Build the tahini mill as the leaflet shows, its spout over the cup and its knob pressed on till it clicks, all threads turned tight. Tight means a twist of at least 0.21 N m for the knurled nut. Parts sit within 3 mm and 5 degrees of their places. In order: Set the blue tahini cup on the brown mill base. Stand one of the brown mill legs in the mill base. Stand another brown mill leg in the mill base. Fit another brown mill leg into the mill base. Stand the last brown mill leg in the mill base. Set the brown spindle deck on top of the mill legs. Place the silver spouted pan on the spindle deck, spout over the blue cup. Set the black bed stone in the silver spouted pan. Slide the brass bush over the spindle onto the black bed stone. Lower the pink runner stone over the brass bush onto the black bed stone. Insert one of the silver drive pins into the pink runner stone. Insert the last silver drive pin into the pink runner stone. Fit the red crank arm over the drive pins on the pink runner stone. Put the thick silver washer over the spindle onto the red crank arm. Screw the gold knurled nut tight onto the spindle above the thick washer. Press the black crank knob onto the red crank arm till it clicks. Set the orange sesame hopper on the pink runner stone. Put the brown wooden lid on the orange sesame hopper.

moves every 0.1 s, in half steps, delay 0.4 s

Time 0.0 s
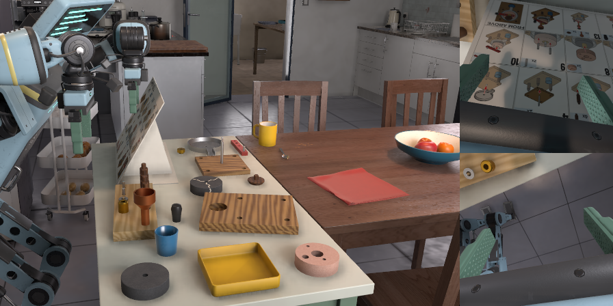C520 R422593521500600499513499401110e353554491 L430601634500600499488501599110e408559707

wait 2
R501500497
R499502494502502499500
R498504488502504499500
R496504484504504498500
R497506481504506500500
R496510480506506499500
R496512477505508497500
R495514475505508497500e488532486
R497516474508508498500e491538484
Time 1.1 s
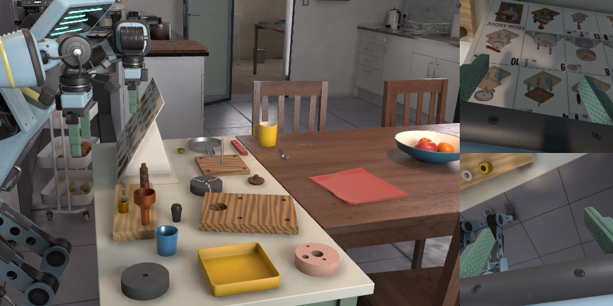C520 R422594518501600502510501401110e351557489 L430601633500600499488501599110e408559707

R498520476509506500500e493540483
R500522475509506500500e496542484
R502526478509506500500e499546485
R504528482509506500500e501548486
R507530484509504500500e507546487
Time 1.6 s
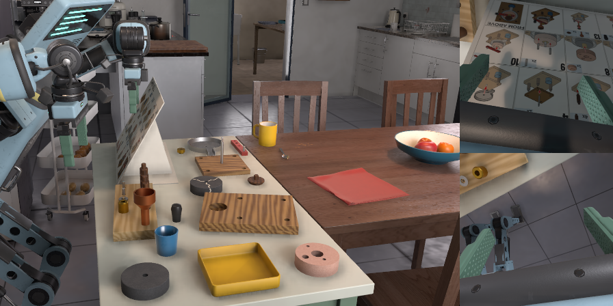C520 R421598511504600508503508400110e348566486 L430601634500600499488501599110e408559707

R510530490507502501500e512544489
R513532495507500501500e518546490
R517530498507500501500e523546492
R522528502505498502500e528544493
R523526505504496503500e537540496
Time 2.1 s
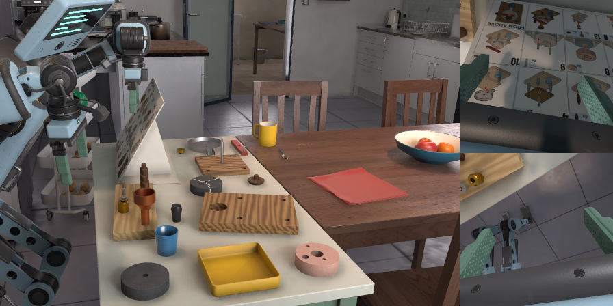C520 R422605506505599517498517401110e349578482 L430601633500600499488501599110e408559707

R526522511502496504500e538534498
R529518511501494502500e541524500
R530514513498494501500e538516502
R529510516496494500500e540512503
R530506518496494500500
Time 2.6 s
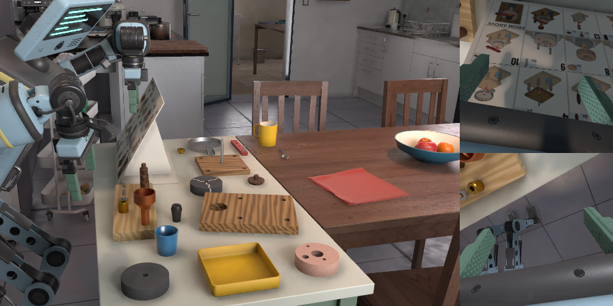C520 R427613506503598522500522402110e357589481 L430601633500600499488501599110e408559707

R529502516494492501500
R528496514491492500500e541498507 Le499500498
R528492514491494500500e538492511
R527490512490494499500e535486510 Le499498498
R525490512488494500500e532486512
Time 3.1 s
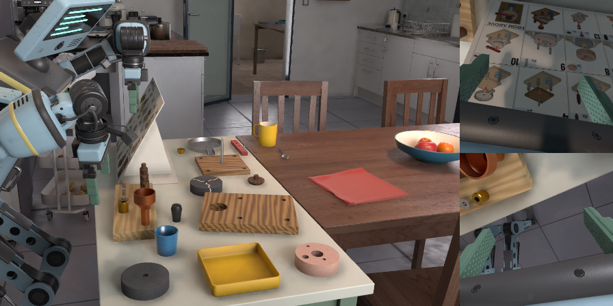C520 R435616511500598520505520402110e368593482 L430601634500600499488501599110e408559707

R521486509488496500500e526486511
R520484507490498499500e524484510
R516486505490498499500e518484508
R513486502490498499500e516484507
R511486503491498500500e513486507
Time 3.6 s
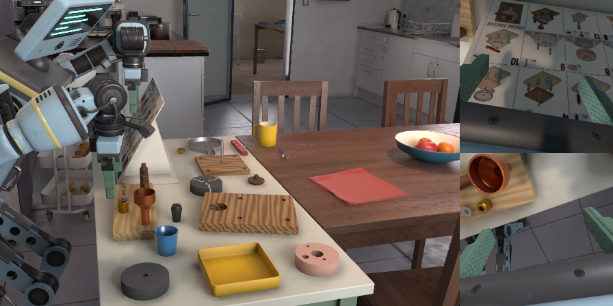C520 R442614514499599511511511401110e377590485 L430601633500600499488501599110e408559707

R510488501493500499500e510486506
R507490501495500498500
R504492500
R502496499497500499500
hold
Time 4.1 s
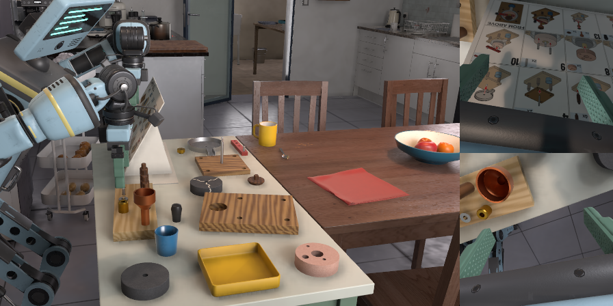C520 R446610515500600503512503401110e381586487 L430601633500600499488501599110e408559707

hold
R515510494500500500466
R531520485
R549536477
R565552473
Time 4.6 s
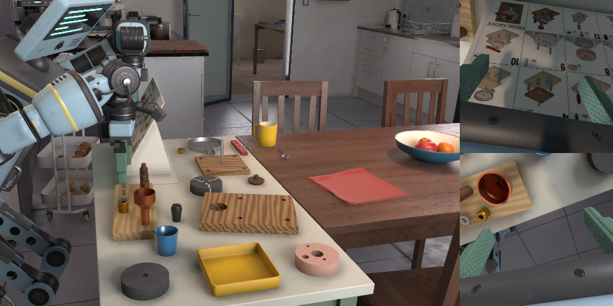C520 R447609515501600500512500401110e382585487 L430601633500600499488501599110e408559707

R572570474
R573582478e538504520
R560588490
R544582501
R526566506
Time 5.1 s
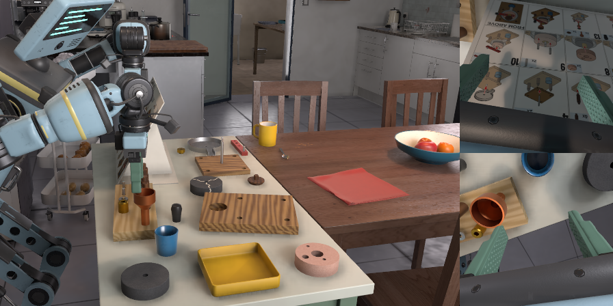C520 R458618510500600500512500401076e389586490 L430601633500600499488501599110e408559707

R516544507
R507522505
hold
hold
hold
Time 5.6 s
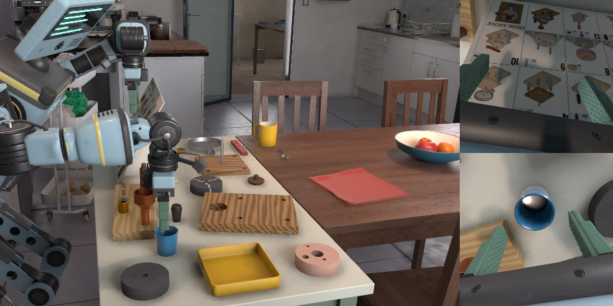C520 R471638509500600500512500401076e396589494 L430601633500600499488501599110e408559707

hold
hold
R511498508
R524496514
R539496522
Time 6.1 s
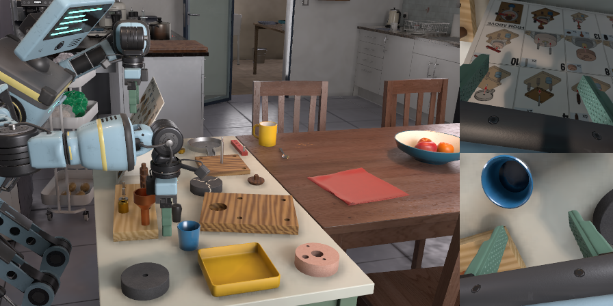C520 R471639510501600500512500401076e396589494 L430601633500600499488501599110e408559707

R546498525501500502500
R542502522
R531506515
R516504505
hold
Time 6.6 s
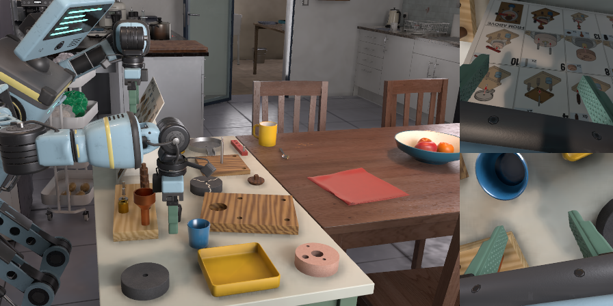C520 R477639513500600500512500401076e403589500 L430601633500600499488501599110e408559707

hold
hold
R514498508e510492510
R527498515e525490525
R532498517
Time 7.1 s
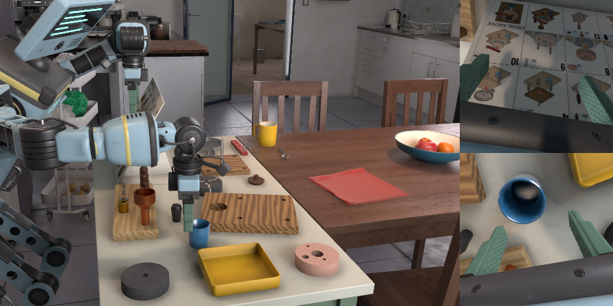C520 R483639516500600500512500401076e407589503 L430601633500600499488501599110e408559707

R529502511
R517502506
R506500503
hold
hold
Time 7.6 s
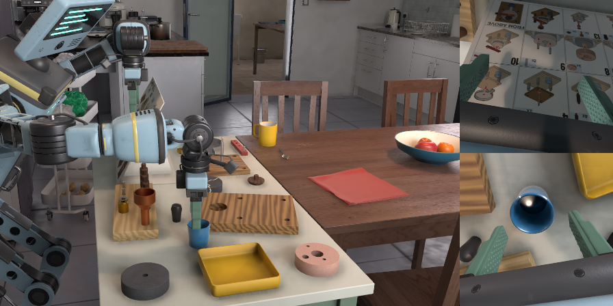C520 R489639519500600500512500401076e413588509 L430601634500600499488501599110e408559707

R500522500
R498544501
R498548501
R500536500
R500520500
R500508500
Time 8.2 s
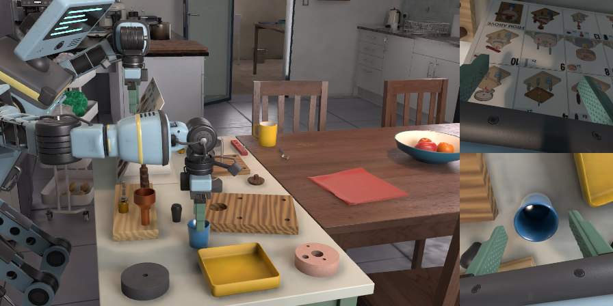C520 R489644519500600500512500401076e413590509 L430601634500600499488501599110e408559707

hold
R500500500500500500476
hold
hold
hold
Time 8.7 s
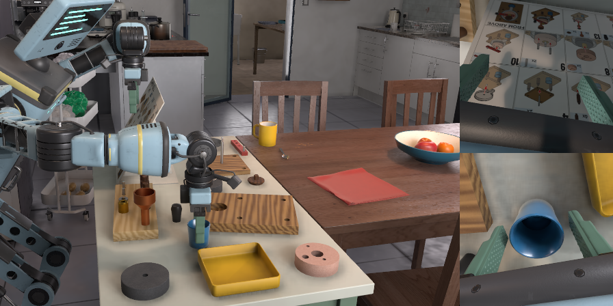C520 R489649519500600500512500401076e413592509 L430601633500600499488501599110e408559707

hold
hold
R500484500
R500466504
R502450517499500498497
R504442532500498500500
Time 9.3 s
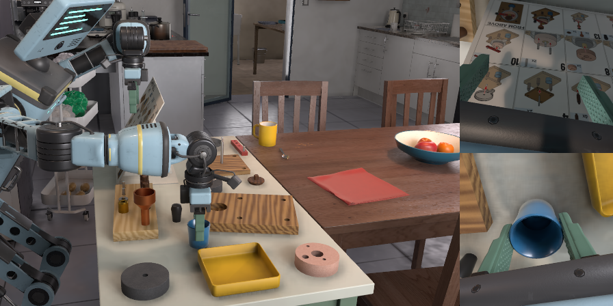C520 R489649519500600500512500401054e413592509 L430601633500600499488501599110e408559707

R510444559e517470523
R514452584500498500500e525468537
R522472602498496501500
R529492610
R535514604500498500500
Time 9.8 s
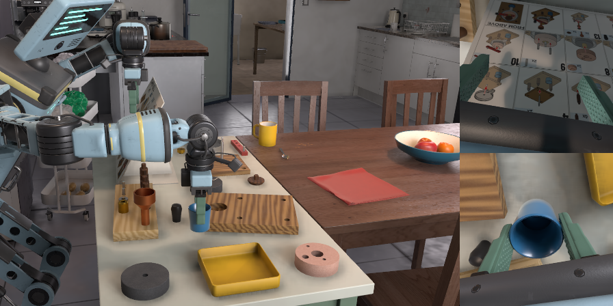C520 R490637526500600501513501401054e415587512 L430601633500600499488501599110e408559707

R535528588
R528532562
R519526538
R509514516502498499500
R503504505
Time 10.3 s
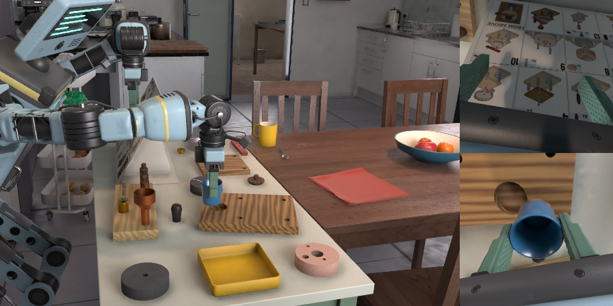C520 R498636553500600500515500401054e425586528 L430601634500600499488501599110e408559707

hold
hold
hold
R502504499499500498500
R503508501500500496500
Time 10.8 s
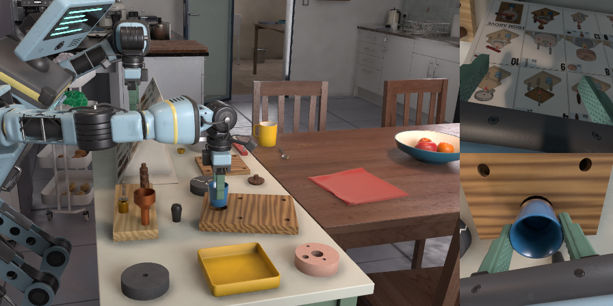C520 R500639558500600500516500401054e427588533 L430601633500600499488501599110e408559707

R500510500
R500510500
R500510500
R500512500
R500510500
R500510500
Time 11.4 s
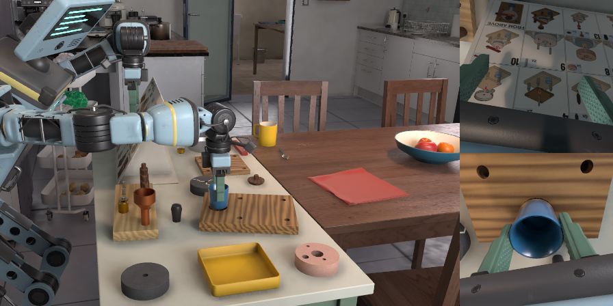C520 R500641558502600500516500401054e427589531 L430601633500600499488501599110e408559707

R500512500e500496500
R502518499
R503520501
R502502499500500500500
R502496504
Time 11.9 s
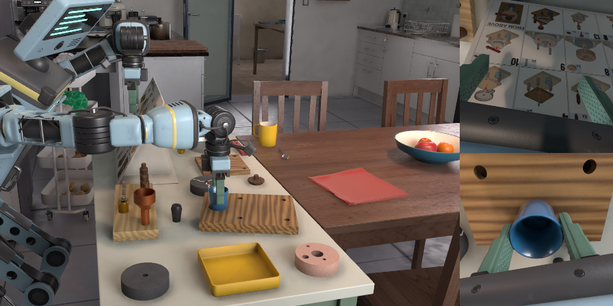C520 R500643558502600501516500401054e427589531 L430601633500600499488501599110e408559707

hold
hold
R501500502
hold
hold
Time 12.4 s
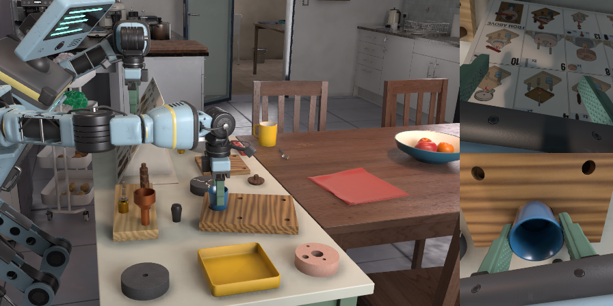C520 R500644558502600500516500401054e427589531 L430601633500600499488501599110e408559707

R501492502
R501478502501500502500
R501476502
R500486500
hold
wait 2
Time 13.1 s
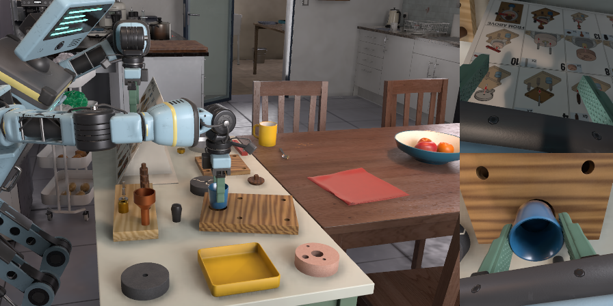C520 R500640558502600501516500401054e427587532 L430601634500600499488501599110e408559707

R500502500497500499500
R501506497496500500500
R501510497496500502500
R499512498
R500512500
R500510500
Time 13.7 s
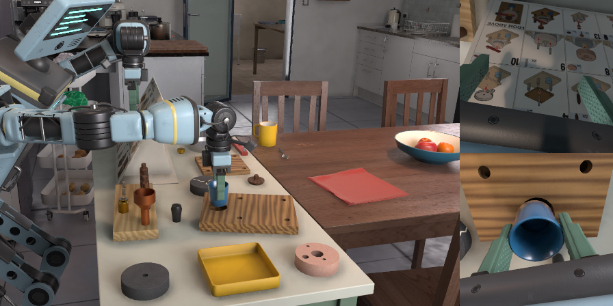C520 R500640558502600500516499401054e427587532 L430601633500600499488501599110e408559707

R500510500
R500512500
R500512500
R500514500
R500518500
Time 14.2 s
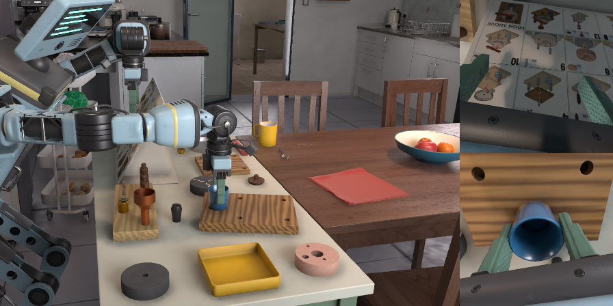C520 R500643558501600499516498401054e428589533 L430601633500600499488501599110e408559707

R500522500498498501500
R503500501500500500500
hold
R504496503500500500500
hold
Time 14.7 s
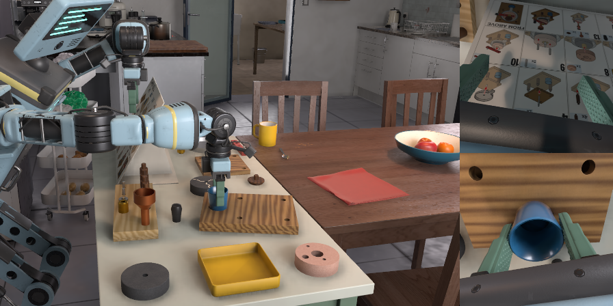C520 R500644557501600499516499401054e427590532 L429601633500600499488501599110e408559707

hold
hold
hold
R500504500
R500506500
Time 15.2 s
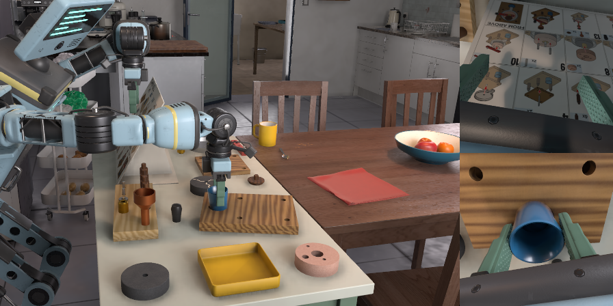C520 R500644558501600498516498401054e428589533 L430601633500600499488501599110e408559707

hold
R501506502
hold
R501508502498500501500
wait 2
R502508499
hold
R500508500
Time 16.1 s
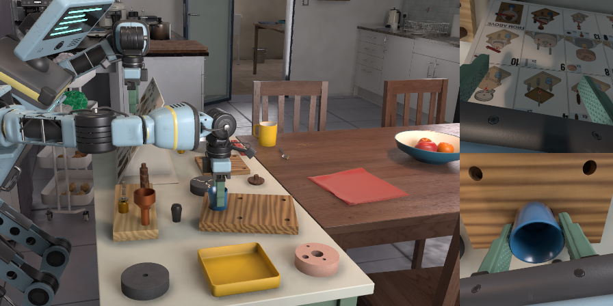C520 R500645558501600498516498401054e428590533 L430601633500600499488501599110e408559707

hold
R497508499
R498508501
R499508503
hold
R502508504
R504508503
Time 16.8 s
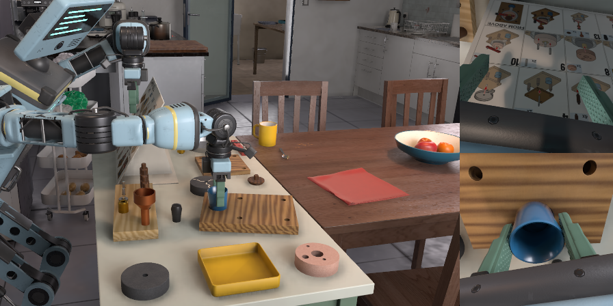C520 R500645558501600498516498401054e427590532 L430601634500600499488501599110e408559707

hold
R504508500
R504508500
R504508500
R504506498
R500508496
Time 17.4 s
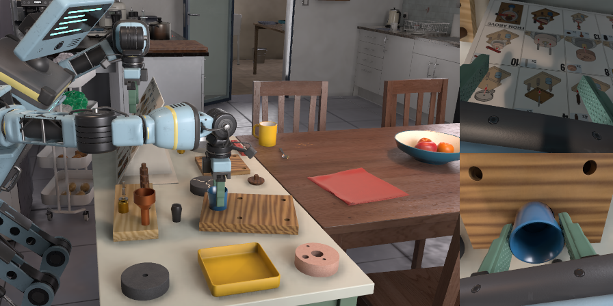C520 R500645558501600498516498401054e428590533 L430601633500600499488501599110e408559707

hold
R502506499
hold
R502508499
R500510500500500500500
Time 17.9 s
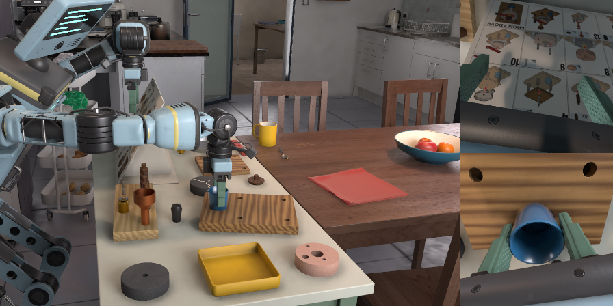C520 R501645558501600498517498401054e428590533 L430601634500600499488501599110e408559707

hold
R499510498
R496510497498498501500
R494508497
R496508497
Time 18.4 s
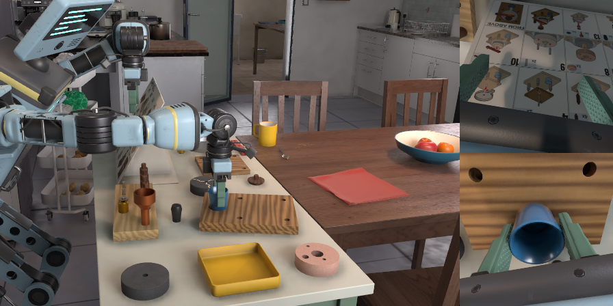C520 R501645558501600499516498401054e428590533 L430601634500600499488501599110e408559707

R498506501
hold
R499508503
hold
R501508506
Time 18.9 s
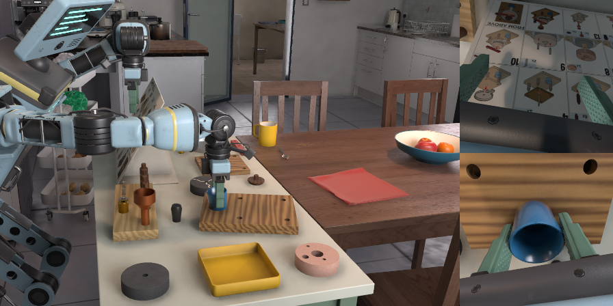C520 R500645557502600498517498402054e427590532 L430601634500600499488501599110e408559707

hold
R504508507
R506508511
R509508511
hold
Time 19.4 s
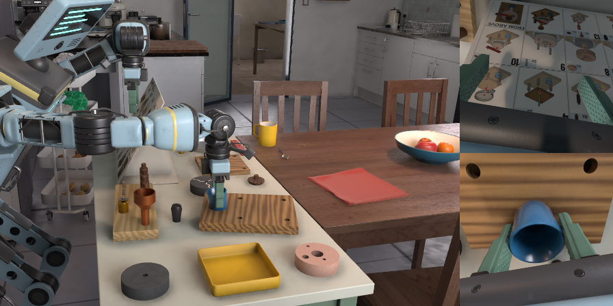C520 R500645557501600498517497401054e427590532 L430601633500600499488501599110e408559707

R507510508
R502510504
R500508500
R499508498
R498508496
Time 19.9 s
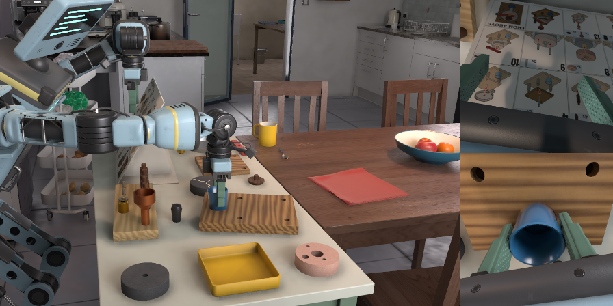C520 R501645559501600498517497402054e428590534 L430601634500600499488501599110e408559707

R498508496501502502500
R501508497
R502508499
R502510499
hold
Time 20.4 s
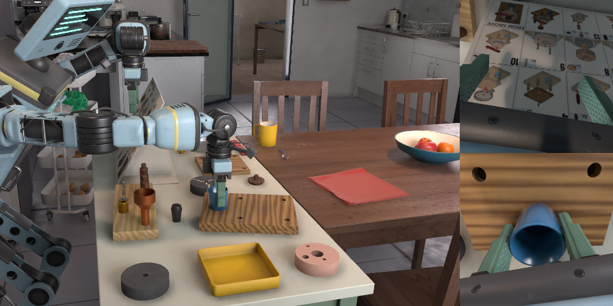C520 R501645559501600498517498401054e428590533 L430601634500600499488501599110e408559707

R500510500498498501500
hold
R500508500
R499508498500500500500
R499510498
R500508500500500500500
R503508501
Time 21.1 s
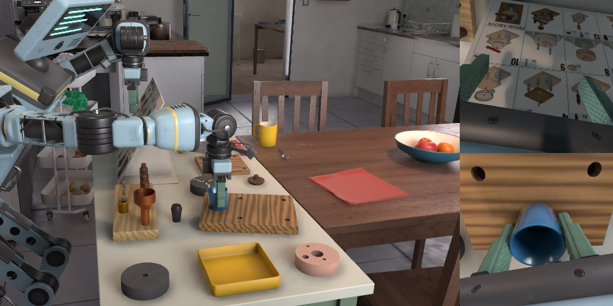C520 R500645558501600498518498402054e428590533 L430601633500600499488501599110e408559707

R502508499500500500500
R500508500
hold
R501510502
R500508500
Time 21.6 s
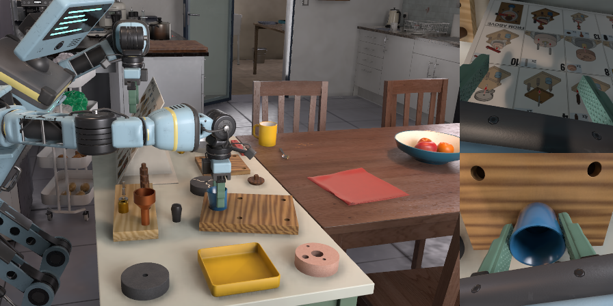C520 R500646558502600499518498402054e428591532 L430601634500600499488501599110e408559707

hold
R501508502
R502508504
R503510505
R505508504
R507508505
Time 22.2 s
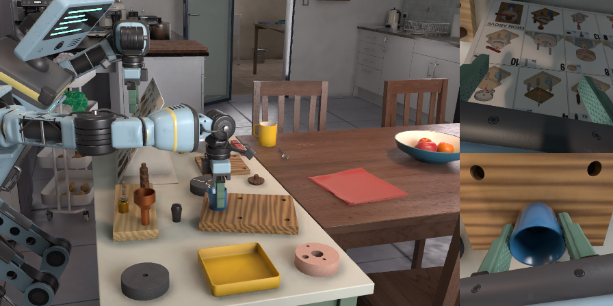C520 R500646558502600499518498402054e427591532 L430601633500600499488501599110e408559707

hold
R504510503
R502508499
R499508498
hold
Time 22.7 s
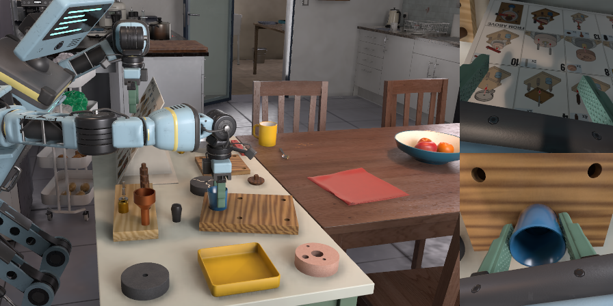C520 R501646559502600498518498402054e428591533 L430601633500600499488501599110e408559707

R498508496
R495508496
hold
R502508499
R503506501
R503504501
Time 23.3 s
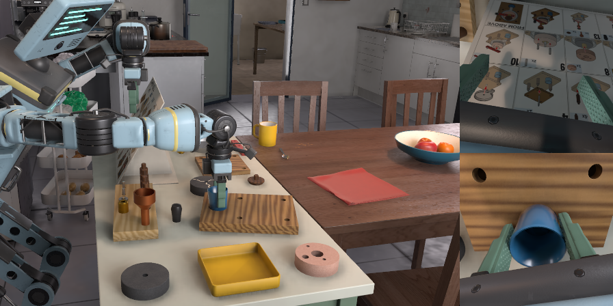C520 R501646559502600499518499402054e427591532 L430601634500600499488501599110e408559707

R500504500
R500506500
R500508500
R500508500502500499500
R500510500
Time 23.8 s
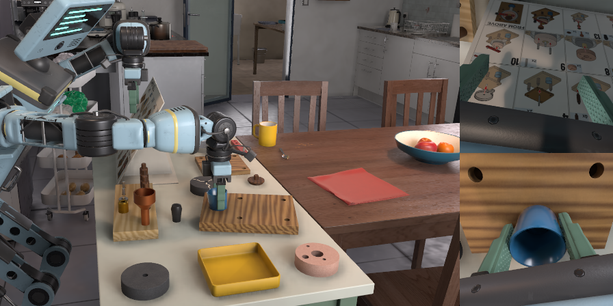C520 R501647558502600499518498402054e428592533 L430601633500600499488501599110e408559707

R498512501
R498512501
hold
R500512500
hold
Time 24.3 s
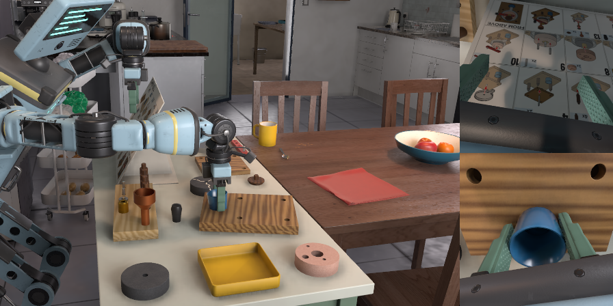C520 R501648558502600499518499402054e427592532 L430601633500600499488501599110e408559707

R497510499
R497508499501500502500
R500500500500500500500
hold
hold
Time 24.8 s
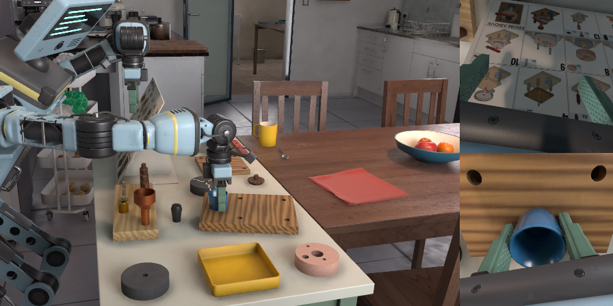C520 R501649558502600499518499402054e428592532 L430601634500600499488501599110e408559707

hold
hold
R500500500500500500512
hold
hold
hold
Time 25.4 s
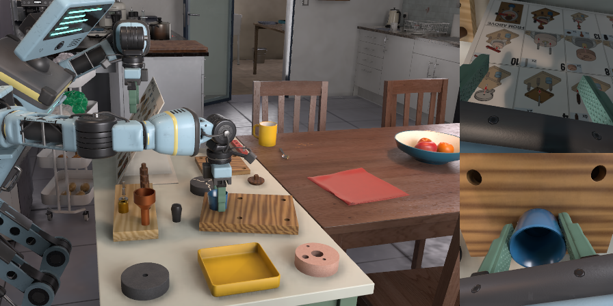C520 R501649558502600500518499402054e428592532 L430601633500600499488501599110e408559707

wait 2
R500478500
R500456500
R500444500
R493446499500504500472
R476440497500514500500
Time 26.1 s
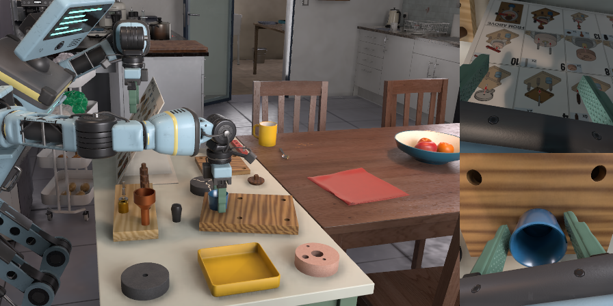C520 R501648558502600499518499402066e428592532 L430601633500600499488501599110e408559707

R454432496501524502500
R424430491501538502500e458464432 Le500500500
R400436489501548502500e443466417
R379458484501556502500e435482410
R369482486502560504500e428500412
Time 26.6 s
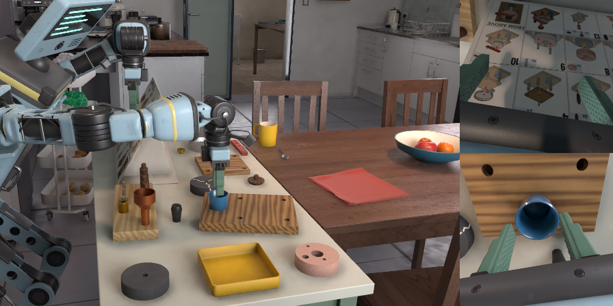C520 R498633558502600499511499401040e425585528 L430601634500600499488501599110e408559707

R371510486502556504500e429512420
R383528491502546504500e433520432
R411534496502532504500e449516453
R443530500502520504500
R470520500501510502500
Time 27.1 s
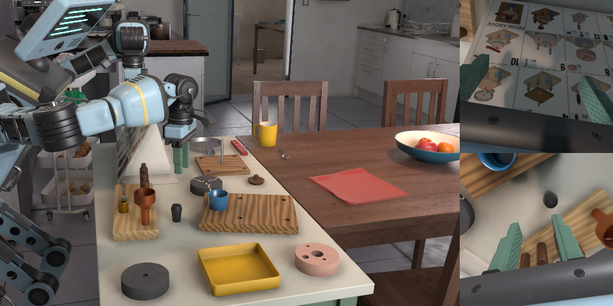C520 R469622554502600499465500406038e408581505 L430601633500600499488501599110e408559707

hold
hold
hold
R501518502
R501538502
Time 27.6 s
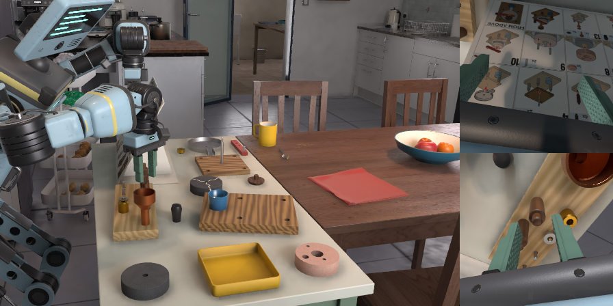C520 R451628553501600500445501416038e400584497 L430601634500600499488501599110e408559707

R500552500
R500556500
R499548498
R499532498
R500516500
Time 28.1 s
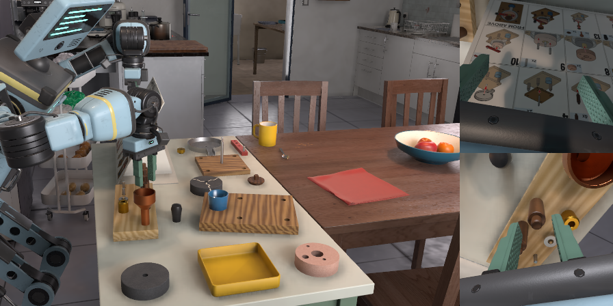C520 R452633554500600500445500416038e400587497 L430601634500600499488501599110e408559707

hold
hold
R500498500500500500462
hold
R500500500
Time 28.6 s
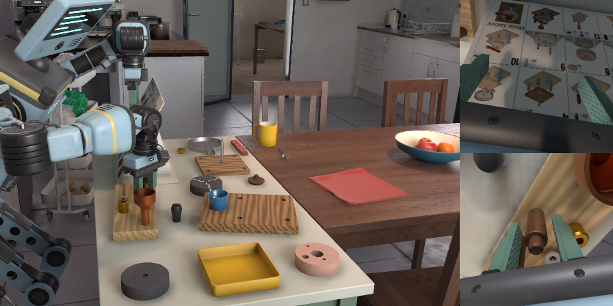C520 R452642553500600500445500416038e400590497 L430601633500600499488501599110e408559707

hold
hold
hold
R500482500 L502488517
R500464500 L506472540
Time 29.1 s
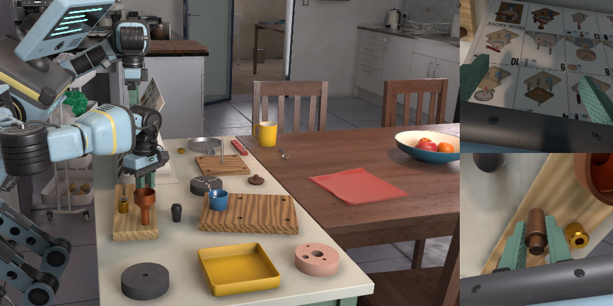C520 R452642553500600500445500416023e400590497 L430601633500600499488501599110e408559707

R505456502 L512452567500506500500
R515452503 L516438587500512500500
R536438508500498500500e524470523 L522432602500518500500
R557426512500494500500e539464538 L527432611500522500500
R582424521500492500500e554462557 L534440616501524502500e470494553
R600436527500492500500e566466573 L540450617501526502500e475498546
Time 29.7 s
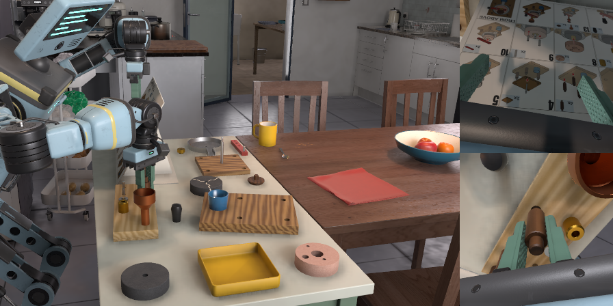C520 R452635553500600500445501416023e401587498 L432593644500600499491501600110e404558716

R607458532499494498500e567472584 L544464613500524500500e478502539
R601484534499494498500e561484585 L542480605500520500500e476500536
R579500527 L533494580502514499500e483496523
R554506518499498498500 L522500552502508499500e488498516
R526508506 L511504524
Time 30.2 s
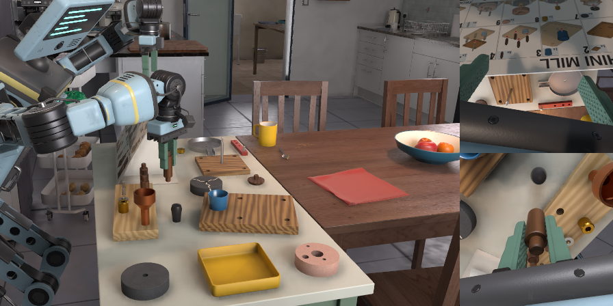C520 R472617559500600501450501413023e415578514 L440577674500600498512502599110e396557730

R510504501
hold
hold
L500500500
B500498502
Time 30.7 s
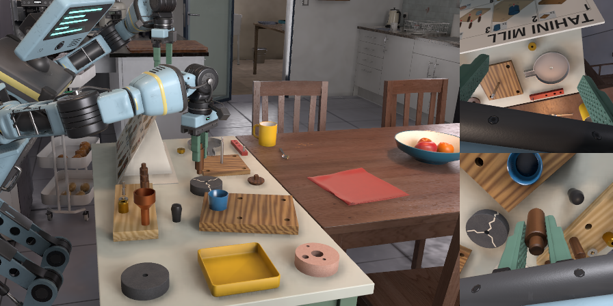C520 R487617564500600500452500412023e422577526 L446576690500600499521501598110e394557734

B501494504
R499500498 B502490507
B503485510
B504481514
B505477517
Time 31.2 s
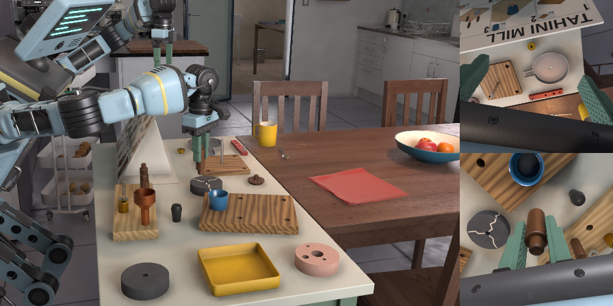C520 R488617564500600500453500412023e423577525 L446576690500600499520501598110e393557733

B505474519
B506472521
B506469523
B507466525
B507464526
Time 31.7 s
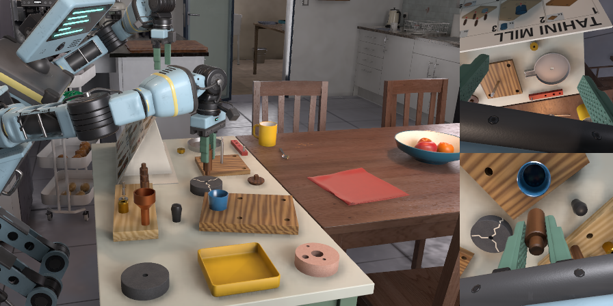C520 R494617563500600500457500410023e432577520 L446576686500600499515501599110e391557727

B508463527
B508462528
B508462528
B508462528
B508462527
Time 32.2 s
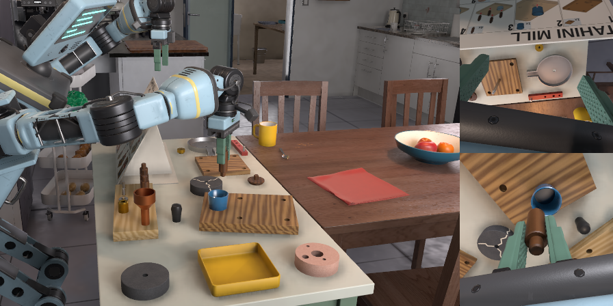C520 R505617561500600500466500406023e447577513 L446576679500600499505501600110e387557715

B508463527
B507465526
B507467524
B506469522
B506472521
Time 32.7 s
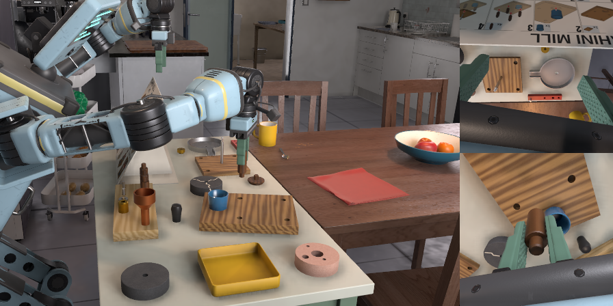C520 R518617561500600500476500403023e465577507 L447576672500600499495501600110e385557702

B505475519
B504479516
B503482513
B503486510
B502490507
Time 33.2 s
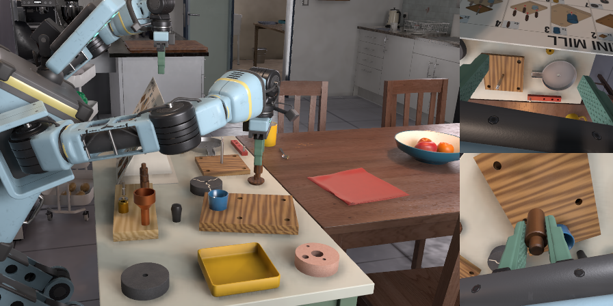C520 R528617562500600500484500401023e480577504 L448576667500600499487501599110e384557691

B501495504
hold
hold
hold
hold
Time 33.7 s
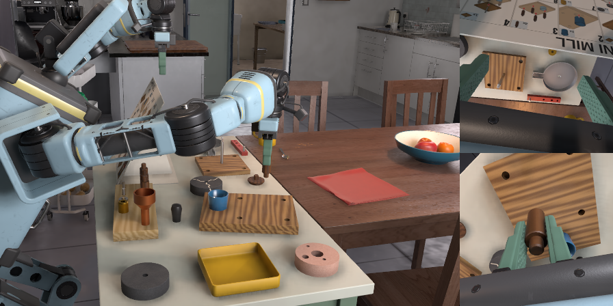C520 R533617562500600500487500401023e486577503 L449576664500600499483501599110e383557687

R510512506500502500500
R519526514500504500500
R531544524500510500500
R542556531499514498500
R547560531499516498500
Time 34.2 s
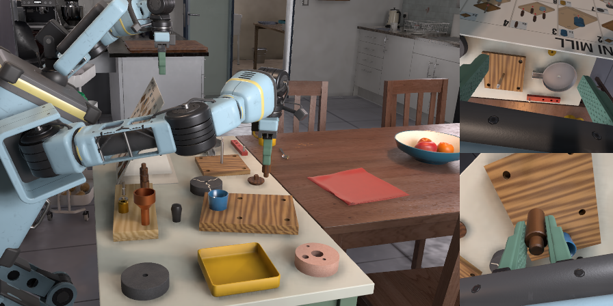C520 R533618563500600500487500401023e486578504 L449576665500600499483501599110e383557687

R544558530501514497500
R535546522502510499500
R524532514500506500500
R513514507
hold
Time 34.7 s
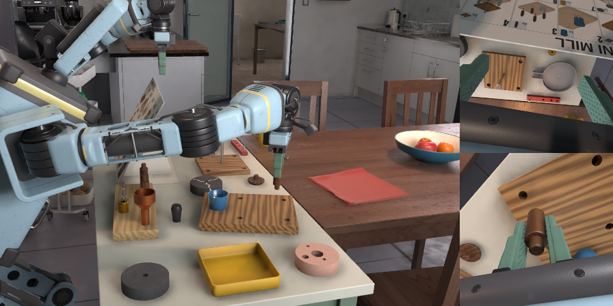C520 R543632571500600500475500403023e488584518 L449576665500600499483501599110e383557687

R500500500
hold
hold
R500504500
R500508500
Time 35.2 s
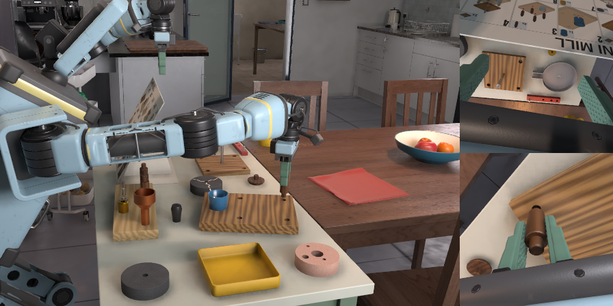C520 R546636573500600500473500404023e487587524 L449576665500600499483501599110e383557687

R500510500
R500510500
R500512500
R500512500
R500512500
R500510500
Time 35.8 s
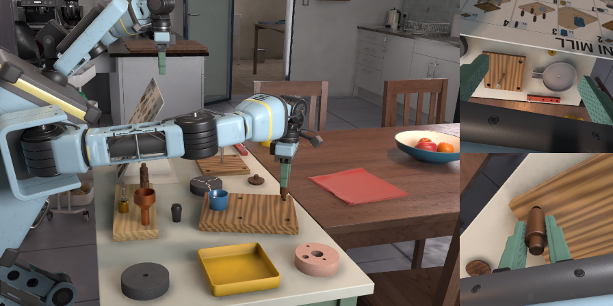C520 R546638573500600500473500404023e487588523 L449576665500600499483501599110e383557687

R500510500
R500510500
R500508500
hold
hold
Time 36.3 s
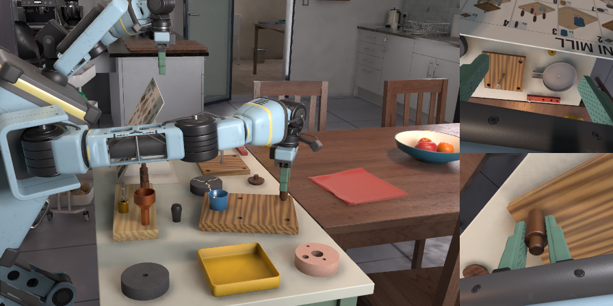C520 R546641573500600500473500404023e488589523 L449576665500600499483501599110e383557687

R500502500500500500510
hold
hold
hold
hold
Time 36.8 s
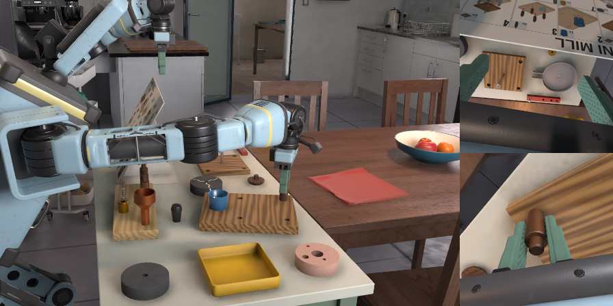C520 R546642573500600500473500404027e488590523 L449576665500600499483501599110e383557687

hold
R500476500
R500452500e496472502
R500436500e495462503 Le500500500
R493436499500498500505
R473432501502490499500
R448444497500480500500
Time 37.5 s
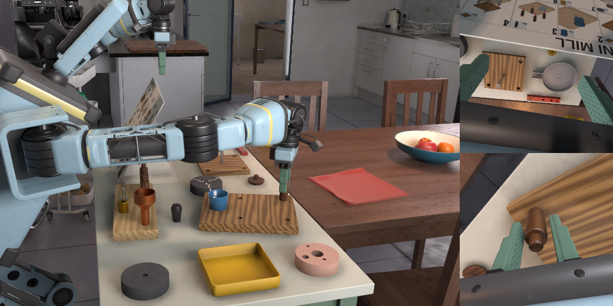C520 R547637573500600500473500404033e487587523 L449576665500600499483501599110e383557687

R425442496500472500500
R405448498498466501500
R387460498498460501500e491478430
R375476496501454502500e490482432
R365492495499448503500
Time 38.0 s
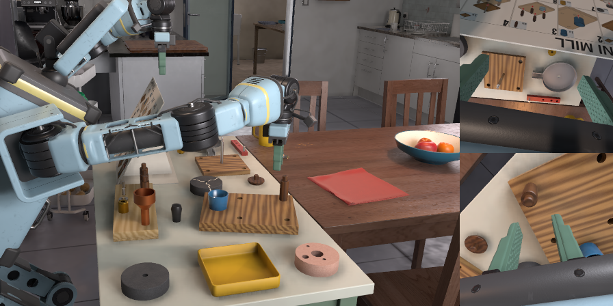C520 R536621572501600501486501401038e487579514 L449576665500600499483501599110e383557687

R360506495499442503500
R358514496499442503500
R356520495499442503500e494502473
R357522494499444503500e497500486
R357522494499446503500e500500496
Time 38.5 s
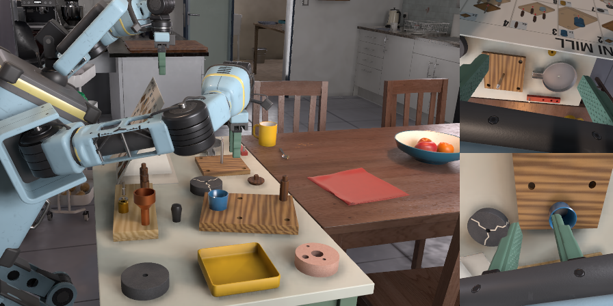C520 R503615571502600501529500404038e485576498 L449576665500600499483501599110e383557687

R364530490499450503500e502502508
R373536490501456502500e505504513
R395538487499466503500e507506517
R425534489499478503500
R458524494499488503500
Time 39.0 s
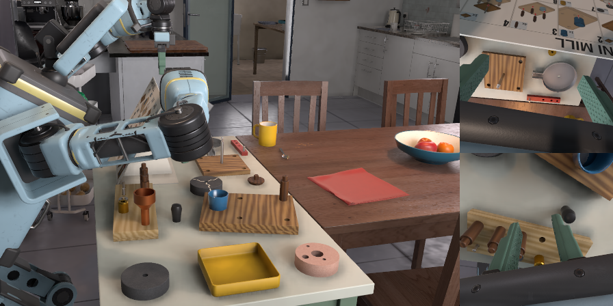C520 R466621568502600500572499430038e484576494 L449576665500600499483501599110e383557687

R483512498
hold
hold
hold
R501518502
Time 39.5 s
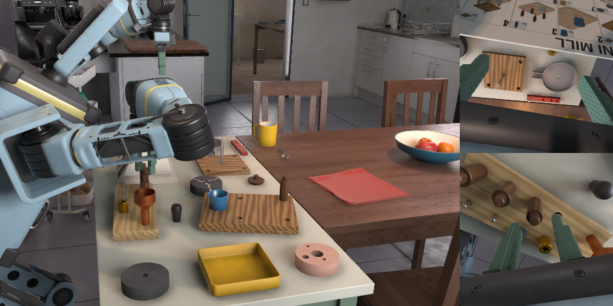C520 R449628566501600500583499445038e485578498 L449576665500600499483501599110e383557687

R499536503
R499552503
R501556502
R500546500
R500530500
R500516500
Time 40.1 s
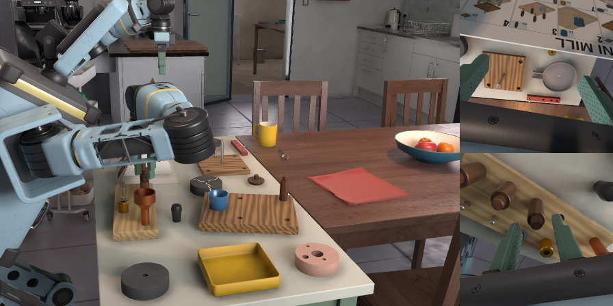C520 R449633566500600500583500445038e486582499 L449576665500600499483501599110e383557687

hold
hold
R500500500503500501462
hold
R500500500500500500500
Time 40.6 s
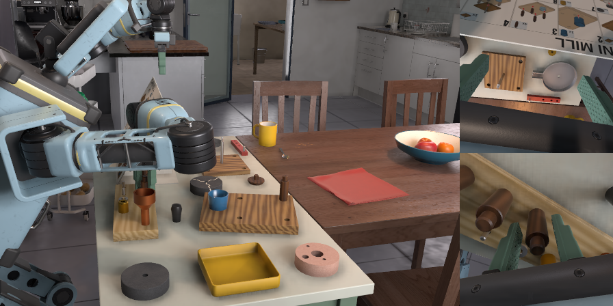C520 R449642566500600500583500445038e487586499 L449576665500600499483501599110e383557687

hold
hold
hold
hold
R500480500
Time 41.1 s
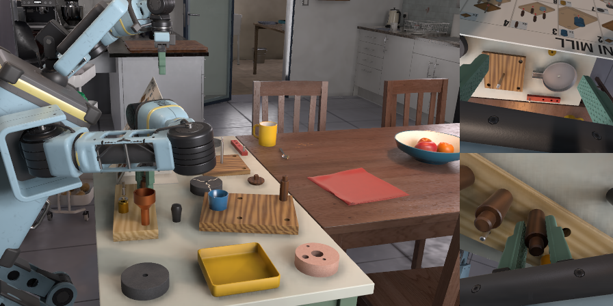C520 R449642566500600501583500445023e487587499 L449576665500600499483501599110e383557687

R502460499e494470494
R511452496
R527450492
R557442487
R585438480
R608444472
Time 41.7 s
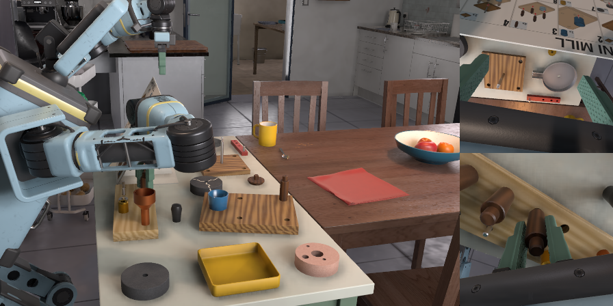C520 R450637566500600501583500445023e486582498 L449576665500600499483501599110e383557687

R621456470500502500500
R627470469e487502464
R630486467499502498500
R633500468
R631512469499504498500
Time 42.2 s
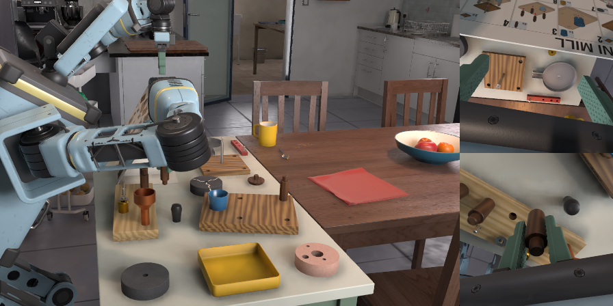C520 R470622561500600501583501445023e482581485 L449576665500600499483501599110e383557687

R631520469
R630528467e507510512
R630534467498502496500e511510524
R626538467e513512532
R616546470501502497500e516514537
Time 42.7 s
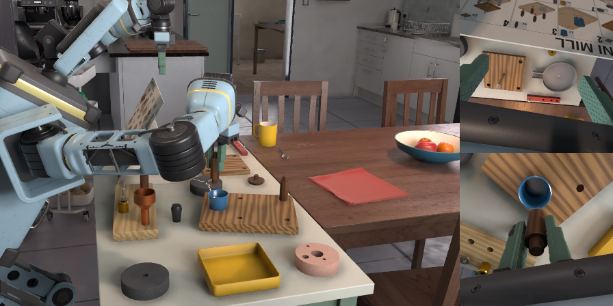C520 R505620553499600501582502442023e482584482 L449576665500600499483501599110e383557687

R602550474501502497500
R575546479
R548538487
R523522496
hold
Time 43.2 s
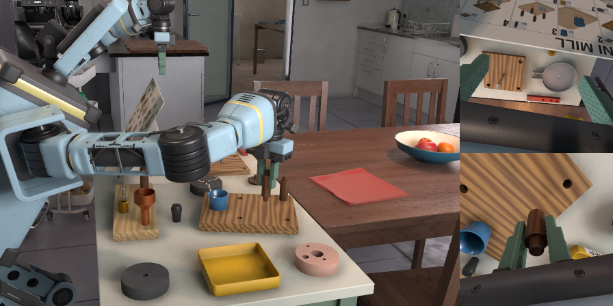C520 R537630544499600502581502441023e485587490 L449576665500600499483501599110e383557687

hold
hold
hold
hold
R500502500
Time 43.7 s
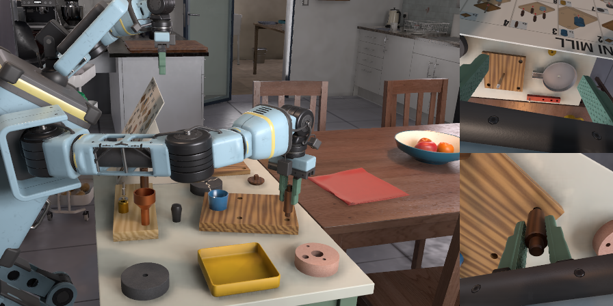C520 R546636542500600501581500441023e486589494 L449576665500600499483501599110e383557687

R499506498
R498510496
R499512498
R500512500502500499500
R501512502
R500510500
R500512500
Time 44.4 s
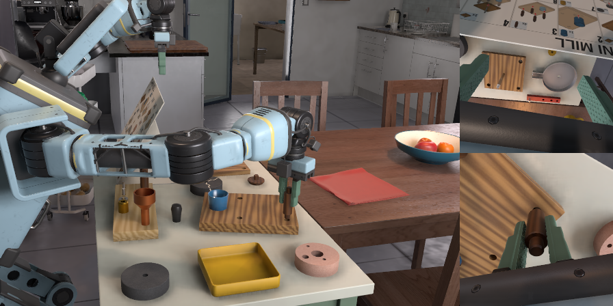C520 R546638542500600501581500441023e486590493 L449576665500600499483501599110e383557687

R500512500
R500512500
R500508500
R500504500
hold
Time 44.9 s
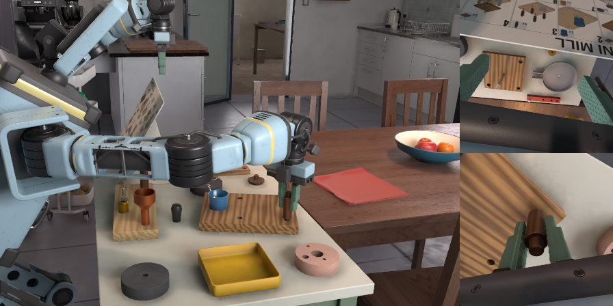C520 R546641542501600502581500441023e486591492 L449576665500600499483501599110e383557687

hold
R500504500500500500510
hold
hold
hold
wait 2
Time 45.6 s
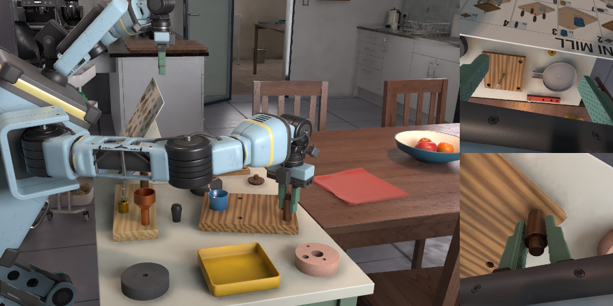C520 R546642542501600502581500441032e486592492 L449576665500600499483501599110e383557687

R500478500
R500454500
R500434500
R496428502500500500505e499466507
R478424510e495460498
R455424518
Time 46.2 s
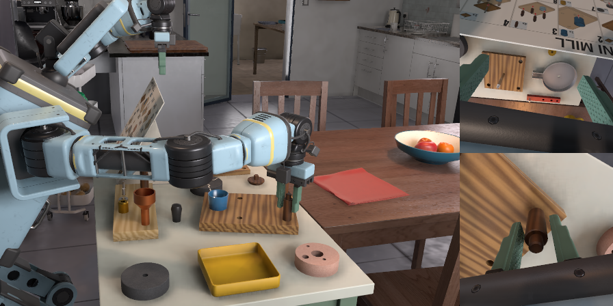C520 R546638542501600502581500441033e486590493 L449576665500600499483501599110e383557687

R426428527
R403434535
R385454540498498501500
R376478545e491490480
R371498548499498503500e492494482
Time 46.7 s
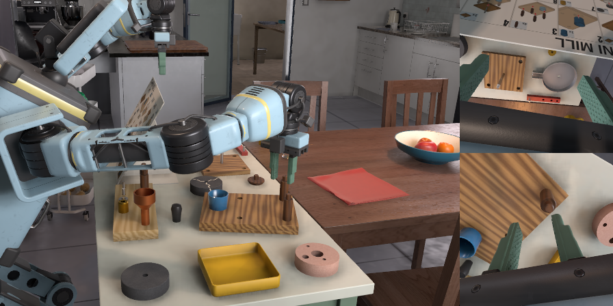C520 R537618545501600502581500441038e484582490 L449576665500600499483501599110e383557687

R371510548e496494493
R371516548501498502500
R371518548
R372516550499498503500
R373518552499498503500
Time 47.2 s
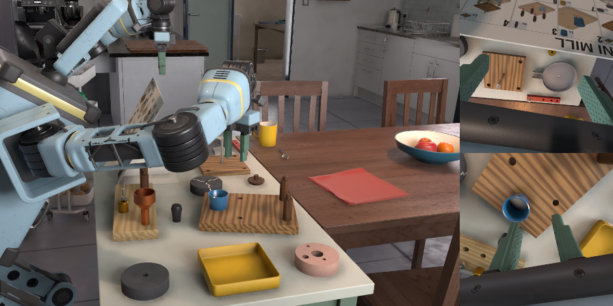C520 R504613557502600501581499442038e482579485 L449576665500600499483501599110e383557687

R373522552e510480556
R375528551501498502500
R384538546
R399546540501498502500
R425544530
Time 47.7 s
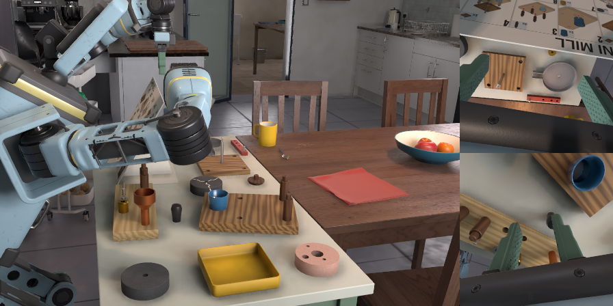C520 R471617569502600501582499443038e484576495 L449576665500600499483501599110e383557687

R452534520
R477520508
R492508502
hold
hold
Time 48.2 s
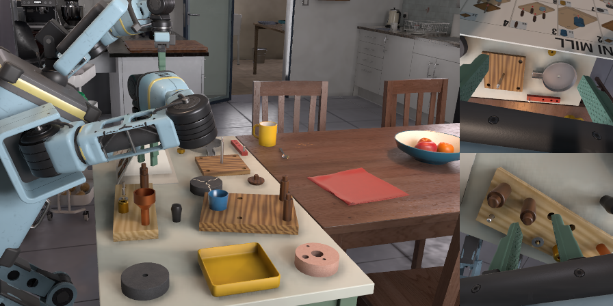C520 R448627578502600501583499444038e486576511 L449576665500600499483501599110e383557687

R501518502499498503500
R502536504
R502552504e506526503
R501556502e505524504
R500548500
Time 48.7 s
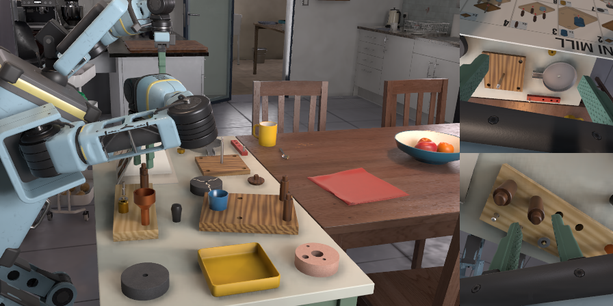C520 R447629578500600501583500445038e486577512 L448576665500600499483501599110e383557687

R499532498
R500514500
R500506500
hold
R500500500500500500462
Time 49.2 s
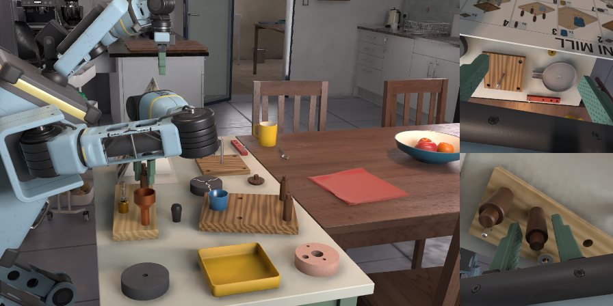C520 R447642578500600500584500445038e488583513 L449576665500600499483501599110e383557687

hold
hold
hold
hold
hold
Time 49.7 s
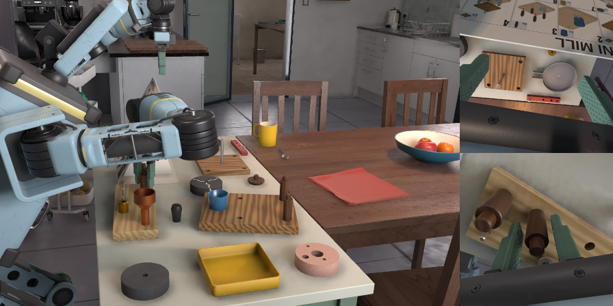C520 R447642578500600501584500445023e488584513 L449576665500600499483501599110e383557687

R500480500
R502462499
R511450499
R525448495
R553440493500502500500
R582434491
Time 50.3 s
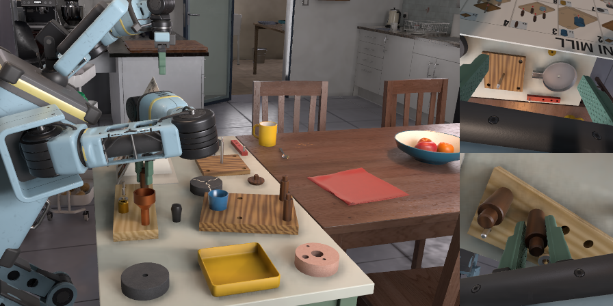C520 R447638578500600501584500445023e487582513 L449576665500600499483501599110e383557687

R606444490500502500500e493486449
R622464490500502500500e494496460
R630488492499504498500e498508471
R633508493499504498500e502520487
R631526494e504524495
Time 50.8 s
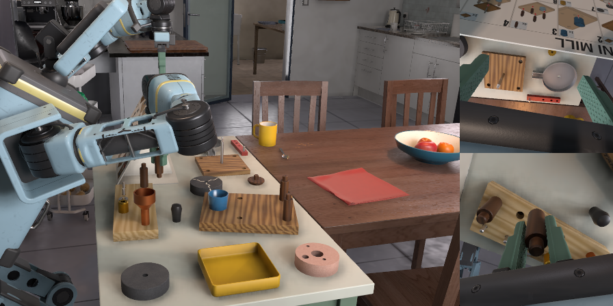C520 R464623577500600501583501444023e486577503 L449576665500600499483501599110e383557687

R629540493499502498500e506524506
R617552493e507526512
R602556494501502497500e508526514
R573550496e506524515
R546538497
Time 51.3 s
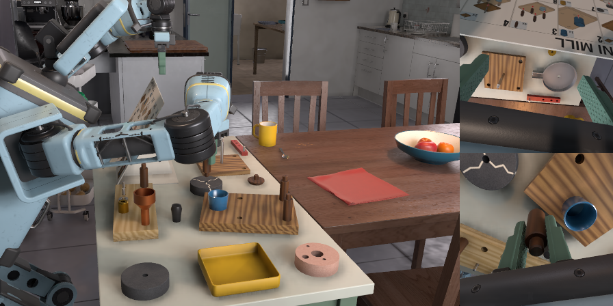C520 R498625575499600500581501442023e486581500 L449576665500600499483501599110e383557687

R520522498
R507508501
hold
hold
hold
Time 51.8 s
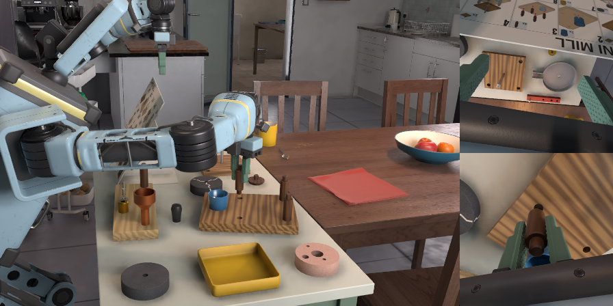C520 R516636574500600501581501441023e487587502 L449576665500600499483501599110e383557687

hold
R497502499
R497506499
R499510498
R499512498
R499512498
R500510500
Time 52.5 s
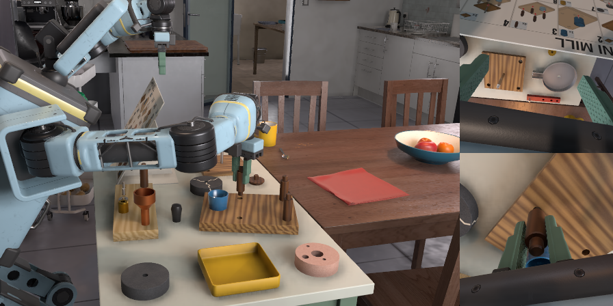C520 R515637574500600501581500441023e487587502 L449576665500600499483501599110e383557687

R500510500
R500512500
R500512500
R500512500
R500508500
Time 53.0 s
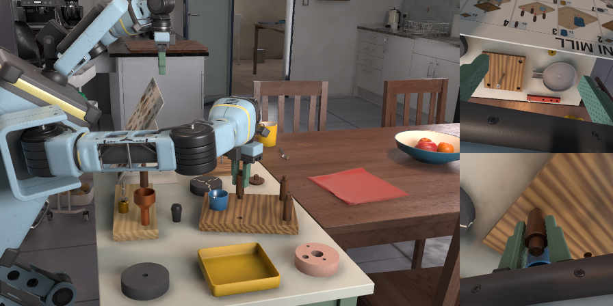C520 R515639573500600501581500441023e487588502 L449576665500600499483501599110e383557687

hold
R500502500
hold
hold
R500502500500500500510
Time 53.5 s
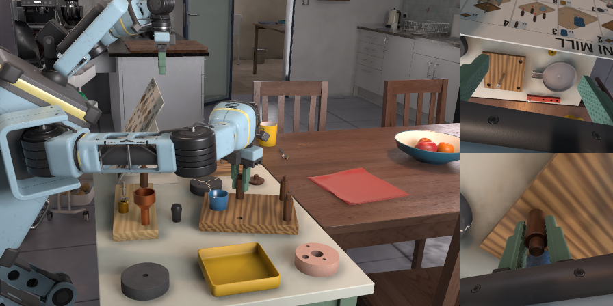C520 R515642573500600501581500441023e488590502 L449576665500600499483501599110e383557687

hold
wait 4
R500478500
R500456500
R500438500
R496434502500500500505e496466505 Le500500500
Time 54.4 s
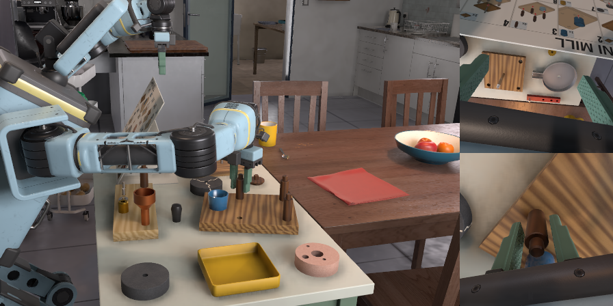C520 R515642573500600501581500441033e488590502 L449576665500600499483501599110e383557687

R481430506
R459432509
R431432515500498500500
R405436523
R387454530498498501500e494466515
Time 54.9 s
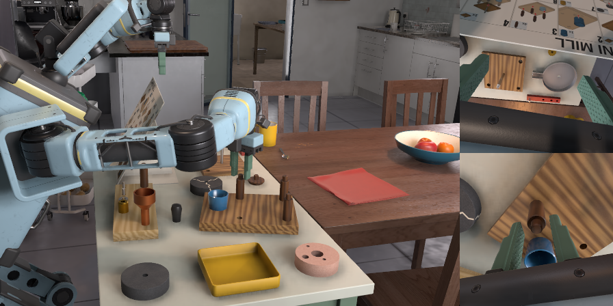C520 R515629574500600501581500441038e487583502 L449576665500600499483501599110e383557687

R375476535498498501500e496470525
R373498535e498482526
R372514534501498502500e501492538
R374528533501496502500e500492546
R376540532
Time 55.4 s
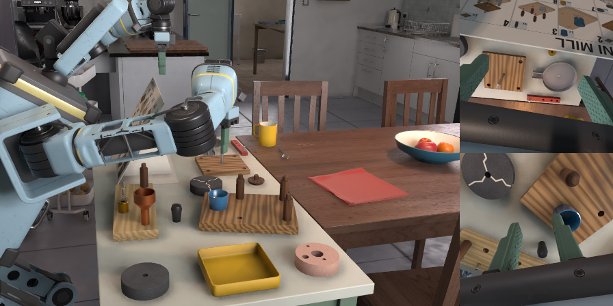C520 R492613579501600501582500442038e485574505 L449576665500600499483501599110e383557687

R386548529
R400550525498498501500
R427544517
R453534510
R477520504
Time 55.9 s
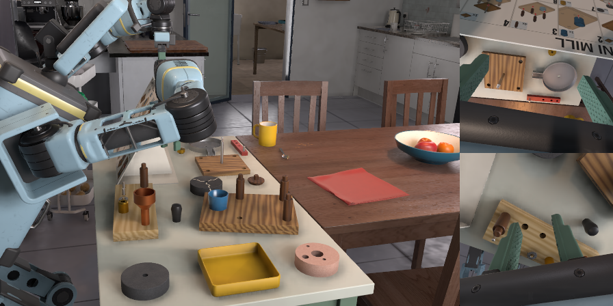C520 R458619587501600501583500444038e485573517 L449576665500600499483501599110e383557687

hold
hold
hold
R501518502501500502500
R501536502
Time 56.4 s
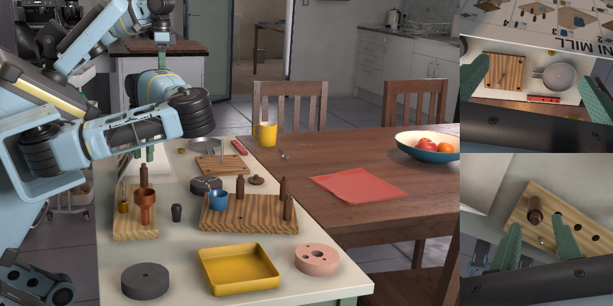C520 R444628590501600500583499445038e485575526 L449576665500600499483501599110e383557687

R501552502e505522502
R501556502
R500546500
R500532500
R500516500
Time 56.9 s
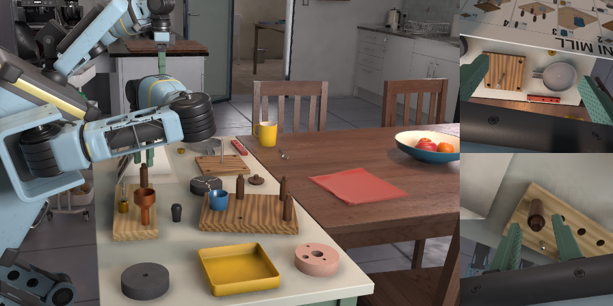C520 R444635591500600500583500445038e486578526 L449576665500600499483501599110e383557687

hold
hold
R500500500500500500462
hold
hold
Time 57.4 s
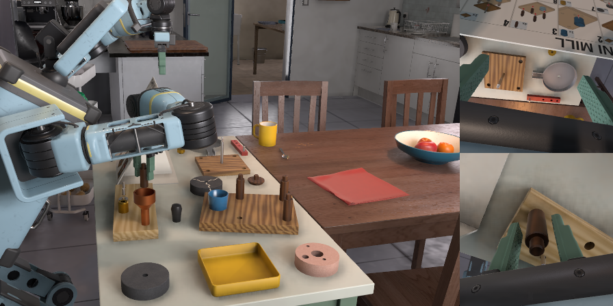C520 R444642591500600500583500445038e486582527 L449576665500600499483501599110e383557687

hold
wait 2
R500480500
R501458497
R514440488
R529434475
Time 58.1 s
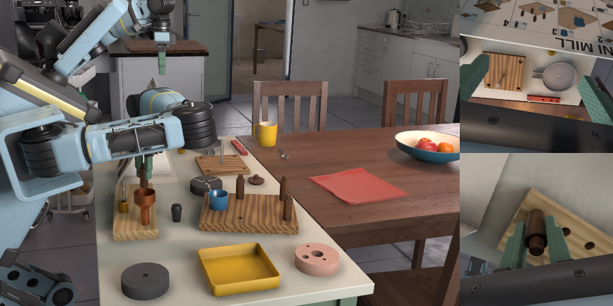C520 R444642591500600500583500445023e486582527 L449576665500600499483501599110e383557687

R556430453
R579430436500502500500e497478399
R593440424e492488390
R597454419500502500500e487500393
R602470416e483512395
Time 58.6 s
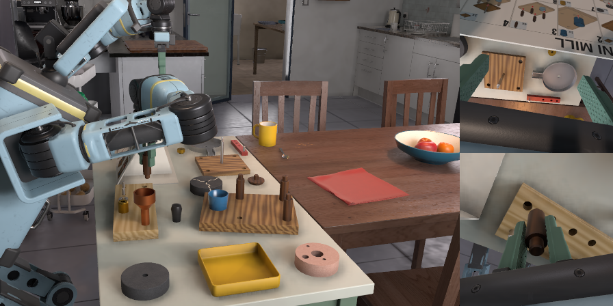C520 R451627585500600500583500445023e486576517 L448576665500600499483501599110e383557687

R607484416498504501500
R609498417
R609514420499502498500
R610532426499502498500
R608548436e486524462
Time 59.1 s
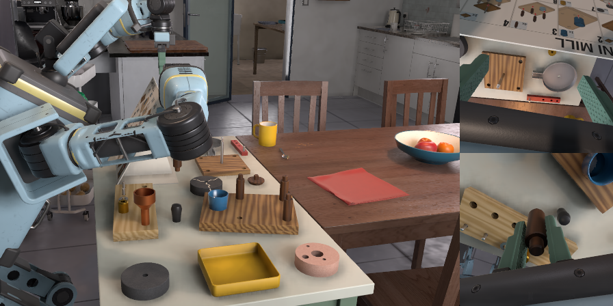C520 R477616564499600501582501443023e483577489 L449576665500600499483501599110e383557687

R600564449499502498500
R585572464499502498500
R562566480
R536552491
R518528499
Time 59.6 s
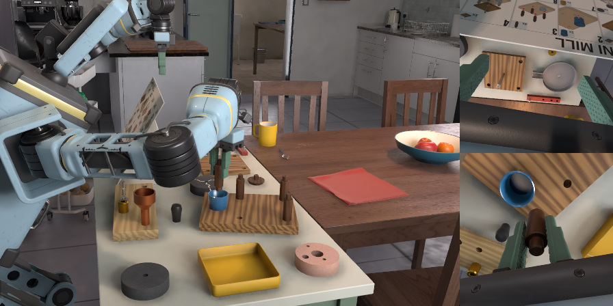C520 R506625546499600501581501441023e479585475 L449576665500600499483501599110e383557687

hold
hold
hold
hold
hold
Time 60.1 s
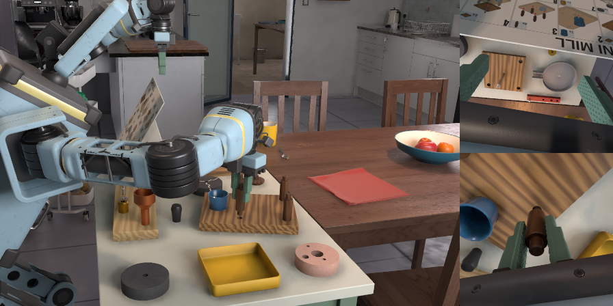C520 R515636543499600500581501441023e480589475 L449576665500600499483501599110e383557687

R499500503
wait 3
R499502498
R498506496502500499500
R498510496
R499510498
R499510498
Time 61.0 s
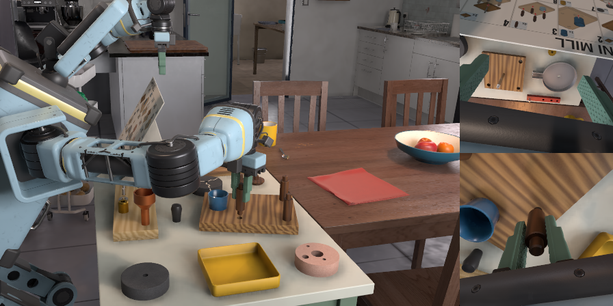C520 R515636543499600500581501441023e480589476 L449576665500600499483501599110e383557687

R500512500
R500512500
R498514501
R498512501
R498510501
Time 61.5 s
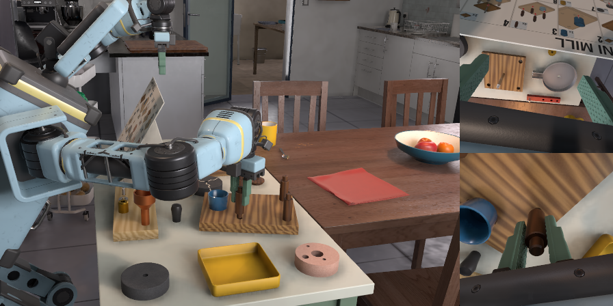C520 R515639543500600501581500441023e479590475 L449576665500600499483501599110e383557687

R498508501
hold
hold
R499502503
hold
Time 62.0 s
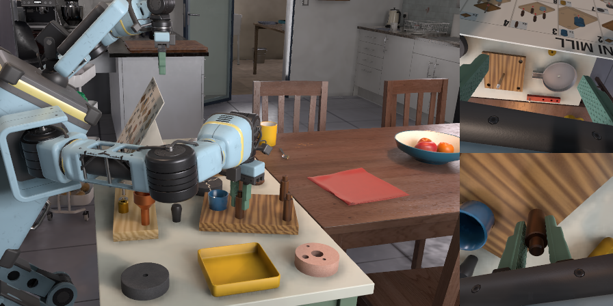C520 R515642543500600501581500441023e479591474 L449576665500600499483501599110e383557687

R499502503500500500510
hold
hold
hold
hold
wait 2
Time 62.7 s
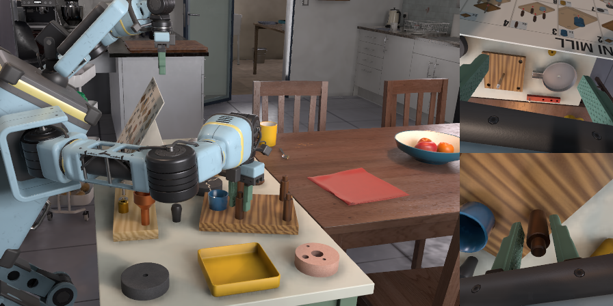C520 R515642543500600500581500441033e479591475 L449576665500600499483501599110e383557687

hold
R501500497
hold
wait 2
R500478500
R500454500
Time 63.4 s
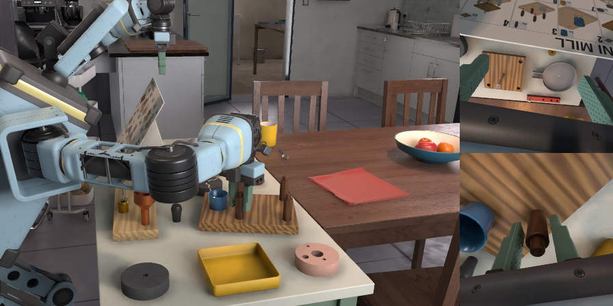C520 R515642543500600501581500441033e479592474 L449576665500600499483501599110e383557687

R500438500e501474502
R500434504500500500495e500468509
R499434523
R499436548500502500500
R497438582500504500500
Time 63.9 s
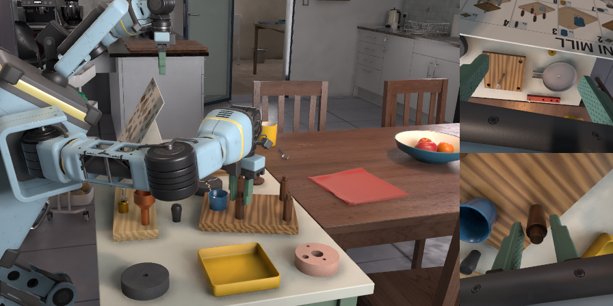C520 R515634542500600501581500441033e479589475 L449576665500600499483501599110e383557687

R491446608500506500500
R486468624500506500500
R485492630500506500500e520480610
R483516623500506500500e513490607
R485528609499506498500e506500595
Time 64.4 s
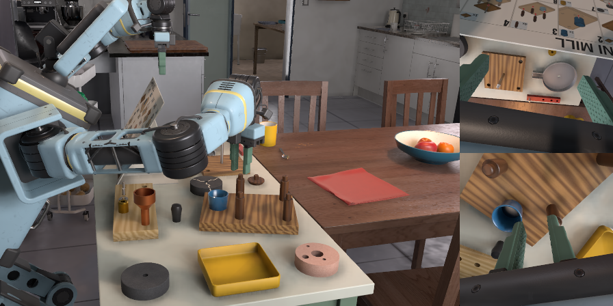C520 R514617559500600501579501439028e484581490 L449576665500600499483501599110e383557687

R490532581e502506570
R495524553e500506546
R497514524
hold
hold
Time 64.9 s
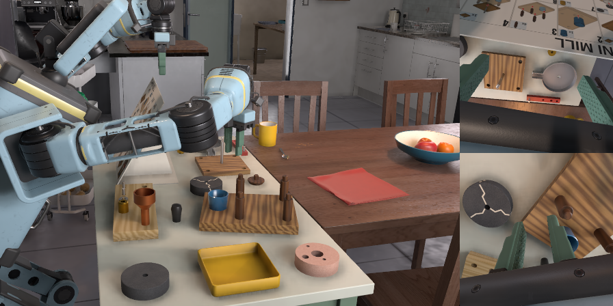C520 R509620588500600500576500435028e487579516 L449576665500600499483501599110e383557687

B501501501
B505504511
B513509528
R500502504 B521514546
B526517555
B526517554
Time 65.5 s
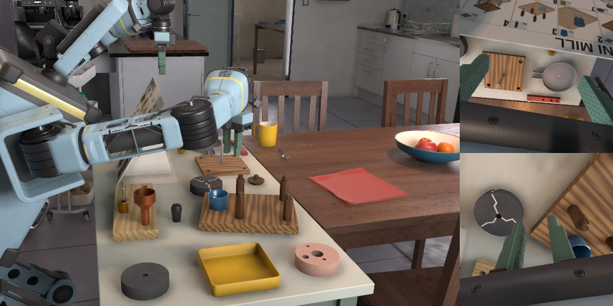C520 R509622592501600501576500435028e487579521 L448576665500600499483501599110e382557688

B520514543
B511508525
hold
hold
hold
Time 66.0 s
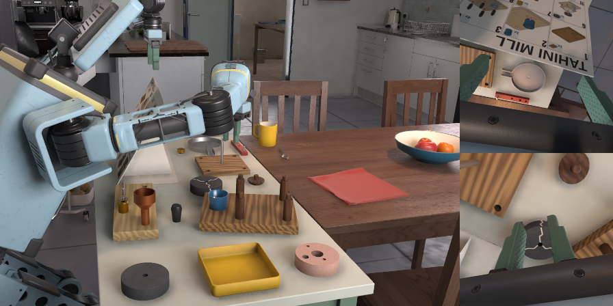C520 R507623631500600500586500449028e498579558 L435577693500600499466501594110e365557703

hold
hold
hold
hold
R493500516
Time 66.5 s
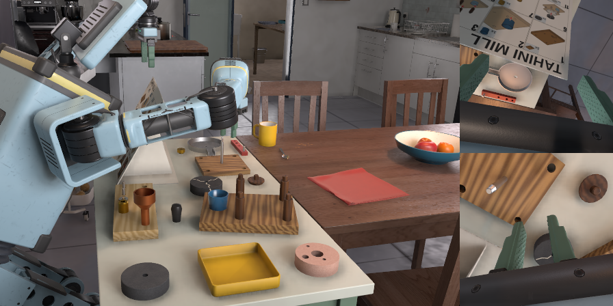C520 R506622636500600501588500452028e498579560 L432576695500600499464501593110e364557704

R485502535500502500500
R481508556
R479514566500504500500
R484516559
R491514542
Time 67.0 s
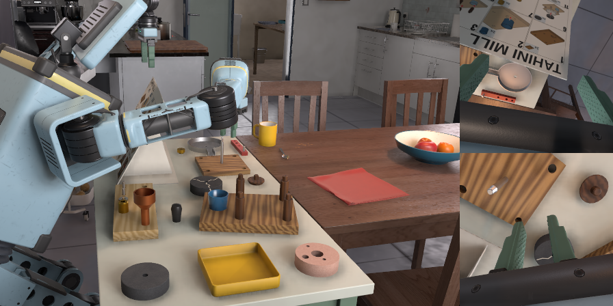C520 R505622638500600501588500452028e497579564 L432576695500600499464501593110e364557704

R496508523
hold
hold
hold
hold
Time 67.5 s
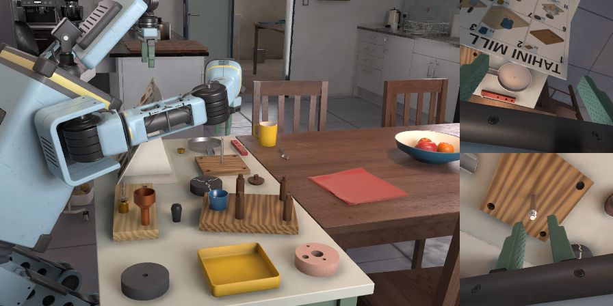C520 R501626652500600500586500450028e492581576 L432576696500600499464501593110e364557704

R501522497501500502500
R501546497e508518489
R501568497e508526493
R500572500
R500560500
R500540500
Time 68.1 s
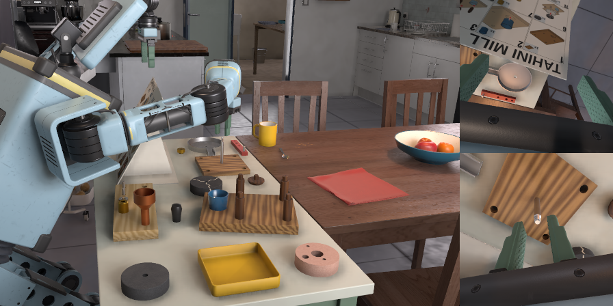C520 R501629652500600501586501450028e493583575 L432576696501600499464501593110e364557704

R500518500
hold
hold
R500500500500500500472
hold
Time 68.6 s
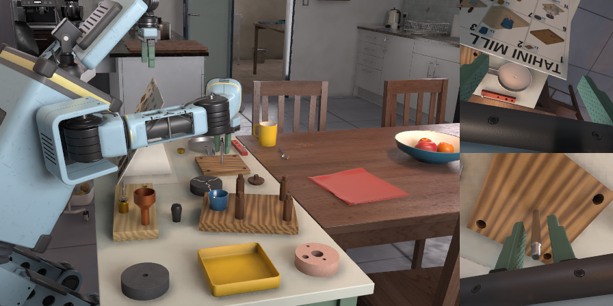C520 R501643652499600501586501450028e494590575 L432576696500600499464501593110e364557704

hold
hold
hold
hold
hold
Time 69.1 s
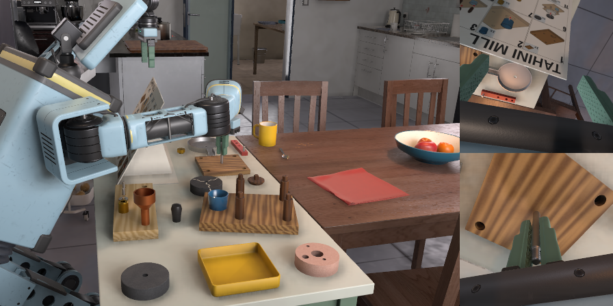C520 R501644652500600501586501450010e494590575 L432576696500600499464501593110e364557704

hold
R502484499
R502464495
R507442480
R512428459
R521422434500504500500e518460438 Le500498500
R529422411500506500500e522462415
R532432396500508500500e521468402
R534440388500510500500e517478399
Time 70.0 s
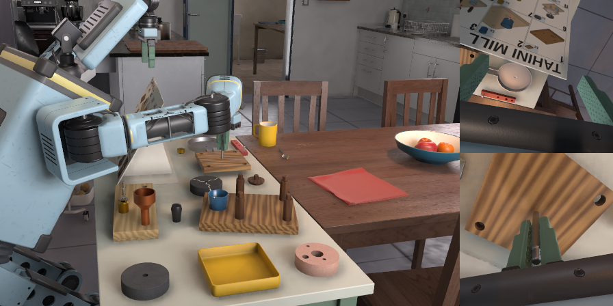C520 R502636649500600501586501450010e496585571 L432576696500600499464501593110e364557704

R535448385500512500500e511484396
R535456380498512501500e505488397
R535462378498512501500e499498395
R536466379500512500500e492500395
R537474377500512500500e488508399
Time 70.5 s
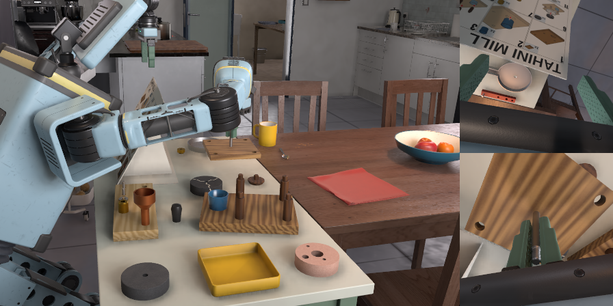C520 R510618624500600501583501444010e501578546 L432576696500600499464501593110e364557704

R537480377500512500500e482512400
R539488376500512500500e477516405
R537496377498512501500e473520410
R535510385498510501500e473524421
R530524401500508500500e470522430
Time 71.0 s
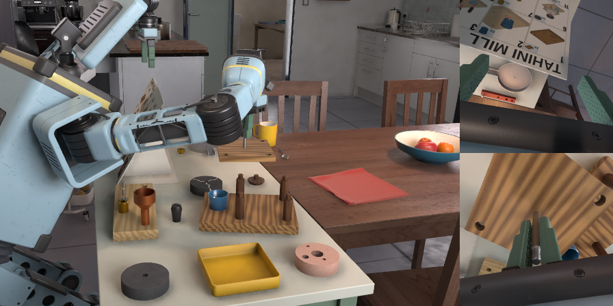C520 R520610591500600501576501435010e499579518 L432576696500600499464501593110e364557704

R523526426500506500500
R513520454
R505510479
R502502495
hold
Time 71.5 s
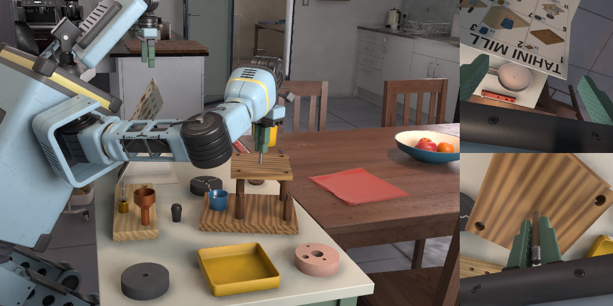C520 R530613561500600501570501428010e492585498 L432576696500600499464501593110e364557704

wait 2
R498500501
R496504500
R497508499
R500508500
R500508500
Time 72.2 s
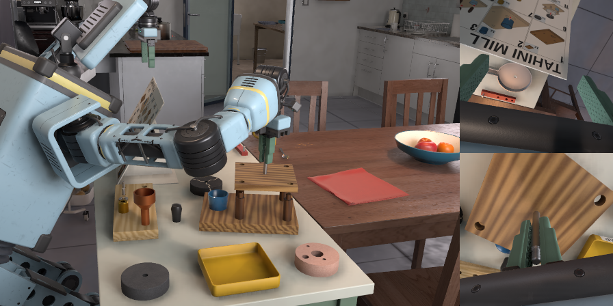C520 R531615557500600501570501428010e491586496 L432576696500600499464501593110e364557704

R498506501
R499506498
R500506500
R500508500
R498508501
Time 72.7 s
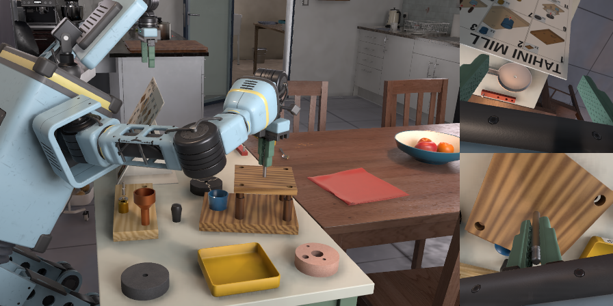C520 R531618557500600501570501428010e491587496 L432576696500600499464501593110e364557704

R498506501
R500506500
R500508500
R500506500
R498502501
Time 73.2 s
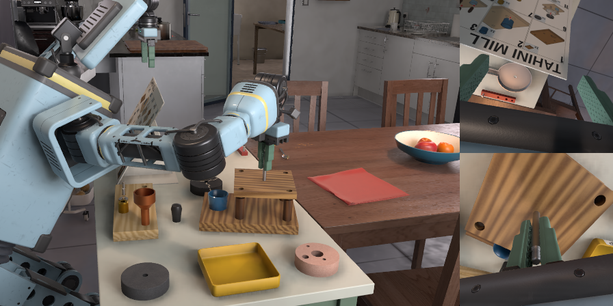C520 R530620557500600501570501428010e491587495 L432576696500600499464501593110e364557704

hold
R500502500
hold
R500498500500500500500
hold
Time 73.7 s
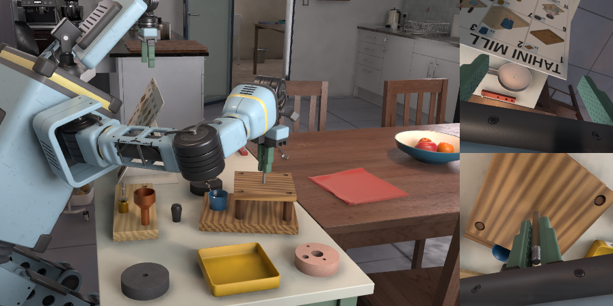C520 R530622557500600501570500428010e491588495 L432576696500600499464501593110e364557704

hold
hold
R500500500500500500510
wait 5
R500480500
R499456498
R499436498
R498430501500502500500
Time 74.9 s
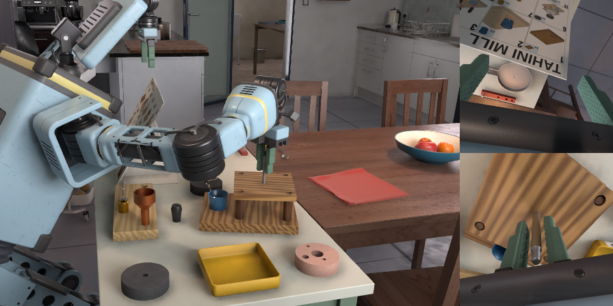C520 R530622557500600501570500428020e491588495 L432576696500600499464501593110e364557704

R491434505500508500500
R480450509500518500540
R457468521500532500540
R436484533499542503540e499488503
R417508541499536503540e498490501
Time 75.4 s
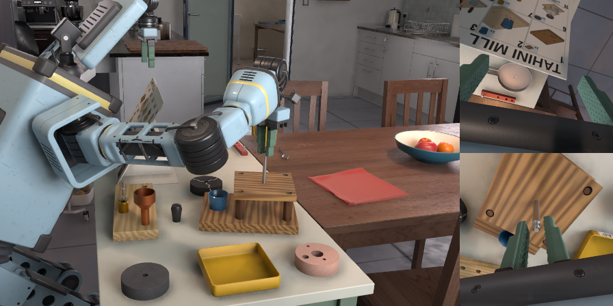C520 R530606558500600501568500426020e492584498 L432576696500600499464501593110e364557704

R410530543500526500540
R425538534500514500540
R450532521501504502530
R476520511
hold
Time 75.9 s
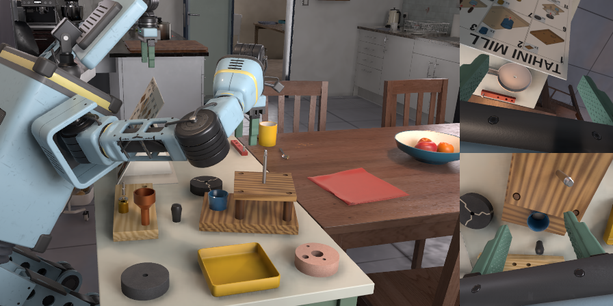C520 R512605566501600500544500410080e492582499 L432576696500600499464501593110e364557704

hold
R500500500
B500500499
B500503493
B501508482
B502514468
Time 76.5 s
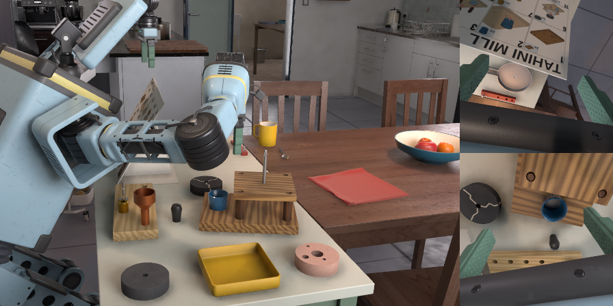C520 R505609569500600501542501409110e492583499 L432576696500600499464501593110e364557704

B502519455
B503523445
B504527436
B504530430
B505532425
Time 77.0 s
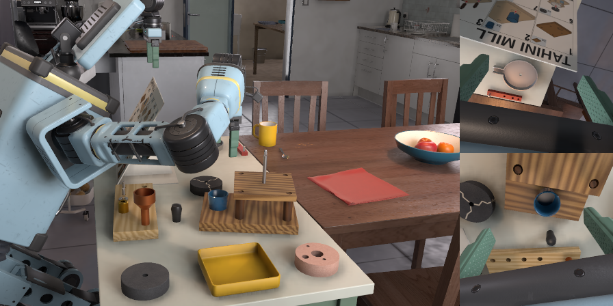C520 R502609561500600501534501406110e482583492 L440576694500600499472501596110e372557708

B505532423
B505532424
B505530428
B504528434
B503525442
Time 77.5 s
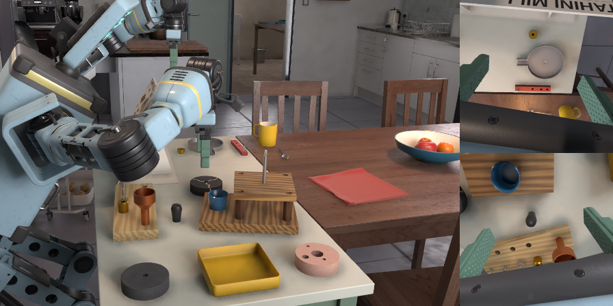C520 R486609540500600501508501400110e450583478 L461576684500600499498501600110e399557716

B503520452
B502515464
B501510476
hold
hold
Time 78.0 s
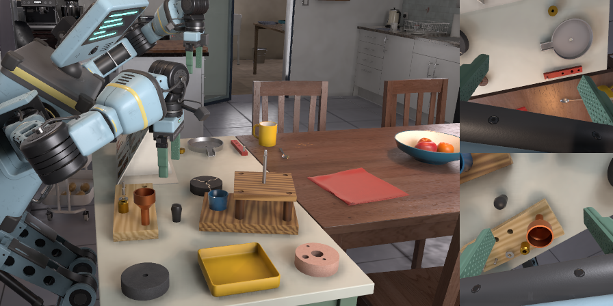C520 R468609525501600501485501401110e419583474 L477576672500600499521501598110e425557716

hold
hold
hold
hold
hold
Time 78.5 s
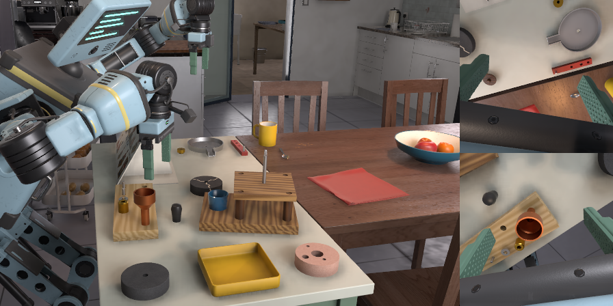C520 R465609523500600501481501402110e413583473 L480576668500600499525501597110e429557716

hold
L504514516500500500460
L509532536500500500460
L515554560500502500460
L521570580500504500460
L524582594500506500460e480546555
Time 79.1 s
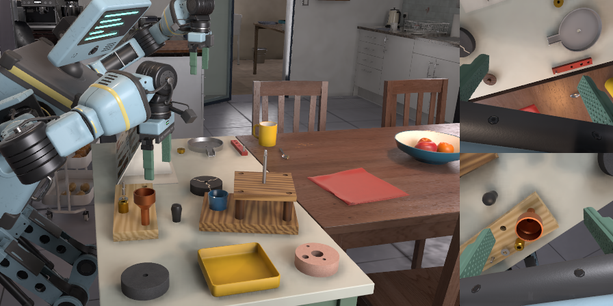C520 R465609523500600501481501402110e413583473 L480576669500600499526501597109e429558716

L527586599500510500464
L528586601500512500500
L530586600500512500500
L528592596500512500500
L526598588502514499500e481542528
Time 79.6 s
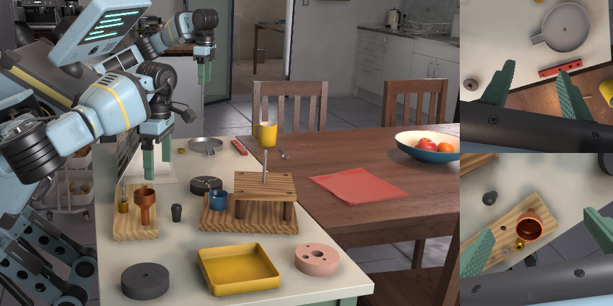C520 R465609523500600501481501402110e413583473 L485593688500600499529501596037e424569730

L523608574502514499500e483538523
L518614561502512499500
L507618537500510500500
L501612515499508498500
L495586498501506497500
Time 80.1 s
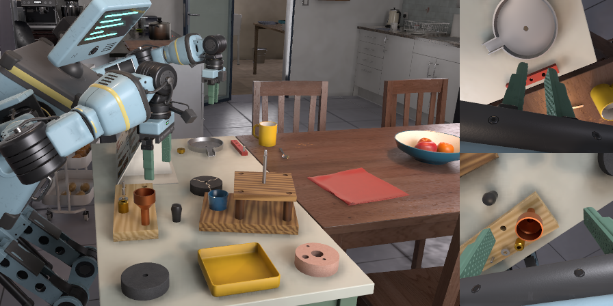C520 R465609523500600501481501402110e413583473 L492618714500600499540501591022e420582738

L490554490502504499500
L493524492
L498508496
hold
hold
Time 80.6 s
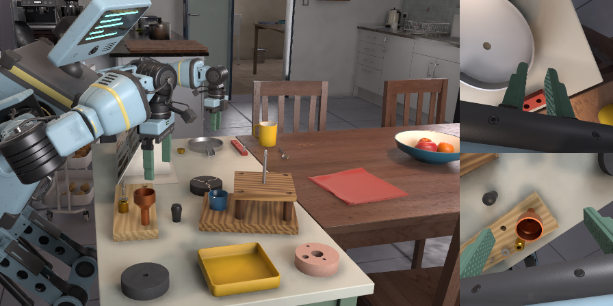C520 R465609523500600501481501402110e413583473 L493646720501600500548500588022e418592741

L502516499
L504530500499500498500
L503534501
L501526502e498502501
L500516500
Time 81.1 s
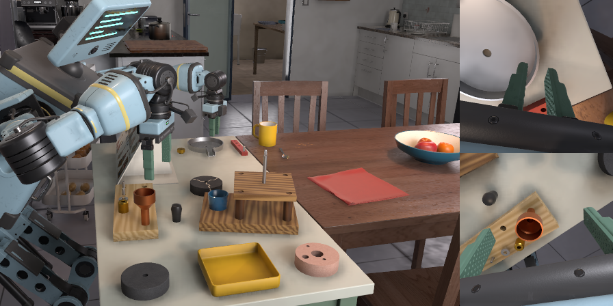C520 R465609523500600501481501402110e413583473 L492649719500600500548500588022e418593741

hold
hold
L500498500500500500478
hold
hold
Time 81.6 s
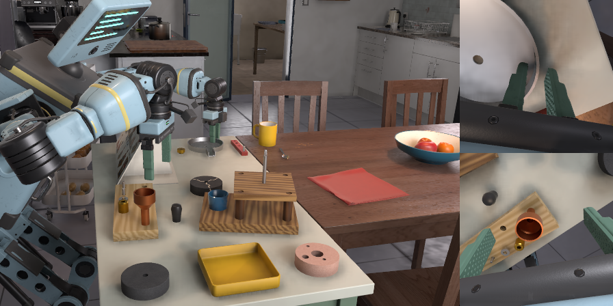C520 R465609523500600501481501402110e413583473 L493655719501600500548500588022e418595741

hold
hold
hold
L500482500
L500458500502502499500
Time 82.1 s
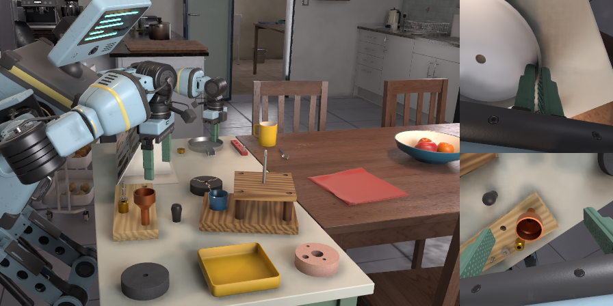C520 R465609523500600501481501402110e413583473 L493654719501600499548501588005e418595741

L500444504504510500500
L501436506503518501500
L503410505499536503500
L502388504498556505500e512454484
L496372489501572506500e520444478
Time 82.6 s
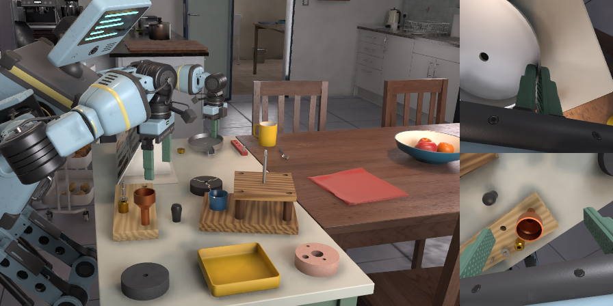C520 R465609523500600501481501402110e413583473 L493647719501600500550500586004e418592741

L493370472502582508500e522442470
L491376455500588509500e524438461
L492382440499590510500e529434452
L493388424497590511500e528432443
L494400410497586511500e531430433
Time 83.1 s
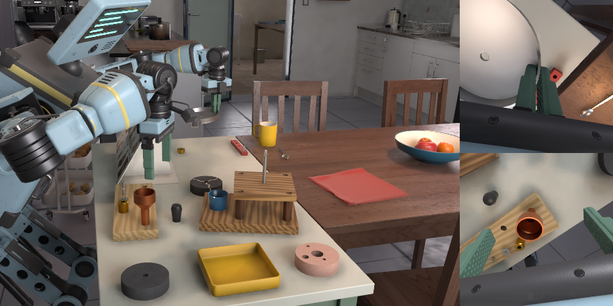C520 R465609523500600501481501402110e413582473 L492618718497600502588502548004e421580736

L495418400497578511500e526432426
L499434398496568509500e520436425
L499460416497548506500e515456439
L497480440497528504500e511478462
L497494470499512503500e507492480
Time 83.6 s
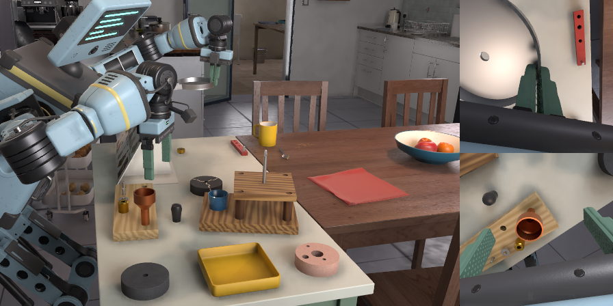C520 R465609523500600501481501402110e413583474 L490590697491599505595511471004e428562721

hold
hold
hold
B500499500
B501497499
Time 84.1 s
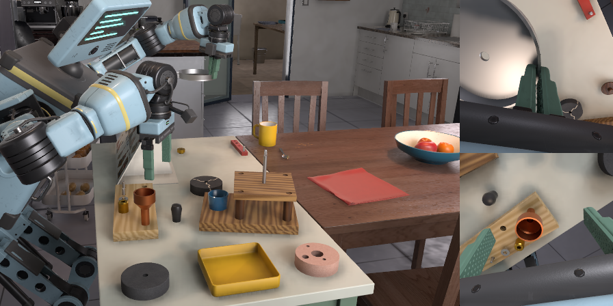C520 R465609523500600501481501402110e413583474 L490584683489599507584513448004e431556712

B502493498
B504489497
B505486496
B506483494
B506480493
B507477492
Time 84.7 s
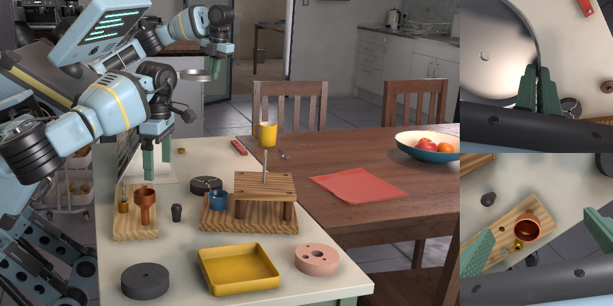C520 R465609520500600501480501402110e413583471 L491584680489599506584513447004e432556709

B508474492
B509471491
B510469490
B511467489
B511465489
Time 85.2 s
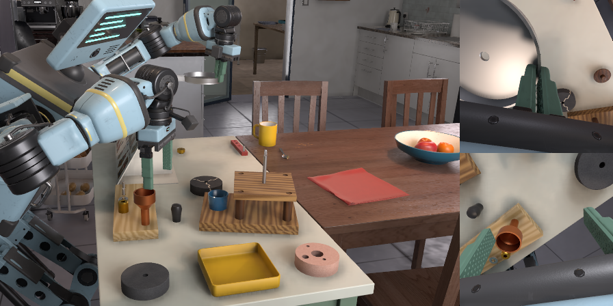C520 R467609506500600501478501402110e414583458 L498584665489599507583513445004e439556696

B512463489
B512462488
B512461487
B512460487
B513460487
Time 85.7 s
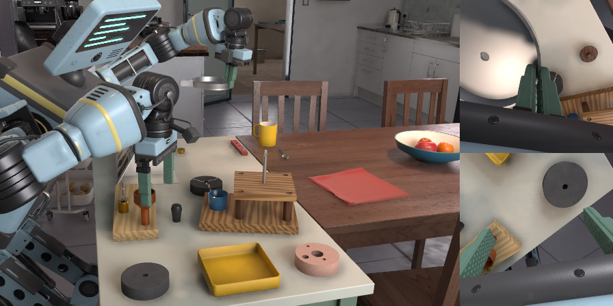C520 R470609484500600501474501403110e415583438 L507584642489599507581513442004e450556674

B513460487
B512461488
B512462488
B512463488
B512463488
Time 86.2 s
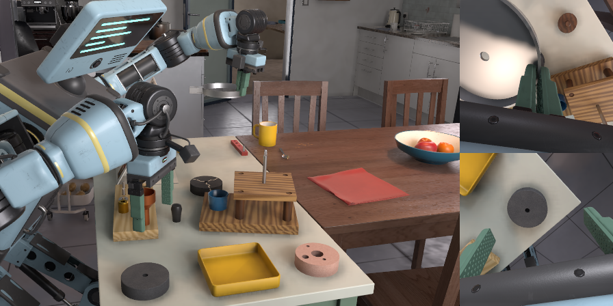C520 R472609457500600501469501405110e414583414 L516584613490599508578513438004e461556649

B511465489
B510467490
B510469490
B509472491
B508475492
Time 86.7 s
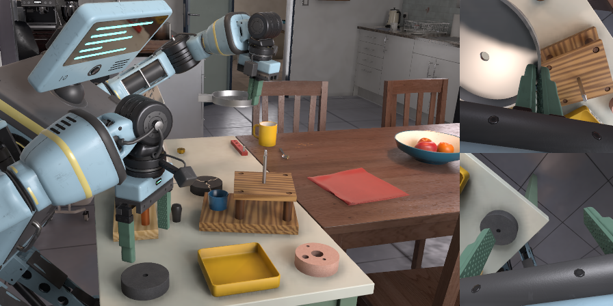C520 R473609432500600501465501406110e413583392 L524584586490599508575513435004e470556625

B507477493
B506480493
L500498500 B505484494
B505487496
B504490497
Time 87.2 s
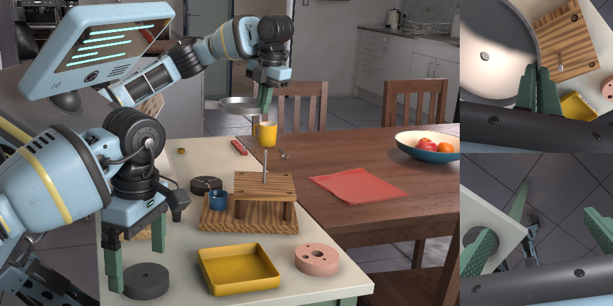C520 R472609414501600501462501407110e412583376 L528584567490599509573513433004e476556606

B502494498
hold
hold
hold
hold
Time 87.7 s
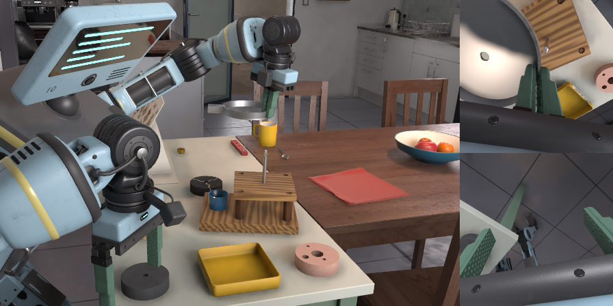C520 R472609406500600501461501408110e411583369 L531584557491599509572513431004e478556598

hold
hold
hold
L513516486
L527536469502502499500
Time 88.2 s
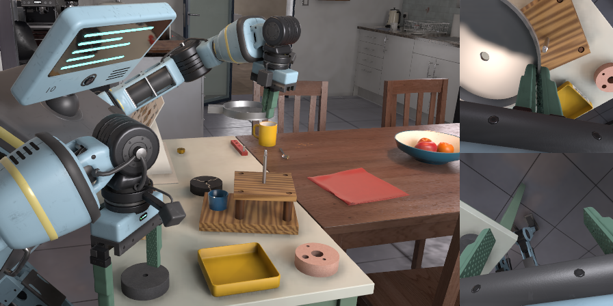C520 R472609406500600501461501408110e411583369 L530584558491599509572513431004e478556598

L541560454504502498500
L549572448504502495500
L542566456
L528548468e512516464
L513524486e504504482
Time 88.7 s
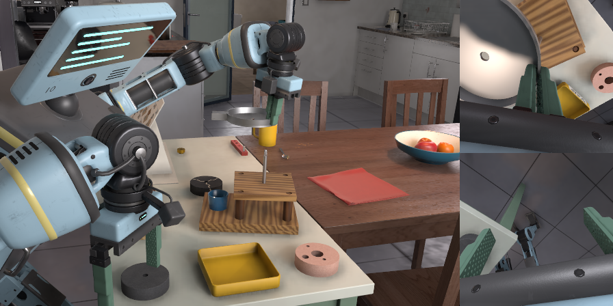C520 R472609406501600501461501408110e411583369 L535591552492599509571513431004e482559592

Le502502495
hold
hold
L500500500
L500504500
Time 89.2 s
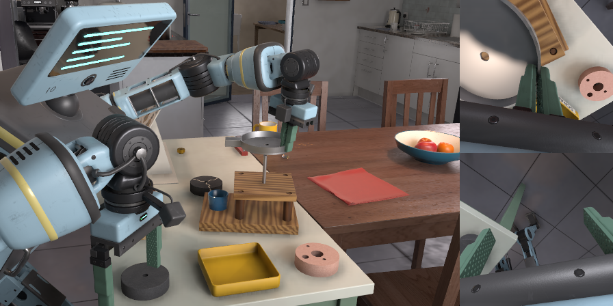C520 R472609406501600501461501408110e411583369 L542602545493599510571512431004e485564585

L497508499
L497510499
L500510500
L501510502
L500510500
L500508500
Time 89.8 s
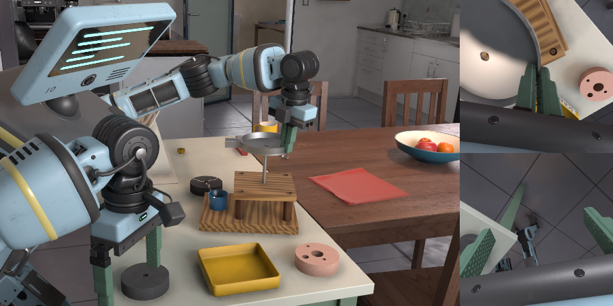C520 R472609406501600501461501408110e411583369 L542604545493599510571512431004e486565586

L500508500
L498510501
L498510501
L500510500
L500508500501502502500
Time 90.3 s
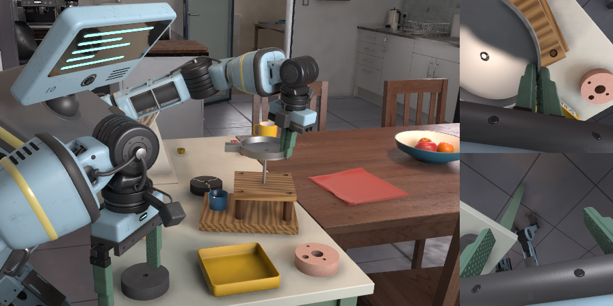C520 R472609406501600501461501408110e411583369 L542606545493599510571512431004e486566586

hold
L500502500
hold
hold
L500518500
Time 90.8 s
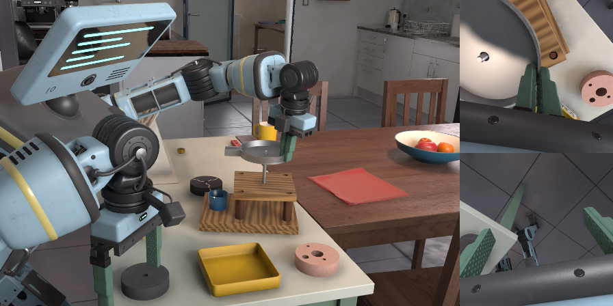C520 R472609406501600501461501408110e411583369 L542609545493599511571512430004e486567587

L500538500
L500552500
L500554500e502518512
L500556500
L500554500
L498544501
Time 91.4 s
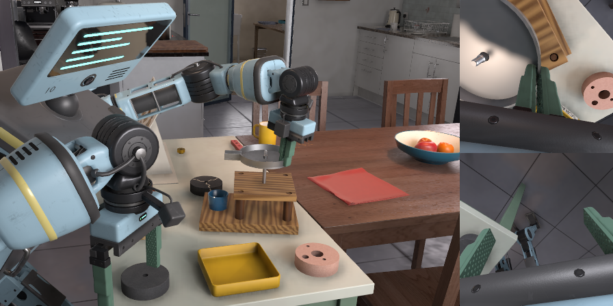C520 R472609406501600501461501408110e411583369 L542615545493599511570513430004e487571589

L500526500
L500512500
L500504500
hold
hold
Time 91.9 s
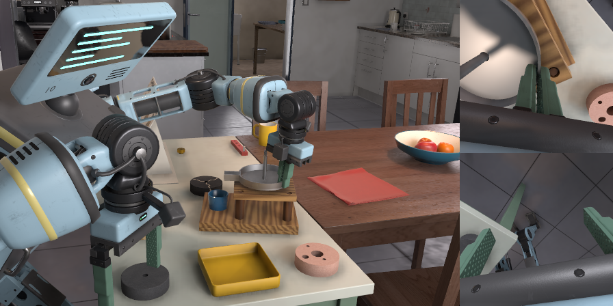C520 R472609406500600501461501408110e411583369 L542628545493599510570512430004e488576591

L500500500
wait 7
L500500500500500500510
L500500500500500500509
hold
hold
hold
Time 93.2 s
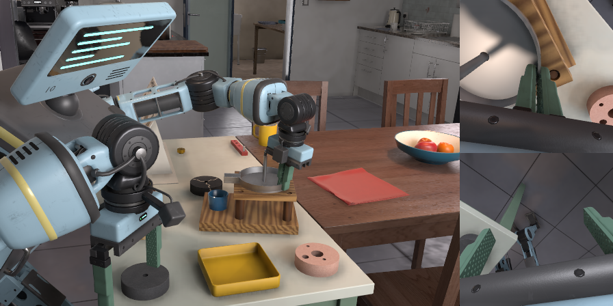C520 R472609406501600501461501408110e411583369 L542628545493599510570512430004e488576591

hold
R500502500 L500502500
Re497496499 Le500498500
Re496490500 L500502500e500492500
Re493484499 Le500488500
Re493482499 L500502500e499486498
R500500500e495484498 L500498500e499486498
R500498500e495490498
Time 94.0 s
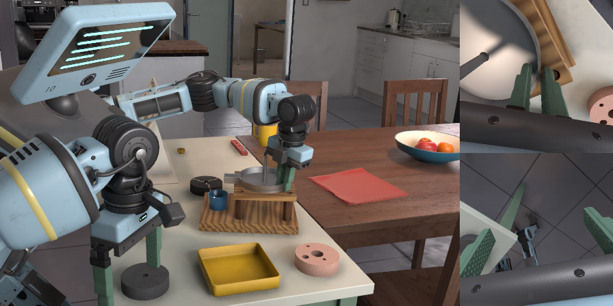C520 R472609406501600501461501408110e410582369 L542629545493599510571512430013e488575591

R500500500
hold
hold
hold
hold
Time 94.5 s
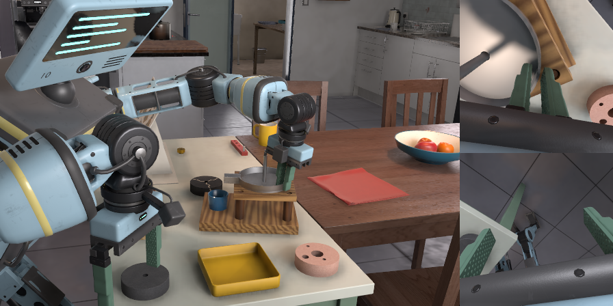C520 R472609406500600501461501408110e409578369 L542628545493599510570512430013e488573591

R499508519 L500482500
R496518543 L500460500
R492532573 L499434498499500498500
R490542594 L496416497496500497500e488460500
R489550609 L493396495493498495500e485448501
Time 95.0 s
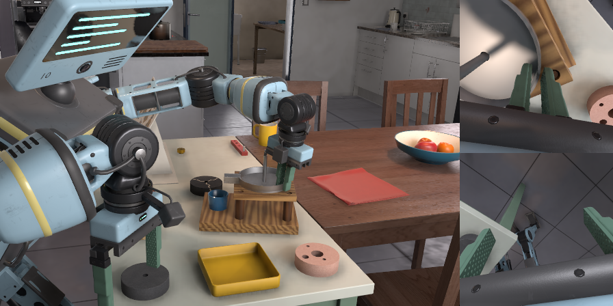C520 R472610408501600501461501408110e409578369 L542627545493599510570513430013e488572591

R489554616 L488386495493498495500e480446502
R486554620 L478380494492500493500e480446504
R487556621 L471384493492500493500e476446506
R488558619 L462398493493498495500
R489560616e597504565 L456414495494498497500
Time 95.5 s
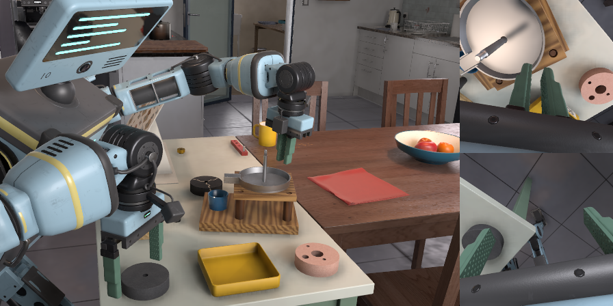C520 R469621433501600500461500408110e422578373 L540603544496600506572507430013e485561591

R490564606500500500500e593510570 L460438497496500497500
R489564593e581518572 L469462497
R493554566 L485484497
R495540537 L496496497498500501500
R498520517 L499498498
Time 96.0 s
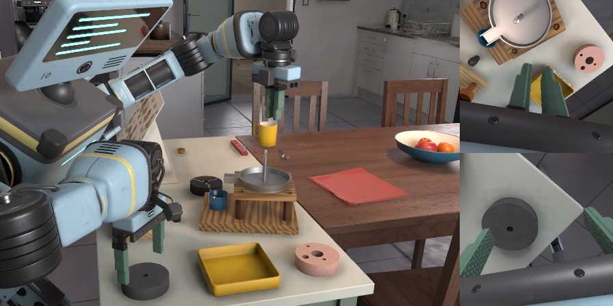C520 R465637464500600500461500408110e447579389 L531578543501600500572499431013e478549594

hold
hold
hold
hold
hold
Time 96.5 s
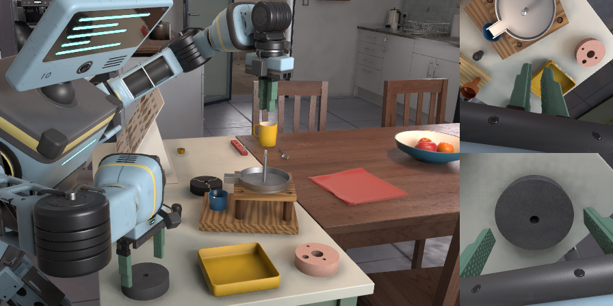C520 R464646474500600500461500408110e456583398 L528576542501600499572499430013e478549594

R504516500
R507532501
R504536500
R502528499
R500516500
hold
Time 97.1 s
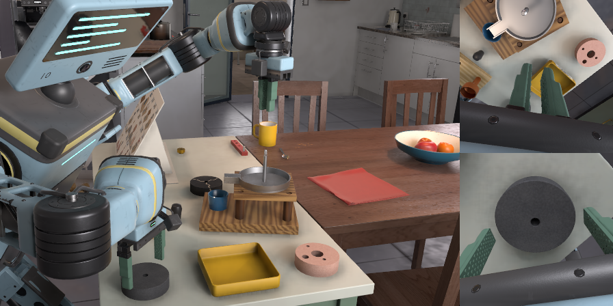C520 R465649473500600500461500408110e456585398 L528576542501600499572499430013e478549594

hold
R500500500500500500460
R500500500500500500460
R500500500500500500460
R500500500500500500490
R500500500500500500490
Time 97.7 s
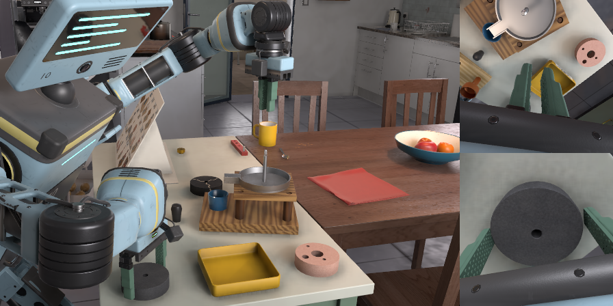C520 R465653474500600500461500408110e456587398 L529576542501600499572499430013e478549594

R500500500502500499490
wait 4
R500482500
R502464499
R510442492500498500500
R519422485500496500500e485454490
R538406474500496500500e477448483
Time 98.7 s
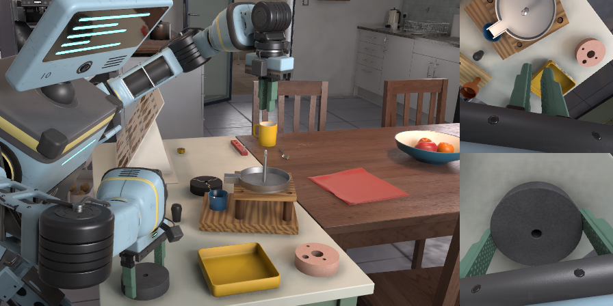C520 R465652474500600501461501408099e456587398 L529576542501600499572499430013e478549594

R555398463500494500500e473452480
R566400454500494500500e474460482
R572408449500494500500e478470485
R578414443499494498500e484472493
R581424439499494498500e489476497
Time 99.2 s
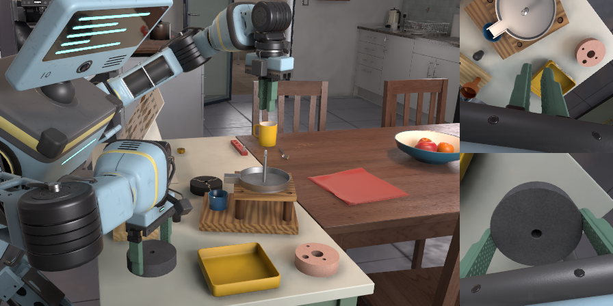C520 R473632468500600501464501407099e451576394 L529576542501600499572499430013e478548595

R581442439500494500500e496484502
R577458441500494500500e503492505
R561476453e506498506
R540490469e505502504
R521498484e501500502
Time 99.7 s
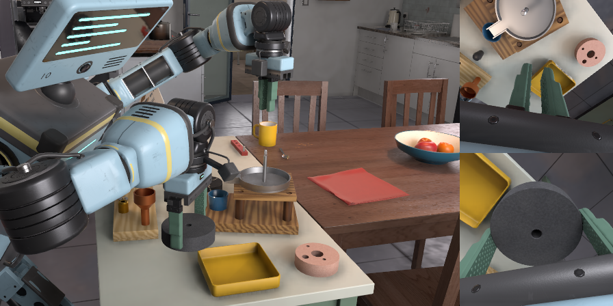C520 R493611453500600501470501405099e448570392 L529576542501600499572499431013e478549594

Re501498502
hold
hold
hold
hold
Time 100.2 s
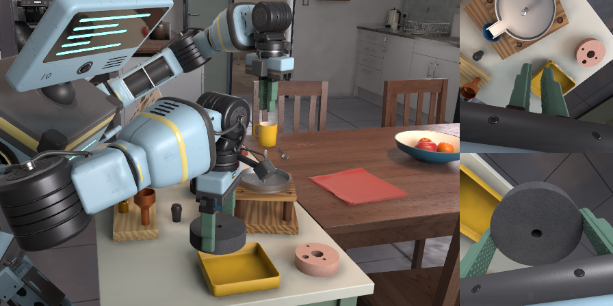C520 R503609445500600501471501404099e449570393 L529576542501600499572499430013e478549594

B500500503
B498500510
B497500521
B495500532
B493500543
B492500552
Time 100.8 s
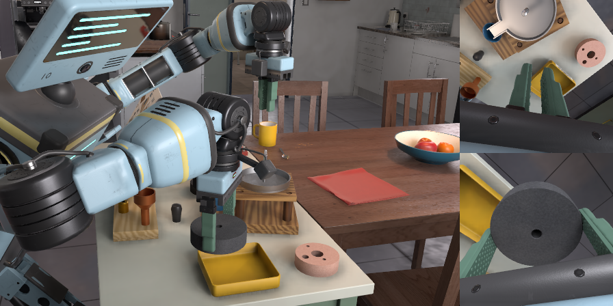C520 R504609447500600501472501404099e450570394 L528576544501600499573499431013e477549596

B491499561
B489499568
B488499573
B488500577
B488499580
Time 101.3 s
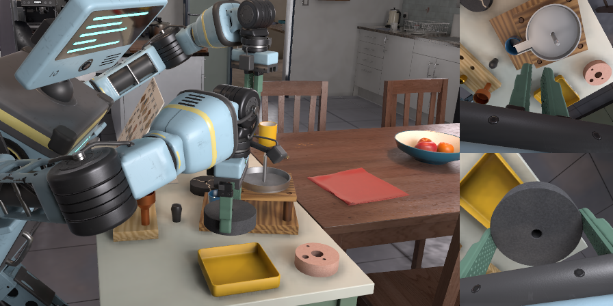C520 R509609469500600501489501401099e465570407 L517576568501600500583499444013e458549611

B488499580
B488499579
B488499576
B489499573
B490500567
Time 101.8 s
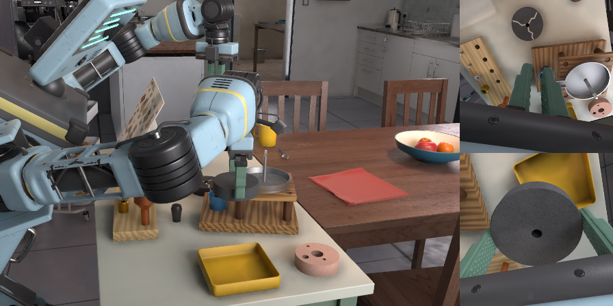C520 R511609507500600501517501402099e486570436 L490576605501600500596499470013e421549629

B491500560
B492500552
B493500542
B495500531
B497500521
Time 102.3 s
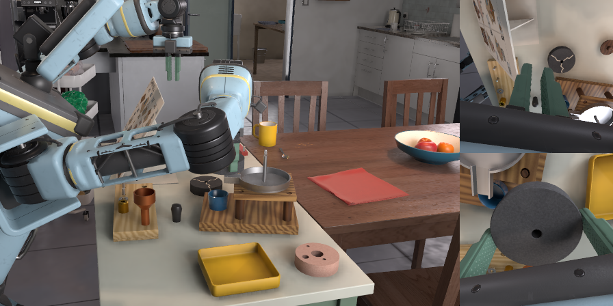C520 R502609542499600501542501409099e497570466 L457576631501600500600499496013e384549636

B499500510
hold
hold
hold
hold
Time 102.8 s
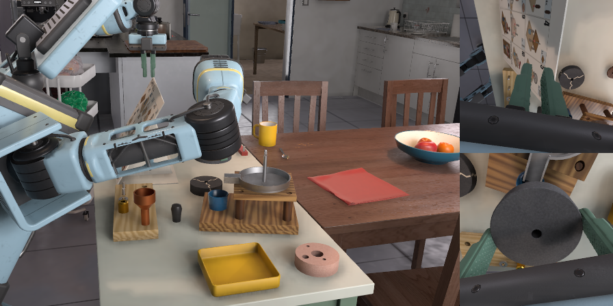C520 R496609555499600501552501414099e499570479 L442576638501600500600499507013e369549636

R510482501500504500500
R526468502500508500500
R549454505500516500500
R569450505499524498500
R588456506501530497500
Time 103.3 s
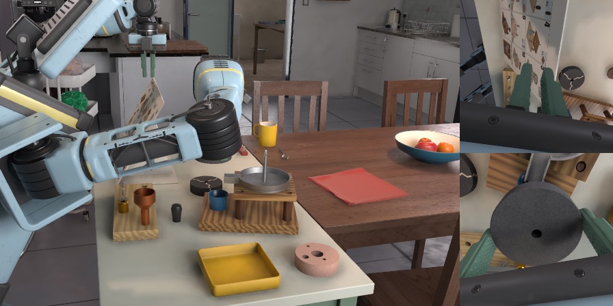C520 R497608554499600501551501414099e499570479 L442576638501600500600499507013e369549636

R598470508501534497500
R596490509499532498500
R582508507500526500500e493498538
R560518506502518499500e497500527
R539516504501510497500
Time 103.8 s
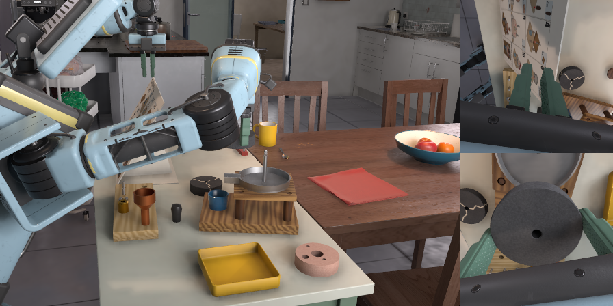C520 R516598556500600501530501405099e497566485 L442576638501600500600499507013e369549636

R517508502
R505500502
R500496500
hold
hold
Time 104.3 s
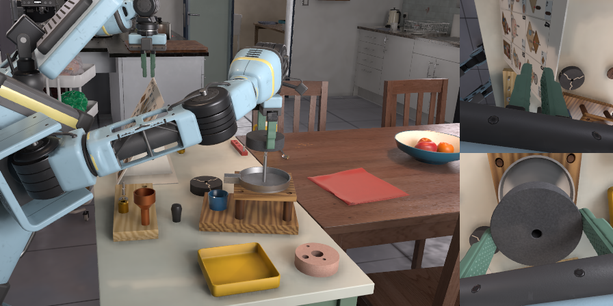C520 R531601558500600501516501401099e496567492 L442576638501600500600499507013e369549636

R500500500
R500504500
R500508500
R497506499
R497506499
R500504500
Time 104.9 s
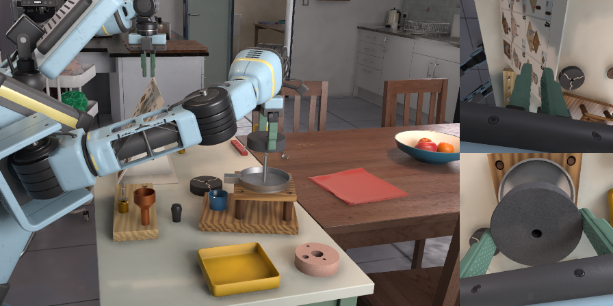C520 R531602558501600501516501401099e496567492 L442576638501600500600499507013e369549636

R500506500
R500506500
R497506499
R499506498
R500506500
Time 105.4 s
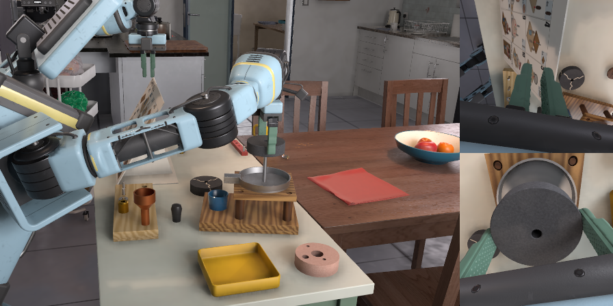C520 R531605558501600501516501401099e497569491 L442576638501600500600499507013e369549636

R498504501
R498500501
hold
hold
R500514500
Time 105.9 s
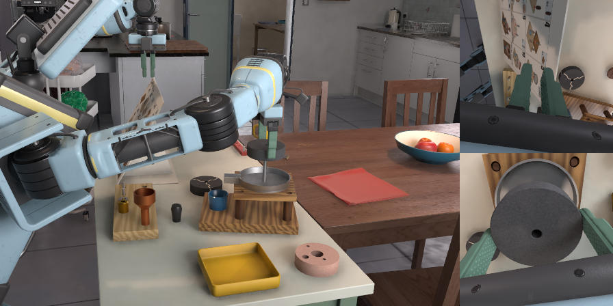C520 R531608558500600501516501401099e497570490 L442576638501600500600499507013e369549636

R500532500
R500546500
R500550500
R498552501
R497548499e505520493
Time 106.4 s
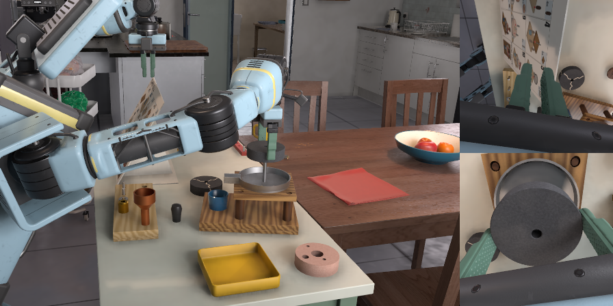C520 R531610558501600501516500401099e498572490 L442576638501600500600499507013e369549636

R500534500e504512498
R500520500e502506499
R500508500e500500500
hold
hold
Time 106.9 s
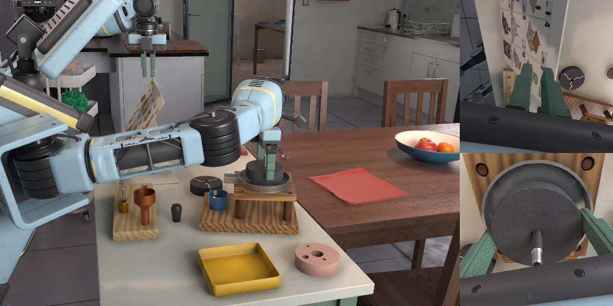C520 R531625558500600500516500401099e500578488 L442576638501600500600499507013e369549636

hold
R500496500
hold
hold
hold
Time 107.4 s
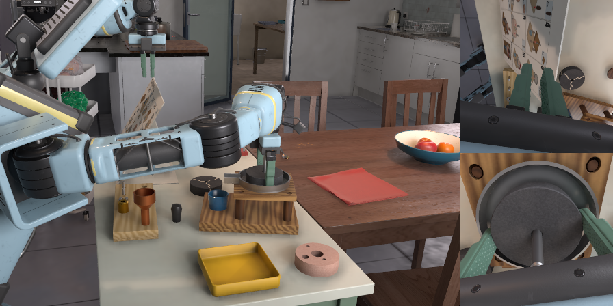C520 R531626558501600500516500401099e500578488 L442576638501600500600499507013e369549636

R500500500500500500510
R500500500500500500507
hold
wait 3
R500482500
R497462499
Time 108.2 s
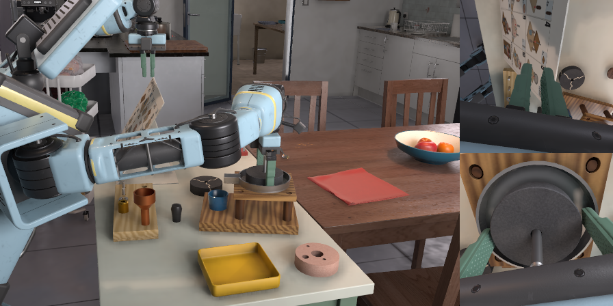C520 R531626558501600500516500401106e500578488 L442576638501600500600499507013e369549636

R486450499
R471452498500500500460
R439456497500500500460
R409464496500500500460e499474469
R383478496498498501460
R372490495
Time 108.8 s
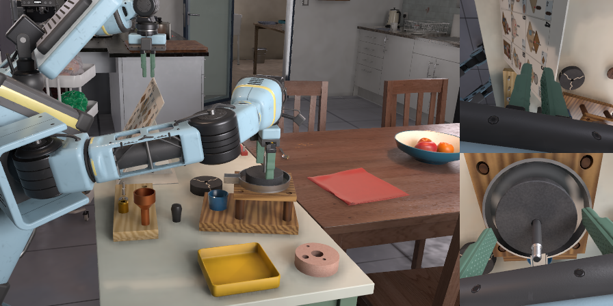C520 R529618557501600500516500401103e499574487 L442576638501600500600499507013e369549636

R367504498501498502500
R367514498501498502500
R367522498e498494508
R368530500499498503500e496494523
R371538498e497500531
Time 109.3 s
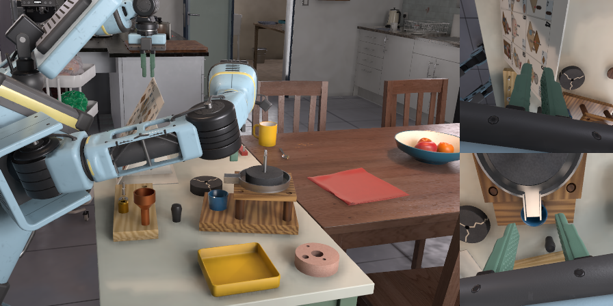C520 R502612556501600500517500401042e499571480 L442576638501600500600499507013e369549636

R374546499501498502500e495504544
R378556494501498502500e493506550
R384564489
R397566479499498503500
R415566469
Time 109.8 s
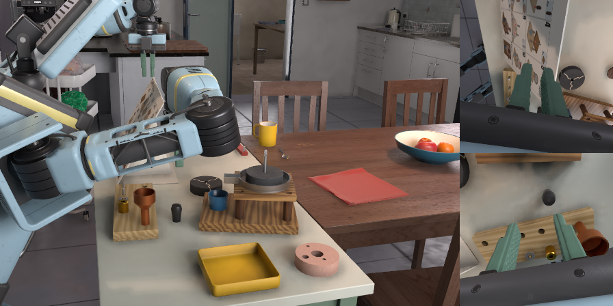C520 R467619555501600501518501402042e498570487 L442576638501600500600499507013e369549636

R441554471
R463540479
R485522490
hold
R500500500
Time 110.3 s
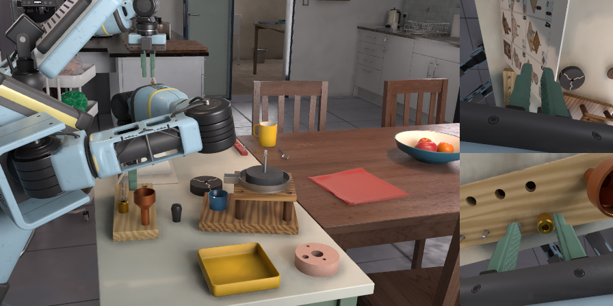C520 R440636550500600500520500402042e496575498 L442576638501600500600499507013e369549636

hold
R500502500
R501518502
R502536504
R502540504
R501532502e500514504
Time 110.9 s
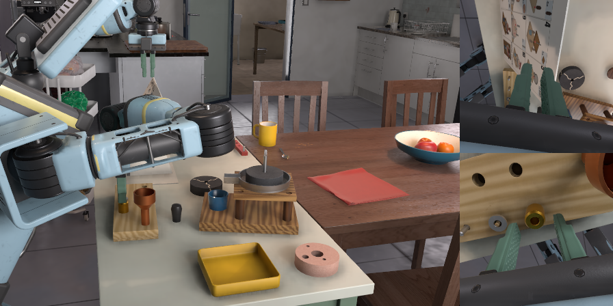C520 R437640548500600501520501402042e496577499 L442576638501600500600499507013e369549636

R500518500
hold
hold
R500500500500498500460
R500500500500498500460
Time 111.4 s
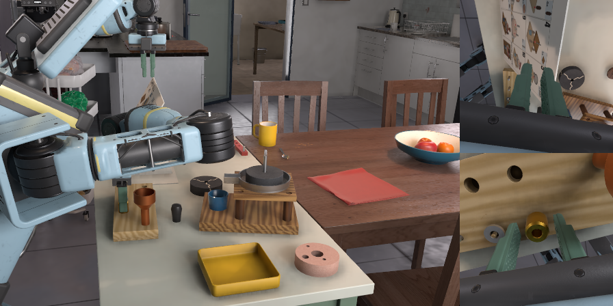C520 R438647549500600500520500402042e497581500 L442576638501600500600499507013e369548636

R500500500500500500460
R500500500500502500472
hold
hold
hold
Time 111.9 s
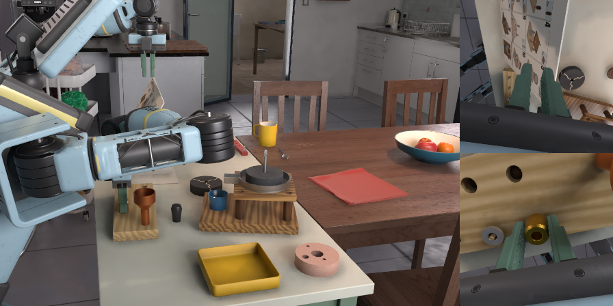C520 R438648549500600501520501402026e497581500 L442576638501600500600499507013e369549636

hold
R500482500
R504464503
R515440506
R531422510
R553410514500498500500
R576408518
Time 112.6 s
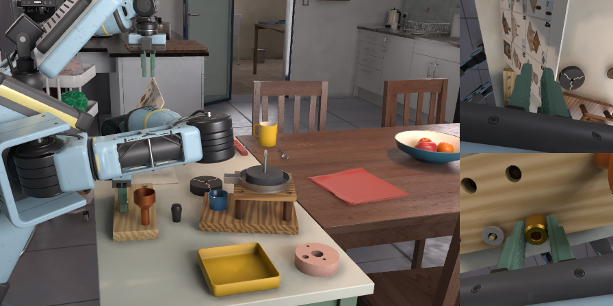C520 R438645549500600501520501402026e497579500 L442576638501600500600499507013e369549636

R594416517500496500500e503470448
R604426516e502476453
R611436514500496500500e502488462
R615442514e501490472
R620450511499498498500e500492479
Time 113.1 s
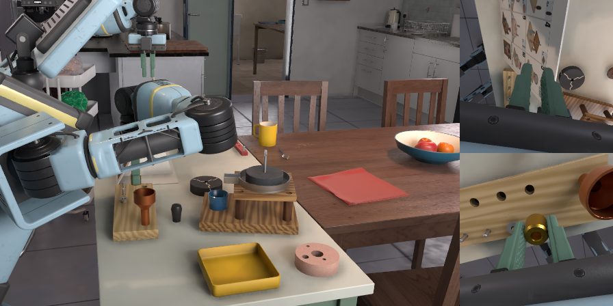C520 R451624552499600501521501402026e498570489 L442576638501600500600499507013e369549636

R622452510501498497500e499492489
R624458509e499496498
R626464508e498494508
R627472507e497496520
R626480506e496496530
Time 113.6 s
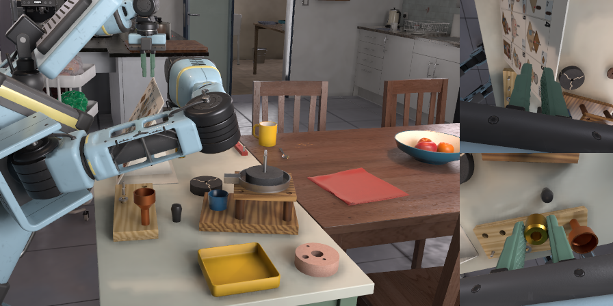C520 R482608556499600501524501403026e498567482 L442576638501600500600499507013e369549636

R621494504499500498500e495500537
R609506504e494504540
R581516501
R553518501
R526514502
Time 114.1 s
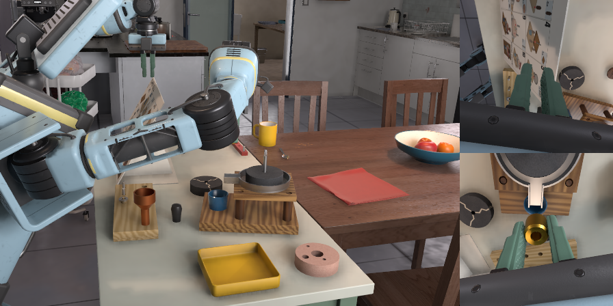C520 R515600558498600501524501403026e497566487 L442576638501600500600499507013e369549636

hold
hold
hold
hold
hold
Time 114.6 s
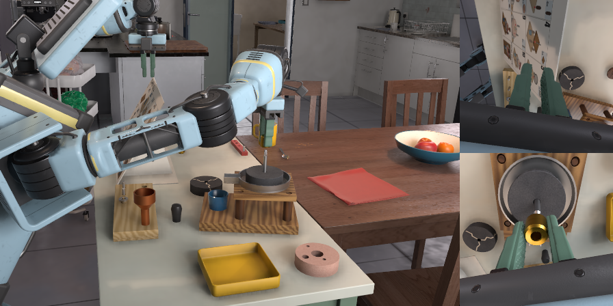C520 R531603558499600501524501403026e496568492 L442576638501600500600499507013e369549636

R500502500
R501506497
R500508496
R501508497
R500510500
R500510500
R500510500
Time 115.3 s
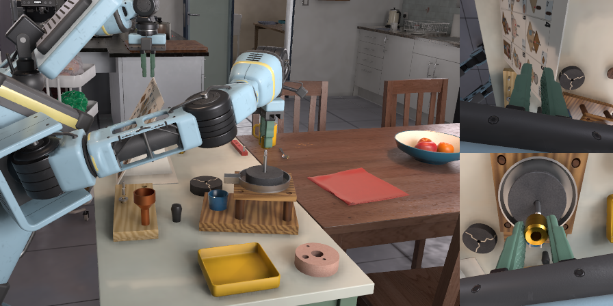C520 R531604558499600501524501403026e497569491 L442576638501600500600499507013e369549636

R500508500
R500508500
R500508500
R500510500
R500510500
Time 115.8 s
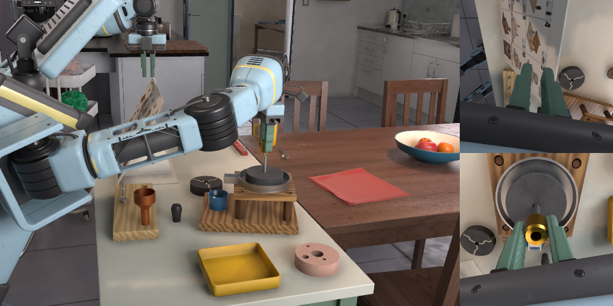C520 R531606558499600501524501403026e497570491 L442576638501600500600499507013e369549636

R500506500
hold
hold
R500516500
R500534500
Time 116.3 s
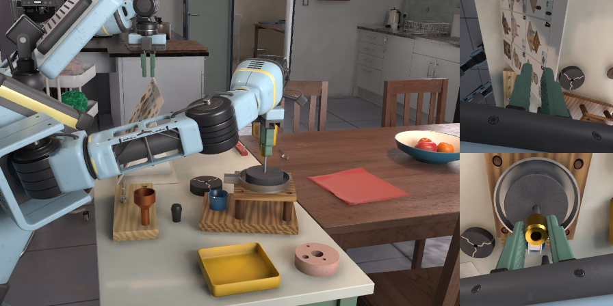C520 R531609558499600501524501403026e498571490 L442576638501600500600499507013e369549636

R500546500
R500544500
R499536498e503508494
R500524500e501502493
Re500502496
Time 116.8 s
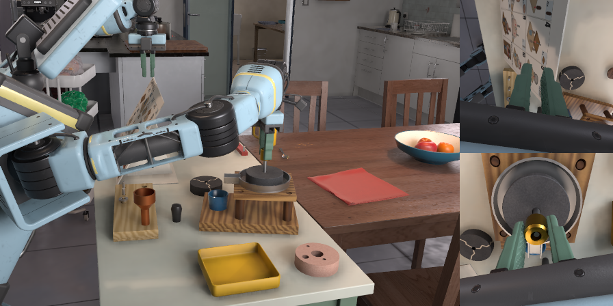C520 R531614558499600501524501403026e499574489 L442576638501600500600499507013e369549636

hold
R500504500
hold
R500500500
hold
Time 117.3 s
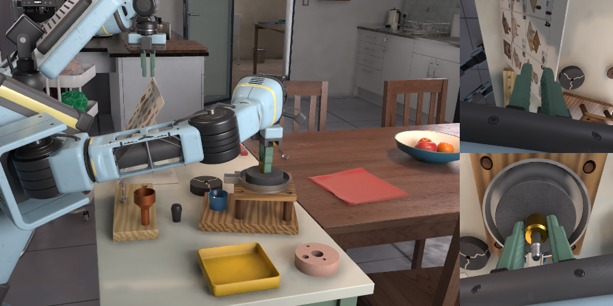C520 R531620558500600501524501403026e499576488 L442576638501600500600499507013e369549636

hold
hold
R500500500500500500510
hold
hold
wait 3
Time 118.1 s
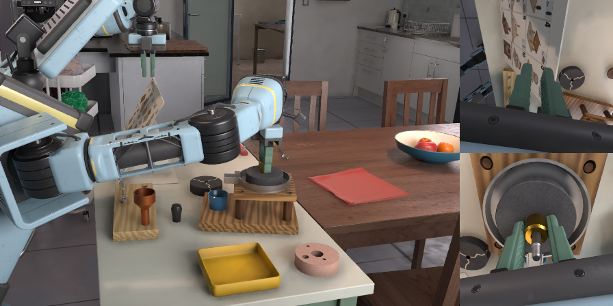C520 R531620558499600501524501403036e499576488 L442576638501600500600499507013e369549636

R500480500
R500456500
R504432498
R511422491500500500540
R521428472500500500540
R530446451500502500540
R542472422499502498540e503488448
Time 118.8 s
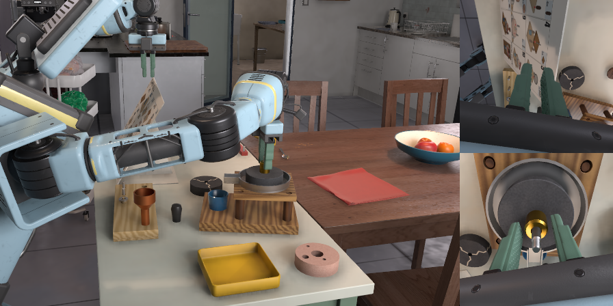C520 R531614558499600501524501403036e498573490 L442576638501600500600499507013e369549636

R547500399499502498540e509500424
R548530384500502500528e511518407
R545556384e508532407
R545574391500502500500e505542413
R541588400e501544424
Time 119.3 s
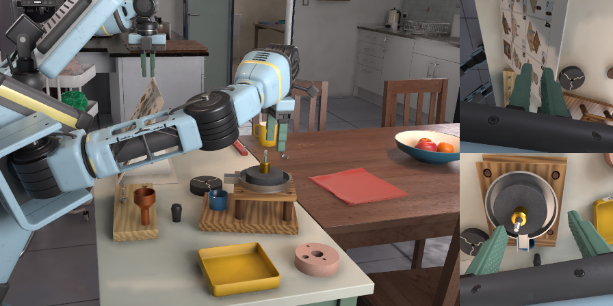C520 R539601545500600501524501403089e498568481 L442576638501600500600499507013e369549636

R539598410e495540432
R536608416
R532608430
R530602442
R522582456
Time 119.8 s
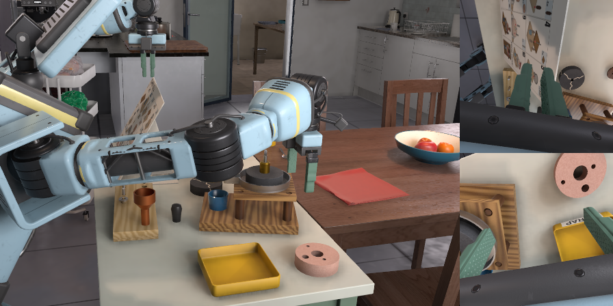C520 R551618516500600501522501402110e499578458 L442576638501600500600499507013e369549636

R514554472
R507526487
hold
R500500500
hold
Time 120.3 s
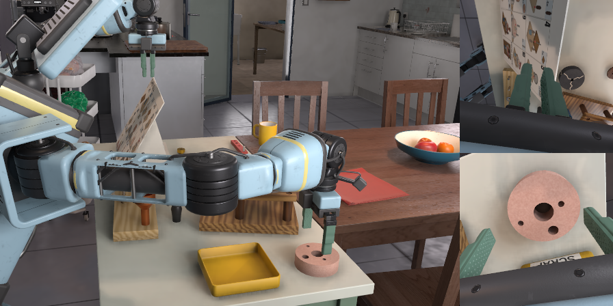C520 R558644500500600501522501402110e499588451 L442576638501600500600499507013e369549636

R500502500
R500518500
R498536501
R498540501
R500532500
R500518500
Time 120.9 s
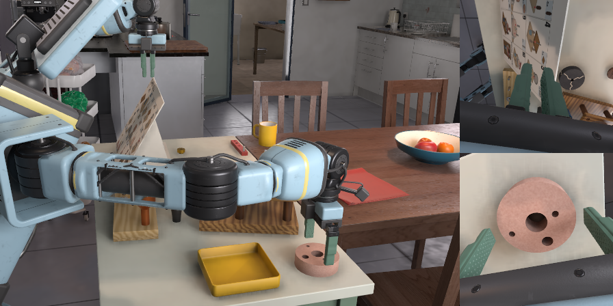C520 R559646499500600501522501402110e499589451 L442576638501600500600499507013e369549636

hold
hold
R500498500500500500460
R500500500500500500460
R500500500500500500460
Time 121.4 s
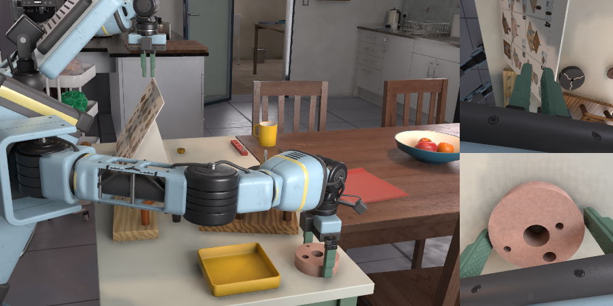C520 R559654499500600501522501402110e499592451 L442576638501600500600499507013e369549636

R500500500500500500490
R500500500500500500490
R500500500500500500490
hold
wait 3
R500482500500496500500
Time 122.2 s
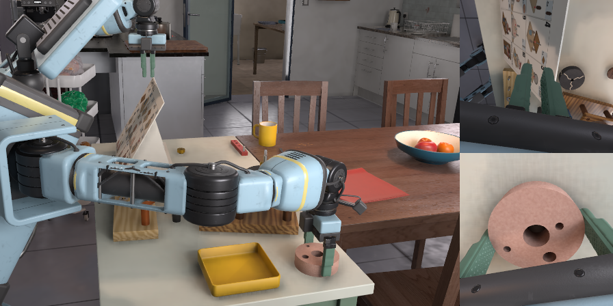C520 R559654499500600501522500402099e499592452 L442576638501600500600499507013e369549636

R499458503500488500500e500478500
R495426512500470500500
R488402520500450500500
R482392530500430500500
R479390537500416500500
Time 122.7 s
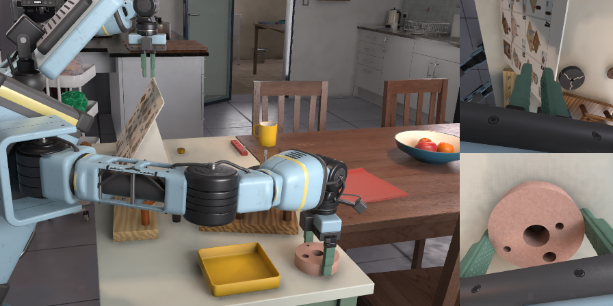C520 R559651499500600500526500403099e499590451 L442576638501600500600499507013e369549636

R476398543500410500500e503460526
R474406548500410500500e503462530
R473412551500410500500e499462532
R473418554502412499500e501464536
R470428558500412500500e500470541
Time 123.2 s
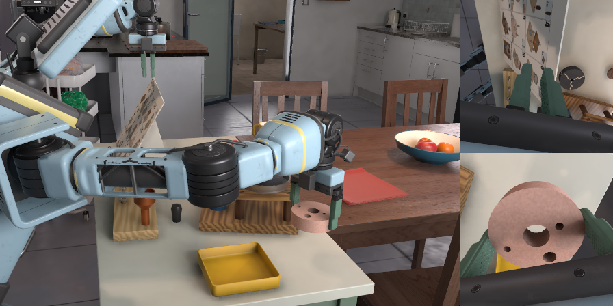C520 R554625507500600500579500439099e499581455 L442576638501600500600499507013e369549636

R468432566500410500500e500470550
R464442572500410500500e498468554
R463448578500410500500
R460462586500412500500
R459478596500412500500
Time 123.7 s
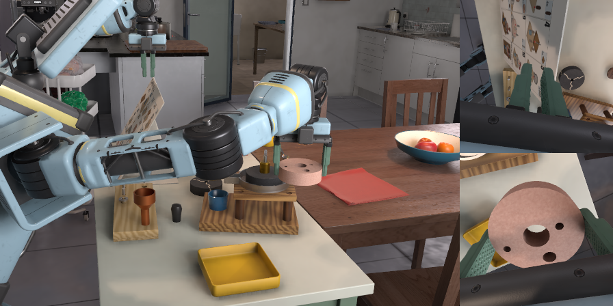C520 R546605522500600500598500517099e499572465 L442576638501600500600499507013e369549636

R457500601502416499500
R460518597502424499500e494504567
R471526575500444500500e491506550
R481524552500464500500e493508533
R490514524500484500500e496506514
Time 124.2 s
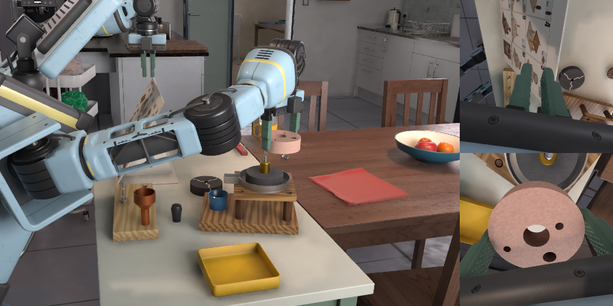C520 R535597546500600500555500584099e498568484 L442576638501600500600499507013e369549636

Re498500505
hold
hold
hold
hold
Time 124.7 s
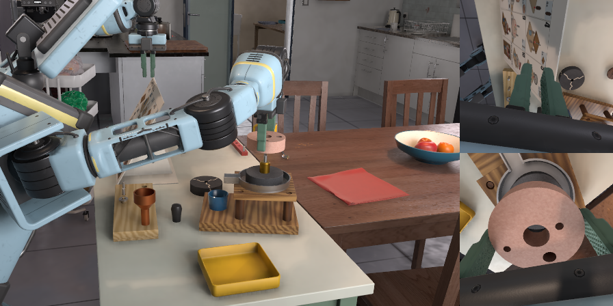C520 R531603558500600500527500596099e497569492 L442576638501600500600499507013e369549636

R500514500
R500532500
R499540498500498500500
R499532498
R499516498
R498504501
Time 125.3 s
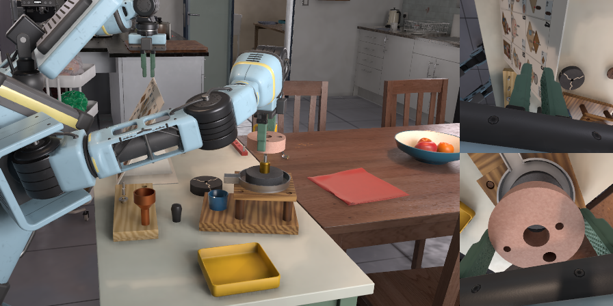C520 R531605558500600500528500596099e497571491 L442576638501600500600499507013e369549636

hold
hold
hold
R500498500
R500500500
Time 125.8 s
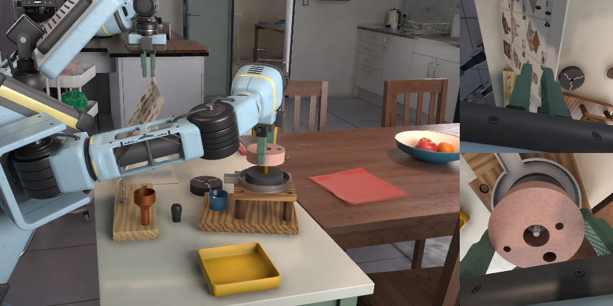C520 R531611558500600500527500596099e498574490 L442576638501600500600499507013e369549636

R498504501
R498508501
R499508498
R499508498
R500508500
R500508500
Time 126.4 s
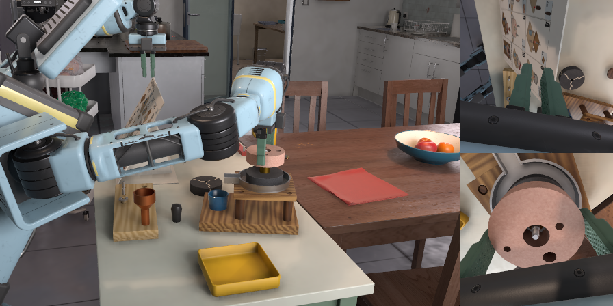C520 R531613558500600500527500596099e499575490 L442576638501600500600499507013e369549636

R500506500
R500506500
R500508500
R499508498
R499508498
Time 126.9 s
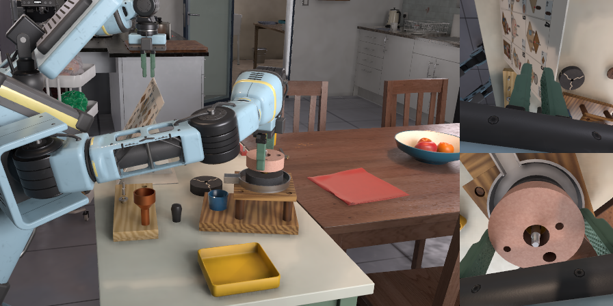C520 R531616558500600500527500596099e499576489 L442576638501600500600499507013e369549636

R498506501e499496498
R498506501
R498506501
R499508498
R500510500
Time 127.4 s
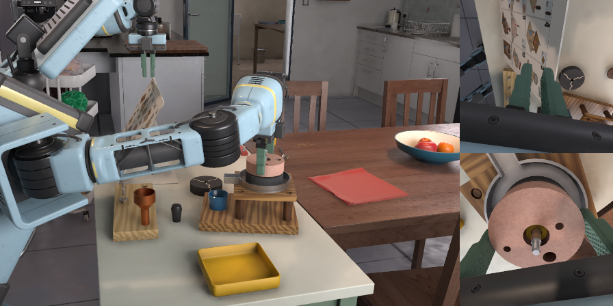C520 R531619558500600500527500596099e499577489 L442576638501600500600499507013e369549636

R500516500
R500520500
R500526500
R500530500
hold
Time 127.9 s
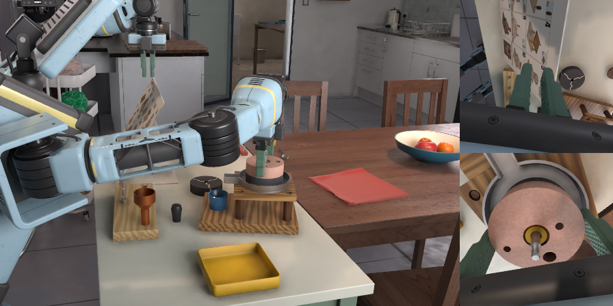C520 R531620558500600500527500596099e499577489 L442576638501600500600499507013e369549636

hold
R500522500
R500516500
R499510498
R499508498500500500510
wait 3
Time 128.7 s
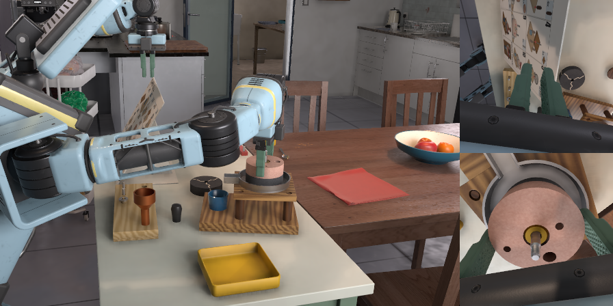C520 R531620558500600500527500596099e499578489 L442576638501600500600499507013e369549636

hold
hold
R500480500
R500458500
R495446503
R484448504500500500460
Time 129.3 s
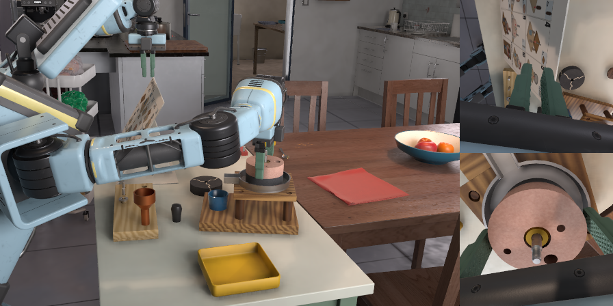C520 R531621558500600500527500596109e499578488 L442576638501600500600499507013e369549636

R460446511500502500460e493470499
R431446515500502500460e494468497
R401458520500500500460e495476496
R382478522500500500460e497486495
R376500523501502502463e498492501
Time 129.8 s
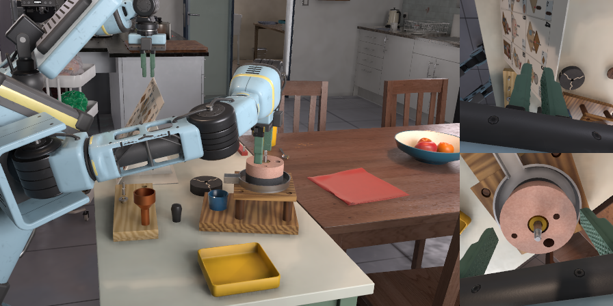C520 R527608559500600501527500596087e498572490 L442576638501600500600499507013e369549636

R375522521
R376540520499502503500
R381552520
R383558519500502500500
R384562518e493512538
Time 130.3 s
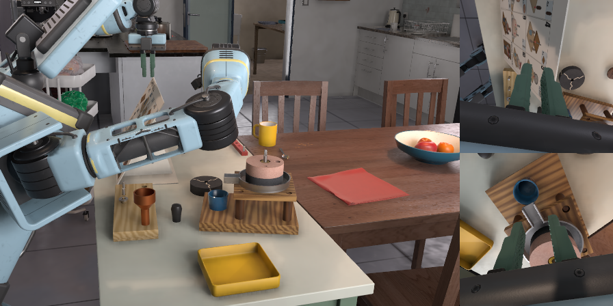C520 R496604564500600501528499596022e497569489 L442576638501600500600499507013e369549636

R385566520501502502500
R390568520
R390568520
R393568520500502500500
R397566520e471522571
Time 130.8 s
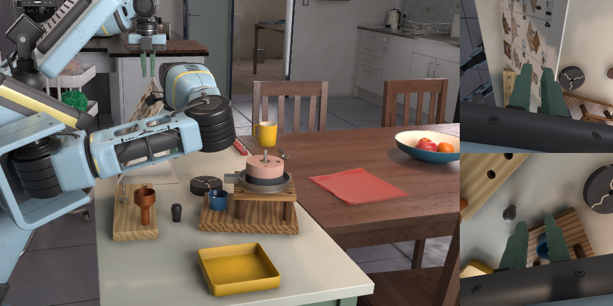C520 R465619569500600501530499595022e496573498 L442576638501600500600499507013e369549636

R410560520e468518566
R434546516
R458534512
R481518506
hold
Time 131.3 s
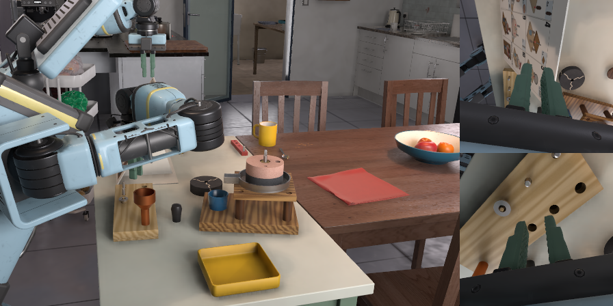C520 R438637574500600501531499595022e489579517 L442576638501600500600499507013e369549636

hold
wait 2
R501516502
R502532504
R501534502
R500526500
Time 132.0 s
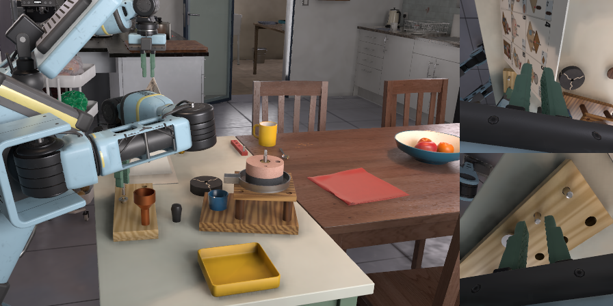C520 R432642575500600501531499595022e486581521 L442576638501600500600499507013e369549636

R500516500
hold
hold
R500498500500500500478
hold
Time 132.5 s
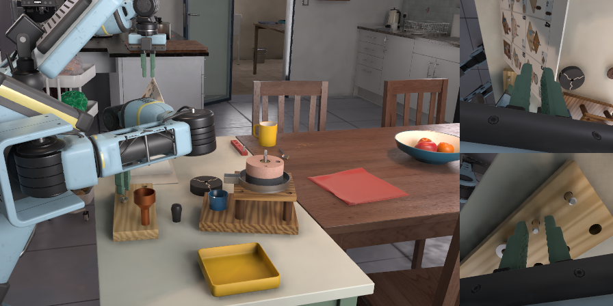C520 R432648575500600501531499595022e486586522 L442576638501600500600499507013e369549636

hold
hold
hold
hold
R500480500
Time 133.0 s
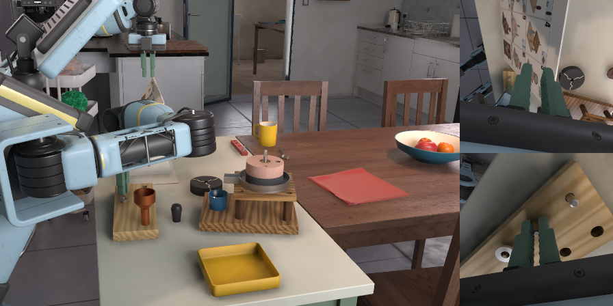C520 R432648576500600501531499595007e486586522 L442576638501600500600499507013e369549636

R502460499
R504452498
R508452498
R526436493500502500500e512462475
R548420487e516452459
R571412479498502501500
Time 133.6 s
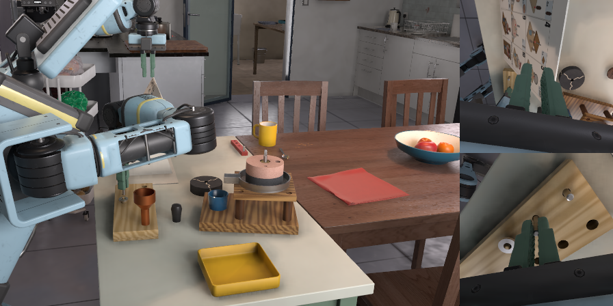C520 R432642575500600501531499595007e487582521 L442576638501600500600499507013e369549636

R588414472498502501500
R602420469500504500500
R610430467
R616440466500502500500e519484428
R618448465499502498500e515486432
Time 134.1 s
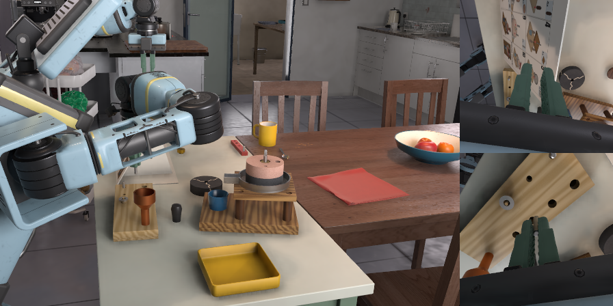C520 R447621571499600501533500594007e492572509 L442576638501600500600499507013e369549636

R622454465499502498500e511490441
R625460465500502500500e510498447
R628470466500502500500e504490454
R628476466e499480462
R628484466e499486473
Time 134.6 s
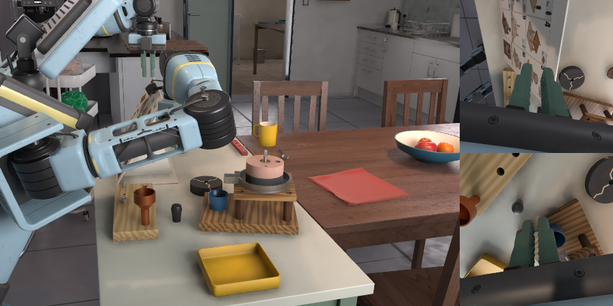C520 R478605562500600501535499594007e497568490 L442576638501600500600499507013e369549636

R628494466e502502487
R621512470e503512494
R606528473
R579532482
R551530488
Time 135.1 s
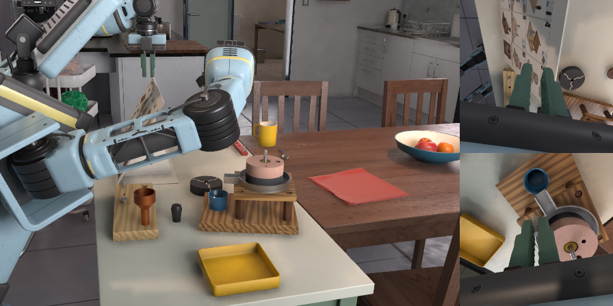C520 R512600553499600501536500593007e498567481 L442576638501600500600499507013e369549636

R523518496
R506508499
hold
hold
hold
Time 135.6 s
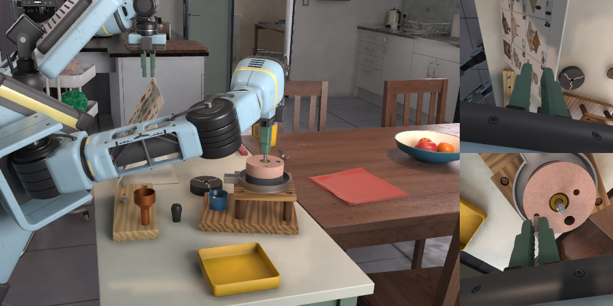C520 R531606549499600501536500593007e499570481 L442576638501600500600499507013e369549636

hold
R500502500
R500506500
R499510498
R499510498
R500510500
R500510500
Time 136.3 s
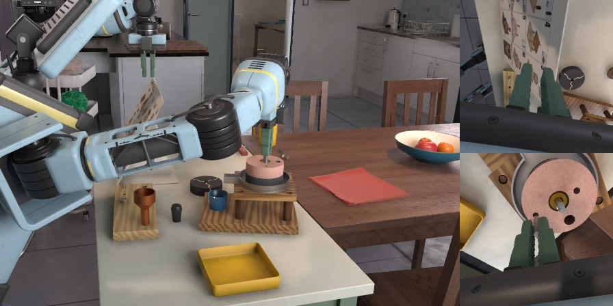C520 R530607549500600501536500593007e499571481 L442576638501600500600499507013e369549636

R500512500
R500512500
R500512500
R500510500
R500510500
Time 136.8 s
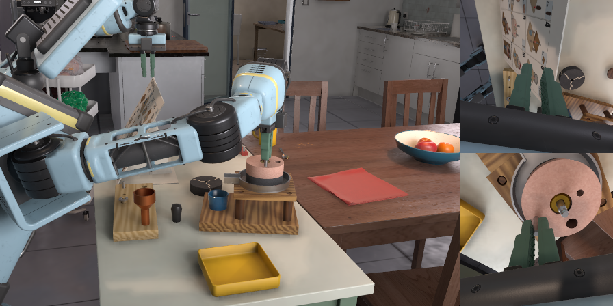C520 R530610549500600501536499593007e499572480 L442576638501600500600499507013e369549636

R500510500
R500508500
R500504500
hold
hold
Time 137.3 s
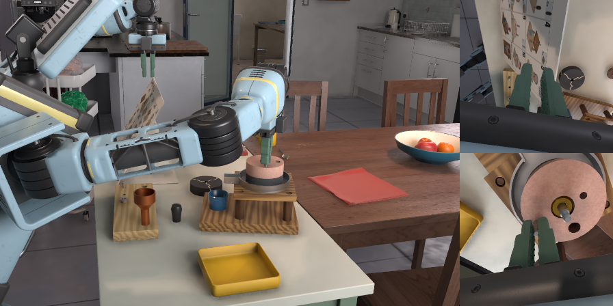C520 R530613548500600501536500593007e500574480 L442576638501600500600499507013e369549636

R500502500500500500510
hold
hold
hold
hold
hold
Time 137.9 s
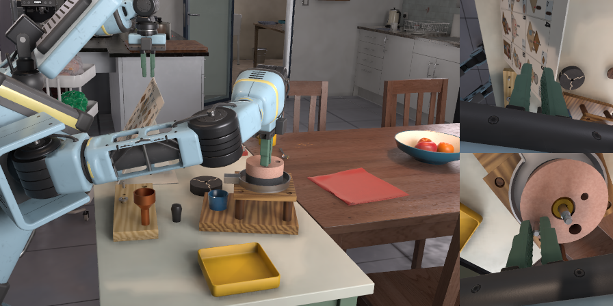C520 R530613549500600501536499593017e500574480 L442576638501600500600499507013e369549636

hold
hold
hold
R500480500
R498462501500500500505
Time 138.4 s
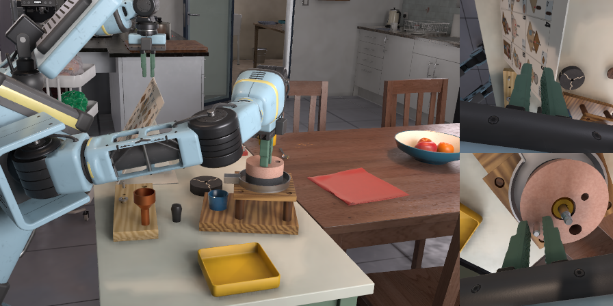C520 R530613548500600501536499593017e500574480 L442576638501600500600499507013e369549636

R483450502e493468504
R462448505e494470501
R427448513500504500500e494472497
R400456521500510500500
R381476529500512500500
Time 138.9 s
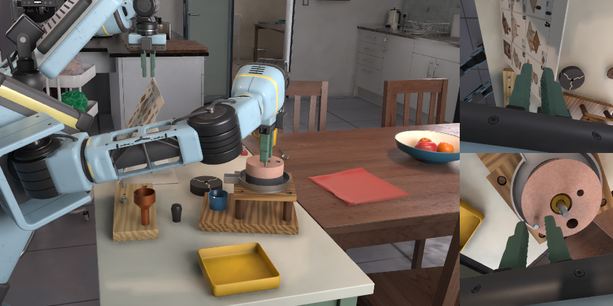C520 R529607549500600501536499593022e499571480 L442576638501600500600499507013e369549636

R376498536499514503500
R376522543499516503500e496494525
R380540548500518500500e494494535
R385552548500518500500e494500547
R387558548499518503500
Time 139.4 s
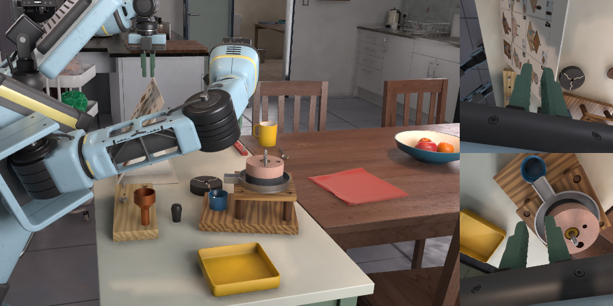C520 R503598555500600501543499590022e498566481 L442576638501600500600499507013e369549636

R391564551499518503500
R394566552501520502500
R396568551500520500500e481512572
R396568551500518500500e472512582
R397568550500516500500e467518585
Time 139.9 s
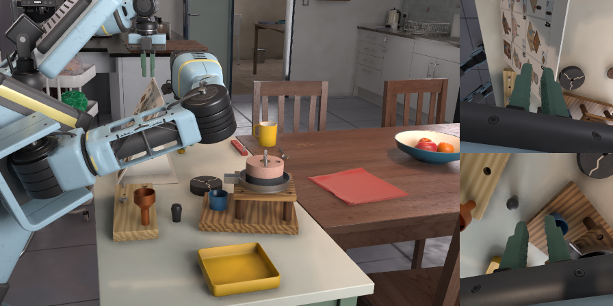C520 R472611567500600500557500582022e495566495 L442576638501600500600499507013e369549636

R399568549501516502500e462526585
R404568546503514501500e458526580
R413562541503512501500e455524572
R437550530500508500500
R461534521500504500500
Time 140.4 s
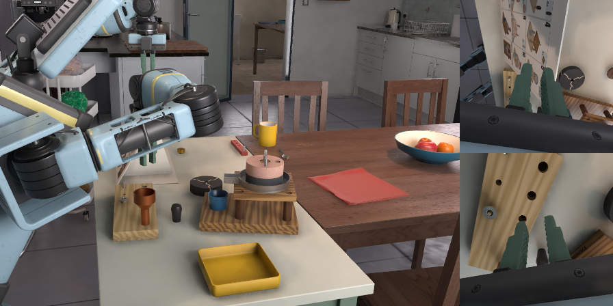C520 R444630580500600500570500571022e487571517 L442576638501600500600499507013e369549636

R482518510
R495506503
hold
hold
R501516502
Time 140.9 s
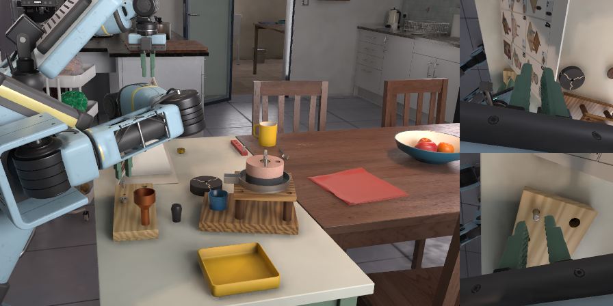C520 R429641587500600500575500567022e479576529 L442576638501600500600499507013e369549636

R502532504
R502534504
R500526500
R499516498
hold
R500500500
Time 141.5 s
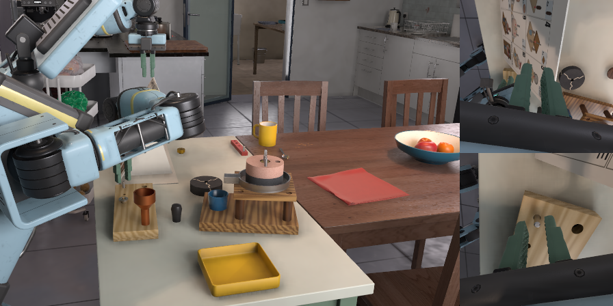C520 R430646588500600500575500567022e479579530 L442576638501600500600499507013e369549636

R500500500500500500478
hold
hold
hold
hold
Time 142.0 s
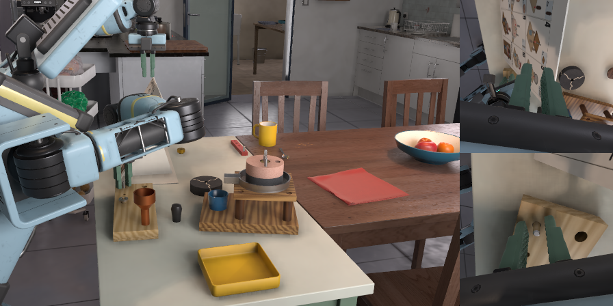C520 R429649588500600500575500567022e479581530 L442576638501600500600499507013e369549636

hold
R500478500
R501458502
R504450500
R510450497e503470489
R529436491500502500500e512462475
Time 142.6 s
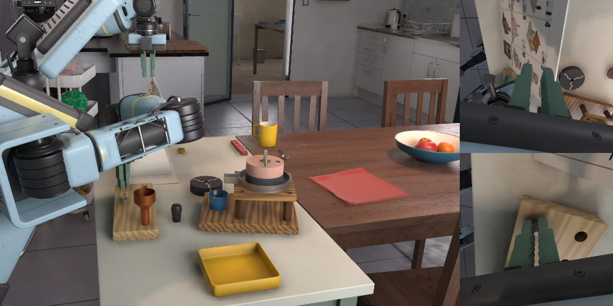C520 R429647588500600500575500567007e479580530 L442576638501600500600499507013e369549636

R550420486e521454459
R573412478
R593410474
R607422471498502501500
R613432470
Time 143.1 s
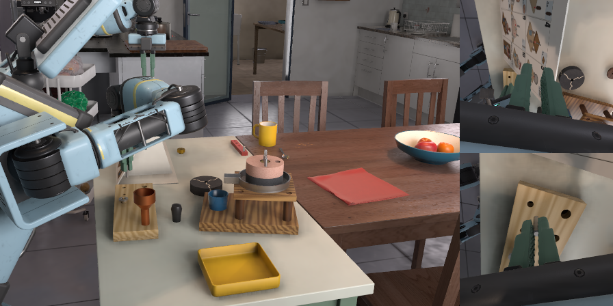C520 R435631586500600501575500566007e481571525 L442576638501600500600499507013e369549636

R618440469500502500500e526482435
R621446467e522484440
R624454468499502498500e517490447
R627464469e514496458
R628470471499502498500e511502466
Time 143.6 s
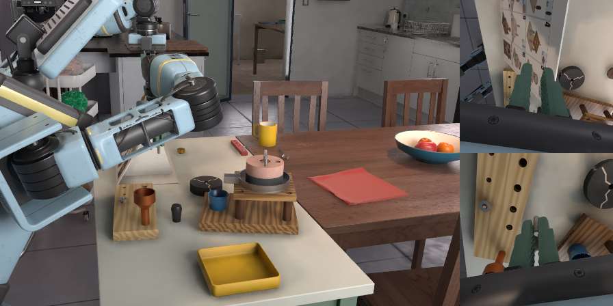C520 R464610579499600501576500565007e490564507 L442576638501600500600499507013e369549636

R630476472e508502473
R632488471500502500500e506504485
R631496473
R624512477501502497500
R610526480
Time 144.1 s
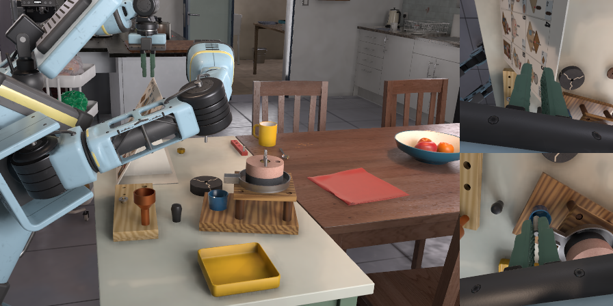C520 R498601571499600500577500564007e494564496 L442576638501600500600499507013e369549636

R581532485
R552530492499500498500
R524518498
hold
hold
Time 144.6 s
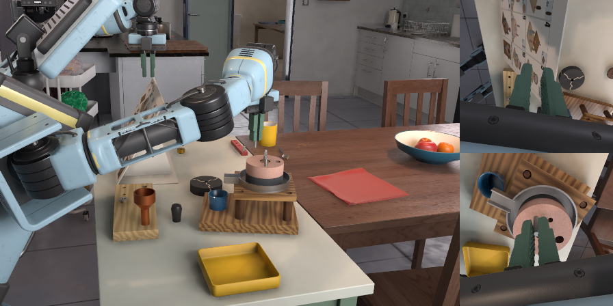C520 R528604565499600501578500563007e495568498 L442576638501600500600499507013e369549636

hold
hold
R500504500
R497508499
R497512499
R500512500
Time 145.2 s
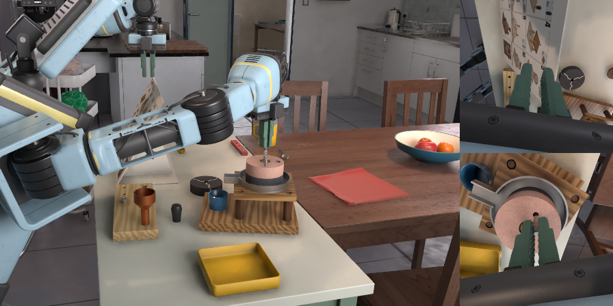C520 R531606564500600500578500563007e495569499 L442576638501600500600499507013e369549636

R500512500
R498510501
R498510501
R500512500
R500512500
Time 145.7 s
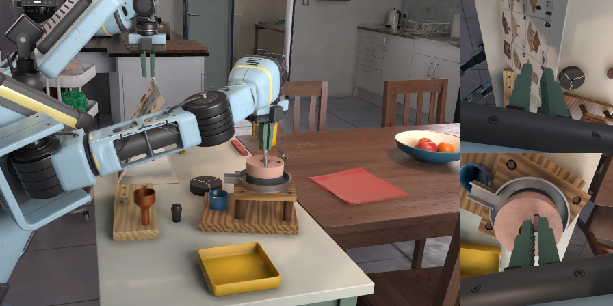C520 R531609564500600500578500563007e496570498 L442576638501600500600499507013e369549636

R500512500
R500510500e500498496
R500510500
hold
R500504500
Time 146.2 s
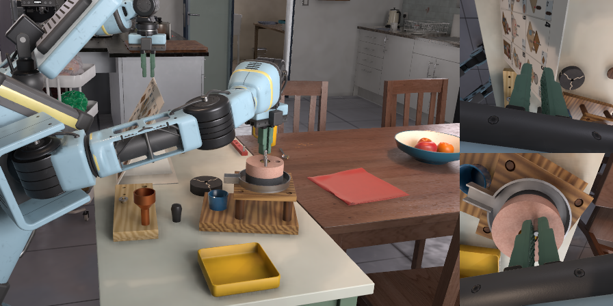C520 R531612564500600500578500563007e496572497 L442576638501600500600499507013e369549636

hold
hold
R500502500500500500510
hold
hold
hold
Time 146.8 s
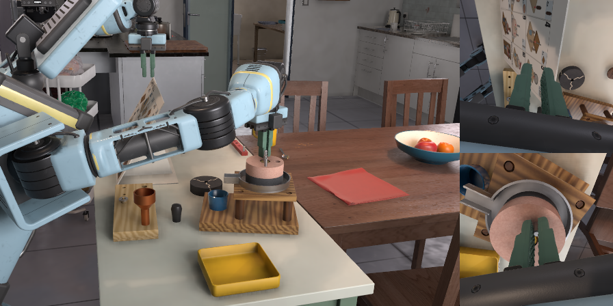C520 R531613564500600500578500563007e496572497 L442576638501600500600499507013e369549636

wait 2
R500482500
R500464500
R497454495500502500500
R491454484500504500523
R485444460500510500500
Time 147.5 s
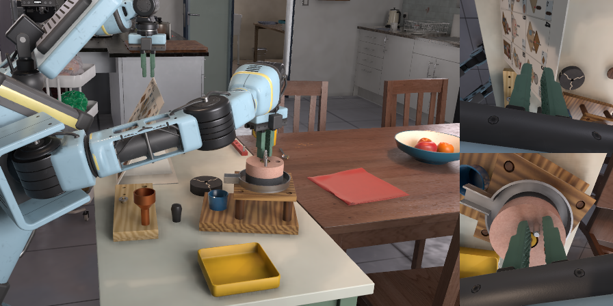C520 R531613564500600500578500563017e496571497 L442576638501600500600499507013e369549636

R479436436500516500500
R476444415500518500500e507472414
R478460410501516502500
R482480426501512502500
R487492448
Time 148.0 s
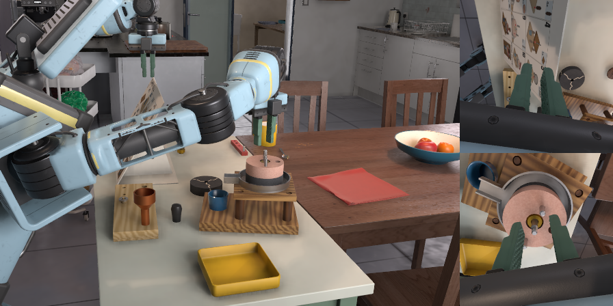C520 R528600559500600500581500559040e496565490 L442576638501600500600499507013e369549636

R494498473498502501500
hold
hold
hold
R500502500 B500500501
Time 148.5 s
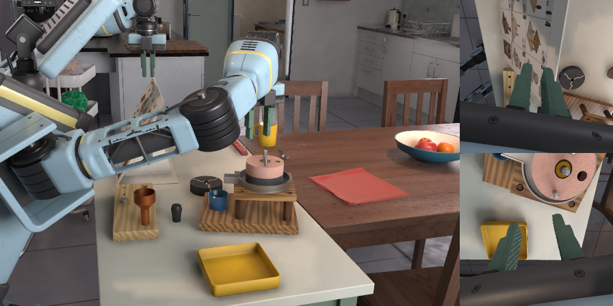C520 R524592540500600501587499550040e497564472 L442576638501600500600499507013e369549636

B503502507
B508507518
B514512532
B520517545
B525521556
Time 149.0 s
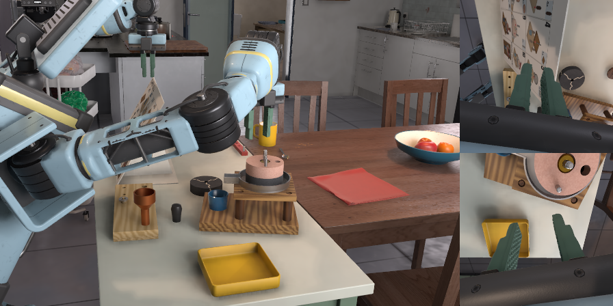C520 R524592540500600501587500550040e498564474 L442576638501600500600499507013e368549636

B528524565
B530527571
B532529575
B533529577
B532529575
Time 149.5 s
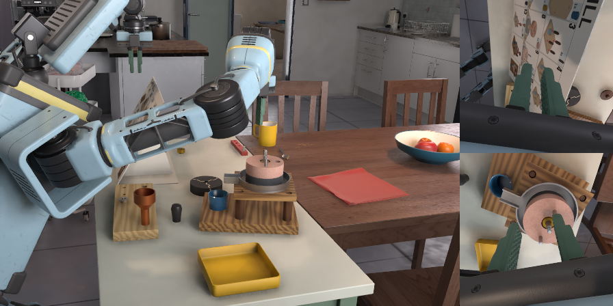C520 R519593577500600501578500563040e504564512 L423576661501600501598499522013e348549649

B530528572
B528525566
B524521558
B520517547
B515513536
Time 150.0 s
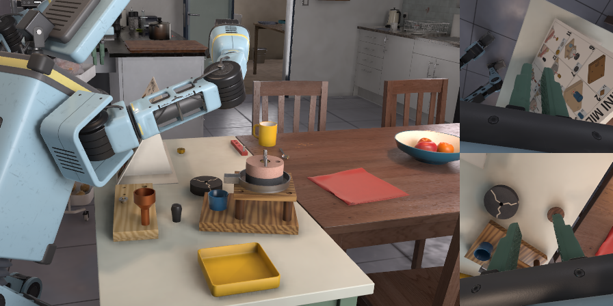C520 R496593640499600500558500582040e499564573 L381576695501600501588499548013e312549663

B510508523
hold
hold
hold
hold
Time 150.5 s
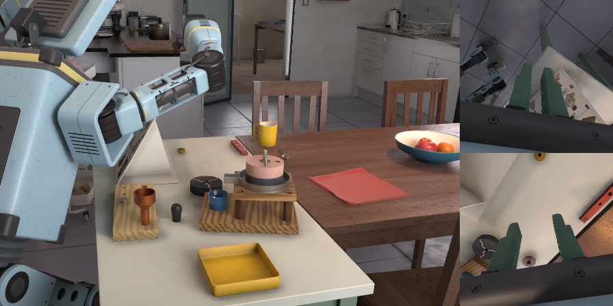C520 R472593677500600500542500591040e489564608 L348576710501600501577499563013e289549665

hold
hold
hold
hold
R514514504503504501500
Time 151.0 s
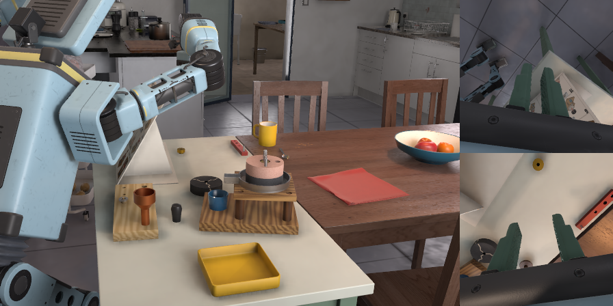C520 R471592678499600501541500591040e489564608 L347576710501600501577499564013e289549665

R529530511505510502500
R549552519509520504500
R564568524515530506500
R574582530519538510500
R579586532523544513500e529544466
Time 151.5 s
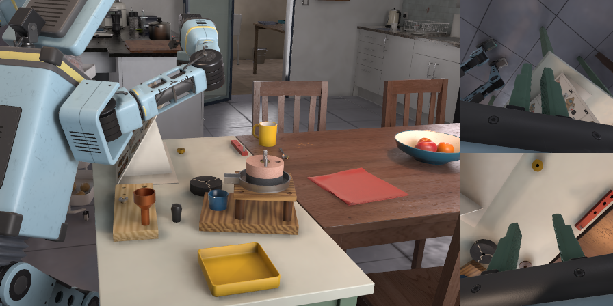C520 R473594679499600502543499590040e490566607 L347576710501600501577499564013e289549665

R582590533525548516500
R583588534524550519500
R581588535522550520500
R581586535522546520500
R575582532520538519500
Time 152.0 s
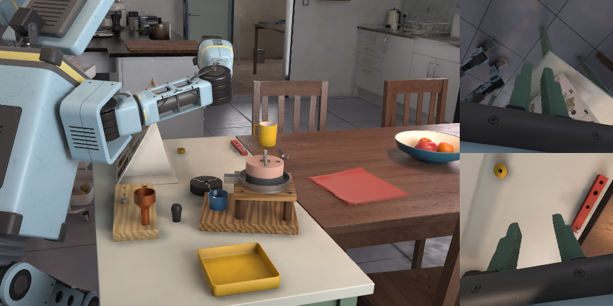C520 R491614686494598518570491571040e497577600 L347576710501600501577499564013e289549665

R567574530514532517500
R548556524511522512500
R531538515507512508500
R516518507
hold
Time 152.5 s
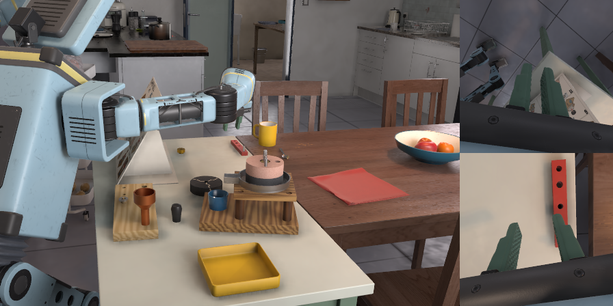C520 R512637695488591539593497536040e499590600 L347576710501600501577499564013e289549665

hold
hold
R500522500502502499500e503502496
R500544500
R500550500
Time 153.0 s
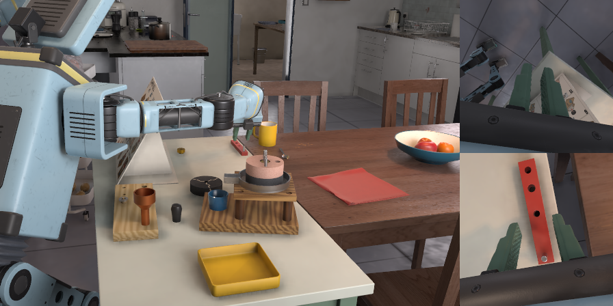C520 R518644698487589544596500528040e497593602 L347576710501600501577499564013e289549665

R500540500
R500522500
hold
hold
R500500500500500500460
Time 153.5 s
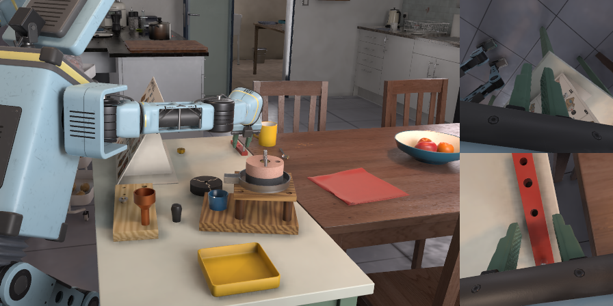C520 R518653698487589544596500527040e497597602 L347576710501600501577499564013e289549665

hold
hold
hold
hold
hold
R500482500
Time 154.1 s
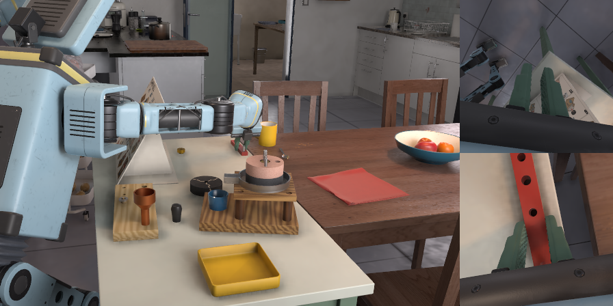C520 R518654698487589545596500527023e497597602 L347576710501600501577499564013e289549665

R499462498
R494438494
R487418489
R483396482500498500500e513452470
R476380477500496500500e512448473
R473372476500494500500e508450477
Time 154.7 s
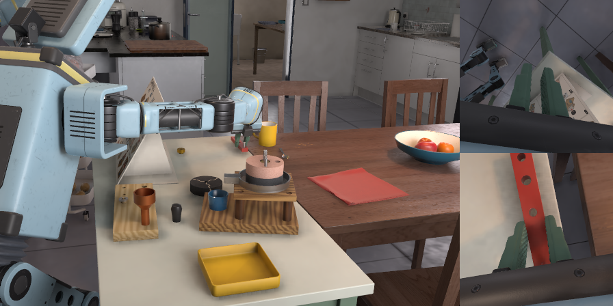C520 R517647697487589545596500527023e498594601 L347576710501600501577499564013e289549665

R470374478500494500500e502454483
R460388474498494501500e501456481
R454406471498496501500
R460434472500496500500
R470458478
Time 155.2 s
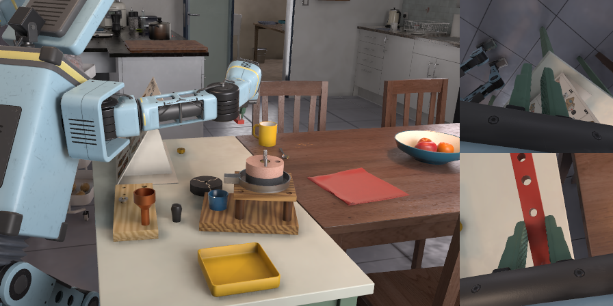C520 R511616692486588545595499531023e501581594 L347576710501600501577499564013e289549665

R483482489
R494494497
hold
hold
B500500499
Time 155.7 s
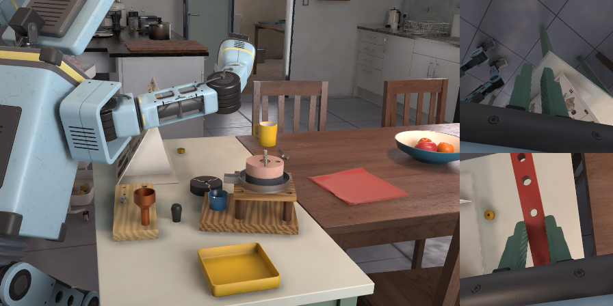C520 R502599685485589544594499533023e502576589 L347576710501600501577499564013e289549665

B497498493
B493495482
B488492468
B483489455
B479487443
B476485435
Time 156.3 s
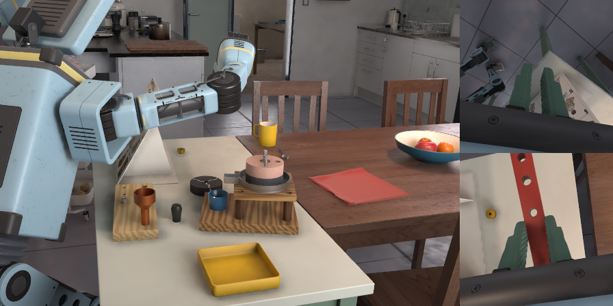C520 R504600683486589544595499532023e503576585 L349576710501600501578499563013e292549665

B473484429
B471483425
B471483423
B472483424
B473483429
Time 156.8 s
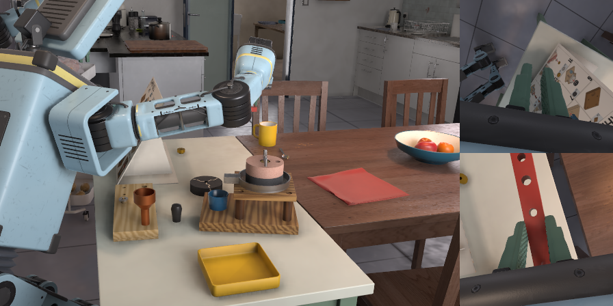C520 R528600640495589546599499513023e508576540 L382576696501600500589499546013e320549664

B476485435
B479487443
B483489453
B487492466
B492495479
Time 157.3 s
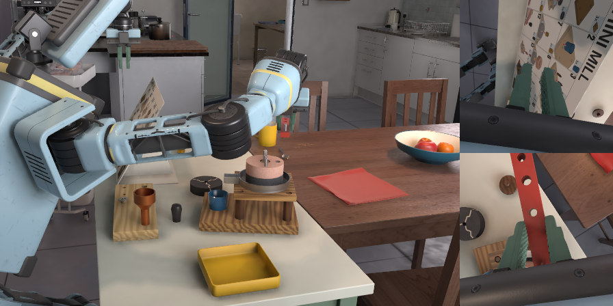C520 R548600573507589546599500485023e501576484 L422576667501600500598499520013e353549654

hold
hold
R497500504 B500500500
R480500504500494500500
R457498505500486500500
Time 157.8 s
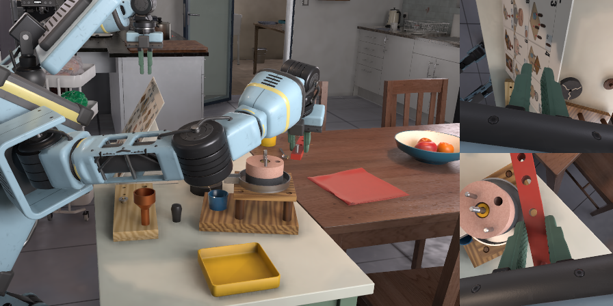C520 R550599539513588545596500472023e494576461 L439576649501600500600499507013e366549647

R434504513500474500500
R420510521500464500500
R431514520501470502500
R451514515501480502500
R474510507
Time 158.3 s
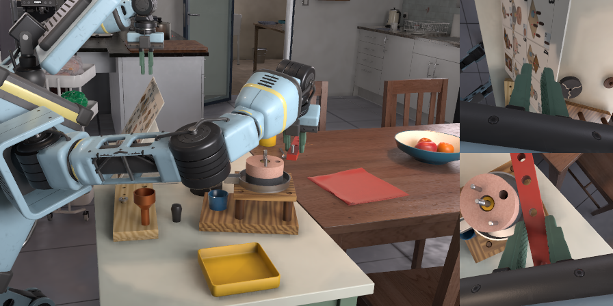C520 R544599540511589545598499479023e493577458 L439576649501600500600499507013e366549647

hold
hold
hold
R501502502500498500500
R500506504
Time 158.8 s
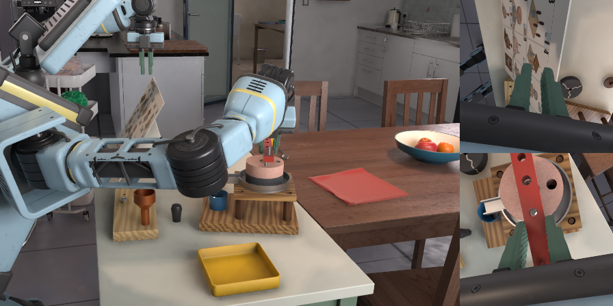C520 R530602544502589546600499498023e493579456 L439576649501600500600499507013e366549647

R498510505
R499510503
R500510500
R499510498
R499512498
R500510500
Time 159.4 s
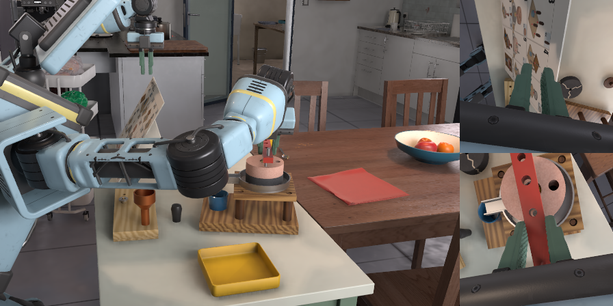C520 R530604545501589546600499499023e493580456 L439576649501600500600499507013e366549647

R500510500
R500510500
R500510500
R500510500
R500512500e496500493
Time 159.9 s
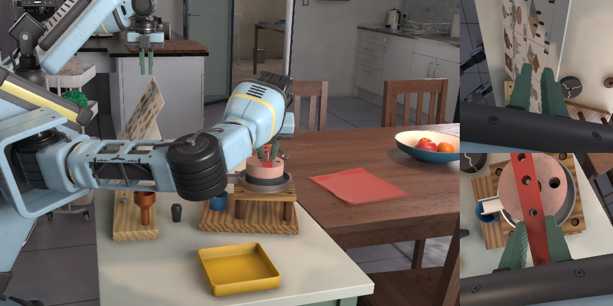C520 R530607544501589546600500499023e493581456 L439576649501600500600499507013e366549647

R500514500500500500500e497496495
R500518500
R500520500
R501514502
R500508500
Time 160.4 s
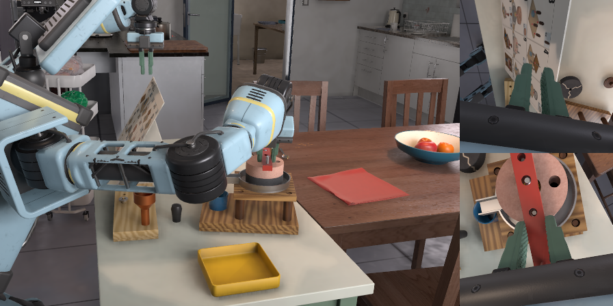C520 R530608544502588548600499499023e492581454 L439576649501600500600499507013e366549647

R500506500
hold
R500502500
hold
hold
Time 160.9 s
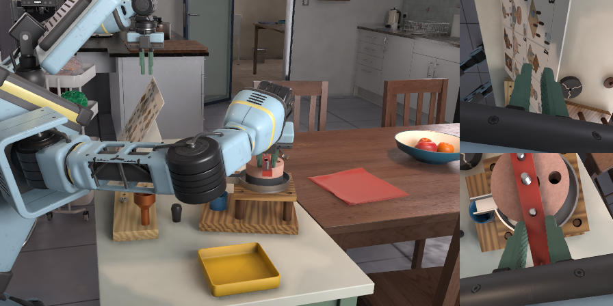C520 R530612544501588547600499499023e492582454 L439576649501600500600499507013e366549647

R500502500500500500511
hold
hold
hold
hold
hold
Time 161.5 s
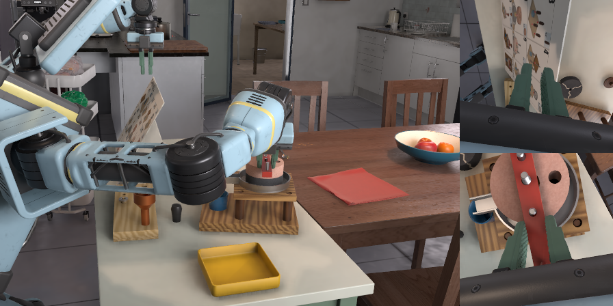C520 R530613544501588547600499499034e492582454 L439576649501600500600499507013e366549647

R500480500
R496460500500500500508
R479446503497500499500
R455446506494500501500
R422452511489500501500
R390464515487500501500
R374488519485502501500e498478505
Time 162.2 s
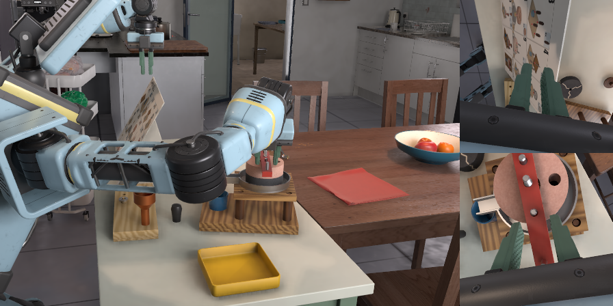C520 R530607544501588547600499499042e492580455 L439576649501600500600499507013e366549647

R368514522483502502500e502480517
R371538523480502502500e507484530
R376554523480502502500e512488542
R379564525480502502500e514486554
R384574525480502504500e515488569
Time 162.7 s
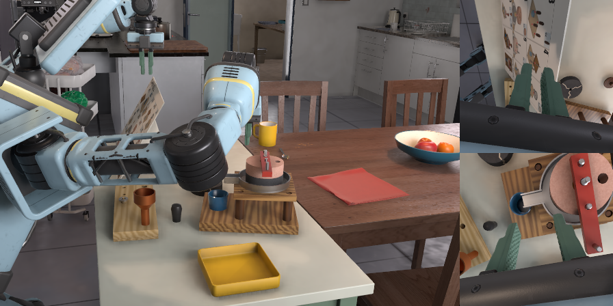C520 R504599548501593537600499498042e492574457 L439576649501600500600499507013e366549647

R388576525481500503500
R387578523480500502500
R389578522482502501500
R390578524483502502500
R396576523485502501500e491506621
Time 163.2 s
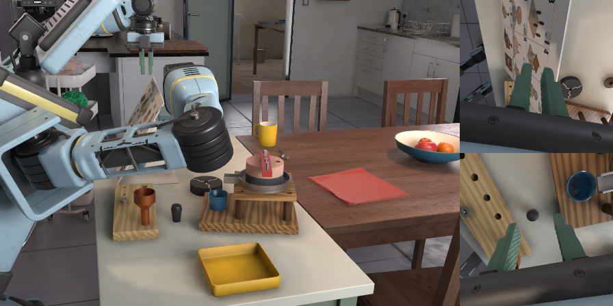C520 R472615554501598519600500496042e496571474 L439576649501600500600499507013e366549647

R408570519488502502500
R431554515492500502500
R455540509496500500500
R480520504
R494506501
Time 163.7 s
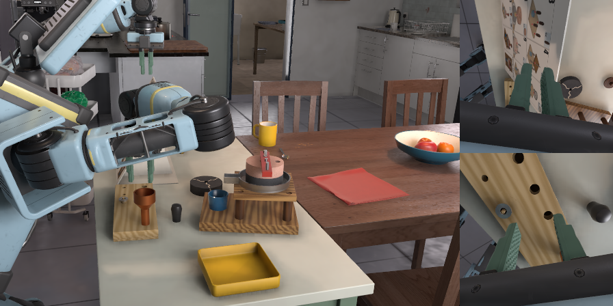C520 R443635560501600504600499494042e494572505 L439576649501600500600499507013e366548647

hold
hold
R503512501
R502522504501500502500
R502526504
R501520502
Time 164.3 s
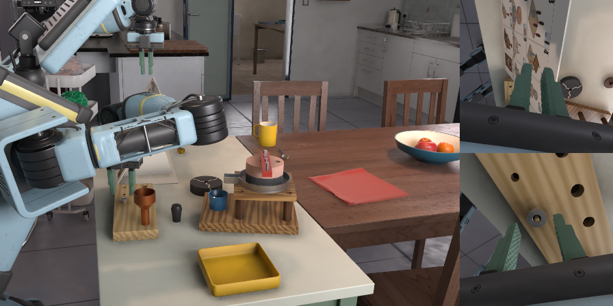C520 R434642562501600500600499494042e492575513 L439576649501600500600499507013e366549647

R500512500
hold
hold
R500500500500500500460
R500500500500500500460
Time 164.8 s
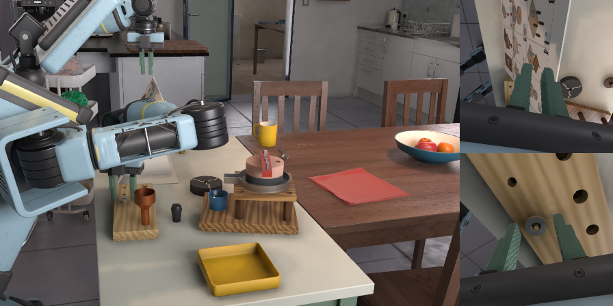C520 R435647562500600501600500494042e493579513 L439576649501600500600499507013e366549647

R500500500500500500460
R500500500500500500472
hold
hold
hold
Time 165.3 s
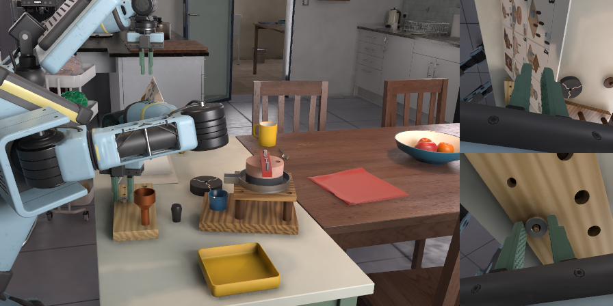C520 R435648562500600501600500494024e493579513 L439576649501600500600499507013e366549647

hold
R500484500
R503466501
R512446500
R525432500500498500500
R550414500e503454451
R575406500498496501500e505458435
R596410500498494501500e507472430
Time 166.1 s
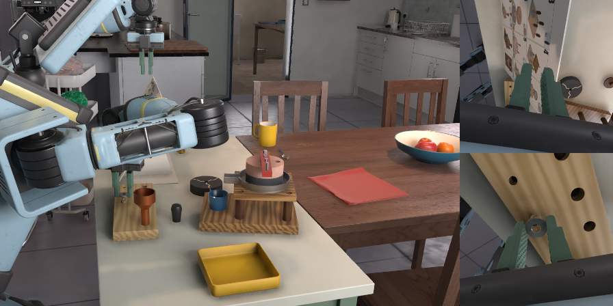C520 R436641562500600501600500494024e493575511 L439576649501600500600499507013e366549647

R611422498500494500500e506486433
R619432496499496498500e504490441
R622440494499496498500e501492452
R624446493501494497500
R626450492499494498500
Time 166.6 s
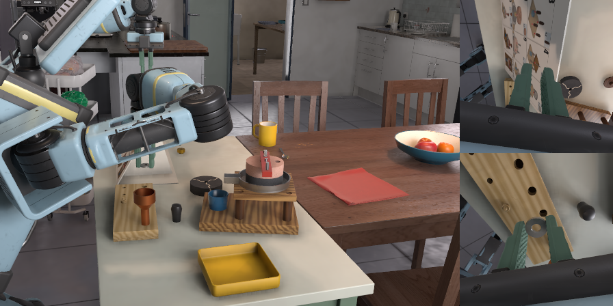C520 R457618562499600501600501498024e495567495 L439576649501600500600499507013e366549647

R628454491499494498500
R630462492499494498500
R634472490501496497500e499496503
R634482490501496497500e499494514
R628500491
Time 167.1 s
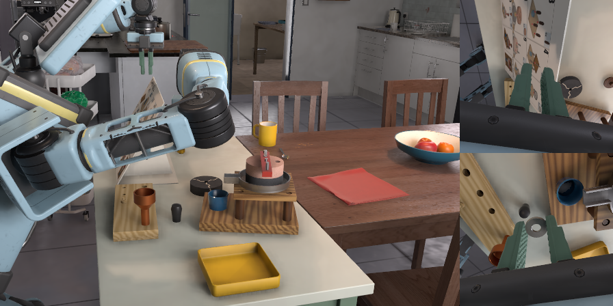C520 R490604560499600500600501503024e495566486 L439576649501600500600499507013e366549647

R613520495499498498500
R586530498
R556528501
R527518503
hold
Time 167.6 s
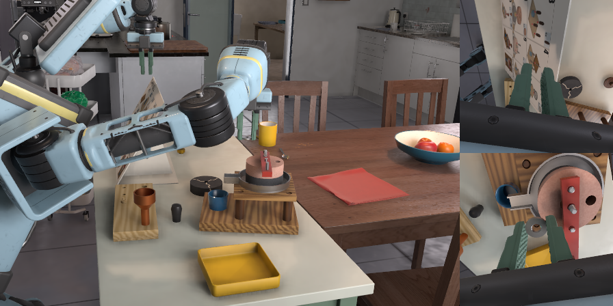C520 R524601558499600501600501506024e495567490 L439576649501600500600499507013e366549647

hold
hold
hold
R497504499
R496508497501500497500
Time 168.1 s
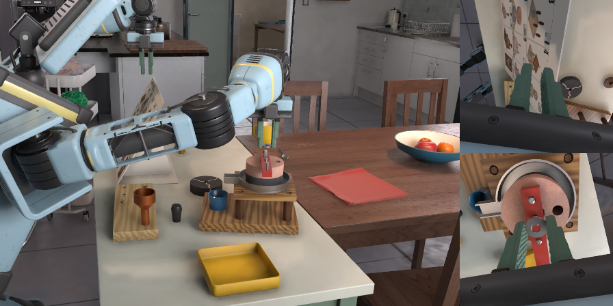C520 R531605558500600500600500507024e495569493 L439576649501600500600499507013e366549647

R496510497
R499510498
R500510500
R500510500
R500510500
R500510500
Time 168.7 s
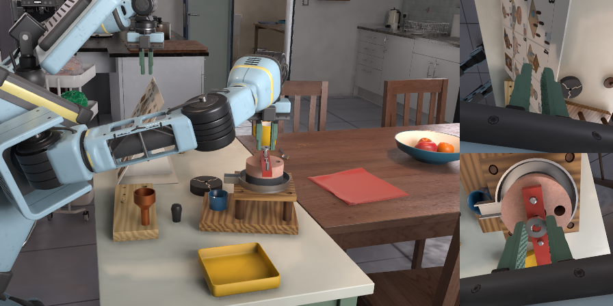C520 R530607558501600501600499507024e496570491 L439576649501600500600499507013e366549647

R500510500
R500510500
R500510500
R500510500
hold
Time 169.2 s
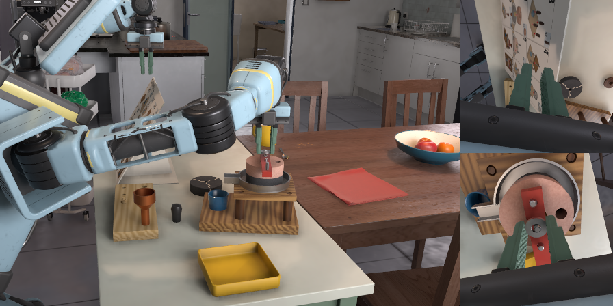C520 R530609558501600501600499507024e496571491 L439576649501600500600499507013e366549647

hold
R500504500501500502510
hold
hold
hold
hold
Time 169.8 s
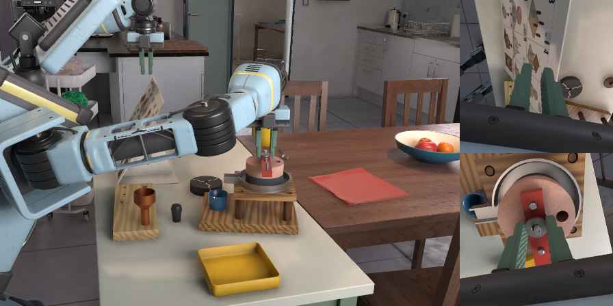C520 R530611558501600501600499507024e496572490 L439576649501600500600499507013e366549647

hold
R501486502500498500500
R499470503500492500511e495480507
R492460514499478498500
R485458527499462498500
R475466541498446501500
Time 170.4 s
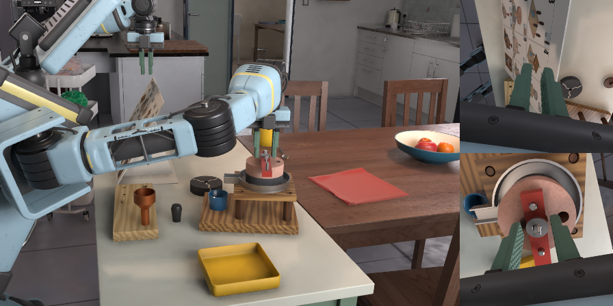C520 R531610558500600501600500507034e496572490 L439576649501600500600499507013e366549647

R467476548498438501500
R465488544500450500500
R471496534500470500500
R483500519500486500500
hold
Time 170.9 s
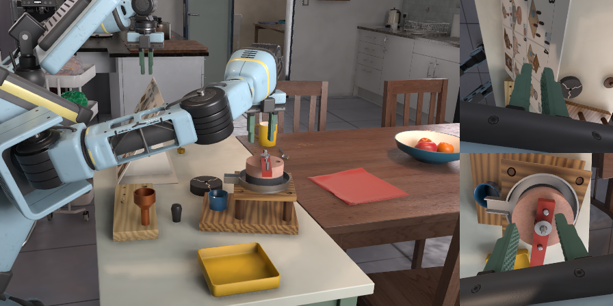C520 R525601566500600500590500544045e494567498 L439576649501600500600499507013e366549647

hold
hold
B501500503
B503502512
B506504525
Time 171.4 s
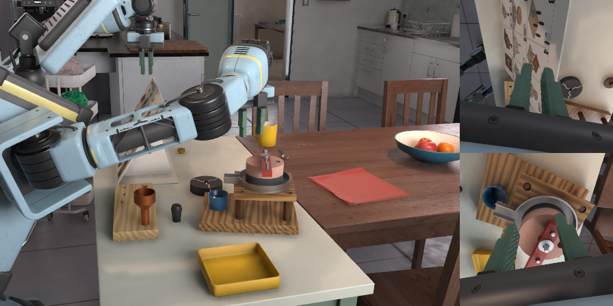C520 R521601570500600500583499556045e494567502 L439576649501600500600499507013e366549647

B510506539
B513508551
B515510560
B517512567
B518513573
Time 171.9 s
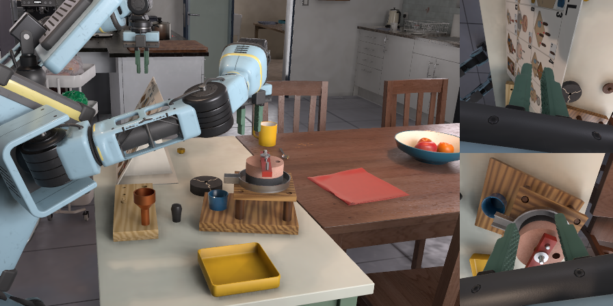C520 R519601583500600501579499562045e496567513 L431576657501600500599499513013e358549650

B518513576
B518513577
B518512574
B517511569
B515510562
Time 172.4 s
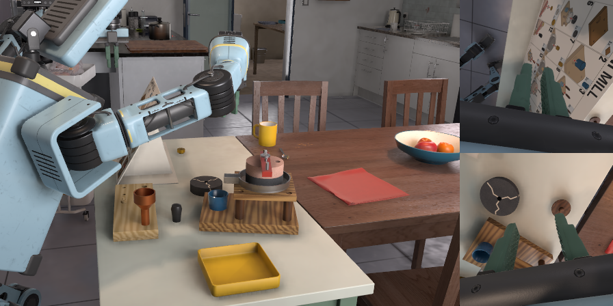C520 R500601632500600500561500579045e495567558 L396576681501600500593499538013e328549656

B513509554
B511507543
B508505530
B504502517
hold
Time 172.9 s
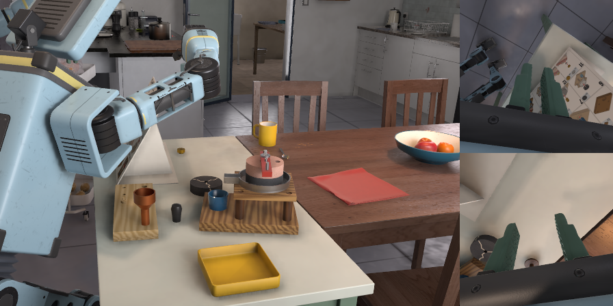C520 R471601673500600500539500592045e484567601 L358576696501600501580499559013e298549654

hold
hold
hold
hold
hold
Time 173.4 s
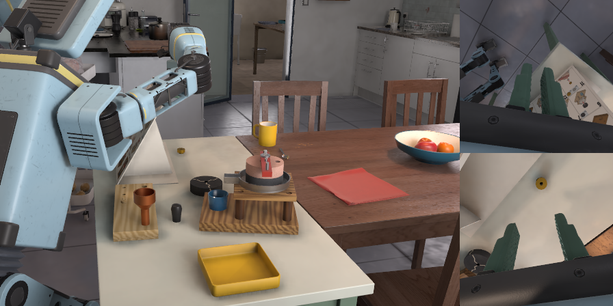C520 R462601682500600501534500594045e480567610 L349576697501600501577499564013e291549652

hold
R506522499500496500500
R514548497500490500500
R523582496500480500500
R530606497500472500500
R525624500500464500500e524556489
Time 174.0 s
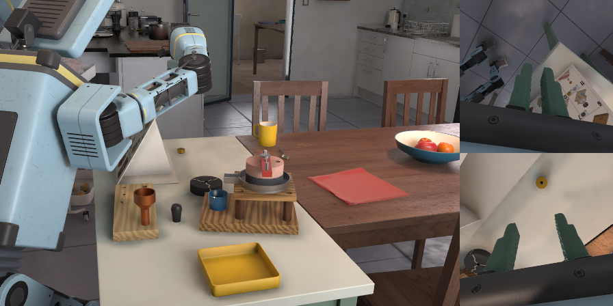C520 R462601682500600501534499594045e481568610 L349576697501600501577499564013e291549652

R513630507500460500500e512556498
R493624516500462500500e497554511
R476610522500468500500e483548523
R469578522500478500500
R470548516500488500500
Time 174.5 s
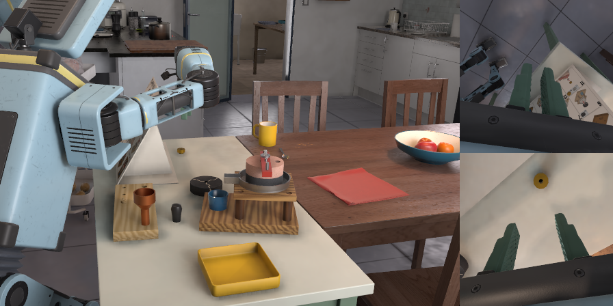C520 R468627682500600501510499600045e487582607 L349576697501600501577499564013e291549652

R482522508
R494508501500498500500
R500500500
hold
R500500500
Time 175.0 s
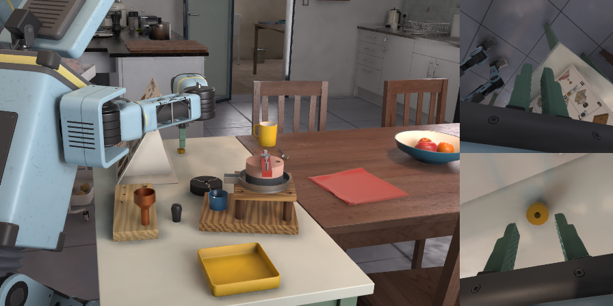C520 R462649686500600500488500599045e482590612 L349576697501600501577499564013e291549652

R502510499
R502522499
R502524499
R500520500
R500512500
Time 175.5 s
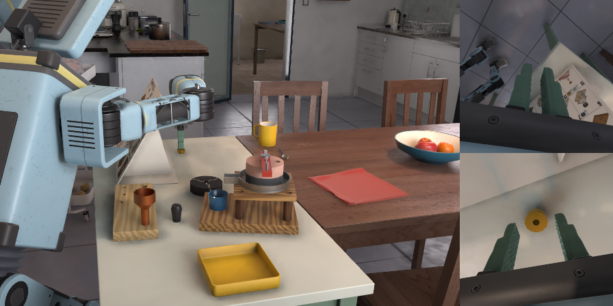C520 R462650686500600500488500599045e482591612 L349576697501600501577499564013e291549652

hold
hold
R500500500502500499460
R500500500502500499460
R500500500500500500460
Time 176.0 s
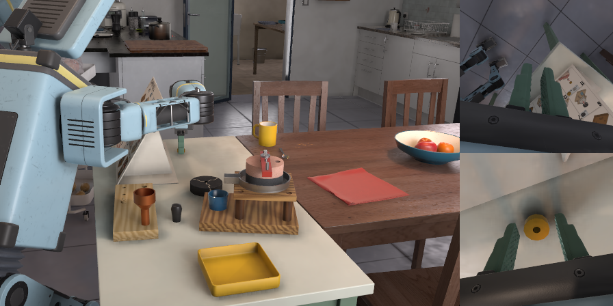C520 R462654686500600500488500599045e482593612 L349576697501600501577499564013e291549652

R500500500500500500469
hold
hold
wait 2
R502484499
R505468497500496500500
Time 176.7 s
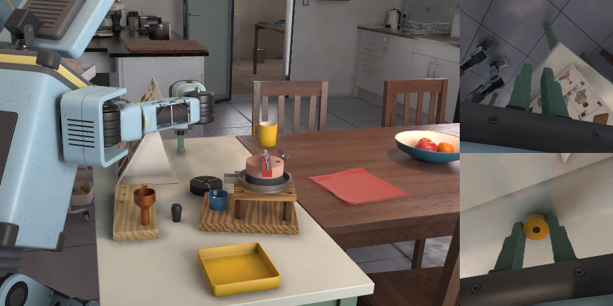C520 R462654686500600501488499599028e483593612 L349576697501600501577499564013e291549652

R517452493501486502500
R529440486498476501500
R540416481500460500500e521456477
R540398478500448500500e520450475
R530384479500438500500e513446479
R515380485499432498500
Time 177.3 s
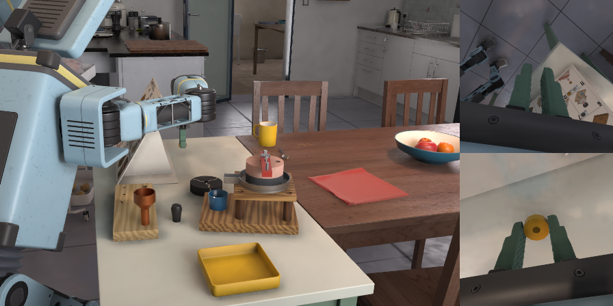C520 R466645685500600501478499598028e485589610 L349576697501600501577499564013e291549652

R498376492499432498500
R485380497500434500500
R470392503500442500500
R463406507500454500500e461448521
R463432507499468498500
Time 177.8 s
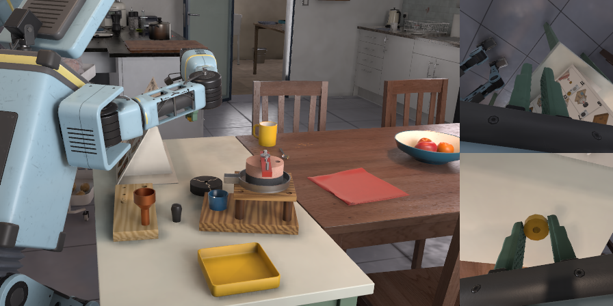C520 R472615680500600501429499571028e487575606 L349576697501600501577499564013e291549652

R471458505499482498500
R483482502500492500500
hold
hold
hold
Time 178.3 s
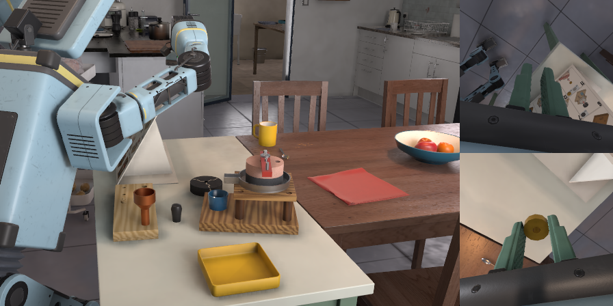C520 R463593681500600501408500540028e479565610 L349576697501600501577499564013e291549652

B500500499
B497498493
B493495482
B488492468
B484489455
B480486444
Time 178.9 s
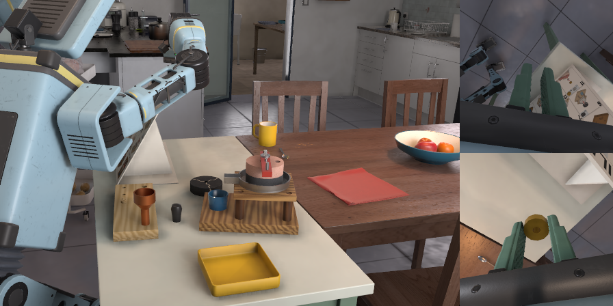C520 R463592681500600501408500539028e479564609 L349576697501600501577499564013e292549652

B476484435
B474483429
B472482425
B472482424
B472482425
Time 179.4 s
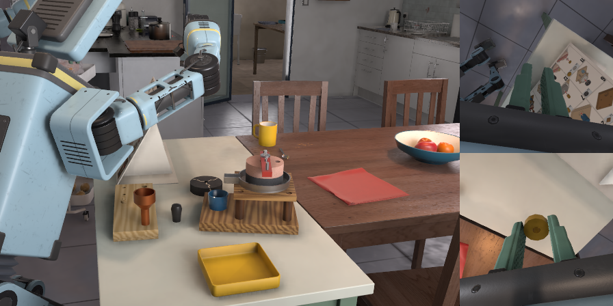C520 R485593655500600501415500553028e491564577 L375576688501600500586499551013e315549652

B474483429
B476485434
B480487443
B483489454
B488491466
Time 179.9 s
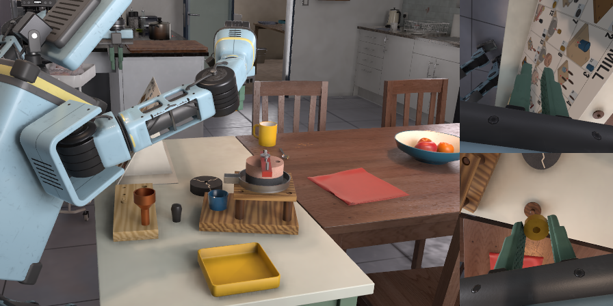C520 R515592599500600501433499574028e499564523 L418576661501600500597499526013e350549644

B493495479
hold
hold
hold
hold
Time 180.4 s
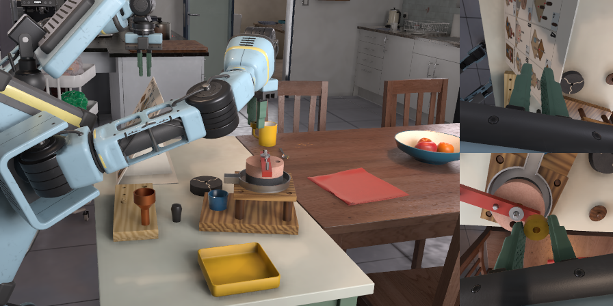C520 R525592560500600501447499585028e497564493 L441576639501600500600499508013e369549635

hold
R513520495500502500500
R525540491500506500500
R530550488500508500500
R526544490502506499500
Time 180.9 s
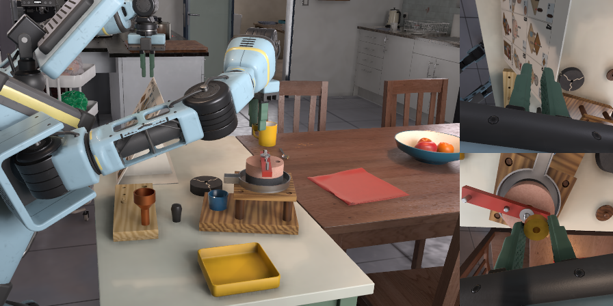C520 R525592560500600501448500585028e497564493 L441576639501600500600499508013e369549635

R515526494
hold
hold
hold
hold
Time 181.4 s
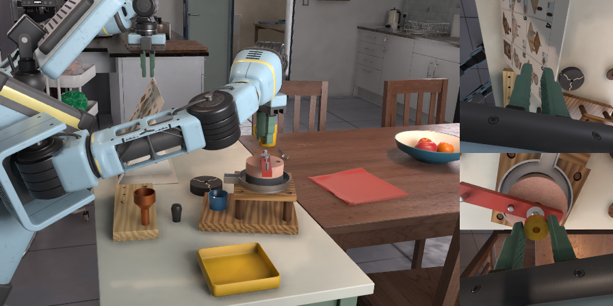C520 R531602557501600501452499588028e499570490 L442576638501600500600499508013e369549635

hold
R501498502
hold
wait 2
R498502501
R498506501
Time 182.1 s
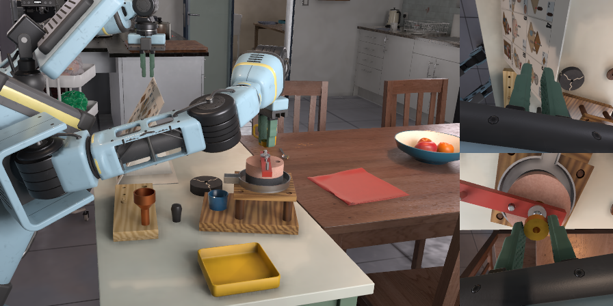C520 R531602557501600501452499587028e499570491 L441576638501600500600499508013e369549635

R500510500
R500512500
R500512500
R500512500
R500510500
R500510500
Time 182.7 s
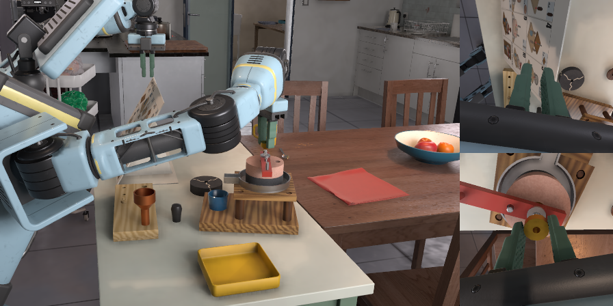C520 R531604558501600501452499587028e499571490 L441576638501600500600499508013e369549635

R500508500
hold
hold
hold
hold
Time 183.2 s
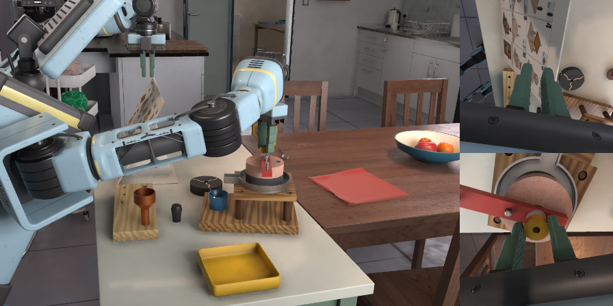C520 R531607557501600501452499587028e500572490 L441576638501600500600499508013e369549635

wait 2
R500500500500548500500e498494496
R500500500500598500500
R500500500500616500500
R501500502503618501500e498494496
R500500500503618501500
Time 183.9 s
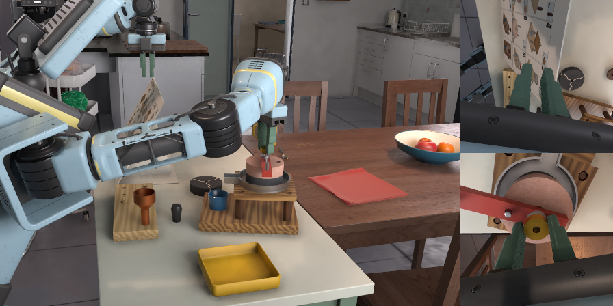C520 R531607557501600501463499593028e499572489 L441576638501600500600499508013e369549635

R500500500503618501500
R500500500502618499500e500494500
R500500500502618499500
R500500500504618498500
R500500500504618498500e502496499
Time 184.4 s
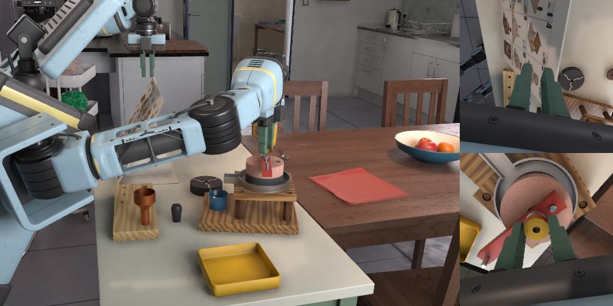C520 R531607558501600501565499576028e499571489 L441576638501600500600499508013e369549635

R500500500503620501500
R500500500503620501500e500492500
R500500500503618501500
R500500500503618501500
R500500500501618502500e498496501
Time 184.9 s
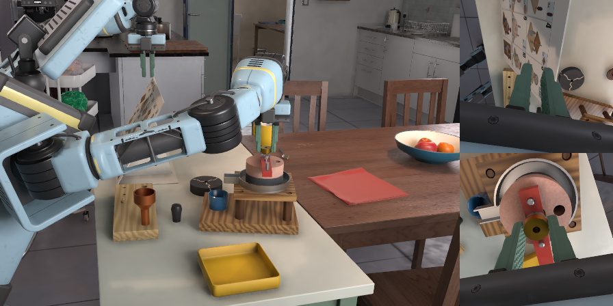C520 R531607558501600501597499478028e499570489 L441576638501600500600499508013e369549635

R500500500502618504500
R500500500504618503500e498492496
R500500500503618501500
R500500500503618501500
R500500500503618501500e499492498
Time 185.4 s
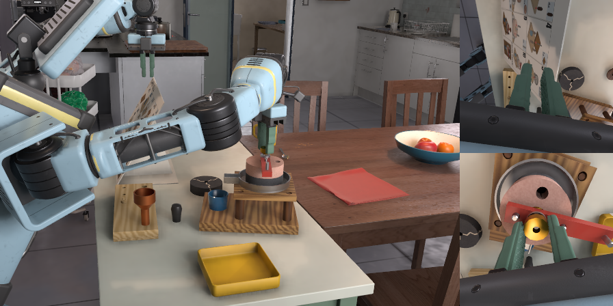C520 R531607558501600501526500403028e499569489 L441576638501600500600499508013e369549635

R500500500504618500500
R500500500504620498500
R502500499502620499500
R502500499502610499500e499492498
R500500500502570499500
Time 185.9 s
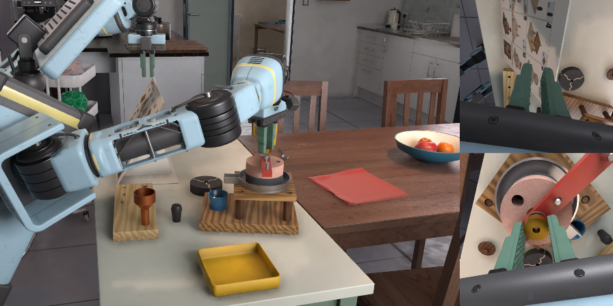C520 R531607558500600501426501432028e498567489 L441576638501600500600499508013e369549635

hold
hold
hold
R502500499500502500510
R502500499500502500508
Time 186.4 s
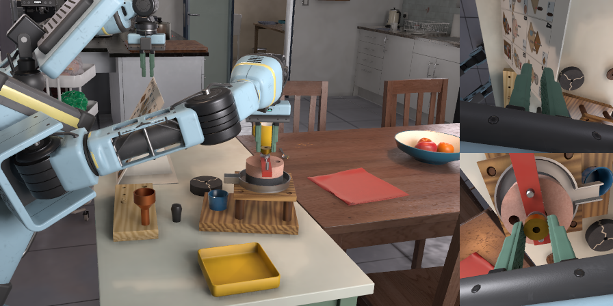C520 R531607558501600501400501501028e498566488 L441576638501600500600499508013e369549635

R501500502499492498500
R499500503499452498500
R498500501497410499500e499500503
R501500497497388499500
R500498500500384500500
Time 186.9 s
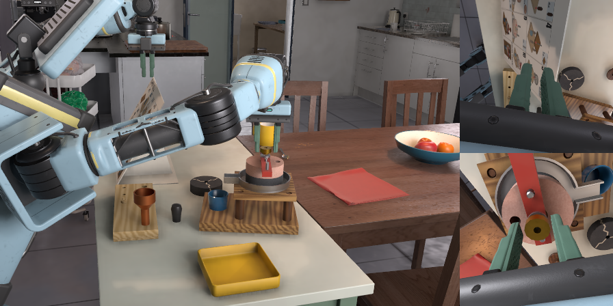C520 R531607557501600501400501499036e498566489 L441576638501600500600499508013e369549635

R500498500498384501500
R500498500497384499500e500504500
R500500500497384499500
R500500500498384501500e500504500
R500500500498384501500
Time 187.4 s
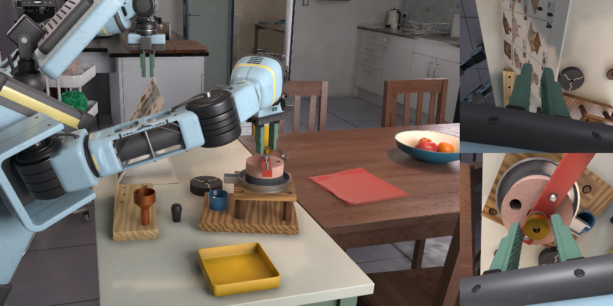C520 R531607557501600501443501418036e498568489 L441576638501600500600499508013e369549635

R500500500500384500500e502504499
R500500500499384498500
R500500500499384498500
R500500500497384499500e499498503
R500502500497384499500
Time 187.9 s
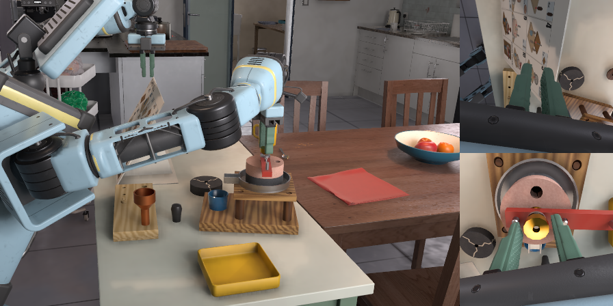C520 R531607558501600501544501410036e499569489 L441576638501600500600499508013e369549635

R498498501499384498500
R500500500498384501500
R502500499497384499500e500502500 L500500500
R501500502499384498500
R500500500499384498500
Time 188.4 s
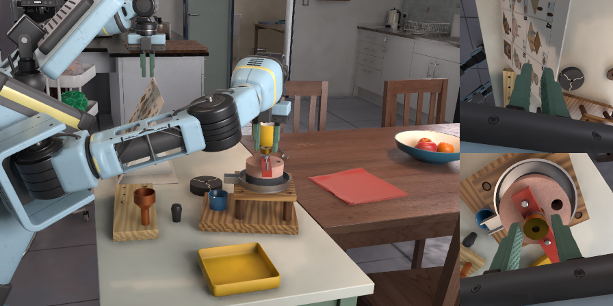C520 R531607558501600501600499495036e499570489 L441576638501600500600499508013e369549635

R500502500497384499500e500504500
R500500500497384499500
R500500500498384501500
R500500500498386501500e499500503
R500500500499400498500
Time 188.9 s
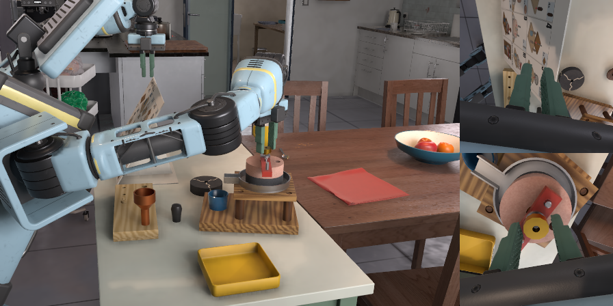C520 R531607557501600501552498585036e499571489 L441576638501600500600499508013e369549635

R500498500499416498500
R500500500500440500500
R500502500500464500490
R500500500500484500500
hold
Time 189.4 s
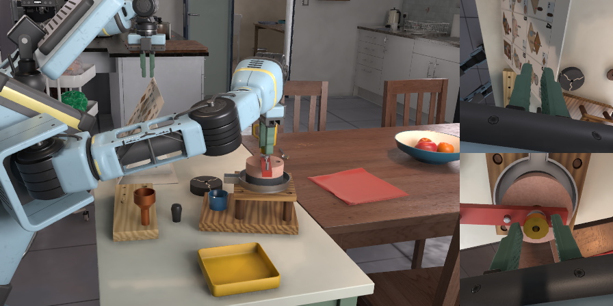C520 R531607558501600501460500592036e499572490 L441576638501600500600499508013e369549635

hold
hold
R500498500500500500497
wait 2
R500498500500550500500e498492501
R500498500501598502500
R500498500503618501500
R500500500502620499500e500494500
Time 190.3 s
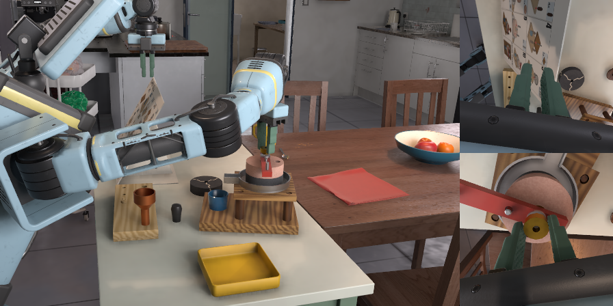C520 R531607558501600501446500584029e500572490 L441576638501600500600499508013e369549635

R500500500502620499500
R500500500503620501500
R500500500503620501500e499492498
R500500500503614501500
R501500502502588499500
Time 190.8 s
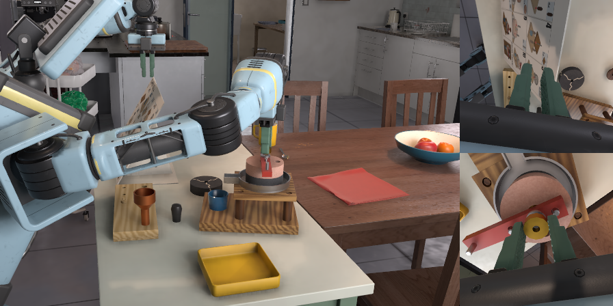C520 R531607557501600501542499591029e499571489 L441576638501600500600499508013e369549635

R501498502502558499500
R501498502502542499500
R501498502502540499500
R501498502502540499500
R501498502502542499500
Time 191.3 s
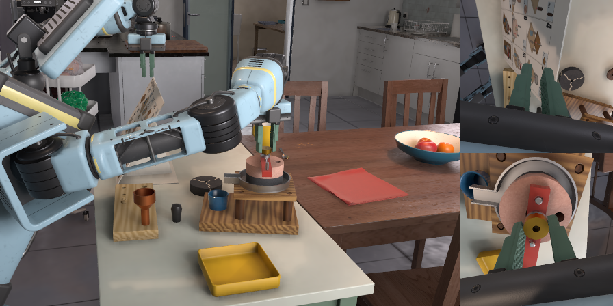C520 R531607557501600501596499526029e499570489 L441576638501600500600499508013e369549635

R501498502502568499500e498494496
R501498502503598501500
R501498502503616501500e498490501
R501500502502620499500
R501500502502620499500
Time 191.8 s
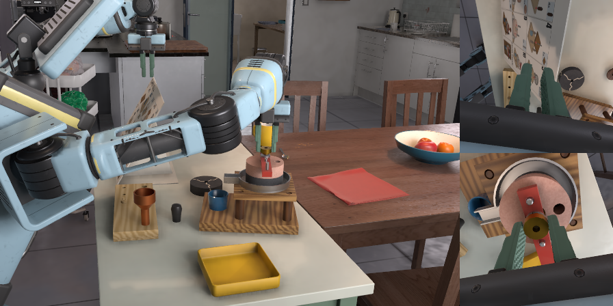C520 R531607557501600501598499482029e499570489 L441576638501600500600499508013e369549635

R503500501503620501500e498494496
R503500501503620501500
R503500501502622499500
R503500501502622499500e498494496
R503500501502616499500
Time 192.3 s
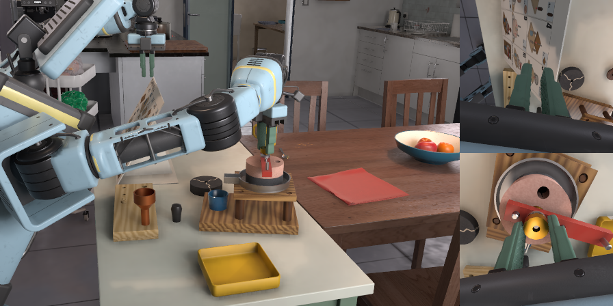C520 R531607557501600501530500405029e499569489 L441576638501600500600499508013e369549635

R502500499502590499500
R502500499502560499500
R502498499502544499500
R502498499502540499500e498492496
R502500499502538499500
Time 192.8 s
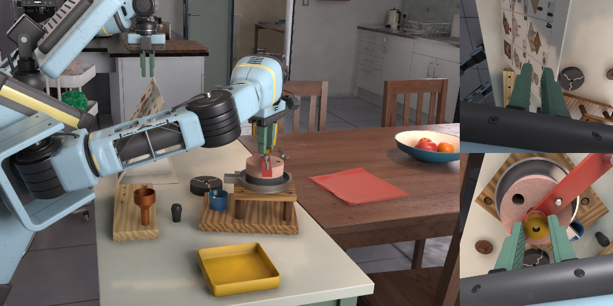C520 R531607558501600500434501424029e498568489 L441576638501600500600499508013e369549635

R502500499502540499500
R502500499502566499500
R502500499502594499500e499492498
R502500499502574499500
R502500499500534500500
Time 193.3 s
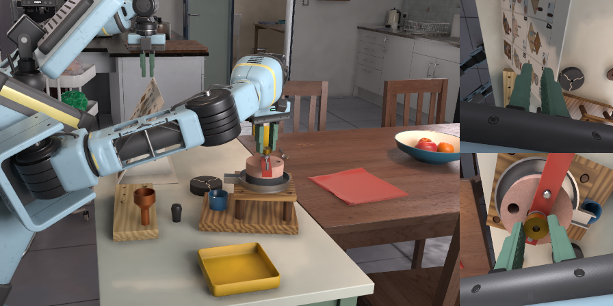C520 R531607558501600501411501455029e498567489 L441576639501600500600499508013e369549635

hold
hold
R502498499499498498507
hold
R500500500500496500500
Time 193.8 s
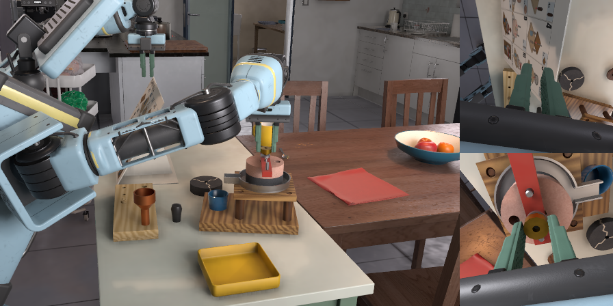C520 R531607558500600501400500502029e498566489 L441576638501600500600499508013e369549635

R498502501500460500500
R498500501500412500500
R500500500499386498500e502504499
R500500500497382499500
R500500500497384499500
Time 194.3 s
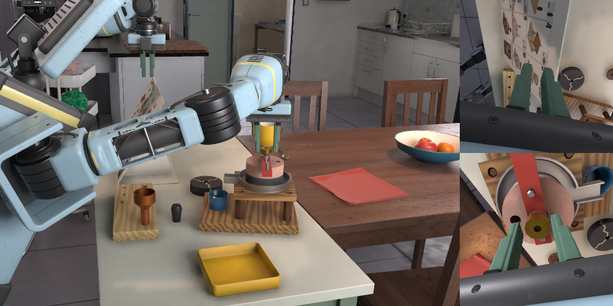C520 R531607558501600501400501490036e498566489 L441576638501600500600499508013e369549635

R500500500498384501500e500504500
R500500500498384501500
R500500500499384498500
R500500500499384498500e503504501
R500500500497384499500
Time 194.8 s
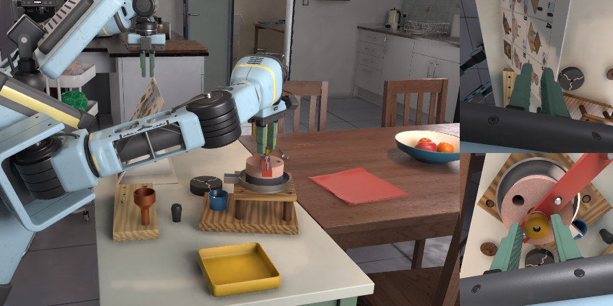C520 R531607558501600501460501408036e498568489 L441576639501600500600499508013e369549635

R500498500497384499500
R500502500498384501500e500502500
R500500500498384501500
R500500500499384498500
R500502500499384498500
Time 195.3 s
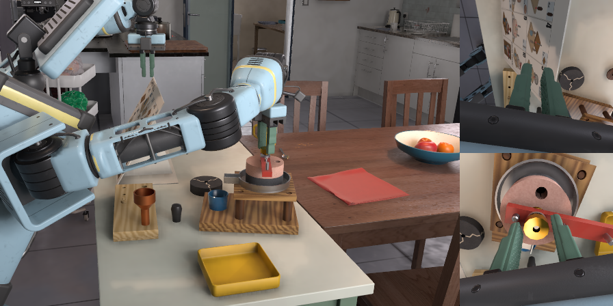C520 R531607558502600501561500421036e499569489 L441576638501600500600499508013e369549635

R500500500497384499500e499504498
R500498500497384499500
R500500500498384501500e499498503
R500500500498384501500
R500500500499384498500
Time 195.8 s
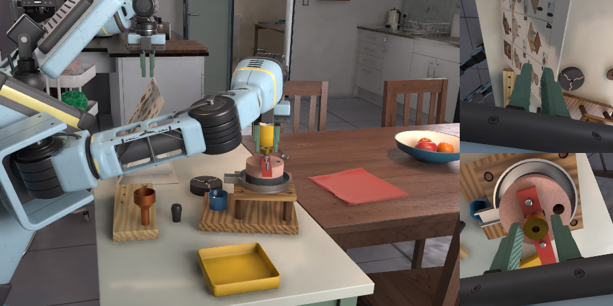C520 R531607557501600501599498515036e499571489 L441576638501600500600499508013e369549635

R500500500499384498500
R500500500499384498500e502502499
R500500500497386499500
R500500500498398501500
R500502500498414501500e499500503
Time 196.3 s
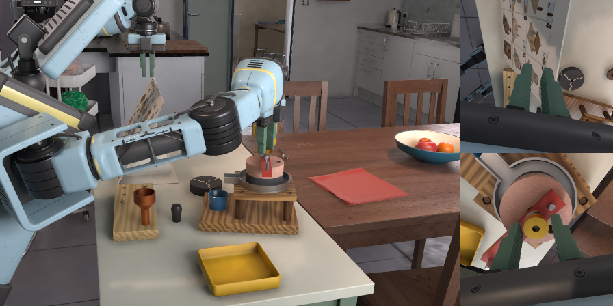C520 R531607557501600501535499594036e499572489 L441576638501600500600499508013e369549635

R500500500500438500500
R500498500500462500490
R500498500500482500500
hold
hold
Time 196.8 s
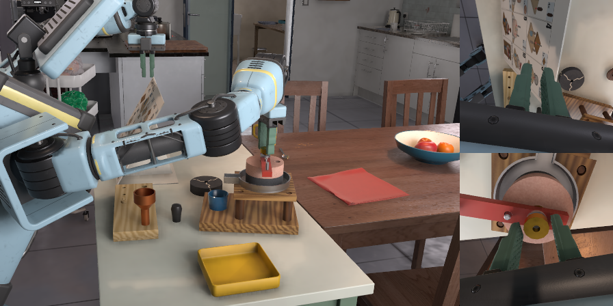C520 R531607558501600501452500588036e499572490 L441576639501600500600499508013e369549635

hold
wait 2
R500502500500548500500
R500502500502598499500e501498497
R500502500502618499500
R500502500503620501500e500494496
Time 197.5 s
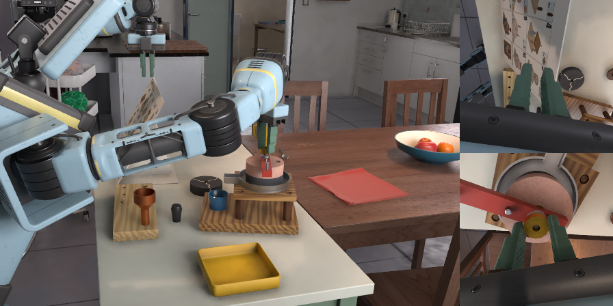C520 R531607558501600501446500584029e499572490 L441576638501600500600499508013e369549635

R500502500503620501500
R500502500503620501500
R500502500503620501500e500498500
R501502502503622501500
R501502502503622501500e498494496
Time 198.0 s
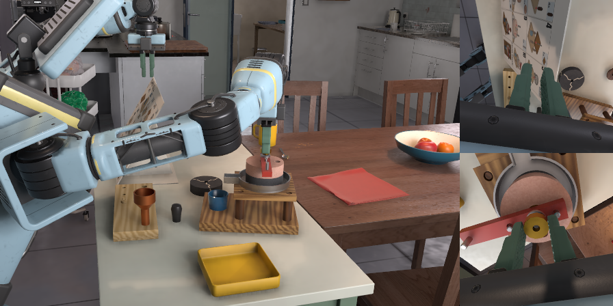C520 R531607557501600501531499595029e499571489 L441576638501600500600499508013e368548635

R501502502503620501500
R501502502503620501500
R501502502503620501500e499496498
R501502502503620501500
R501502502503620501500
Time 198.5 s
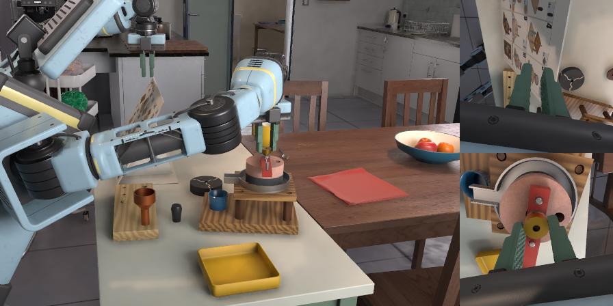C520 R531607557501600501599499514029e499570489 L441576638501600500600499508013e369548635

R501502502503622501500e499494498
R501502502503622501500
R503502501503620501500
R503502501503620501500e498496496
R503502501503620501500
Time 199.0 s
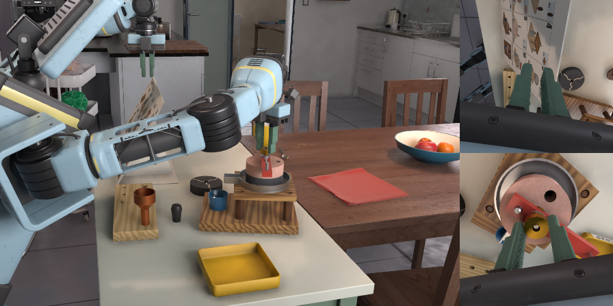C520 R531607557501600501558500418029e499569489 L441576638501600500600499508013e369549635

R502502499503620501500e499490498
R502502499503620501500
R502502499502620499500
R502502499502620499500
R502500499502612499500e498492496
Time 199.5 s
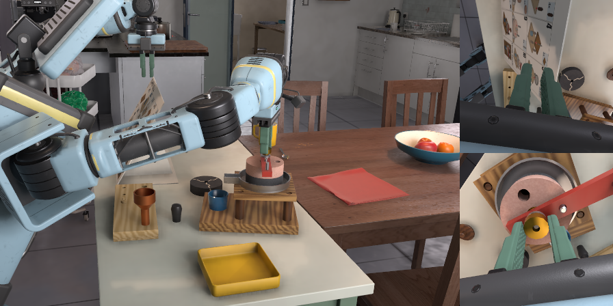C520 R531607558501600501453501412029e498567489 L441576638501600500600499508013e369549635

R502500499502572499500
R502500499500528500500
hold
hold
R502500499500500500507
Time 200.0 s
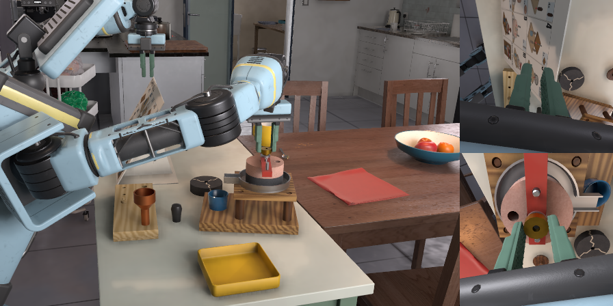C520 R531607558501600501400501496029e498566489 L441576638501600500600499508013e369549635

hold
hold
hold
R498500501500490500500
R498500501499448498500
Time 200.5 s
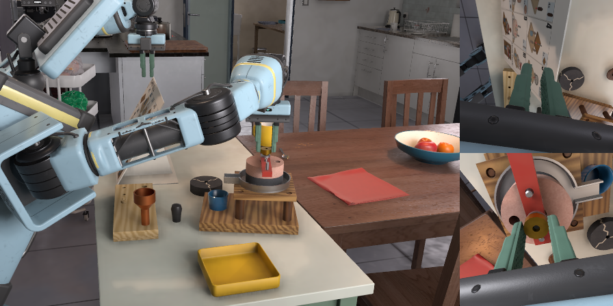C520 R531607558501600501400501502036e498566489 L441576638501600500600499508013e369549635

R500500500499406498500e501500502
R500500500497386499500
R500500500498384501500
R500502500498384501500
R500500500500384500500e502502499
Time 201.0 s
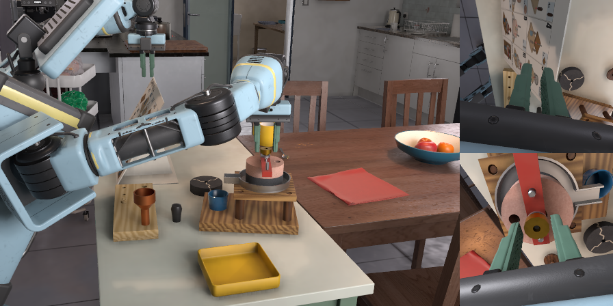C520 R531607558501600501403502477036e498567489 L441576638501600500600499508013e369549635

R500500500499384498500
R500498500499384498500
R500502500497384499500
R500500500497384499500e500504500
R500500500498384501500
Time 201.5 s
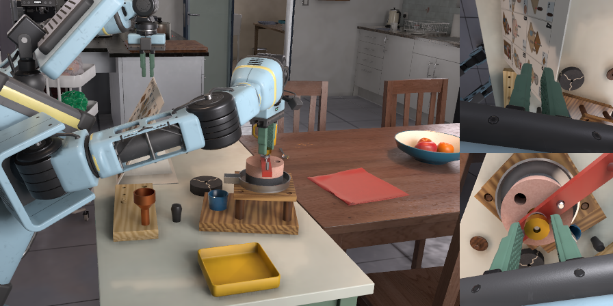C520 R531607558501600501473501404036e499568489 L442576638501600500600499508013e369549635

R498500501498384501500e499502498
R500502500499384498500
R500500500499384498500
R500500500497384499500e500502504
R501500502497384499500
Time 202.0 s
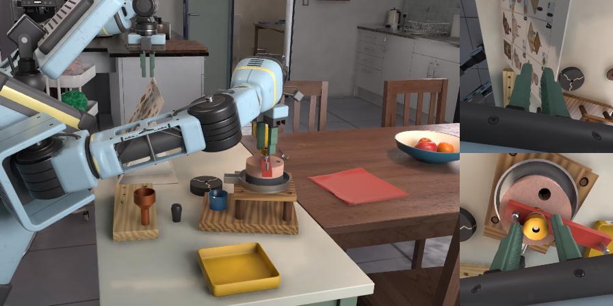C520 R531607557501600501571500430036e499570489 L441576638501600500600499508013e369549635

R500500500497384499500
R500498500500384500500e501498502
R500500500500384500500
R500500500499384498500
R500500500497384499500
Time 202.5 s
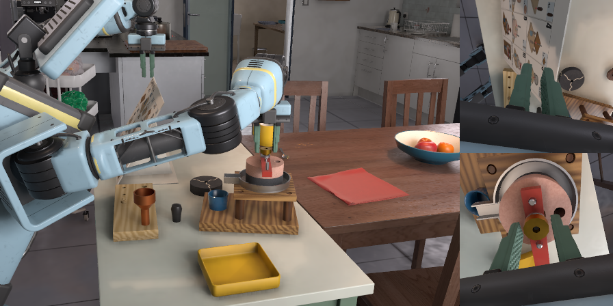C520 R531608558501600501596499529036e499571489 L441576639501600500600499508013e369549635

R500500500497384499500e499502498
R500502500499386498500
R500500500499400498500
R500500500498418501500e498498501
R500500500498444501500
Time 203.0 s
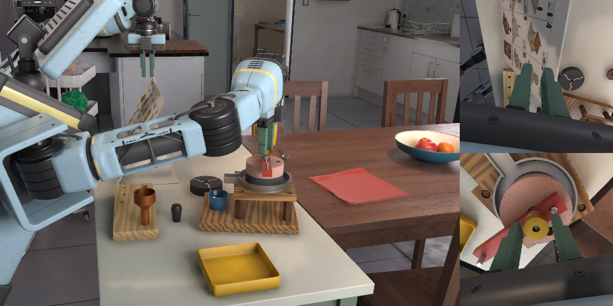C520 R531607558501600501521499598036e499572490 L441576638501600500600499508013e369549635

R500500500500468500490
R500500500500484500500
hold
hold
hold
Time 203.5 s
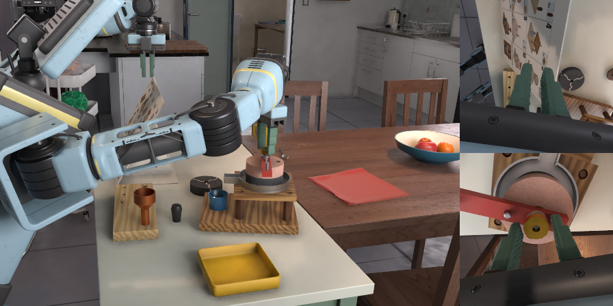C520 R531608558501600501449500586034e499572490 L441576639501600500600499508013e369549635

hold
hold
hold
R500500500502550499500
R500500500502598499500
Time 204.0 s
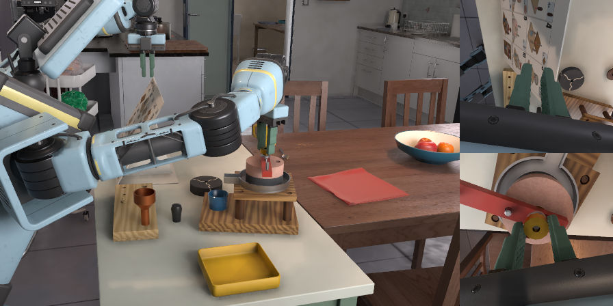C520 R531608558501600501446500584029e499572490 L441576638501600500600499508013e369549635

R500500500503618501500e500492500
R500500500501620502500
R500500500503620501500
R500500500503620501500
R500500500503620501500e500494500
R500500500503620501500
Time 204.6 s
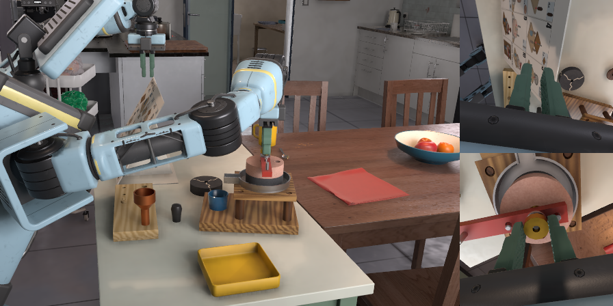C520 R531608557501600501521499598029e499571489 L441576638501600500600499508013e369549635

R501500502503620501500
R501500502502620499500e498492501
R501500502502620499500
R501500502503620501500
R501500502503620501500e499494498
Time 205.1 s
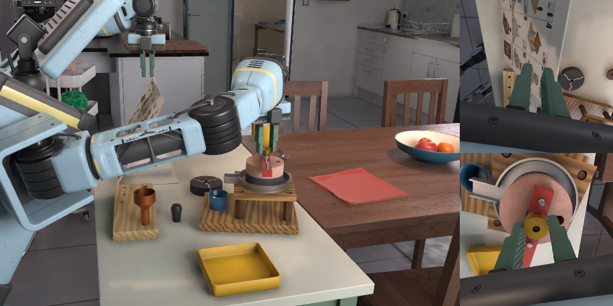C520 R531608557501600501597499525029e499571489 L441576638501600500600499508013e369549635

R500500500503620501500
R501500502502620499500
R501500502503620501500e499492503
R501500502503620501500
R502500499503622501500
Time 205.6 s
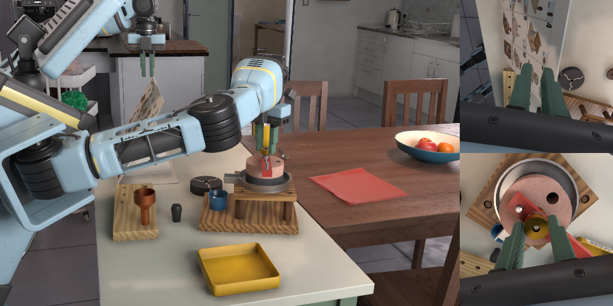C520 R531608557501600501566500425029e499569489 L441576638501600500600499508013e369549635

R502500499503620501500
R502500499503620501500e499492498
R502500499502620499500
R502500499502620499500
R502500499502620499500e498492496
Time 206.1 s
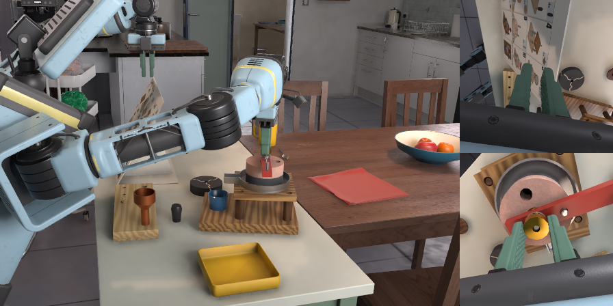C520 R531608558501600501462501407029e499569489 L441576639501600500600499508013e369549635

R502500499502612499500
R500500500502572499500
R502500499502528499500
hold
hold
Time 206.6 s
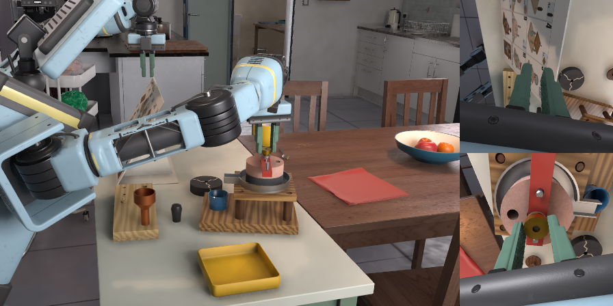C520 R531608558501600501401501489029e498567489 L441576638501600500600499508013e369549635

R502500499500500500510
R500500500500500500507
R500500500
hold
R500500500499492498500
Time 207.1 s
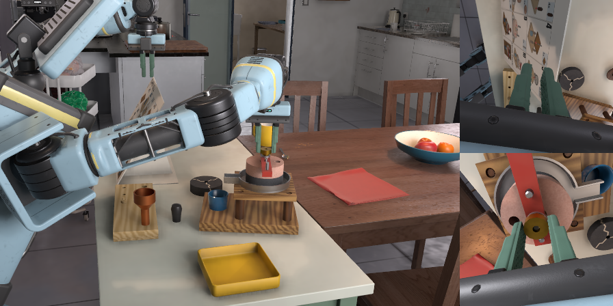C520 R531608558501600501400501502033e498567488 L441576639501600500600499508013e369549635

R500500500499452498500
R500500500498408501500e499500503
R500500500498386501500
R498498501499382498500
R500500500499382498500e502504499
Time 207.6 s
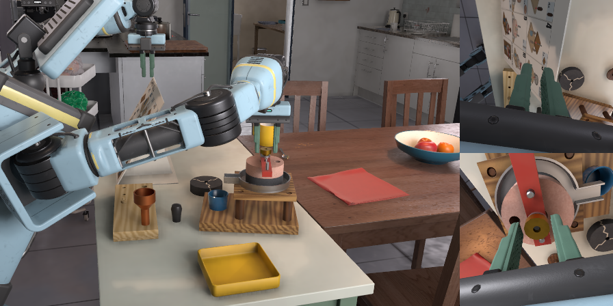C520 R531608558502600501401502488036e498567488 L441576638501600500600499508013e369549635

R500500500497382499500
R501500502497382499500
R500500500498382501500e502506504
R500502500498382501500
R500500500499382498500
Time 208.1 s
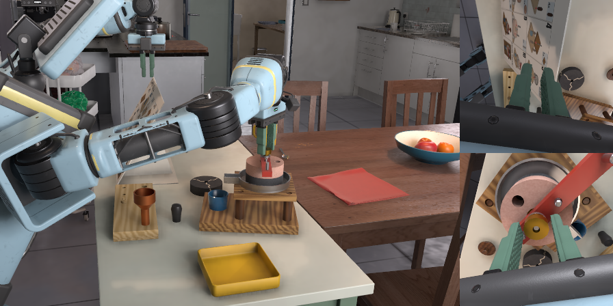C520 R531608557501600501463501407036e499568489 L441576638501600500600499508013e369549635

R500502500499382498500e501502497
R500500500497382499500
R500498500497382499500
R498500501498382501500e500506500
R500500500498382501500
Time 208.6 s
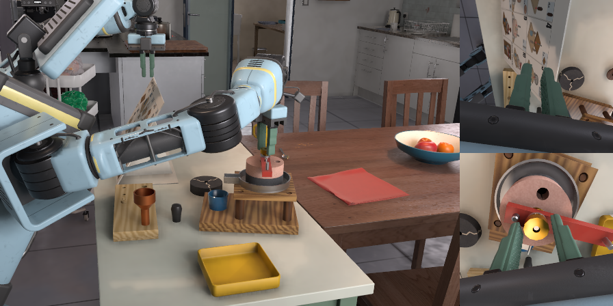C520 R531608558501600501565500424036e499570489 L441576638501600500600499508013e369549635

R500500500499382498500
R500500500499382498500e501498502
R500500500497382499500
R500500500497382499500
R500502500499382498500
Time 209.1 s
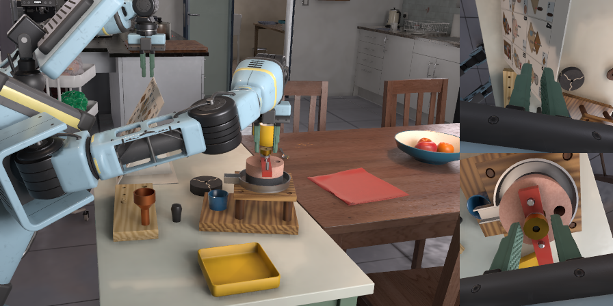C520 R531608558501600501598499522036e499571489 L441576638501600500600499508013e369549635

R500500500500382500500e501502497
R500500500498386501500
R500498500499400498500
R500502500499418498500
R500500500500444500500e500496500
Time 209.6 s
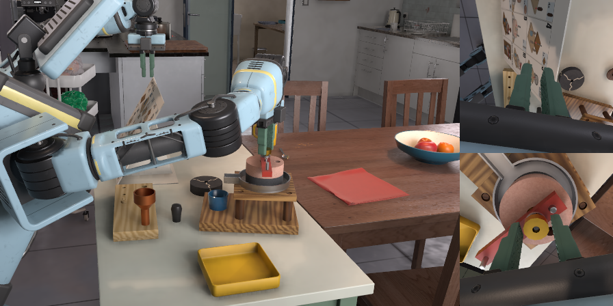C520 R531608558501600501526499597036e500572489 L441576638501600500600499508013e369549635

R500500500500466500464
R500498500500484500500
hold
hold
hold
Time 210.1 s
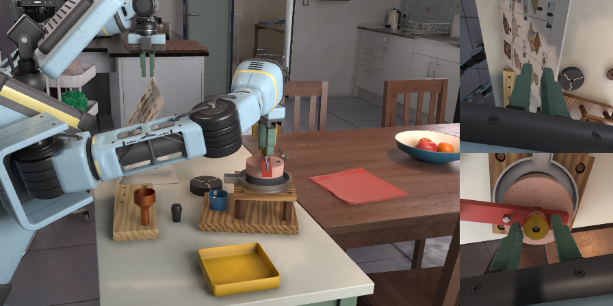C520 R531608558501600501462499592036e500572489 L441576638501600500600499508013e369549635

hold
R500500500500548500500
R500500500500594500500
R500500500500612500500e498494501
R500500500503612501500
R500500500503612501500
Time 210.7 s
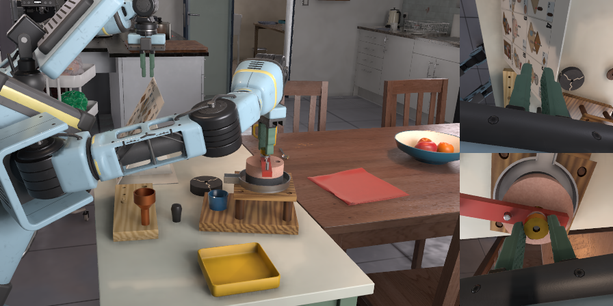C520 R531608558501600501472499596028e500572489 L441576638501600500600499508013e369549635

R500500500503612501500e500494500
R500500500502614499500
R500500500502614499500
R500500500502614499500e500494500
R500500500502614499500
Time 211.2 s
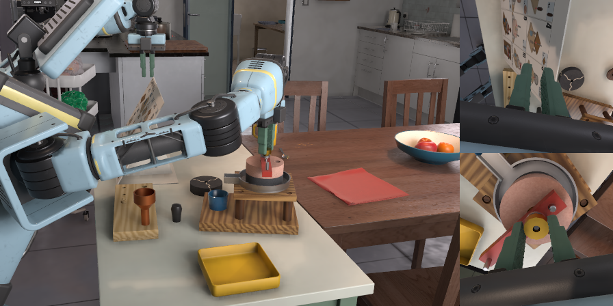C520 R531608558501600501568499574028e499571489 L441576639501600500600499508013e369549635

R500500500502612499500
R500500500502612499500e500494500
R500500500503614501500
R500500500503614501500
R500500500503614501500e500494500
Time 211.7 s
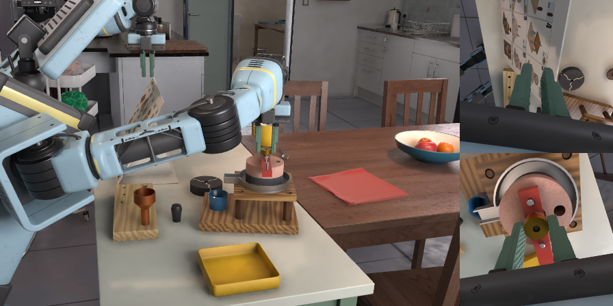C520 R531608558501600501598499479028e499570489 L441576638501600500600499508013e369549635

R500500500503614501500
R500500500503614501500
R500500500503610501500e499494498
R500500500503598501500
R500500500503582501500
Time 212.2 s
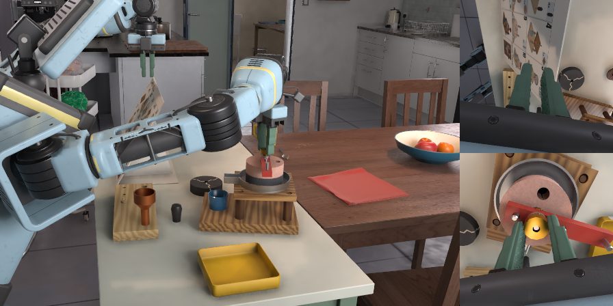C520 R531608558501600500530500405028e499569489 L441576638501600500600499508013e369549635

R500500500502568499500
R500500500502556499500
R500500500502548499500
R500500500502542499500e498490496
R500500500502534499500
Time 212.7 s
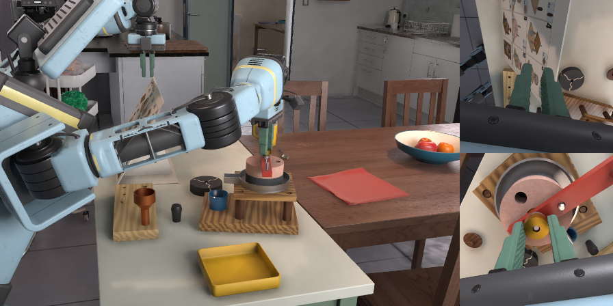C520 R531608558501600500450500413028e499568489 L441576638501600500600499508013e369549635

R500500500502526499500
R500500500502516499500
hold
hold
R500500500502502499510
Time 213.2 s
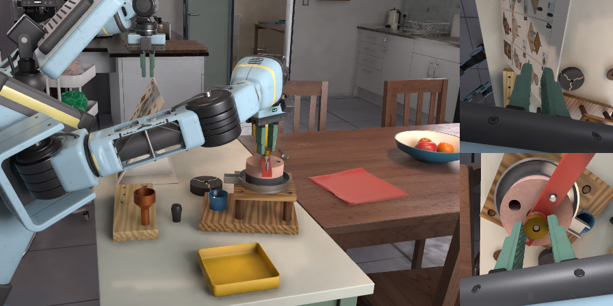C520 R531608558501600500424501435028e498567489 L441576639501600500600499508013e369549635

hold
hold
R503500501
hold
hold
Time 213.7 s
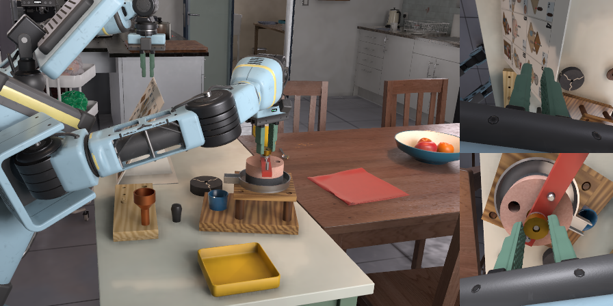C520 R531608557501600501422501437038e498567489 L441576638501600500600499508013e369549635

hold
R497482499500498500500
R490464499500496500508
R471456498500492500500
R446462493499486498500
R416476489500478500500
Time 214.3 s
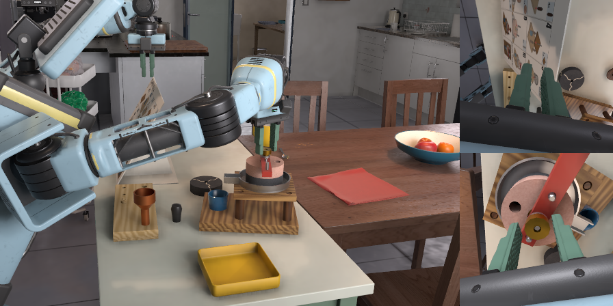C520 R531608558501600501422501438038e498567489 L441576638501600500600499508013e369549635

R391494485498470501500
R383524482498466501500e504502454
R383548482498462501500e506510460
R393572484499460503500e509524470
R405590486499458503500
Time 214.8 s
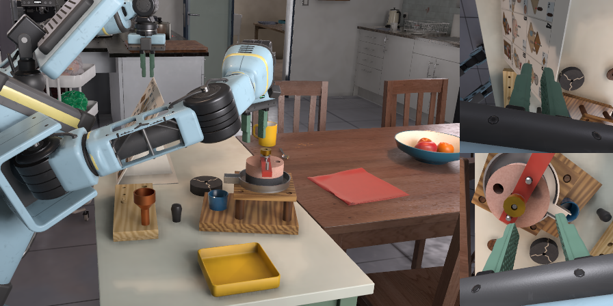C520 R517599556501600501431502428046e498564482 L441576638501600500600499508013e369549635

R416604489499460503500
R424608491499462503500
R434604493499468503500e508538507
R443594492499474503500
R457572496500480500500
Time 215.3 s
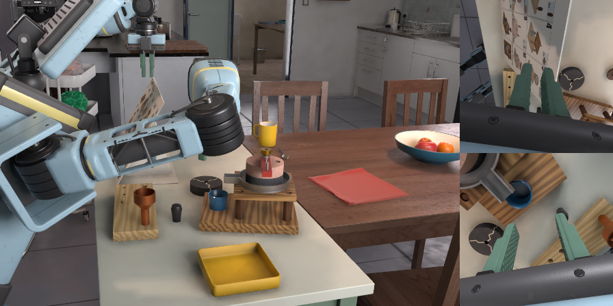C520 R489616551501600501461501408046e501570476 L441576638501600500600499508013e369549635

R472550499500488500500
R487524501
hold
hold
R500522500
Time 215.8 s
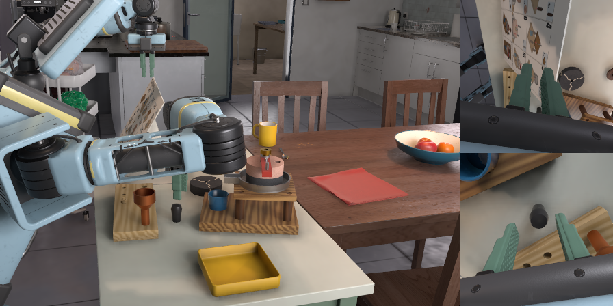C520 R474639550501600501485501401046e502579479 L441576638501600500600499508013e369549635

R500542500
R500548500
R500536500
R500520500
hold
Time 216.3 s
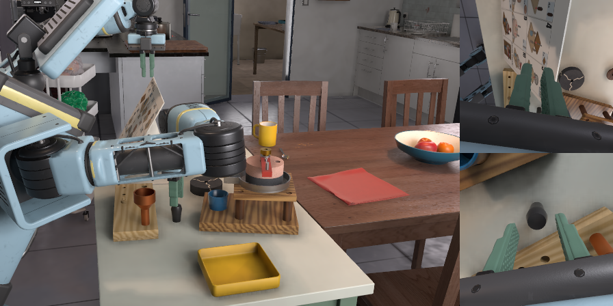C520 R473644550500600500486500401046e502582479 L441576638501600500600499508013e369549635

hold
R500500500500500500460
R500500500500500500460
R500500500500500500460
R500500500500500500471
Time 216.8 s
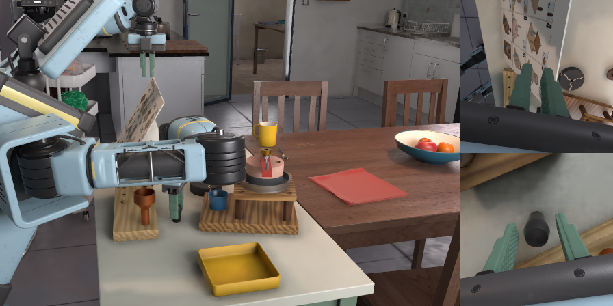C520 R473651550500600500486501401046e503585480 L441576638501600500600499508013e369549635

hold
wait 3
R500482500
R502462499
R510438497e499466487
R523418492e496456477 Le500500500
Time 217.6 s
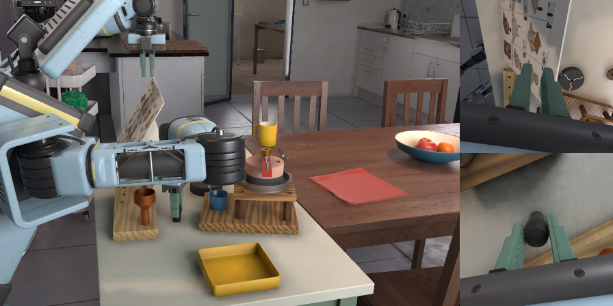C520 R473651550500600500486501401028e503585480 L441576638501600500600499508013e369549635

R541400484500498500500e494456464
R559392479e492456456
R570392478
R576392476498498501500
R585400476
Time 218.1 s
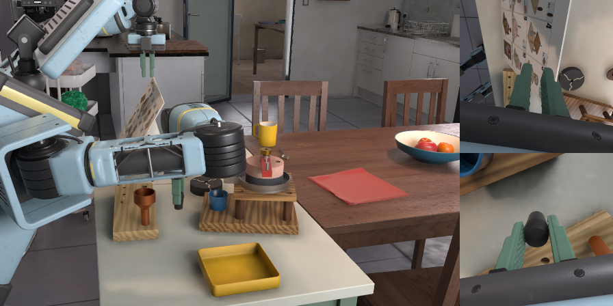C520 R476636548501600501486501401028e502576475 L441576639501600500600499508013e369549635

R595408473499498498500
R604424470499498498500
R612442468499498498500e493480492
R613470470499498498500
R608490472
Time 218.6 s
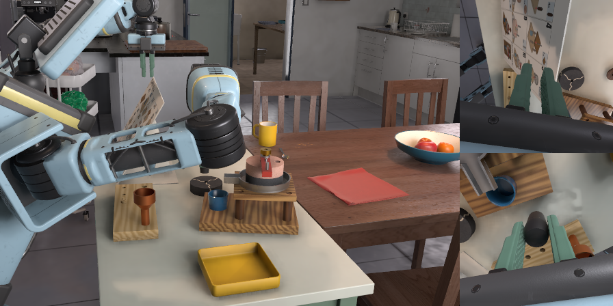C520 R497608542500600501488501401028e500568467 L441576638501600500600499508013e369549635

R584508479
R557512487
R528510493
hold
hold
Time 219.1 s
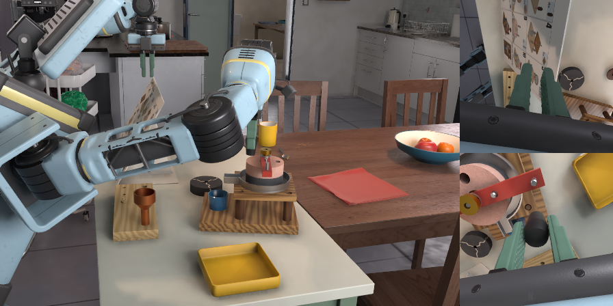C520 R525597534500600501489501401028e499567466 L441576638501600500600499508013e369549635

hold
hold
hold
R500502500
R500506500
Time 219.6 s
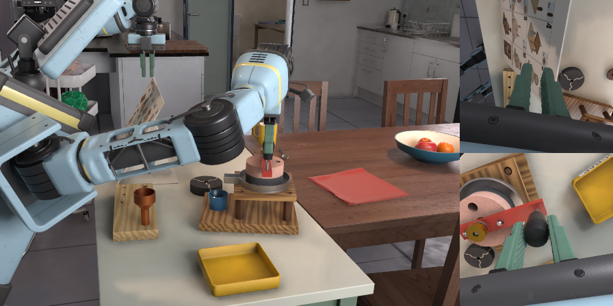C520 R530599533501600500489500401028e500567467 L441576638501600500600499508013e369549635

R500510500
R500512500
R500510500
R500510500
R500510500
R500512500
R500510500
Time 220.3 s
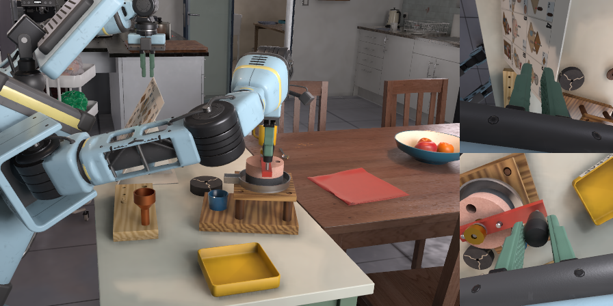C520 R530601533501600500489500401028e500569466 L441576638501600500600499508013e369549635

R500510500
R500510500
R500512500
R500512500
R500510500
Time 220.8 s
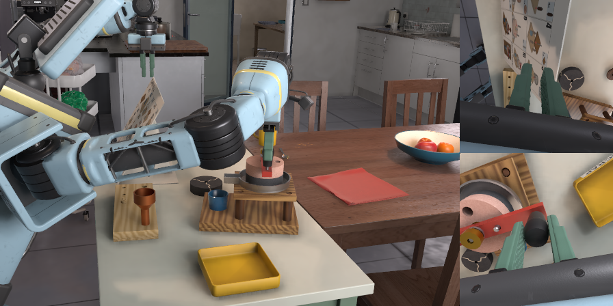C520 R530603533501600500489500401028e500570466 L441576638501600500600499508013e369549635

R500510500
R500516500
R500520500
R500524500
R500528500
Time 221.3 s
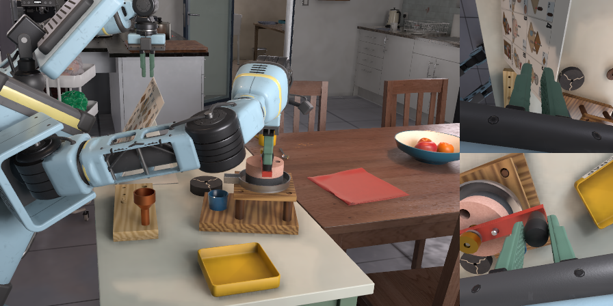C520 R530605533501600501489501401028e500571465 L441576638501600500600499508013e369549635

R501532502
R501534502
hold
hold
R501524502
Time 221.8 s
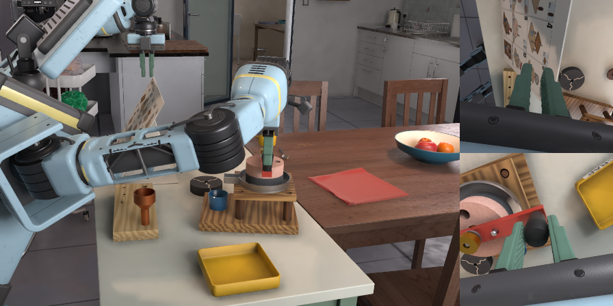C520 R530606533501600501489501401028e500571465 L441576638501600500600499508013e369549635

R501516502e499498498
R501508502
R500500500
R500498500
hold
hold
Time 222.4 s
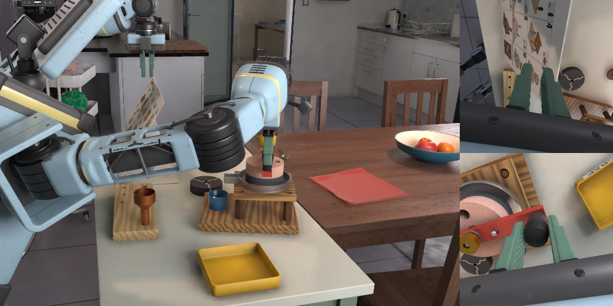C520 R530606533501600501489501401028e500570465 L441576638501600500600499508013e369549635

R501496502
R501494502
hold
hold
R498498501
R498500501500500500511
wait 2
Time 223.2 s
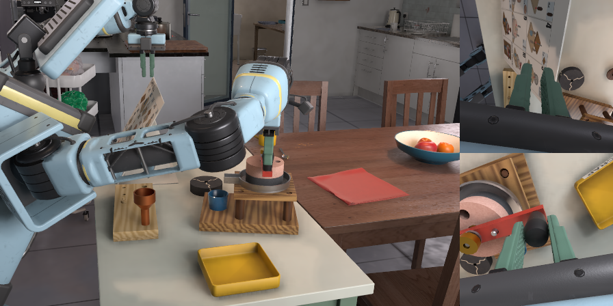C520 R531606533501600500489500401028e500570465 L442576638501600500600499508013e369549635

hold
hold
hold
hold
hold
R500502500
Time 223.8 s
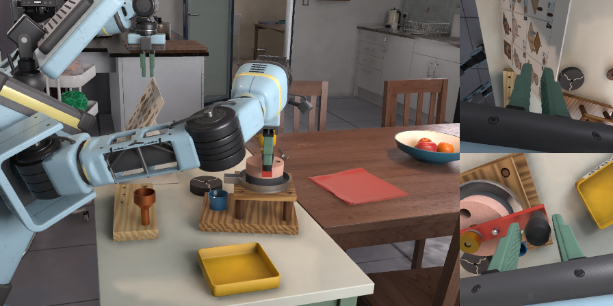C520 R530606533501600500489500401039e500570465 L441576638501600500600499508013e369549635

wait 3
R500480500
R499458498
R493448499
R479450500500500500533
R451452502
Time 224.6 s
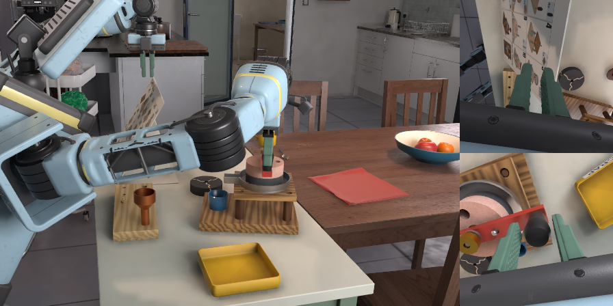C520 R530604533501600500489500401039e500570465 L441576638501600500600499508013e369549635

R419456501e490476482
R389474502500498500500e491482475
R373496501e493490474
R372524500501498502500e496502477
R375546498e499508482
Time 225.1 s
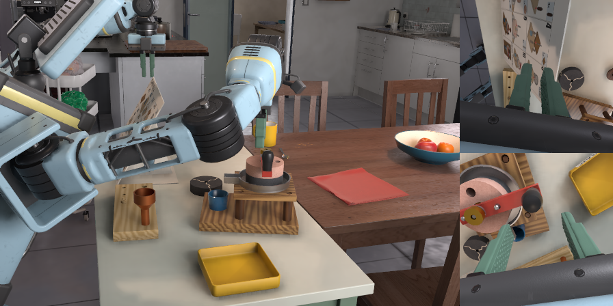C520 R520591533501600500489501401072e498564465 L442576638501600500600499508013e369549635

R382564497499498503500e503514489
R386574496499496503500e504514500
R391582496e506514506
R393584497501498502500
R400582496501498502500
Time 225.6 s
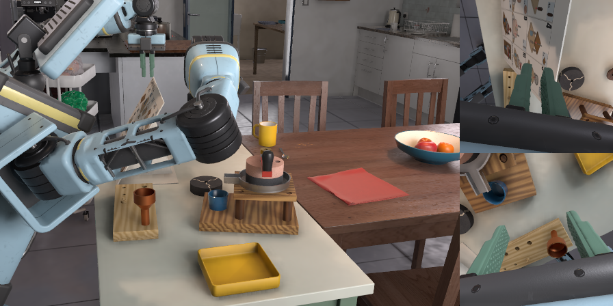C520 R488598533502600501491501400072e498564459 L441576638501600500600499508013e369549635

R411574496
R433560498
R457542501
R479522500
R493506499501498502500
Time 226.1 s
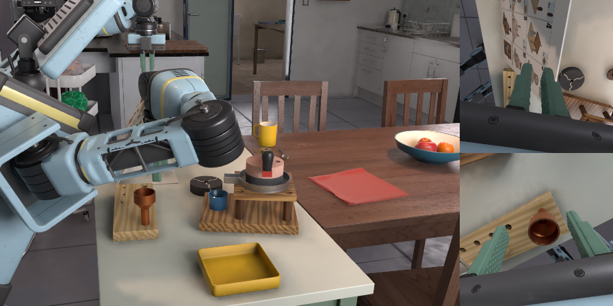C520 R461619531501600501493501400072e500568465 L441576638501600500600499508013e369549635

hold
hold
R501520502
R502538504
R501540502
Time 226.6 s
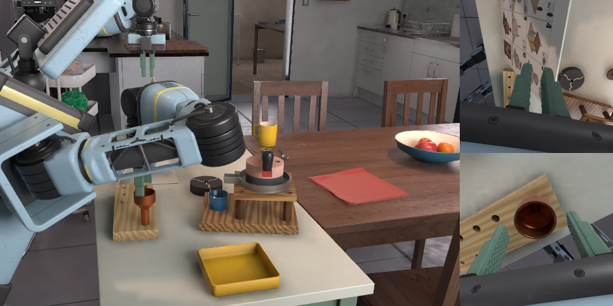C520 R455625531501600501494501400072e500569469 L441576638501600500600499508013e369549635

R500530500
R500518500
Re498494501
hold
R500498500500500500477
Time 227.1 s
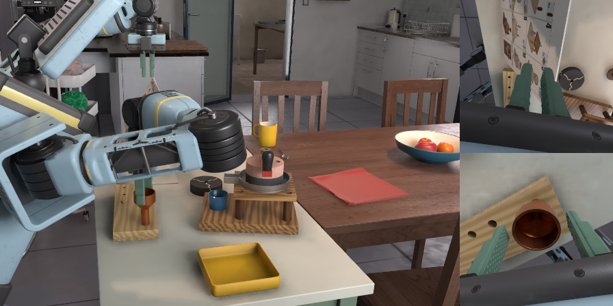C520 R455632532500600501494501400072e501573470 L441576638501600500600499508013e369549635

hold
hold
hold
hold
hold
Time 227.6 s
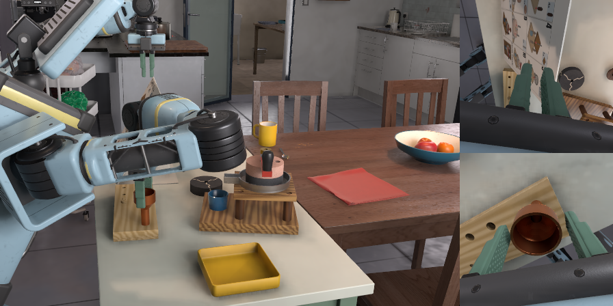C520 R455633532500600501494501400053e501573470 L441576638501600500600499508013e369549635

R500482500
R500464500
R504454500500496500500
R511454499500490500500
R527442499500478500500
R545432496498466501500
R563432490498458501500
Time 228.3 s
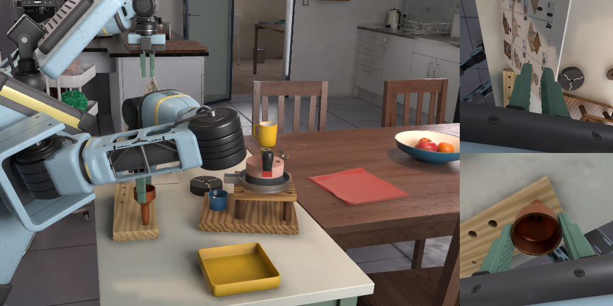C520 R455628532500600501495501400053e500570469 L441576638501600500600499508013e369549635

R572442485500458500500
R561460487499468498500
R545478491499480498500
R523492496
hold
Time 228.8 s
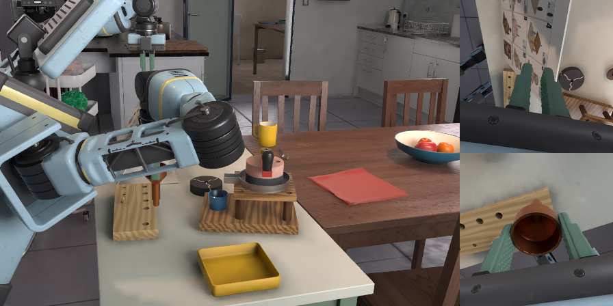C520 R466612530500600501522501402053e499568460 L441576638501600500600499508013e369549635

hold
hold
B502502500
B509508500
B518515499
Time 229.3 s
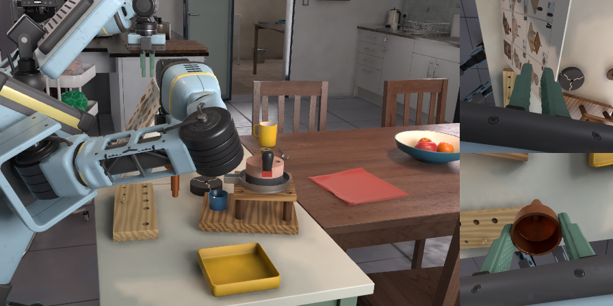C520 R474608528500600501534500406053e499569457 L441576638501600500600499508013e369549635

B526522499
B533528498
B537532498
B538533498
B537531498
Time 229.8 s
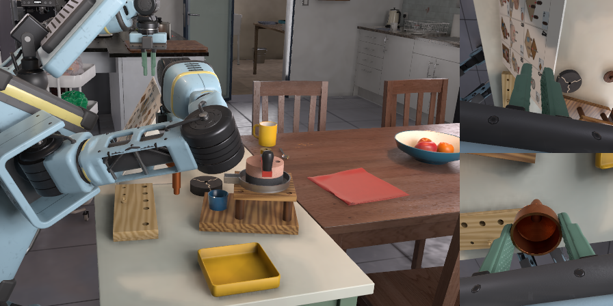C520 R476608536500600501533501406053e500569466 L443576646501600501600499508013e370549644

B534528498
B528523498
B519517499
B510509499
hold
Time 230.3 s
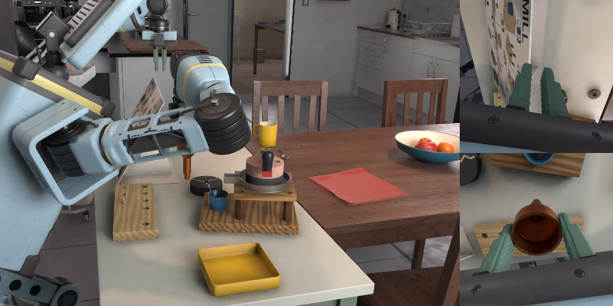C520 R480608562500600500533500406053e504569490 L448576672501600500600499507013e375549669

hold
hold
hold
hold
hold
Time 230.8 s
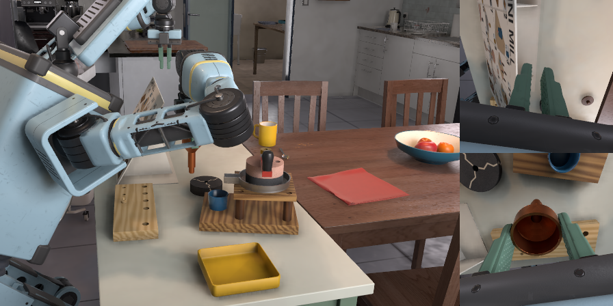C520 R481608568500600501532500405053e505569497 L450576678501600500600499506013e377549676

hold
R515488506500502500500
R534476511500504500500
R557460521500508500500
R574446527500510500500
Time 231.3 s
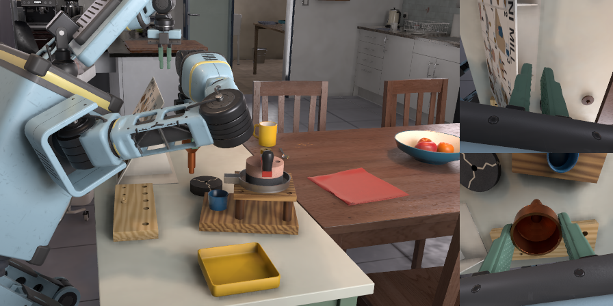C520 R481608568500600501532500405053e505569497 L450576678501600500600499507013e377549676

R590436530500514500500
R600436527501516497500e497472531
R607440521501518497500
R612446509501520497500
R616460491499520498500
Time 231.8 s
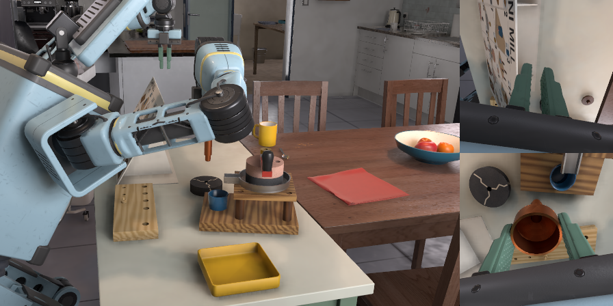C520 R497596574499600500525501403053e505566501 L450576678501600500600499507013e377549676

R613472477499518498500
R598488462501514497500
R576504451501512497500e499502482
R552524442500510500500
R530534438500508500500
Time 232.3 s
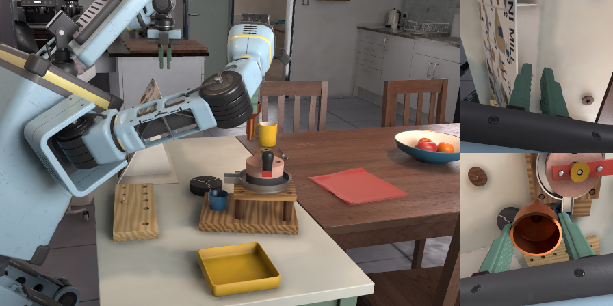C520 R527584575499600501508501400053e504562509 L450576678501600500600499507013e377549676

R512536448
R502528462
R498516480
hold
hold
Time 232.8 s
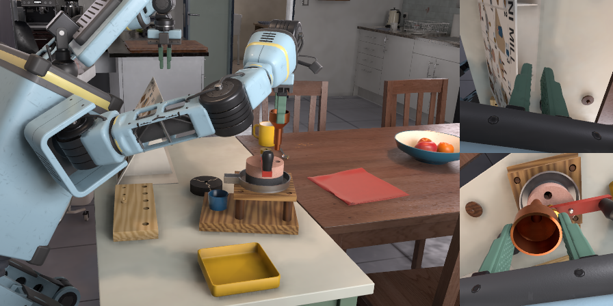C520 R539589560500600501500501400053e504566499 L450576678501600500600499506013e377549676

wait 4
R499498498
hold
hold
hold
R500502500
R499506498
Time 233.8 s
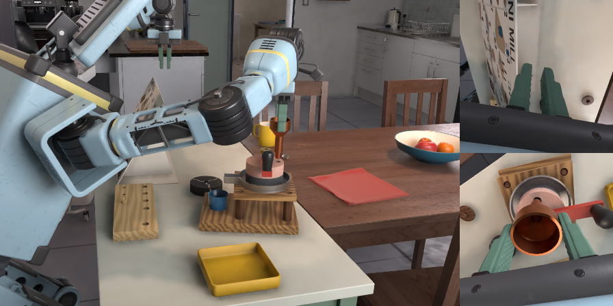C520 R539591558500600501500501400053e504568496 L450576678501600500600499507013e377549676

R499510498
R499512498
R500512500
R500510500
R500510500
R500510500
R500512500
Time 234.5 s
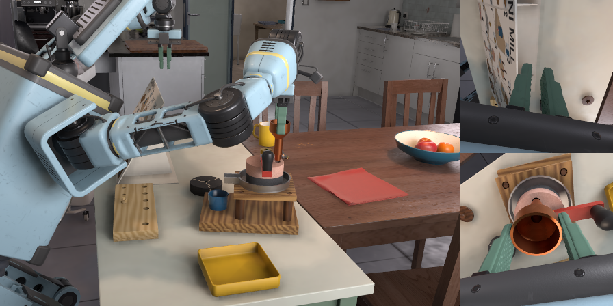C520 R539593557500600501500501400053e504569495 L450576678501600500600499507013e377549676

R500512500
R500510500
R500510500
R500508500
hold
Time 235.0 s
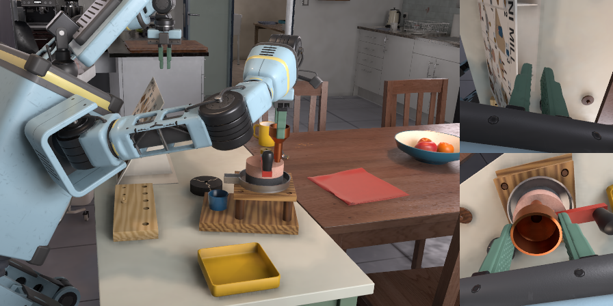C520 R539597557500600501500501400053e505570494 L450576678501600500600499507013e377549676

hold
R500502500500500500511
hold
hold
hold
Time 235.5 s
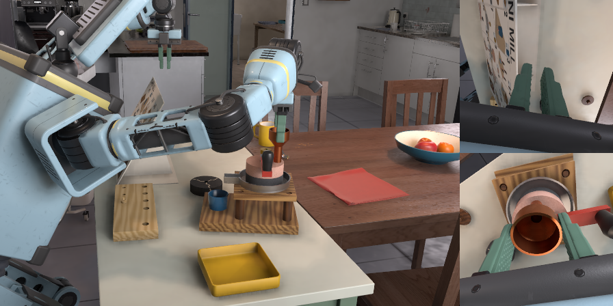C520 R539598557500600501500501400053e505571494 L450576678501600500600499507013e377549676

hold
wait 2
R500478500
R501458502
R499448510e497472520
R495450521500500500470e498468529
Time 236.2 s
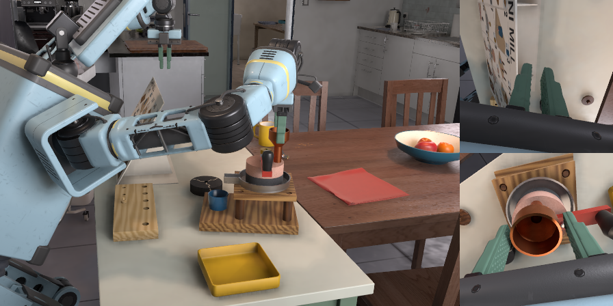C520 R539598557500600501500501400064e505571494 L450576678501600500600499507013e377549676

R491456546500498500500e499466548
R489470575
R484492603499496498500
R480516616500496500500
R480546614500494500500
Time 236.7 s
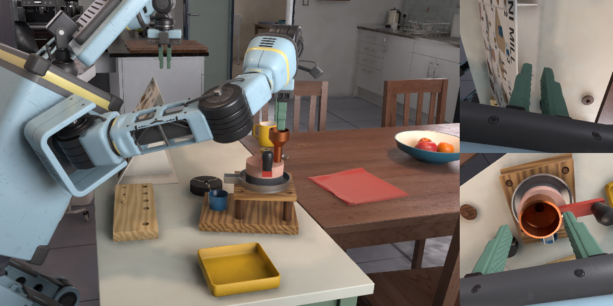C520 R538587561500600501500501400051e504564501 L450576678501600500600499507013e377549676

R484568604500494500500
R487588592e502530561
R487600580502496499500e503534551
R490608569502494499500e504544544
R491614562500494500500e503552546
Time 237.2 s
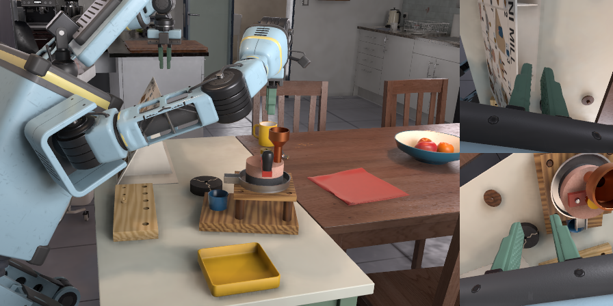C520 R533591588500600500504500400034e505564524 L450576679501600500600499507013e377549676

R493616558500494500500e499552544
R494616556e496556546
R496608550502496499500e493552541
R495600541502496499500e493550541
R499574528e493538529
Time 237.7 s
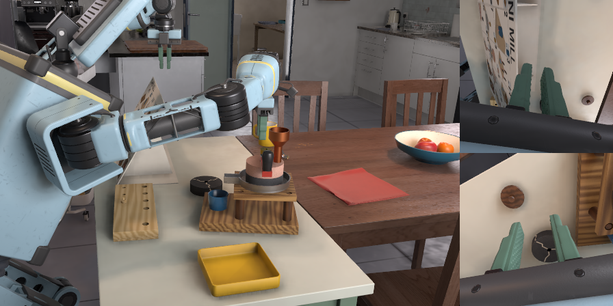C520 R530619608500600500509500400034e505576538 L450576678501600500600499506013e377549676

R499552514500498500500e494526515
R501524506
hold
hold
hold
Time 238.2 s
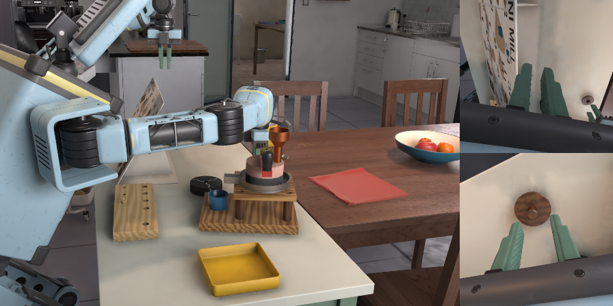C520 R529644619500600500512500401034e503588547 L450576679501600500600499507013e377549676

R502512499
R503526501
R503530501
R500524500
R500514500
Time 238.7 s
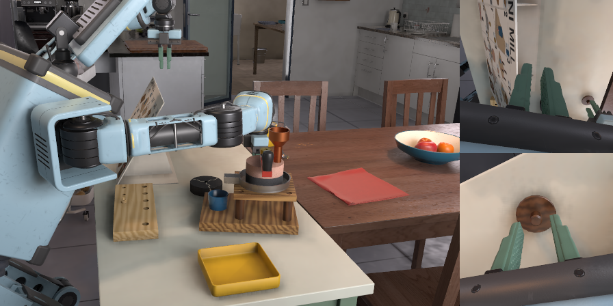C520 R529647619500600500512500401034e502589547 L450576678501600500600499507013e377549676

hold
hold
R500500500500500500466
hold
hold
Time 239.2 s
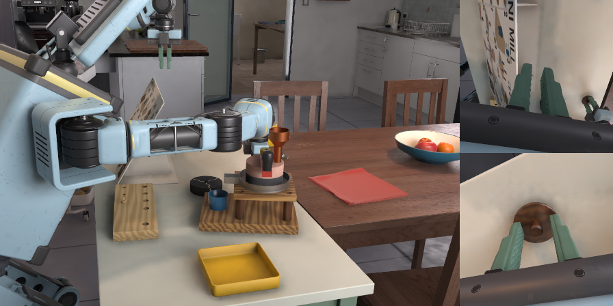C520 R529652619500600500512500401034e502591548 L450576678501600500600499507013e377549676

hold
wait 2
R499480498
R501458497
R500432491
R499414482e506450481
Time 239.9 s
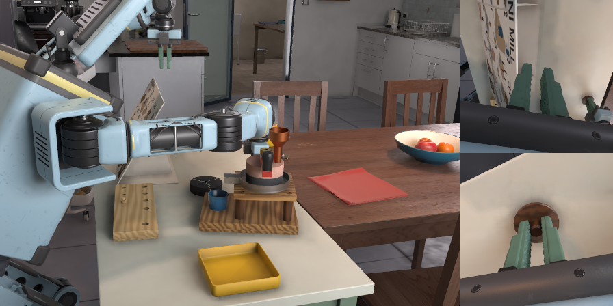C520 R529652619500600500512500401014e502591548 L450576678501600500600499507013e377549676

R500390470
R501376461
R503372452500498500500
R507372446
R508376436498498501500e496440456
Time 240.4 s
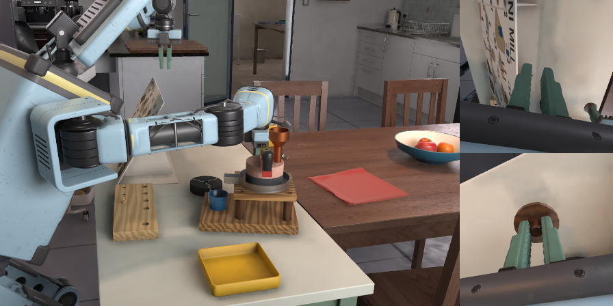C520 R530636616500600501512501401014e504581543 L450576678501600500600499506013e377549676

R509384429498498501500e495442453
R514394417
R517404406500498500500
R520426391
R522450378500498500500
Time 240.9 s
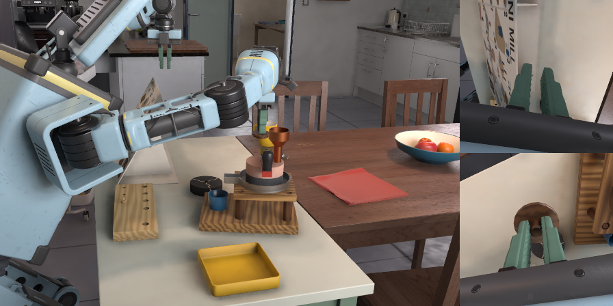C520 R531603602500600501514501401014e504566531 L450576678501600500600499507013e377549676

R522482378e499502402
R520504386498498501500
R514518414
R509522445
R504516475
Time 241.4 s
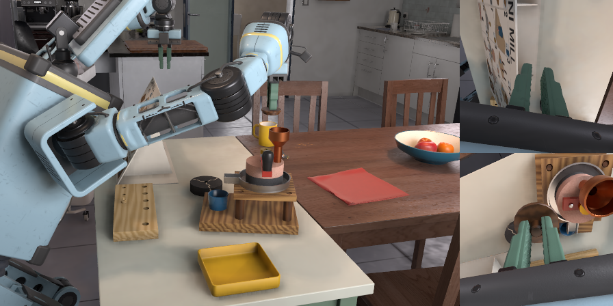C520 R536583574501600501516501401014e504562509 L450576678501600500600499507013e377549676

hold
hold
hold
hold
R498504501501500502500
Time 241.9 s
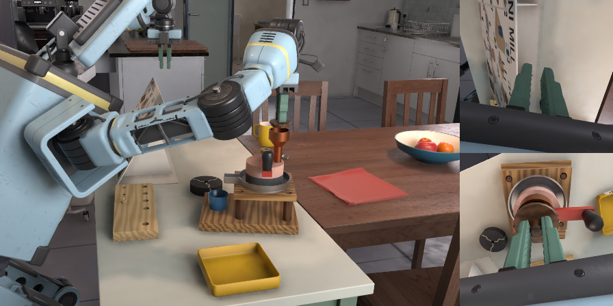C520 R539587557500600501516500401014e504565498 L450576678501600500600499507013e377549676

R496508502
R498510501
R500510500
R500510500
R500510500
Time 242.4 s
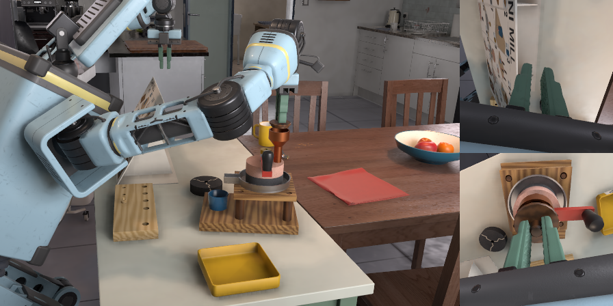C520 R539587557500600501516501401014e504566498 L450576678501600500600499507013e377549676

R500510500
R500510500
hold
hold
hold
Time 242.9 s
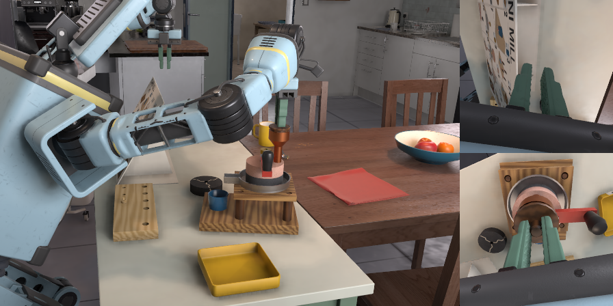C520 R539590557500600501516501401014e504567497 L450576678501600500600499507013e377549676

R500500500500500500512
hold
hold
hold
hold
hold
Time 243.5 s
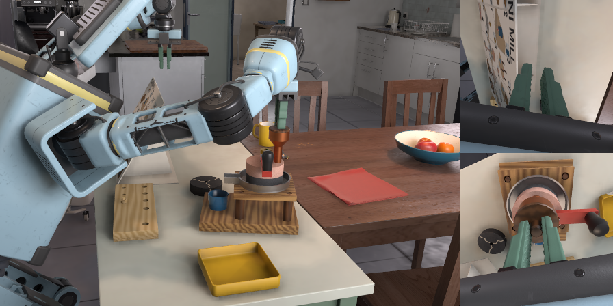C520 R539591557500600501516501401026e504567497 L450576678501600500600499507013e377549676

R500482500
R496466500500500500540
R474458503500500500540e491472500
R449460503500500500540e486468487
R416468505500500500531e484472475
R388482504500502500500
R379500500
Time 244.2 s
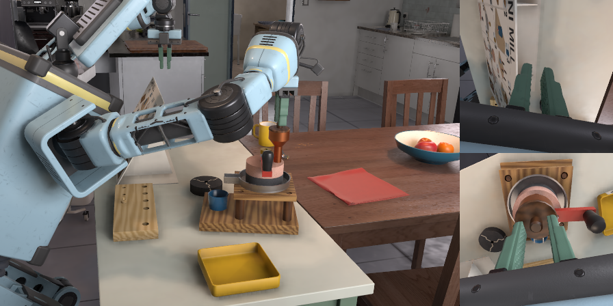C520 R538586557499600501516501401042e503564497 L450576678501600500600499507013e377549676

R387514494
R416520489
R444518490
R471512493
hold
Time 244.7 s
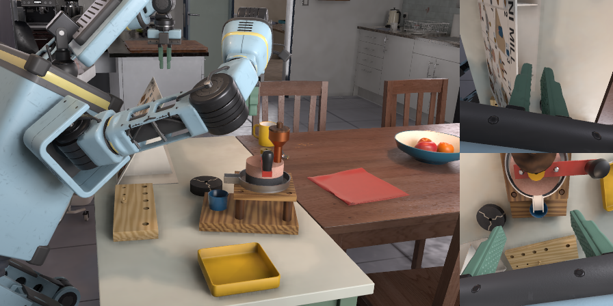C520 R512581558501600501516501401080e500562489 L450576678501600500600499507013e377549676

hold
hold
hold
hold
hold
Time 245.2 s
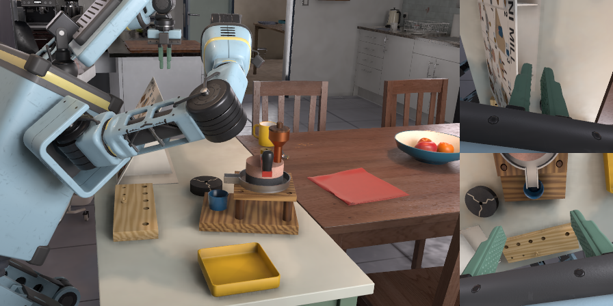C520 R502584556500600501515501401080e500563486 L450576678501600500600499507013e377549676

hold
hold
hold
hold
hold
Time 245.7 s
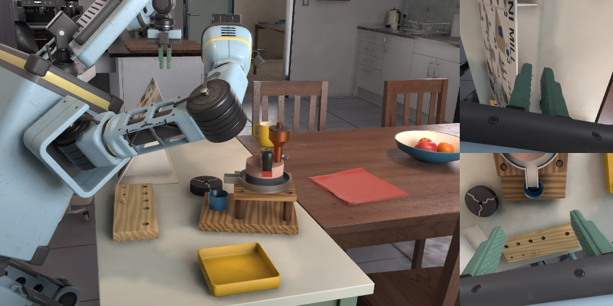C520 R502584556500600501515501401080e500563487 L450576678501600500600499507013e377549676

hold
hold
hold
hold
hold
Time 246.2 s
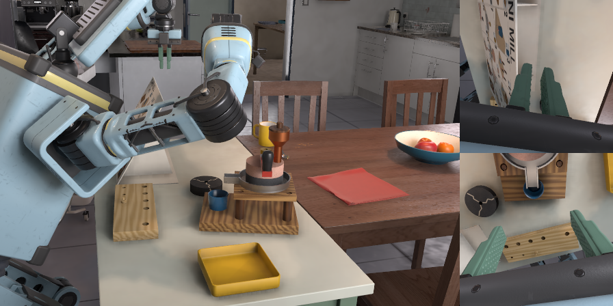C520 R502584556500600501515501401080e500563487 L450576678501600500600499507013e377549676

done
